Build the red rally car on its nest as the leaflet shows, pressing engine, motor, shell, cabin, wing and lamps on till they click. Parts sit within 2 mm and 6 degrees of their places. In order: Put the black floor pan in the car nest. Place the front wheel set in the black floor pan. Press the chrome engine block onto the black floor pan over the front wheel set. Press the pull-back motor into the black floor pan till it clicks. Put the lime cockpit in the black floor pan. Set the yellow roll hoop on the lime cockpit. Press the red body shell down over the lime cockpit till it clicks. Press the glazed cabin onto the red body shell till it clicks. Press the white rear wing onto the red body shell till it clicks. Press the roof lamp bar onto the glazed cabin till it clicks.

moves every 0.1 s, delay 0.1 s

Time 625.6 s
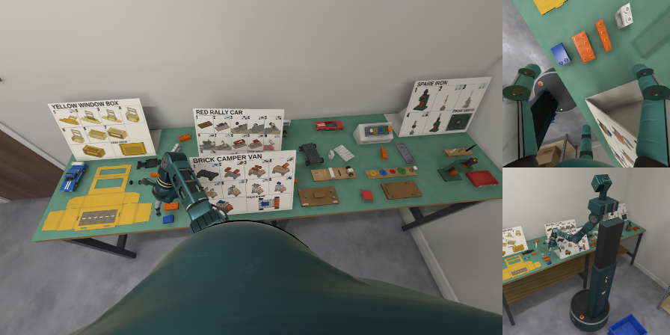C558 R420693328498600503575500566148t500416653i573542653m427542653e469634283

hold
R501499499502500502500
R502499498505500505500
R504499496509500508500
R505498495512500510500
R506498493513500512500
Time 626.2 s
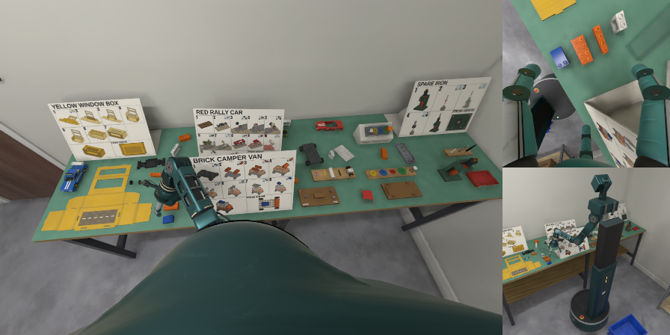C558 R421693327487598515575500566148t500416653i573542653m427542653e476640274

R507497492514500513500
R513493485511500510500
R521487476506500505500
R523486474503500502500
R519489479
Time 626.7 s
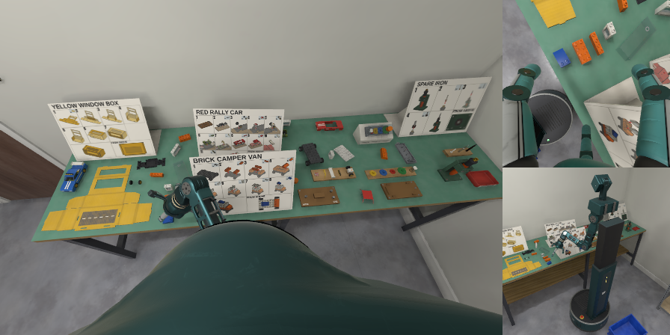C558 R428688318473592530575500566148t500416653i573542653m427542653e488647255

R511493487
R504497496500500500500
hold
hold
R500500500
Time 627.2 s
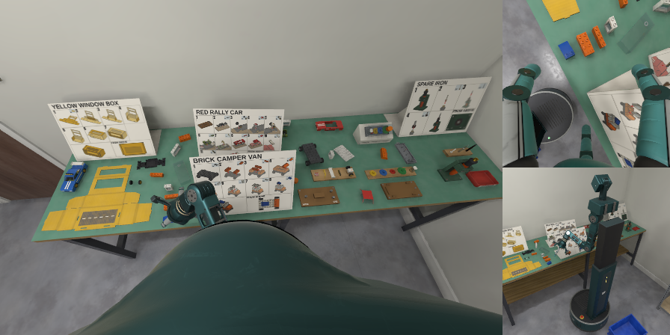C558 R431686315473591531575500566148t500416653i573542653m427542653e490647252

B500500504
B500500514
B500500528
B500500541
B500500553
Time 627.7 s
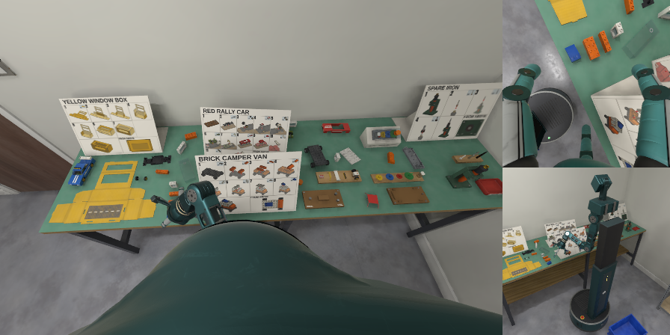C558 R431686315473591531575500566148t500416653i573542653m427542653e490647252

R499500499 B500500563
R499500499 B500500570
R499500499 B500500574
B500500576
B500500576
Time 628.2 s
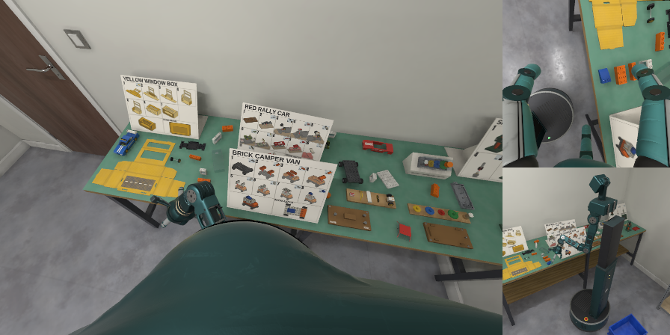C558 R431686315473591531575500566148t500416653i573542653m427542653e490647252

B500500572
B500500566
B500500558
B500500547
B500500534
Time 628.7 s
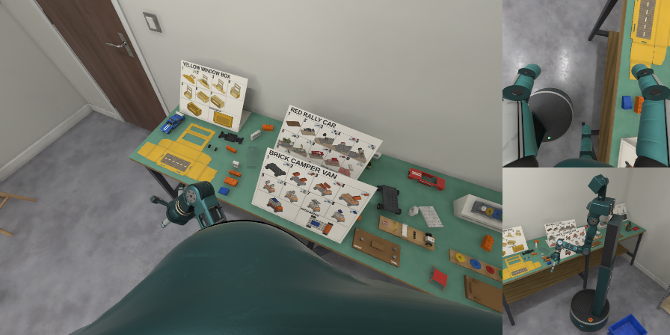C558 R431686315473591531575500566148t500416653i573542653m427542653e490647252

R501500501 B500500520
B501500509
R501500501 B508500509
B519500520
B531501535
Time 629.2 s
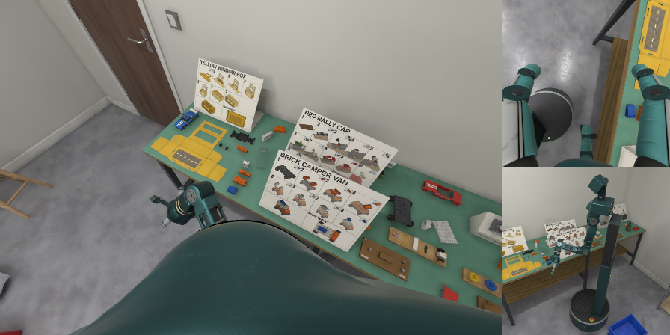C558 R431685316473591531575500566148t500416653i573542653m427542653e489647254

B542502548
R498502504 B551503558
B558503565
B563504571
R499500499 B566504574
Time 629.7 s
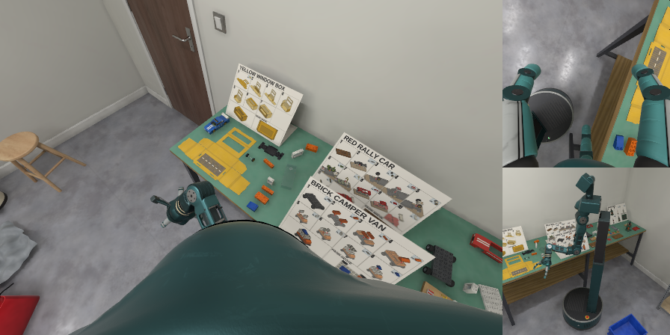C558 R431686315473591531575500566148t500416653i573542653m427542653e489647252

B567505575
B565504573
B560504568
B553503560
B545503551
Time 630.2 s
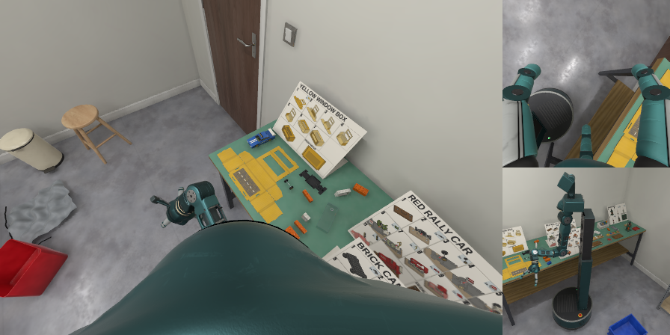C558 R431686314473591530575500566148t500416653i573542653m427542653e490647250

B535502538
R501499498 B524501525
B512501511
B505501499
B506500485
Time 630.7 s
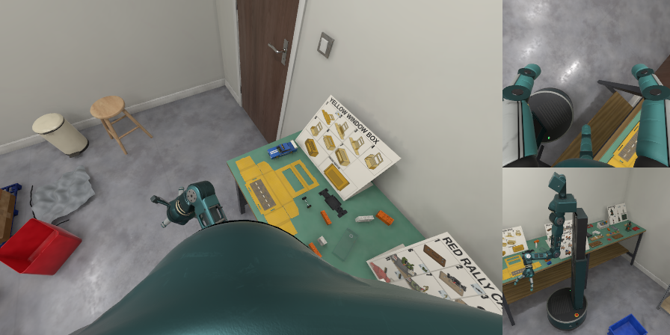C558 R431686315473591530575500566148t500416653i573542653m427542653e490647251

B512500471
R501500502 B519500458
B525499446
R500502505 B530499435
R501501503 B533498427
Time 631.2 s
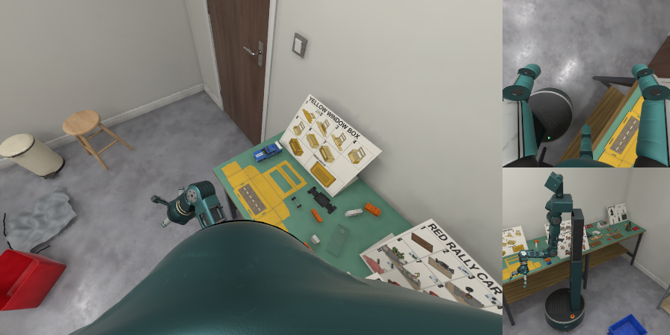C558 R432686315473591531575500566148t500416653i573542653m427542653e490647252

B534498422
B535498420
B535498422
B534498424
B531498430
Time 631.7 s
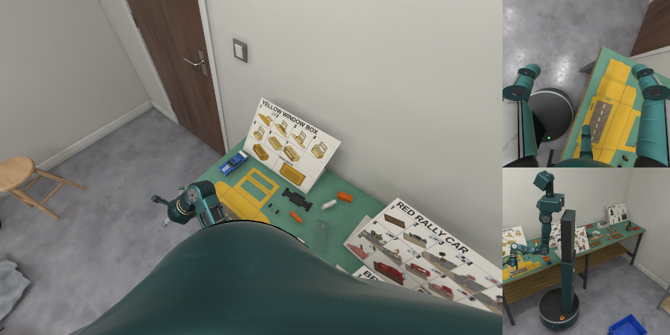C558 R432686315473591531575500566148t500416653i573542653m427542653e490647252

B527498438
B522498449
B516499463
R500499497 B510499479
B504499492
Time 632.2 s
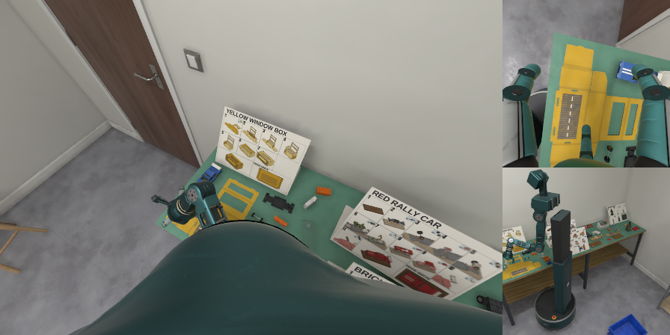C558 R431686315473591530575500566148t500416653i573542653m427542653e489647251

R498499498
hold
hold
hold
hold
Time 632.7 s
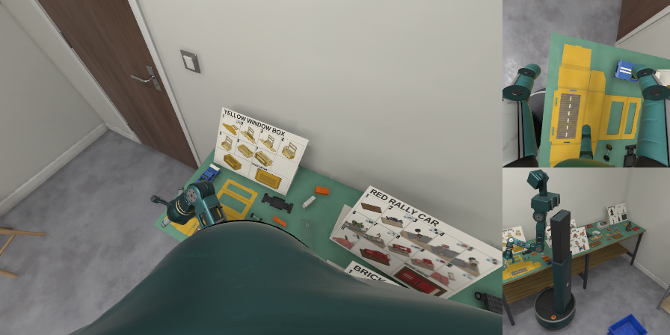C558 R431686315473591531575500566148t500416653i573542653m427542653e490647252

B500500500
hold
hold
hold
hold
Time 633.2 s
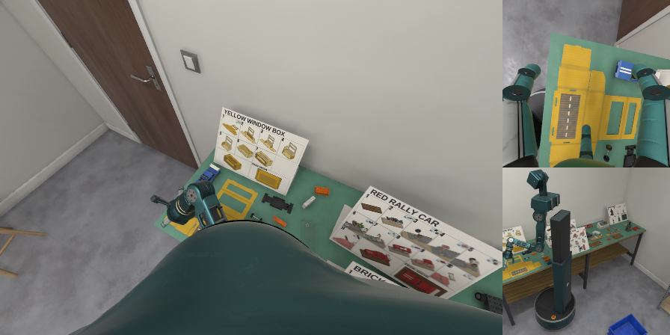C558 R431686315473591531575500566148t500416653i573542653m427542653e490647252

hold
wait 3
Rt500503500i497498500m503498500
Rt500509500i492496500m508496500
Rt500512500i490494500m510494500
Rt500510500i490495500m509495500
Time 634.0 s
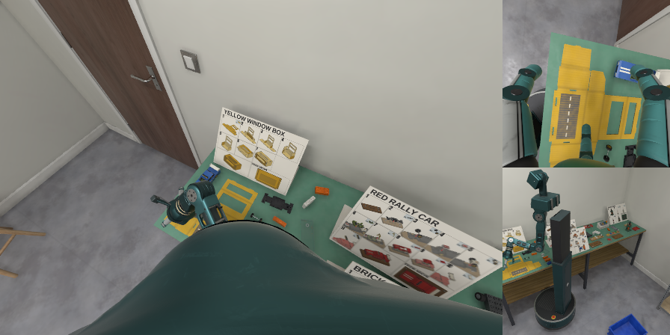C558 R431686315473591531575500566139t500422653i567539653m433539653e490647252

Rt500508500i491495500m509495500
Rt500505500i491495500m509495500
Rt500505500i491495500m509495500
Rt500506500i491495500m509495500
Rt500507500i490495500m509495500
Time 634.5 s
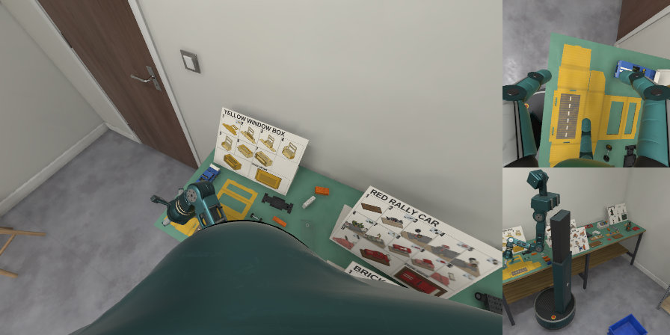C558 R431686315473591531575500566111t500433653i554531653m446531653e490647252

Rt500508500i490494500m510494500
Rt500508500i490494500m510494500
Rt500508500i490494497m510494498
Rt500508500i490494492m510494493
Rt500508500i490494488m510494488
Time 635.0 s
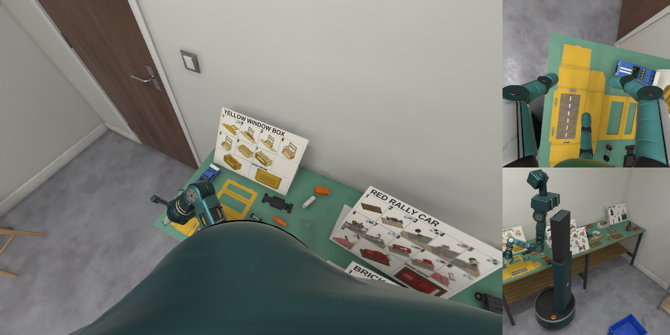C558 R431686315473591531575500566080t500445653i539522651m460523652e490647252

Rt500510499i489494487m511494486
Rt500512493i490494491m510494490
Rt500512489i491495495m510495495
Rt500511486i492495498m509495498
Rt500512489i490494499m510494499
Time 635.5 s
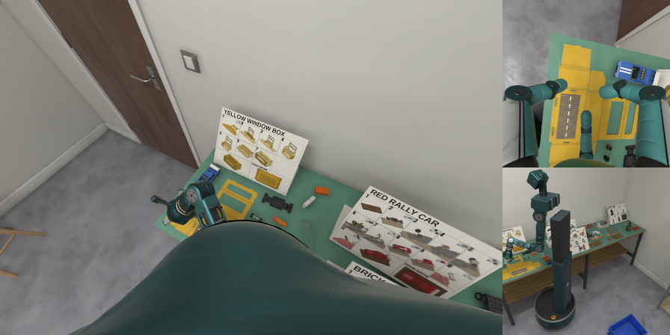C558 R431686315473591531575500566045t500462645i524514637m476514637e490647252

Rt500509494i495497500m505497500
Rt500507498i495497500m504497500
Rt500505500
Rt500505500m502499500
Rt500507500
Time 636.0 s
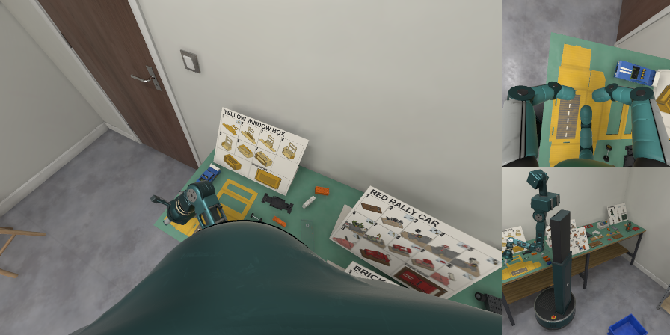C558 R431686315473591531575500566025t500475637i516509637m484509637e490647252

Rt500506500
Rt500505500
Rt500501499i497499498m503498498
Rt500502498i495497497m505497497
R502501500500499500500t500501500i501500500m499500500
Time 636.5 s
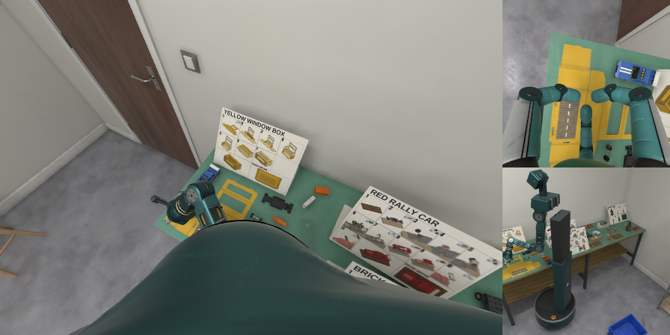C558 R431686315473591531575500566017t500482636i514508636m486508636e490647252

R508505502502496498500i502501501m498501501
R516511505504492495500
R524516507505489493500
R530519509506487491500
R532520509506485490500
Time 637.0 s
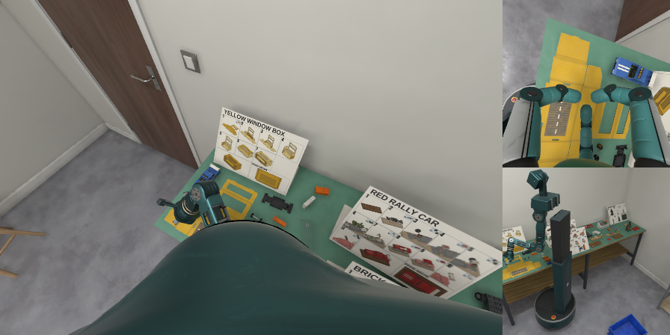C558 R439691318476591533566490575018t500483636i515509636m485508636e491647252

R532520509506485490500
R531519510506485490500
R531518509505485489500
R532516509505485489500
R532514509505486489500
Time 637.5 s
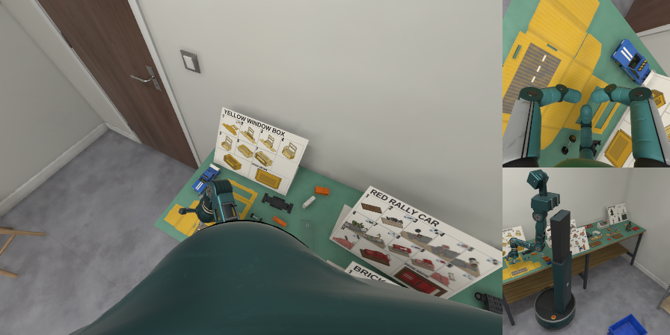C558 R456701323483591537539472588018t500483636i515509636m485509636e491647254

R531513508505486489500
R531511507505485489500
R531509507504485489500
R531508507503485489500
R532506507503485488500
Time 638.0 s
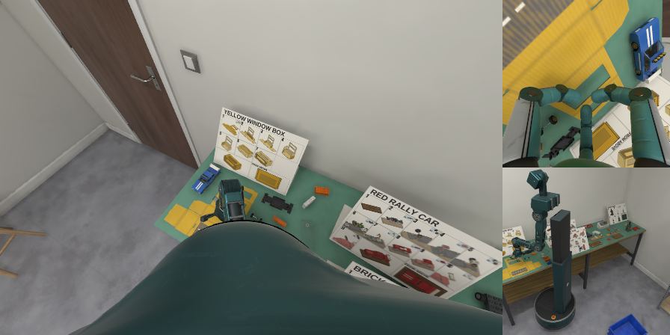C558 R474707327490591540507460591018t500483636i515509636m485509636e492647255

R532505505502485488500
R532502504501485489500
R533500504500485489500
R533498503499485489500
R533497503498485489500
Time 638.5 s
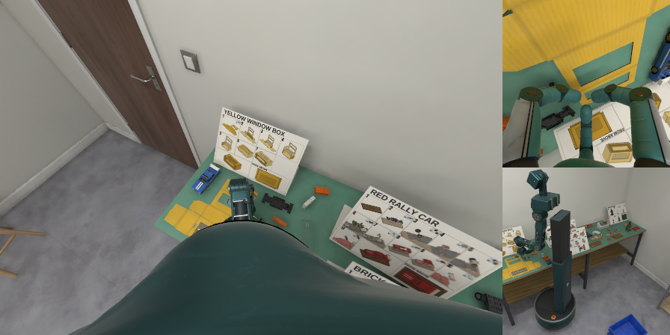C558 R491709329496592540473460588018t500483636i515509636m485509636e494647256

R533495502496485489500
R534495502495485490500
R534496501494485491500
R534497501494484492500
R535497502493484493500
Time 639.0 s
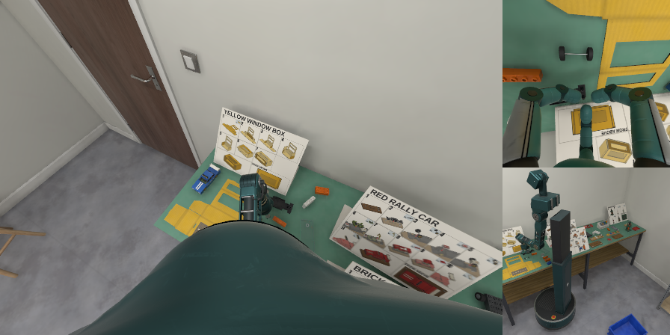C558 R510707329501595532443475578018t500483636i515509636m485509636e496646259

R535498502491484495500
R535499503490485496500
R534500503490485496500
R534501502490484497500
R534503502490485498500
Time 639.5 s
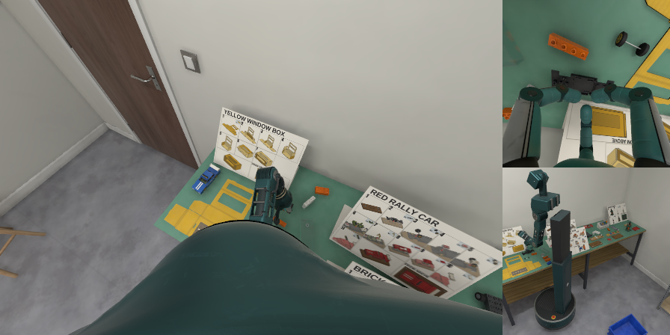C558 R528706330501599516421491561018t500483636i515509636m485509636e500644268

R533506502490486499500
R529509502491487500500
R520512501494490500500
R512512501497494499500
R505508500499498499500
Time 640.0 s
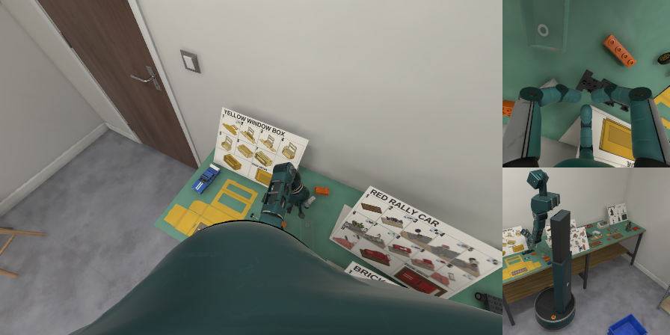C558 R543711330499600501409499542018t500483636i515509636m485509636e506640276

hold
hold
R500499500500500500500
R500500500
hold
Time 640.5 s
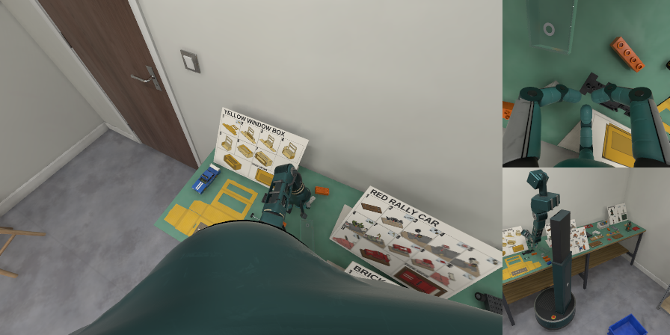C558 R544712330500600500409500541018t500483636i515509636m485509636e506640277

hold
R499501500
R498508500
R497516501500501500500
R498520501
R499520500
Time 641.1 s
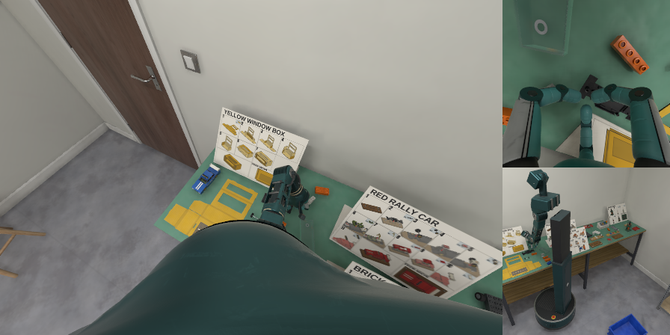C558 R543718331500600500409500542018t500483636i515509636m485509636e507639279

R499517500
R499512500
R500506499
hold
R500500500
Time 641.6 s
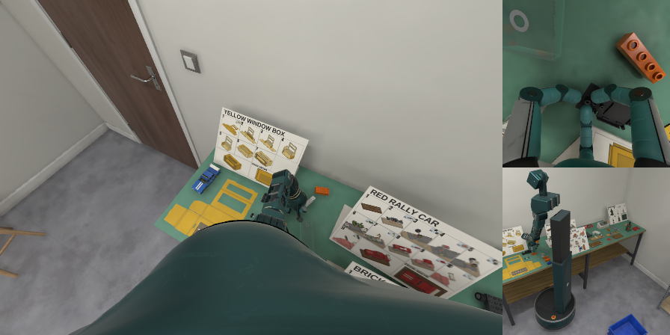C558 R543724330500600500409500542018t500483636i515509636m485509636e507638281

Rt500503500i498499500m502499500
Rt500505500i496498500m504498500
Rt500505500
Rt500505500i496498500m504498500
Rt500504500i496498500m504498500
Rt500504500i496498500m504498500
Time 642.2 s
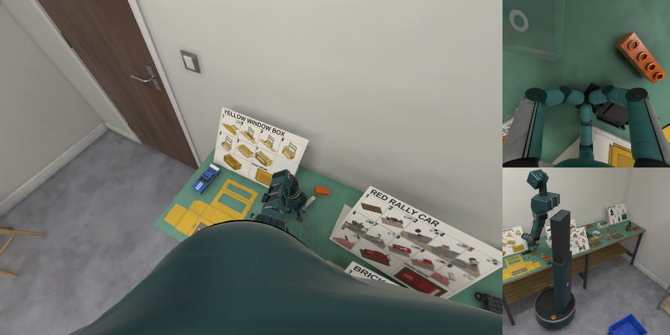C558 R543724330500600500409500542008t500489636i511506636m489506636e507638281

Rt500504500i501500500m499500500
Rt500501499i497498498m503498498
Rt500504496i493496494m507496494
Rt500506494i489494491m511494491
Ri490494492
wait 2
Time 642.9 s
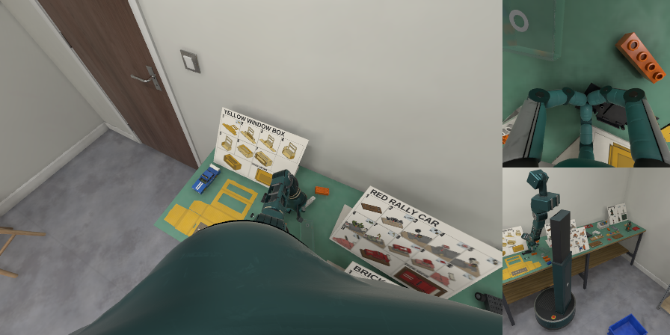C558 R543724330500600500409500542004t500492635i510506636m490506636e507638281

Rt500505496
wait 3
R500497500
R500493500
R500487500
R500482500
R500475500
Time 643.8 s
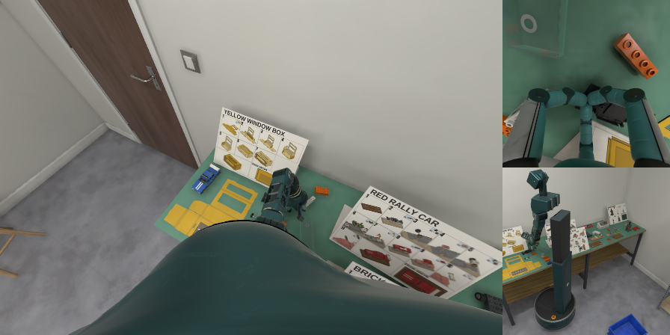C558 R543718330500600500409500542004t500492635i510506636m490505636e507639279

R500469500501501499500
R500472496505503497500
R499479493510506494500
R499488490514507493500
R499495489515507493500
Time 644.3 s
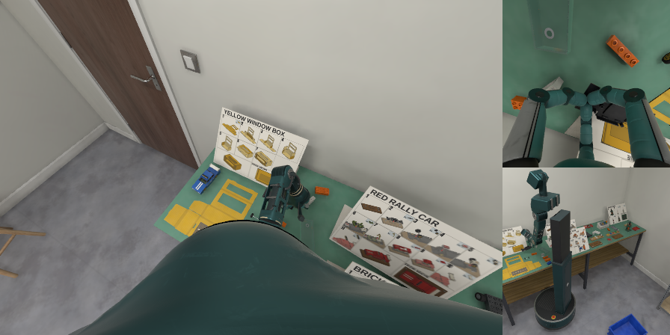C558 R543706328508599513413501549004t500492635i510506636m490505636e502644267

R500498488515509493500
R500499488515510494500
R500499485512512497500
R501498482510515500500
R501497480507517503500
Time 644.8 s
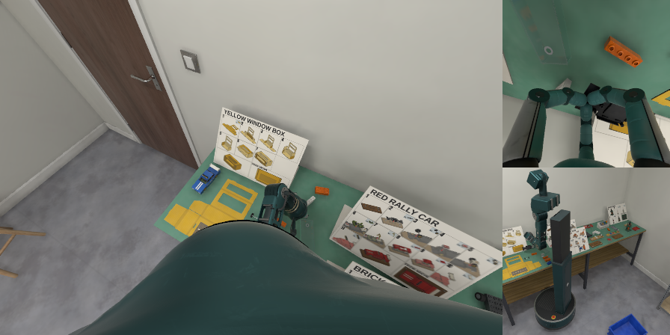C558 R543705321521592533424494565004t500492635i510506636m491505636e497647251

R501497479504517505500
R501497480502517505500
R501498480502518505500
R501498480502518505500
R501497480502518505500
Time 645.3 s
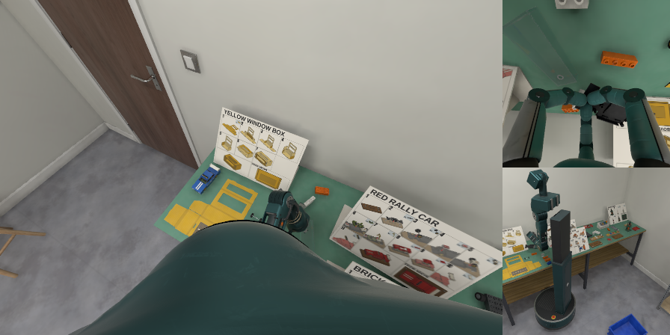C558 R544703310524592531450484585004t500492635i510506636m490505636e496648246

R501497480502517505500t500504497i489495492m511495492
R500498481502516505500
R500498485502513504500i489495492m511495492
R501498490501509502500i489495492m511495492
R501499495500505501500i489495492m511495492
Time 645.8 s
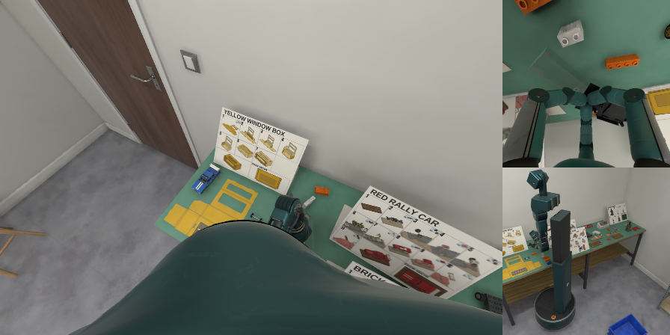C558 R544702302525593529475478594004t500491635i509505636m491505636e495648243

R500500498t500504498i489495492m511495492
Ri489495492m511495492
Ri489495492m511495492
Ri489495492m511495492
Ri489495492m511495492 B497500505
Ri489495492m511495492 B491500515
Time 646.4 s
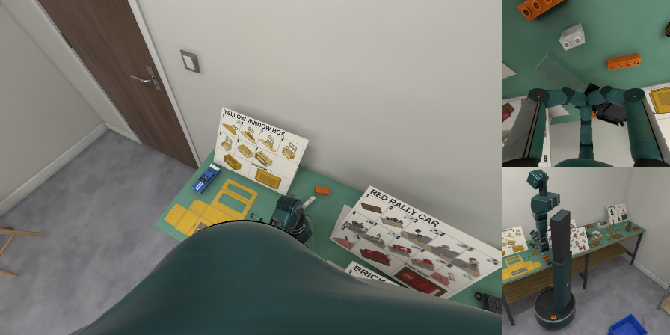C558 R544702301525593528477478595004t500491635i509505636m491505636e495648243

Ri489495492m511495492 B484500526
Ri489495492m511495492 B477499536
R499499498i489495492m511496492 B471499546
R499499498501499500500i489495492m511496492 B466498555
Ri489496492m511496492 B461498562
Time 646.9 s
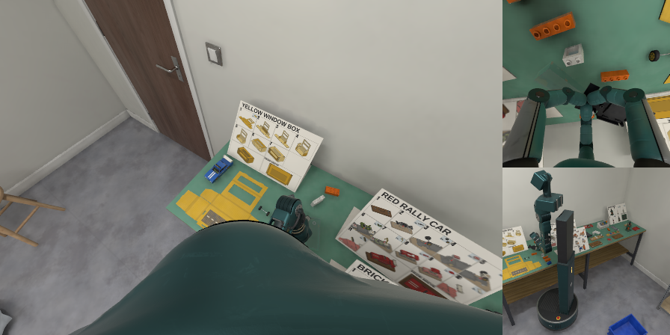C558 R544702301525593528476478595004t500491635i509505636m491505636e495648243

Ri489496492m511496492 B457497568
Ri489496492m511496492 B453497573
Ri489496492m511496492 B451496578
Ri489496492m511496492 B450496580
R500500500i489496492m511496492 B449496580
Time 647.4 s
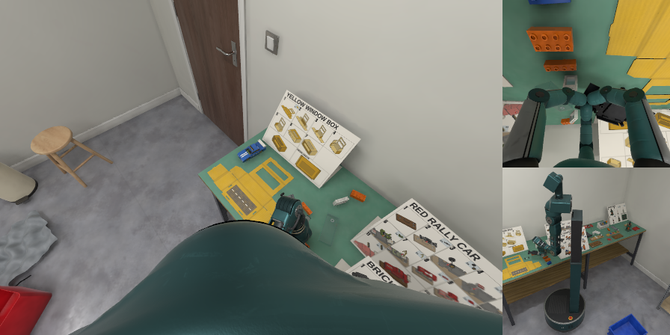C558 R544702301525593529476477594004t500491635i509505636m491505636e495648243

Ri489496492m511496492 B450496578
Ri489496492m511496492 B451496578
Ri489496492m511496492 B453496575
Ri489496492m511496492 B456497569
Ri489496492m511496492 B460497562
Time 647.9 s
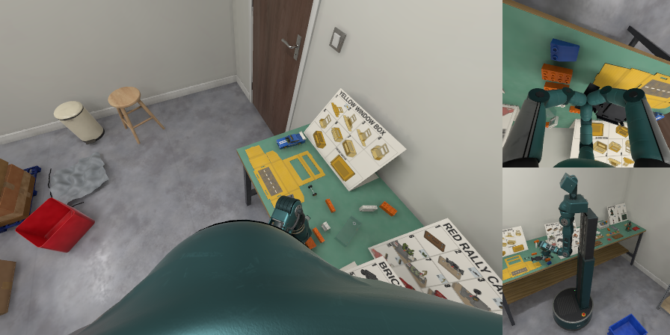C558 R544702301525593529476477594004t500491635i509505636m491505636e495648243

Ri489496492m511496492 B464498556
Ri489496492m511496492 B469498548
R501500501i489496492m511496492 B475499539
Ri489496492m511496492 B482499528
R501501501i489496492m511496492 B489499518
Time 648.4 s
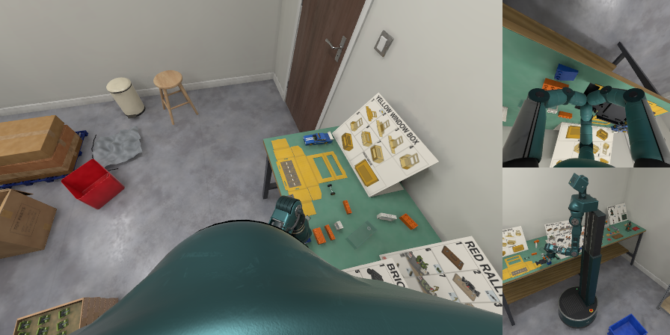C558 R544702302525593529476477594004t500491635i509505636m491505636e494648244

Ri489496492m511496492 B495499509
R500501501500501500500i489496492m511496492 B494499500
R500500501i489496492m511496492 B486499492
Ri489496492m511496492 B475500483
Ri489496492m511496492 B464500473
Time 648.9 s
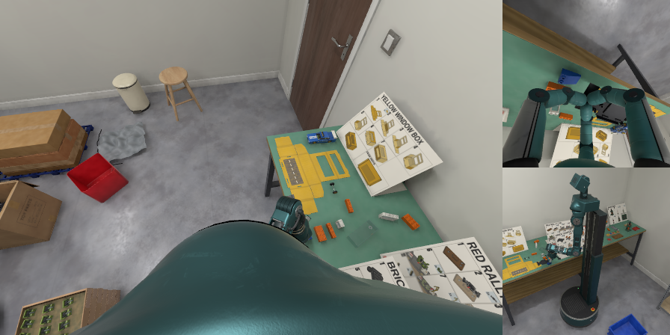C558 R544702300525593528477478595004t500491635i509505636m491505636e495648241

Ri489496492m511496492 B454501465
R501499496i489496492m511496492 B446502459
Ri489496492m511496492 B440502455
Ri489496492m511496492 B436503454
Ri489496492m511496492 B433503451
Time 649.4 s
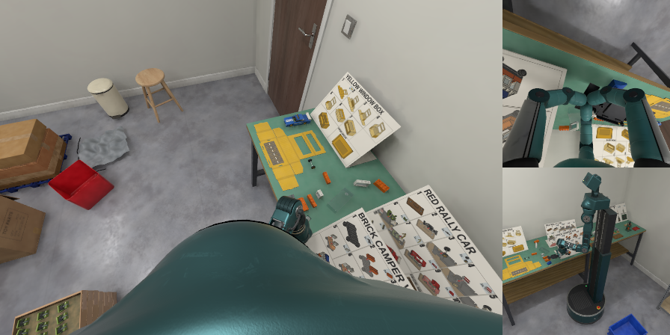C558 R544702301525593528477477595004t500491635i509505636m491505636e494648243

R500499499i489496492m511496492 B432504450
Ri489496492m511496492 B433504452
Ri489496492m511496492 B435504455
Ri489496492m511496492 B441503461
Ri489496492m511496492 B448503466
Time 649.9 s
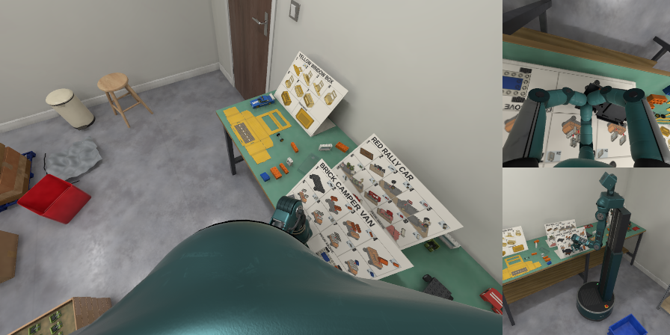C558 R544702301525593529477477594004t500491635i509505636m491505636e494648244

Ri489496492m511496492 B457502472
Ri489496492m511496492 B466502479
Ri489496492m511496492 B477501486
R499501503i489496492m511496492 B488501494
R499501503499500500500i489496492m511496492
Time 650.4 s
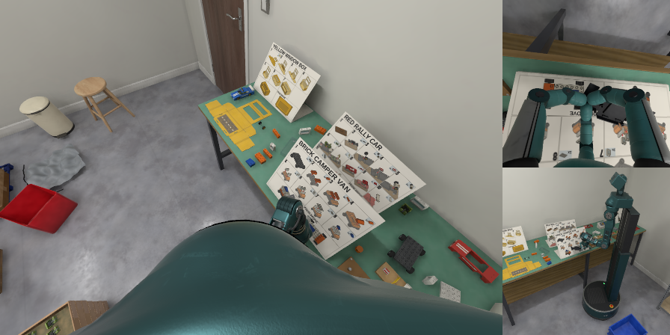C558 R544702302525592529477477594004t500491635i509505636m491505636e494648244

Ri489496492m511496492
Ri489496492m511496492
Ri489496492m511496492
Ri489496492m511496492
Ri489496492m511496492
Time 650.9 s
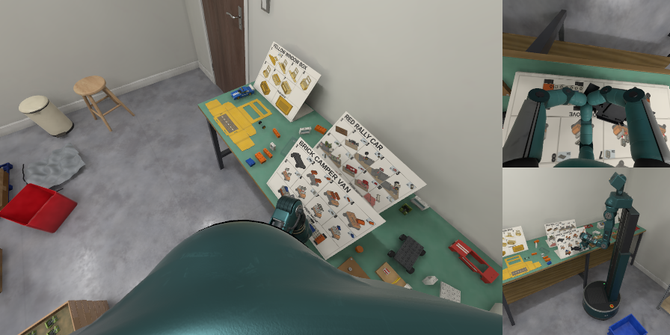C558 R544702301525593528477478595004t500491635i509505636m491505636e495648243

Ri489496492m511496492
Ri489496492m511496492
Ri489496492m511496492
Ri489496492m512496492
R500500497500501500500i489496492m512496492 B500500500
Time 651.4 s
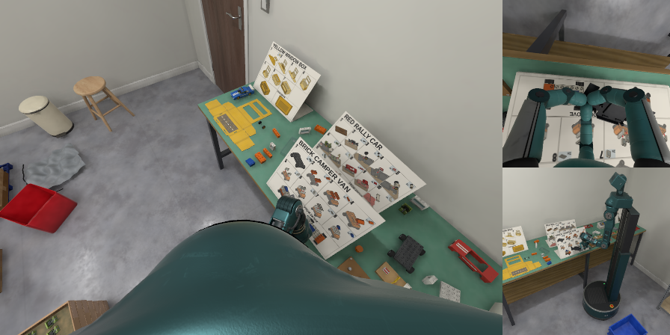C558 R544702301525593528477478595004t500491635i509505636m491505636e495648243

R502499490501505501500i489496492m512496492
R504499481502510501500i488496492m512496492
R505499472503514501500i488496492m512496492
R506500466503517501500i488496492m512496492
R507500464503519501500i489496492m512496492
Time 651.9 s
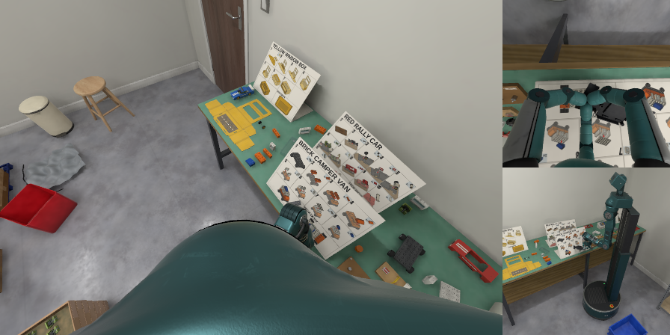C558 R546702290529592526496474596004t500491636i509505636m491505636e491648238

R507499464503519501500i489496492m512496492
R507500465504519502500i488496492m512496492
R508501467504519501500i488496492m512496492
R508501470503519501500i488496491m512496491
R508502472503518501500i488496491m512496491
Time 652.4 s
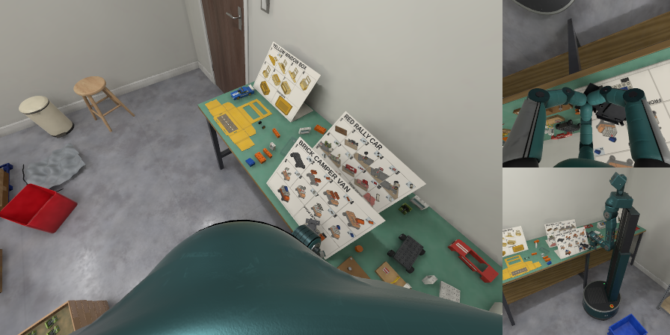C558 R550702272535591522530467590004t500491636i509505636m491505636e483647234

R508502474504518501500t500504498i488496491m512496491
R509503475504519501500i488496491m512496491
R509503476503519500500i488496491m512496491
R509503478503519500500i488496491m512496491
R509504479504519500500i488496491m512496491
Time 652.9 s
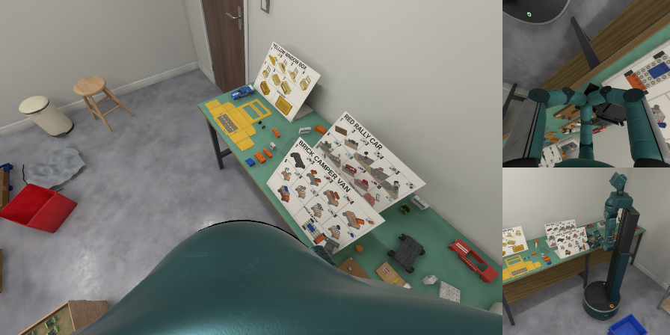C558 R555704258540590516558462572004t500491636i509505636m491505636e481647238

R511504481504519500500i488496491m512496491
R512504483504518501500i488496491m512496491
R514504484505518501500i488496491m512496491
R515505485505518501500i488496491m512496491
R517504487505519501500i488496491m512496491
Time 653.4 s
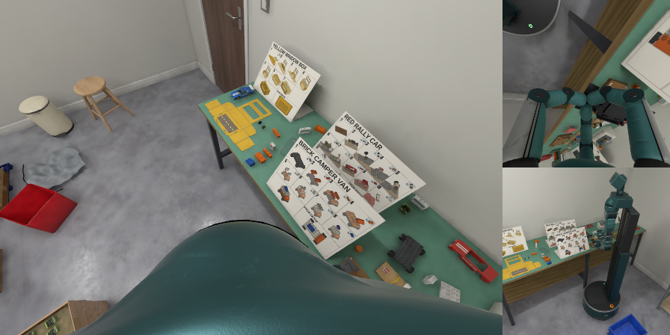C558 R562706249543590509579457544004t500491636i509505636m491505636e485647242

R518504489505519501500i488496491m512496491
R520504490506518501500i488496491m512496491
R521504491506517501500i488496491m512496491
R522503492506518502500i488496491m512496491
R523503494506518502500i488496491m512496491
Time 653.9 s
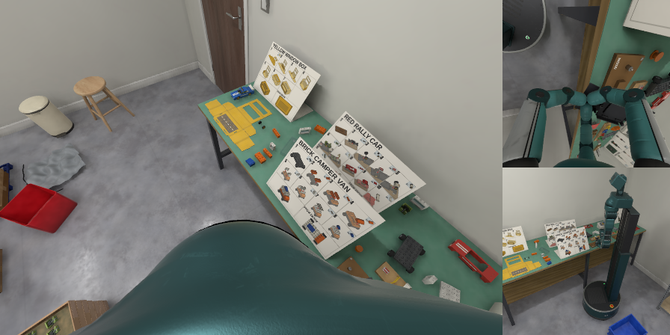C558 R572708243543590504589456510004t500491636i509505636m491505636e497648243

R524504496507518503500i488496491m512496491
R523503498507517503500i488496491m512496491
R521502500506517503500i488496491m512496491
R519502502505518504500i488496491m512496491
R518502505505518505500i488496491m512496491
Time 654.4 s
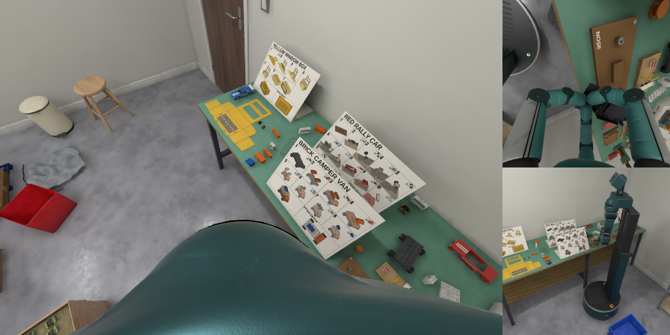C558 R584710242539592501590463476004t500491636i509505636m491505636e511646242

R516501507505517506500i488496491m512496491
R515500509505517506500i488496491m512496491
R514499511504517507500i488496491m512496491
R512499513504517507500i488496491m512496491
R511499515503517508500i488496491m512496491
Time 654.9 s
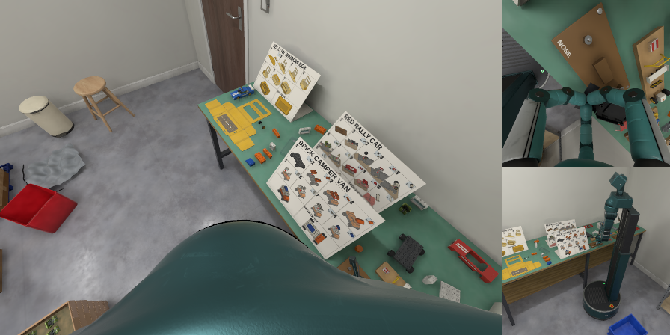C558 R591710247527596498580476445004t500491636i509505636m491505636e524642242

R509499516502517508500i488496491m512496491
R509500517502517508500i488497491m512496491
R508502518502517508500i488497491m512496491
R507503520501516508500i488497491m512496491
R503504521500514507500i488497491m512496491
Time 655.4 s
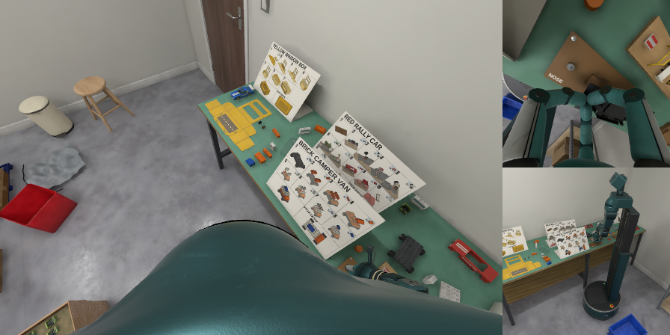C558 R596711257510599494562489422004t500491636i509505636m491505636e536637244

R500506519500511505500i488497491m512496491
R497507516500507503500i488497491m512496491
R495506513500503501500i488497491m512496491
R495505510500501500500i488497491m512496491
Ri488497491m512496491
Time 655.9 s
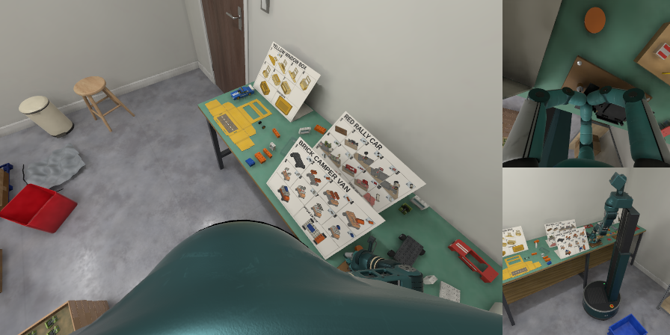C558 R594714265504600493553492416004t500491636i509505636m491505636e538635247

Ri488497491m512496491
R500500500501500500500i488497491m512496491
Ri488497491m512496491
Ri488497491m512496491
Ri488497491m512496491
Ri488497491m512496491
Ri488497491m512496491
Ri488497491m512496491
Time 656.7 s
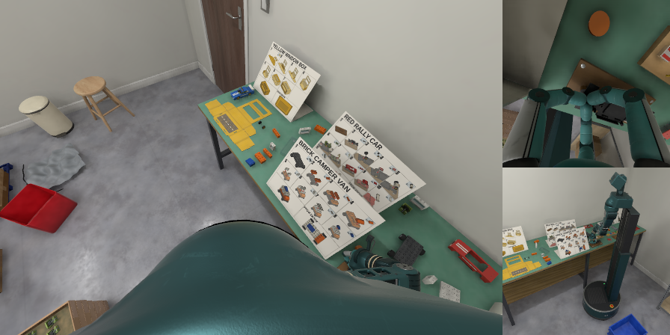C558 R594714265504600494553492415004t500491636i509505636m491505636e538636247

Ri488497491m512496491
Ri488497491m512496491
Ri488497491m512496491
R499500500i488497491m512496491
R498501502i488497491m512496491
R497502503501501501500i488497491m512496491
R497503502i488497491m512496491
R499503501i488497491m512496491
R500504500i488497491m512496491
R501503500i488497491m512496491
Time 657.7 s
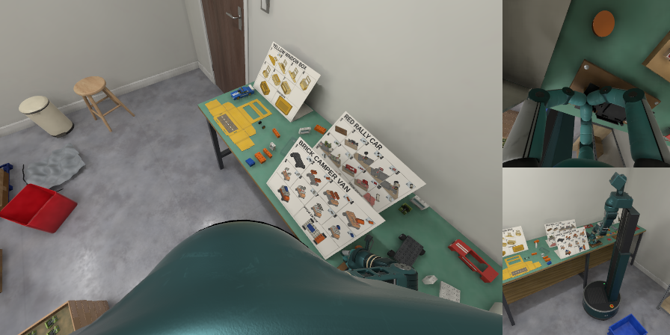C558 R593716266503600494552494415004t500491636i509505636m491505636e538636248

R500502500500499500500i488497491m512496491
R500501500i488497491m512496491
R500501500500500500500i488497492m512496491
R500500500500502500500i488497492m512496491
R500500500i488497492m512496491
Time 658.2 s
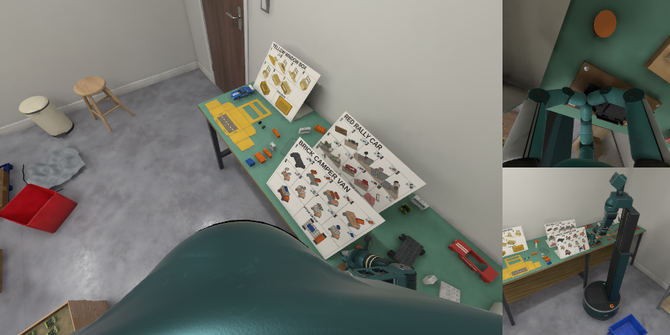C558 R593717266503600494552494415004t500491636i509505636m491505636e539635248

R500501500500500500500i488497492m512496491
R500501500i488497492m512496491
R500502500i488497492m512496491
Ri488497492m512496491
R500502500i488497492m512496491
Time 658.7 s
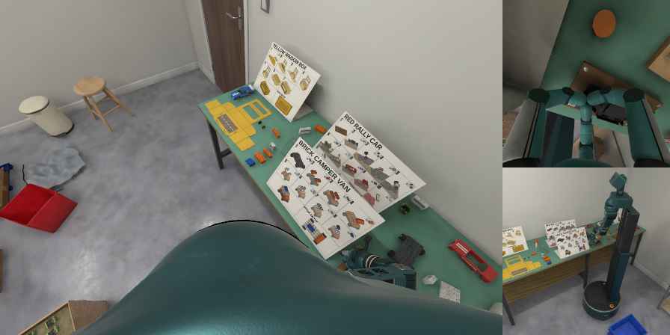C558 R593718266503600494552494415004t500491636i509505636m491505636e539635248

Ri488497492m512496491
Ri489497492m511496492
Ri489497492m512496492
Ri489497492m512496492
Rt500503498i492498495m509497494
Rt500501500i497499499m503499499
Rt500499500i501500500m499500500
Rt500498500i501501500m499501500
Rt500498500i502501500m498501500
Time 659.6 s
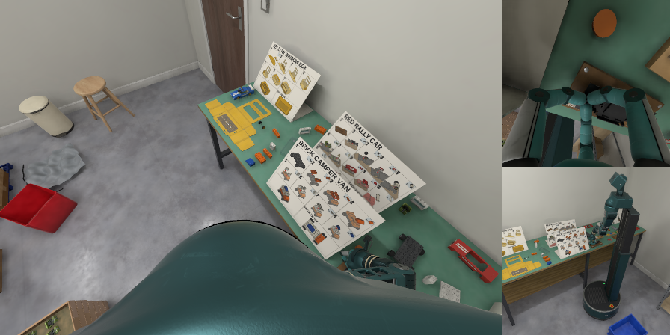C558 R593718266503600494552494415007t500489636i511506636m489506636e539635248

Rt500497500i502501500m498501500
Ri502501500m498501500
Ri502501500
R500498499i502501500
R500494499i502501500
R501489496m501500500
R504485489500499498500t500498500i500500501
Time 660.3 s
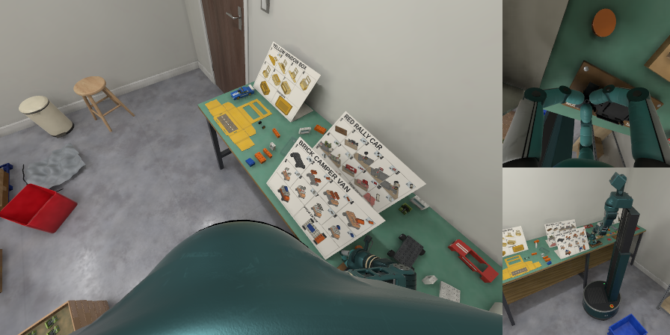C558 R593716266503600494552493415012t500487636i513508636m487507636e538636247

R504484482502499496500
R497483479504498491500m499500500
R487482481506497486500
R474483491507496483500
R466485505507494484500
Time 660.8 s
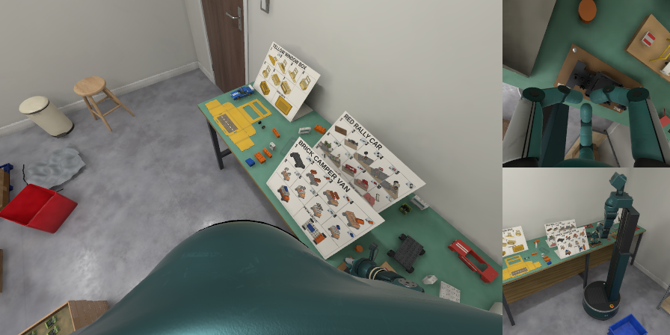C558 R591707257519598502554491416013t500485636i513508637m487507636e520644242

R461488522506492489500
R461491535505491493500
R463494542503491496500
R466495545503491499500
R468496546503491500500
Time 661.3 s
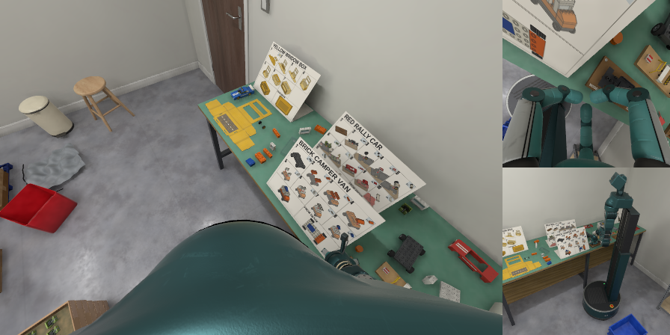C558 R572701273533593514564489424013t500485636i513508637m487507636e498648243

R469497546504491501500
R469497546504490502500
R468496546504490503500
R467494544504490503500
R465493543504491502500
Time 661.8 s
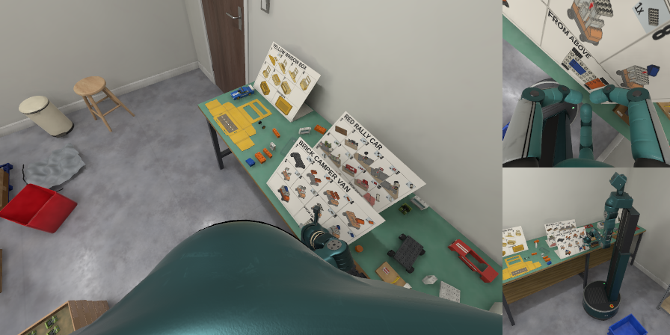C558 R555699298528593524576494435013t500485636i513508637m487507636e494648243

R464492540504491502500
R465491536504491503500
R472492528503493503500
R481495520502495502500
R491498510
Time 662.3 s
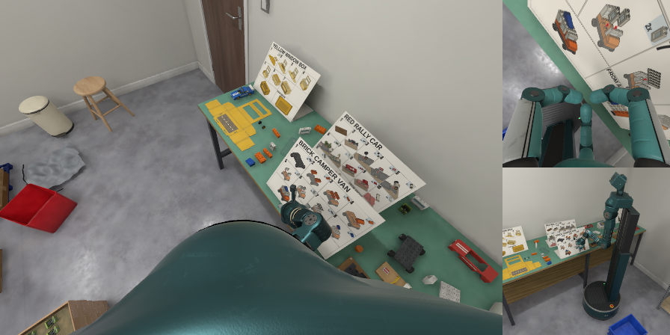C558 R538695316520592532585500447013t500485636i513508637m487507636e494648243

hold
hold
hold
B504500504
B515500516
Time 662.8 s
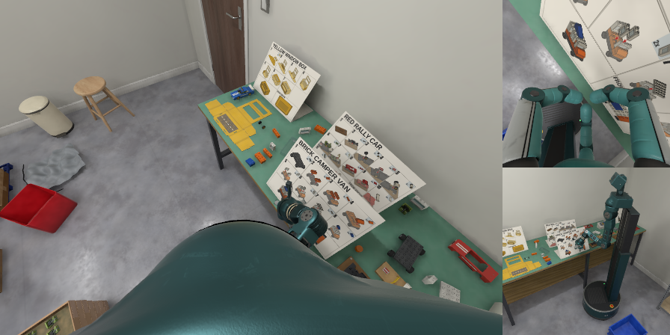C558 R537695318519592534585501448013t500485636i513508637m487507636e494648243

B530501531
B543502545
R498502506 B553502554
B559503559
R498501502 B561503562
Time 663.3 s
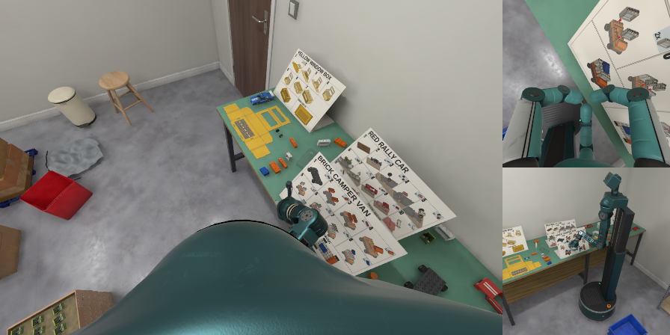C558 R536695318519592534585501448013t500485636i513508637m487507636e493648246

B558503560
R499499498 B551503553
B540502542
B527501526
B513500510
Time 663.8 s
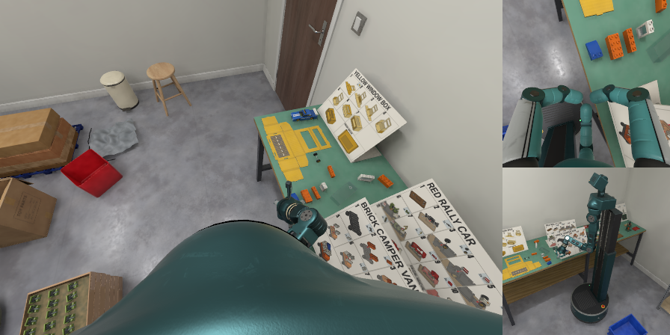C558 R537695317520592533585501448013t500485636i513508637m487507636e494648242

R502498496 B508500496
B515500482
B528500468
R500502504 B541499455
B551498444
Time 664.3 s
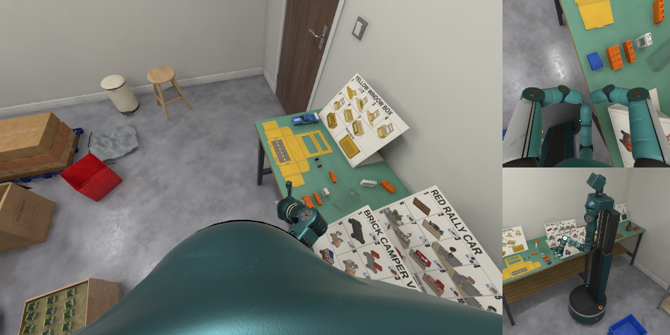C558 R537694319519592534585501448013t500485636i513508637m487507636e494648249

B559497437
B564496432
B565496429
B564496431
R501500499 B561496435
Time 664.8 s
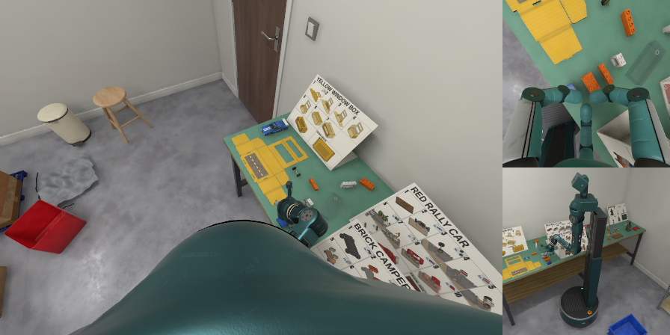C558 R537695318519592534585501448013t500485636i513508637m487507636e494648246

R501500500 B556497440
B547497450
B537498462
R500499497 B524499476
B511499489
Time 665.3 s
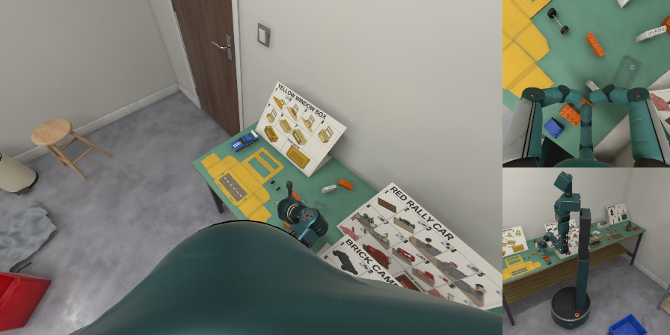C558 R537695317519592533585501448013t500485636i513508637m487507636e494648242

R499498497501500500500
R499498497
hold
hold
hold
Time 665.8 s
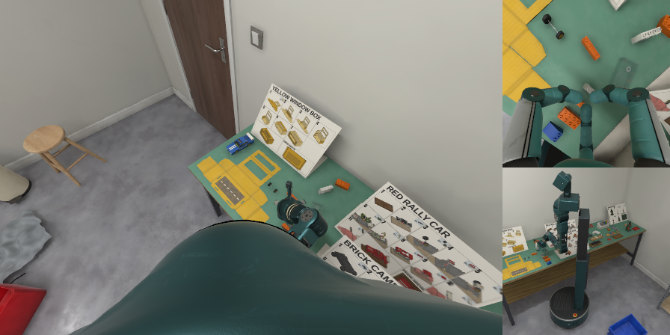C558 R537695318519592534585501448013t500485636i513508637m487507636e494648243

Rt500499502i501501502m499501502 B500500500
Rt500487510i511506510m489506510
Rt500464518i532518518m468519519
Rt500444516i548528516m452528516
Rt500447507i546527507m454527507
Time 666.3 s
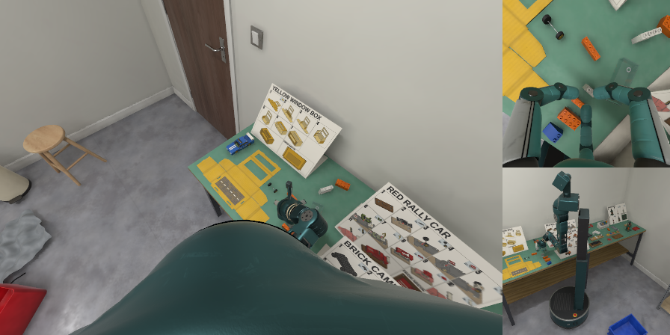C558 R537695318519592534585501448055t500463651i531518651m469518651e494648243

Rt500466499
Rt500483496i517510496m483510496
Rt500493498
hold
hold
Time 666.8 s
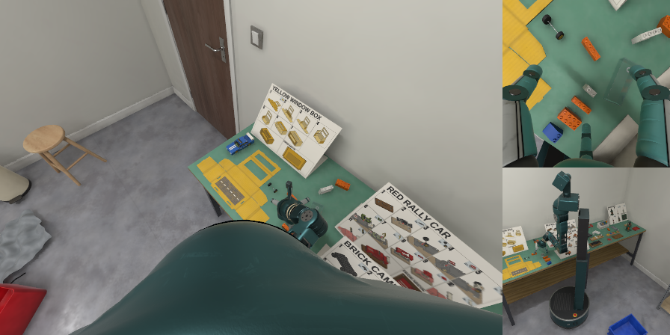C558 R537695318519592534585501448148t500416652i572542653m428542653e494648243

hold
R497502513499499501500t500509500i496498500m504498500
R494504526499497501500t500513500i491495500m509495500
R492505539500495501500t500512500i490494500m511494500
R490506547501494501500t500508500i490494500m510494500
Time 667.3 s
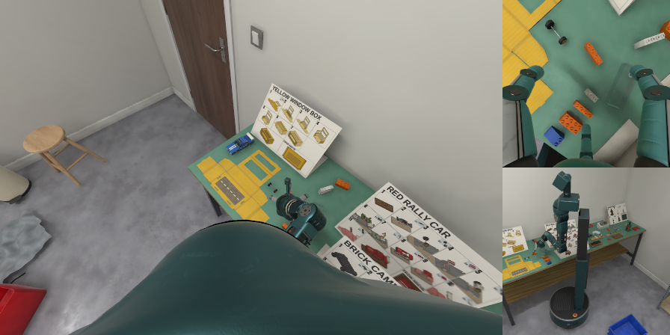C558 R535696325518593533587501450135t500426653i567538653m433538653e499648248

R489507551502494501500t500505500i490494500m510494500
R488507551501494501500t500504500i490494500m510494500
R489506547495495500500t500505500i490494500m510494500
R491505541489497498500t500506500i490494500m510494500
R493507531485499497500t500507500i490494500m510494500
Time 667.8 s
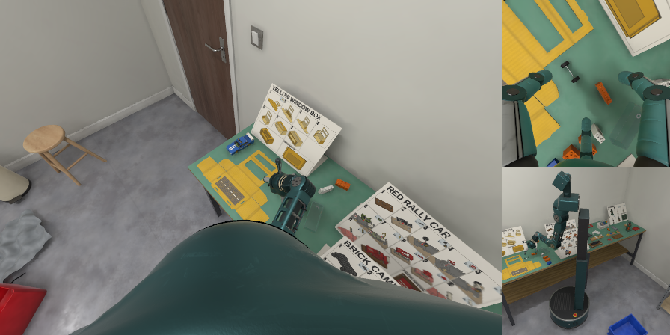C558 R529700351514594531591500459107t500435653i552530653m448530652e508642270

R495511522485499498500t500508500i490494500m510494500
R497514512490499499500t500508500i496498500m504497500
R499515506495500499500t500509500i496498500m504497500
R500510501t500509500i497498500m503498500
R500503500t500509500
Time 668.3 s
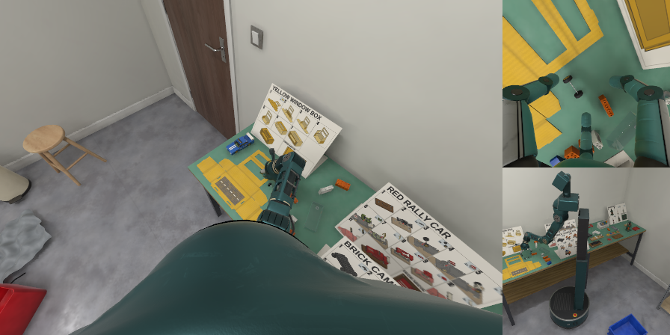C558 R528707359517598512591489461083t500447653i542524653m458524652e511635284

Rt500502499i495497499m505497499
Rt500506499i489494498m510494498
Rt500502500i498499500m502499500
Ri502501501m497502501
hold
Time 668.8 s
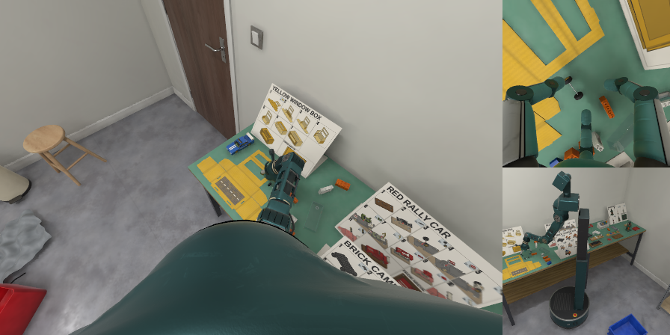C558 R528707359517598513591489461066t500455652i535520652m466520652e511635284

hold
Ri502501500
hold
R500502500
R499510501
R499518501
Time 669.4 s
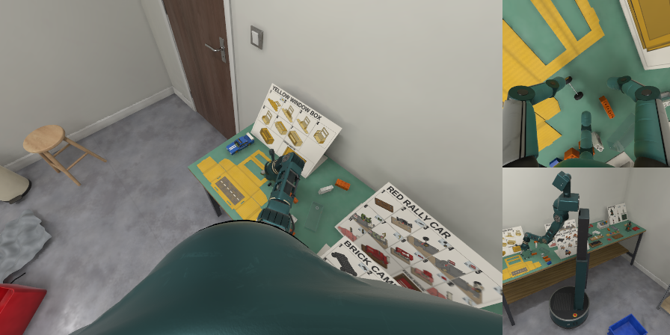C558 R528708359517598513591489461074t500455653i539523653m461523653e511635285

R499519501
R500517501
R500515501
R500513500
R500507500
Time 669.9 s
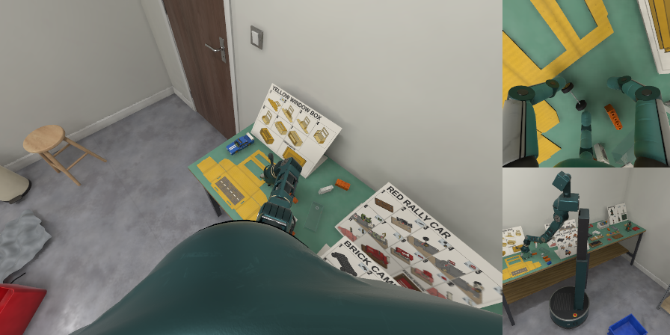C558 R527717359517598512591489461074t500455653i539523653m461523653e512632289

R499502499t500503500i497498500m503499500
R499500499t500509500i492496500m507496500
R498501498t500502499i497498499m503499499
Rt500506499i493496498m508496498
R499500499t500504500i497498500m503498500
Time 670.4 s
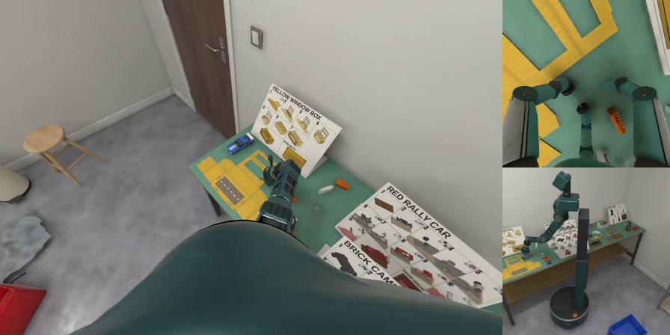C558 R527718359517598513591489461064t500460652i534520652m465520652e512633288

Rt500504500i496498500m504498500
Rt500499500i500500501m500500501
Rt500502499i496498499m506497499
R500499500t500506498i493496497m510495497
R500496500t500509498i490494497m511494497
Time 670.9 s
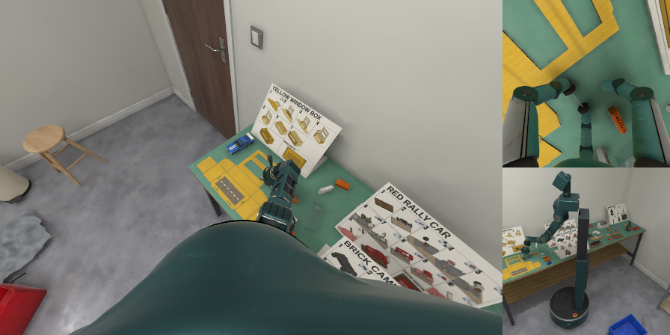C558 R527718358517598513591489461058t500461652i530517652m468519652e512633288

R500493500i493496498
R500487500t500511498i495497499m511494497
R500480500t500510498
R499472500500499500500
R497468499500497500500
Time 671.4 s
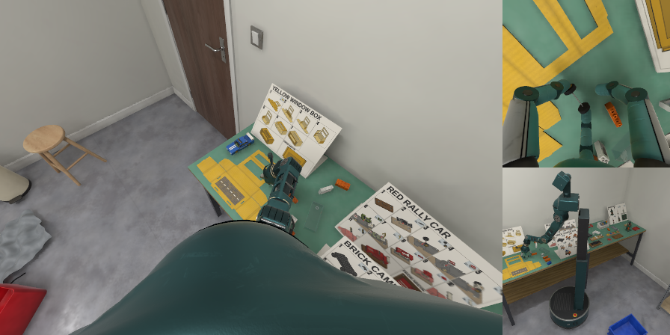C558 R527711358517598513591490461049t500463652i521512649m468518652e510636284

R493475497500491500500
R488485496500485500500
R485492495501481500500
R484495495502480499500
R484497494502481499500
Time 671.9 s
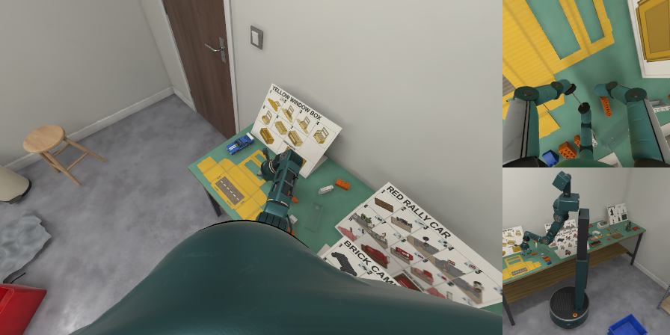C558 R521701357513597518598490483049t500463652i521512649m468518652e508638281

R485497495502481499500
R485498494502481498500
R485499495502481498500
R485500495502481498500
R485499495502481497500
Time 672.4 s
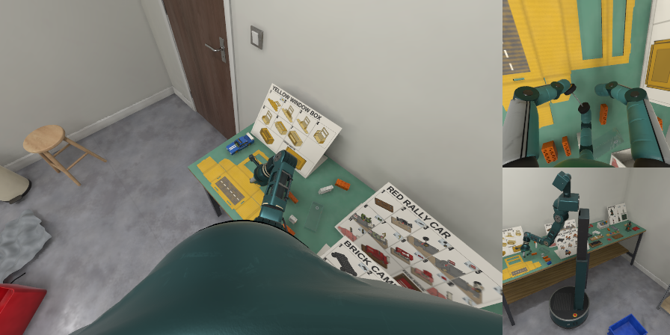C558 R513700354509596526597486518049t500463652i521512649m468518652e505639279

R484500495502481497500
R484501495502481497500
R485501495502481497500
R485501495502481496500
R484501495502481496500
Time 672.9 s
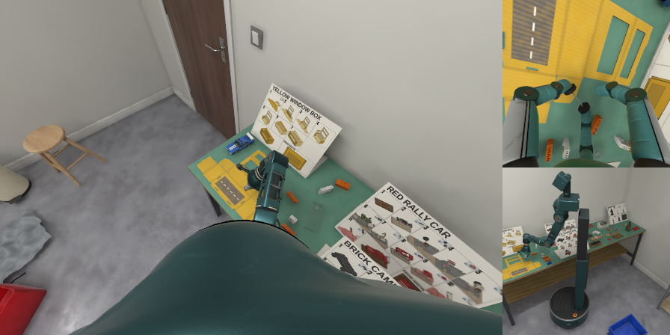C558 R505700352504594533584479550049t500463652i521512649m468518652e502640277

R484501495502481495500
R484502496502481495500
R484502496502482495500
R484502496502482495500
R484503496502481495500
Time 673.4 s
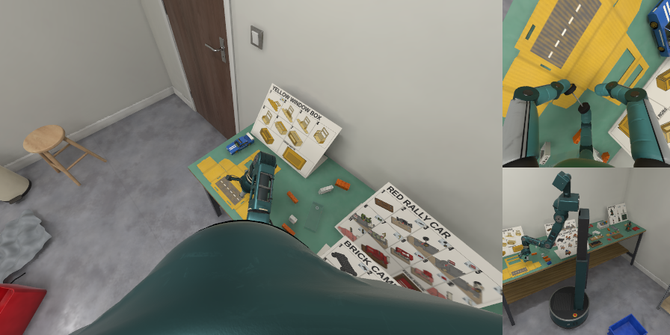C558 R496701349500593537560470574049t500463652i521512649m468518652e498641275

R484504496502481495500
R483504496502482495500
R483504496502482495500
R484503496502482494500
R484502496502482494500
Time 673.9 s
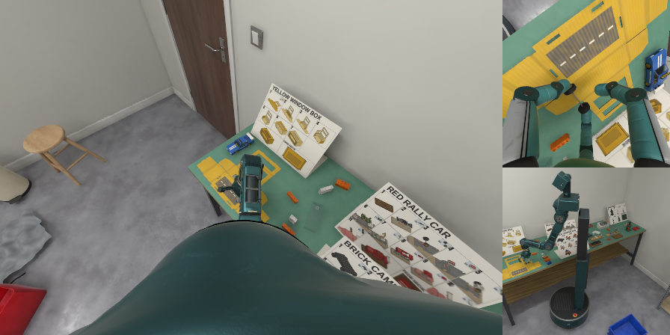C558 R487703348496592540528463588049t500463652i521512649m468518652e494642274

R484502496502482495500
R487501497502486496500
R491501497501490497500
R495501498500493498500
R497501499500496498500
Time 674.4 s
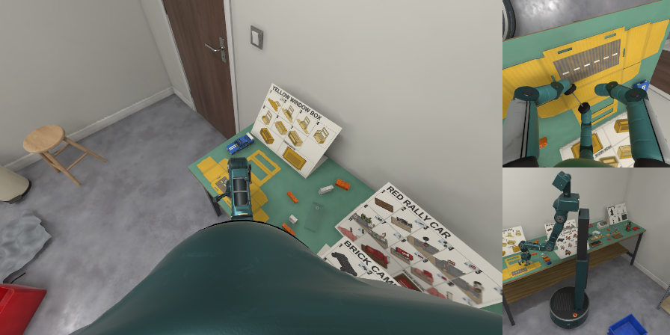C558 R480704346493591541501459591049t500463652i521512649m468518652e491642273

hold
hold
hold
R498500499501497499500
R495500497501494498500
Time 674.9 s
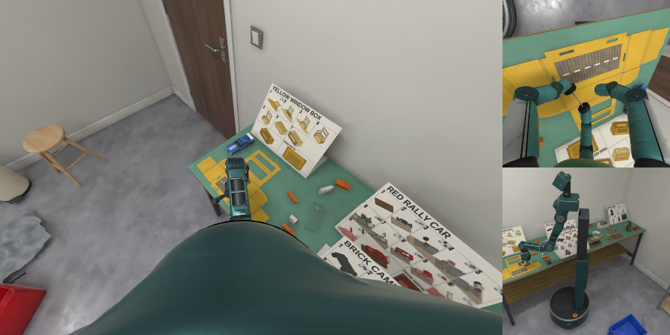C558 R480704346493591541498458591049t500463652i521512649m468518652e491643272

R490500496501490497500
R487499495502486496500
R485499495502484494500
R485499494502483494500
R484498493502482494500
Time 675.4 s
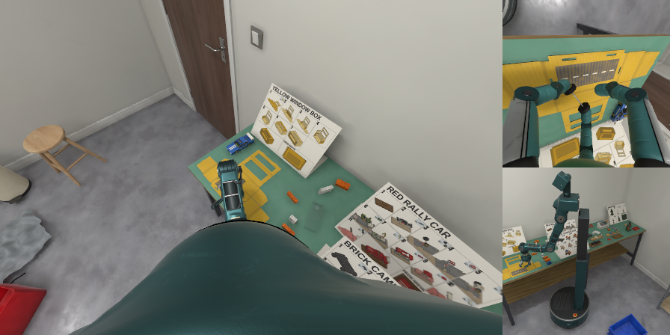C558 R473704344490590542474457586049t500463652i521512649m468518652e488643270

R485498493502482494500
R484497493502482494500
R484497493502482494500
R484496492502483494500
R485495492502483494500
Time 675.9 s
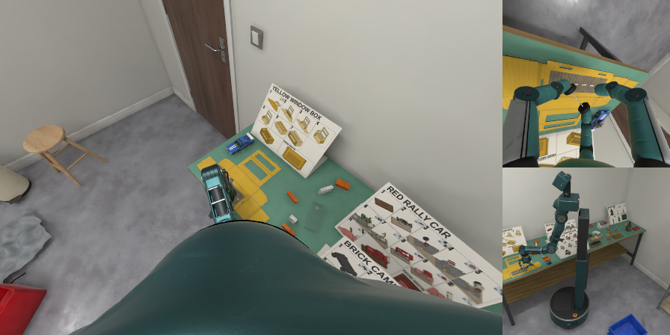C558 R465702340486590541443459571049t500463652i521512649m468518652e485644266

R485495491502482494500
R485494491502482494500
R484493491502482494500
R484492491502483494500
R485492491503483494500
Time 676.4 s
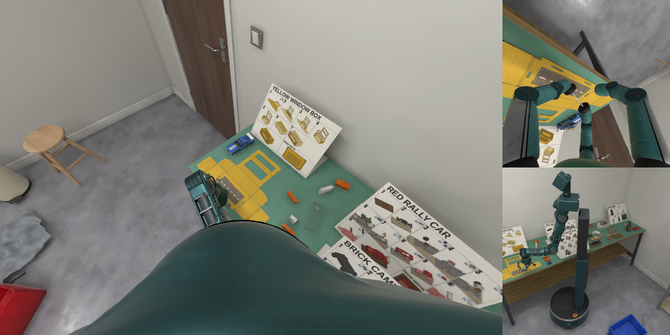C558 R457699335483590540419465546049t500463652i521512649m468518652e483645262

R485491491503482494500
R485490490502482494500
R484489490502482495500
R484488490503482495500
R485487489503482495500
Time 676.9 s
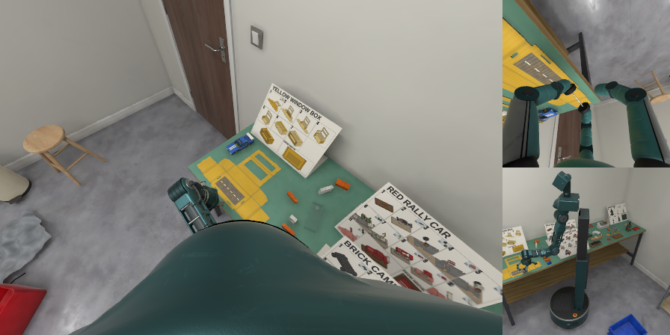C558 R448694330480591538405473515049t500463652i521512649m468518652e482646258

R485487489502482495500
R485486489502482495500
R484485489503482495500
R484485489503482495500
R485485489503482496500
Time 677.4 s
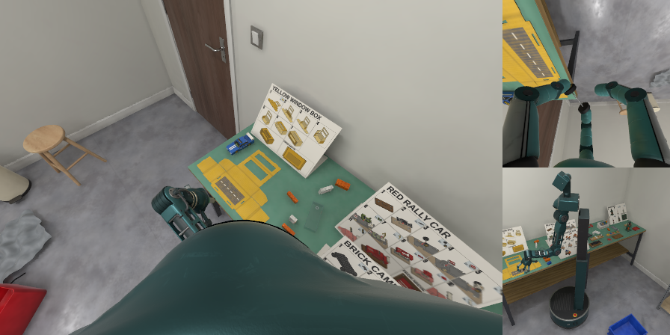C558 R440686324477591535403482482049t500463652i521512649m468518652e482646255

R485485488503482496500
R485486488503483496500
R486487490503484496500
R489489492503487497500
R492492494502490498500
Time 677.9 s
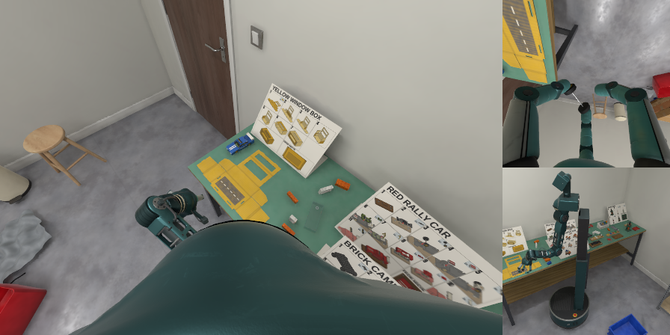C558 R432679318474591532413492452049t500463652i521512649m468518652e481646253

R496496497501495499500
hold
hold
hold
B497500502
B491500505
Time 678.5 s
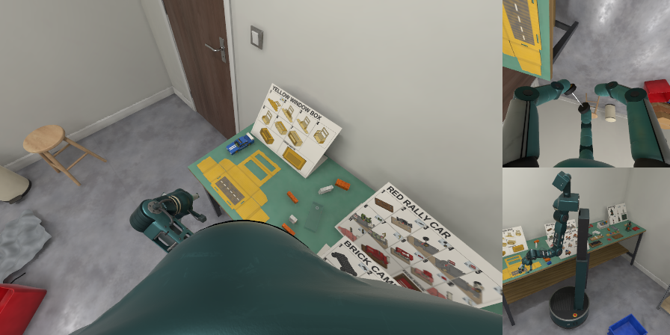C558 R430677317473591531416494446049t500463652i521512649m468518652e481646252

B485500509
B479500513
B473500517
B466499521
B461499525
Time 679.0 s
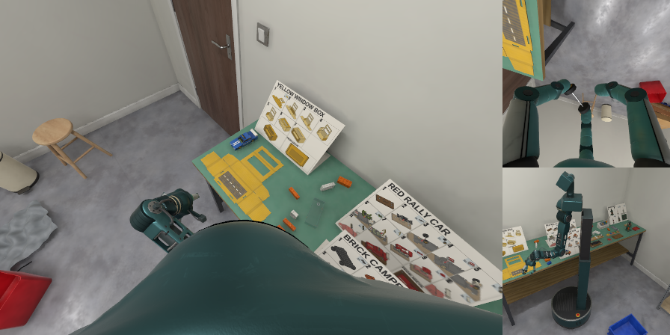C558 R430677317473591531416493446049t500463652i521512649m468518652e481646250

B456499526
B451499529
R500499498 B446498533
B441498536
B438498536
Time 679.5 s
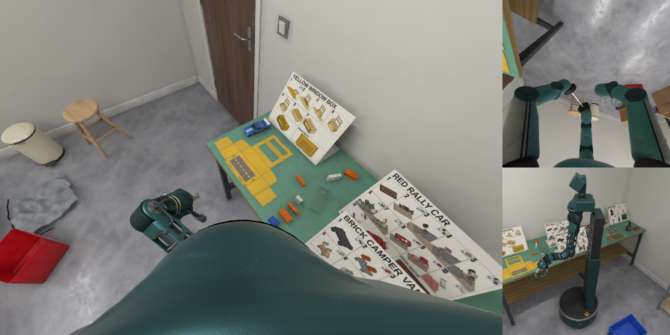C558 R430677316473591531416493446049t500463652i521512649m468518652e481646249

B435498538
B432497541
R501500500500499500500 B429497543
B427497543
B426497544
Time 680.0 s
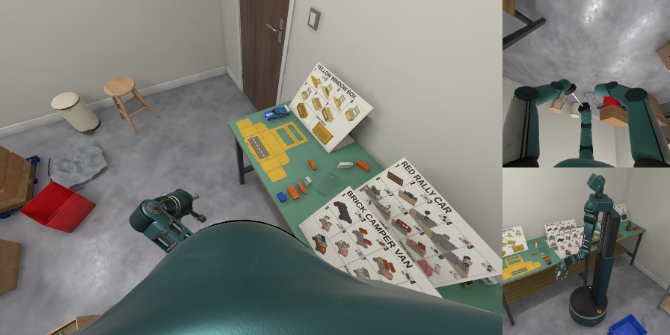C558 R430677317473591531416494446049t500463652i521512649m468518652e482646248

B425497545
B425497545
B426497545
B427497544
B428497543
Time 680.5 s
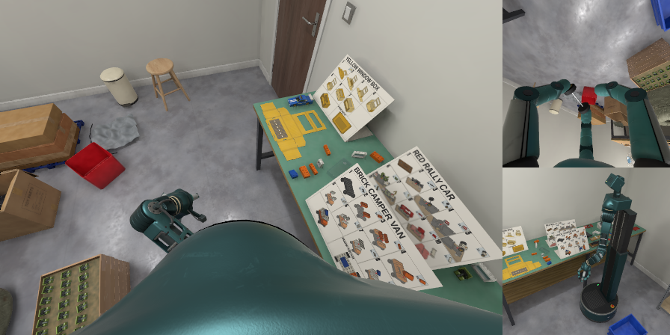C558 R430677317473591531416494446049t500463652i521512649m468518652e481646249

B429497542
B432497541
B435497539
B438497536
B442498533
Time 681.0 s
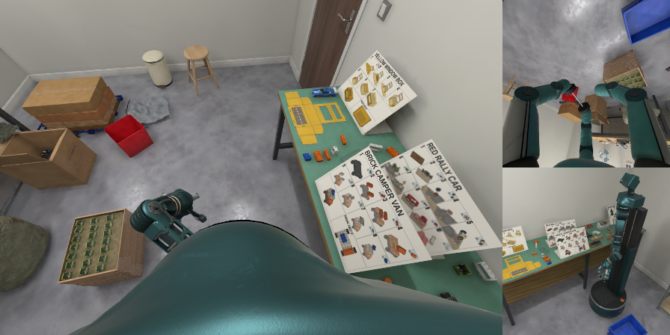C558 R430677317473591531416494446049t500463652i521512649m468518652e481646250

B446498530
B451498529
B456498526
B462499522
B467499518
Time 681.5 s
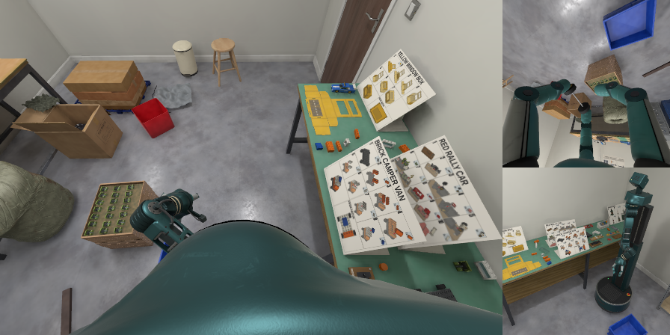C558 R430677317473591531416494446049t500463652i521512649m468518652e481646251

R501501503 B473499516
B479499512
B486499508
B492499505
B496499502
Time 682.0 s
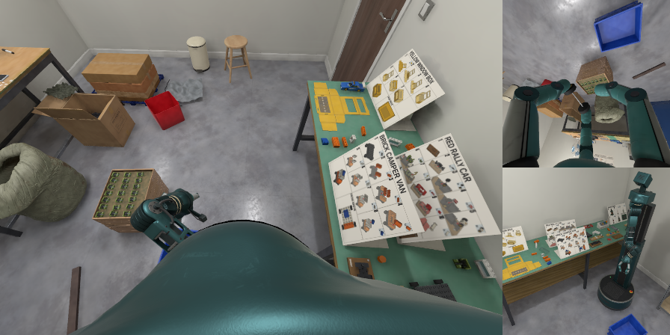C558 R430677317473591531416494446049t500463652i521512649m468518652e481646253

B493499497
B485499490
R500499498 B475500481
B466500470
R501498495501501500500 B458501463
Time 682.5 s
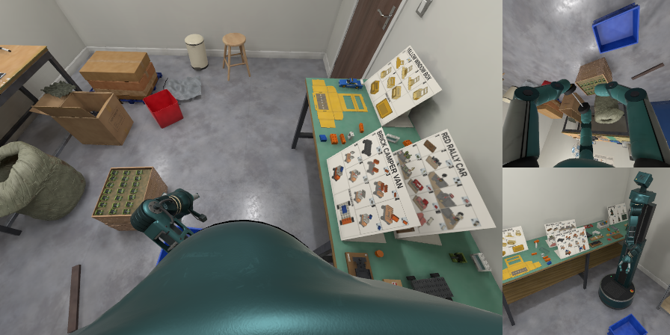C558 R430678316473591531416493446049t500463652i521512649m468518652e482646249

B451502456
R501499500 B444503451
B439503448
B435504446
B431504443
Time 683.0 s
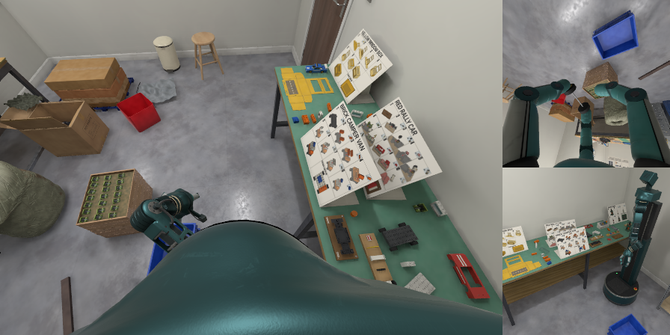C558 R431677317473591531416494446049t500463652i521512649m468518652e482646249

B429505443
B429505444
B429505446
R499501501 B431504449
B434504452
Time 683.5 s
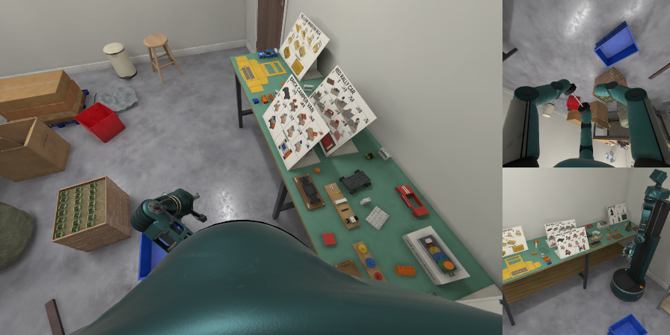C558 R430677317473591532416494446049t500463652i521512649m468518652e482646250

B439504455
B444503459
B451503465
B459502470
R498501501 B467502477
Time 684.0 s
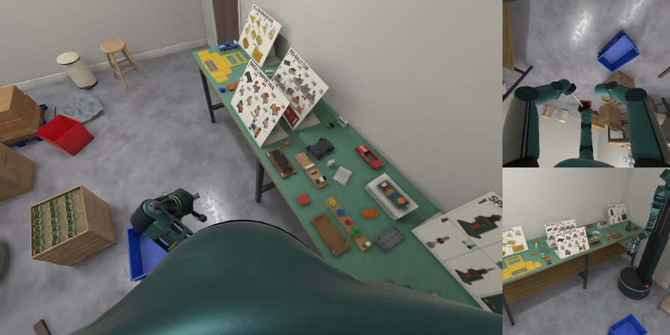C558 R430677318473591532416494446049t500463652i521512649m468518652e481646252

B475502484
B484501491
B494501497
B504501494
B512501483
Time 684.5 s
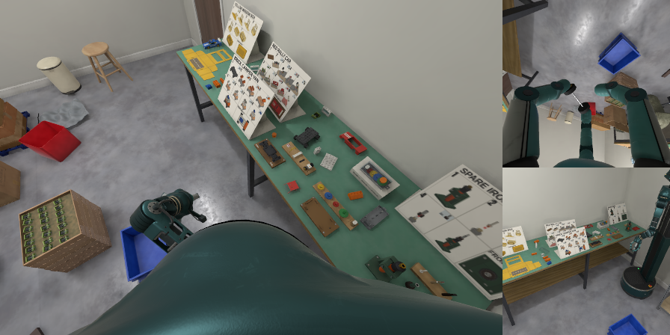C558 R430677317473591532416494446049t500463652i521512649m468518652e481646254

B520501469
B528500457
R501500502 B536499446
B542498437
R501501503 B548497429
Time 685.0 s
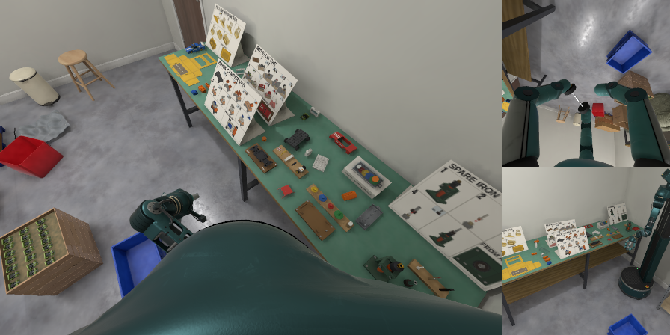C558 R430677317473591532416494446049t500463652i521512649m468518652e482646256

B553496424
B557496419
B559495416
B561494414
B562494415
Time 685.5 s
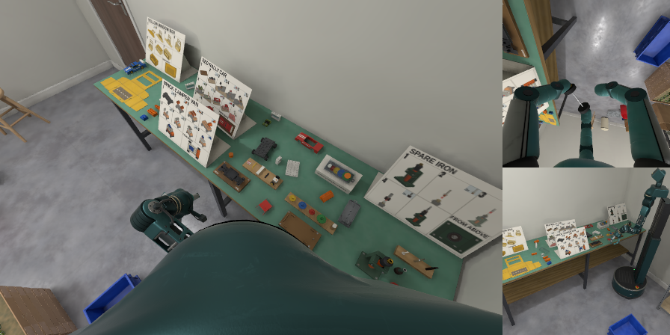C558 R431677317473591532416494446049t500463652i521512649m468518652e482646257

B561494418
B559494421
B556495426
B552496434
B547496441
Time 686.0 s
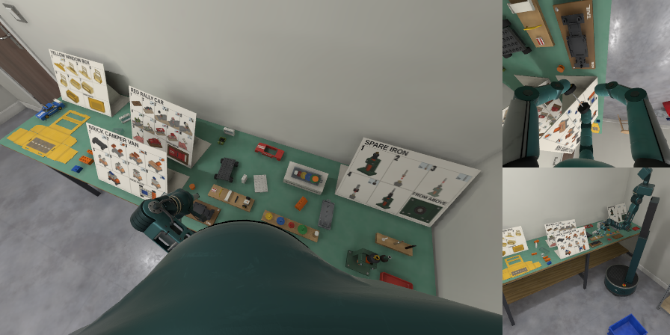C558 R431677317473591531416494446049t500463652i521512649m468518652e482646255

R501499498 B541497448
B533497458
B526498468
B518498479
R500499497 B509498490
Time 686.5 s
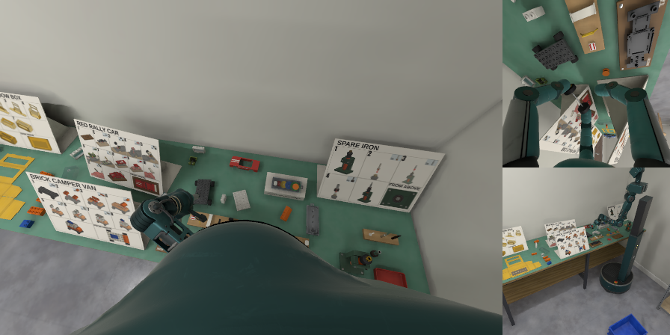C558 R431677317473591531416494446049t500463652i521512649m468518652e481646253

R499499497
hold
hold
hold
hold
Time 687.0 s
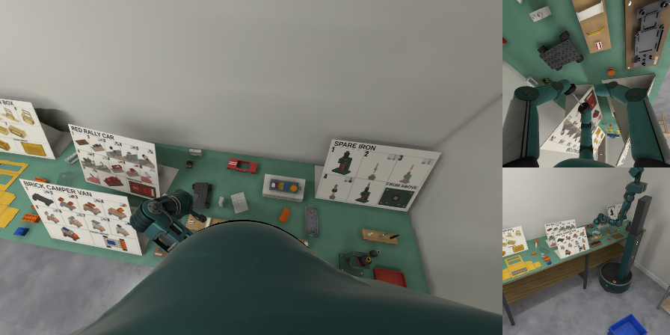C558 R430677317473591532416494446049t500463652i521512649m468518652e481646253

hold
hold
hold
hold
R498503497501496499500 B500500500
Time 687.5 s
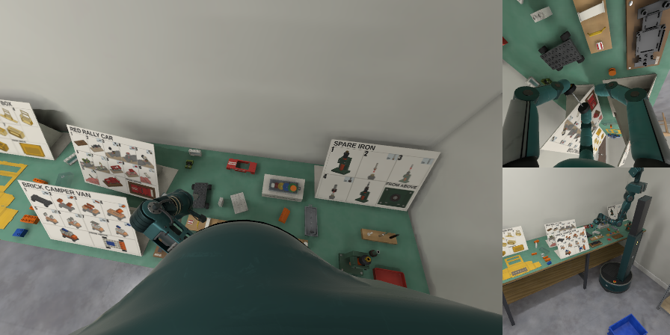C558 R430677317473591532416494446049t500463652i521512649m468518652e481646253

R496506493502491498500
R494509489502487496500
R493510487503484496500
R493512486504483496500
R492512486504482496500
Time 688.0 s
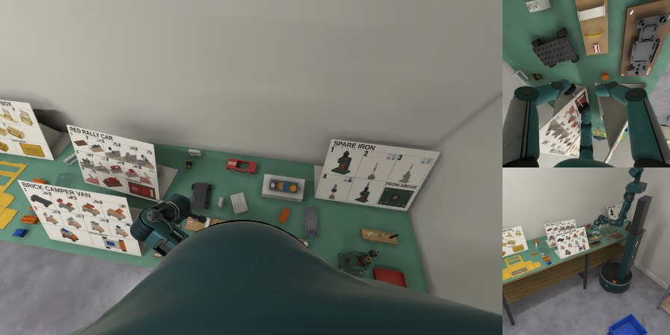C558 R428681312472591530429501430049t500463652i521512649m468518652e486647248

R492512486504482496500
R492512486504482496500
R492512486504483497500
R492512486504483497500
R492512486504482497500
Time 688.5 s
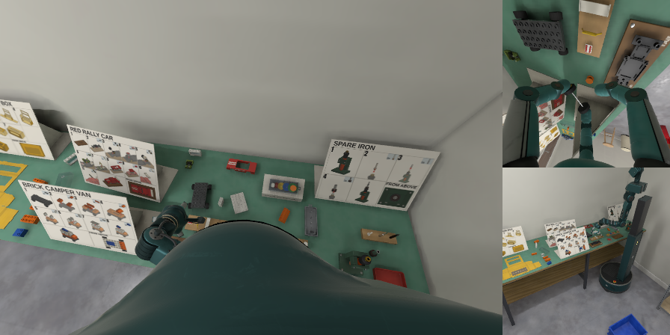C558 R423688304470591527455511411049t500463652i521512649m468518652e492648244

R492512486504482497500
R492512486504482497500
R492512486504482496500
R492511487503483494500
R492511487501484492500
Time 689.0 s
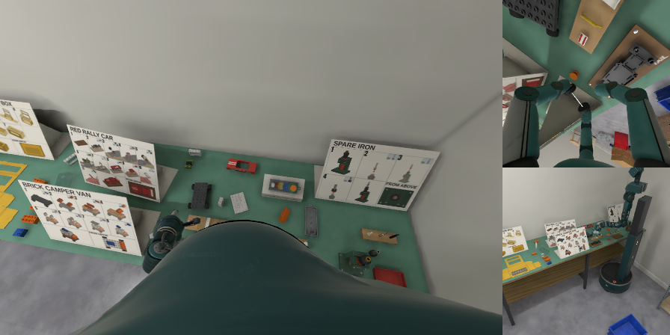C558 R418694297468592523488520403049t500463652i521512649m468518652e496648242

R493510489499486490500
R493508491497488488500
R493506492496490486500
R494506493495491485500
R495506494494492484500
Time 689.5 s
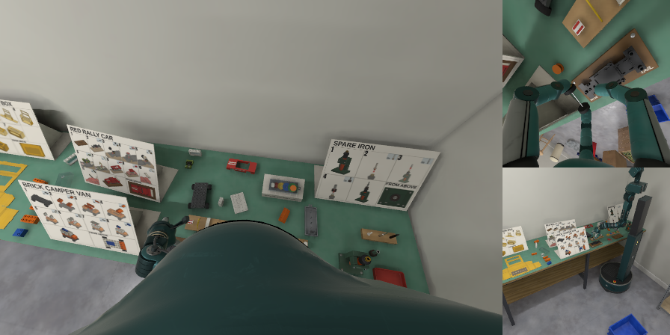C558 R415699291485598514515516402049t500463652i521512649m468518652e488648245

R495506495493492484500
R495507495492493484500
R496509495492493485500
R496513496493494487500
R497518497494495489500
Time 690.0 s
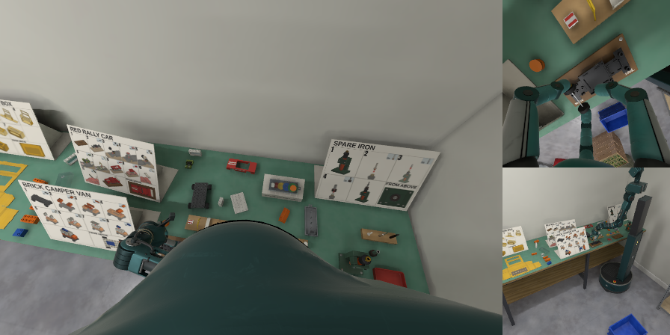C558 R413703288512599500530496405049t500463652i521512649m468518652e473645250

R498518498497497493500
R499515499
R500508500
R501503500
hold
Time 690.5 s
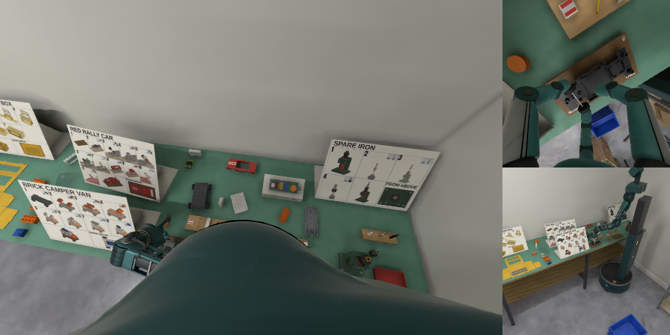C558 R413711288521598497533490406049t500463652i521512649m468518652e469643252

hold
hold
hold
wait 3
R500501500499500500500
R499502500
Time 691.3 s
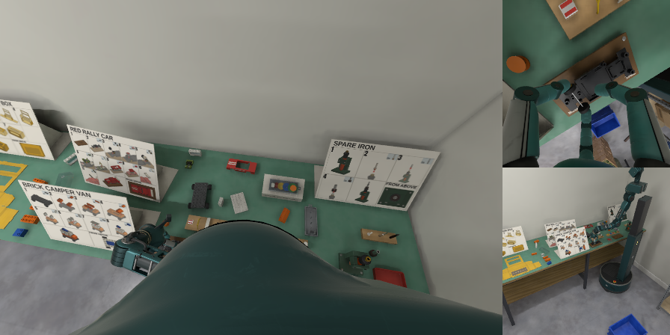C558 R413711287521598496533490406049t500463652i521512649m468518652e469643252

R499503500
R500504500
R500505500
R500504500
R500503500
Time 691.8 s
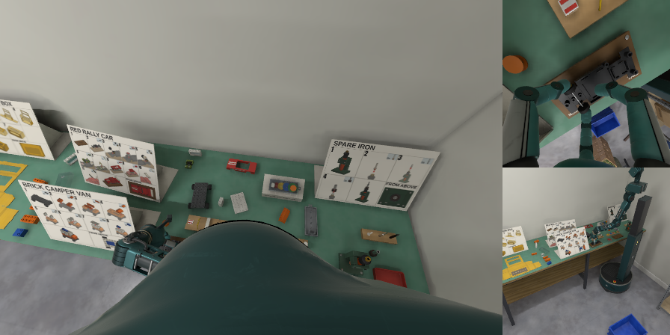C558 R413713287521598496533489406049t500463652i521512649m468518652e468643252

R500503500
Rt500509498m512493496
hold
hold
R502500500t500504499m506497498
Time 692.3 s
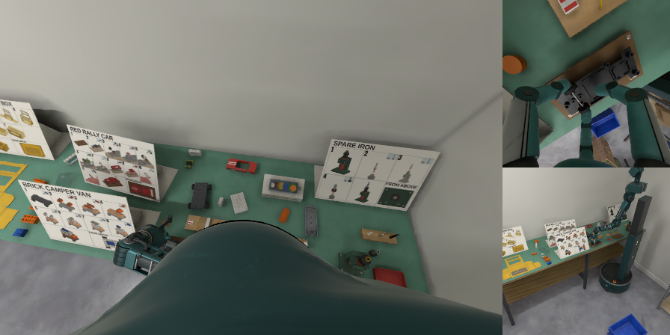C558 R413714287520598496533489406049t500463652i521512649m469518652e468643252

R503500500t500501500m500500501
Rt500499500i501501500m499501500
Rt500499500i502501500m499501500
Rt500498499i503502500m499501499
R501499500t500497500i503502500m498501500
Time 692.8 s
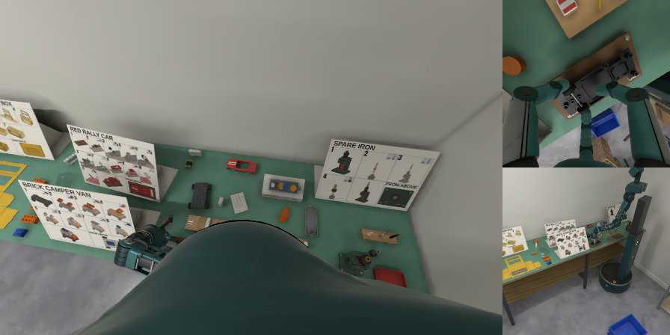C558 R413714287520598496533489406053t500460652i522513649m466520652e469643252

R500493500t500492500i512507502m493504500
R500488500t500494501i514508503m494503501
R500485500t500497500i513507502m496502500
R500483500i508505501
R500482500
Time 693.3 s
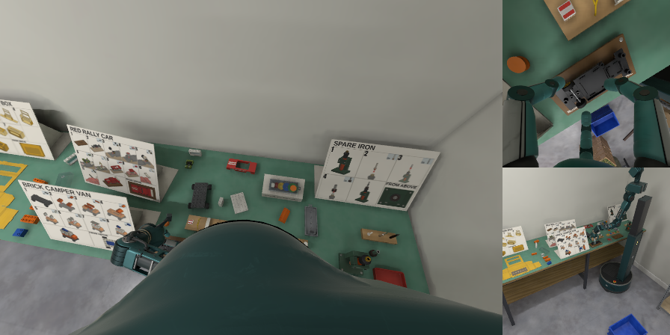C558 R414707287520598496533489406072t500454652i537521652m461523652e470644252

R500483500i502501501
R500489500
hold
hold
hold
Rt500498501i502501500m498501501
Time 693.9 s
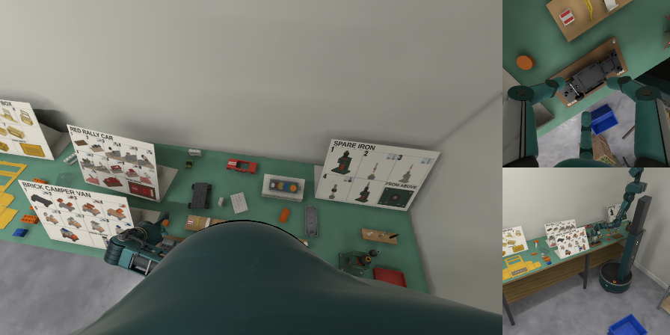C558 R414703287521598496533489406074t500455652i539522653m461523652e470644251

Rt500489503i510506502m490506503
Rt500477503i522513502m478513503
Rt500469500i528516500m475515500
Rt500472497i524514498m475514497
Rt500483497i515509497
hold
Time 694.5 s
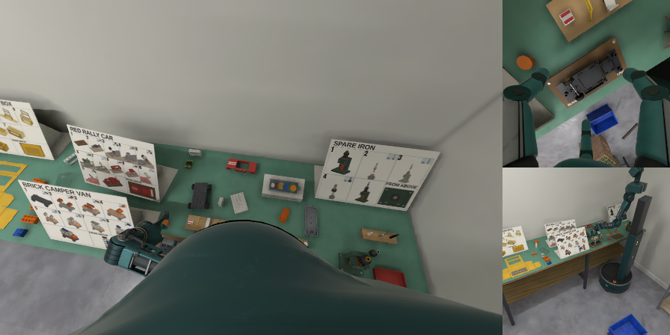C558 R414703287521598496533489406141t500420653i568539654m432539654e470644251

Rt500497499
hold
Rt500499500
hold
R501500500501500502500t500509500i495497500m505497500
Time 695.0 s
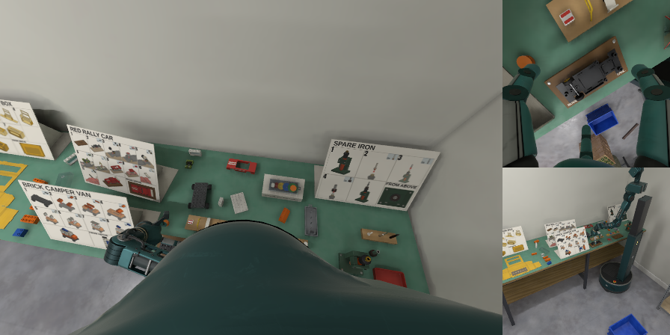C558 R414703287521598496533489406148t500415652i572542652m427542652e470644252

R502500501503502506500t500513500i490494500m510494500
R503500503505504510500t500512500i489494500m511494500
R504500504507505514500t500509500i490494500m510494500
R506501505508505516500t500506500i490494500m510494500
R506501504508505517500t500505500i490494500m511494500
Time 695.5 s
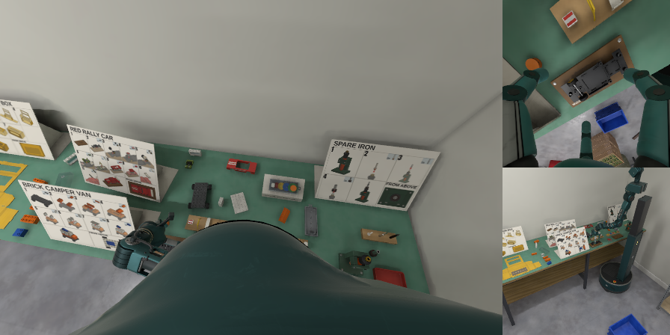C558 R415703289504600504528502404122t500430653i560535652m440535652e481647248

R506501505507506517500t500505500i490494500m510494500
R505501506507507517500t500506500i490494500m510494500
R506502508506509517500t500508500i490494500m511494500
R507502509505510516500t500508500i490494500m510494500
R509502511503513513500t500509500i490494496m510494496
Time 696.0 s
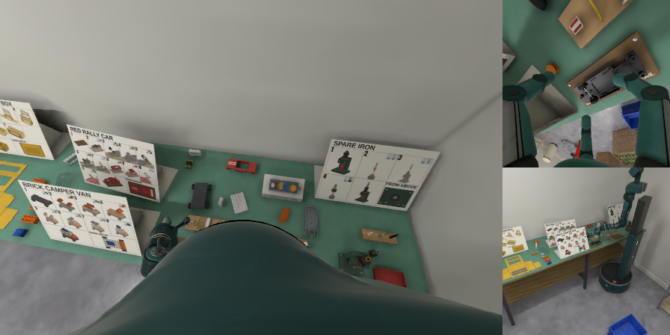C558 R417703293475595518511521403092t500440653i545526652m455526652e496648242

R510502514500515509500t500509500i490494492m510494492
R510502516498517506500t500509500i490494488m510494488
R510502517496519504500t500510499i489494488m511494488
R510502518496519503500t500512492i490494491m510494491
R510502517496519503500t500512488i491495495m509495495
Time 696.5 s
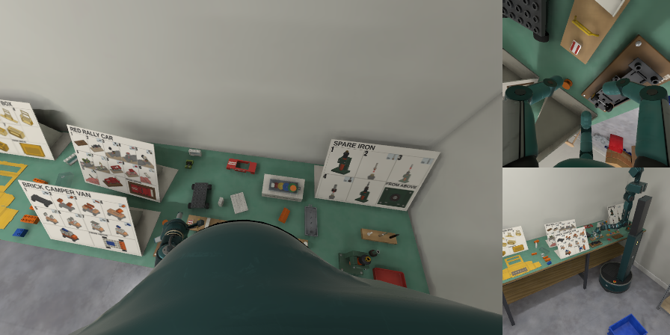C558 R422704301468592525479519404058t500454652i528516639m472516639e496648242

R510502516495518501500t500512486i498499498m502499498
R509502516493517498500t500512491i497498500m503498500
R508501515491515495500t500509495i498499500m502499500
R506501513489513492500t500507498
R504501511489511489500t500495503i498499499m502499499
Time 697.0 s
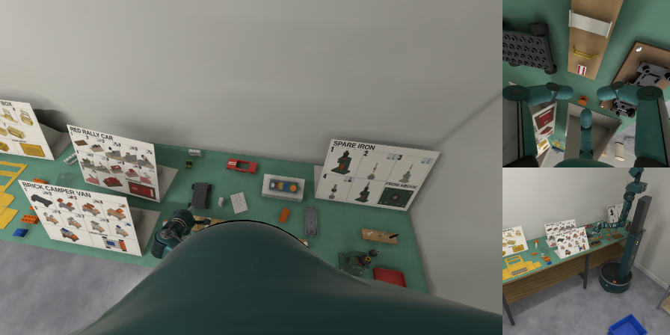C558 R427705309478595522451508413035t500472637i522513637m478513637e486647248

R503501509488509487500t500496501i495497497m505497497
R503503508488508487500t500498499i499500500m501500500
R503507508489508487500t500504498
R502511506492506489500t500506497i499500500m501500500
R501515504495504493500t500498500i502501501m498501501
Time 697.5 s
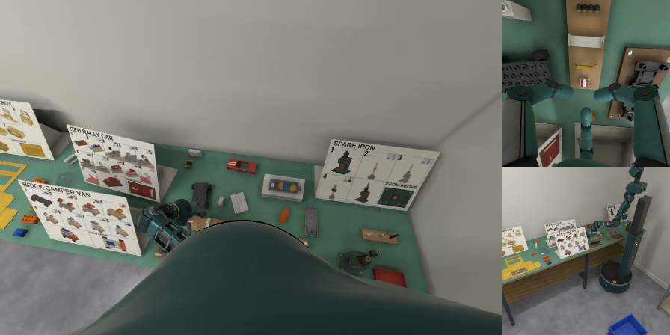C558 R430708313502600502438503421033t500472637i520511636m480511636e470642261

R501513502497502496500t500502500
R501506500t500502501
Rt500504500
hold
hold
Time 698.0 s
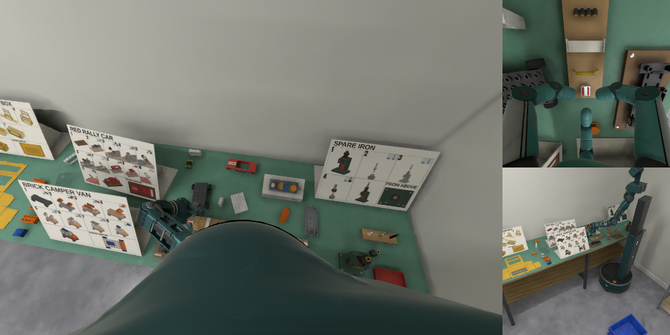C558 R430712314507600499436503423032t500475637i521512637m479512637e467641263

hold
hold
hold
R500510501
R499519502
R499520502
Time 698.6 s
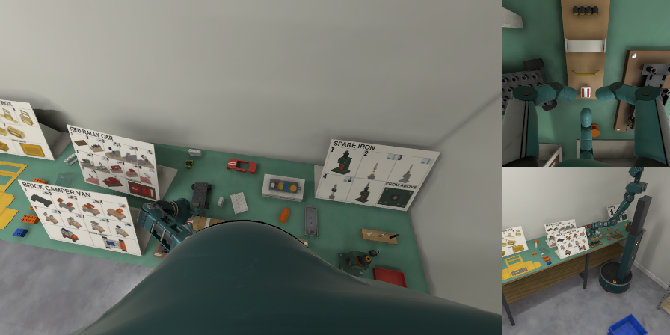C558 R430716314507600498436503423032t500475636i521512637m479512637e466640264

R499515501
R500508500
R500503500
hold
hold
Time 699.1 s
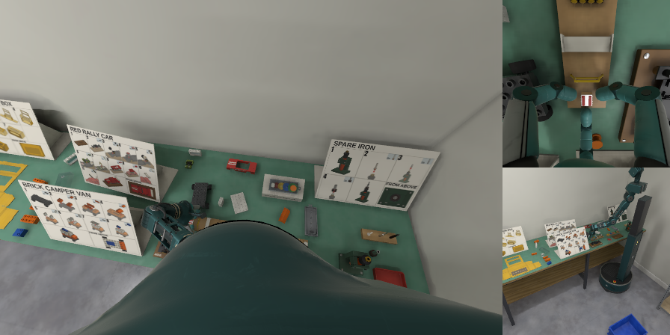C558 R430720314507600499436503423032t500475636i521512637m479512637e464639265

Rt500503500i497499500m503499500
Rt500505500i496497500m504497500
hold
Rt500504500i495497500m505497500
Rt500503500i495497500m504497500
Rt500503500m504497500
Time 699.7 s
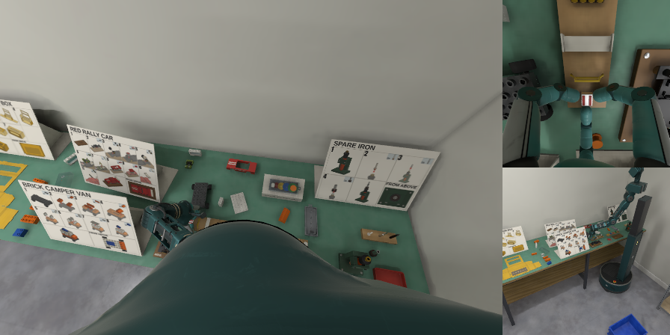C558 R430720314507600499436503423021t500481636i516509637m484509637e464639265

Rt500504500i499500500m505497500
Rt500504500i500500499m500500499
Rt500501498i496498497m503498497
Rt500502497i493496496m505497496
hold
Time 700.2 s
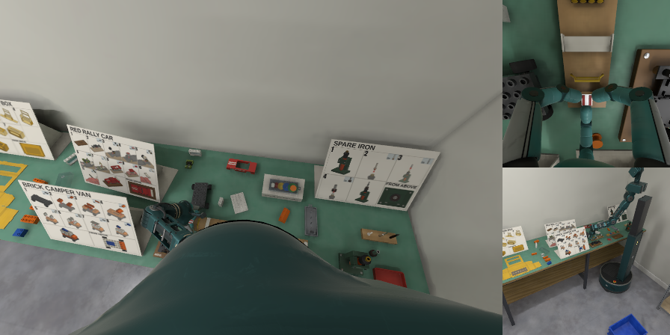C558 R430720314507600499436503423018t500483636i516509637m485508636e464639265

hold
hold
hold
hold
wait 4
R500497500
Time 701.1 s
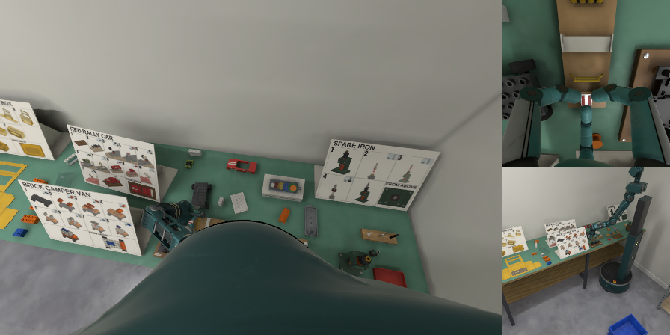C558 R430720314507600499436503423018t500483636i515509637m485508637e464639265

R500493500
R500487500
R501482500
R501479500
R500480500
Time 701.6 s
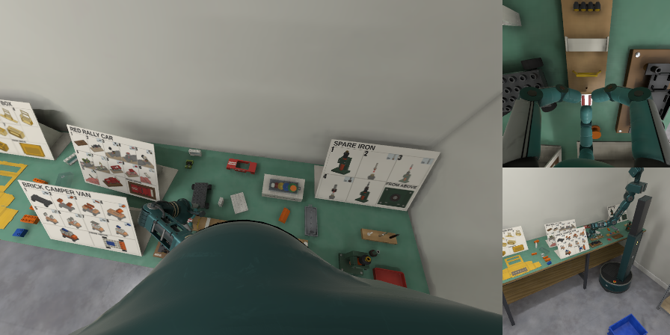C558 R430713314507600499436503423018t500483636i515509638m485508637e467641263

R500488500
hold
hold
hold
R498491497502500503500
R497484494504500506500
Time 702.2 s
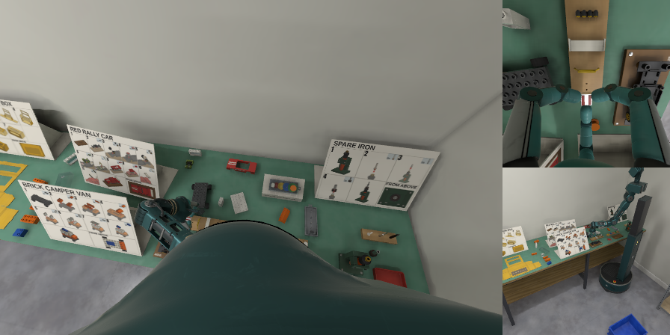C558 R430709314507600499436503423018t500483636i515509638m485508637e468641262

R495487490507500509500
R491494486508500512500i493496494
R483499477507500512500t500503498i492496494m506497497
R476500469504500509500m506497497
R471501463500500505500m506497497
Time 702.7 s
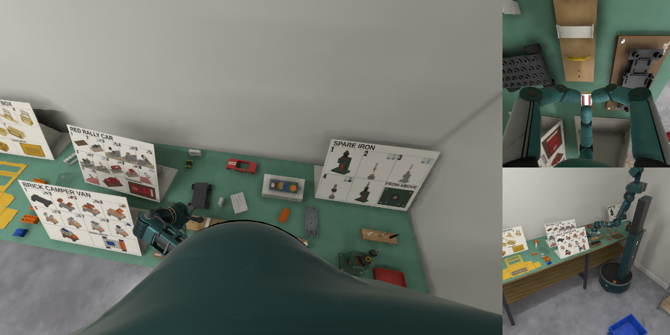C558 R423705306489599511436501423018t500483636i515509637m485508637e476645253

R469501463497500500500i492495494m507497496
R474501470494500493500m507497496
R481502479493500488500m507497496
R486509486493500487500m507497496
R491515491493500488500
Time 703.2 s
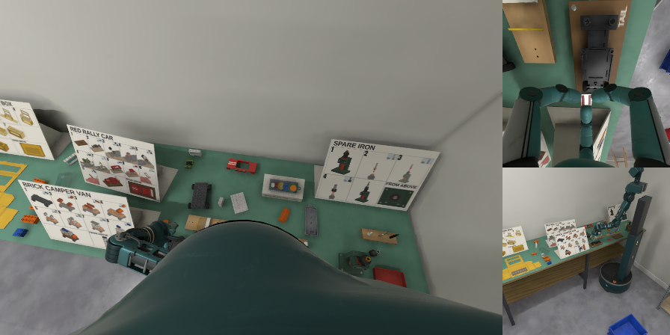C558 R411706290498600504436502423018t500482636i515509637m485508637e461640254

R496517495496500493500
R499515498
R500509499
hold
hold
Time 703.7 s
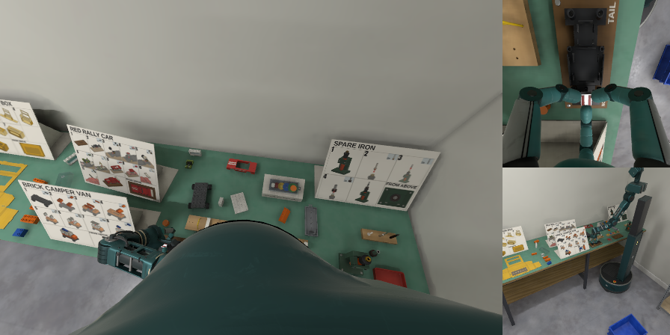C558 R409713288506600499436504423018t500482636i515509637m485508637e454637256

hold
hold
hold
hold
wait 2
R501501500499500499500
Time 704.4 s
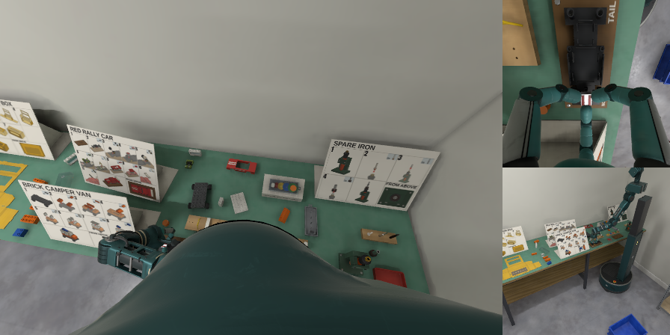C558 R409713288506600499436504423018t500482636i515509637m485508637e454637256

R501503501
R501504501
R500504500
R500504500
R500504500i493495495m506497497
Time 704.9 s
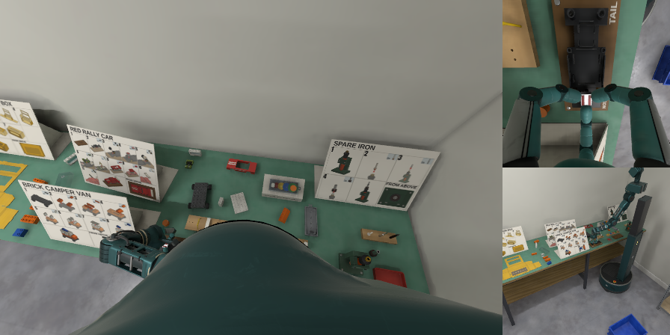C558 R409715288507600499436503423018t500482636i515509637m485508637e453636256

R500503500t500502499i494496495m505498498
R500504500m505498497
Rt500503499i493495495m506497497
Ri492495495
R500502500m507497497
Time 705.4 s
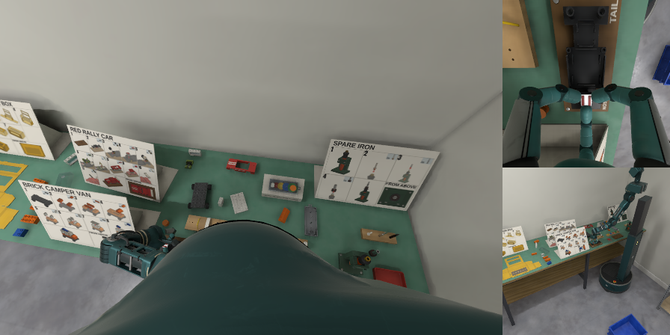C558 R409715289507600499436503423018t500482636i515509637m485509636e452636257

Rt500503498
hold
hold
R501501500
R501502500t500505498i490494493m509496495
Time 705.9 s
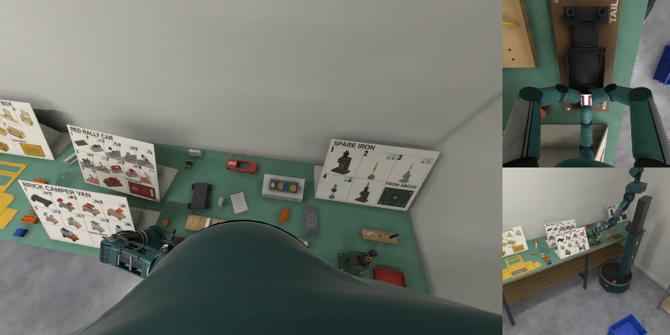C558 R409715289507600499436503423018t500482636i515509637m485508637e453636257

R500503500t500505497i490493492m509495494
R500504500
hold
R500505500
R500506500
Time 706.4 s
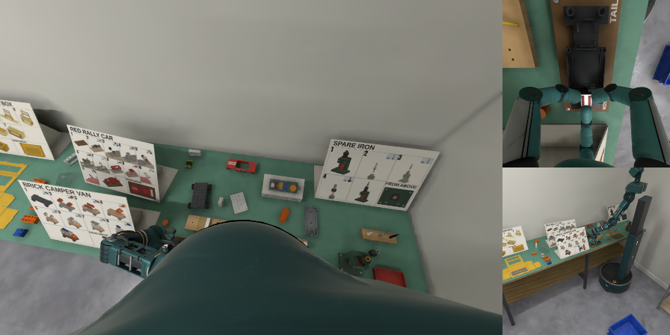C558 R409715289507600499436503423018t500482636i515509637m485509636e452636257

hold
R500506500
R500505500
R500503500
R500502500
hold
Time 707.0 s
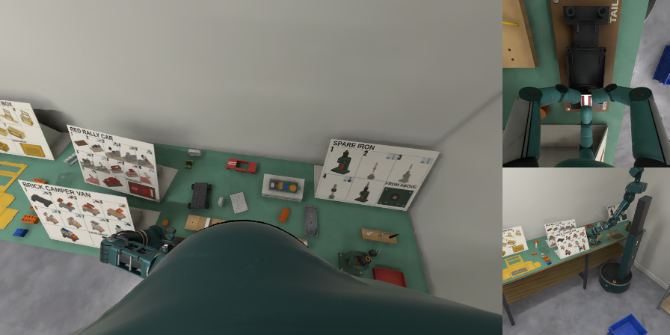C558 R409715289507600499436503423018t500482635i515509636m485509636e452636257

hold
R501502500t500504498i492495495m507496496
R502501500t500501500i497498499m503499499
Rt500499500i501500500m499500500
Rt500498500i501501500m499501500
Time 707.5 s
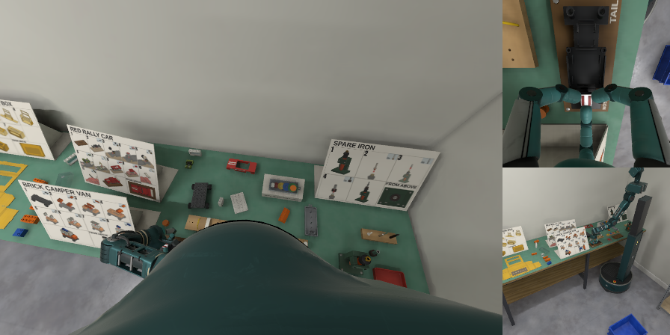C558 R409715288507600499436503423018t500482636i515509637m485509636e453636256

R501497500t500497500i502501500m498501500
R501493500t500497500i503502500m497502500
R500492500
R499494500t500499500
R499496499
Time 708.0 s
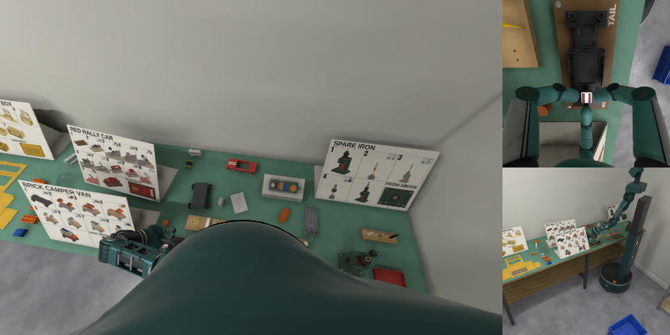C558 R409713288507600499436503423025t500479636i518511636m482510636e454637256

Rt500499501
R500500500
Rt500503500i498499500m502499500
Rt500505500i496498500m504498500
Rt500505500
Rt500504500i496498500m504498500
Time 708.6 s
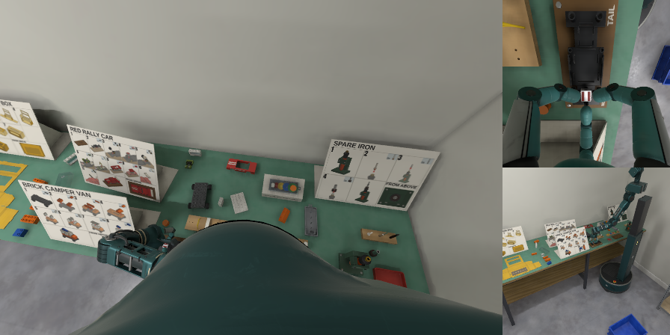C558 R409712288507600499436503423019t500482636i516509636m484509636e454637256

Rt500504500i496497500m504498500
Rt500504500i496497500m504498500
Rt500504500i496497500m504498500
Rt500504500i496497500m504498500
Rt500504500i496497500m504498500
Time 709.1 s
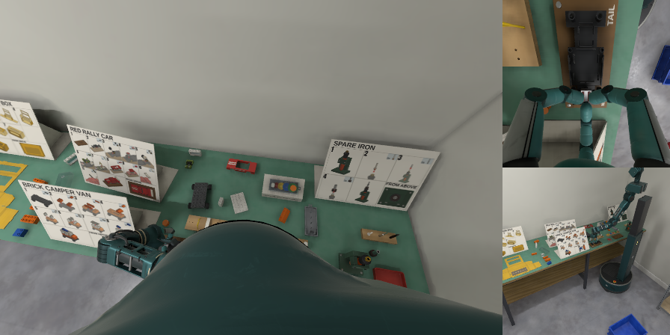C558 R409712288507600499436503423007t500488636i510506637m490506636e454637256

Rt500504500i495497500m504498500
Rt500504500i495497500m504498500
Rt500505500m504498500
Rt500501499i498499498m502499499
Rt500504497i494496495m506497496
R500501500t500507495i490494492m509495493
R500503500t500508495i489494491m510494492
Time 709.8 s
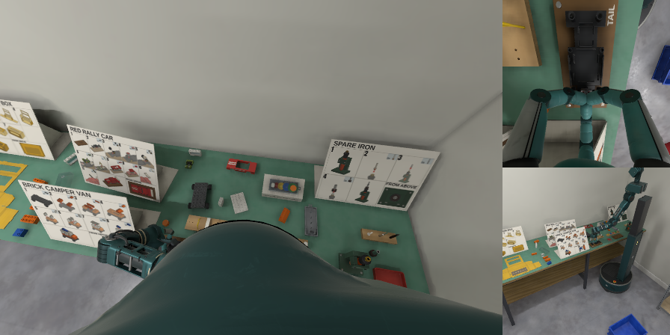C558 R409712288507600499436503423000t500492637i506504637m493504637e454637256

R500506500
R500506500
R500504500i490494492
R500503500
R500504500
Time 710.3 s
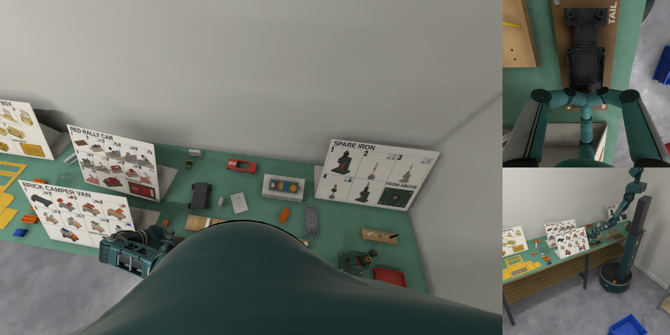C558 R409714288507600499436503423000t500493636i506503637m494504636e453636256

R500505500
R500506500
hold
hold
hold
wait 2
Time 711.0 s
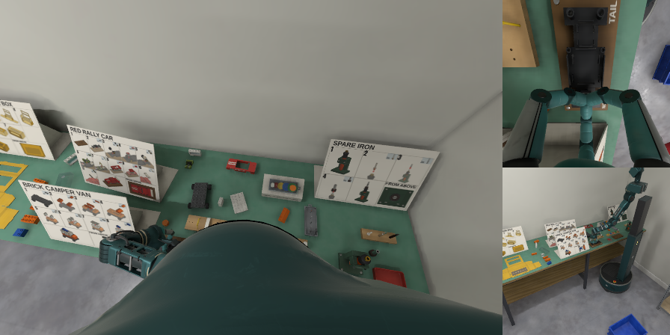C558 R409714289507600499436503423000t500493636i506503636m494504636e452636257

R502494501501500502500
R504484501503500506500
R507482502506500511500
R511486501508500515500
R513491502509500517500
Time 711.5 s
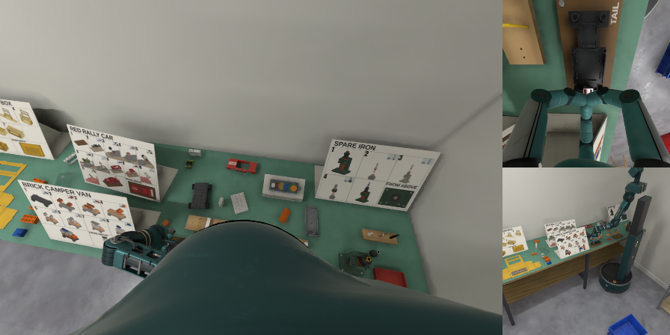C558 R412708289492599507436500423000t500493636i506503637m494504636e468643252

R515495503509499517500
R524494508508500514500
R534491512508500509500
R542489515507500504500
R545488515505501500500
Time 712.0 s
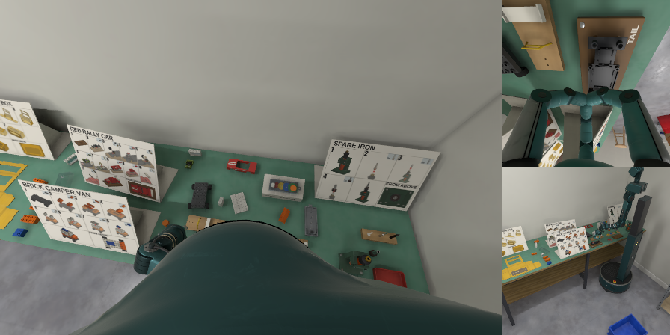C558 R426704294472594521437498423000t500493636i506503637m494504636e492648244

R538490512504501499500
R526493509504501499500
R513497505
R504499502
R500500500501500500500
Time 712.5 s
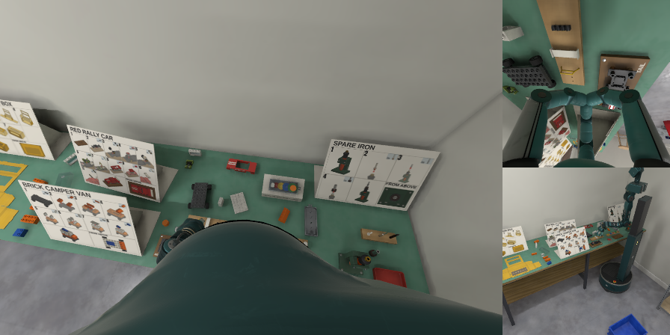C558 R438700298473593525436502424000t500493636i506503637m494504636e501648240

hold
hold
Ri490494493m509495494
Rt500497504i498499502m501499503
Rt500477515i521512516m478512517
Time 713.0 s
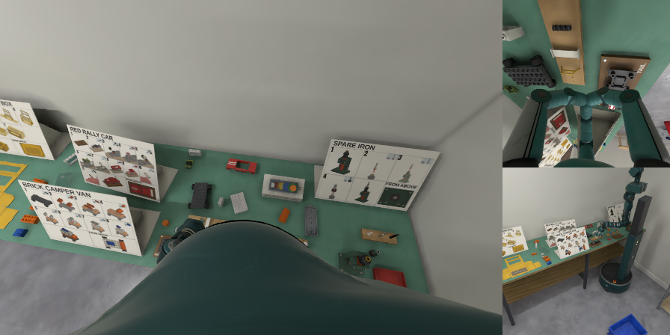C558 R438700298473593526436503424000t500493637i506504638m493504637e501647240

Rt500445519i546526519m451528520
Rt500432512i561535512m446531514
Rt500447502i545526502m453527501
Rt500471496i527515496m472516495
Rt500489497i513508496
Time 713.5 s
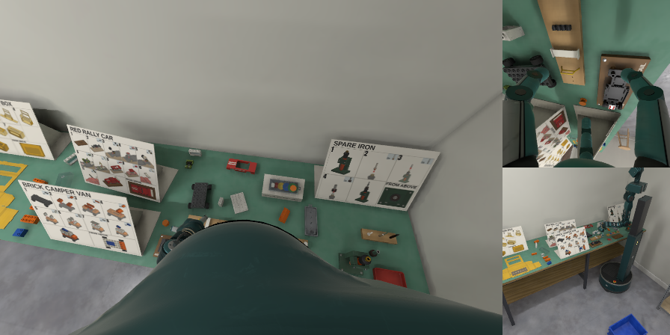C558 R438700298473593526436503424138t500420654i565538655m434538655e501647240

hold
Rt500497500
Rt500498500
R502500501t500506500i498499500m502499500
R512500505499500497500t500513500i493496500m507496500
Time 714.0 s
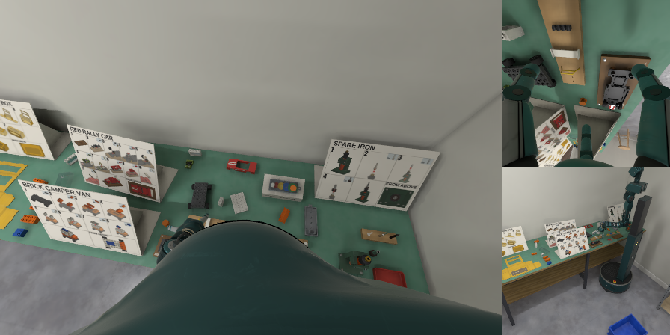C558 R438700298473593526436503424148t500416653i572542653m428542653e501647240

R525500509499500495500t500512500i490494500m510494500
R538500513501501494500t500509500i490494500m509495500
R546499516502501494500t500506499i491495499m509495499
R545499516497500496500t500505500i491495500m509495500
R538500514490500499500t500505500i490494500m509495500
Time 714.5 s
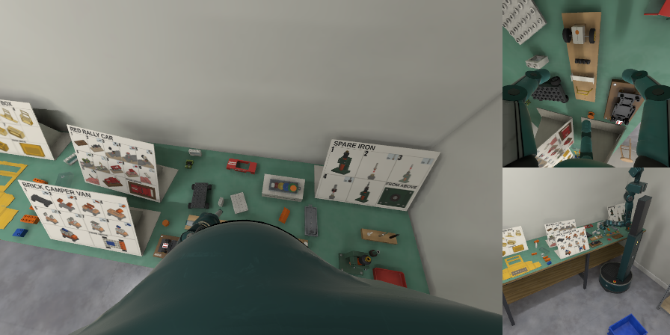C558 R457700305481595524436507424118t500432652i558533652m442533653e505646233

R527503511486499501500t500506500i490494500m510494500
R517508508486498502500t500507500i490494500m509495500
R509513505490499502500t500508500i490494500m509495500
R504516502495500501500t500508500i490494500m510494500
R501511500498500500500t500508500i496498500m504498500
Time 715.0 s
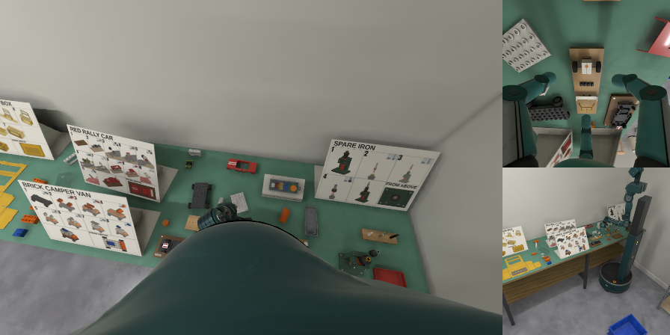C558 R466705308478597504437489423090t500442653i543525653m456526653e500647234

Rt500508500i496498500m504498500
Rt500508500m503498500
Rt500500499m502499500
Rt500503500i493496499m507496499
Rt500502500i499500500m501499500
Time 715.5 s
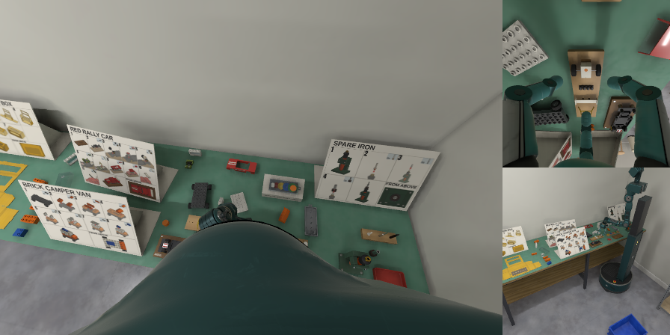C558 R466706308478597504437489423077t500449652i539522653m461523653e499647234

R501500500t500503500i498499499m503498499
Rt500507499i495497499m506496499
Rt500503500i502501500m498501500
hold
R500501500
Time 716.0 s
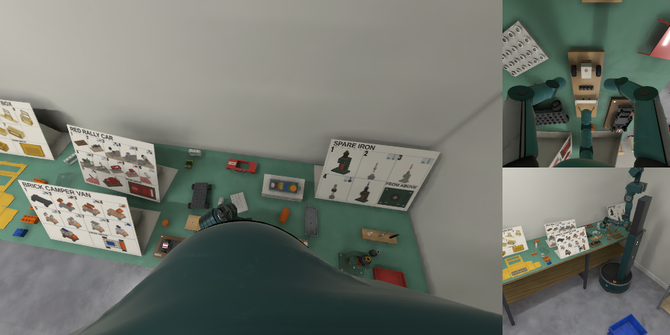C558 R466706308478597504437489423070t500455652i537521652m463521652e499647234

R500507500
R500513500
R500514500
R500513500
R500512500
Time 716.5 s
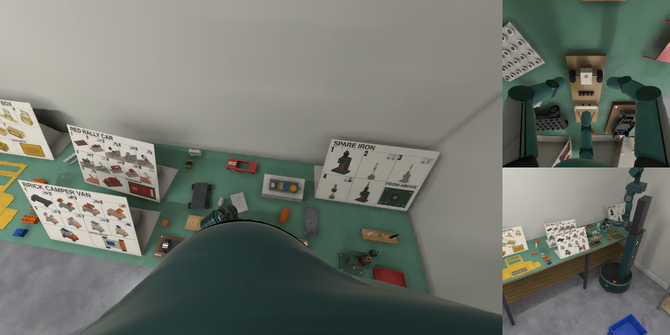C558 R466712308478597504437489423074t500455652i539522652m461523652e499647234

R500510500
R500506500
R501502500t500503500i498499500m502499500
R502501500t500508500i493496500m507496500
R503501500t500505500i496498500m504498500
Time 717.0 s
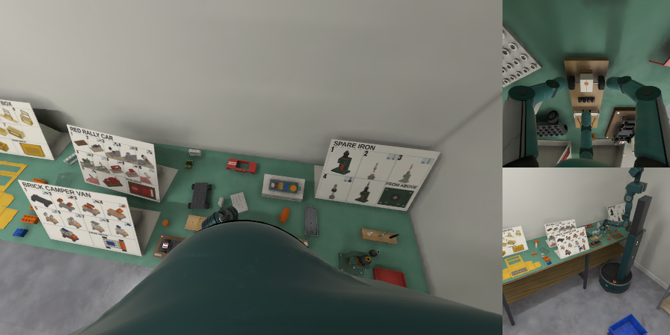C558 R467715308478597504437489423069t500458652i537522652m463522653e499647234

Rt500504499i494497499m506497499
Rt500502500i499499500m502499500
Rt500505500i496498500m504498500
Rt500499500i501500500m504498500
Rt500501500m501499500
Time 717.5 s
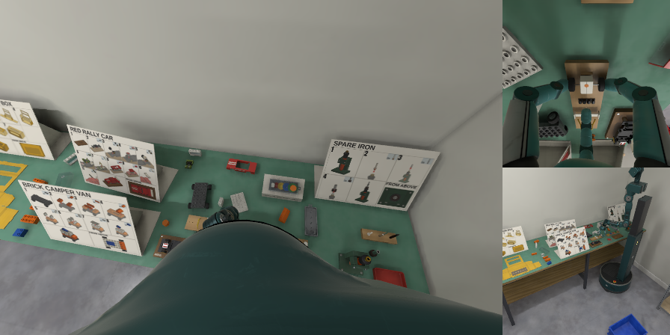C558 R467715308478597504437489423059t500462652i534520652m469518652e499647234

R500499500t500504499i494497499m504497499
R500497500t500510498i488493497m509495497
R500494500t500512497i485491496m513493496
R500489499
R500485499t500513497i485491496m507496498
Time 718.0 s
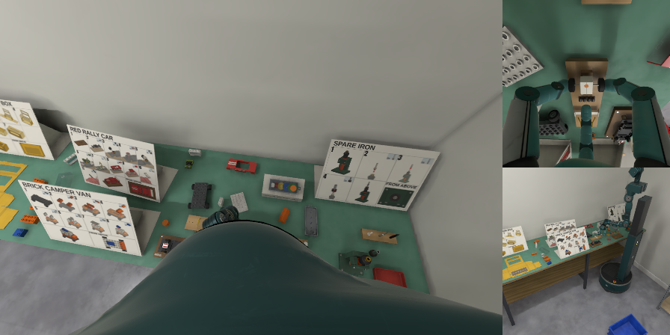C558 R467712308478597504437489423048t500463652i532519652m480512649e499647234

R500483500
R500483500
R500489500
Rt500510498i486492496m498501501
Rt500509497i487493496m497502501
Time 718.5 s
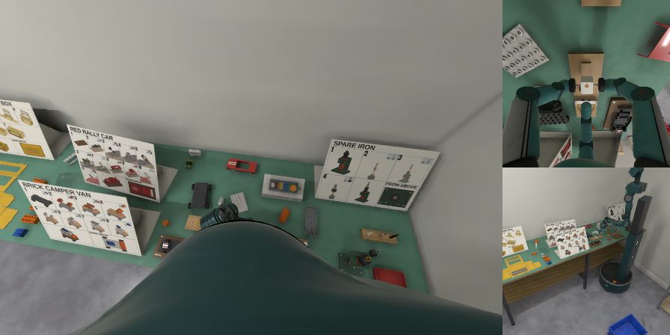C558 R467706308478597504437489423046t500464652i533519652m483510648e499647233

Rt500508498i488493497
R500498500t500508498i490494497m496502501
R496491498502500499500i489494497m498501501
R491485495505501497500t500509497i487493496m501500500
R482488489508501495500t500510497i486492496
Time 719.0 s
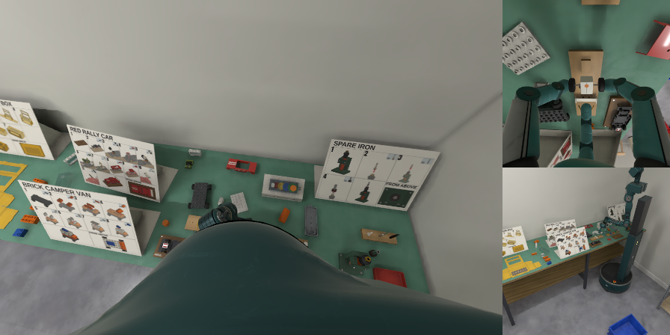C558 R465703307480598507437493423049t500464653i533519652m479512650e501647233

R473495484510501494500
R464499480508501496500m502499499
R459501478504501500500
R457501477499500502500
R456501477496500503500
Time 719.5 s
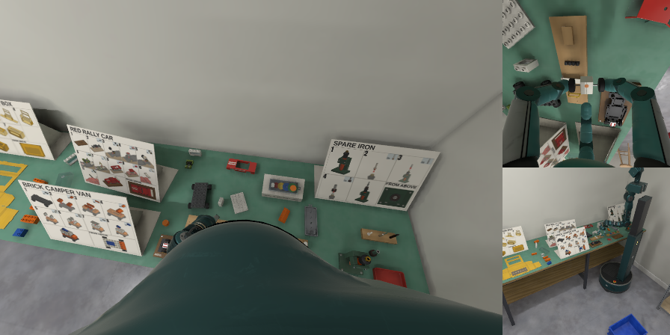C558 R447701297485597519435505424047t500464652i533519652m481511649e501647239

R456501477494499504500
R458503478492499504500
R466510482491499503500i487493496m499500500
R476517487491499503500
R487518493494499502500
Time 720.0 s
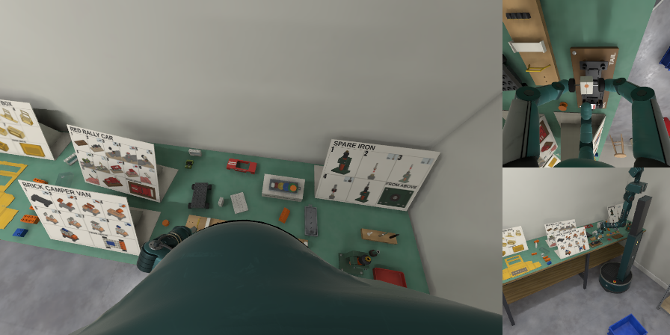C558 R427706286480598506436491423047t500464652i533519652m481511649e490648245

R496515498
R500509500
Rt500511497i486492496m501499500
hold
hold
hold
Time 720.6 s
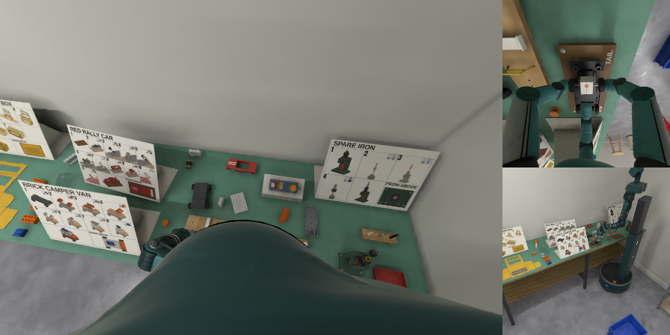C558 R426710286479598504436489423047t500464652i533519652m482510649e488648245

hold
Rt500510497i487493496m499501500
Rt500509498
Rm498501501
hold
Rt500510497i487493496m500500501
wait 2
R500501499
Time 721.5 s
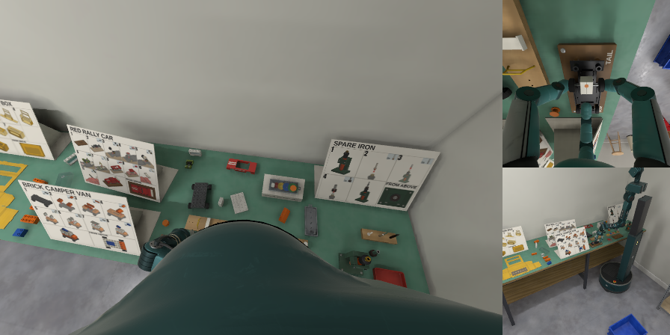C558 R426710286479598504437489423047t500464652i532519652m481511650e488648245

R500502499499501499500
R500504499
R500504500500500500500t500509498i488494497m499501500
R500505500
R500505500
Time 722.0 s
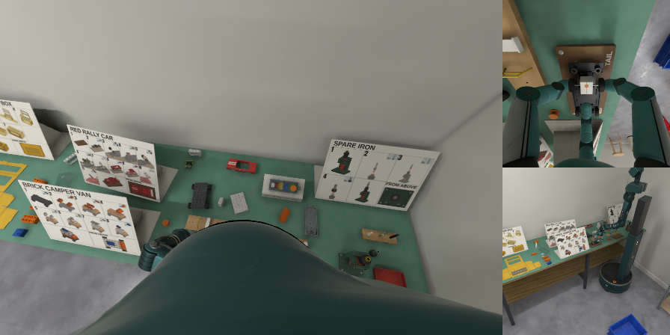C558 R426712286479598504436489424048t500464652i532519652m480511650e488648246

R500505500
R500504500
R500503500
R500503500i488493496
R500503500
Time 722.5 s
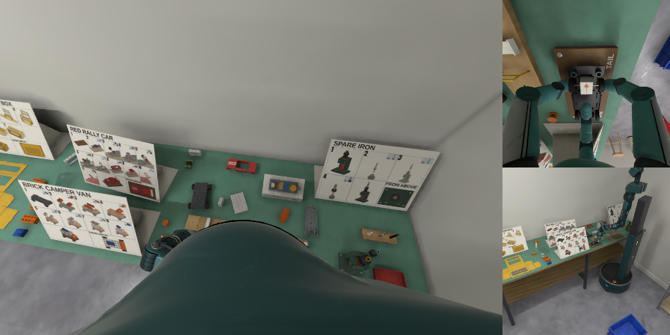C558 R426714286479598504436489424048t500464652i532519652m480512650e488648246

R500503500
R500503500t500510497m501500499
Ri487493496
R500501500m501499499
R500500500t500511497i485492496m502499499
R500500500t500512497m502499499
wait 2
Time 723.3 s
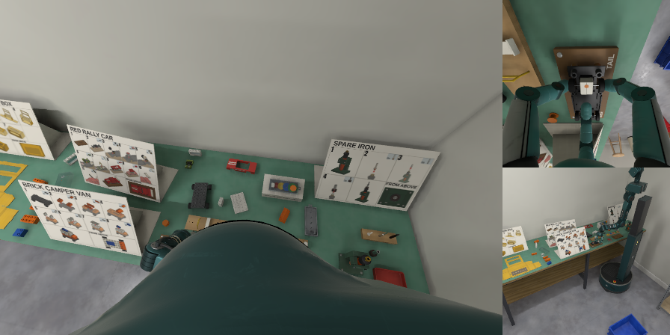C558 R426714286479598504436489424048t500462652i533519652m482510648e488648246

Rt500506499i492496498
Rt500499500i499500500m499500500
Ri501500500m498501500
Rt500499500i501501500
Rt500498500i502501500m497502501
Rt500497500i502501500m497502501
Rt500491500i508504500m486508503
Rt500493500i507504500m484509503
Rt500496500i504502500m485509503
Ri499500500
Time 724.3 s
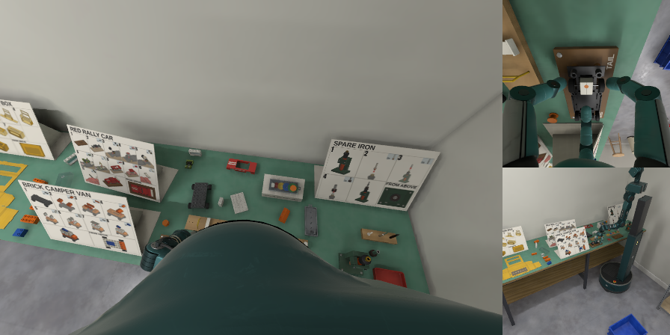C558 R426714286479598504436489424070t500454652i540523652m468518651e488647246

Ri499499500m495503501
R498499500
R497495501
R498490501
R499485501
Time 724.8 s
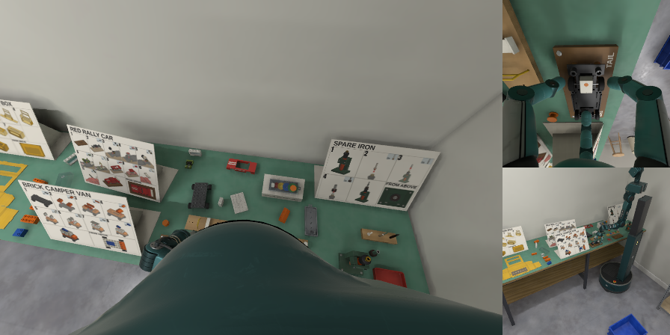C558 R425712286479598504436489424074t500454652i540523652m461522652e487647246

R500483500
R500483503500504500500
R498485508500509501500
R496488514500514502500
R496492517500517503500
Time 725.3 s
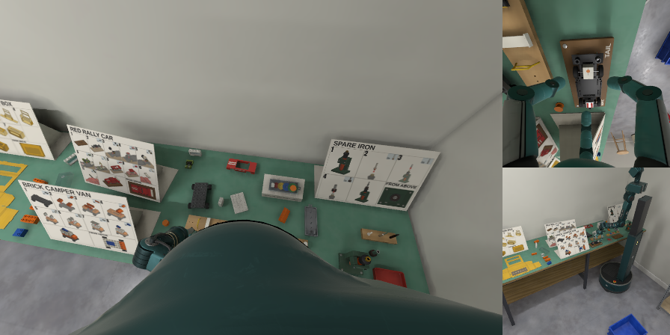C558 R425704288478597506430489430074t500454652i540523652m461522652e485647247

R495495518500519503500
R495498518500519503500
R495499518500518504500
R496500519500519505500
R496500519500519505500
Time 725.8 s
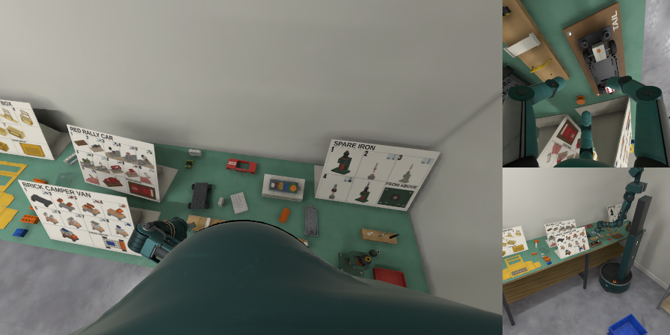C558 R422702298475596514411483457074t500454652i540523652m461522652e479646252

R495500518500518504500
R495500518499518504500
R495500518499518505500
R496499518499518506500
R497498518498518506500
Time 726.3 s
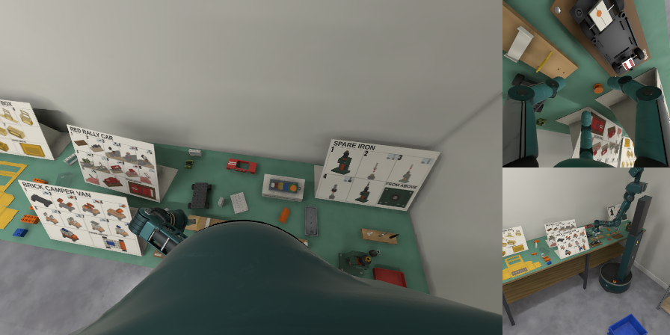C558 R420702308473594522404475489074t500454652i540523652m461522652e473644258

R497498519498518506500
R497498519498518505500
R496497519498518506500
R496497518497518506500
R497497518497518506500
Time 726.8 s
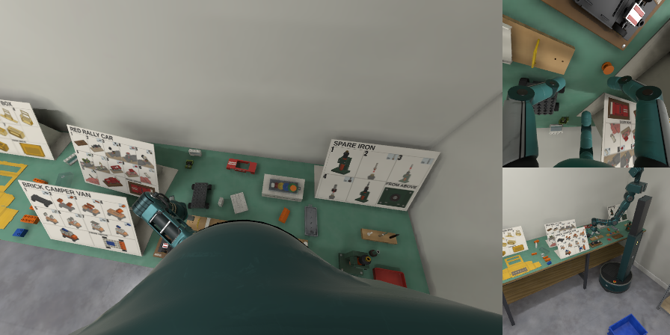C558 R418701318471592528409464523074t500454652i540523652m461522652e469641265

R497496518497518506500
R498495518497518506500
R498494518496517506500
R498494518496517507500
R498493518496518507500
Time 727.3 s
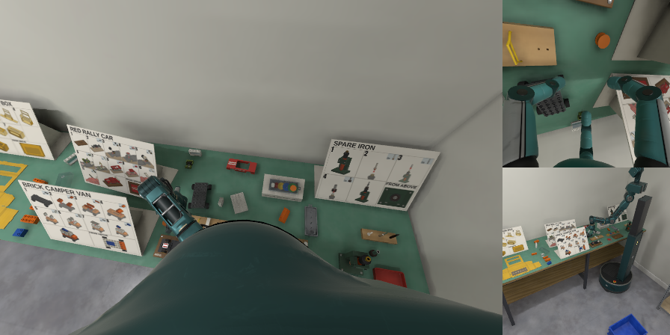C558 R417699328471590532426457553074t500454652i540523652m461522652e466638273

R499493517496518506500
R499491516496517506500
R500490516496517507500
R501489516496517507500
R501488516496517507500
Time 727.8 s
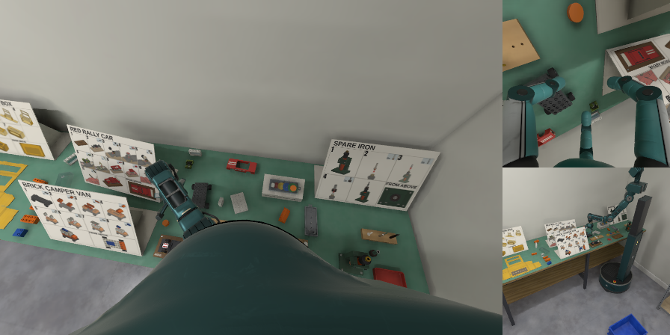C558 R416694337471589535453455576074t500454652i540523652m461522652e466634279

R501487515496517506500
R502486514496517506500
R502484514496517507500
R502483513496517507500
R503483513495517507500
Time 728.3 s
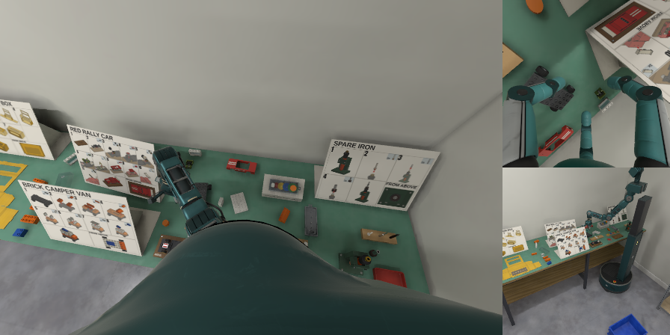C558 R417686345472588538486457589074t500454652i540523652m461522652e468632284

R504482513495518507500
R504481512496517507500
R505480511496517507500
R505479511495517507500
R506479511495517506500
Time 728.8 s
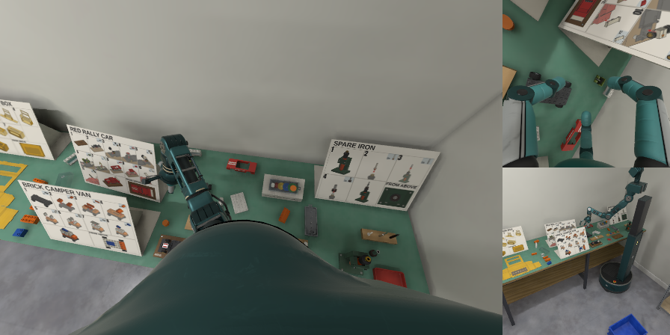C558 R419676351473588539520465592074t500454652i540523652m461522652e470631288

R506478511496517506500
R507477511496517507500
R507476510496517507500
R508475509496518507500
R508475509496518507500
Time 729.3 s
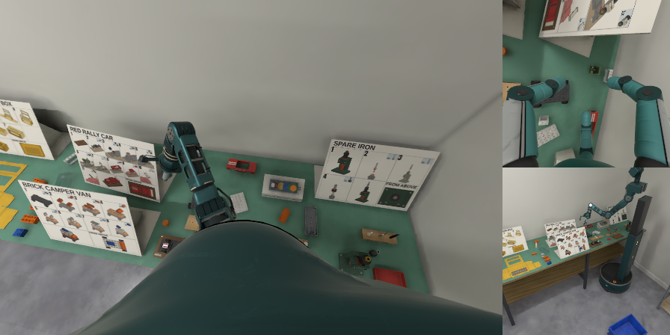C558 R423664357475588540552477582074t500454652i540523652m461522652e473630291

R509475508495517507500
R509474508495517507500
R509473508496517507500
R509472508496517507500
R509472508496517507500
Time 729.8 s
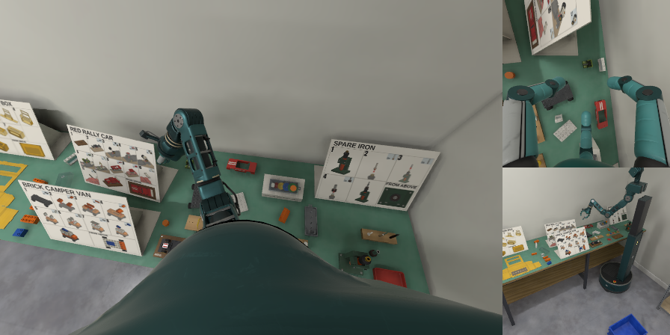C558 R428650361477588541578492562074t500454652i540523652m461522652e476628294

R510473507496517506500
R508478506497514505500
R506483505498511504500
R504489503499507503500
hold
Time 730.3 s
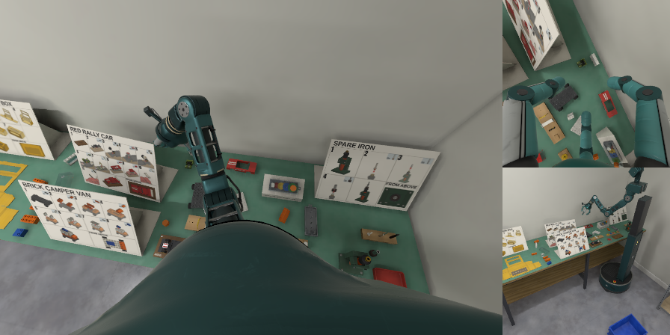C558 R432638365479588541591503540074t500454652i540523652m461522652e477626297

hold
R500500500500500500500
hold
R500501500
R500505500e500504500
R500510500e500510500
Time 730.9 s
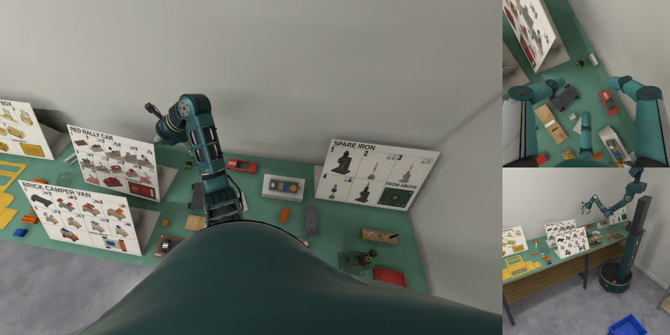C558 R432638365478588542592504539074t500454652i540523652m461522652e477627297

R500515500e500515501
R500519500e500519500
R500523500e500522499
R500526500e500523498
R500525500e500522499
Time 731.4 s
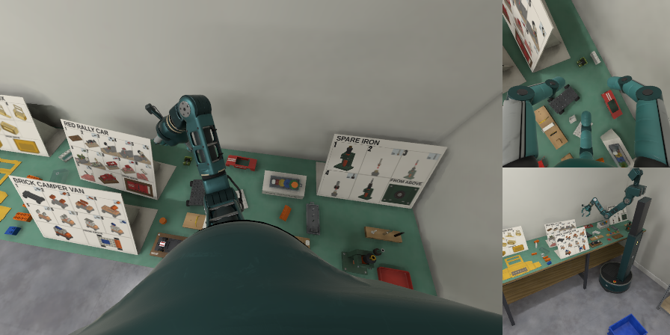C558 R432639365478588542592504539074t500454652i540523652m461522652e477627296

R500522500e500521500
R500520500e500521500
R500521500e500521500
R500520500e500521500
R500521500e500521500
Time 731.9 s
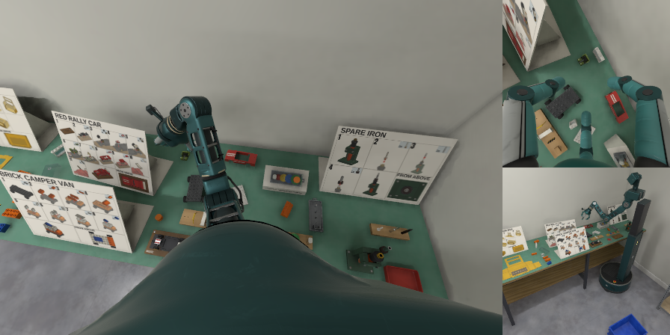C558 R432639365478588542592504539074t500454652i540523652m461522652e477627296

R500519500e500520501
R500521500e500521500
R500520500e500521500
R500521500e500521500
R500521500e500521500
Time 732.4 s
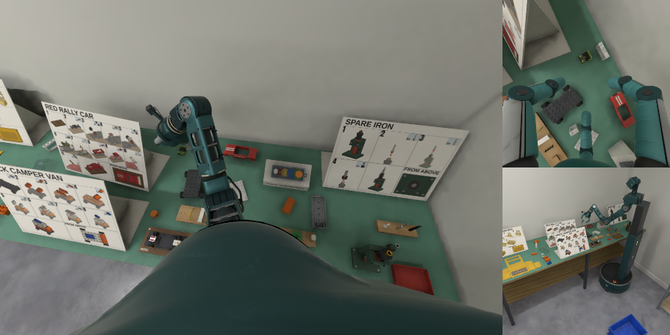C558 R432639365478588542592504539074t500454652i540523652m461522652e477627296

R500520500e500521500
R500521500e500521500
R500521500e500521500
R500522500e500521500
R500520500e500521500
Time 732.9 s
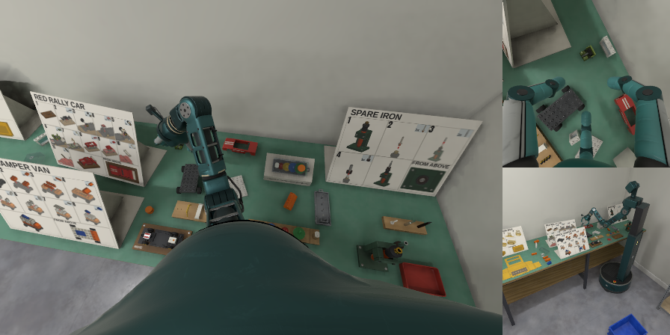C558 R432639365478588542592504539074t500454652i540523652m461522652e477627296

R500520500e500521500
R500520500e500521500
R500519500e500520501
R500516500e499519502
R500511500e499515503
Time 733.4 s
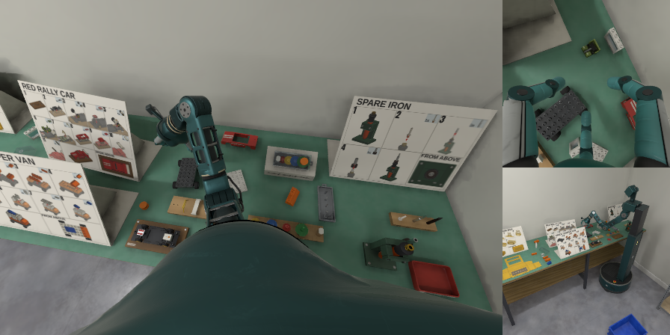C558 R432638365478588542592504539074t500454652i540523652m461522652e477627297

R500506500
R500502500
hold
hold
hold
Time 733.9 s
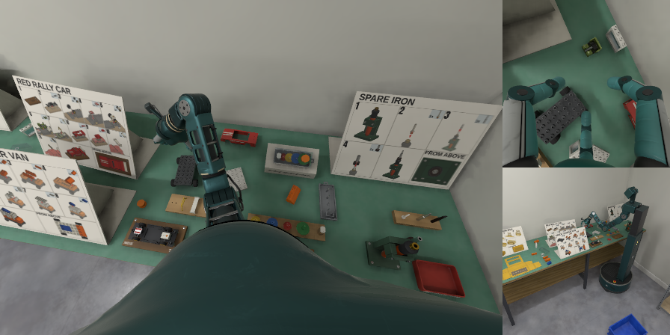C558 R432638365478588542592504539074t500454652i540523652m461522652e477626297

hold
Rt500495502i505503502m495503502
Rt500482503i515509503m484509503
Rt500470502i526515502m473516502
Rt500469499i525515499m474515499
Rt500481498i520512497m480512497
Rt500488497
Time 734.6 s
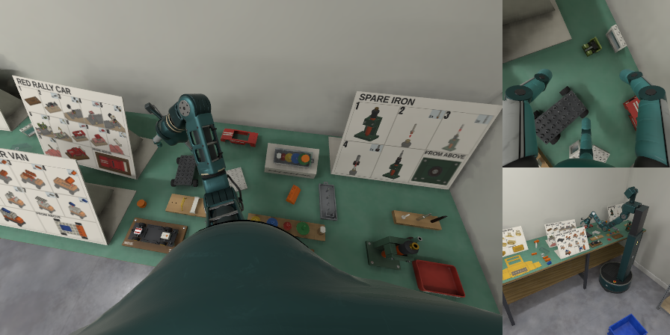C558 R432638365478588542592504539136t500423655i565538655m435538655e477626297

Rt500494498
hold
hold
R495502510t500507500i498499500m502499500
R489505521501500501500t500514501i493496500m507496500
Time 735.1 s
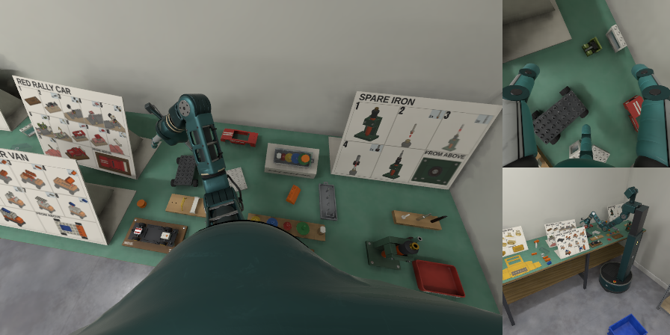C558 R432638365478588542592504539148t500414652i573542653m428542653e477626298

R483507531502500501500t500513500i490494500m510494500
R479509538503500501500t500509500i491495500m509495500
R477509542503500501500t500505499i491495499m509495499
R478509542504501500500t500505500i491495500m509495500
R481508536506502495500t500505500i491495500m509495500
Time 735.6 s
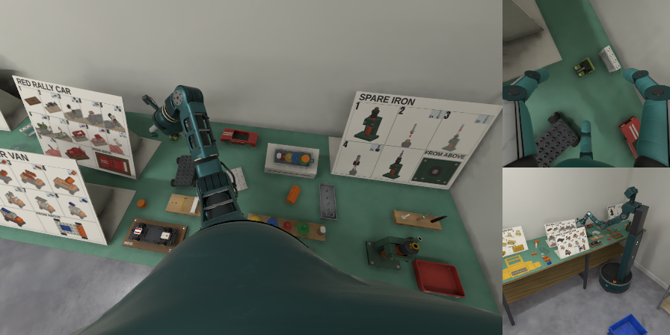C558 R422642384478587544592504539121t500431653i559534653m441534653e471613308

R484506526509504490500t500506500i490494500m510494500
R488504518510505487500t500507500i490494500m509495500
R491504512510504486500t500508500i490494500m509495500
R493507509510504487500t500508500i490494500m510494500
R494511508509504489500t500508500i490494497m510494498
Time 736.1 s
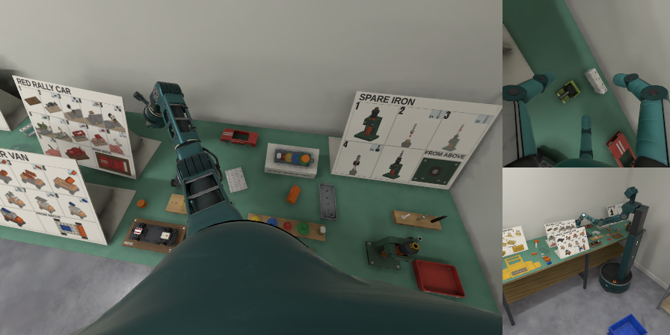C558 R416645396498582558593479532093t500441653i545526653m454527653e461605309

R496515505506503492500t500508500i490494493m510494494
R498515502503501496500t500508500i490494488m510494488
R499509500t500510498i495497493m505497493
R500503500t500512493i496498494m504498494
R500500500500500500500t500512489i498499496m502499495
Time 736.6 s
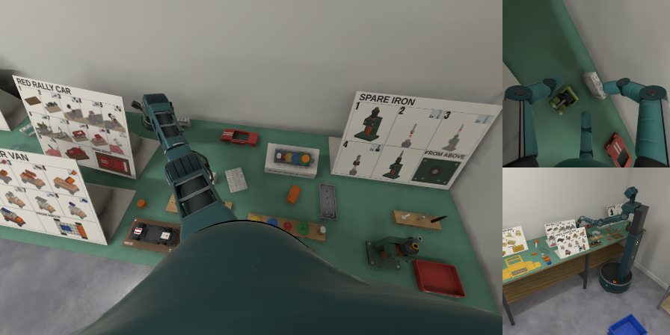C558 R415651398508577564591468527063t500454652i531518642m468518643e458605308

Rt500506493
R500500500t500504494m501499497
Rt500503496
Rt500503499i498499499m502499499
Rt500502502i495497498m505497498
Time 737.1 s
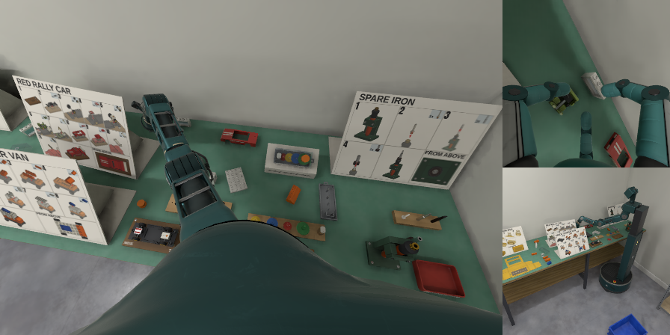C558 R415651398508577564591468527052t500465640i529517639m470517638e458604308

Rt500500499i501500500m500500501
Rm499501500
R500502500t500500497i503502501m497502501
R501509500500501500500
R502517499
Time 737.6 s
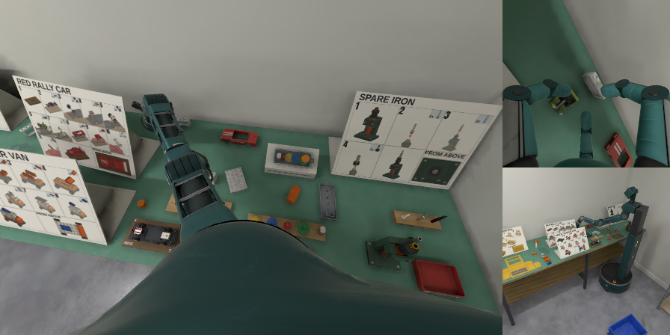C558 R415652398508577563591468527051t500466639i529517638m471517638e458605308

R501519499501501499500
R500517500
R500514500500500500500
R501511500
R501507500
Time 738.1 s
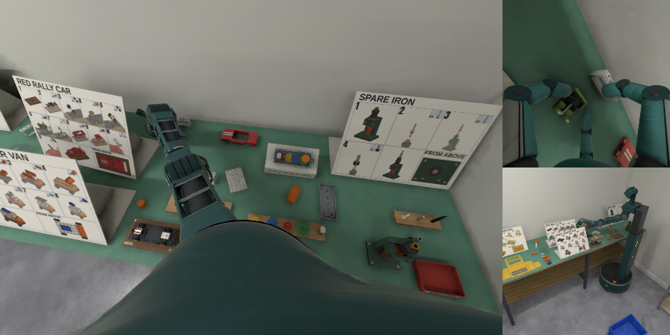C558 R416661398510577564591467525051t500466639i529517638m470517638e458605308

Rt500503498i497499498m503498498
Rt500509498i493496498m508496498
R499500499t500502499i499499500m502499500
Rt500501499i497499499m502499499
R500501499t500502497i497498497m504497496
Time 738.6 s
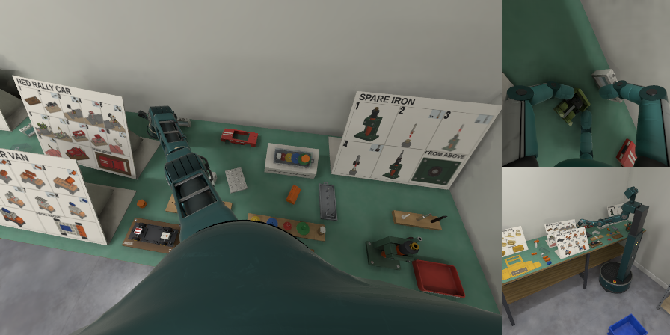C558 R415662398509577564591468525043t500471637i526515637m474515638e458605308

hold
Ri496498497
Rt500506499i496498499m506496498
hold
R500497500t500506498
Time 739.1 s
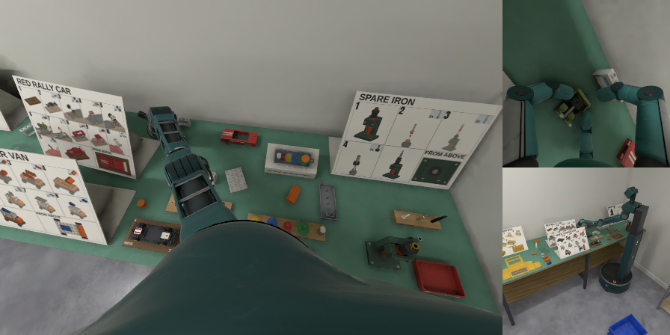C558 R415662397509577564591468526039t500471637i520512634m474515636e458605308

R500495500
R500492500
R500489500
R500483500
R500477500
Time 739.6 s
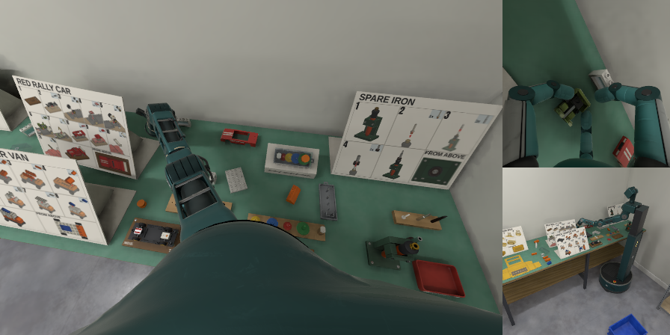C558 R415657397509577564591468526038t500471637i520511634m474515637e458606308

R500478500
R500484500
R500491500
hold
hold
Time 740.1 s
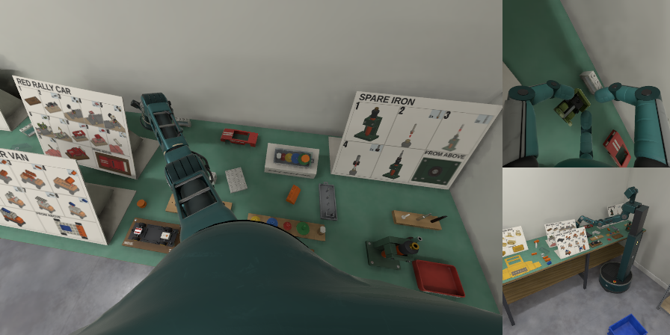C558 R415650397509577564591468526038t500471637i520511634m474515637e458605308

hold
R503491497498499502500
R507482494496497504500
R512482490493494508500
R515486486491491510500
R517489480490489510500
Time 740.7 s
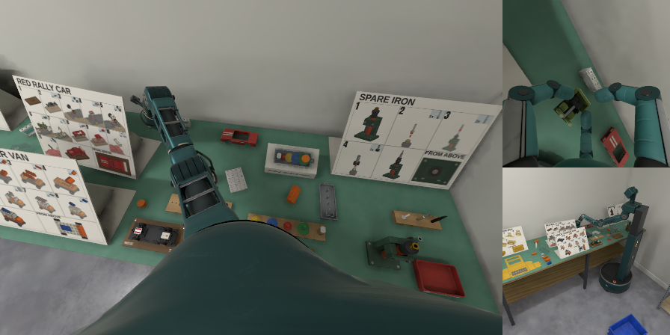C558 R419644394499581558592477533038t500471637i520511634m474515637e465609308

R517489474491489510500
R513489464493488507500
R509488456497486504500
R505488451502487502500t500504498m508497496
R502490450507489502500
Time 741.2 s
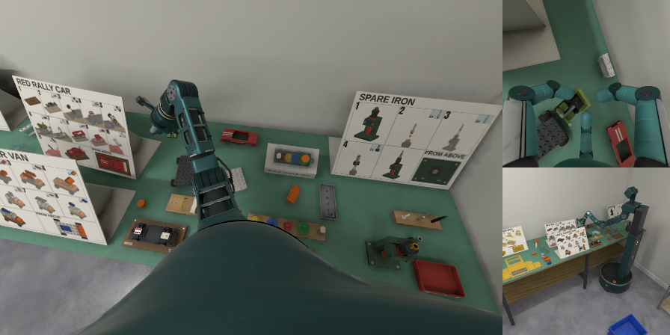C558 R425637375476585547583493555038t500471637i520511634m474515637e473620302

R500492455511490503500m508497496
R500494463512492504500m508497497
R501496474510495504500m508497497
R500498482507497503500m508497497
R500499491504498501500m508497497
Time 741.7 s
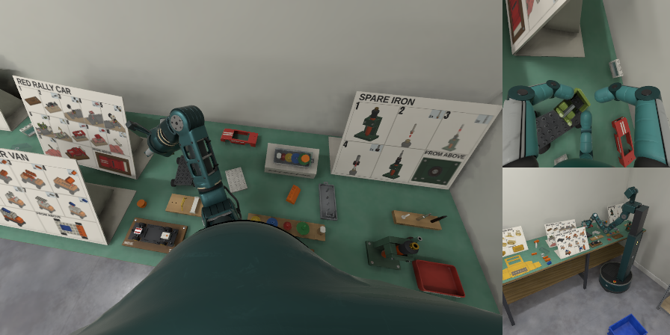C558 R425633357464573558576486564038t500471637i520511634m474515637e477633288

Rt500505497m508497497
R500500500500500500500m508497497
Rm508497496
Rm508497496
R500497500m508497496
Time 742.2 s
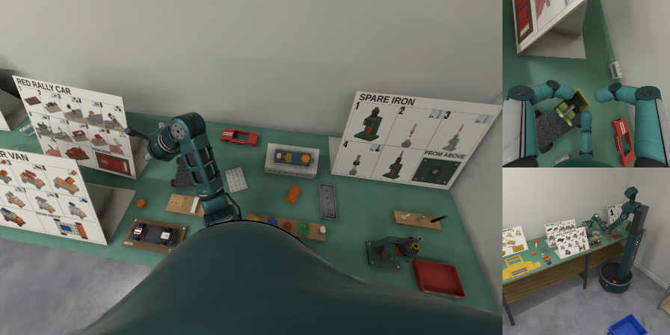C558 R425633355463572559575485564038t500471637i520511634m474515637e477634287

R500491500m508497496e500491501
R500484500m508497496e500484500
R500479500m508497496e500479500
R500475500m508497496e499477502
R500474500m508498496e499477502
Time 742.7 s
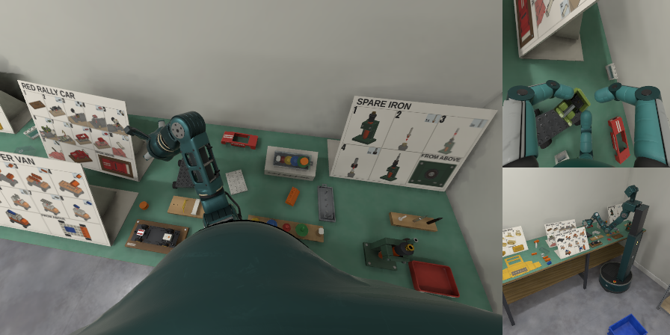C558 R425632355463572559575485564038t500471637i520511634m474515637e477632288

R500478500m508498497e500478501
R500478500m508498497e500479500
R500478500m508498497e500479500
R500480500m508498496e500479500
R500481500t500505498m508498496e500480499
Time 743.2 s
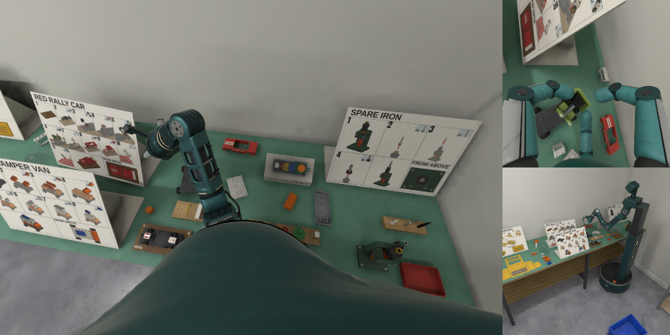C558 R425631355463572559575485564038t500471637i520511634m474515637e477632288

R500480500m508498496e500480500
R500479500m508498496e500480500
R500479500m508498496e500479500
R500479500m508498496e500479499
R500479500m508498496e500479500
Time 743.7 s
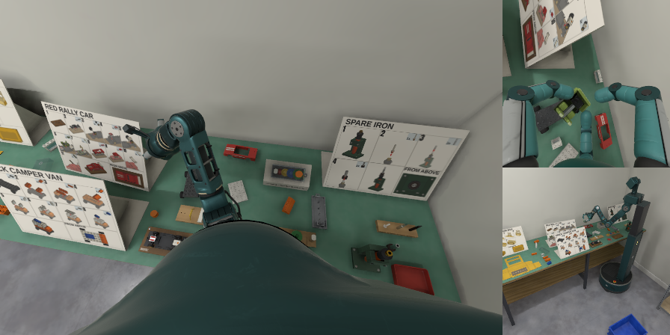C558 R425631355463572559575485564038t500471637i520511634m474515637e477632288

R500480500m508498497e500480499
R500483500m508498497e501481498
R500488500m508498497e502484496
R500494500m508498497
Rm508498497
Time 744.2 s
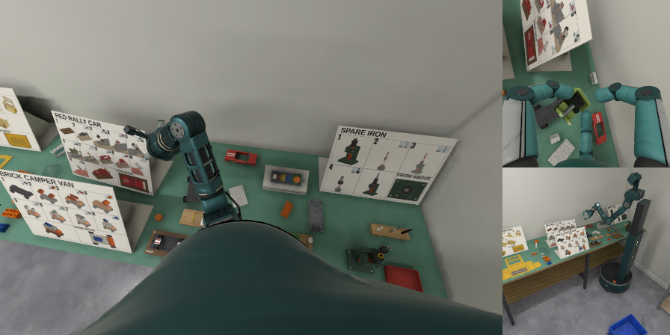C558 R425633355463572559575485564038t500471637i520511634m474515637e477634287

Rm508498497
Rm508498496
Rm508498496
R500500499m508498496
R497508494499498498500m508498497
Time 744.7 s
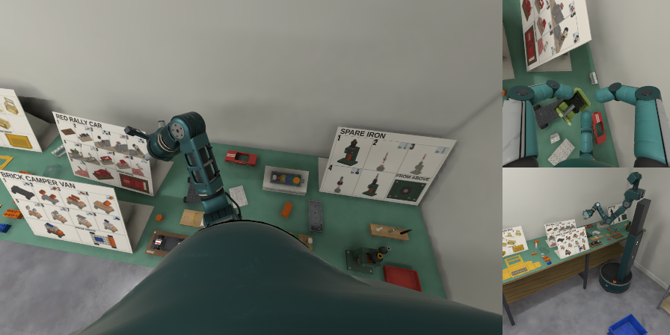C558 R424633355463572559575485564038t500471637i520511634m474515637e477634287

R494519487497495495500m508498497
R490531480494493493500m508498497
R487539475493491491500m508498497
R486543471493489490500m508498497
R487544469494488491500m508498497
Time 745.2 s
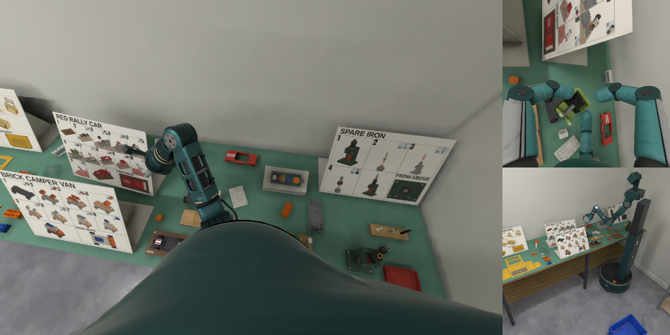C558 R419650344466582547563483576038t500471637i520511634m474515637e475636281

R488542467495487492500t500505497m508498497
R488541465496485493500m508498497
R489538463498484494500m508498496
R490537460499484495500m508498496
R491535459500483496500m508498496
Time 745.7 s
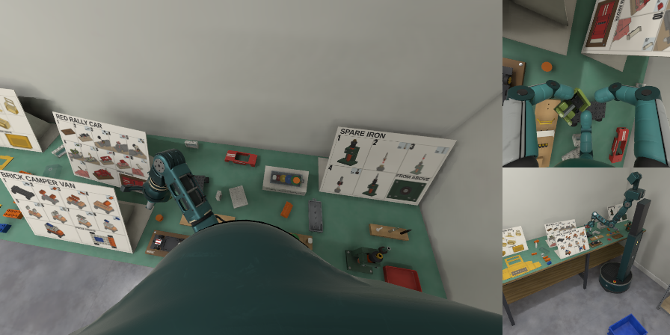C558 R413672324466588533538480590038t500471637i520511634m474515637e475641271

R493532459501481497500m508498496
R495527460502481499500m508498497
R497523462502481501500m508498497
R501518465502481503500m508498497
R504515468502482505500m508498496
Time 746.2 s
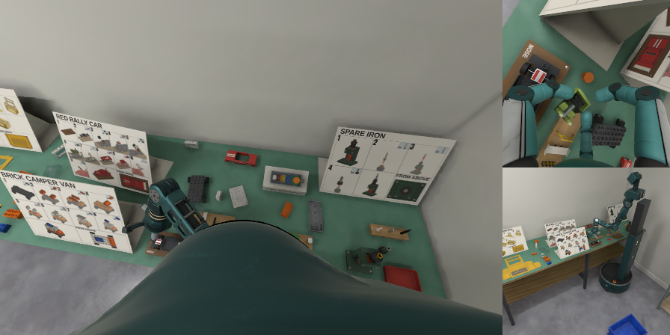C558 R410686303457587523505476597038t500471637i520511634m474515637e479645259

R507511471502482507500m508498496
R509507474503483508500m508498496
R510506477503484508500m508498497
R509506480503486508500m508498497
R507507486502490506500m508498497
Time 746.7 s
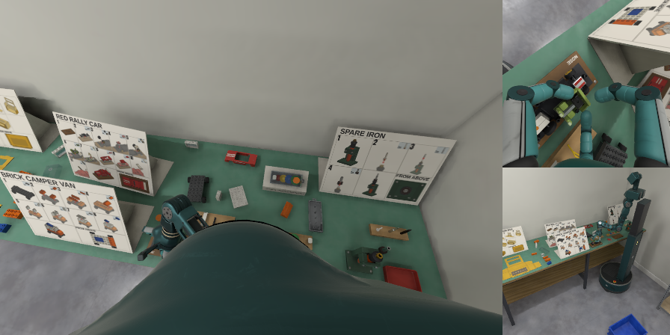C558 R414690289440579512479470593038t500471637i520511634m474515637e488647250

R504508492501495504500m508498497
R502506497m508498496
R501502499500499500500m508498496
R500500500t500505498m508498496
Rm508498496
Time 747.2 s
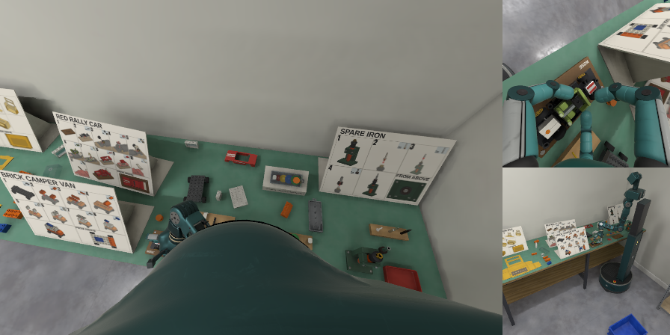C558 R415692287437577510476468592038t500471637i520511634m474515637e490648248

Rm508498497
Rm508498497
Rm508498496
Rm508498496
Rm508498496
Rm508499497
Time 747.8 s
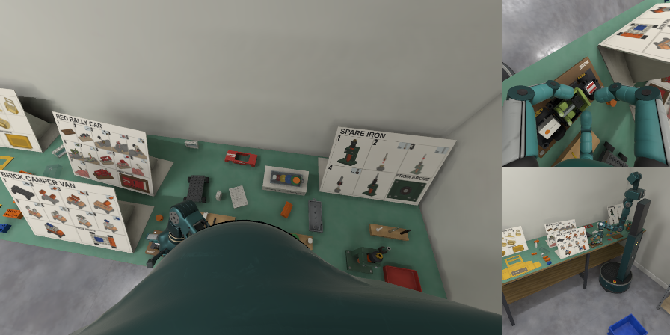C558 R415692287437577510475468592038t500471637i520511634m474515637e490648248

Rm508499497
Rm508499497
Rm508499496
R500501501m508499496
R500502502500501499500m508499496
R500503502m508499497
R500504501m508499497
R500505500m508499497
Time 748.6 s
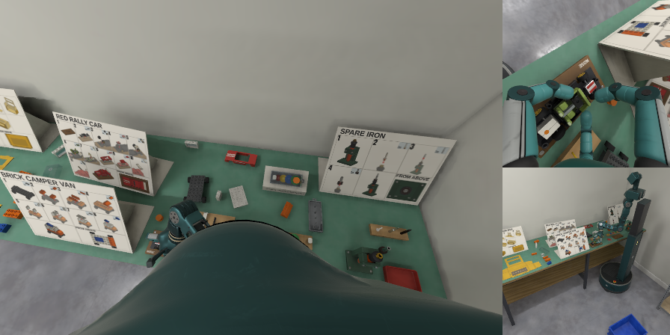C558 R415694288438577510476468592038t500471637i520511634m474515637e490648248

R500505500m508499497
R500504500m508499497
R500503500m508499497
Rm508499497
Rm508499497
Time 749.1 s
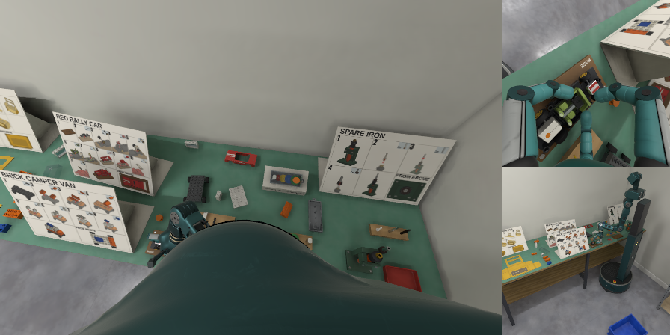C558 R415695288438577510476468592038t500471637i520511634m474515637e490647248

Rm508499497
Rm508499497
Rt500504498m507499498
R499502500t500502499m503500499
Rt500499500m499500500
R498501500i501501500
Rt500498500i502501500m498501500
R499501500t500497500i503502500m497502501
Rt500495502i504502500m495503504
R500496500t500494502m495503505
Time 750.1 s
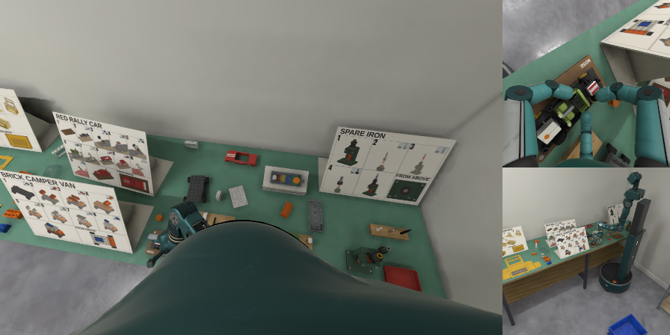C558 R414695288438577510476468592043t500468636i522513634m473516637e490648248

R500489500t500495502m495503506
R498487501499501499500t500498501
R496488501499503497500t500501500i503502503m501499498
R492490503498508494500t500502500i504502503m503498496
R489492504497512492500t500502499i504502503
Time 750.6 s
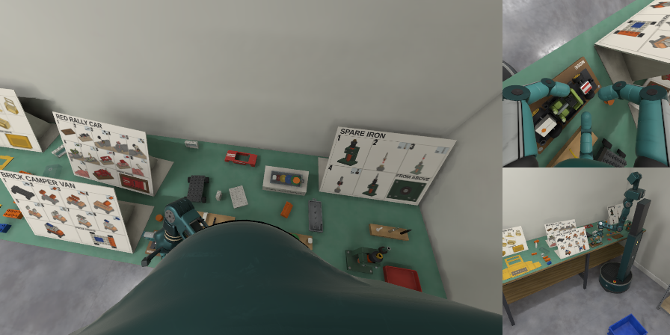C558 R413689288442580513480471594050t500465638i526515636m470518640e488647250

R487492505496514491500t500502500
R487492506496516491500
R490489509496517493500i501501501
R494486511495517495500
R498483514494518497500
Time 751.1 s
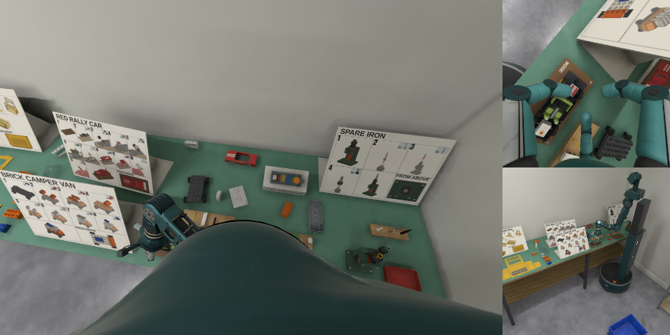C558 R408684292459589520505480598050t500467638i528516638m471517638e480646256

R501480517494519499500
R504478518495518501500
R507476519495518502500
R508475519495518502500
R508475520495519502500
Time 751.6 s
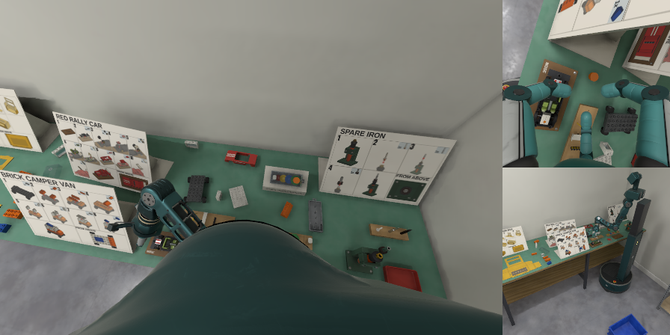C558 R410672302466591524538490592050t500467638i529517638m471517638e478644260

R507476520496518503500
R506478519496517504500
R505482515497514503500
R504487511498511502500
R502493506499506502500
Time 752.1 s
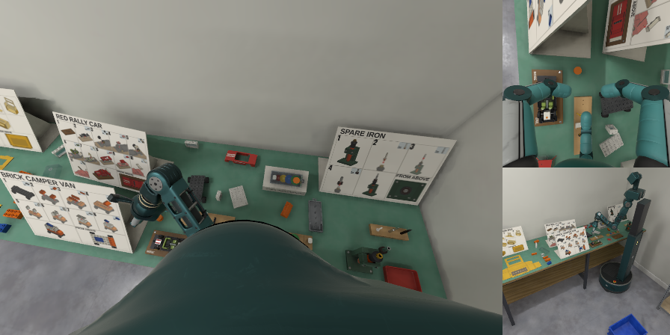C558 R414662311468591527562499578050t500467638i529517638m471517638e478643265

hold
R500500500500500500500
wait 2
Rt500496504i504502504m497502504
Rt500482512i516509512m485509512
Rt500468514i532518515m469518515
Rt500460510i538522510m462522510
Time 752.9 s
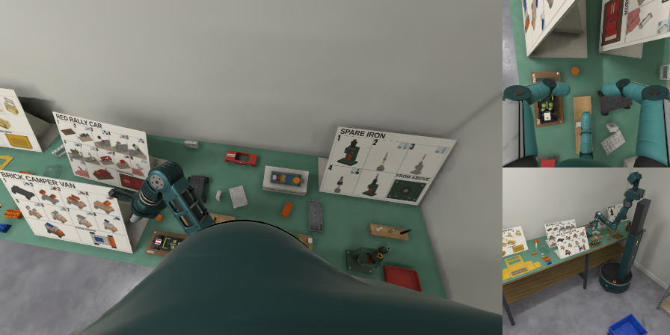C558 R414661312468591527564500577070t500457646i537521646m463522646e478643265

Rt500470504i527516504m473516504
Rt500482500i516509499m483510499
Rt500490499
Rt500494499i503502499m497502499
hold
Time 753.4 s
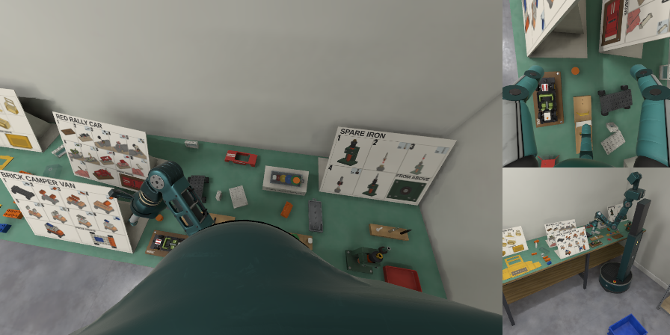C558 R414661312468591527564500577148t500418653i572542653m427542653e478643265

hold
R504503500499504501500t500503500i499499500m502499500
R508507500497509502500t500511500i494496500m506496500
R513511500496514503500t500512500i489494500m511494500
R516512501495517504500t500510500i490494500m510494500
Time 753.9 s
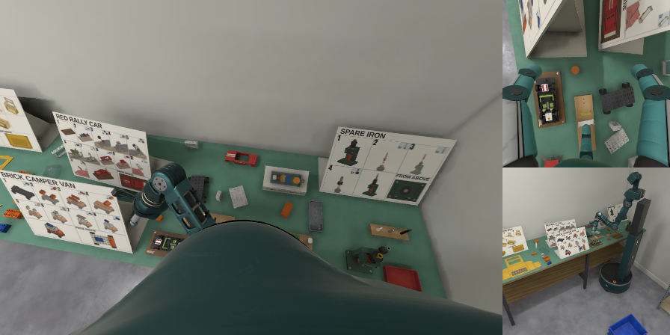C558 R416663311468591527570503571141t500422653i569540653m431540653e481645261

R518513501495518504500t500507500i490494500m510494500
R517513501495518504500t500505500i490494500m510494500
R517514500495518504500t500504500i490494500m510494500
R517514501495519504500t500505500i490494500m510494500
R517514501496519504500t500507500i490494500m510494500
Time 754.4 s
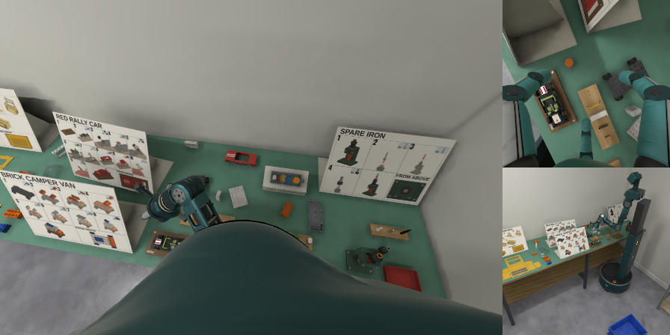C558 R425670312471591528589515544110t500433653i553531653m447531653e490647251

R517513501496518504500t500508500i490494500m510494500
R517513500495518503500t500509500i490494500m510494500
R516513501493517501500t500509500i490494500m510494500
R513511501490515498500t500509500i490494500m510494500
R511510501488514494500t500508500i489494500m511494500
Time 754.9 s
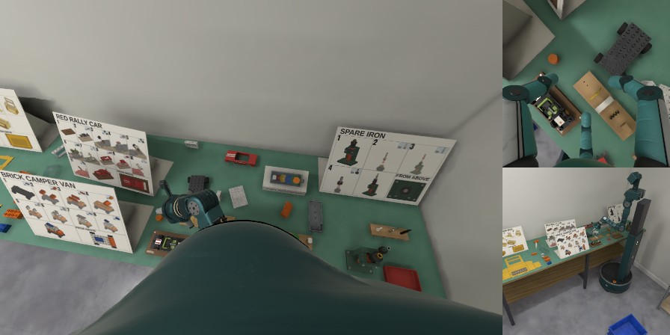C558 R434677312476593527597522510079t500446653i539522653m461522653e494648244

R509508502487512492500t500510500i489494500m511494500
R507508502487510491500t500512500i489494500m511494500
R507510502487508490500t500512500i489494500m511494500
R506513501488507490500t500513500i490494500m510494500
R504517501491505493500t500513500i495497500m505497500
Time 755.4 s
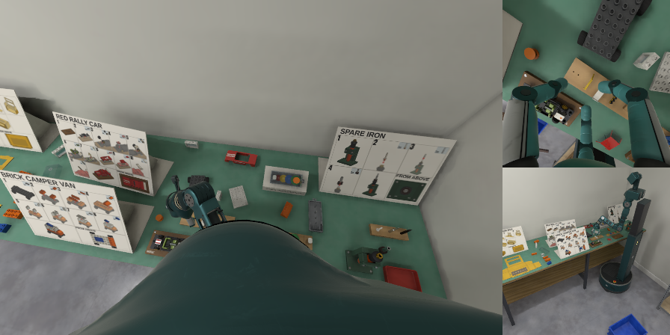C558 R439683312494600507599506487045t500462653i523513653m477514653e489647252

R502517501495503496500t500513500i496498500m504497500
R501511500t500507499i498499499m502499499
Rt500503498i493496497m507496497
Rt500503500i499499500m501499500
R500500500t500502500i499499500m501499500
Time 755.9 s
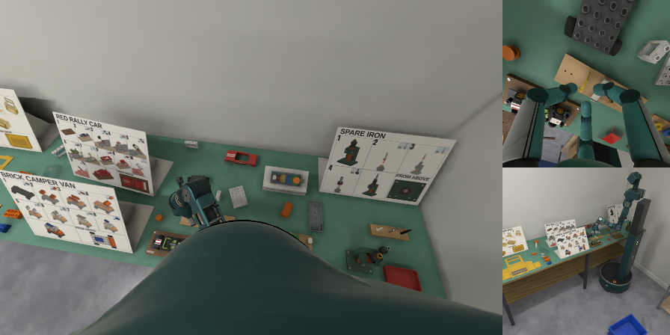C558 R440689312500600500599500483025t500475652i516509651m484509651e489647253

Rt500505499i497498499m503498499
Rt500501500i501501500m499501500
Rt500501500i499499500m501500500
Rt500503499i496498498m504498498
Rt500499500i501500500m499500500
Rt500501501i503502501m497502501
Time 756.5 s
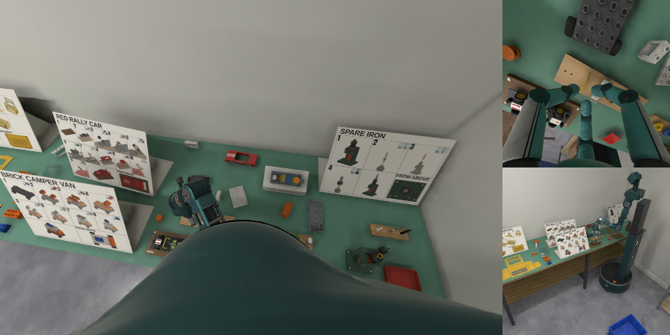C558 R440689312500600500599500483018t500480651i514508651m486508651e489647253

R500501500
R500506501500501499500
R500512501
R500514500
R500513500
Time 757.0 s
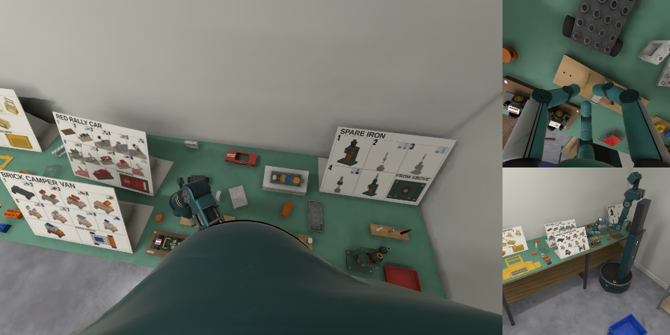C558 R440692313501600500598499482024t500480653i518510652m482510652e489647253

R500511500
R500510500
hold
R500502500t500503500i498499500m502499500
R499500500t500506500i496498500m504498500
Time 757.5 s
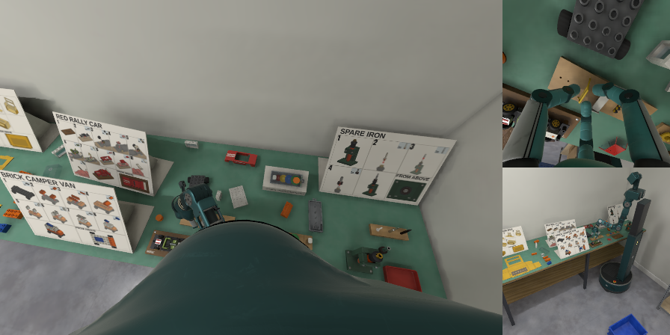C558 R440697312501600500598499482024t500480653i518510652m482510652e489647252

R498500500
Rt500506500i496498500m504498500
Rt500506500i496498500m504498500
Rt500506500i496498500m504498500
Rt500506500i496497500m504498500
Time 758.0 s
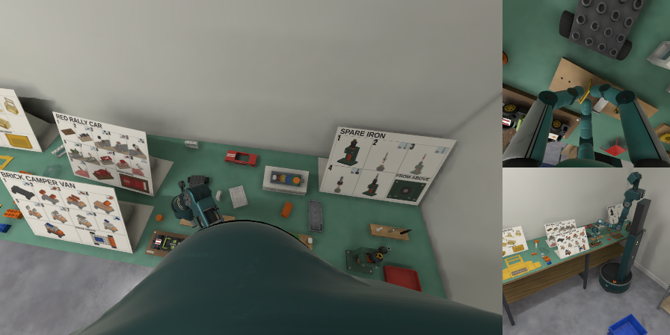C558 R439697313501600500598499482010t500489653i513507653m487507653e489647252

Rt500506500i495497500m504497500
Rt500500499i495497500m505497500
Ri494497500m505497500
Ri494497499m506497499
R500498500t500506498i496498498m503498498
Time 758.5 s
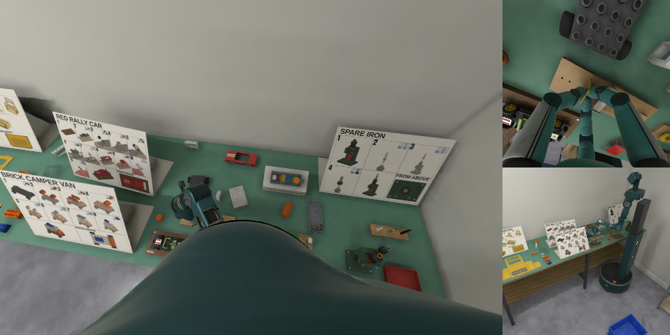C558 R439697313501600500598500482002t500490653i508504654m492505653e489647253

R500495500t500510497i493496495m507496495
R500492501t500511496i492495494m508495494
R500490501
R500484500
R500480500
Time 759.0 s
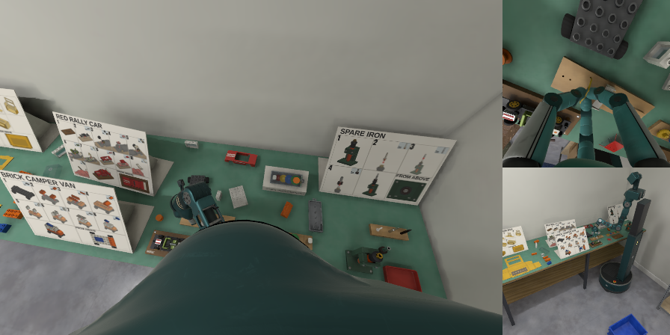C558 R440693313501600500598499482000t500492653i506504652m493504652e489647253

R500481500
R500485500
R500491500
hold
hold
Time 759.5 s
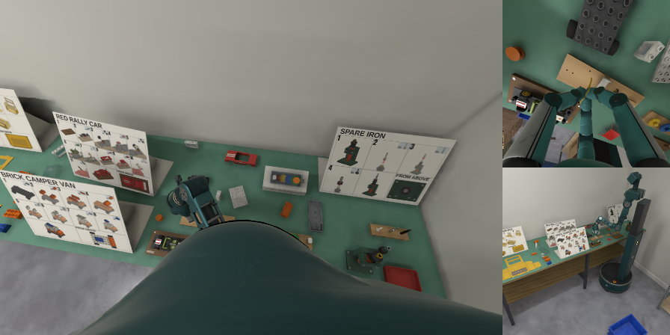C558 R440685313501600500598500482000t500492653i506504652m493504652e488647255

hold
R499491497501500502500
R497483493504500504500
R494486484507500507500
R490494474508501509500
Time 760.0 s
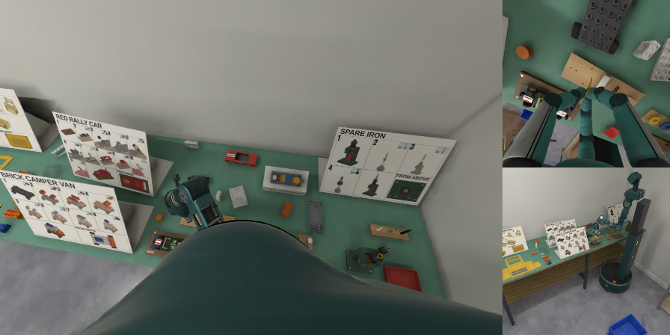C558 R438680309495600506598506483000t500492653i506504652m493504652e490647250

R485498464505501507500
R482498458501500504500
R481499458496500499500
R482502463493501496500
R487511475493501496500
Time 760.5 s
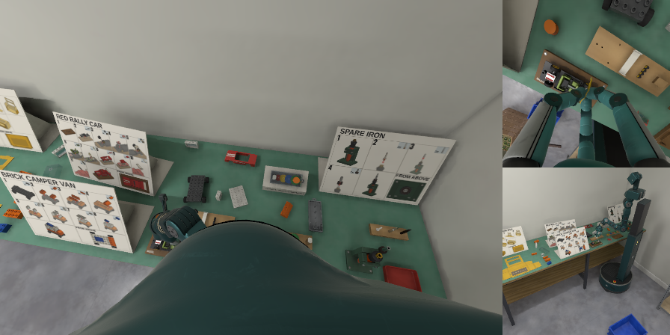C558 R429680289492599506598509481000t500492653i506504652m493504652e496648241

R493520487495500497500
R498520495497500498500
R500515498
R501508500
hold
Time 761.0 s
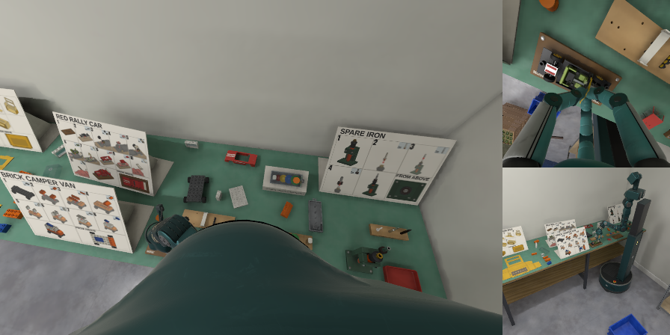C558 R427688286495600501598505480000t500492653i506504652m493504652e497648241

hold
hold
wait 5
R500501499500499501500
R500502499500498502500
R500504500
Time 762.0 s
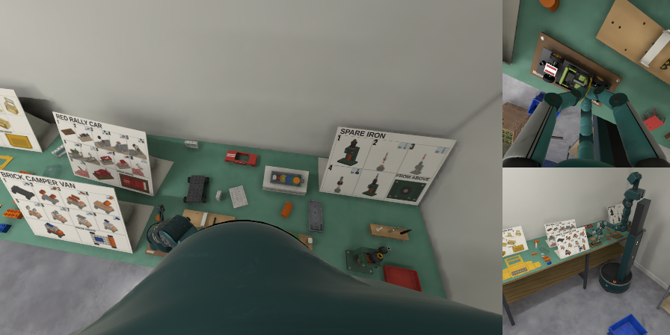C558 R427688285493600501598507482000t500492653i506504652m493504652e497648240

R500505500
R500505500
R500505500
R500504500
R500503500
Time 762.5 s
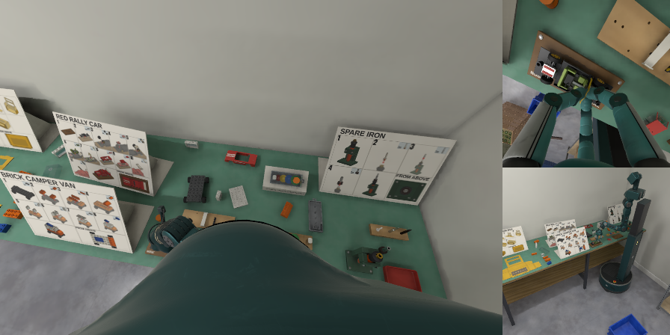C558 R427691285493600501598507482000t500492653i506504652m493504652e498648240

hold
R501500500
hold
hold
hold
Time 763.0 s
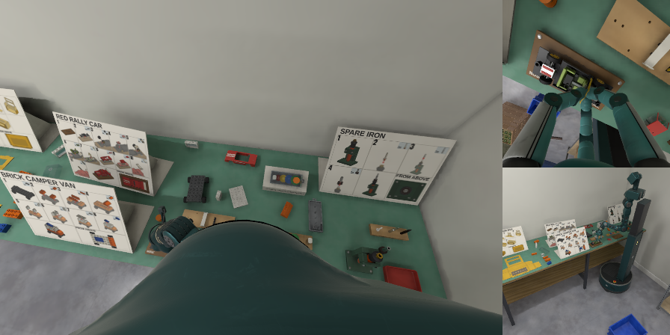C558 R427691286493600501598507482000t500492653i506504652m493504652e498648240

hold
Rt500507496i494497496m505497496
Rt500498498i502501498m498501498
Rt500489499i510506500m490506500
Rt500487500i513507501m488507501
Rt500487501
Rt500494500
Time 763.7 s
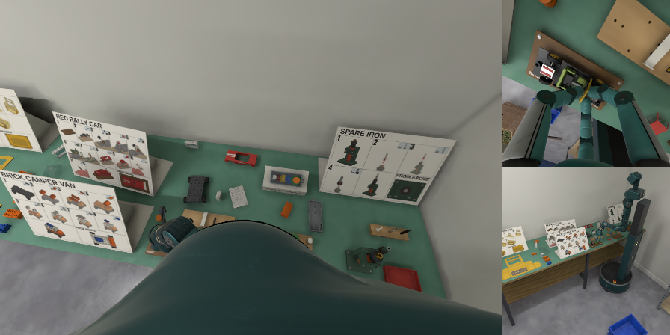C558 R427691285493600501598507482020t500481653i515509652m485509652e498648240

hold
hold
hold
hold
R500496499
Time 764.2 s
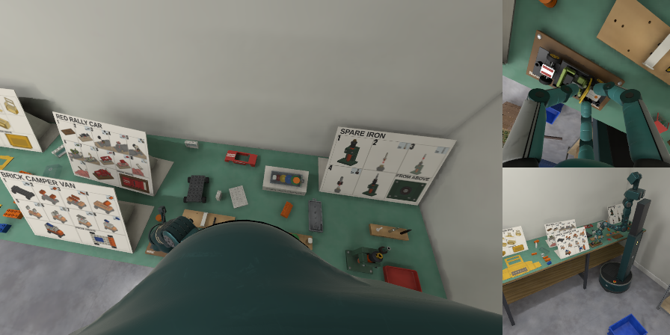C558 R427691286493600501598507482028t500477652i519511653m481511652e498648240

R500490499
R500485501501499500500
R500483502
R500485507502496500500t500495500i505503500m495503500
R499489514503490501500t500489500i510506500m490506500
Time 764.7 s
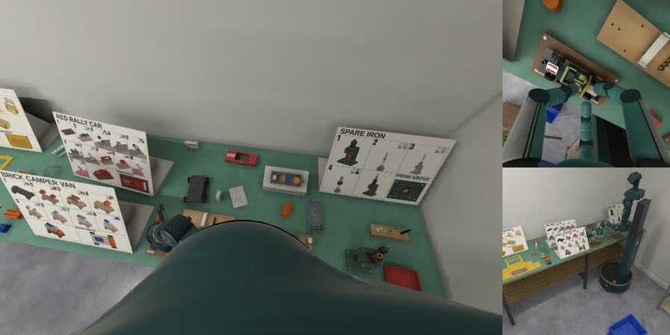C558 R427685286493600502598507484028t500477652i519511653m481511652e496648241

R498493521505486502500t500484500i514508500m486508500
R499497524506484502500t500482500i516509500m484509500
R499500526507483502500t500482500i516510500m483510500
R499501526508483501500t500486500i514508500m486508500
R499501525508483501500
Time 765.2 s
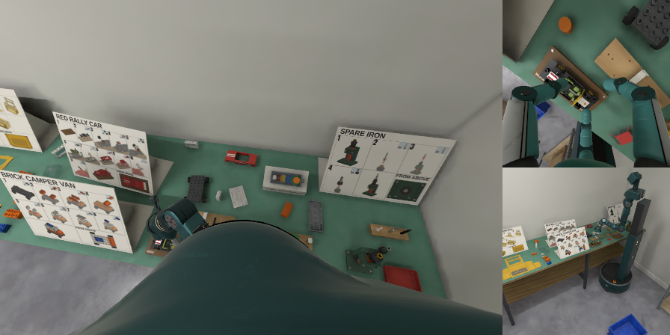C558 R427682298488599510599511512074t500454652i539522653m461522653e491648247

R498502525507483501500
R499502522506486500500
R499502516505490500500
R500501510504493500500
R500501507503495500500
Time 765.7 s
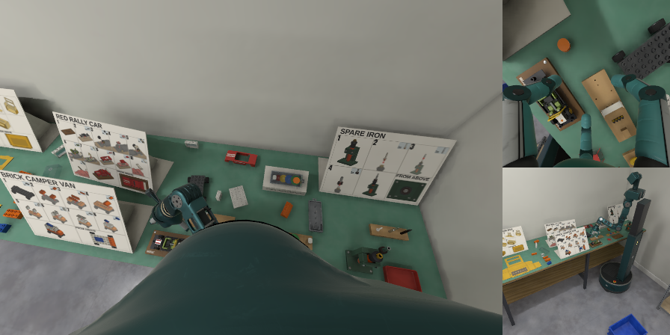C558 R426683309484597518592509537088t500448652i545526653m455526653e488647253

hold
R500500501
hold
hold
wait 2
R500500504501497499500
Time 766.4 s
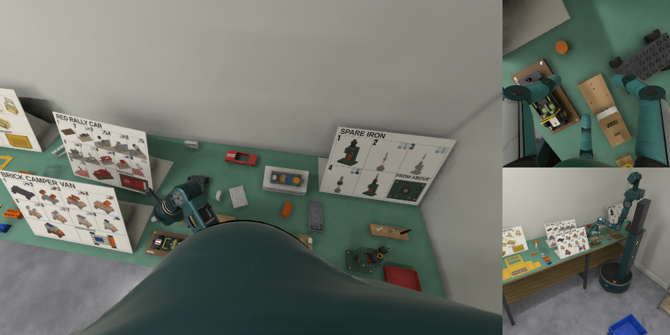C558 R426683310483597519591508540088t500448652i545526653m455526653e487647254

R500501510502494499500
R500502517504490499500
R500503521506486499500
R499502524507484499500
R499502525508483498500
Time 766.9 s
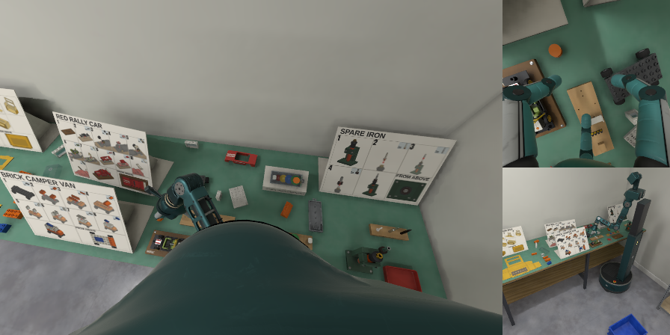C558 R426684319481595523581502558088t500448652i545526653m455526653e484645261

R500502525508482497500
R501501525508483496500
R501501525508483496500
R500501524508483496500
R501501523508483495500
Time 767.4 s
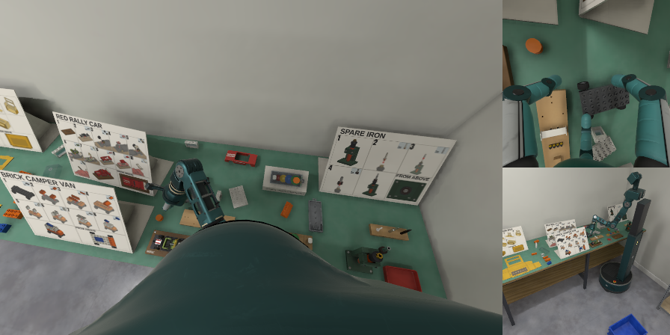C558 R426685333478593531558487580088t500448652i545526653m455526653e479641272

R501500523507483495500
R501500523507483495500
R501500523507483494500
R502500523507483493500
R502499522507483493500
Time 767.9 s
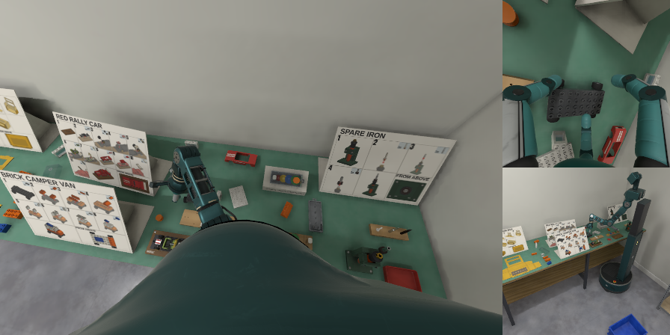C558 R427685346477591535528471592088t500448652i545526653m455526653e475635283

R503499521507483493500
R503499520507483493500
R505499519506483493500
R505499518506483493500
R506499517506483492500
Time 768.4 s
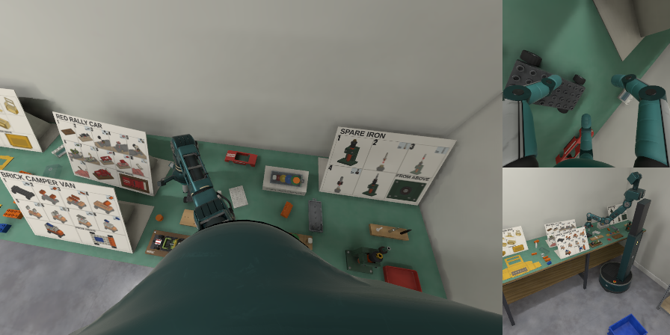C558 R429685356476589539494459591088t500448652i545526653m455526653e471629291

R507499516506484492500
R508499515505484492500
R509499514505483492500
R509498514505483492500
R510498513505483492500
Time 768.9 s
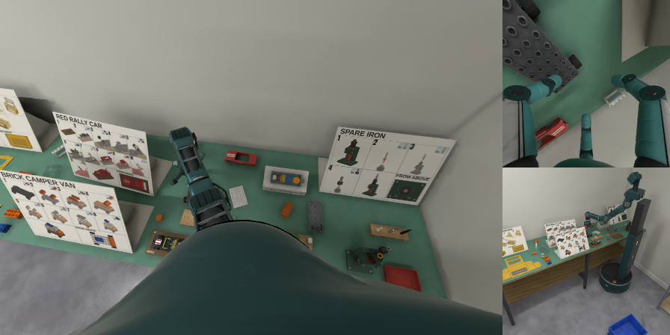C558 R434685364477589540460454579088t500448652i545526653m455526653e469624296

R511498512505483492500
R512499510504483492500
R512499510504483492500
R513498509504483492500
R513498509504483493500
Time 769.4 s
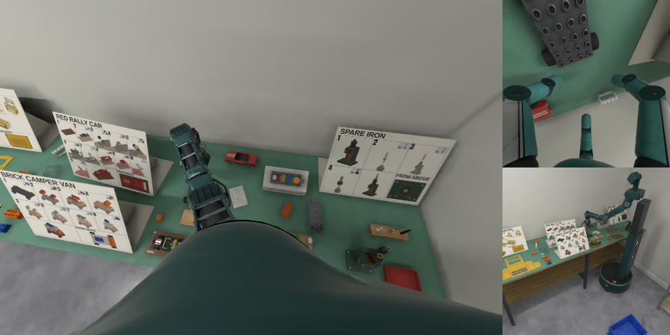C558 R440684370477589539431457558088t500448652i545526653m455526653e469623298

R514499509504483493500
R515499509504482493500
R515499509503482493500
R515499509503482494500
R516499509503482495500
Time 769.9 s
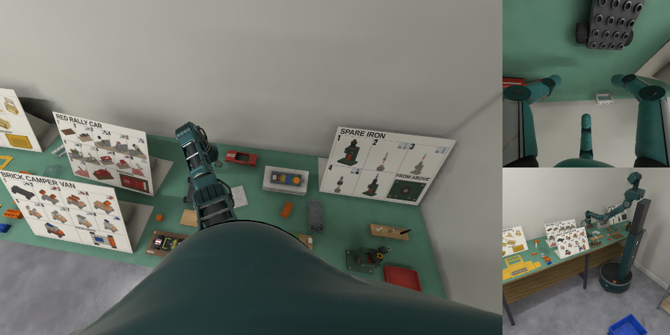C558 R448683375475590536411464529088t500448652i545526653m455526653e472624298

R517499509503482495500
R517499509502482495500
R517499508502481496500
R518499509502481496500
R519499509502481497500
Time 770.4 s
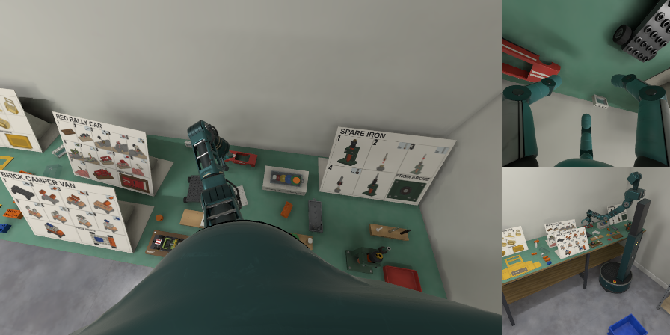C558 R457683379471591530404471495088t500448652i545526653m455526653e477625298

R519499509502481498500
R520500508502481498500
R520500508503481498500
R519500508503481499500
R520500509502481500500
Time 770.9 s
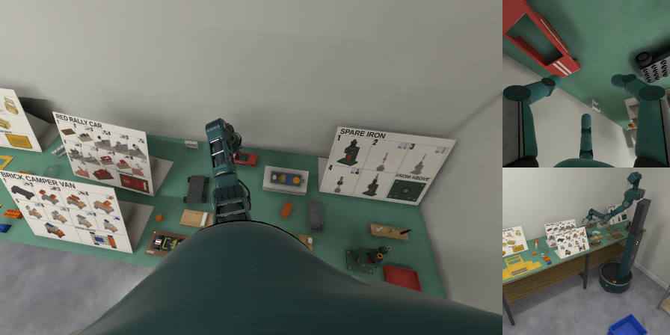C558 R467683383464591522412475460088t500448652i545526653m455526653e484626299

R520501509502481500500
R520502509503481500500
R519504508503482501500
R518506508503483501500
R514509506503487501500
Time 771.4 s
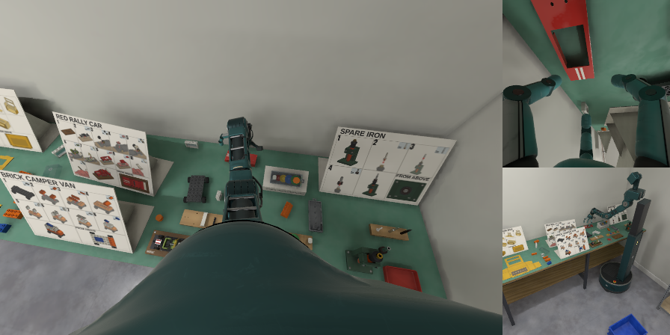C558 R477684388458590512431476432088t500448652i545526653m455526653e492623303

R510510504502492501500
hold
R501502500
R500501499501500500500
hold
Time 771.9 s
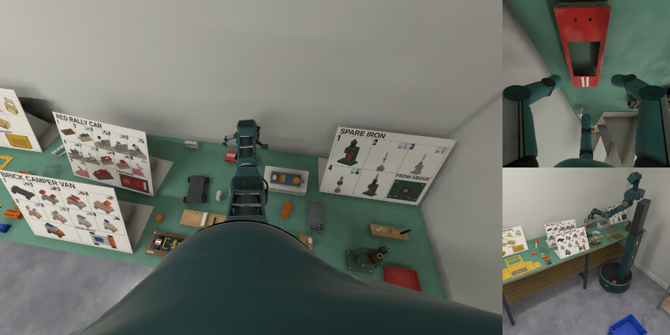C558 R480687388456589510436477426088t500448652i545526653m455526653e494622304

R500500500
hold
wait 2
R499509502
R498517504499499500500
R498518503
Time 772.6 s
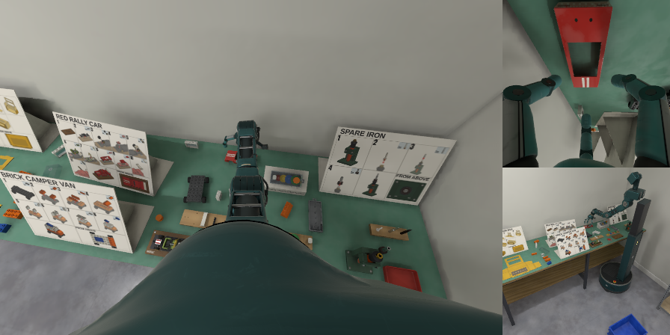C558 R479690389456589510436477426088t500448652i545526653m455526653e494620307

R499515501
R500514500
R500512500
R501507500
Rt500503500i498499500m502499500
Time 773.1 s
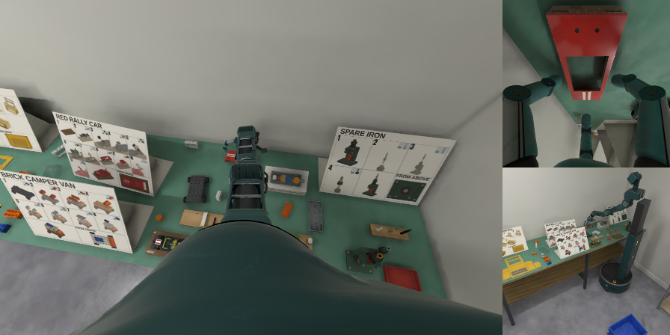C558 R479697389456589509437477426088t500448652i545526653m455526653e494615311

R503501500t500509500i493496500m507496500
R504502499t500512500i490494500m510494500
Rt500511500i490494500m510494500
Rt500502499i496498499m504498499
Rt500506499i491495498m508495498
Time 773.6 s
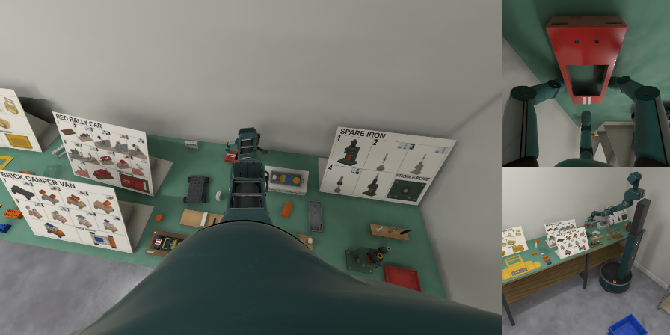C558 R480698389456589510437477426067t500459653i537522653m464521653e494615311

Rt500512497i485491495m513492496
Rt500515497i483490495m515491496
Rt500516496i482490495m513493496
R500497500m507496498
R500494500t500513497i485491496m501500500
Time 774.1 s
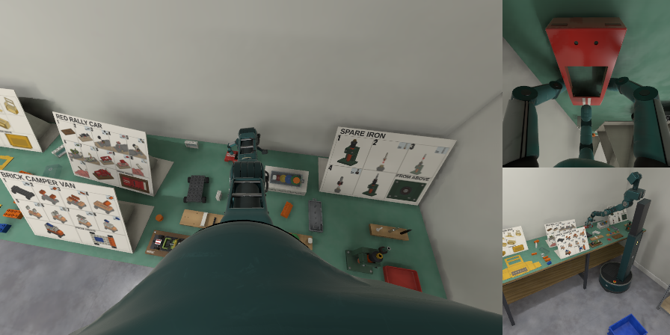C558 R480698389456589510437477426053t500460652i536521652m480512648e494615310

R500492500t500511498i487492497m496502502
R500489500t500509498i490494498m493504503
R500483500t500507499i491495499m493504503
R500477500t500506499i492495499m494504502
R500479499i493495499
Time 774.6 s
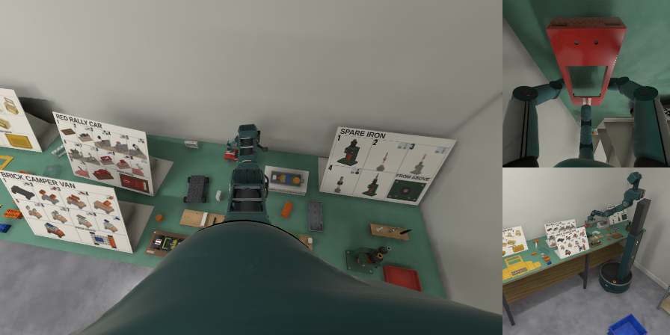C558 R480691389456589510437477426057t500460652i536521653m475515651e494620306

R500483500
R500491500i492495498
R500497500t500508499i491494498m501500500
Rt500508498
Ri490494497m502499499
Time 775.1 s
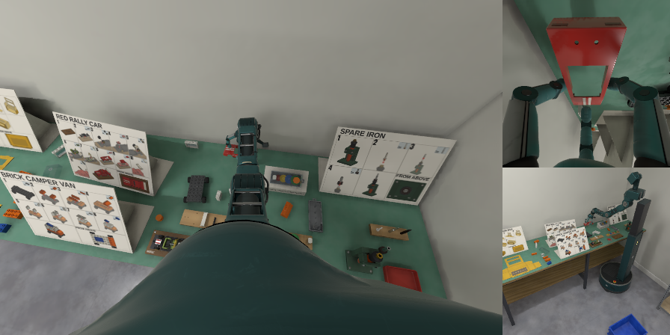C558 R480686389456589510437477426059t500460653i536521653m472516651e494621305

R499499499501500500500t500509498i488493497m503498499
R496492495503500497500t500513497i483490495m508496497
R492486488506501494500t500515496i481489495m509495497
R486487479510503491500
R482492472512503488500m503498499
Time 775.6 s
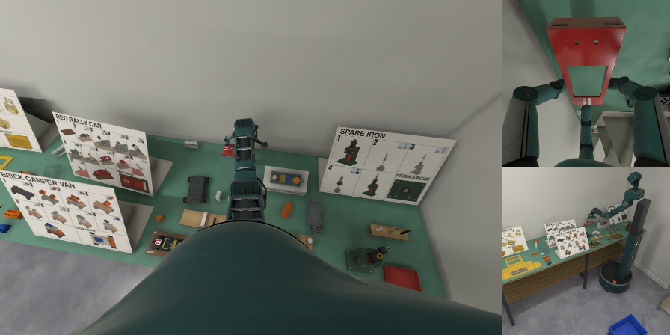C558 R478682386462591516435486426053t500461652i536521652m480512648e491630295

R480496468513503487500
R478497466514503487500
R474499460512503489500
R470499454510502492500
R469499452506501495500t500514496i482490495m499501500
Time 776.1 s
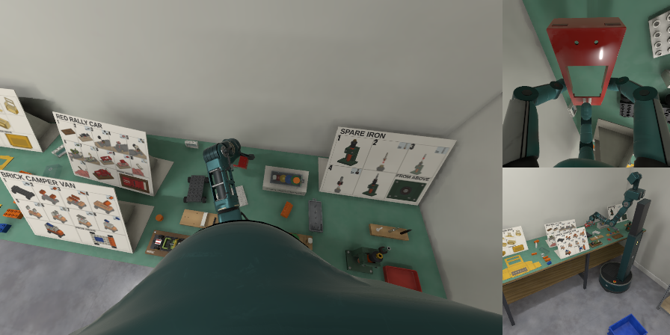C558 R467680368484591539431517430051t500461652i536521653m482511648e485643269

R470498451501499499500
R470499452498498502500
R470499452496498503500
R470499452496498504500
R469499452495498504500
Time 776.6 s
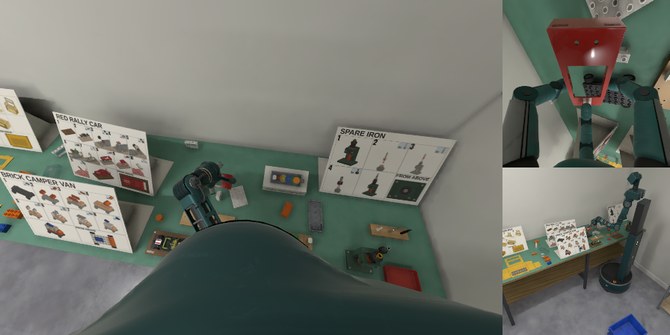C558 R450678343483590540432518429052t500461652i536521653m481511648e486647254

R469499451495498504500i481489494m501499500
R469499452495497505500
R470499452494497505500
R469499452493497505500
R469499452491497506500
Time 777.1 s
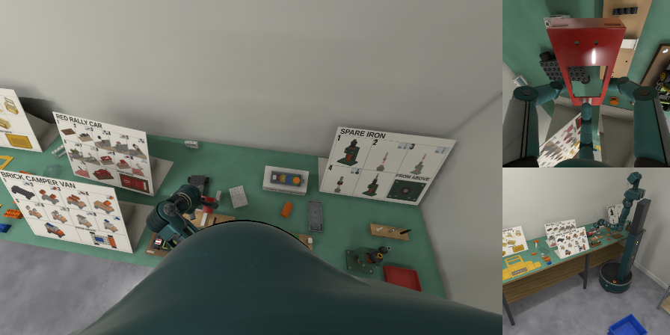C558 R434677317474591532433507426051t500461652i536521652m482511648e487647248

R470499452490497507500
R470500452488496508500
R471503455487495508500i482490495m499500500
R477511465489496507500
R485520477492497505500
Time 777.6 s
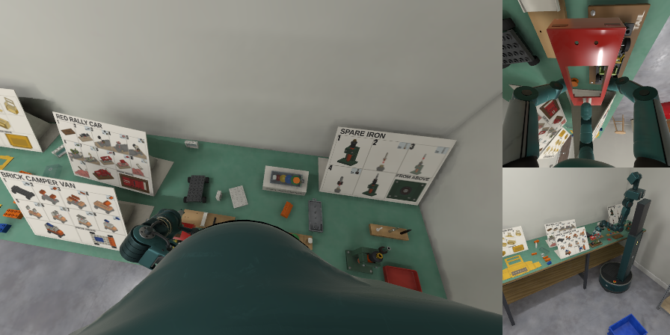C558 R418678292461591514438485423051t500461652i536521653m482511648e486647246

R492522488495499503500
R497518496
R499515499
R500514500
R501509500
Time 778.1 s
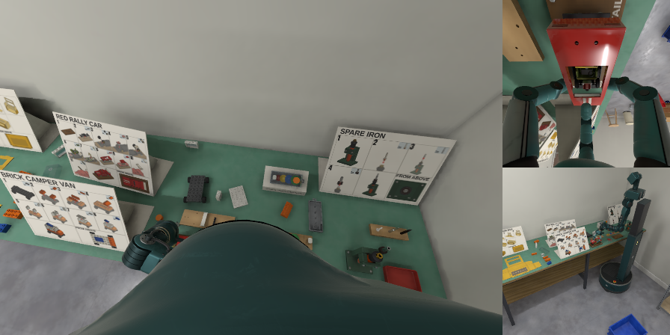C558 R415688288457590508440478423052t500461652i536521653m481511648e489648245

hold
hold
hold
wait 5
R500501500500500499500
R500502500
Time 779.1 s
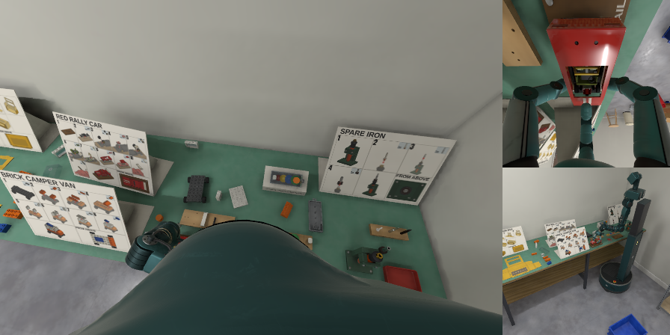C558 R415689288458590508440479423052t500461652i536521653m481511648e489648245

R500504500499500499500
R500505500
R500505500
R500505500
R500504500
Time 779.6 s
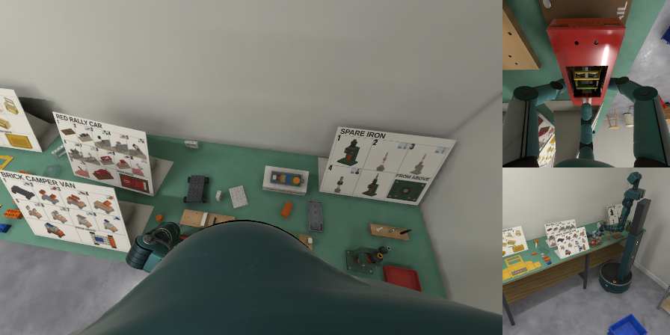C558 R415692288459591507440478423052t500461652i536521653m481511648e489648245

R500503500
R501503500i481490495
R501504500
hold
R500503500
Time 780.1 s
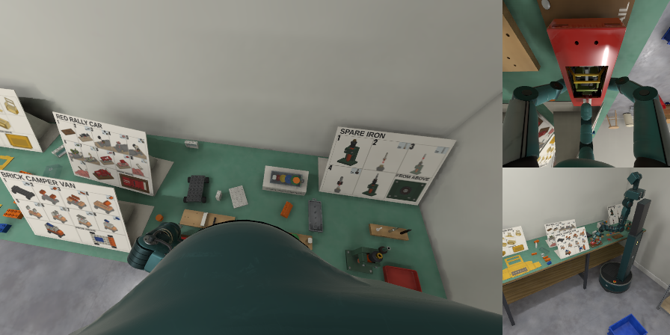C558 R415692288458591507440478423051t500461652i536521652m481511648e489648245

R500502500
R500500500
Rt500514496i481490495m501500500
Ri481490495
Ri481490495
Ri481490495
Ri481491495
Ri481491495
Ri481491495
Ri481491495 B499500500
Ri481491495 B498500500
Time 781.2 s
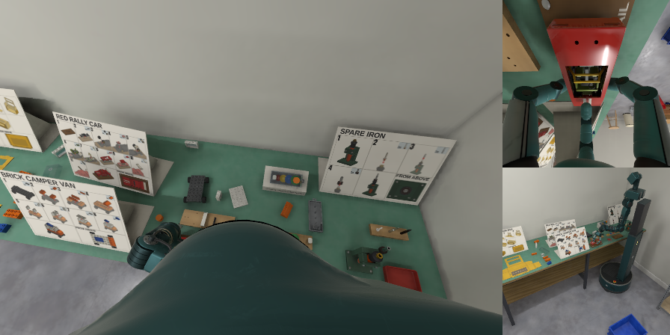C558 R415692288459591507440478423051t500461652i536521653m482511648e489648245

Ri481491495 B498500500
Ri481491495 B498500500
Rt500515496i481491495 B497500500
Ri481491495 B496500500
Ri482491495 B496500500
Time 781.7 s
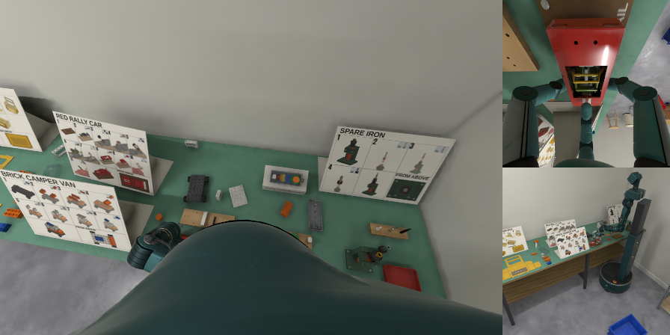C558 R415692288458591507440479423051t500460652i535520653m482511648e489648245

Ri482492495 B496500500
Ri483492495 B496500501
Ri484492495 B496500501
B495500501
Ri484491495 B495500500
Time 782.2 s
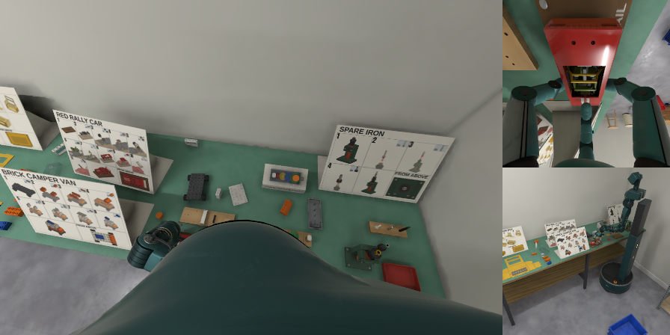C558 R415692289458590508441480422051t500457653i533519652m482511648e489647244

B495500500
Ri486492495 B494500500
B494500500
B494500500
B495500501
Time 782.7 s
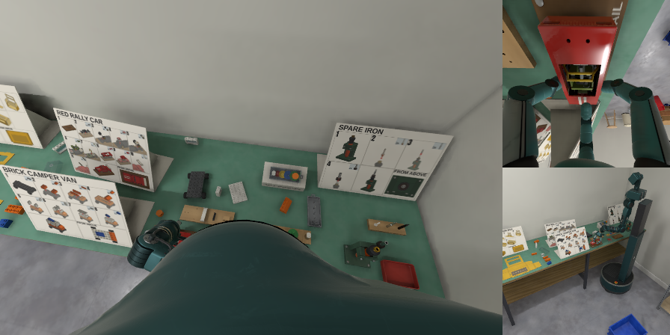C558 R414691289457590509442480421051t500452653i528516651m482511648e489647243

B494500501
B494500500
B494500500
B495500500
Ri495497498 B495500501
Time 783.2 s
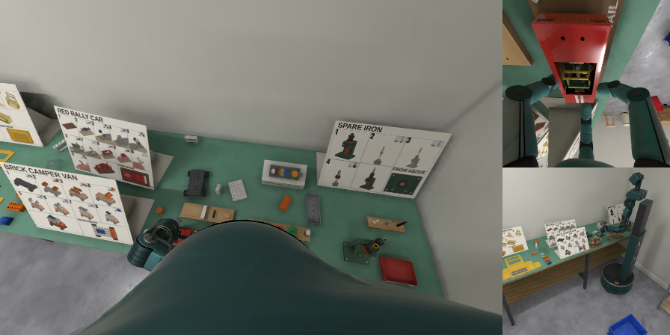C559 R414691290456589510443481420051t500446654i523513649m482511648e489647243

B494500500
B494500500
B495500500
R502497494501500500500 B500500500
R502499494
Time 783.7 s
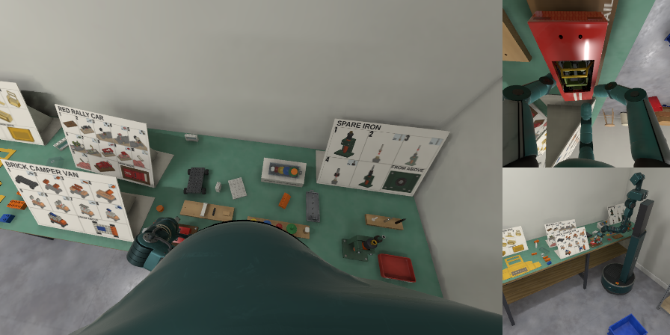C559 R413689292456589512445483419049t500444653i519511648m482511648e489647243

hold
hold
Rt500510498i495497499m504497499
R498500501498502501500t500504500
hold
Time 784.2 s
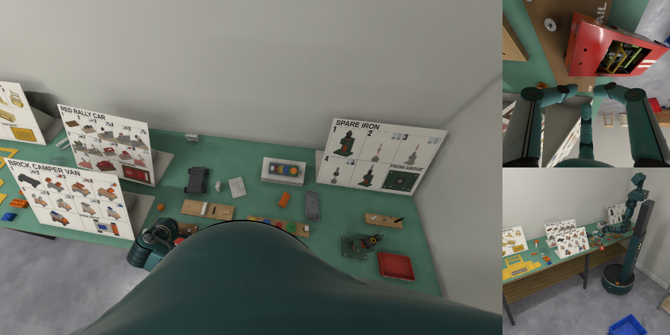C558 R413690292456589512444483419024t500477648i517510647m483510647e489648246

Ri499499500
R501499500
hold
hold
hold
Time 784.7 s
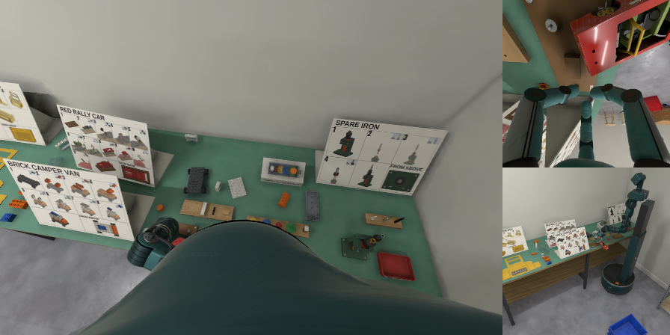C558 R413689292455589511443482420020t500478649i514508647m486508647e488648246

hold
hold
hold
hold
Rt500488504i516509506m484509506
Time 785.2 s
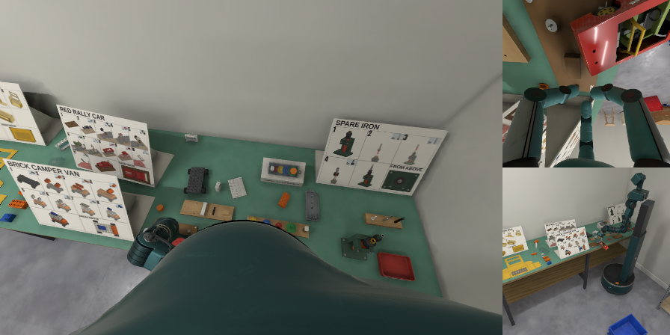C558 R413689292455589511443482420020t500478649i514508647m486508647e488648246

Rt500487504
hold
Rt500495501
Rt500500501i501501500m499501500
R500495500t500497500i504502500m496502500
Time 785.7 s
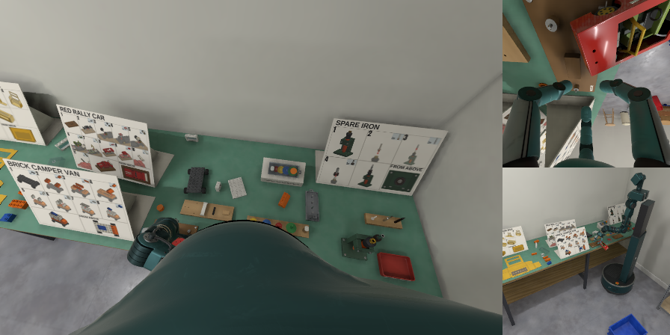C558 R413689292455589511443482420052t500465653i529517653m471517653e488648246

R500487500t500500499i501500500m499500500
R500482498501498499500t500495499i505503500m495503500
R500483495503495498500t500490500i508505500m492505500
R501487491505491497500t500485500i513508500m487508500
R502492487508488496500t500483500i515509500m485509500
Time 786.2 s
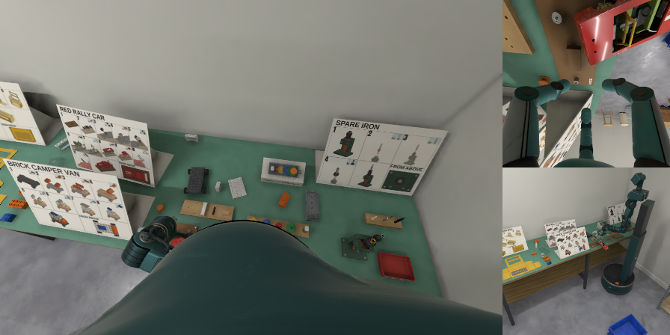C558 R413682291456589512447485416066t500458652i535520653m465520653e488648245

R503496485509485495500
R503499484509484495500
R503499485508484495500
R503500485508484495500
R503499486508483495500
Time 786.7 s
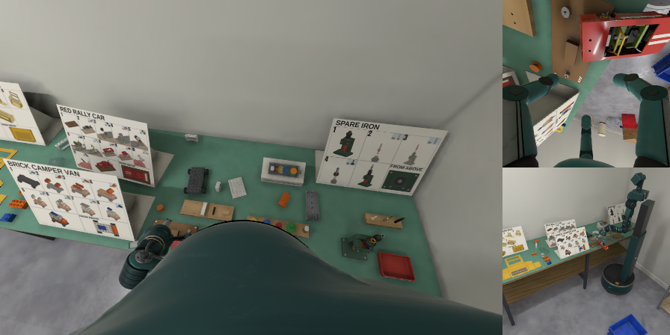C558 R415681283461591515472503404095t500444652i548528653m452528653e494648243

R504500486507483495500
R504500486506483496500
R505500487506483496500
R505500488506483496500
R505500488505482495500
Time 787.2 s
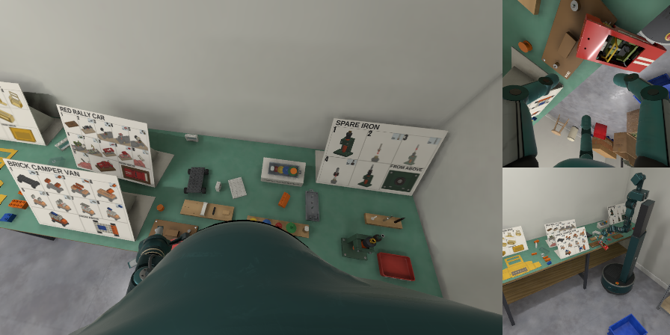C558 R417681276465592515504517402095t500444652i548528653m452528653e502647242

R506501488505482495500
R506501488505483495500
R506501489505483494500
R506501490505483493500
R507501491504483493500
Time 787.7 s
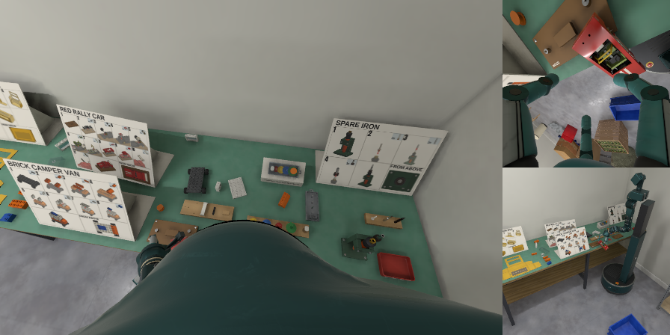C558 R420681269470595513537524410095t500444652i548528653m452528653e508647242

R507502492504484492500
R507503494504485490500
R507503495503485489500
R506503496502485489500
R507503498502486488500
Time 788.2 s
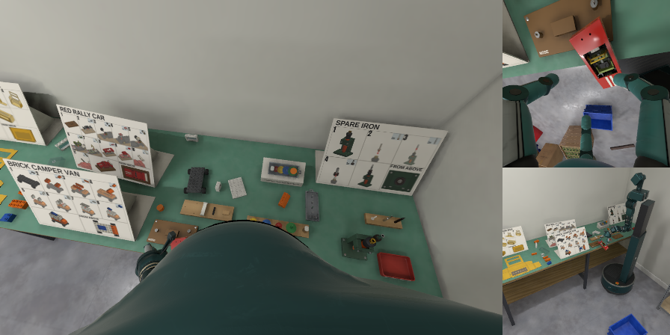C558 R424683266484598513565521427095t500444652i548528653m452528653e509647242

R507503499502486487500
R507504499502487487500
R507506500501487487500
R506507500500488487500
R505509500500490489500
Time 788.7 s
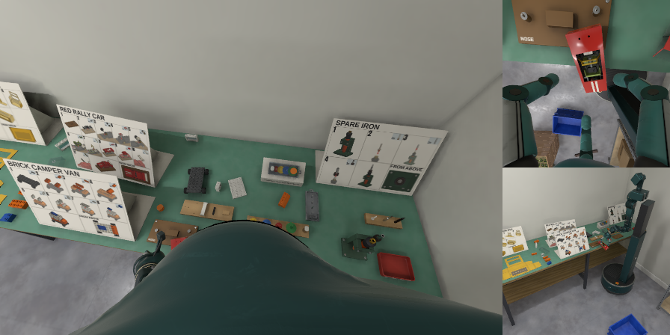C558 R428685265504599514584505447095t500444652i548528653m452528653e504647242

R504511500500493492500
R503509500500496496500
hold
hold
hold
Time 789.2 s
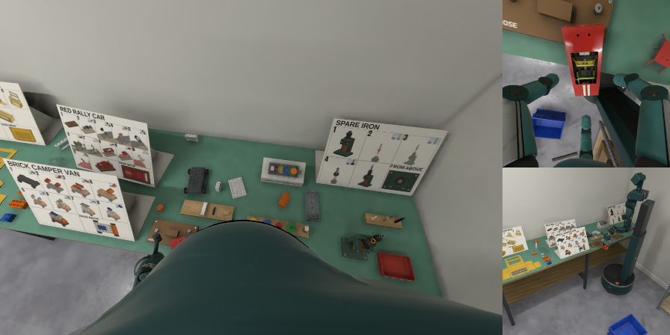C558 R430689265512598515589496454095t500444652i548528653m452528653e503647242

hold
hold
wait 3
R501508500499499500500
R502516501499497500500
R502518501500497501500
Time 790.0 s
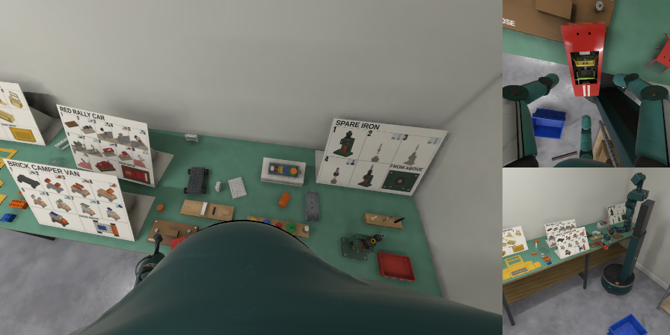C558 R431692265512598514590496456095t500444652i548528653m452528653e504647242

R502517501500497501500
R502514502
R501511503
R501510503
R501509503
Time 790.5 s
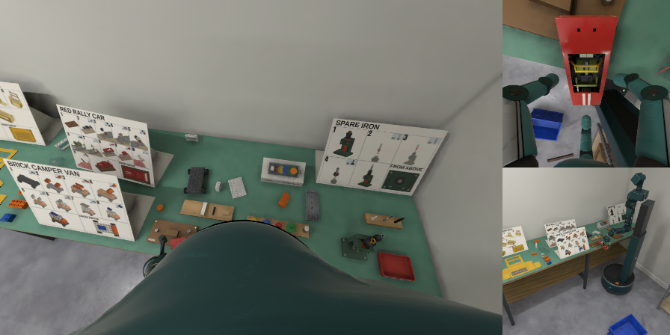C558 R431699266511598514591496459095t500444652i548528653m452528653e506647241

R501505502
Rt500503500i498499500m502499500
R500500502t500509500i493496500m507496500
R499500503t500512500i490494500m510494500
R499499504t500512500i490494500m510494500
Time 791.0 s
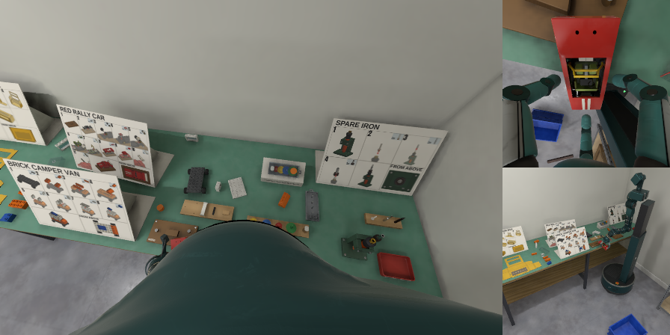C558 R431701268511598514591496458083t500451652i543525653m457525653e506647241

R499499504t500511500i490494500m510494500
Rt500503500i496498499m504498499
Rt500507499i491495498m509495498
Rt500511497i484491495m514492496
Rt500514496i482489494m516491495
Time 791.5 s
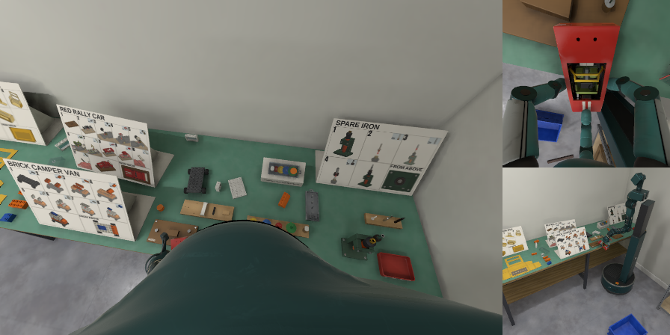C558 R431700269511598514591496458061t500459652i536521652m470518651e506647241

Rt500517496i480489495m514492496
Rt500516496i481489495
R500499500499501500500t500514497i483490496m500500501
R499497500498501501500t500511498i486491497m494504503
R499497501497501501500t500509499i489492498m490506504
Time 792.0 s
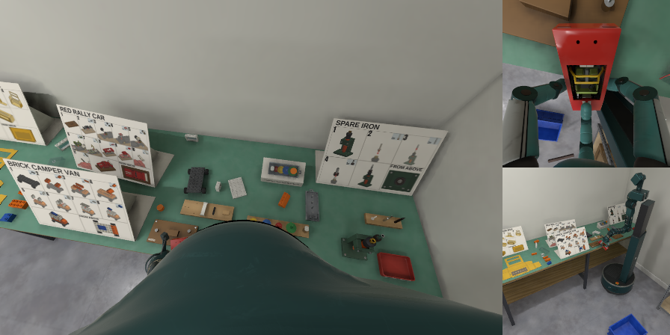C558 R431700268510599513591496458053t500460652i536521652m480512648e506647241

R499497501497502500500t500507499i492493498m490506503
R498497501497502500500t500506499i493494498m495503501
R498497500498502501500t500505499i494495499m497502501
R499497500498502501500t500506499i493494498m499500500
R499497500497502500500t500508498i491493497m502499499
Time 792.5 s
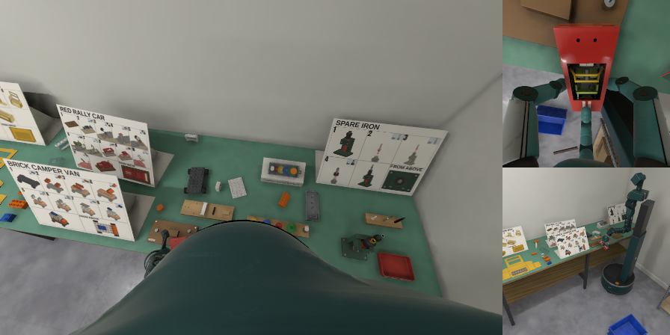C558 R430699269509599508589495455060t500460653i536521653m471517651e504647241

R498497501497503500500i491493498
R498497501498503501500i491493498
R498497501498502501500i490492498m502499500
R499497501497502501500t500508498i490492497
R498496501497502501500i490492497
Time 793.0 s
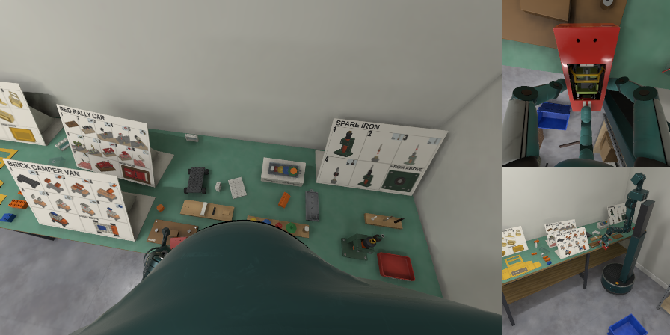C558 R429697269509600502587494451058t500460653i536521653m474515650e503647241

R498496500498503500500i491493498
R498496501498503500500i491493498m499500500
R498496501497503501500i492493498
R497495501496504502500t500507498i492493498
R497494501496505501500i492493498
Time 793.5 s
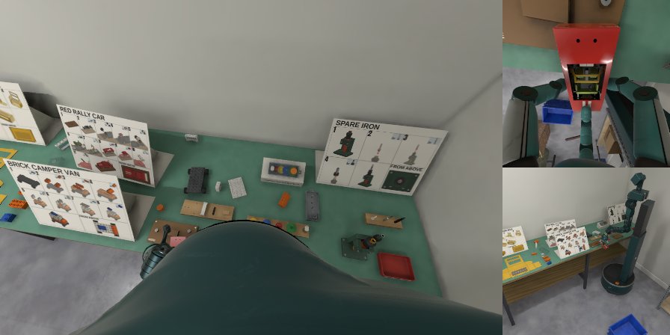C558 R428695269507600496584492447058t500460652i536521653m474515651e501648241

R497493502496505501500i492493498
R496493503496505502500t500508499i491493498
R497494502496505502500t500509498i490492497m501499499
R497494502496505502500i489492497
R496492503495506502500i490492498
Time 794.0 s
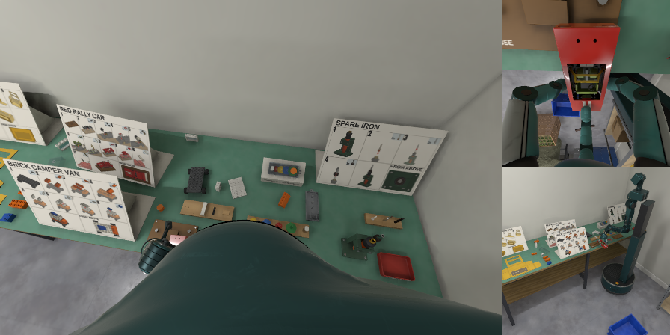C558 R426692270503599488579491439058t500460652i536521653m474515650e498648242

R496491503495507502500i490492497
R496491504494507502500i490492497
R496491504494508503500i490492497
R496491505494508503500i490492497
R496491504495508503500i490492497
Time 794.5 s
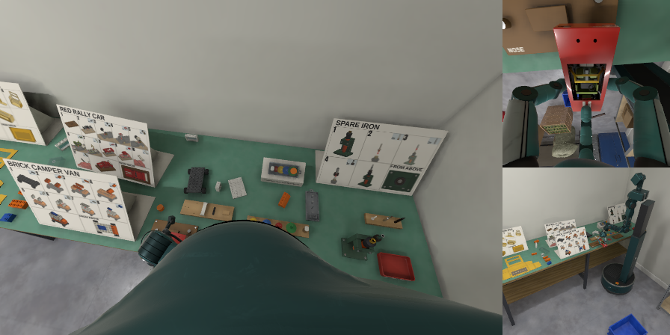C558 R424687272495597477571487430057t500460652i536521653m474515650e495648243

R496493503497507502500i490492497
R497496502499505501500i490492497
Ri490492497
Ri490492497
Ri490492497
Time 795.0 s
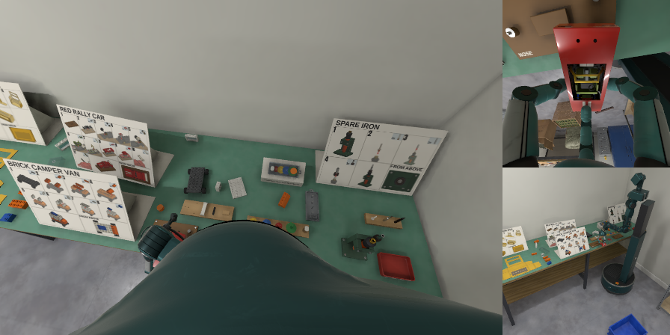C558 R422685273492597475565487426057t500460652i536521652m474515650e494648243

Ri490492497
Rt500509498i490492497
Ri489492497
Ri489492498
Ri489492498
Ri490492498
Ri489492497
Ri490492497
R499499501500502500500i490492497
R499499503500505500500i490492497
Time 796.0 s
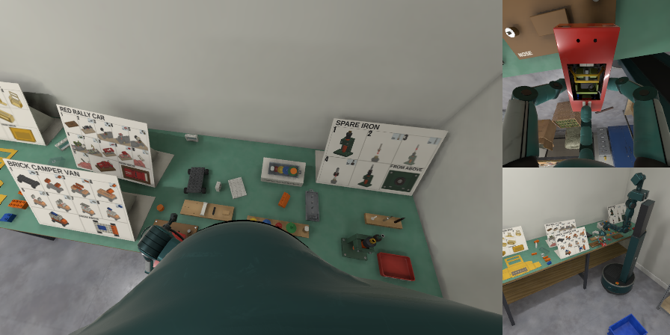C558 R422685273491597475565487425057t500460652i536521653m474515650e494648244

R498500506501509500500i490492498m500500501
R497500507501512499500i490492498
R496499508501514499500i490492497
R496499509501515499500t500508498i490493497
R497500510501516500500i491493498m499500500
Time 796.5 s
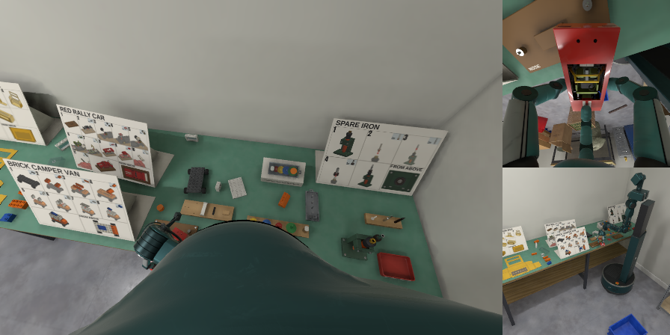C558 R421685277487597479546487412057t500460652i536521653m474515651e492648244

R497500510501516500500i491493498
R497500510501515499500t500507498i492493498m499501500
R496500509501515499500i492493498
R496500509500516500500i491493498
R497500509500516500500t500509499i490492498m501499500
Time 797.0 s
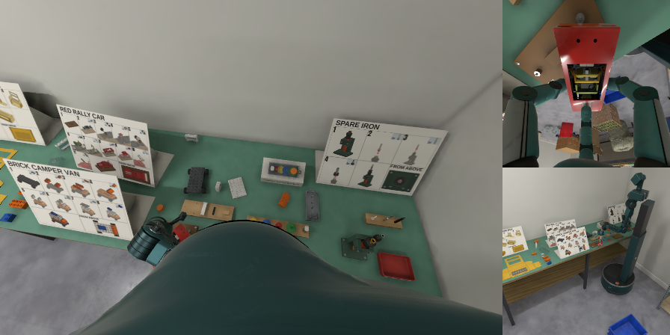C558 R419685282482597484519488403058t500460652i536521653m473515651e488648246

R497500510500515500500t500509498i489492497m502499499
R497500510500515500500i489492497
R497500510500516500500i489492497
R497500510500516500500t500508498i490493497m499500500
R497500509500515500500i491493498
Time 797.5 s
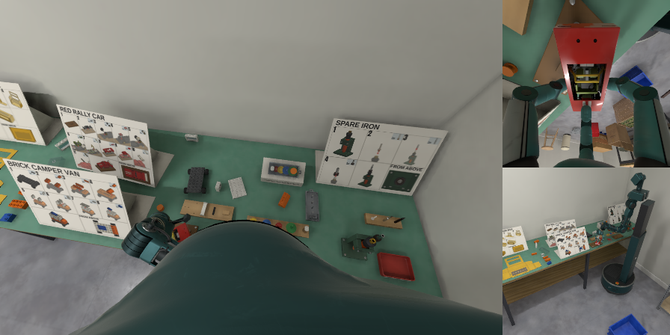C558 R417685287478597490490487401057t500460652i536521653m475514650e484647248

R497500509500515501500i491493498m499501501
R497500510500516501500i491493498
R498501510499516500500i490493497
R498501510500515500500i490493498
R497502510500515500500i490493498
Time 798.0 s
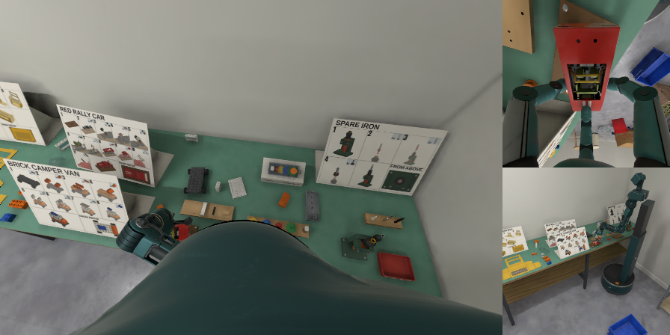C558 R416686293475597496463486408058t500460652i536521653m474515651e480646250

R498502509500515500500i491493498
R498503509500515500500i491493498
R499503507500512500500i491493498
R499504506500509500500i491493498
R499506504500507501500i491493498
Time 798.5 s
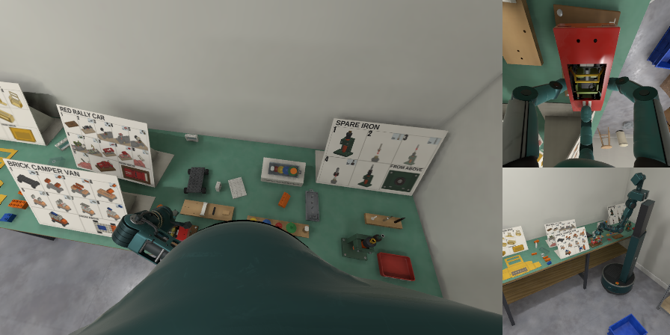C558 R415687297474597502442486420058t500460652i536521653m474515651e476645253

R499507503500506501500
R500505502
hold
hold
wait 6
R500502500
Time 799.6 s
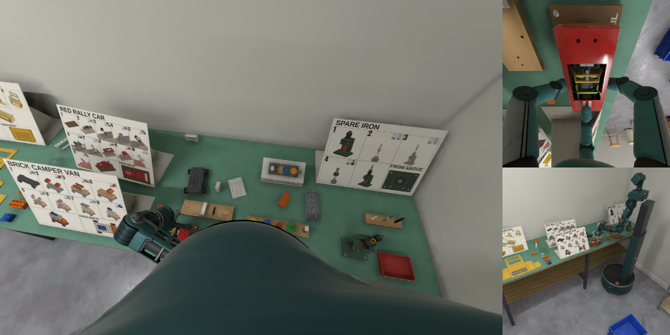C558 R414689298474596503438486423058t500460652i536521653m474515651e476645253

R500504501500501501500
R500504501
R500503500
R500502500
R500502500
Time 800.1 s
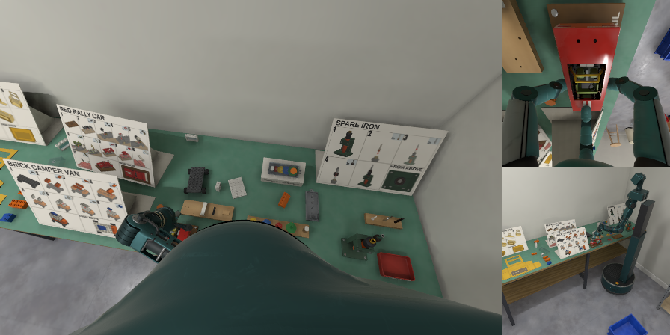C558 R414691299473596503437485423058t500460652i536521653m474515651e476645253

R500503500
R500503500
R500503500
R500503500
hold
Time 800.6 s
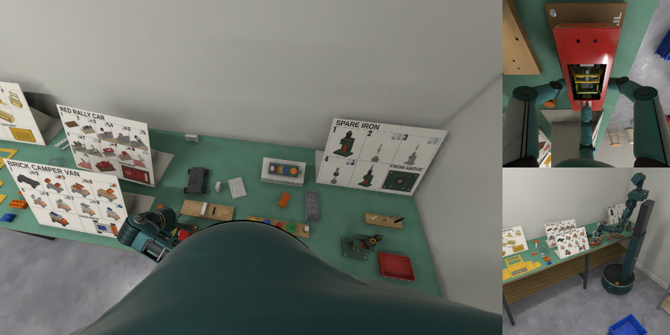C558 R414693299473596503438485423058t500460652i536521653m474515651e477645253

hold
hold
hold
hold
R500500500
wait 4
R500500500
hold
hold
Rt500505499i493496499
Rt500502500i498499500
Rt500499500i501500500m499500500
Rt500499500i501501500m498501500
Rt500498500i502501500
Rt500498500i502501500m497502500
Rt500493500i505503500m492505501
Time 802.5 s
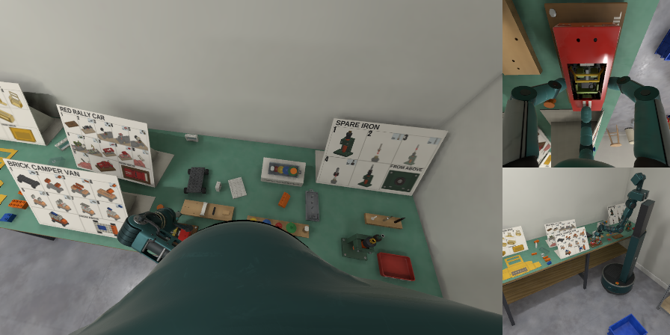C558 R414693299473596503438485423063t500458652i539522653m472516651e477645253

Rt500490500i507504499m486508501
Rt500493500i505503499
Ri502501500m491505501
hold
hold
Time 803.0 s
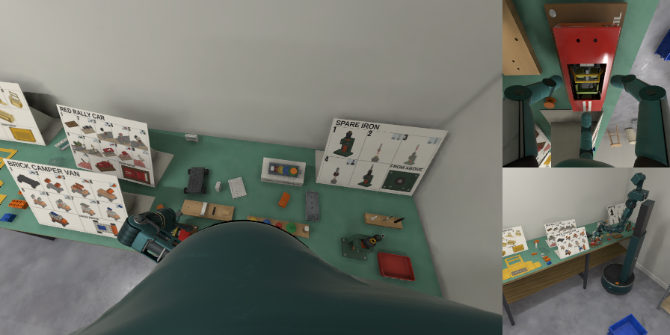C558 R414693299473596503438485423084t500449652i544525653m457525652e477645253

Rm499501500
R498500500
R495500500
R490498501500500503500
R486497502499500506500
R485498503498500508500
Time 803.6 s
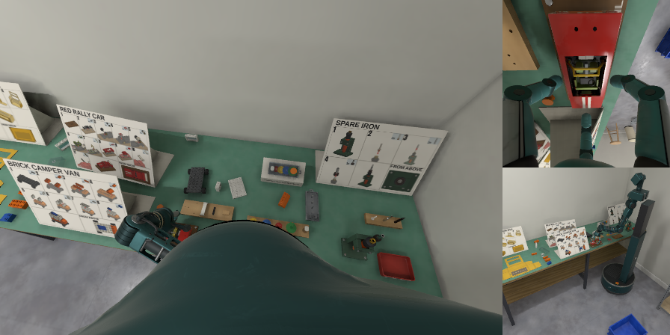C558 R410692299469595503438482423084t500450652i544525653m457525652e475645253

R485500503498500508500
R486502503498500508500
R488503502498500507500
R491505501498500506500
R494505501498500505500
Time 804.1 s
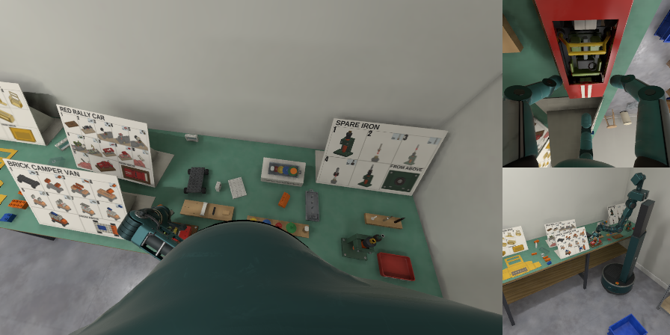C558 R403693300457590499441471424084t500450652i544525653m457525652e475645254

R497503501
R499501500499500501500
R499500498
R499500496
R500500496
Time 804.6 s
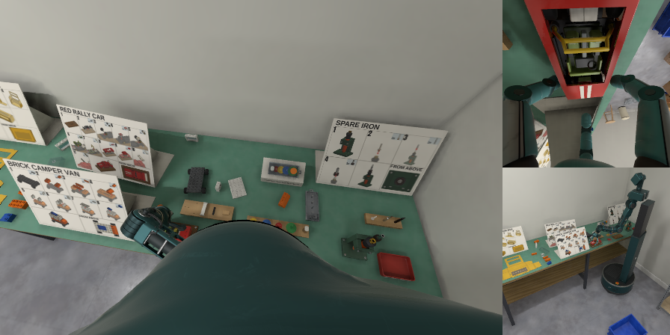C558 R402694299454589498442468425084t500450652i544525653m457525652e475645254

R500500497
R500500498
hold
R500500499
hold
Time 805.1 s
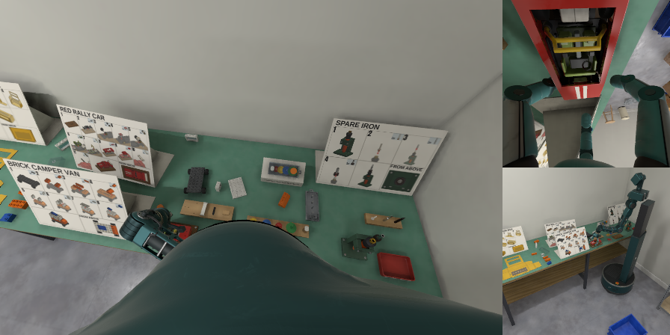C558 R402694299454589498442469425084t500450652i544525653m457525652e475645254

R501500502
R501500504
R501499505
R501497504
R504489502501500499500
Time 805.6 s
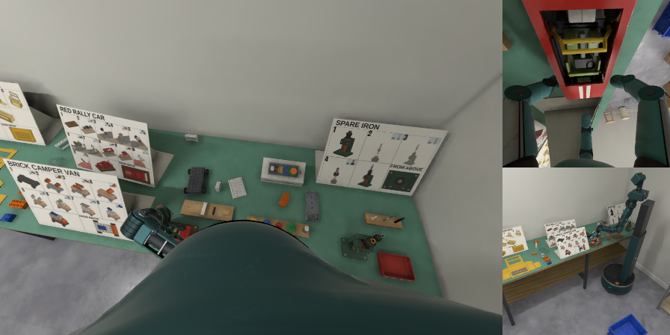C558 R402694300454589498442468425084t500450652i544525653m457525652e475645255

R508481499503501497500t500497500i503502500m497502500
R515482497505501494500t500494500i505503500m495503500
R520487496506500491500m495503500
R522493495507500490500
R522497495507501491500
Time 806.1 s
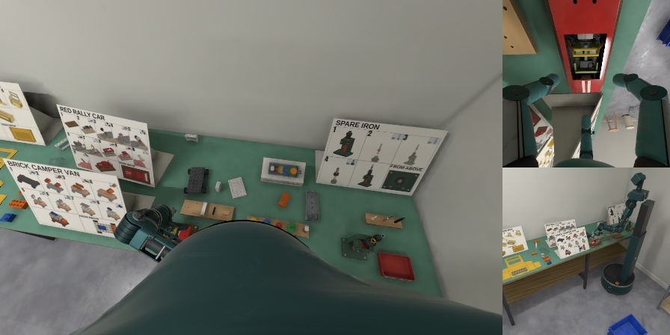C558 R411686299465593507439483423095t500444652i548528653m452528652e477646252

R523500496507501491500
R523502496507500490500
R523503495507500490500
R524504495507501491500
R526507495506501491500
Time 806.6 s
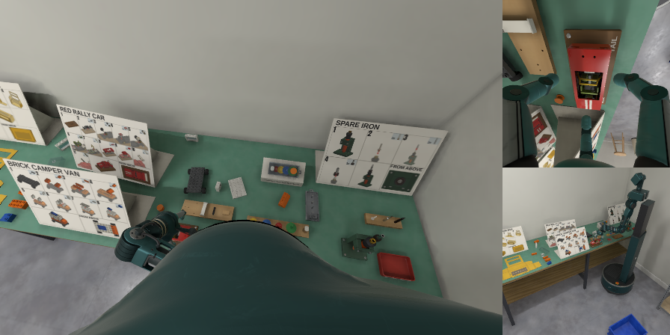C558 R424687297482596519436503423096t500444652i549528653m452528652e483647248

R526509496506500492500
R522510496504500494500
R516510497502500497500
R510506498501500498500
R505502499
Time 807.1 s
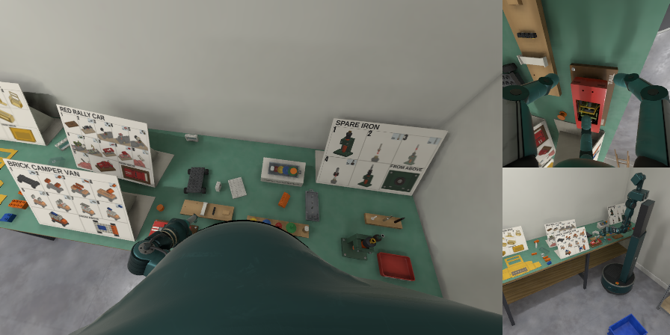C558 R434692295491596526437514424096t500444652i549528653m452528652e490648245

R502500500
R502500500
R502500500
hold
R501500500
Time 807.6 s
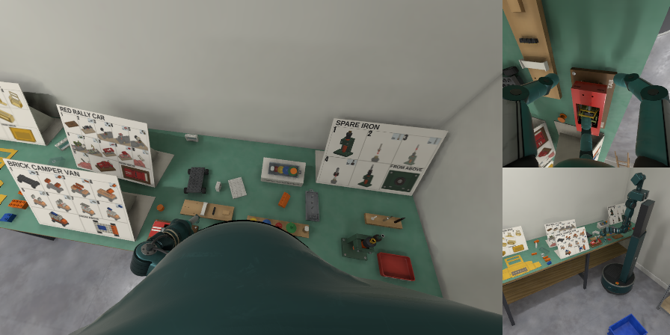C558 R435692295491596526437514424096t500444652i549528653m452528652e491648244

R501500500
hold
hold
hold
hold
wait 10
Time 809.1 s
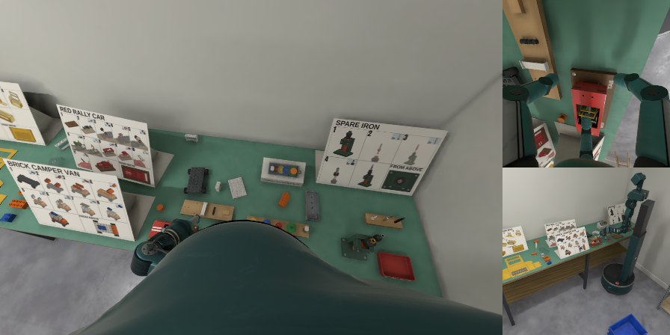C558 R436692295491596526437514424096t500444652i549528653m452528652e491648244

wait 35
R501500499
hold
R501500500
R501500500
R501500500
R501500500
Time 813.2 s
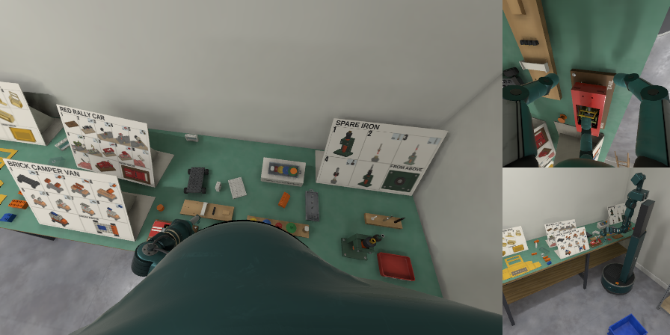C558 R436692295491596526437514424096t500444652i549528653m452528652e492648244

hold
hold
hold
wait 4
R498500500
R495499501
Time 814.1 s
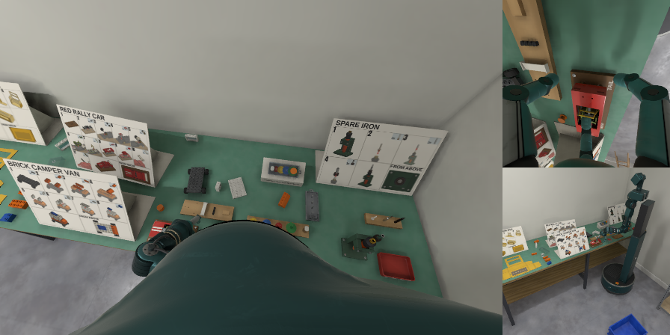C558 R436692295491596526437514424096t500444652i549528653m452528652e492648244

R494494501
R495490501
R497489500
R499490500
R499493500
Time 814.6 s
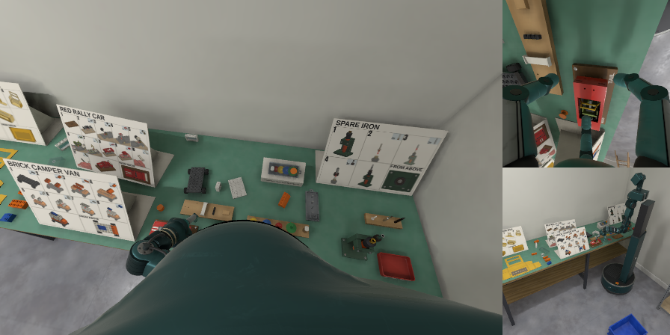C558 R434688295491596526437514424096t500444652i549528653m452528652e489648245

hold
hold
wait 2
R501500500
hold
hold
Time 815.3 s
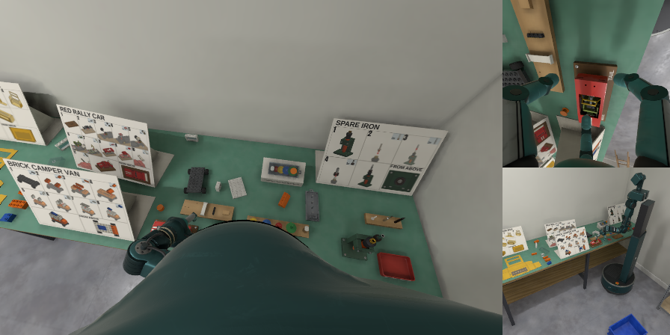C558 R434687295491596526437514424096t500444652i549528653m452528652e489648245

hold
R500498500
R500493500e500493500
R500485500e500484500
R500478500e500478500
R500473500e499478500
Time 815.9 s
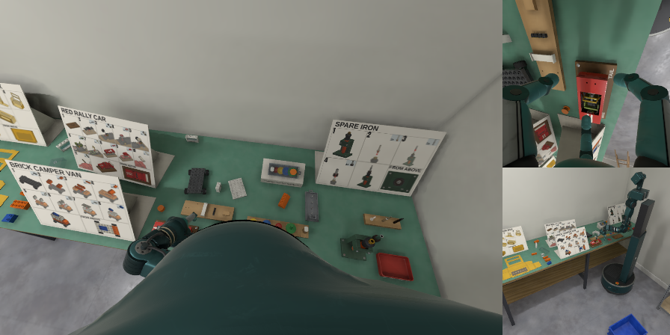C558 R434686295491596526437514424096t500444652i549528653m452528652e489646245

R500474500e499479500
R500478500e500479500
R500480500e500479500
R500480500e500479500
R500480500e500479500
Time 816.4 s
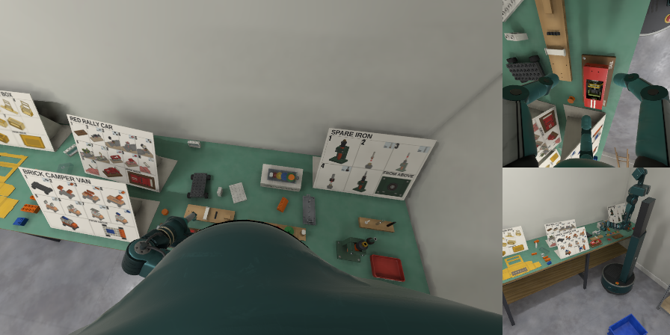C558 R434685295491596526437514424096t500444652i549528653m452528652e488646245

R500480500e500479500
R500483500e501479500
R500490500e502484499
hold
hold
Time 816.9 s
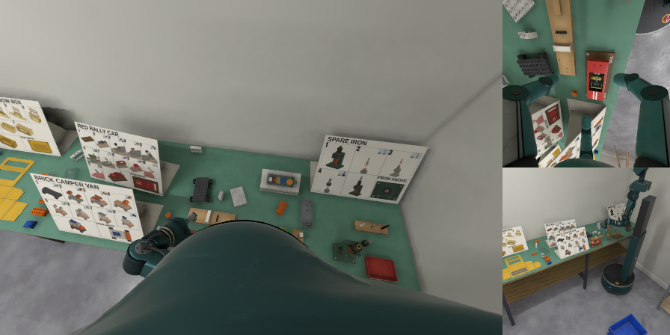C558 R434687295491596526437514424096t500444652i549528653m452528652e489648245

hold
hold
hold
B496500500
B483500500
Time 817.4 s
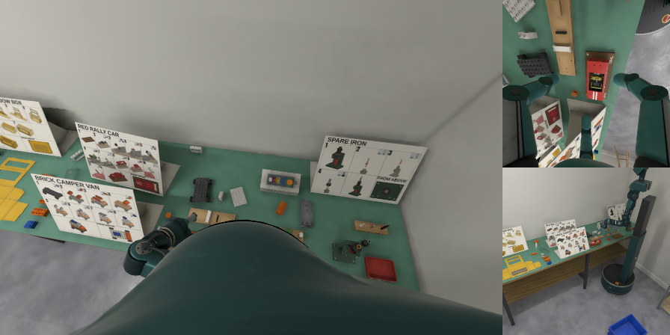C558 R434687295491596525437514424096t500444652i549528653m452528652e489648245

B468500500
B457500500
B454500500
B460500500
R500500501 B475500500
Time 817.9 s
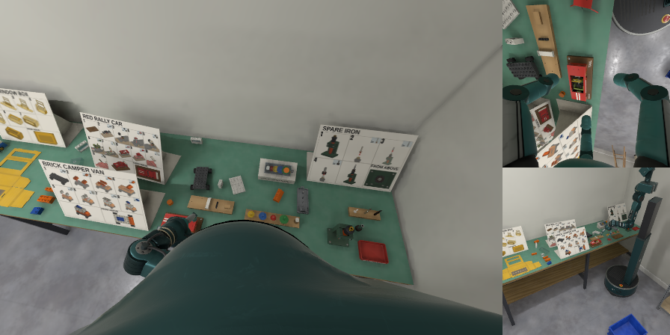C558 R434686296491596526437515424096t500444652i549528653m452528652e488648248

hold
hold
hold
hold
hold
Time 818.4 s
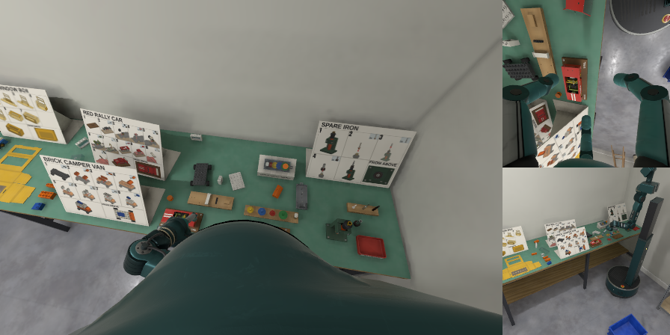C558 R434687294491596525437514423096t500444652i549528653m452528652e489647243

hold
hold
hold
hold
hold
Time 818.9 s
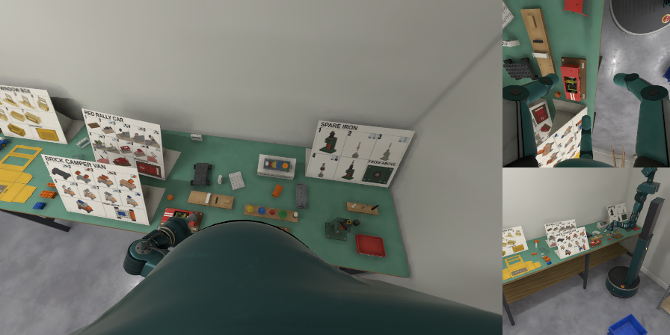C558 R434687295491596525437514424096t500444652i549528653m452528652e489648244

R505502499500502504500t500502500i499499500m502499500
R511505500500505508500t500508500i494496500m507496500
R518509502499507512500t500512500i490494500m510494500
R523511505499510514500t500512500i490494500m510494500
R527514506499514511500t500502500i497498500m503498500
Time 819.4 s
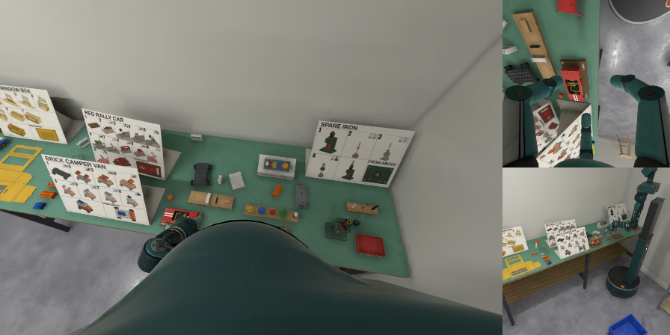C558 R440690296479594526428503430076t500454653i541524653m460523652e499648241

R530516506498516508500t500507499i491495498m509495498
R532518505498518504500t500501500i499499500m501500500
R532518505498518502500t500507499i492496498m507496499
R531517506496518501500t500499500i501500500m499501501
R529516506493516500500
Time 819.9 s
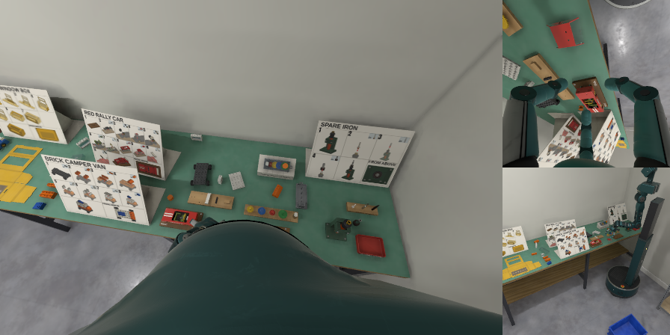C558 R457699299479593529410493457062t500460652i534520652m466520652e505647235

R523513505488512500500
R517509505485508499500
R512506505483506499500
R509504504482504499500
R507504503481503499500
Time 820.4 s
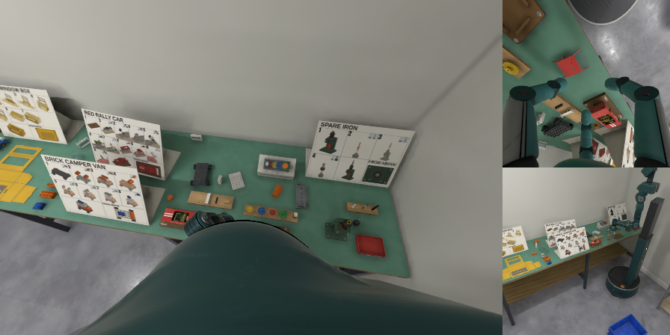C558 R466704301482598505405484474067t500458652i536521652m464521652e497648239

R507504503481502498500
R507505504481502498500
R506506504481502498500
R505510503482502498500
R505513502484502498500
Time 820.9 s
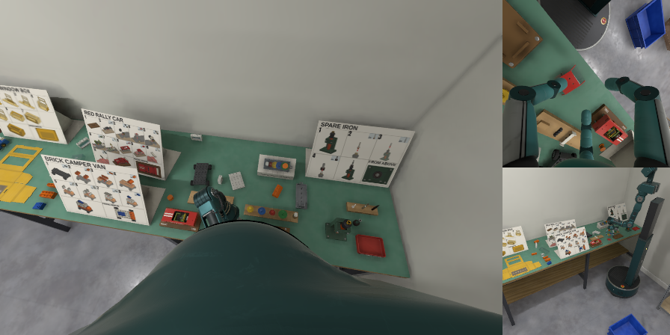C558 R469708301484595472403479484067t500458652i536521652m464521652e489647255

R504514501488501499500
R503514501493501499500
R502509500
R501503500500500500500
hold
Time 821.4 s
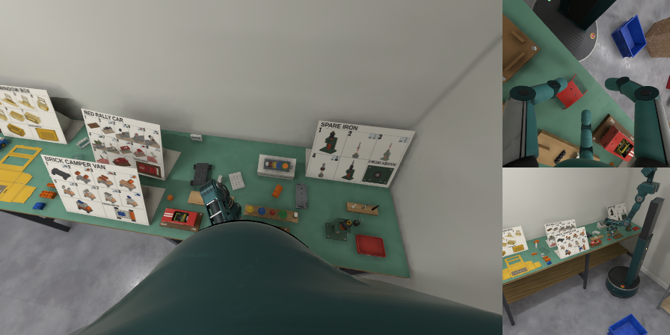C558 R471713301485590460403479488067t500458652i536521652m464521652e487645262

hold
hold
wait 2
R499510501
R499519501500500499500
R499520501
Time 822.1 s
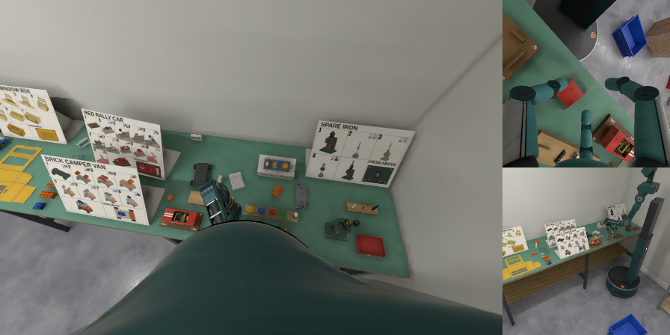C558 R471716302485591460403479488067t500458652i536521652m464521652e486645263

R500517501
R500515501
R500512500
R500507500
Rt500502501i498499501m502499500
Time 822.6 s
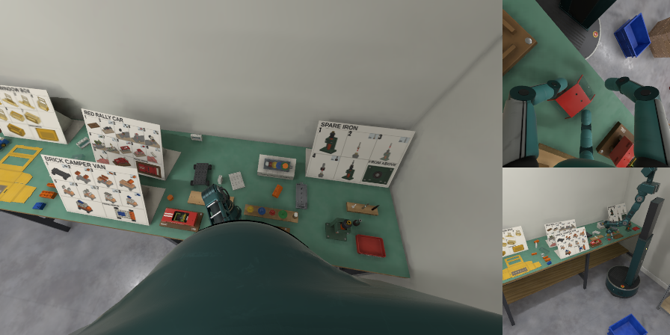C558 R470724302486591460403479488067t500458652i536521652m464521652e485644266

R500501501t500508501i493496501m507496500
R501501502t500512500i490494500m510494500
Rt500502499i497499499m503498499
Rt500505498i493496498m507496498
Rt500508497i491495497m511494496
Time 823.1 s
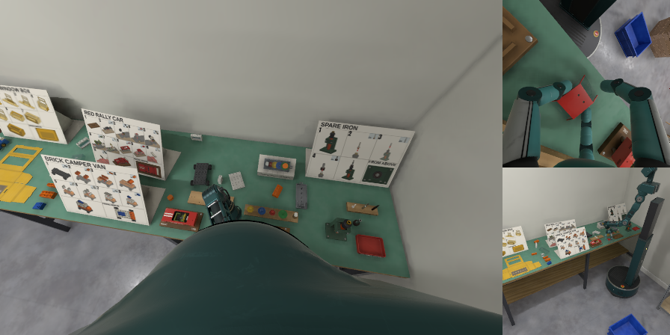C558 R471725302486591460403479488053t500464652i529517652m470518652e485644266

Rt500510498i490494497
Rt500509498m510494497
Rt500509498i496498499m511494497
R500497500
R500494500
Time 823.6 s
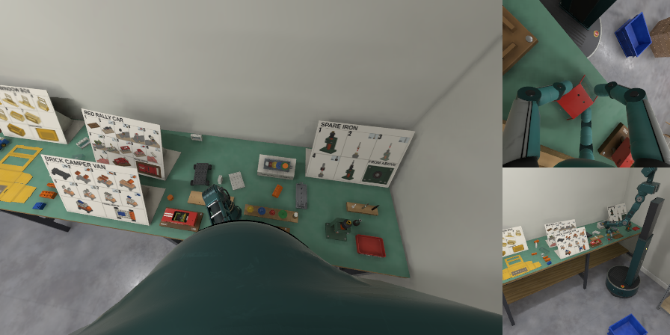C558 R471724302486591460403479488043t500466652i519511649m471517652e485644266

R500492500
R500489500
R500483500
R500478500
R500479500
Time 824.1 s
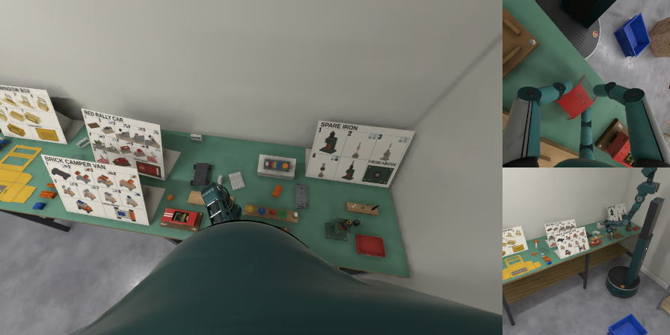C558 R471718302486591461403479488042t500466652i519511649m471517652e486645264

R500484500
R500491500
R500497500
hold
hold
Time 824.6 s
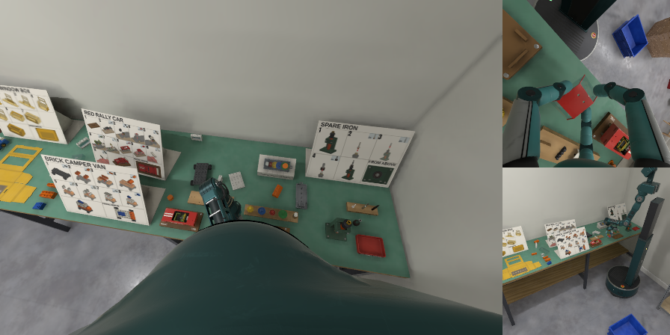C558 R471712302486591460403479488042t500466652i519511649m471517652e486645263

R496499500504502500500
R491498501508505500500
R487498500512507500500
R484498500514508500500
R483498501515509501500
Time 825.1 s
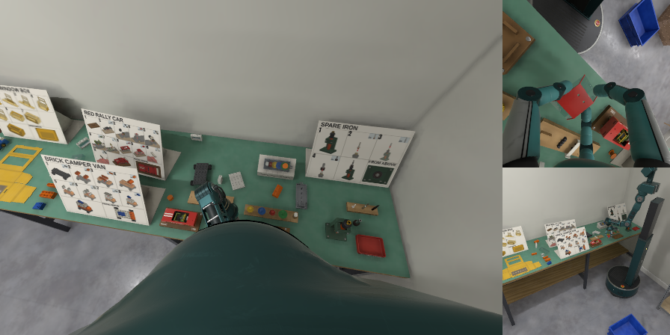C558 R466711303483596477402481494042t500466652i519511649m471517652e487646257

R482497501515510501500
R482497501515511502500
R481497502515511503500
R480498503513512503500
R478498503512513504500
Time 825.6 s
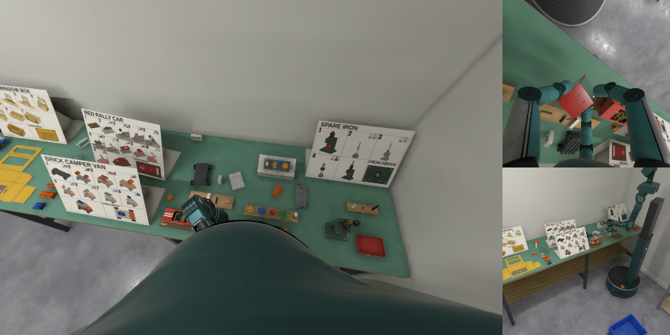C558 R455710305479597508403478508042t500466652i519511649m471517652e490647249

R475498505510514505500
R474498506507515506500
R473498508504517506500
R473498508501517507500
R473497508499517507500
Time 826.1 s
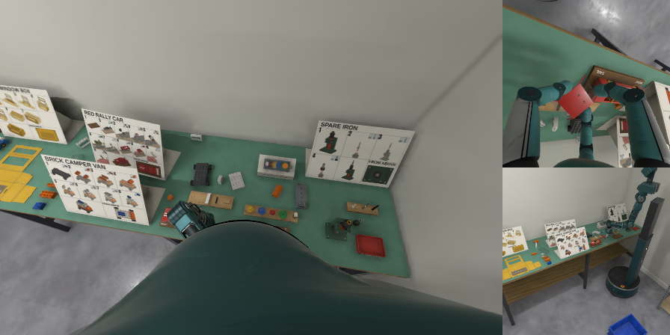C558 R441709309475593526411467533042t500466652i519511649m471517652e486647252

R474497508498516507500
R475497508496516508500m510493497
R477497508495516508500m510493497
R478496508493515508500m510493496
R480496508492515508500m510492496
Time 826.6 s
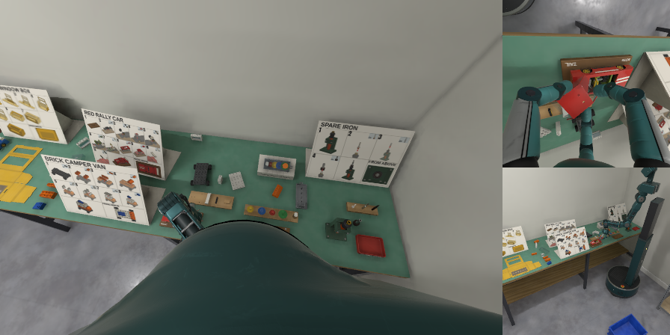C558 R428707314470591527430460559042t500466652i519511649m471517652e478644260

R481496508491514507500m510492496
R483496508490513507500m510493497
R484496508489513507500m510492497
R486496508488513506500m510492497
R487497508487512506500m510492496
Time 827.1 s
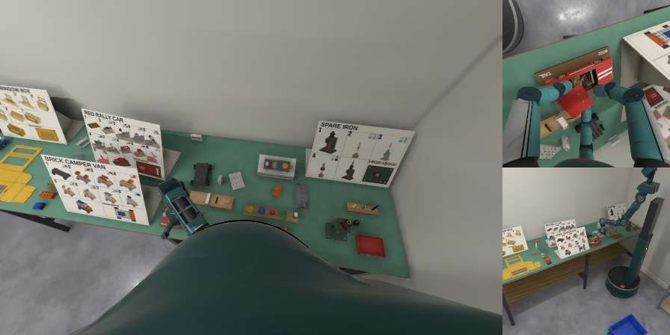C558 R419705318465592518453466582042t500466652i519511649m471516652e472640270

R488499508487511506500m510492496
R490505507488510504500m510492496
R491511506490508503500m510492496
R495514503494505502500m510492496
R498513501m510492496
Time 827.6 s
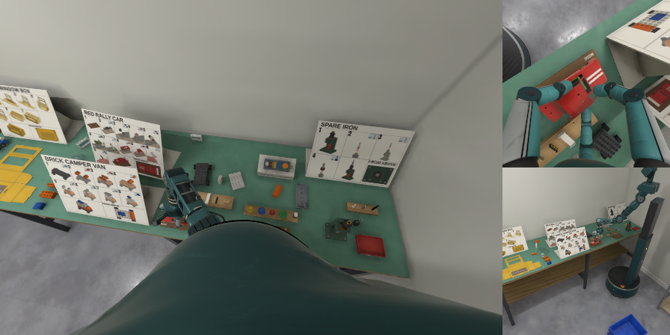C558 R414709320460592507470480593042t500466652i519511649m472516652e468634281

R500508500m510492496
Rm510492496
Rm510492496
Rm510492496
Rm510492496
Rm510492496
Rm510492496
Rm510492496
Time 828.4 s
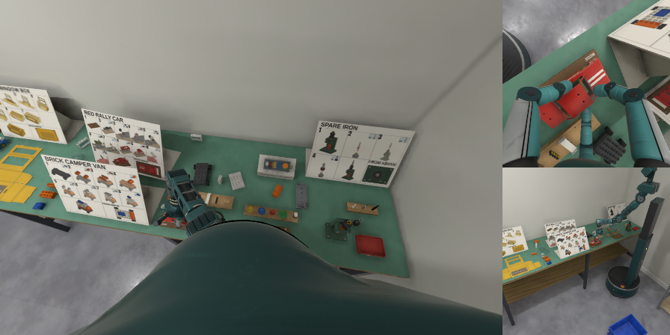C558 R414711321460591507470480593042t500466652i519511649m472516652e467634282

Rm509492496
Rm509492496
Rm509492496
Rm509492496
Rm509492496
R501501500m509492497
R501503500m509491497
R501504500m509491497
R500504500m510491496
R500504500m510491496
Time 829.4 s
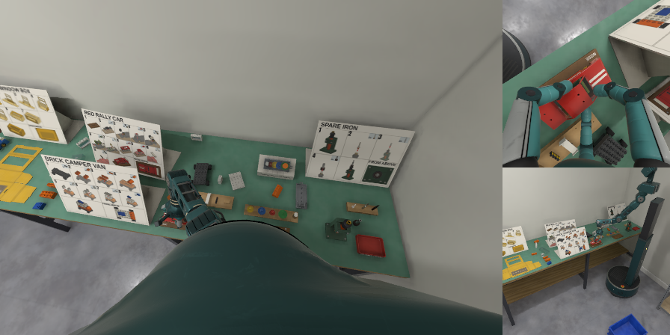C558 R414712321460591507470480593042t500466652i519511649m471516652e467633282

R500504500m509491496
R500503500m509491496
R501503500m509491496
R501503500m509491496
Rm509491496
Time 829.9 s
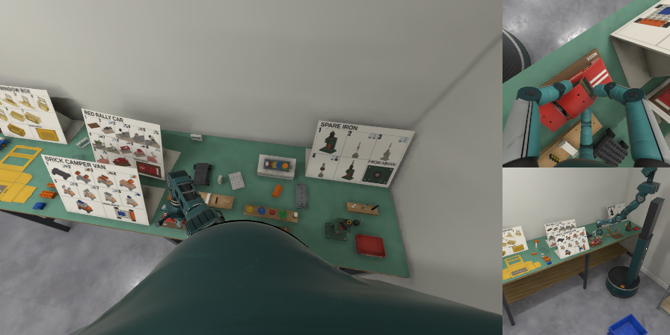C558 R414713321460591507470480593042t500466652i519511649m472516652e467633283

R501501500m509491496
R501500500m509491497
Rm509491496
Rm509491496
Rm509491496
Rm509491496
Rt500506498m507493497
Rt500502499m502498499
Rt500499500m499500500
Rt500499500i501501500m499501500
Rt500498500i502501500m498501500
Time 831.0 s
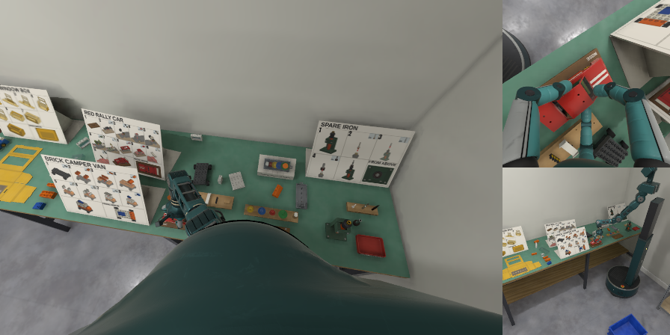C558 R414713321460591507470480593045t500464652i519511649m470517652e467633283

Rt500498500i503502500m498501500
R500500500t500494500i508505501m495503500
Rt500492500i514508502m492505500
Rt500494501i513508503m491505501
Rt500498500i510506502m492505500
R499500500500500501500m499501500
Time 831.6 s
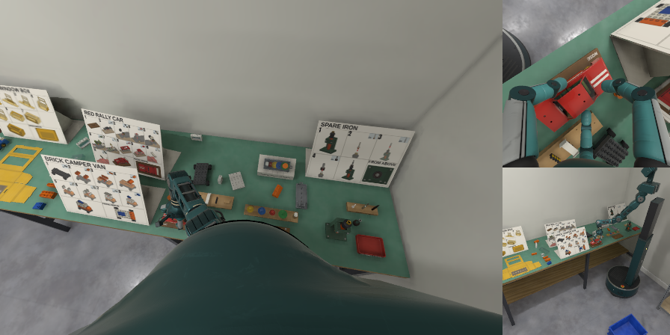C558 R414713321460592507470480593068t500457653i534519652m461522652e467633283

R498499500i503502501m502499500
R498498501
R498492501
R500487500t500497500i503502500m498501500
R501482500500501500500t500495500i504503500m496502500
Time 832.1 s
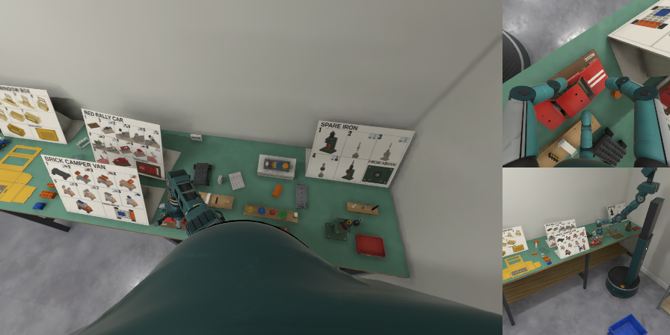C558 R413710321460591507470480593069t500457652i537521653m463521652e467634282

R501479501500503499500
R503481503502508499500
R505485504503514499500
R507492505503517499500
R507497506503518499500
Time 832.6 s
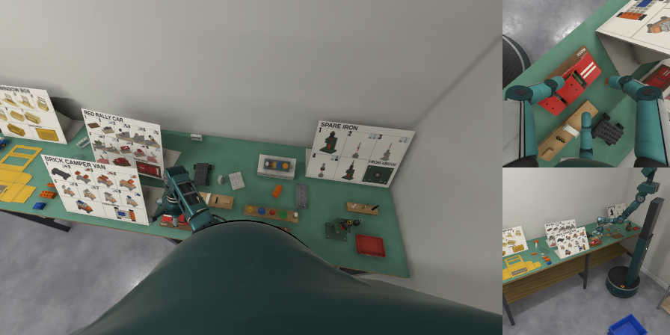C558 R415702323464592517487477596077t500453652i540523653m459523652e472638276

R507500507503518500500
R508502507502519501500
R508502507501519502500
R508502507499518503500
R508502507498518504500
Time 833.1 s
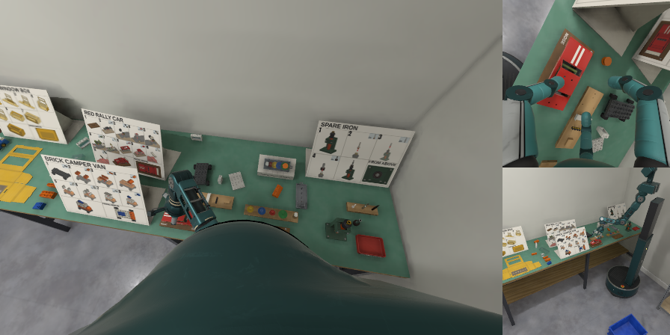C558 R420702327470591530521475595077t500453652i541523653m459523652e476641271

R508502508497518505500
R509502508497517505500
R509502508496517505500
R508502507496517505500
R508502507496517506500
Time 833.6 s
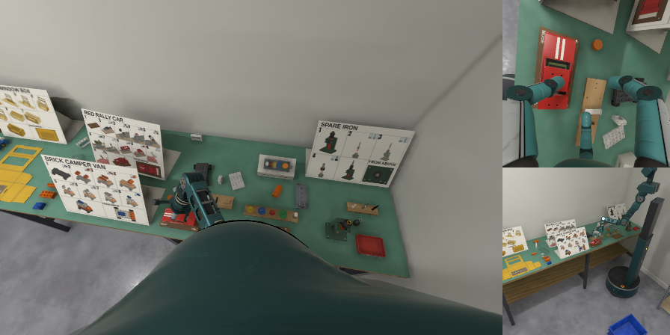C558 R424703331473590534552484584077t500453652i541523653m459523652e481643269

R508502508496517506500
R509502508496518505500
R509502507496518505500
R508502508496517506500
R508501508496517506500
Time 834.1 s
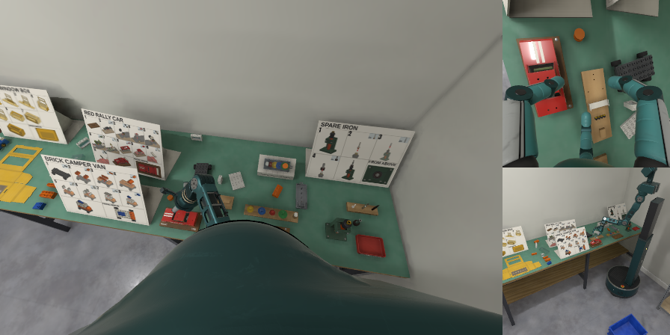C558 R429704335475590535577497563077t500453652i541523653m459523652e484644266

R508502508496517506500
R508502508496517506500
R508502507495517506500
R508501507494516507500
R508502508493515508500
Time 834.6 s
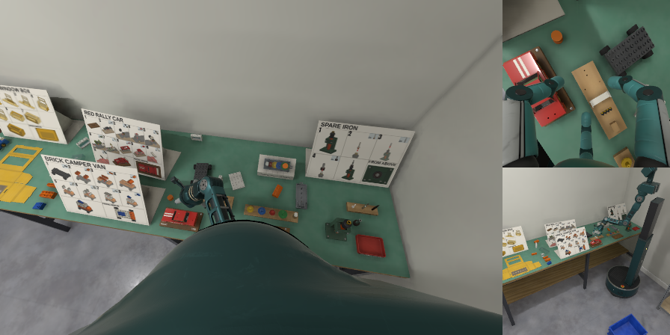C558 R433705339475591534593512536077t500453652i541523653m459523652e486645265

R508502508491514508500
R507501507490513508500
R507501507489512508500
R507502507488511508500
R507502507487510508500
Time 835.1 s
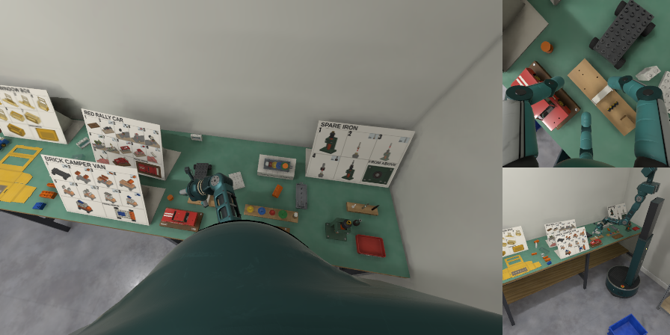C558 R437706343468592523595531509077t500453652i541523653m459523652e488644269

R506503506487510508500
R506507506487509508500
R505511505487508507500
R504514504491506504500
R503515502495504502500
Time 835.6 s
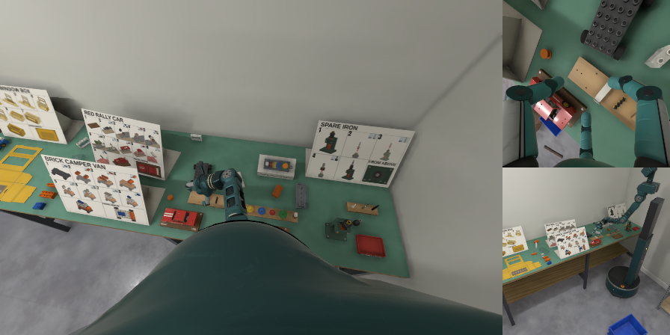C558 R439711345459591508590542486077t500453652i541523653m459523652e489640278

R501509501
R500503500
hold
R500500499
hold
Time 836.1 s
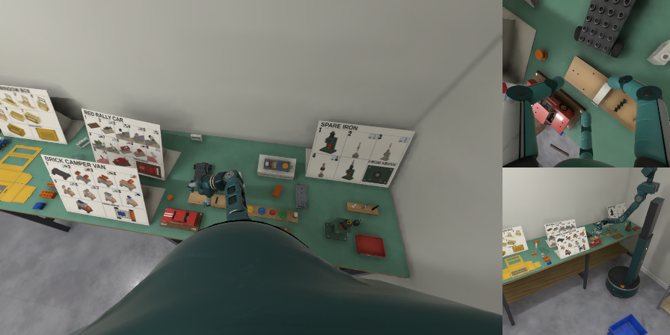C558 R440713345458591508589543484077t500453652i541523653m459523652e489639280

hold
hold
R499507500499499500500
R499514500
R499515501
R500514501
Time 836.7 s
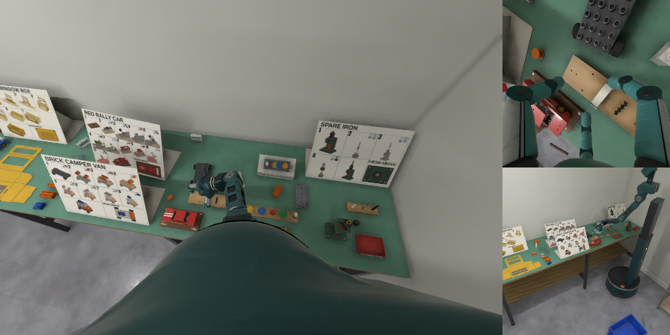C558 R439718345458591506589542485077t500453652i541523653m459523652e488637284

R500512501
R500510500
hold
R500502500t500503500i498499500m502499500
R501501500t500508500i493496500m507496500
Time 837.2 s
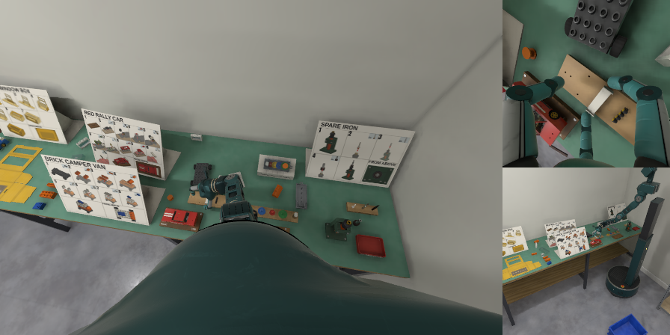C558 R439722345458591506589542485077t500453652i540523653m459523652e487633290

R503501500t500501500i498499500m502499500
Rt500504500i493496499m507496499
Rt500503500i497498500m503499500
Ri496498500m504498500
Rt500505500i501500500m499500500
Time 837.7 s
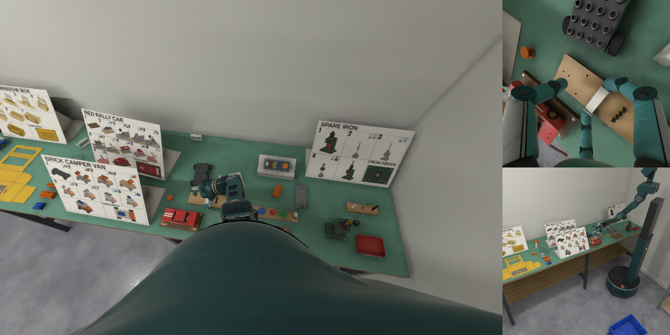C558 R440722345458591506589542485064t500460652i535520653m465520652e487633290

Rt500501500i498499500m502499500
R500499500t500504499i493496498m506496498
R500497500t500506498i488493497m511494497
R500493499t500507498i488493497m512493497
R500487499
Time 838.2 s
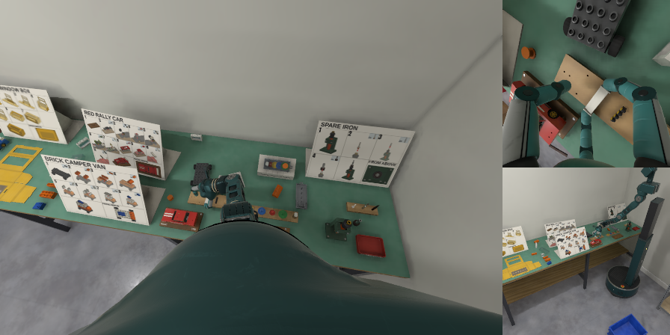C558 R440721345458591506589542485058t500467651i533519652m466520652e488635288

R500482499
R500480500
R500481500
R500488500
hold
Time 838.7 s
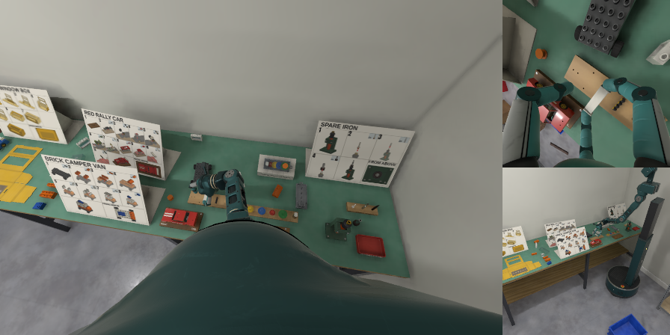C558 R440712345458591506589542485056t500469650i533519652m466520652e489640280

hold
R500500500
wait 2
R499492498501500497500
R498485496502501493500
R496485493503501488500
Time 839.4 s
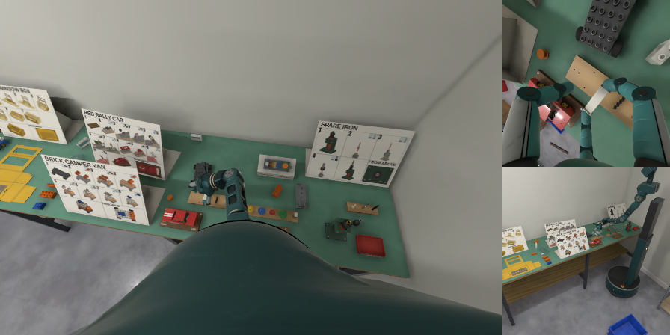C558 R440709345461592507591540485056t500469650i533519652m466520652e489641275

R494491490504501485500
R493495487504502483500
R491497482504502484500
R487495472503502489500
R484494461
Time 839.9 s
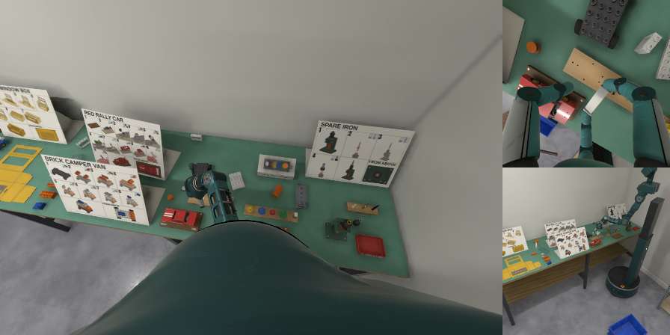C558 R437706338487598514598515484056t500469650i533519652m466520652e486645264

R485495460498500504500
R488496465497499511500
R492498476496499515500
R495501486496499517500
R497508491497499516500
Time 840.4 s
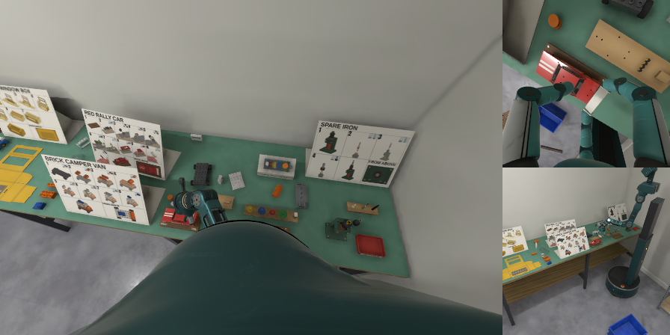C558 R430703321474596511595528484056t500469650i533519652m466520652e490647252

R498515493498499514500
R499518496499499508500
R500515499499500503500
R500509500
R500504500500500500500
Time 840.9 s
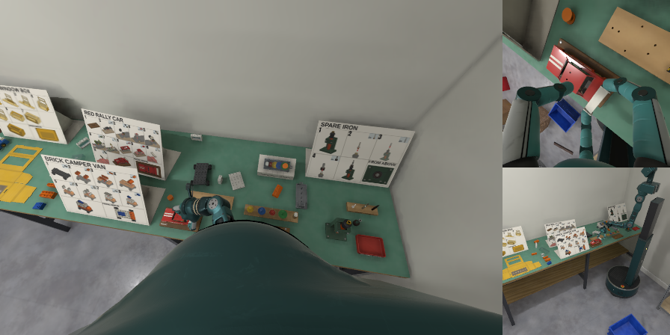C558 R429710318458590507589543483056t500469650i533519652m466520652e491647252

R500500500
hold
hold
hold
hold
hold
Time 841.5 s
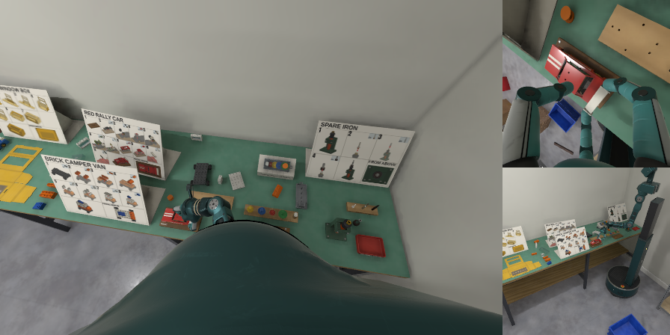C558 R429711318458591508589542484056t500469650i533519652m466520652e491647251

hold
R500501500500499501500
R500503500500498501500
R500504501
R500504501
R500504500
R500504500
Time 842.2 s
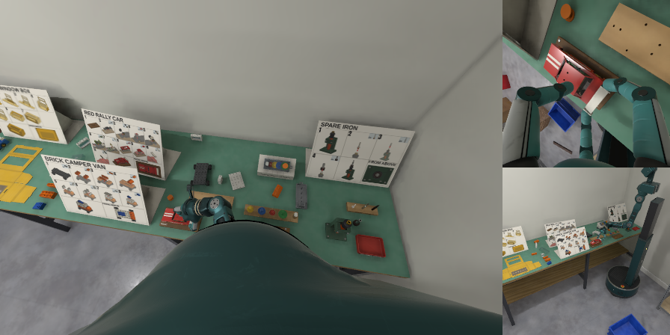C558 R429712318457590507589543485056t500469650i533519652m466520652e491647253

R500503500
R500503500
R500503500
R500503500
hold
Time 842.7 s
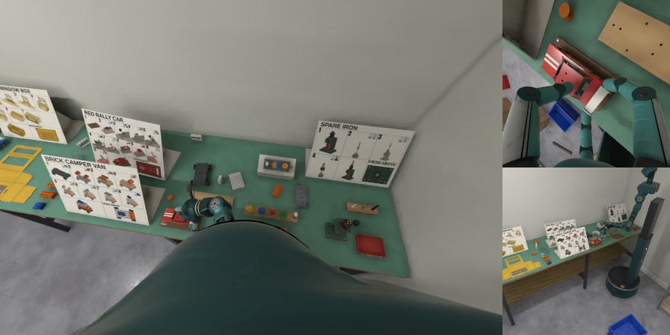C558 R429713318457590507589543485056t500469650i533519652m466520652e491647253

hold
R500502499
R500501499
hold
R500501500
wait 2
Rt500498501i491495498m509495498
Rt500493501i497498499m503498499
Rt500486502i505503500m496503500
Rt500486502i507504501m493504501
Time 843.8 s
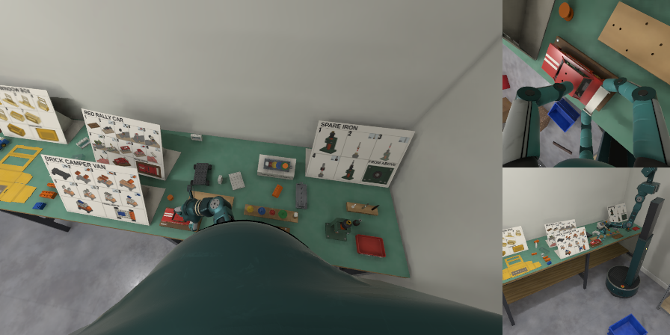C558 R429713318457590507589543485059t500465651i534520652m465520652e491647253

Rt500490501i508504500m493504501
Ri505503500
Ri502501500m498501500
hold
R499499500
R498499500
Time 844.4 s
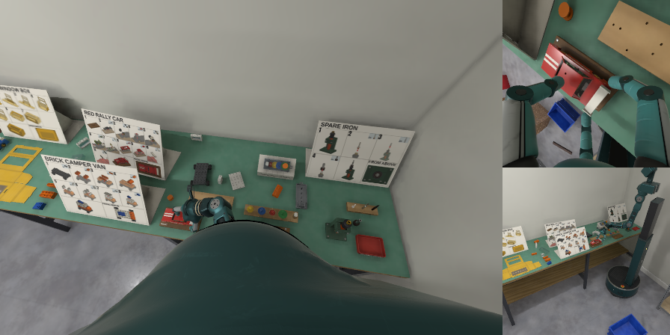C558 R429713318457590507589543485079t500453652i541524653m459524653e491647253

R498495500
R499489500
R500484500t500506500i495497500m505497500
R500480500500500499500t500511500i490494500m510494500
R502479502501500495500t500512500i490494500m510494500
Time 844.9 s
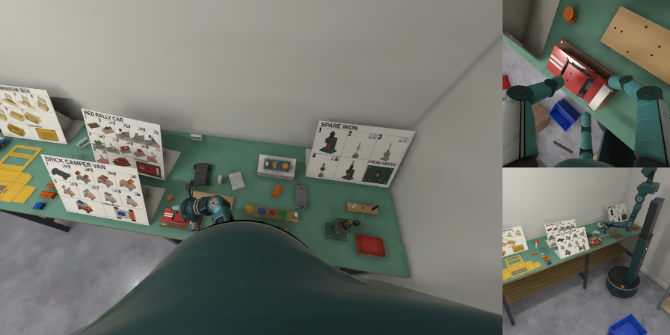C558 R428708318457590507589543485074t500455652i539523653m460523653e491647251

R504482506503501489500t500502500i497498500m503499500
R506488509504502484500t500506499i493496498m507496498
R508495512504502482500t500503500i497498500m503498500
R514503519504501484500t500505499i495497499m505497499
R524508529504501488500t500501501i500500501m500500501
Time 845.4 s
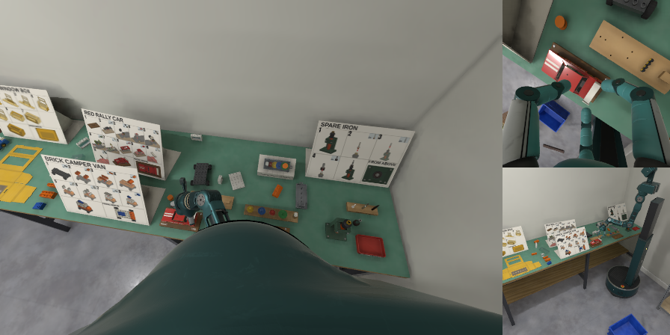C558 R432702323480597513597522485052t500466652i529517652m470517652e489647254

R532511536502501493500m500500501
R535511539499500499500
R531512535495500505500
R523514526491499509500
R514515516492499509500
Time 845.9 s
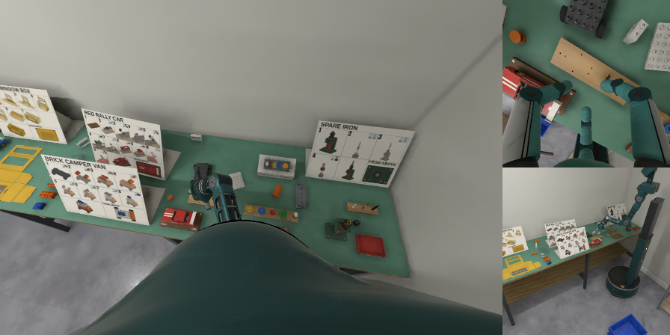C558 R448708340484598510597518484051t500466653i530517653m470517653e489643270

R506517508495499506500
R502515502
hold
hold
hold
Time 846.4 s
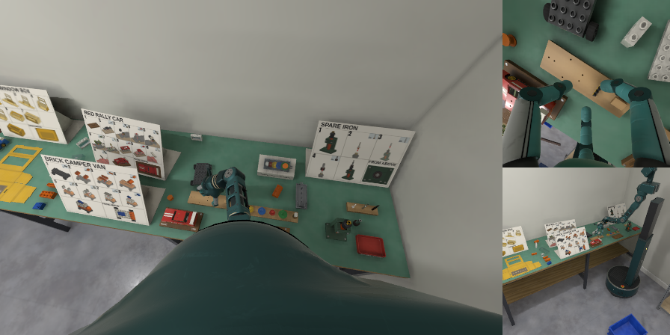C558 R451714343476597504596524484051t500466653i530517653m470517653e490641277

hold
hold
hold
hold
R500508500
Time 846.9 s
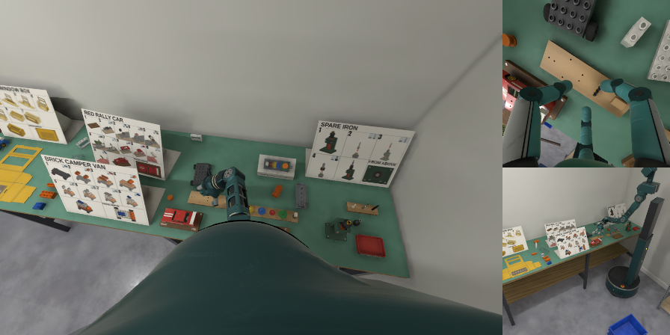C558 R451714343476597504596524484051t500466653i530517653m470517653e490641276

R500515501
R500517501
R501515501
R500512500
R500510500
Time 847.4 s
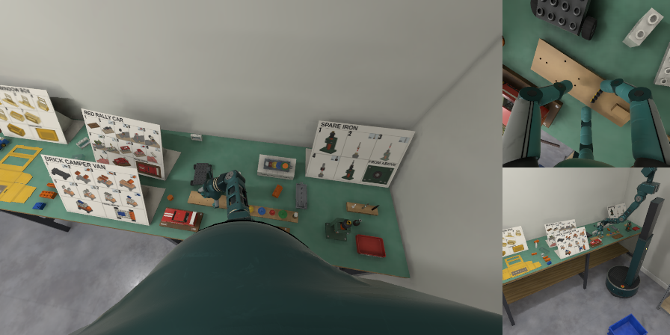C558 R451722343476597504596524484051t500466653i530517653m470517653e489639281

R500505500
R501502500t500504500i497498500m503498500
R502502499t500506500i495497500m505497500
R503502499t500506500
R503502500t500506500i495497500m505497500
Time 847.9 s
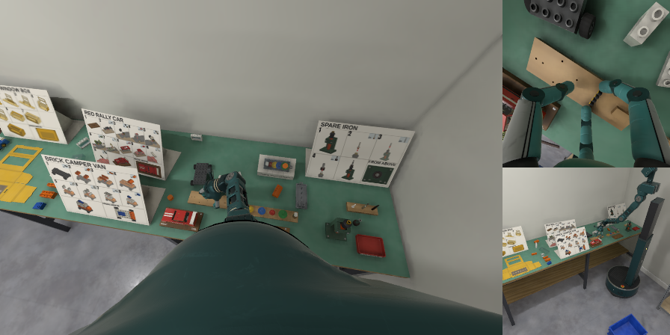C558 R451723344476597504596524484042t500471653i526515653m474515653e489638282

Ri496497500m504497500
Rt500504499i496498499m504498499
Rt500506497i494496497m507496497
Rt500500499i498499500m502499500
Rm502499500
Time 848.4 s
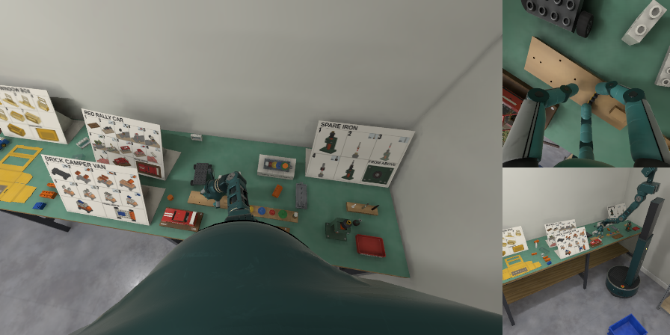C558 R452724344476597504596524484032t500478651i522513652m478513652e489638282

hold
R500501499t500499501i498499500m503498500
R500500499i498499500
R500499499
hold
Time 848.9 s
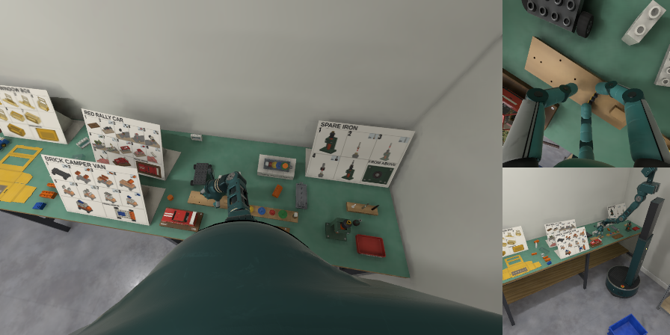C558 R452723343476597504596524484034t500476652i522513653m478513653e489639282

Ri497498499m504498499
hold
hold
Ri496498499
hold
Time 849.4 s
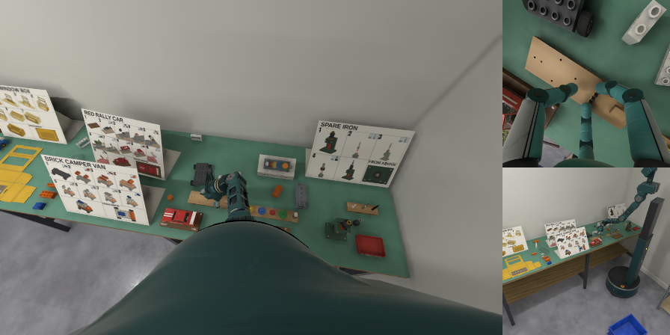C558 R452723343476597504596524484033t500476652i522513653m478512653e489639281

Rt500495500i501501499m499501499
Rt500489500i507504499m492504499
Ri509505498m491505498
Ri508505499m492505499
Ri504502500m496502500
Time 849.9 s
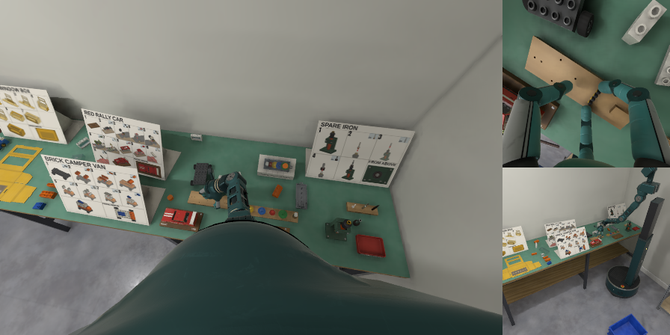C558 R452723343476597504596524484052t500465653i529517652m471517651e490639281

hold
R499499501i500500501m500500501
R497499501
R497496501
R498491500
R500484500
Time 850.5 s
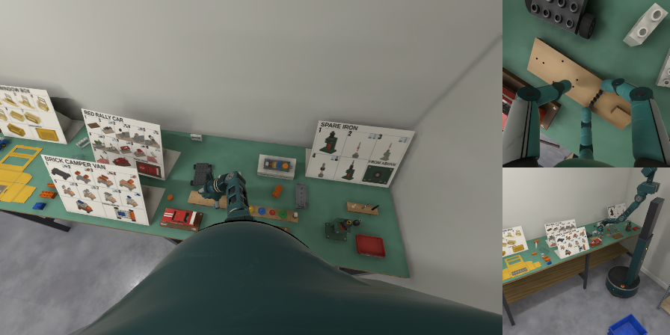C558 R451722344476597504596524484054t500465652i531518653m470518652e489639280

R501479499
R501478499
R500480500
R499485500
hold
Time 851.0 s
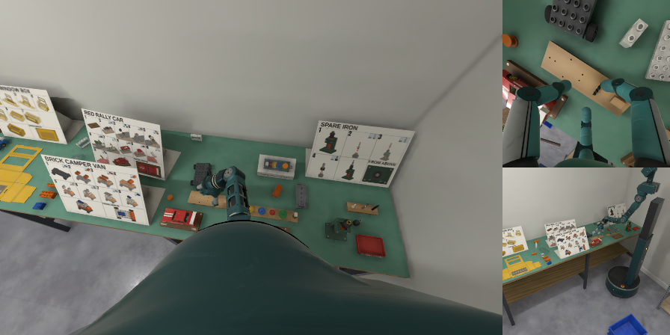C558 R451711344476597504596524484054t500465652i531518653m470518652e490641275

R500499500
hold
hold
Rt500498501i502501501m498501501
Rt500486503i512507503m488507503
Rt500471504i527516503m473516503
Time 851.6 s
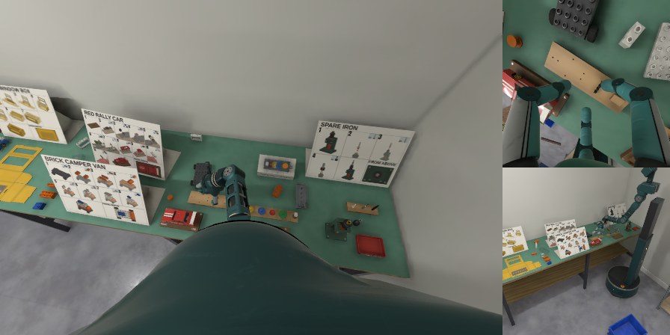C558 R451711343476597504596524484060t500461654i533519654m467519654e490641275

Rt500460500i535520500m467519500
Rt500465497i531518497m468519497
Ri520511496
hold
Rt500496499
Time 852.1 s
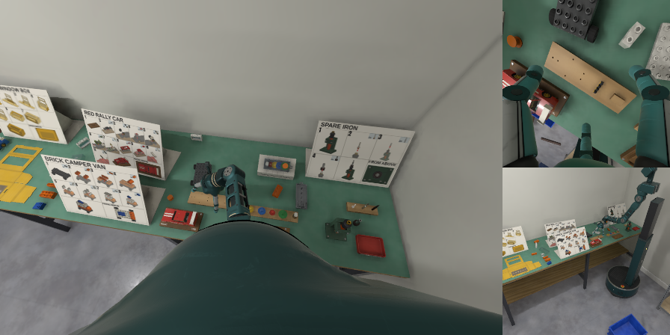C558 R451711343476597504596524484148t500417653i572542653m428542653e490641275

hold
Rt500499500
hold
Rt500509500i495497500m505497500
Rt500512500i490494500m510495500
Rt500511500i490494500m510494500
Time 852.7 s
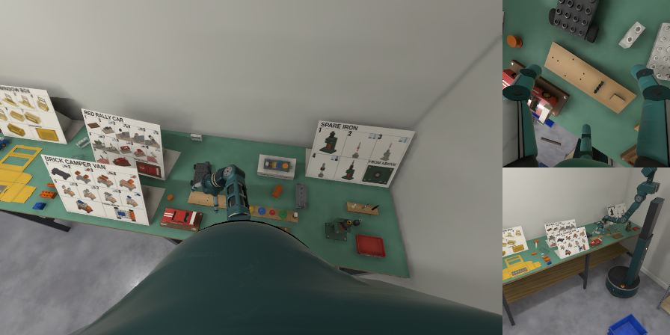C558 R451711343476597504596524484140t500423653i568539653m432539653e490641275

Rt500508499i491495499m509495499
Rt500506500i491495500m509495500
Rt500505500i490494500m509495500
Rt500505500i489494500m510494500
Rt500507500i490494500m510494500
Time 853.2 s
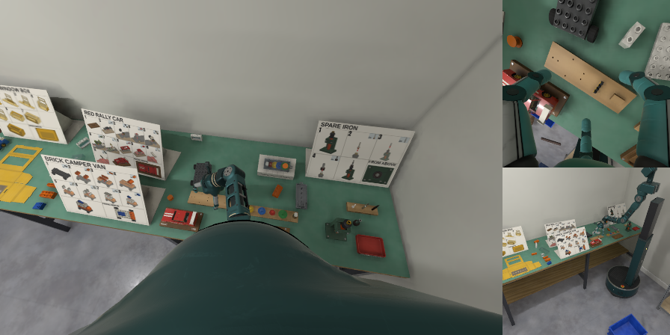C558 R451711343476597504596524484110t500433653i553531653m446531653e490641275

Rt500508500i490494500m510494500
Rt500508500i490494500m510494500
Rt500508500i490494498m510494499
Rt500508500i490494493m510494494
Rt500509500i490494489m510494490
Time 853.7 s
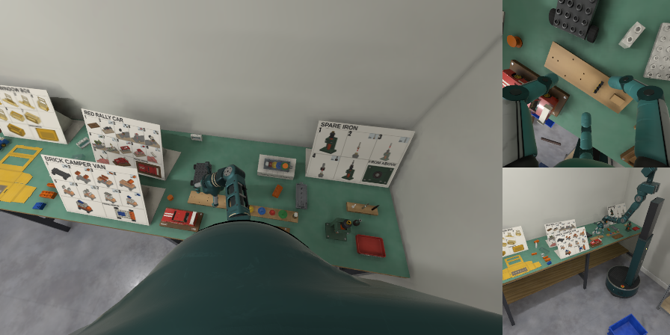C558 R451711343476597504596524484078t500445653i538522650m461522651e490641275

Rt500509500i489494486m511494485
Rt500512494i490494490m510494489
Rt500512490i491495494m509495493
Rt500511487i491495498m509495498
Rt500512489i495497500m505497500
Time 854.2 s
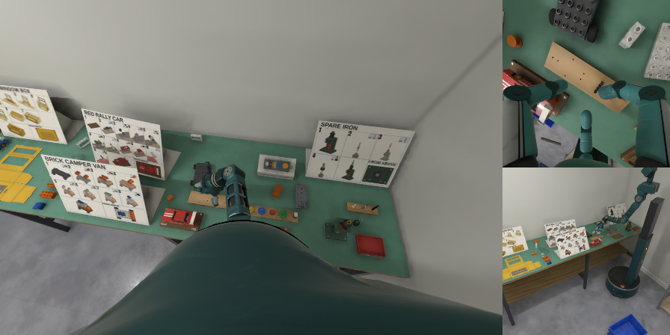C558 R451711343476597504596524484044t500463644i523513637m477514637e490641275

Rt500510493i496498500m505497500
Rt500508497
Rt500506499
Rt500505500
Rt500502500
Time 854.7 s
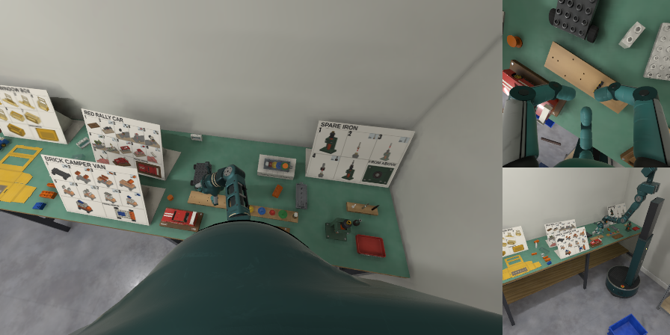C558 R451711343476597504596524484029t500475637i519511637m481511637e490641275

Rt500503500
R500500500502501499500
R501500499505501496500
R501501498509501493500
R502502498513502491500
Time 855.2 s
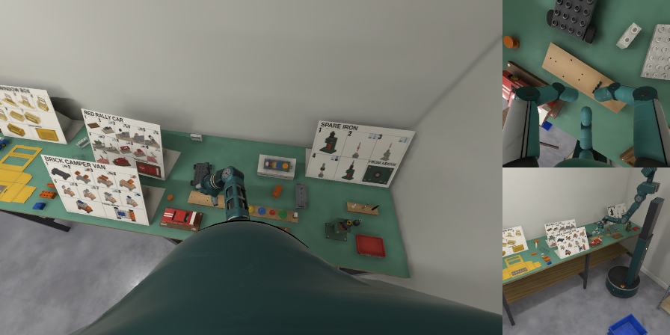C558 R451711343482598511597520484027t500478637i519511637m481511637e490643271

R505504498509502490500
R510506498500501491500
R511508500491500493500
R507510502486500493500
R503513502487500494500
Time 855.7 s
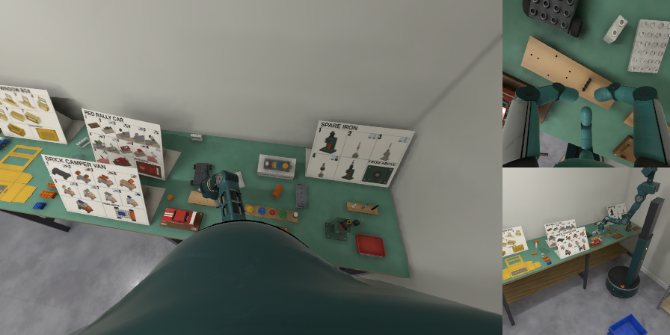C558 R455715343497600508598504483027t500478637i519511637m481511637e488642273

R501516501492500497500
R500514499497500499500
hold
hold
R501500500
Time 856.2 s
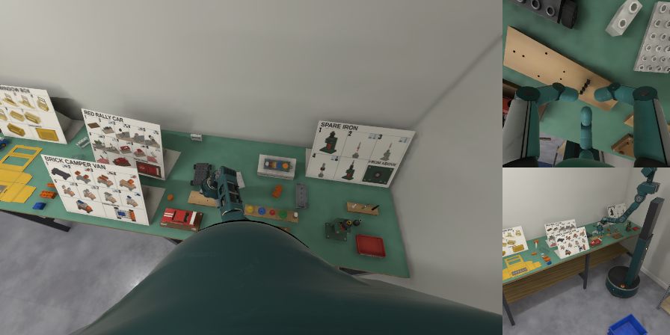C558 R456720343500600500599500483027t500478637i519511637m481511637e487640279

hold
hold
hold
hold
R499510500
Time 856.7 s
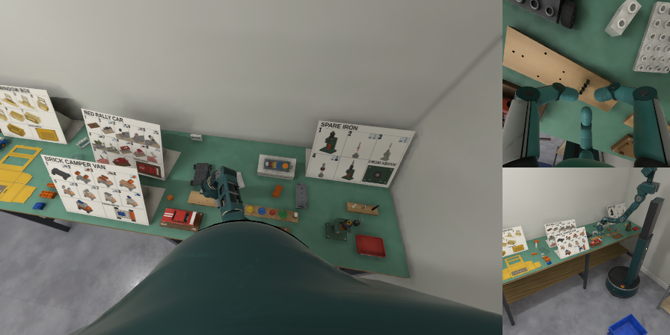C558 R456720343500600500599500483027t500478637i519511637m481511637e487640279

R499520500499500500500
R500521500
R500516501
R500509500
Rt500503500i498499500m503499500
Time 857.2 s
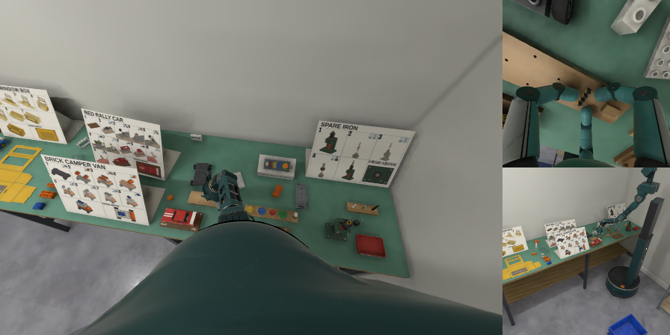C558 R456728342500600499599500483027t500478637i519511637m481511637e485636284

R499500500t500505500i496497500m504497500
hold
Rt500504500i496497500m505497500
Rt500504500i496497500m505497500
Rt500504500i496497500
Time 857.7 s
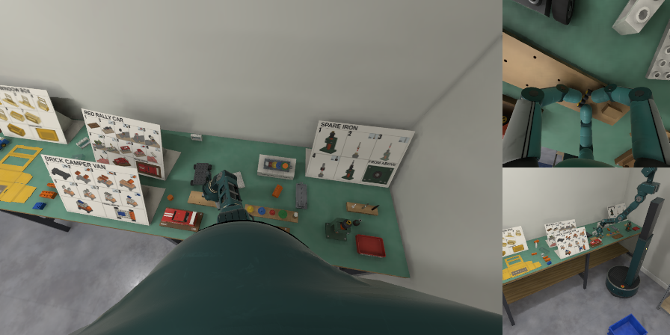C558 R456728343500600499599500483014t500484637i514508637m487507637e485636285

Rt500504500i495497500m505497500
Rt500499500i495497500m501500500
Ri495497499m500500499
R499500500t500499499i494497499
Rt500503498i498499498m503498498
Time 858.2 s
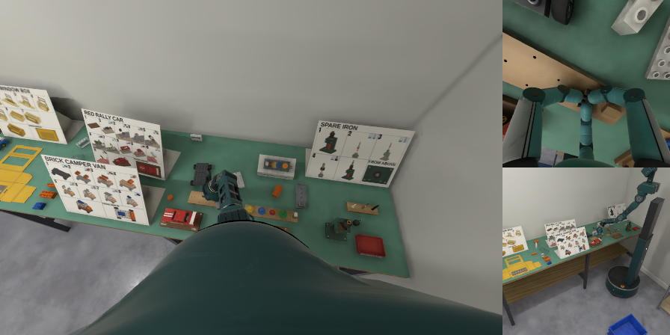C558 R456728343500600500599500483010t500484637i510506638m489507637e485636285

R499499500t500506497i495497496m506496497
R499498499t500506497i495497495m507496496
R499497500
hold
hold
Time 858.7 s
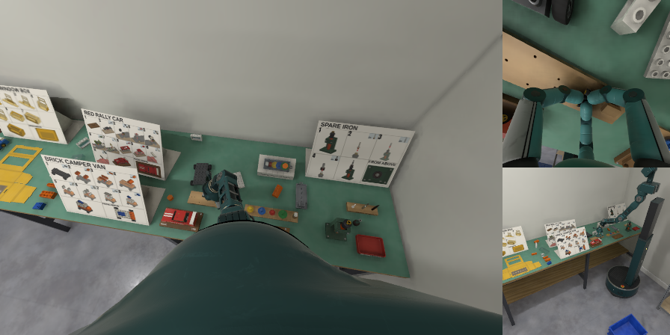C558 R456728343500600500598500483007t500486636i510506637m491505636e485637284

Ri495496495
hold
R498496500
R499491500
R499483500
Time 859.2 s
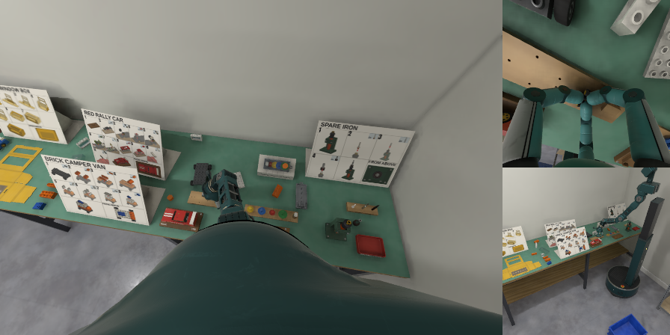C558 R455726343500600500599500483006t500486636i509505636m491505636e486637283

R499475499501500500500t500504498i496497497m504497497
R496471497504500502500
R491472493508500504500i497497498
R484480488513499506500i497497498
R477489483515499508500i497497498m504497496
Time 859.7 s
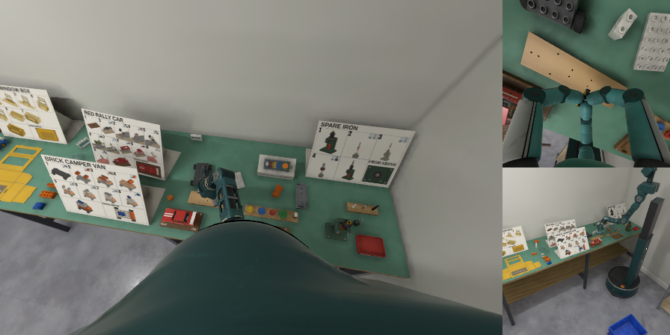C558 R451713340495599511598507484006t500486637i509505636m492505636e488644268

R466492477511500508500i497497498m504497496
R458491473506500506500i497497498m504497496
R453491472501499504500i497496498m504497496
R453491473497499503500i497496498m504496496
R457491477492499498500i498496498m504496496
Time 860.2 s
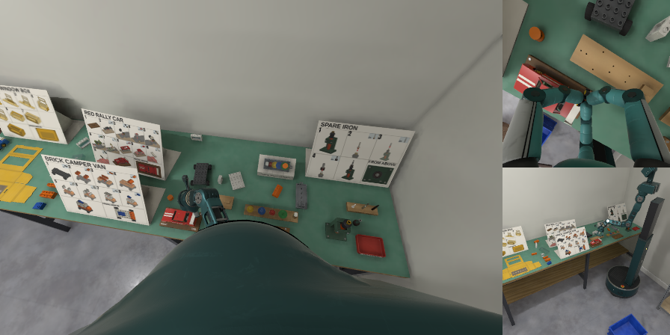C558 R429708328485597520597518486006t500486637i508505636m492505636e487646256

R464494480488499492500i498496498m504496496
R473502486487499490500i498496498m504496496
R481510491488500490500i498496498m504496496
R490515495492500494500i498496498m504496496
R496516498497500498500i498496498m504496496
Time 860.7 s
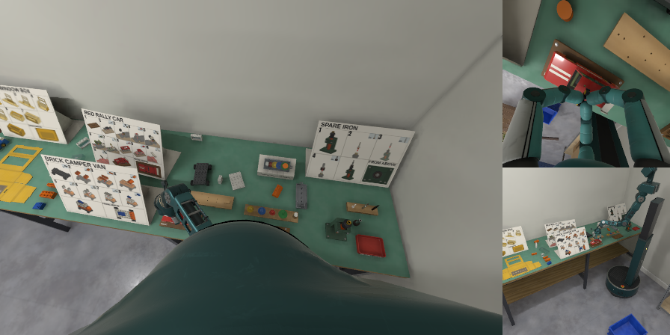C558 R417710320500600501599500484006t500486637i508505637m492505636e476642266

R500511499i498496498m504496496
Ri498496498m504496496
Ri499496498m504496495
Ri499496498m504496495
Ri499496498m504496495
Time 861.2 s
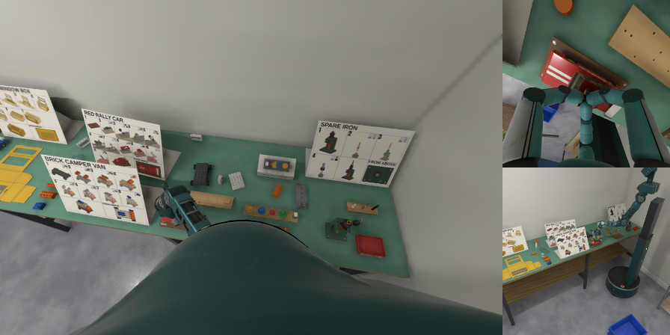C558 R416713320500600500599500485006t500486637i508505637m492505636e475642267

Ri499496498m504496495
Ri499496498m504496495
Ri499496498m504496495
Ri499496498m504496495
Ri499496498m504496495
Ri499496498m504496495
Ri499496498m504496495
Ri499496498m504496495
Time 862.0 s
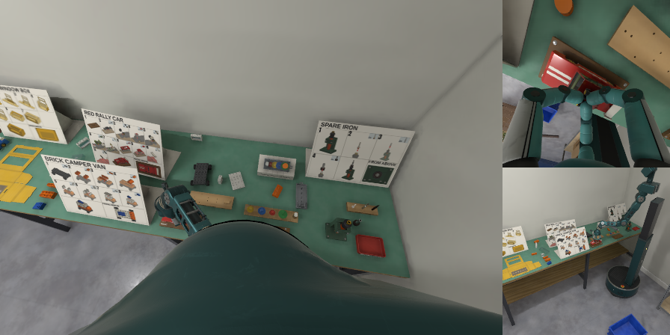C558 R416713320500600500599500485006t500486637i508505636m492505636e475642267

R501500500499500499500i499496498m504496495
R501500500499500498500i499496498m504495495
R500500500499501498500i499496498m504495495
R500500500499501498500i499496498m504495495
R500500500499501498500i499496498m504495495
R500500500499500498500i499496498m504495495
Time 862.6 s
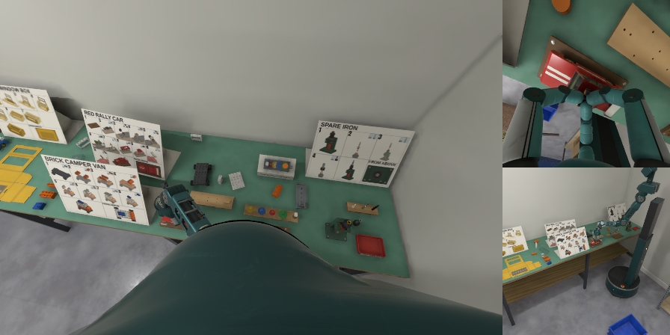C558 R417713320503600499599497484006t500486637i508505636m492505636e473641268

R501500500499500498500i499496498m504495495
R501500501499501498500i499496498m504495495
Ri499496498m504495495
R500500500499500499500i499496498m504495495
R500501500499500499500i499496498m504495495
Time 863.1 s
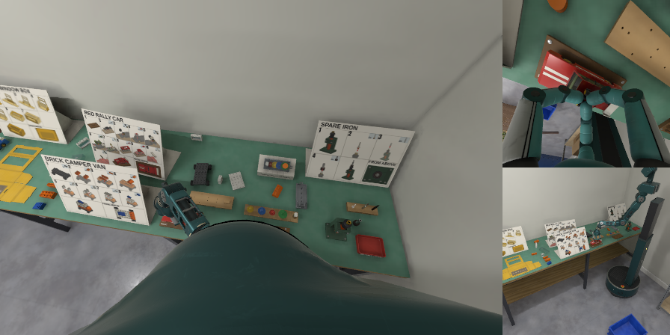C558 R417713320506600497598494483006t500486637i508505636m492505636e472641270

R500502500i499496498m504495495
R500502500i499496498m504495495
Ri499496498m504495495
Ri499496498m504495495
Ri499496498m503495495
Ri499496498m503495495
Ri499496498m503495495
Ri499496498m504495495
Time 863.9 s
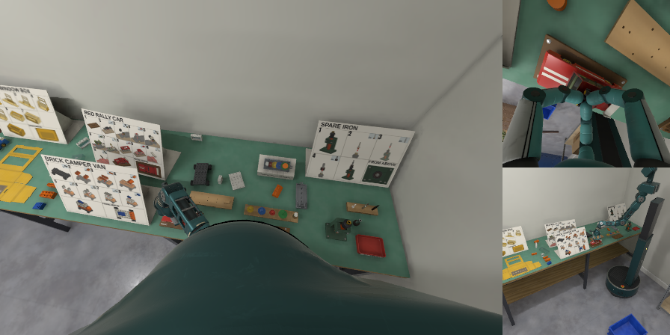C558 R417714320507600496598493483006t500486637i508505636m492505636e472640270

Ri499496498m504495495
Ri499496498m503495495
Ri499496498m503495495
Ri499496498m503495495
Ri499496499m503495496
R501501500i499496498m503495496
R501502500i499496498m503495496
R500502500i499496498m503495496
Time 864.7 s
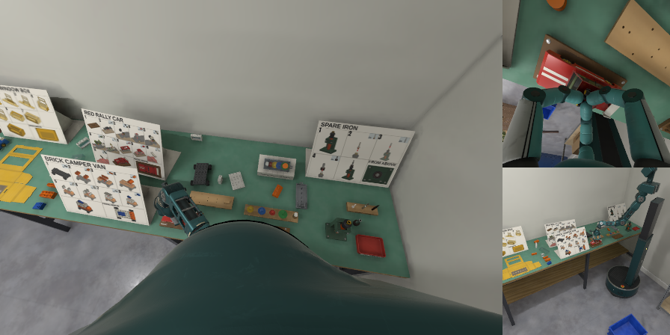C558 R417714320507600496598493483006t500486637i508505636m492505636e472640270

R500502500i499496498m503495496
R500502500i499496498m503495496
Ri499496498m503495496
Ri499496498m503495496
Ri499496498m503495496
Ri499496498m503495496
Ri499496498m503495496
Ri499496498m503495496
Ri499496498m503495496
Ri499496498m503495496
R500501500i499496498m503495496
Ri499496498m503495496
R500502500i499496498m503495496
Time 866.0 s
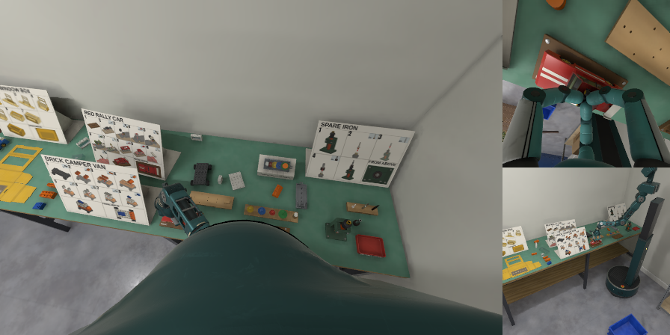C558 R417715320507600496598493483006t500486637i509505636m492505636e472640270

Ri499496498m503495496
R500503500i499496498m503496496
R500503500i499496498m503496496
R500503500i499496499m503496497
Ri499496499m503496497
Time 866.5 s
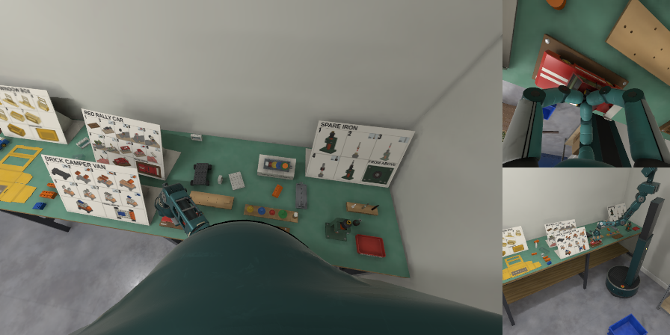C558 R417715320506600496598493483006t500486636i509505636m492505635e471640271

Ri499496499m503496497
R500502500i499496499m503496497
R500501500i499496499m503496497
Ri499496499m503496497
Ri499496499m503496497
Ri499496499m503496497
Ri499496499m503496497
Rt500503499i499497499m502497498
Rt500501499i500499499m501499499
Rt500499500i501500500m499500500
Rt500499500i501501500m499501500
Rt500498500i502501500m498501500
Rt500497500i503502500m497502500
Rt500493501i508504501m492504501
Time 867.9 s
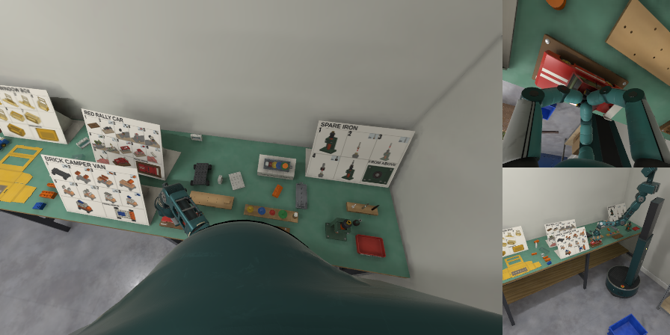C558 R417715320507600496598493483008t500484636i510505636m491505635e471640270

Rt500491500i509505500m489506501
R500500500t500491501i507504500m492505501
Rt500493501m496502500
R500499500m500500501
R500494500t500497502
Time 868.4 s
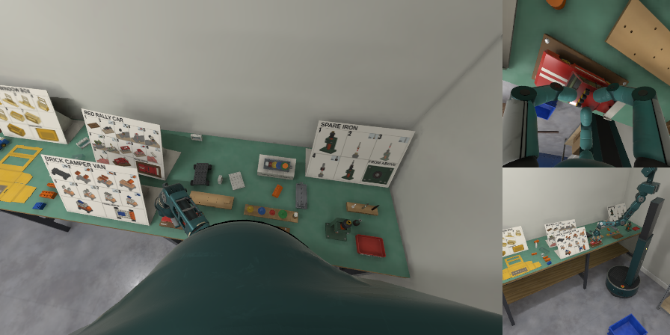C558 R417715320507600496598493483029t500474636i518511636m481511636e472640270

R500488500t500503500
R500485500t500505500
R500484500501500501500t500501500i504502501m496502500
R501481499503500503500t500493500i509505501m491505500
R502478499506500506500t500488504i513507506m487508506
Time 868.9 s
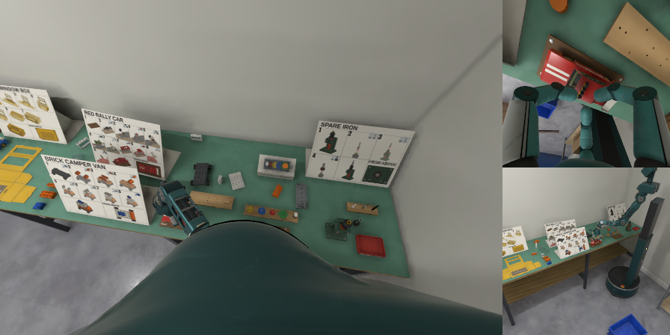C558 R417708320505600497598494483030t500476637i520512636m480511637e474642267

R502481498509500510500t500486510i515509513m484509513
R503487497510500512500t500484515i516509515m484509515
R503493497511500513500t500483511i513507509m487508509
R502496497512500513500t500482506i515509504m485509504
R503496497512500513500t500482501i516509501m484509501
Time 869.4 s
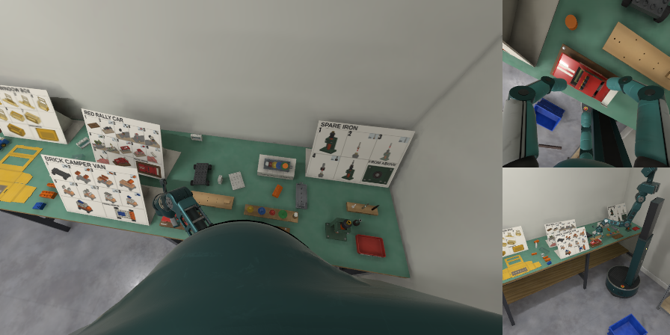C558 R417701319486598515597517484079t500452652i541524652m459524652e485646255

R504493496511500513500t500481500i518510501m482510501
R507482492508500509500t500480500i517510500m483510500
R510473489505500505500t500480500i517510500m483510500
R509474489504501501500t500487501i514508500m486508500
R506481492504501498500t500493500
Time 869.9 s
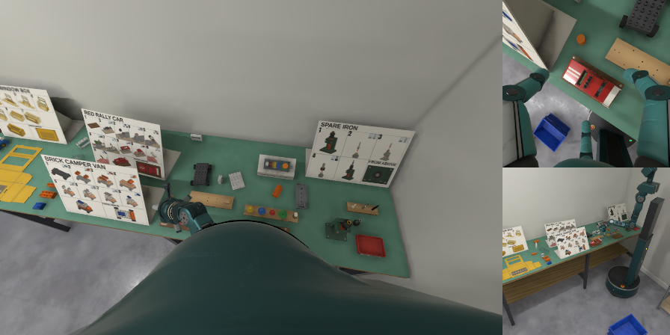C558 R421692316471591530593534488140t500422653i568539653m432539653e494648243

R503490495t500495500m497502500
R501497499t500496499
R500500501500500499500t500498500
hold
R500500500t500501500
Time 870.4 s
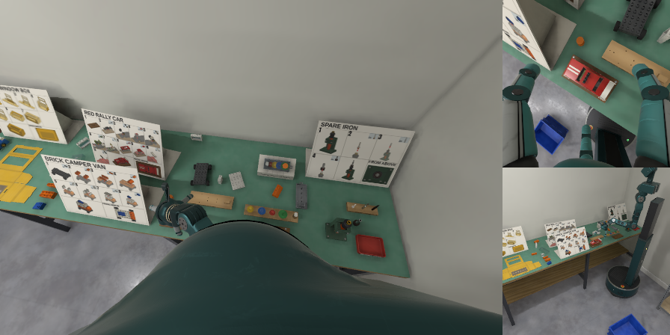C558 R422688314473591533594532488148t500415653i573542653m427542653e495648242

R500501502
R500504512498500499500
R500507525497500498500
R500510536497500497500
R501512541496500497500
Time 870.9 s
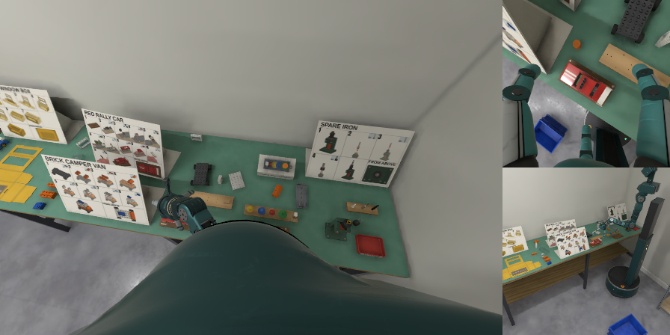C558 R422691324476592530595529487148t500416653i573542653m427542653e490647250

R501510535496500497500
R501506524
R501503512
hold
hold
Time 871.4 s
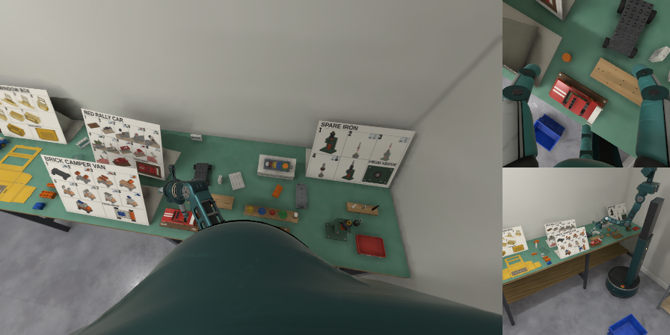C558 R423694335478594526595526486148t500416653i573542653m427542653e485646259

hold
R500500500
hold
hold
hold
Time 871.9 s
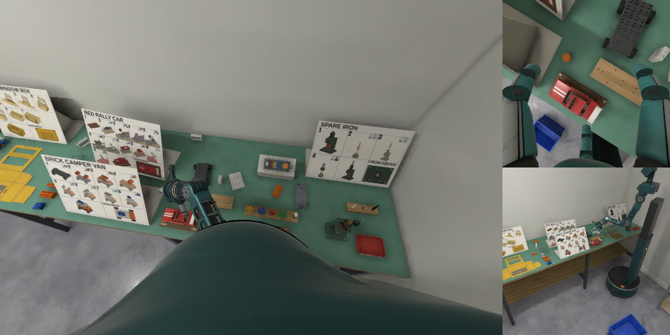C558 R423694334478594527595526486148t500416653i573542653m427542653e485646259

hold
hold
hold
hold
hold
hold
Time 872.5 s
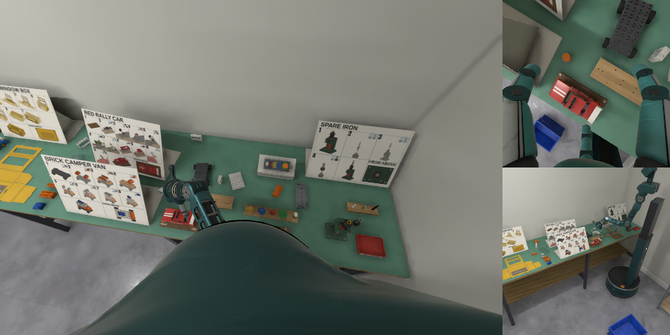C558 R423694334478594527595526486148t500416653i573542653m427542653e485646259

hold
hold
hold
hold
hold
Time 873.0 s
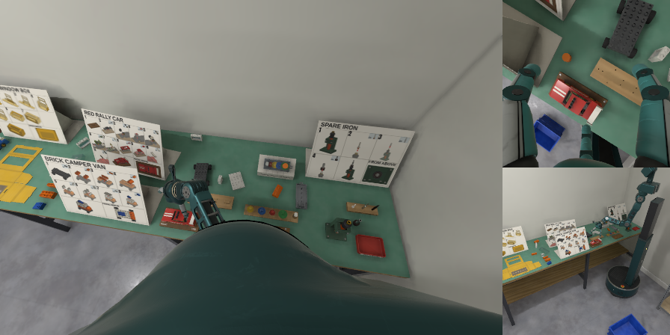C558 R423694334478594527595526486148t500416653i573542653m427542653e485646259

done
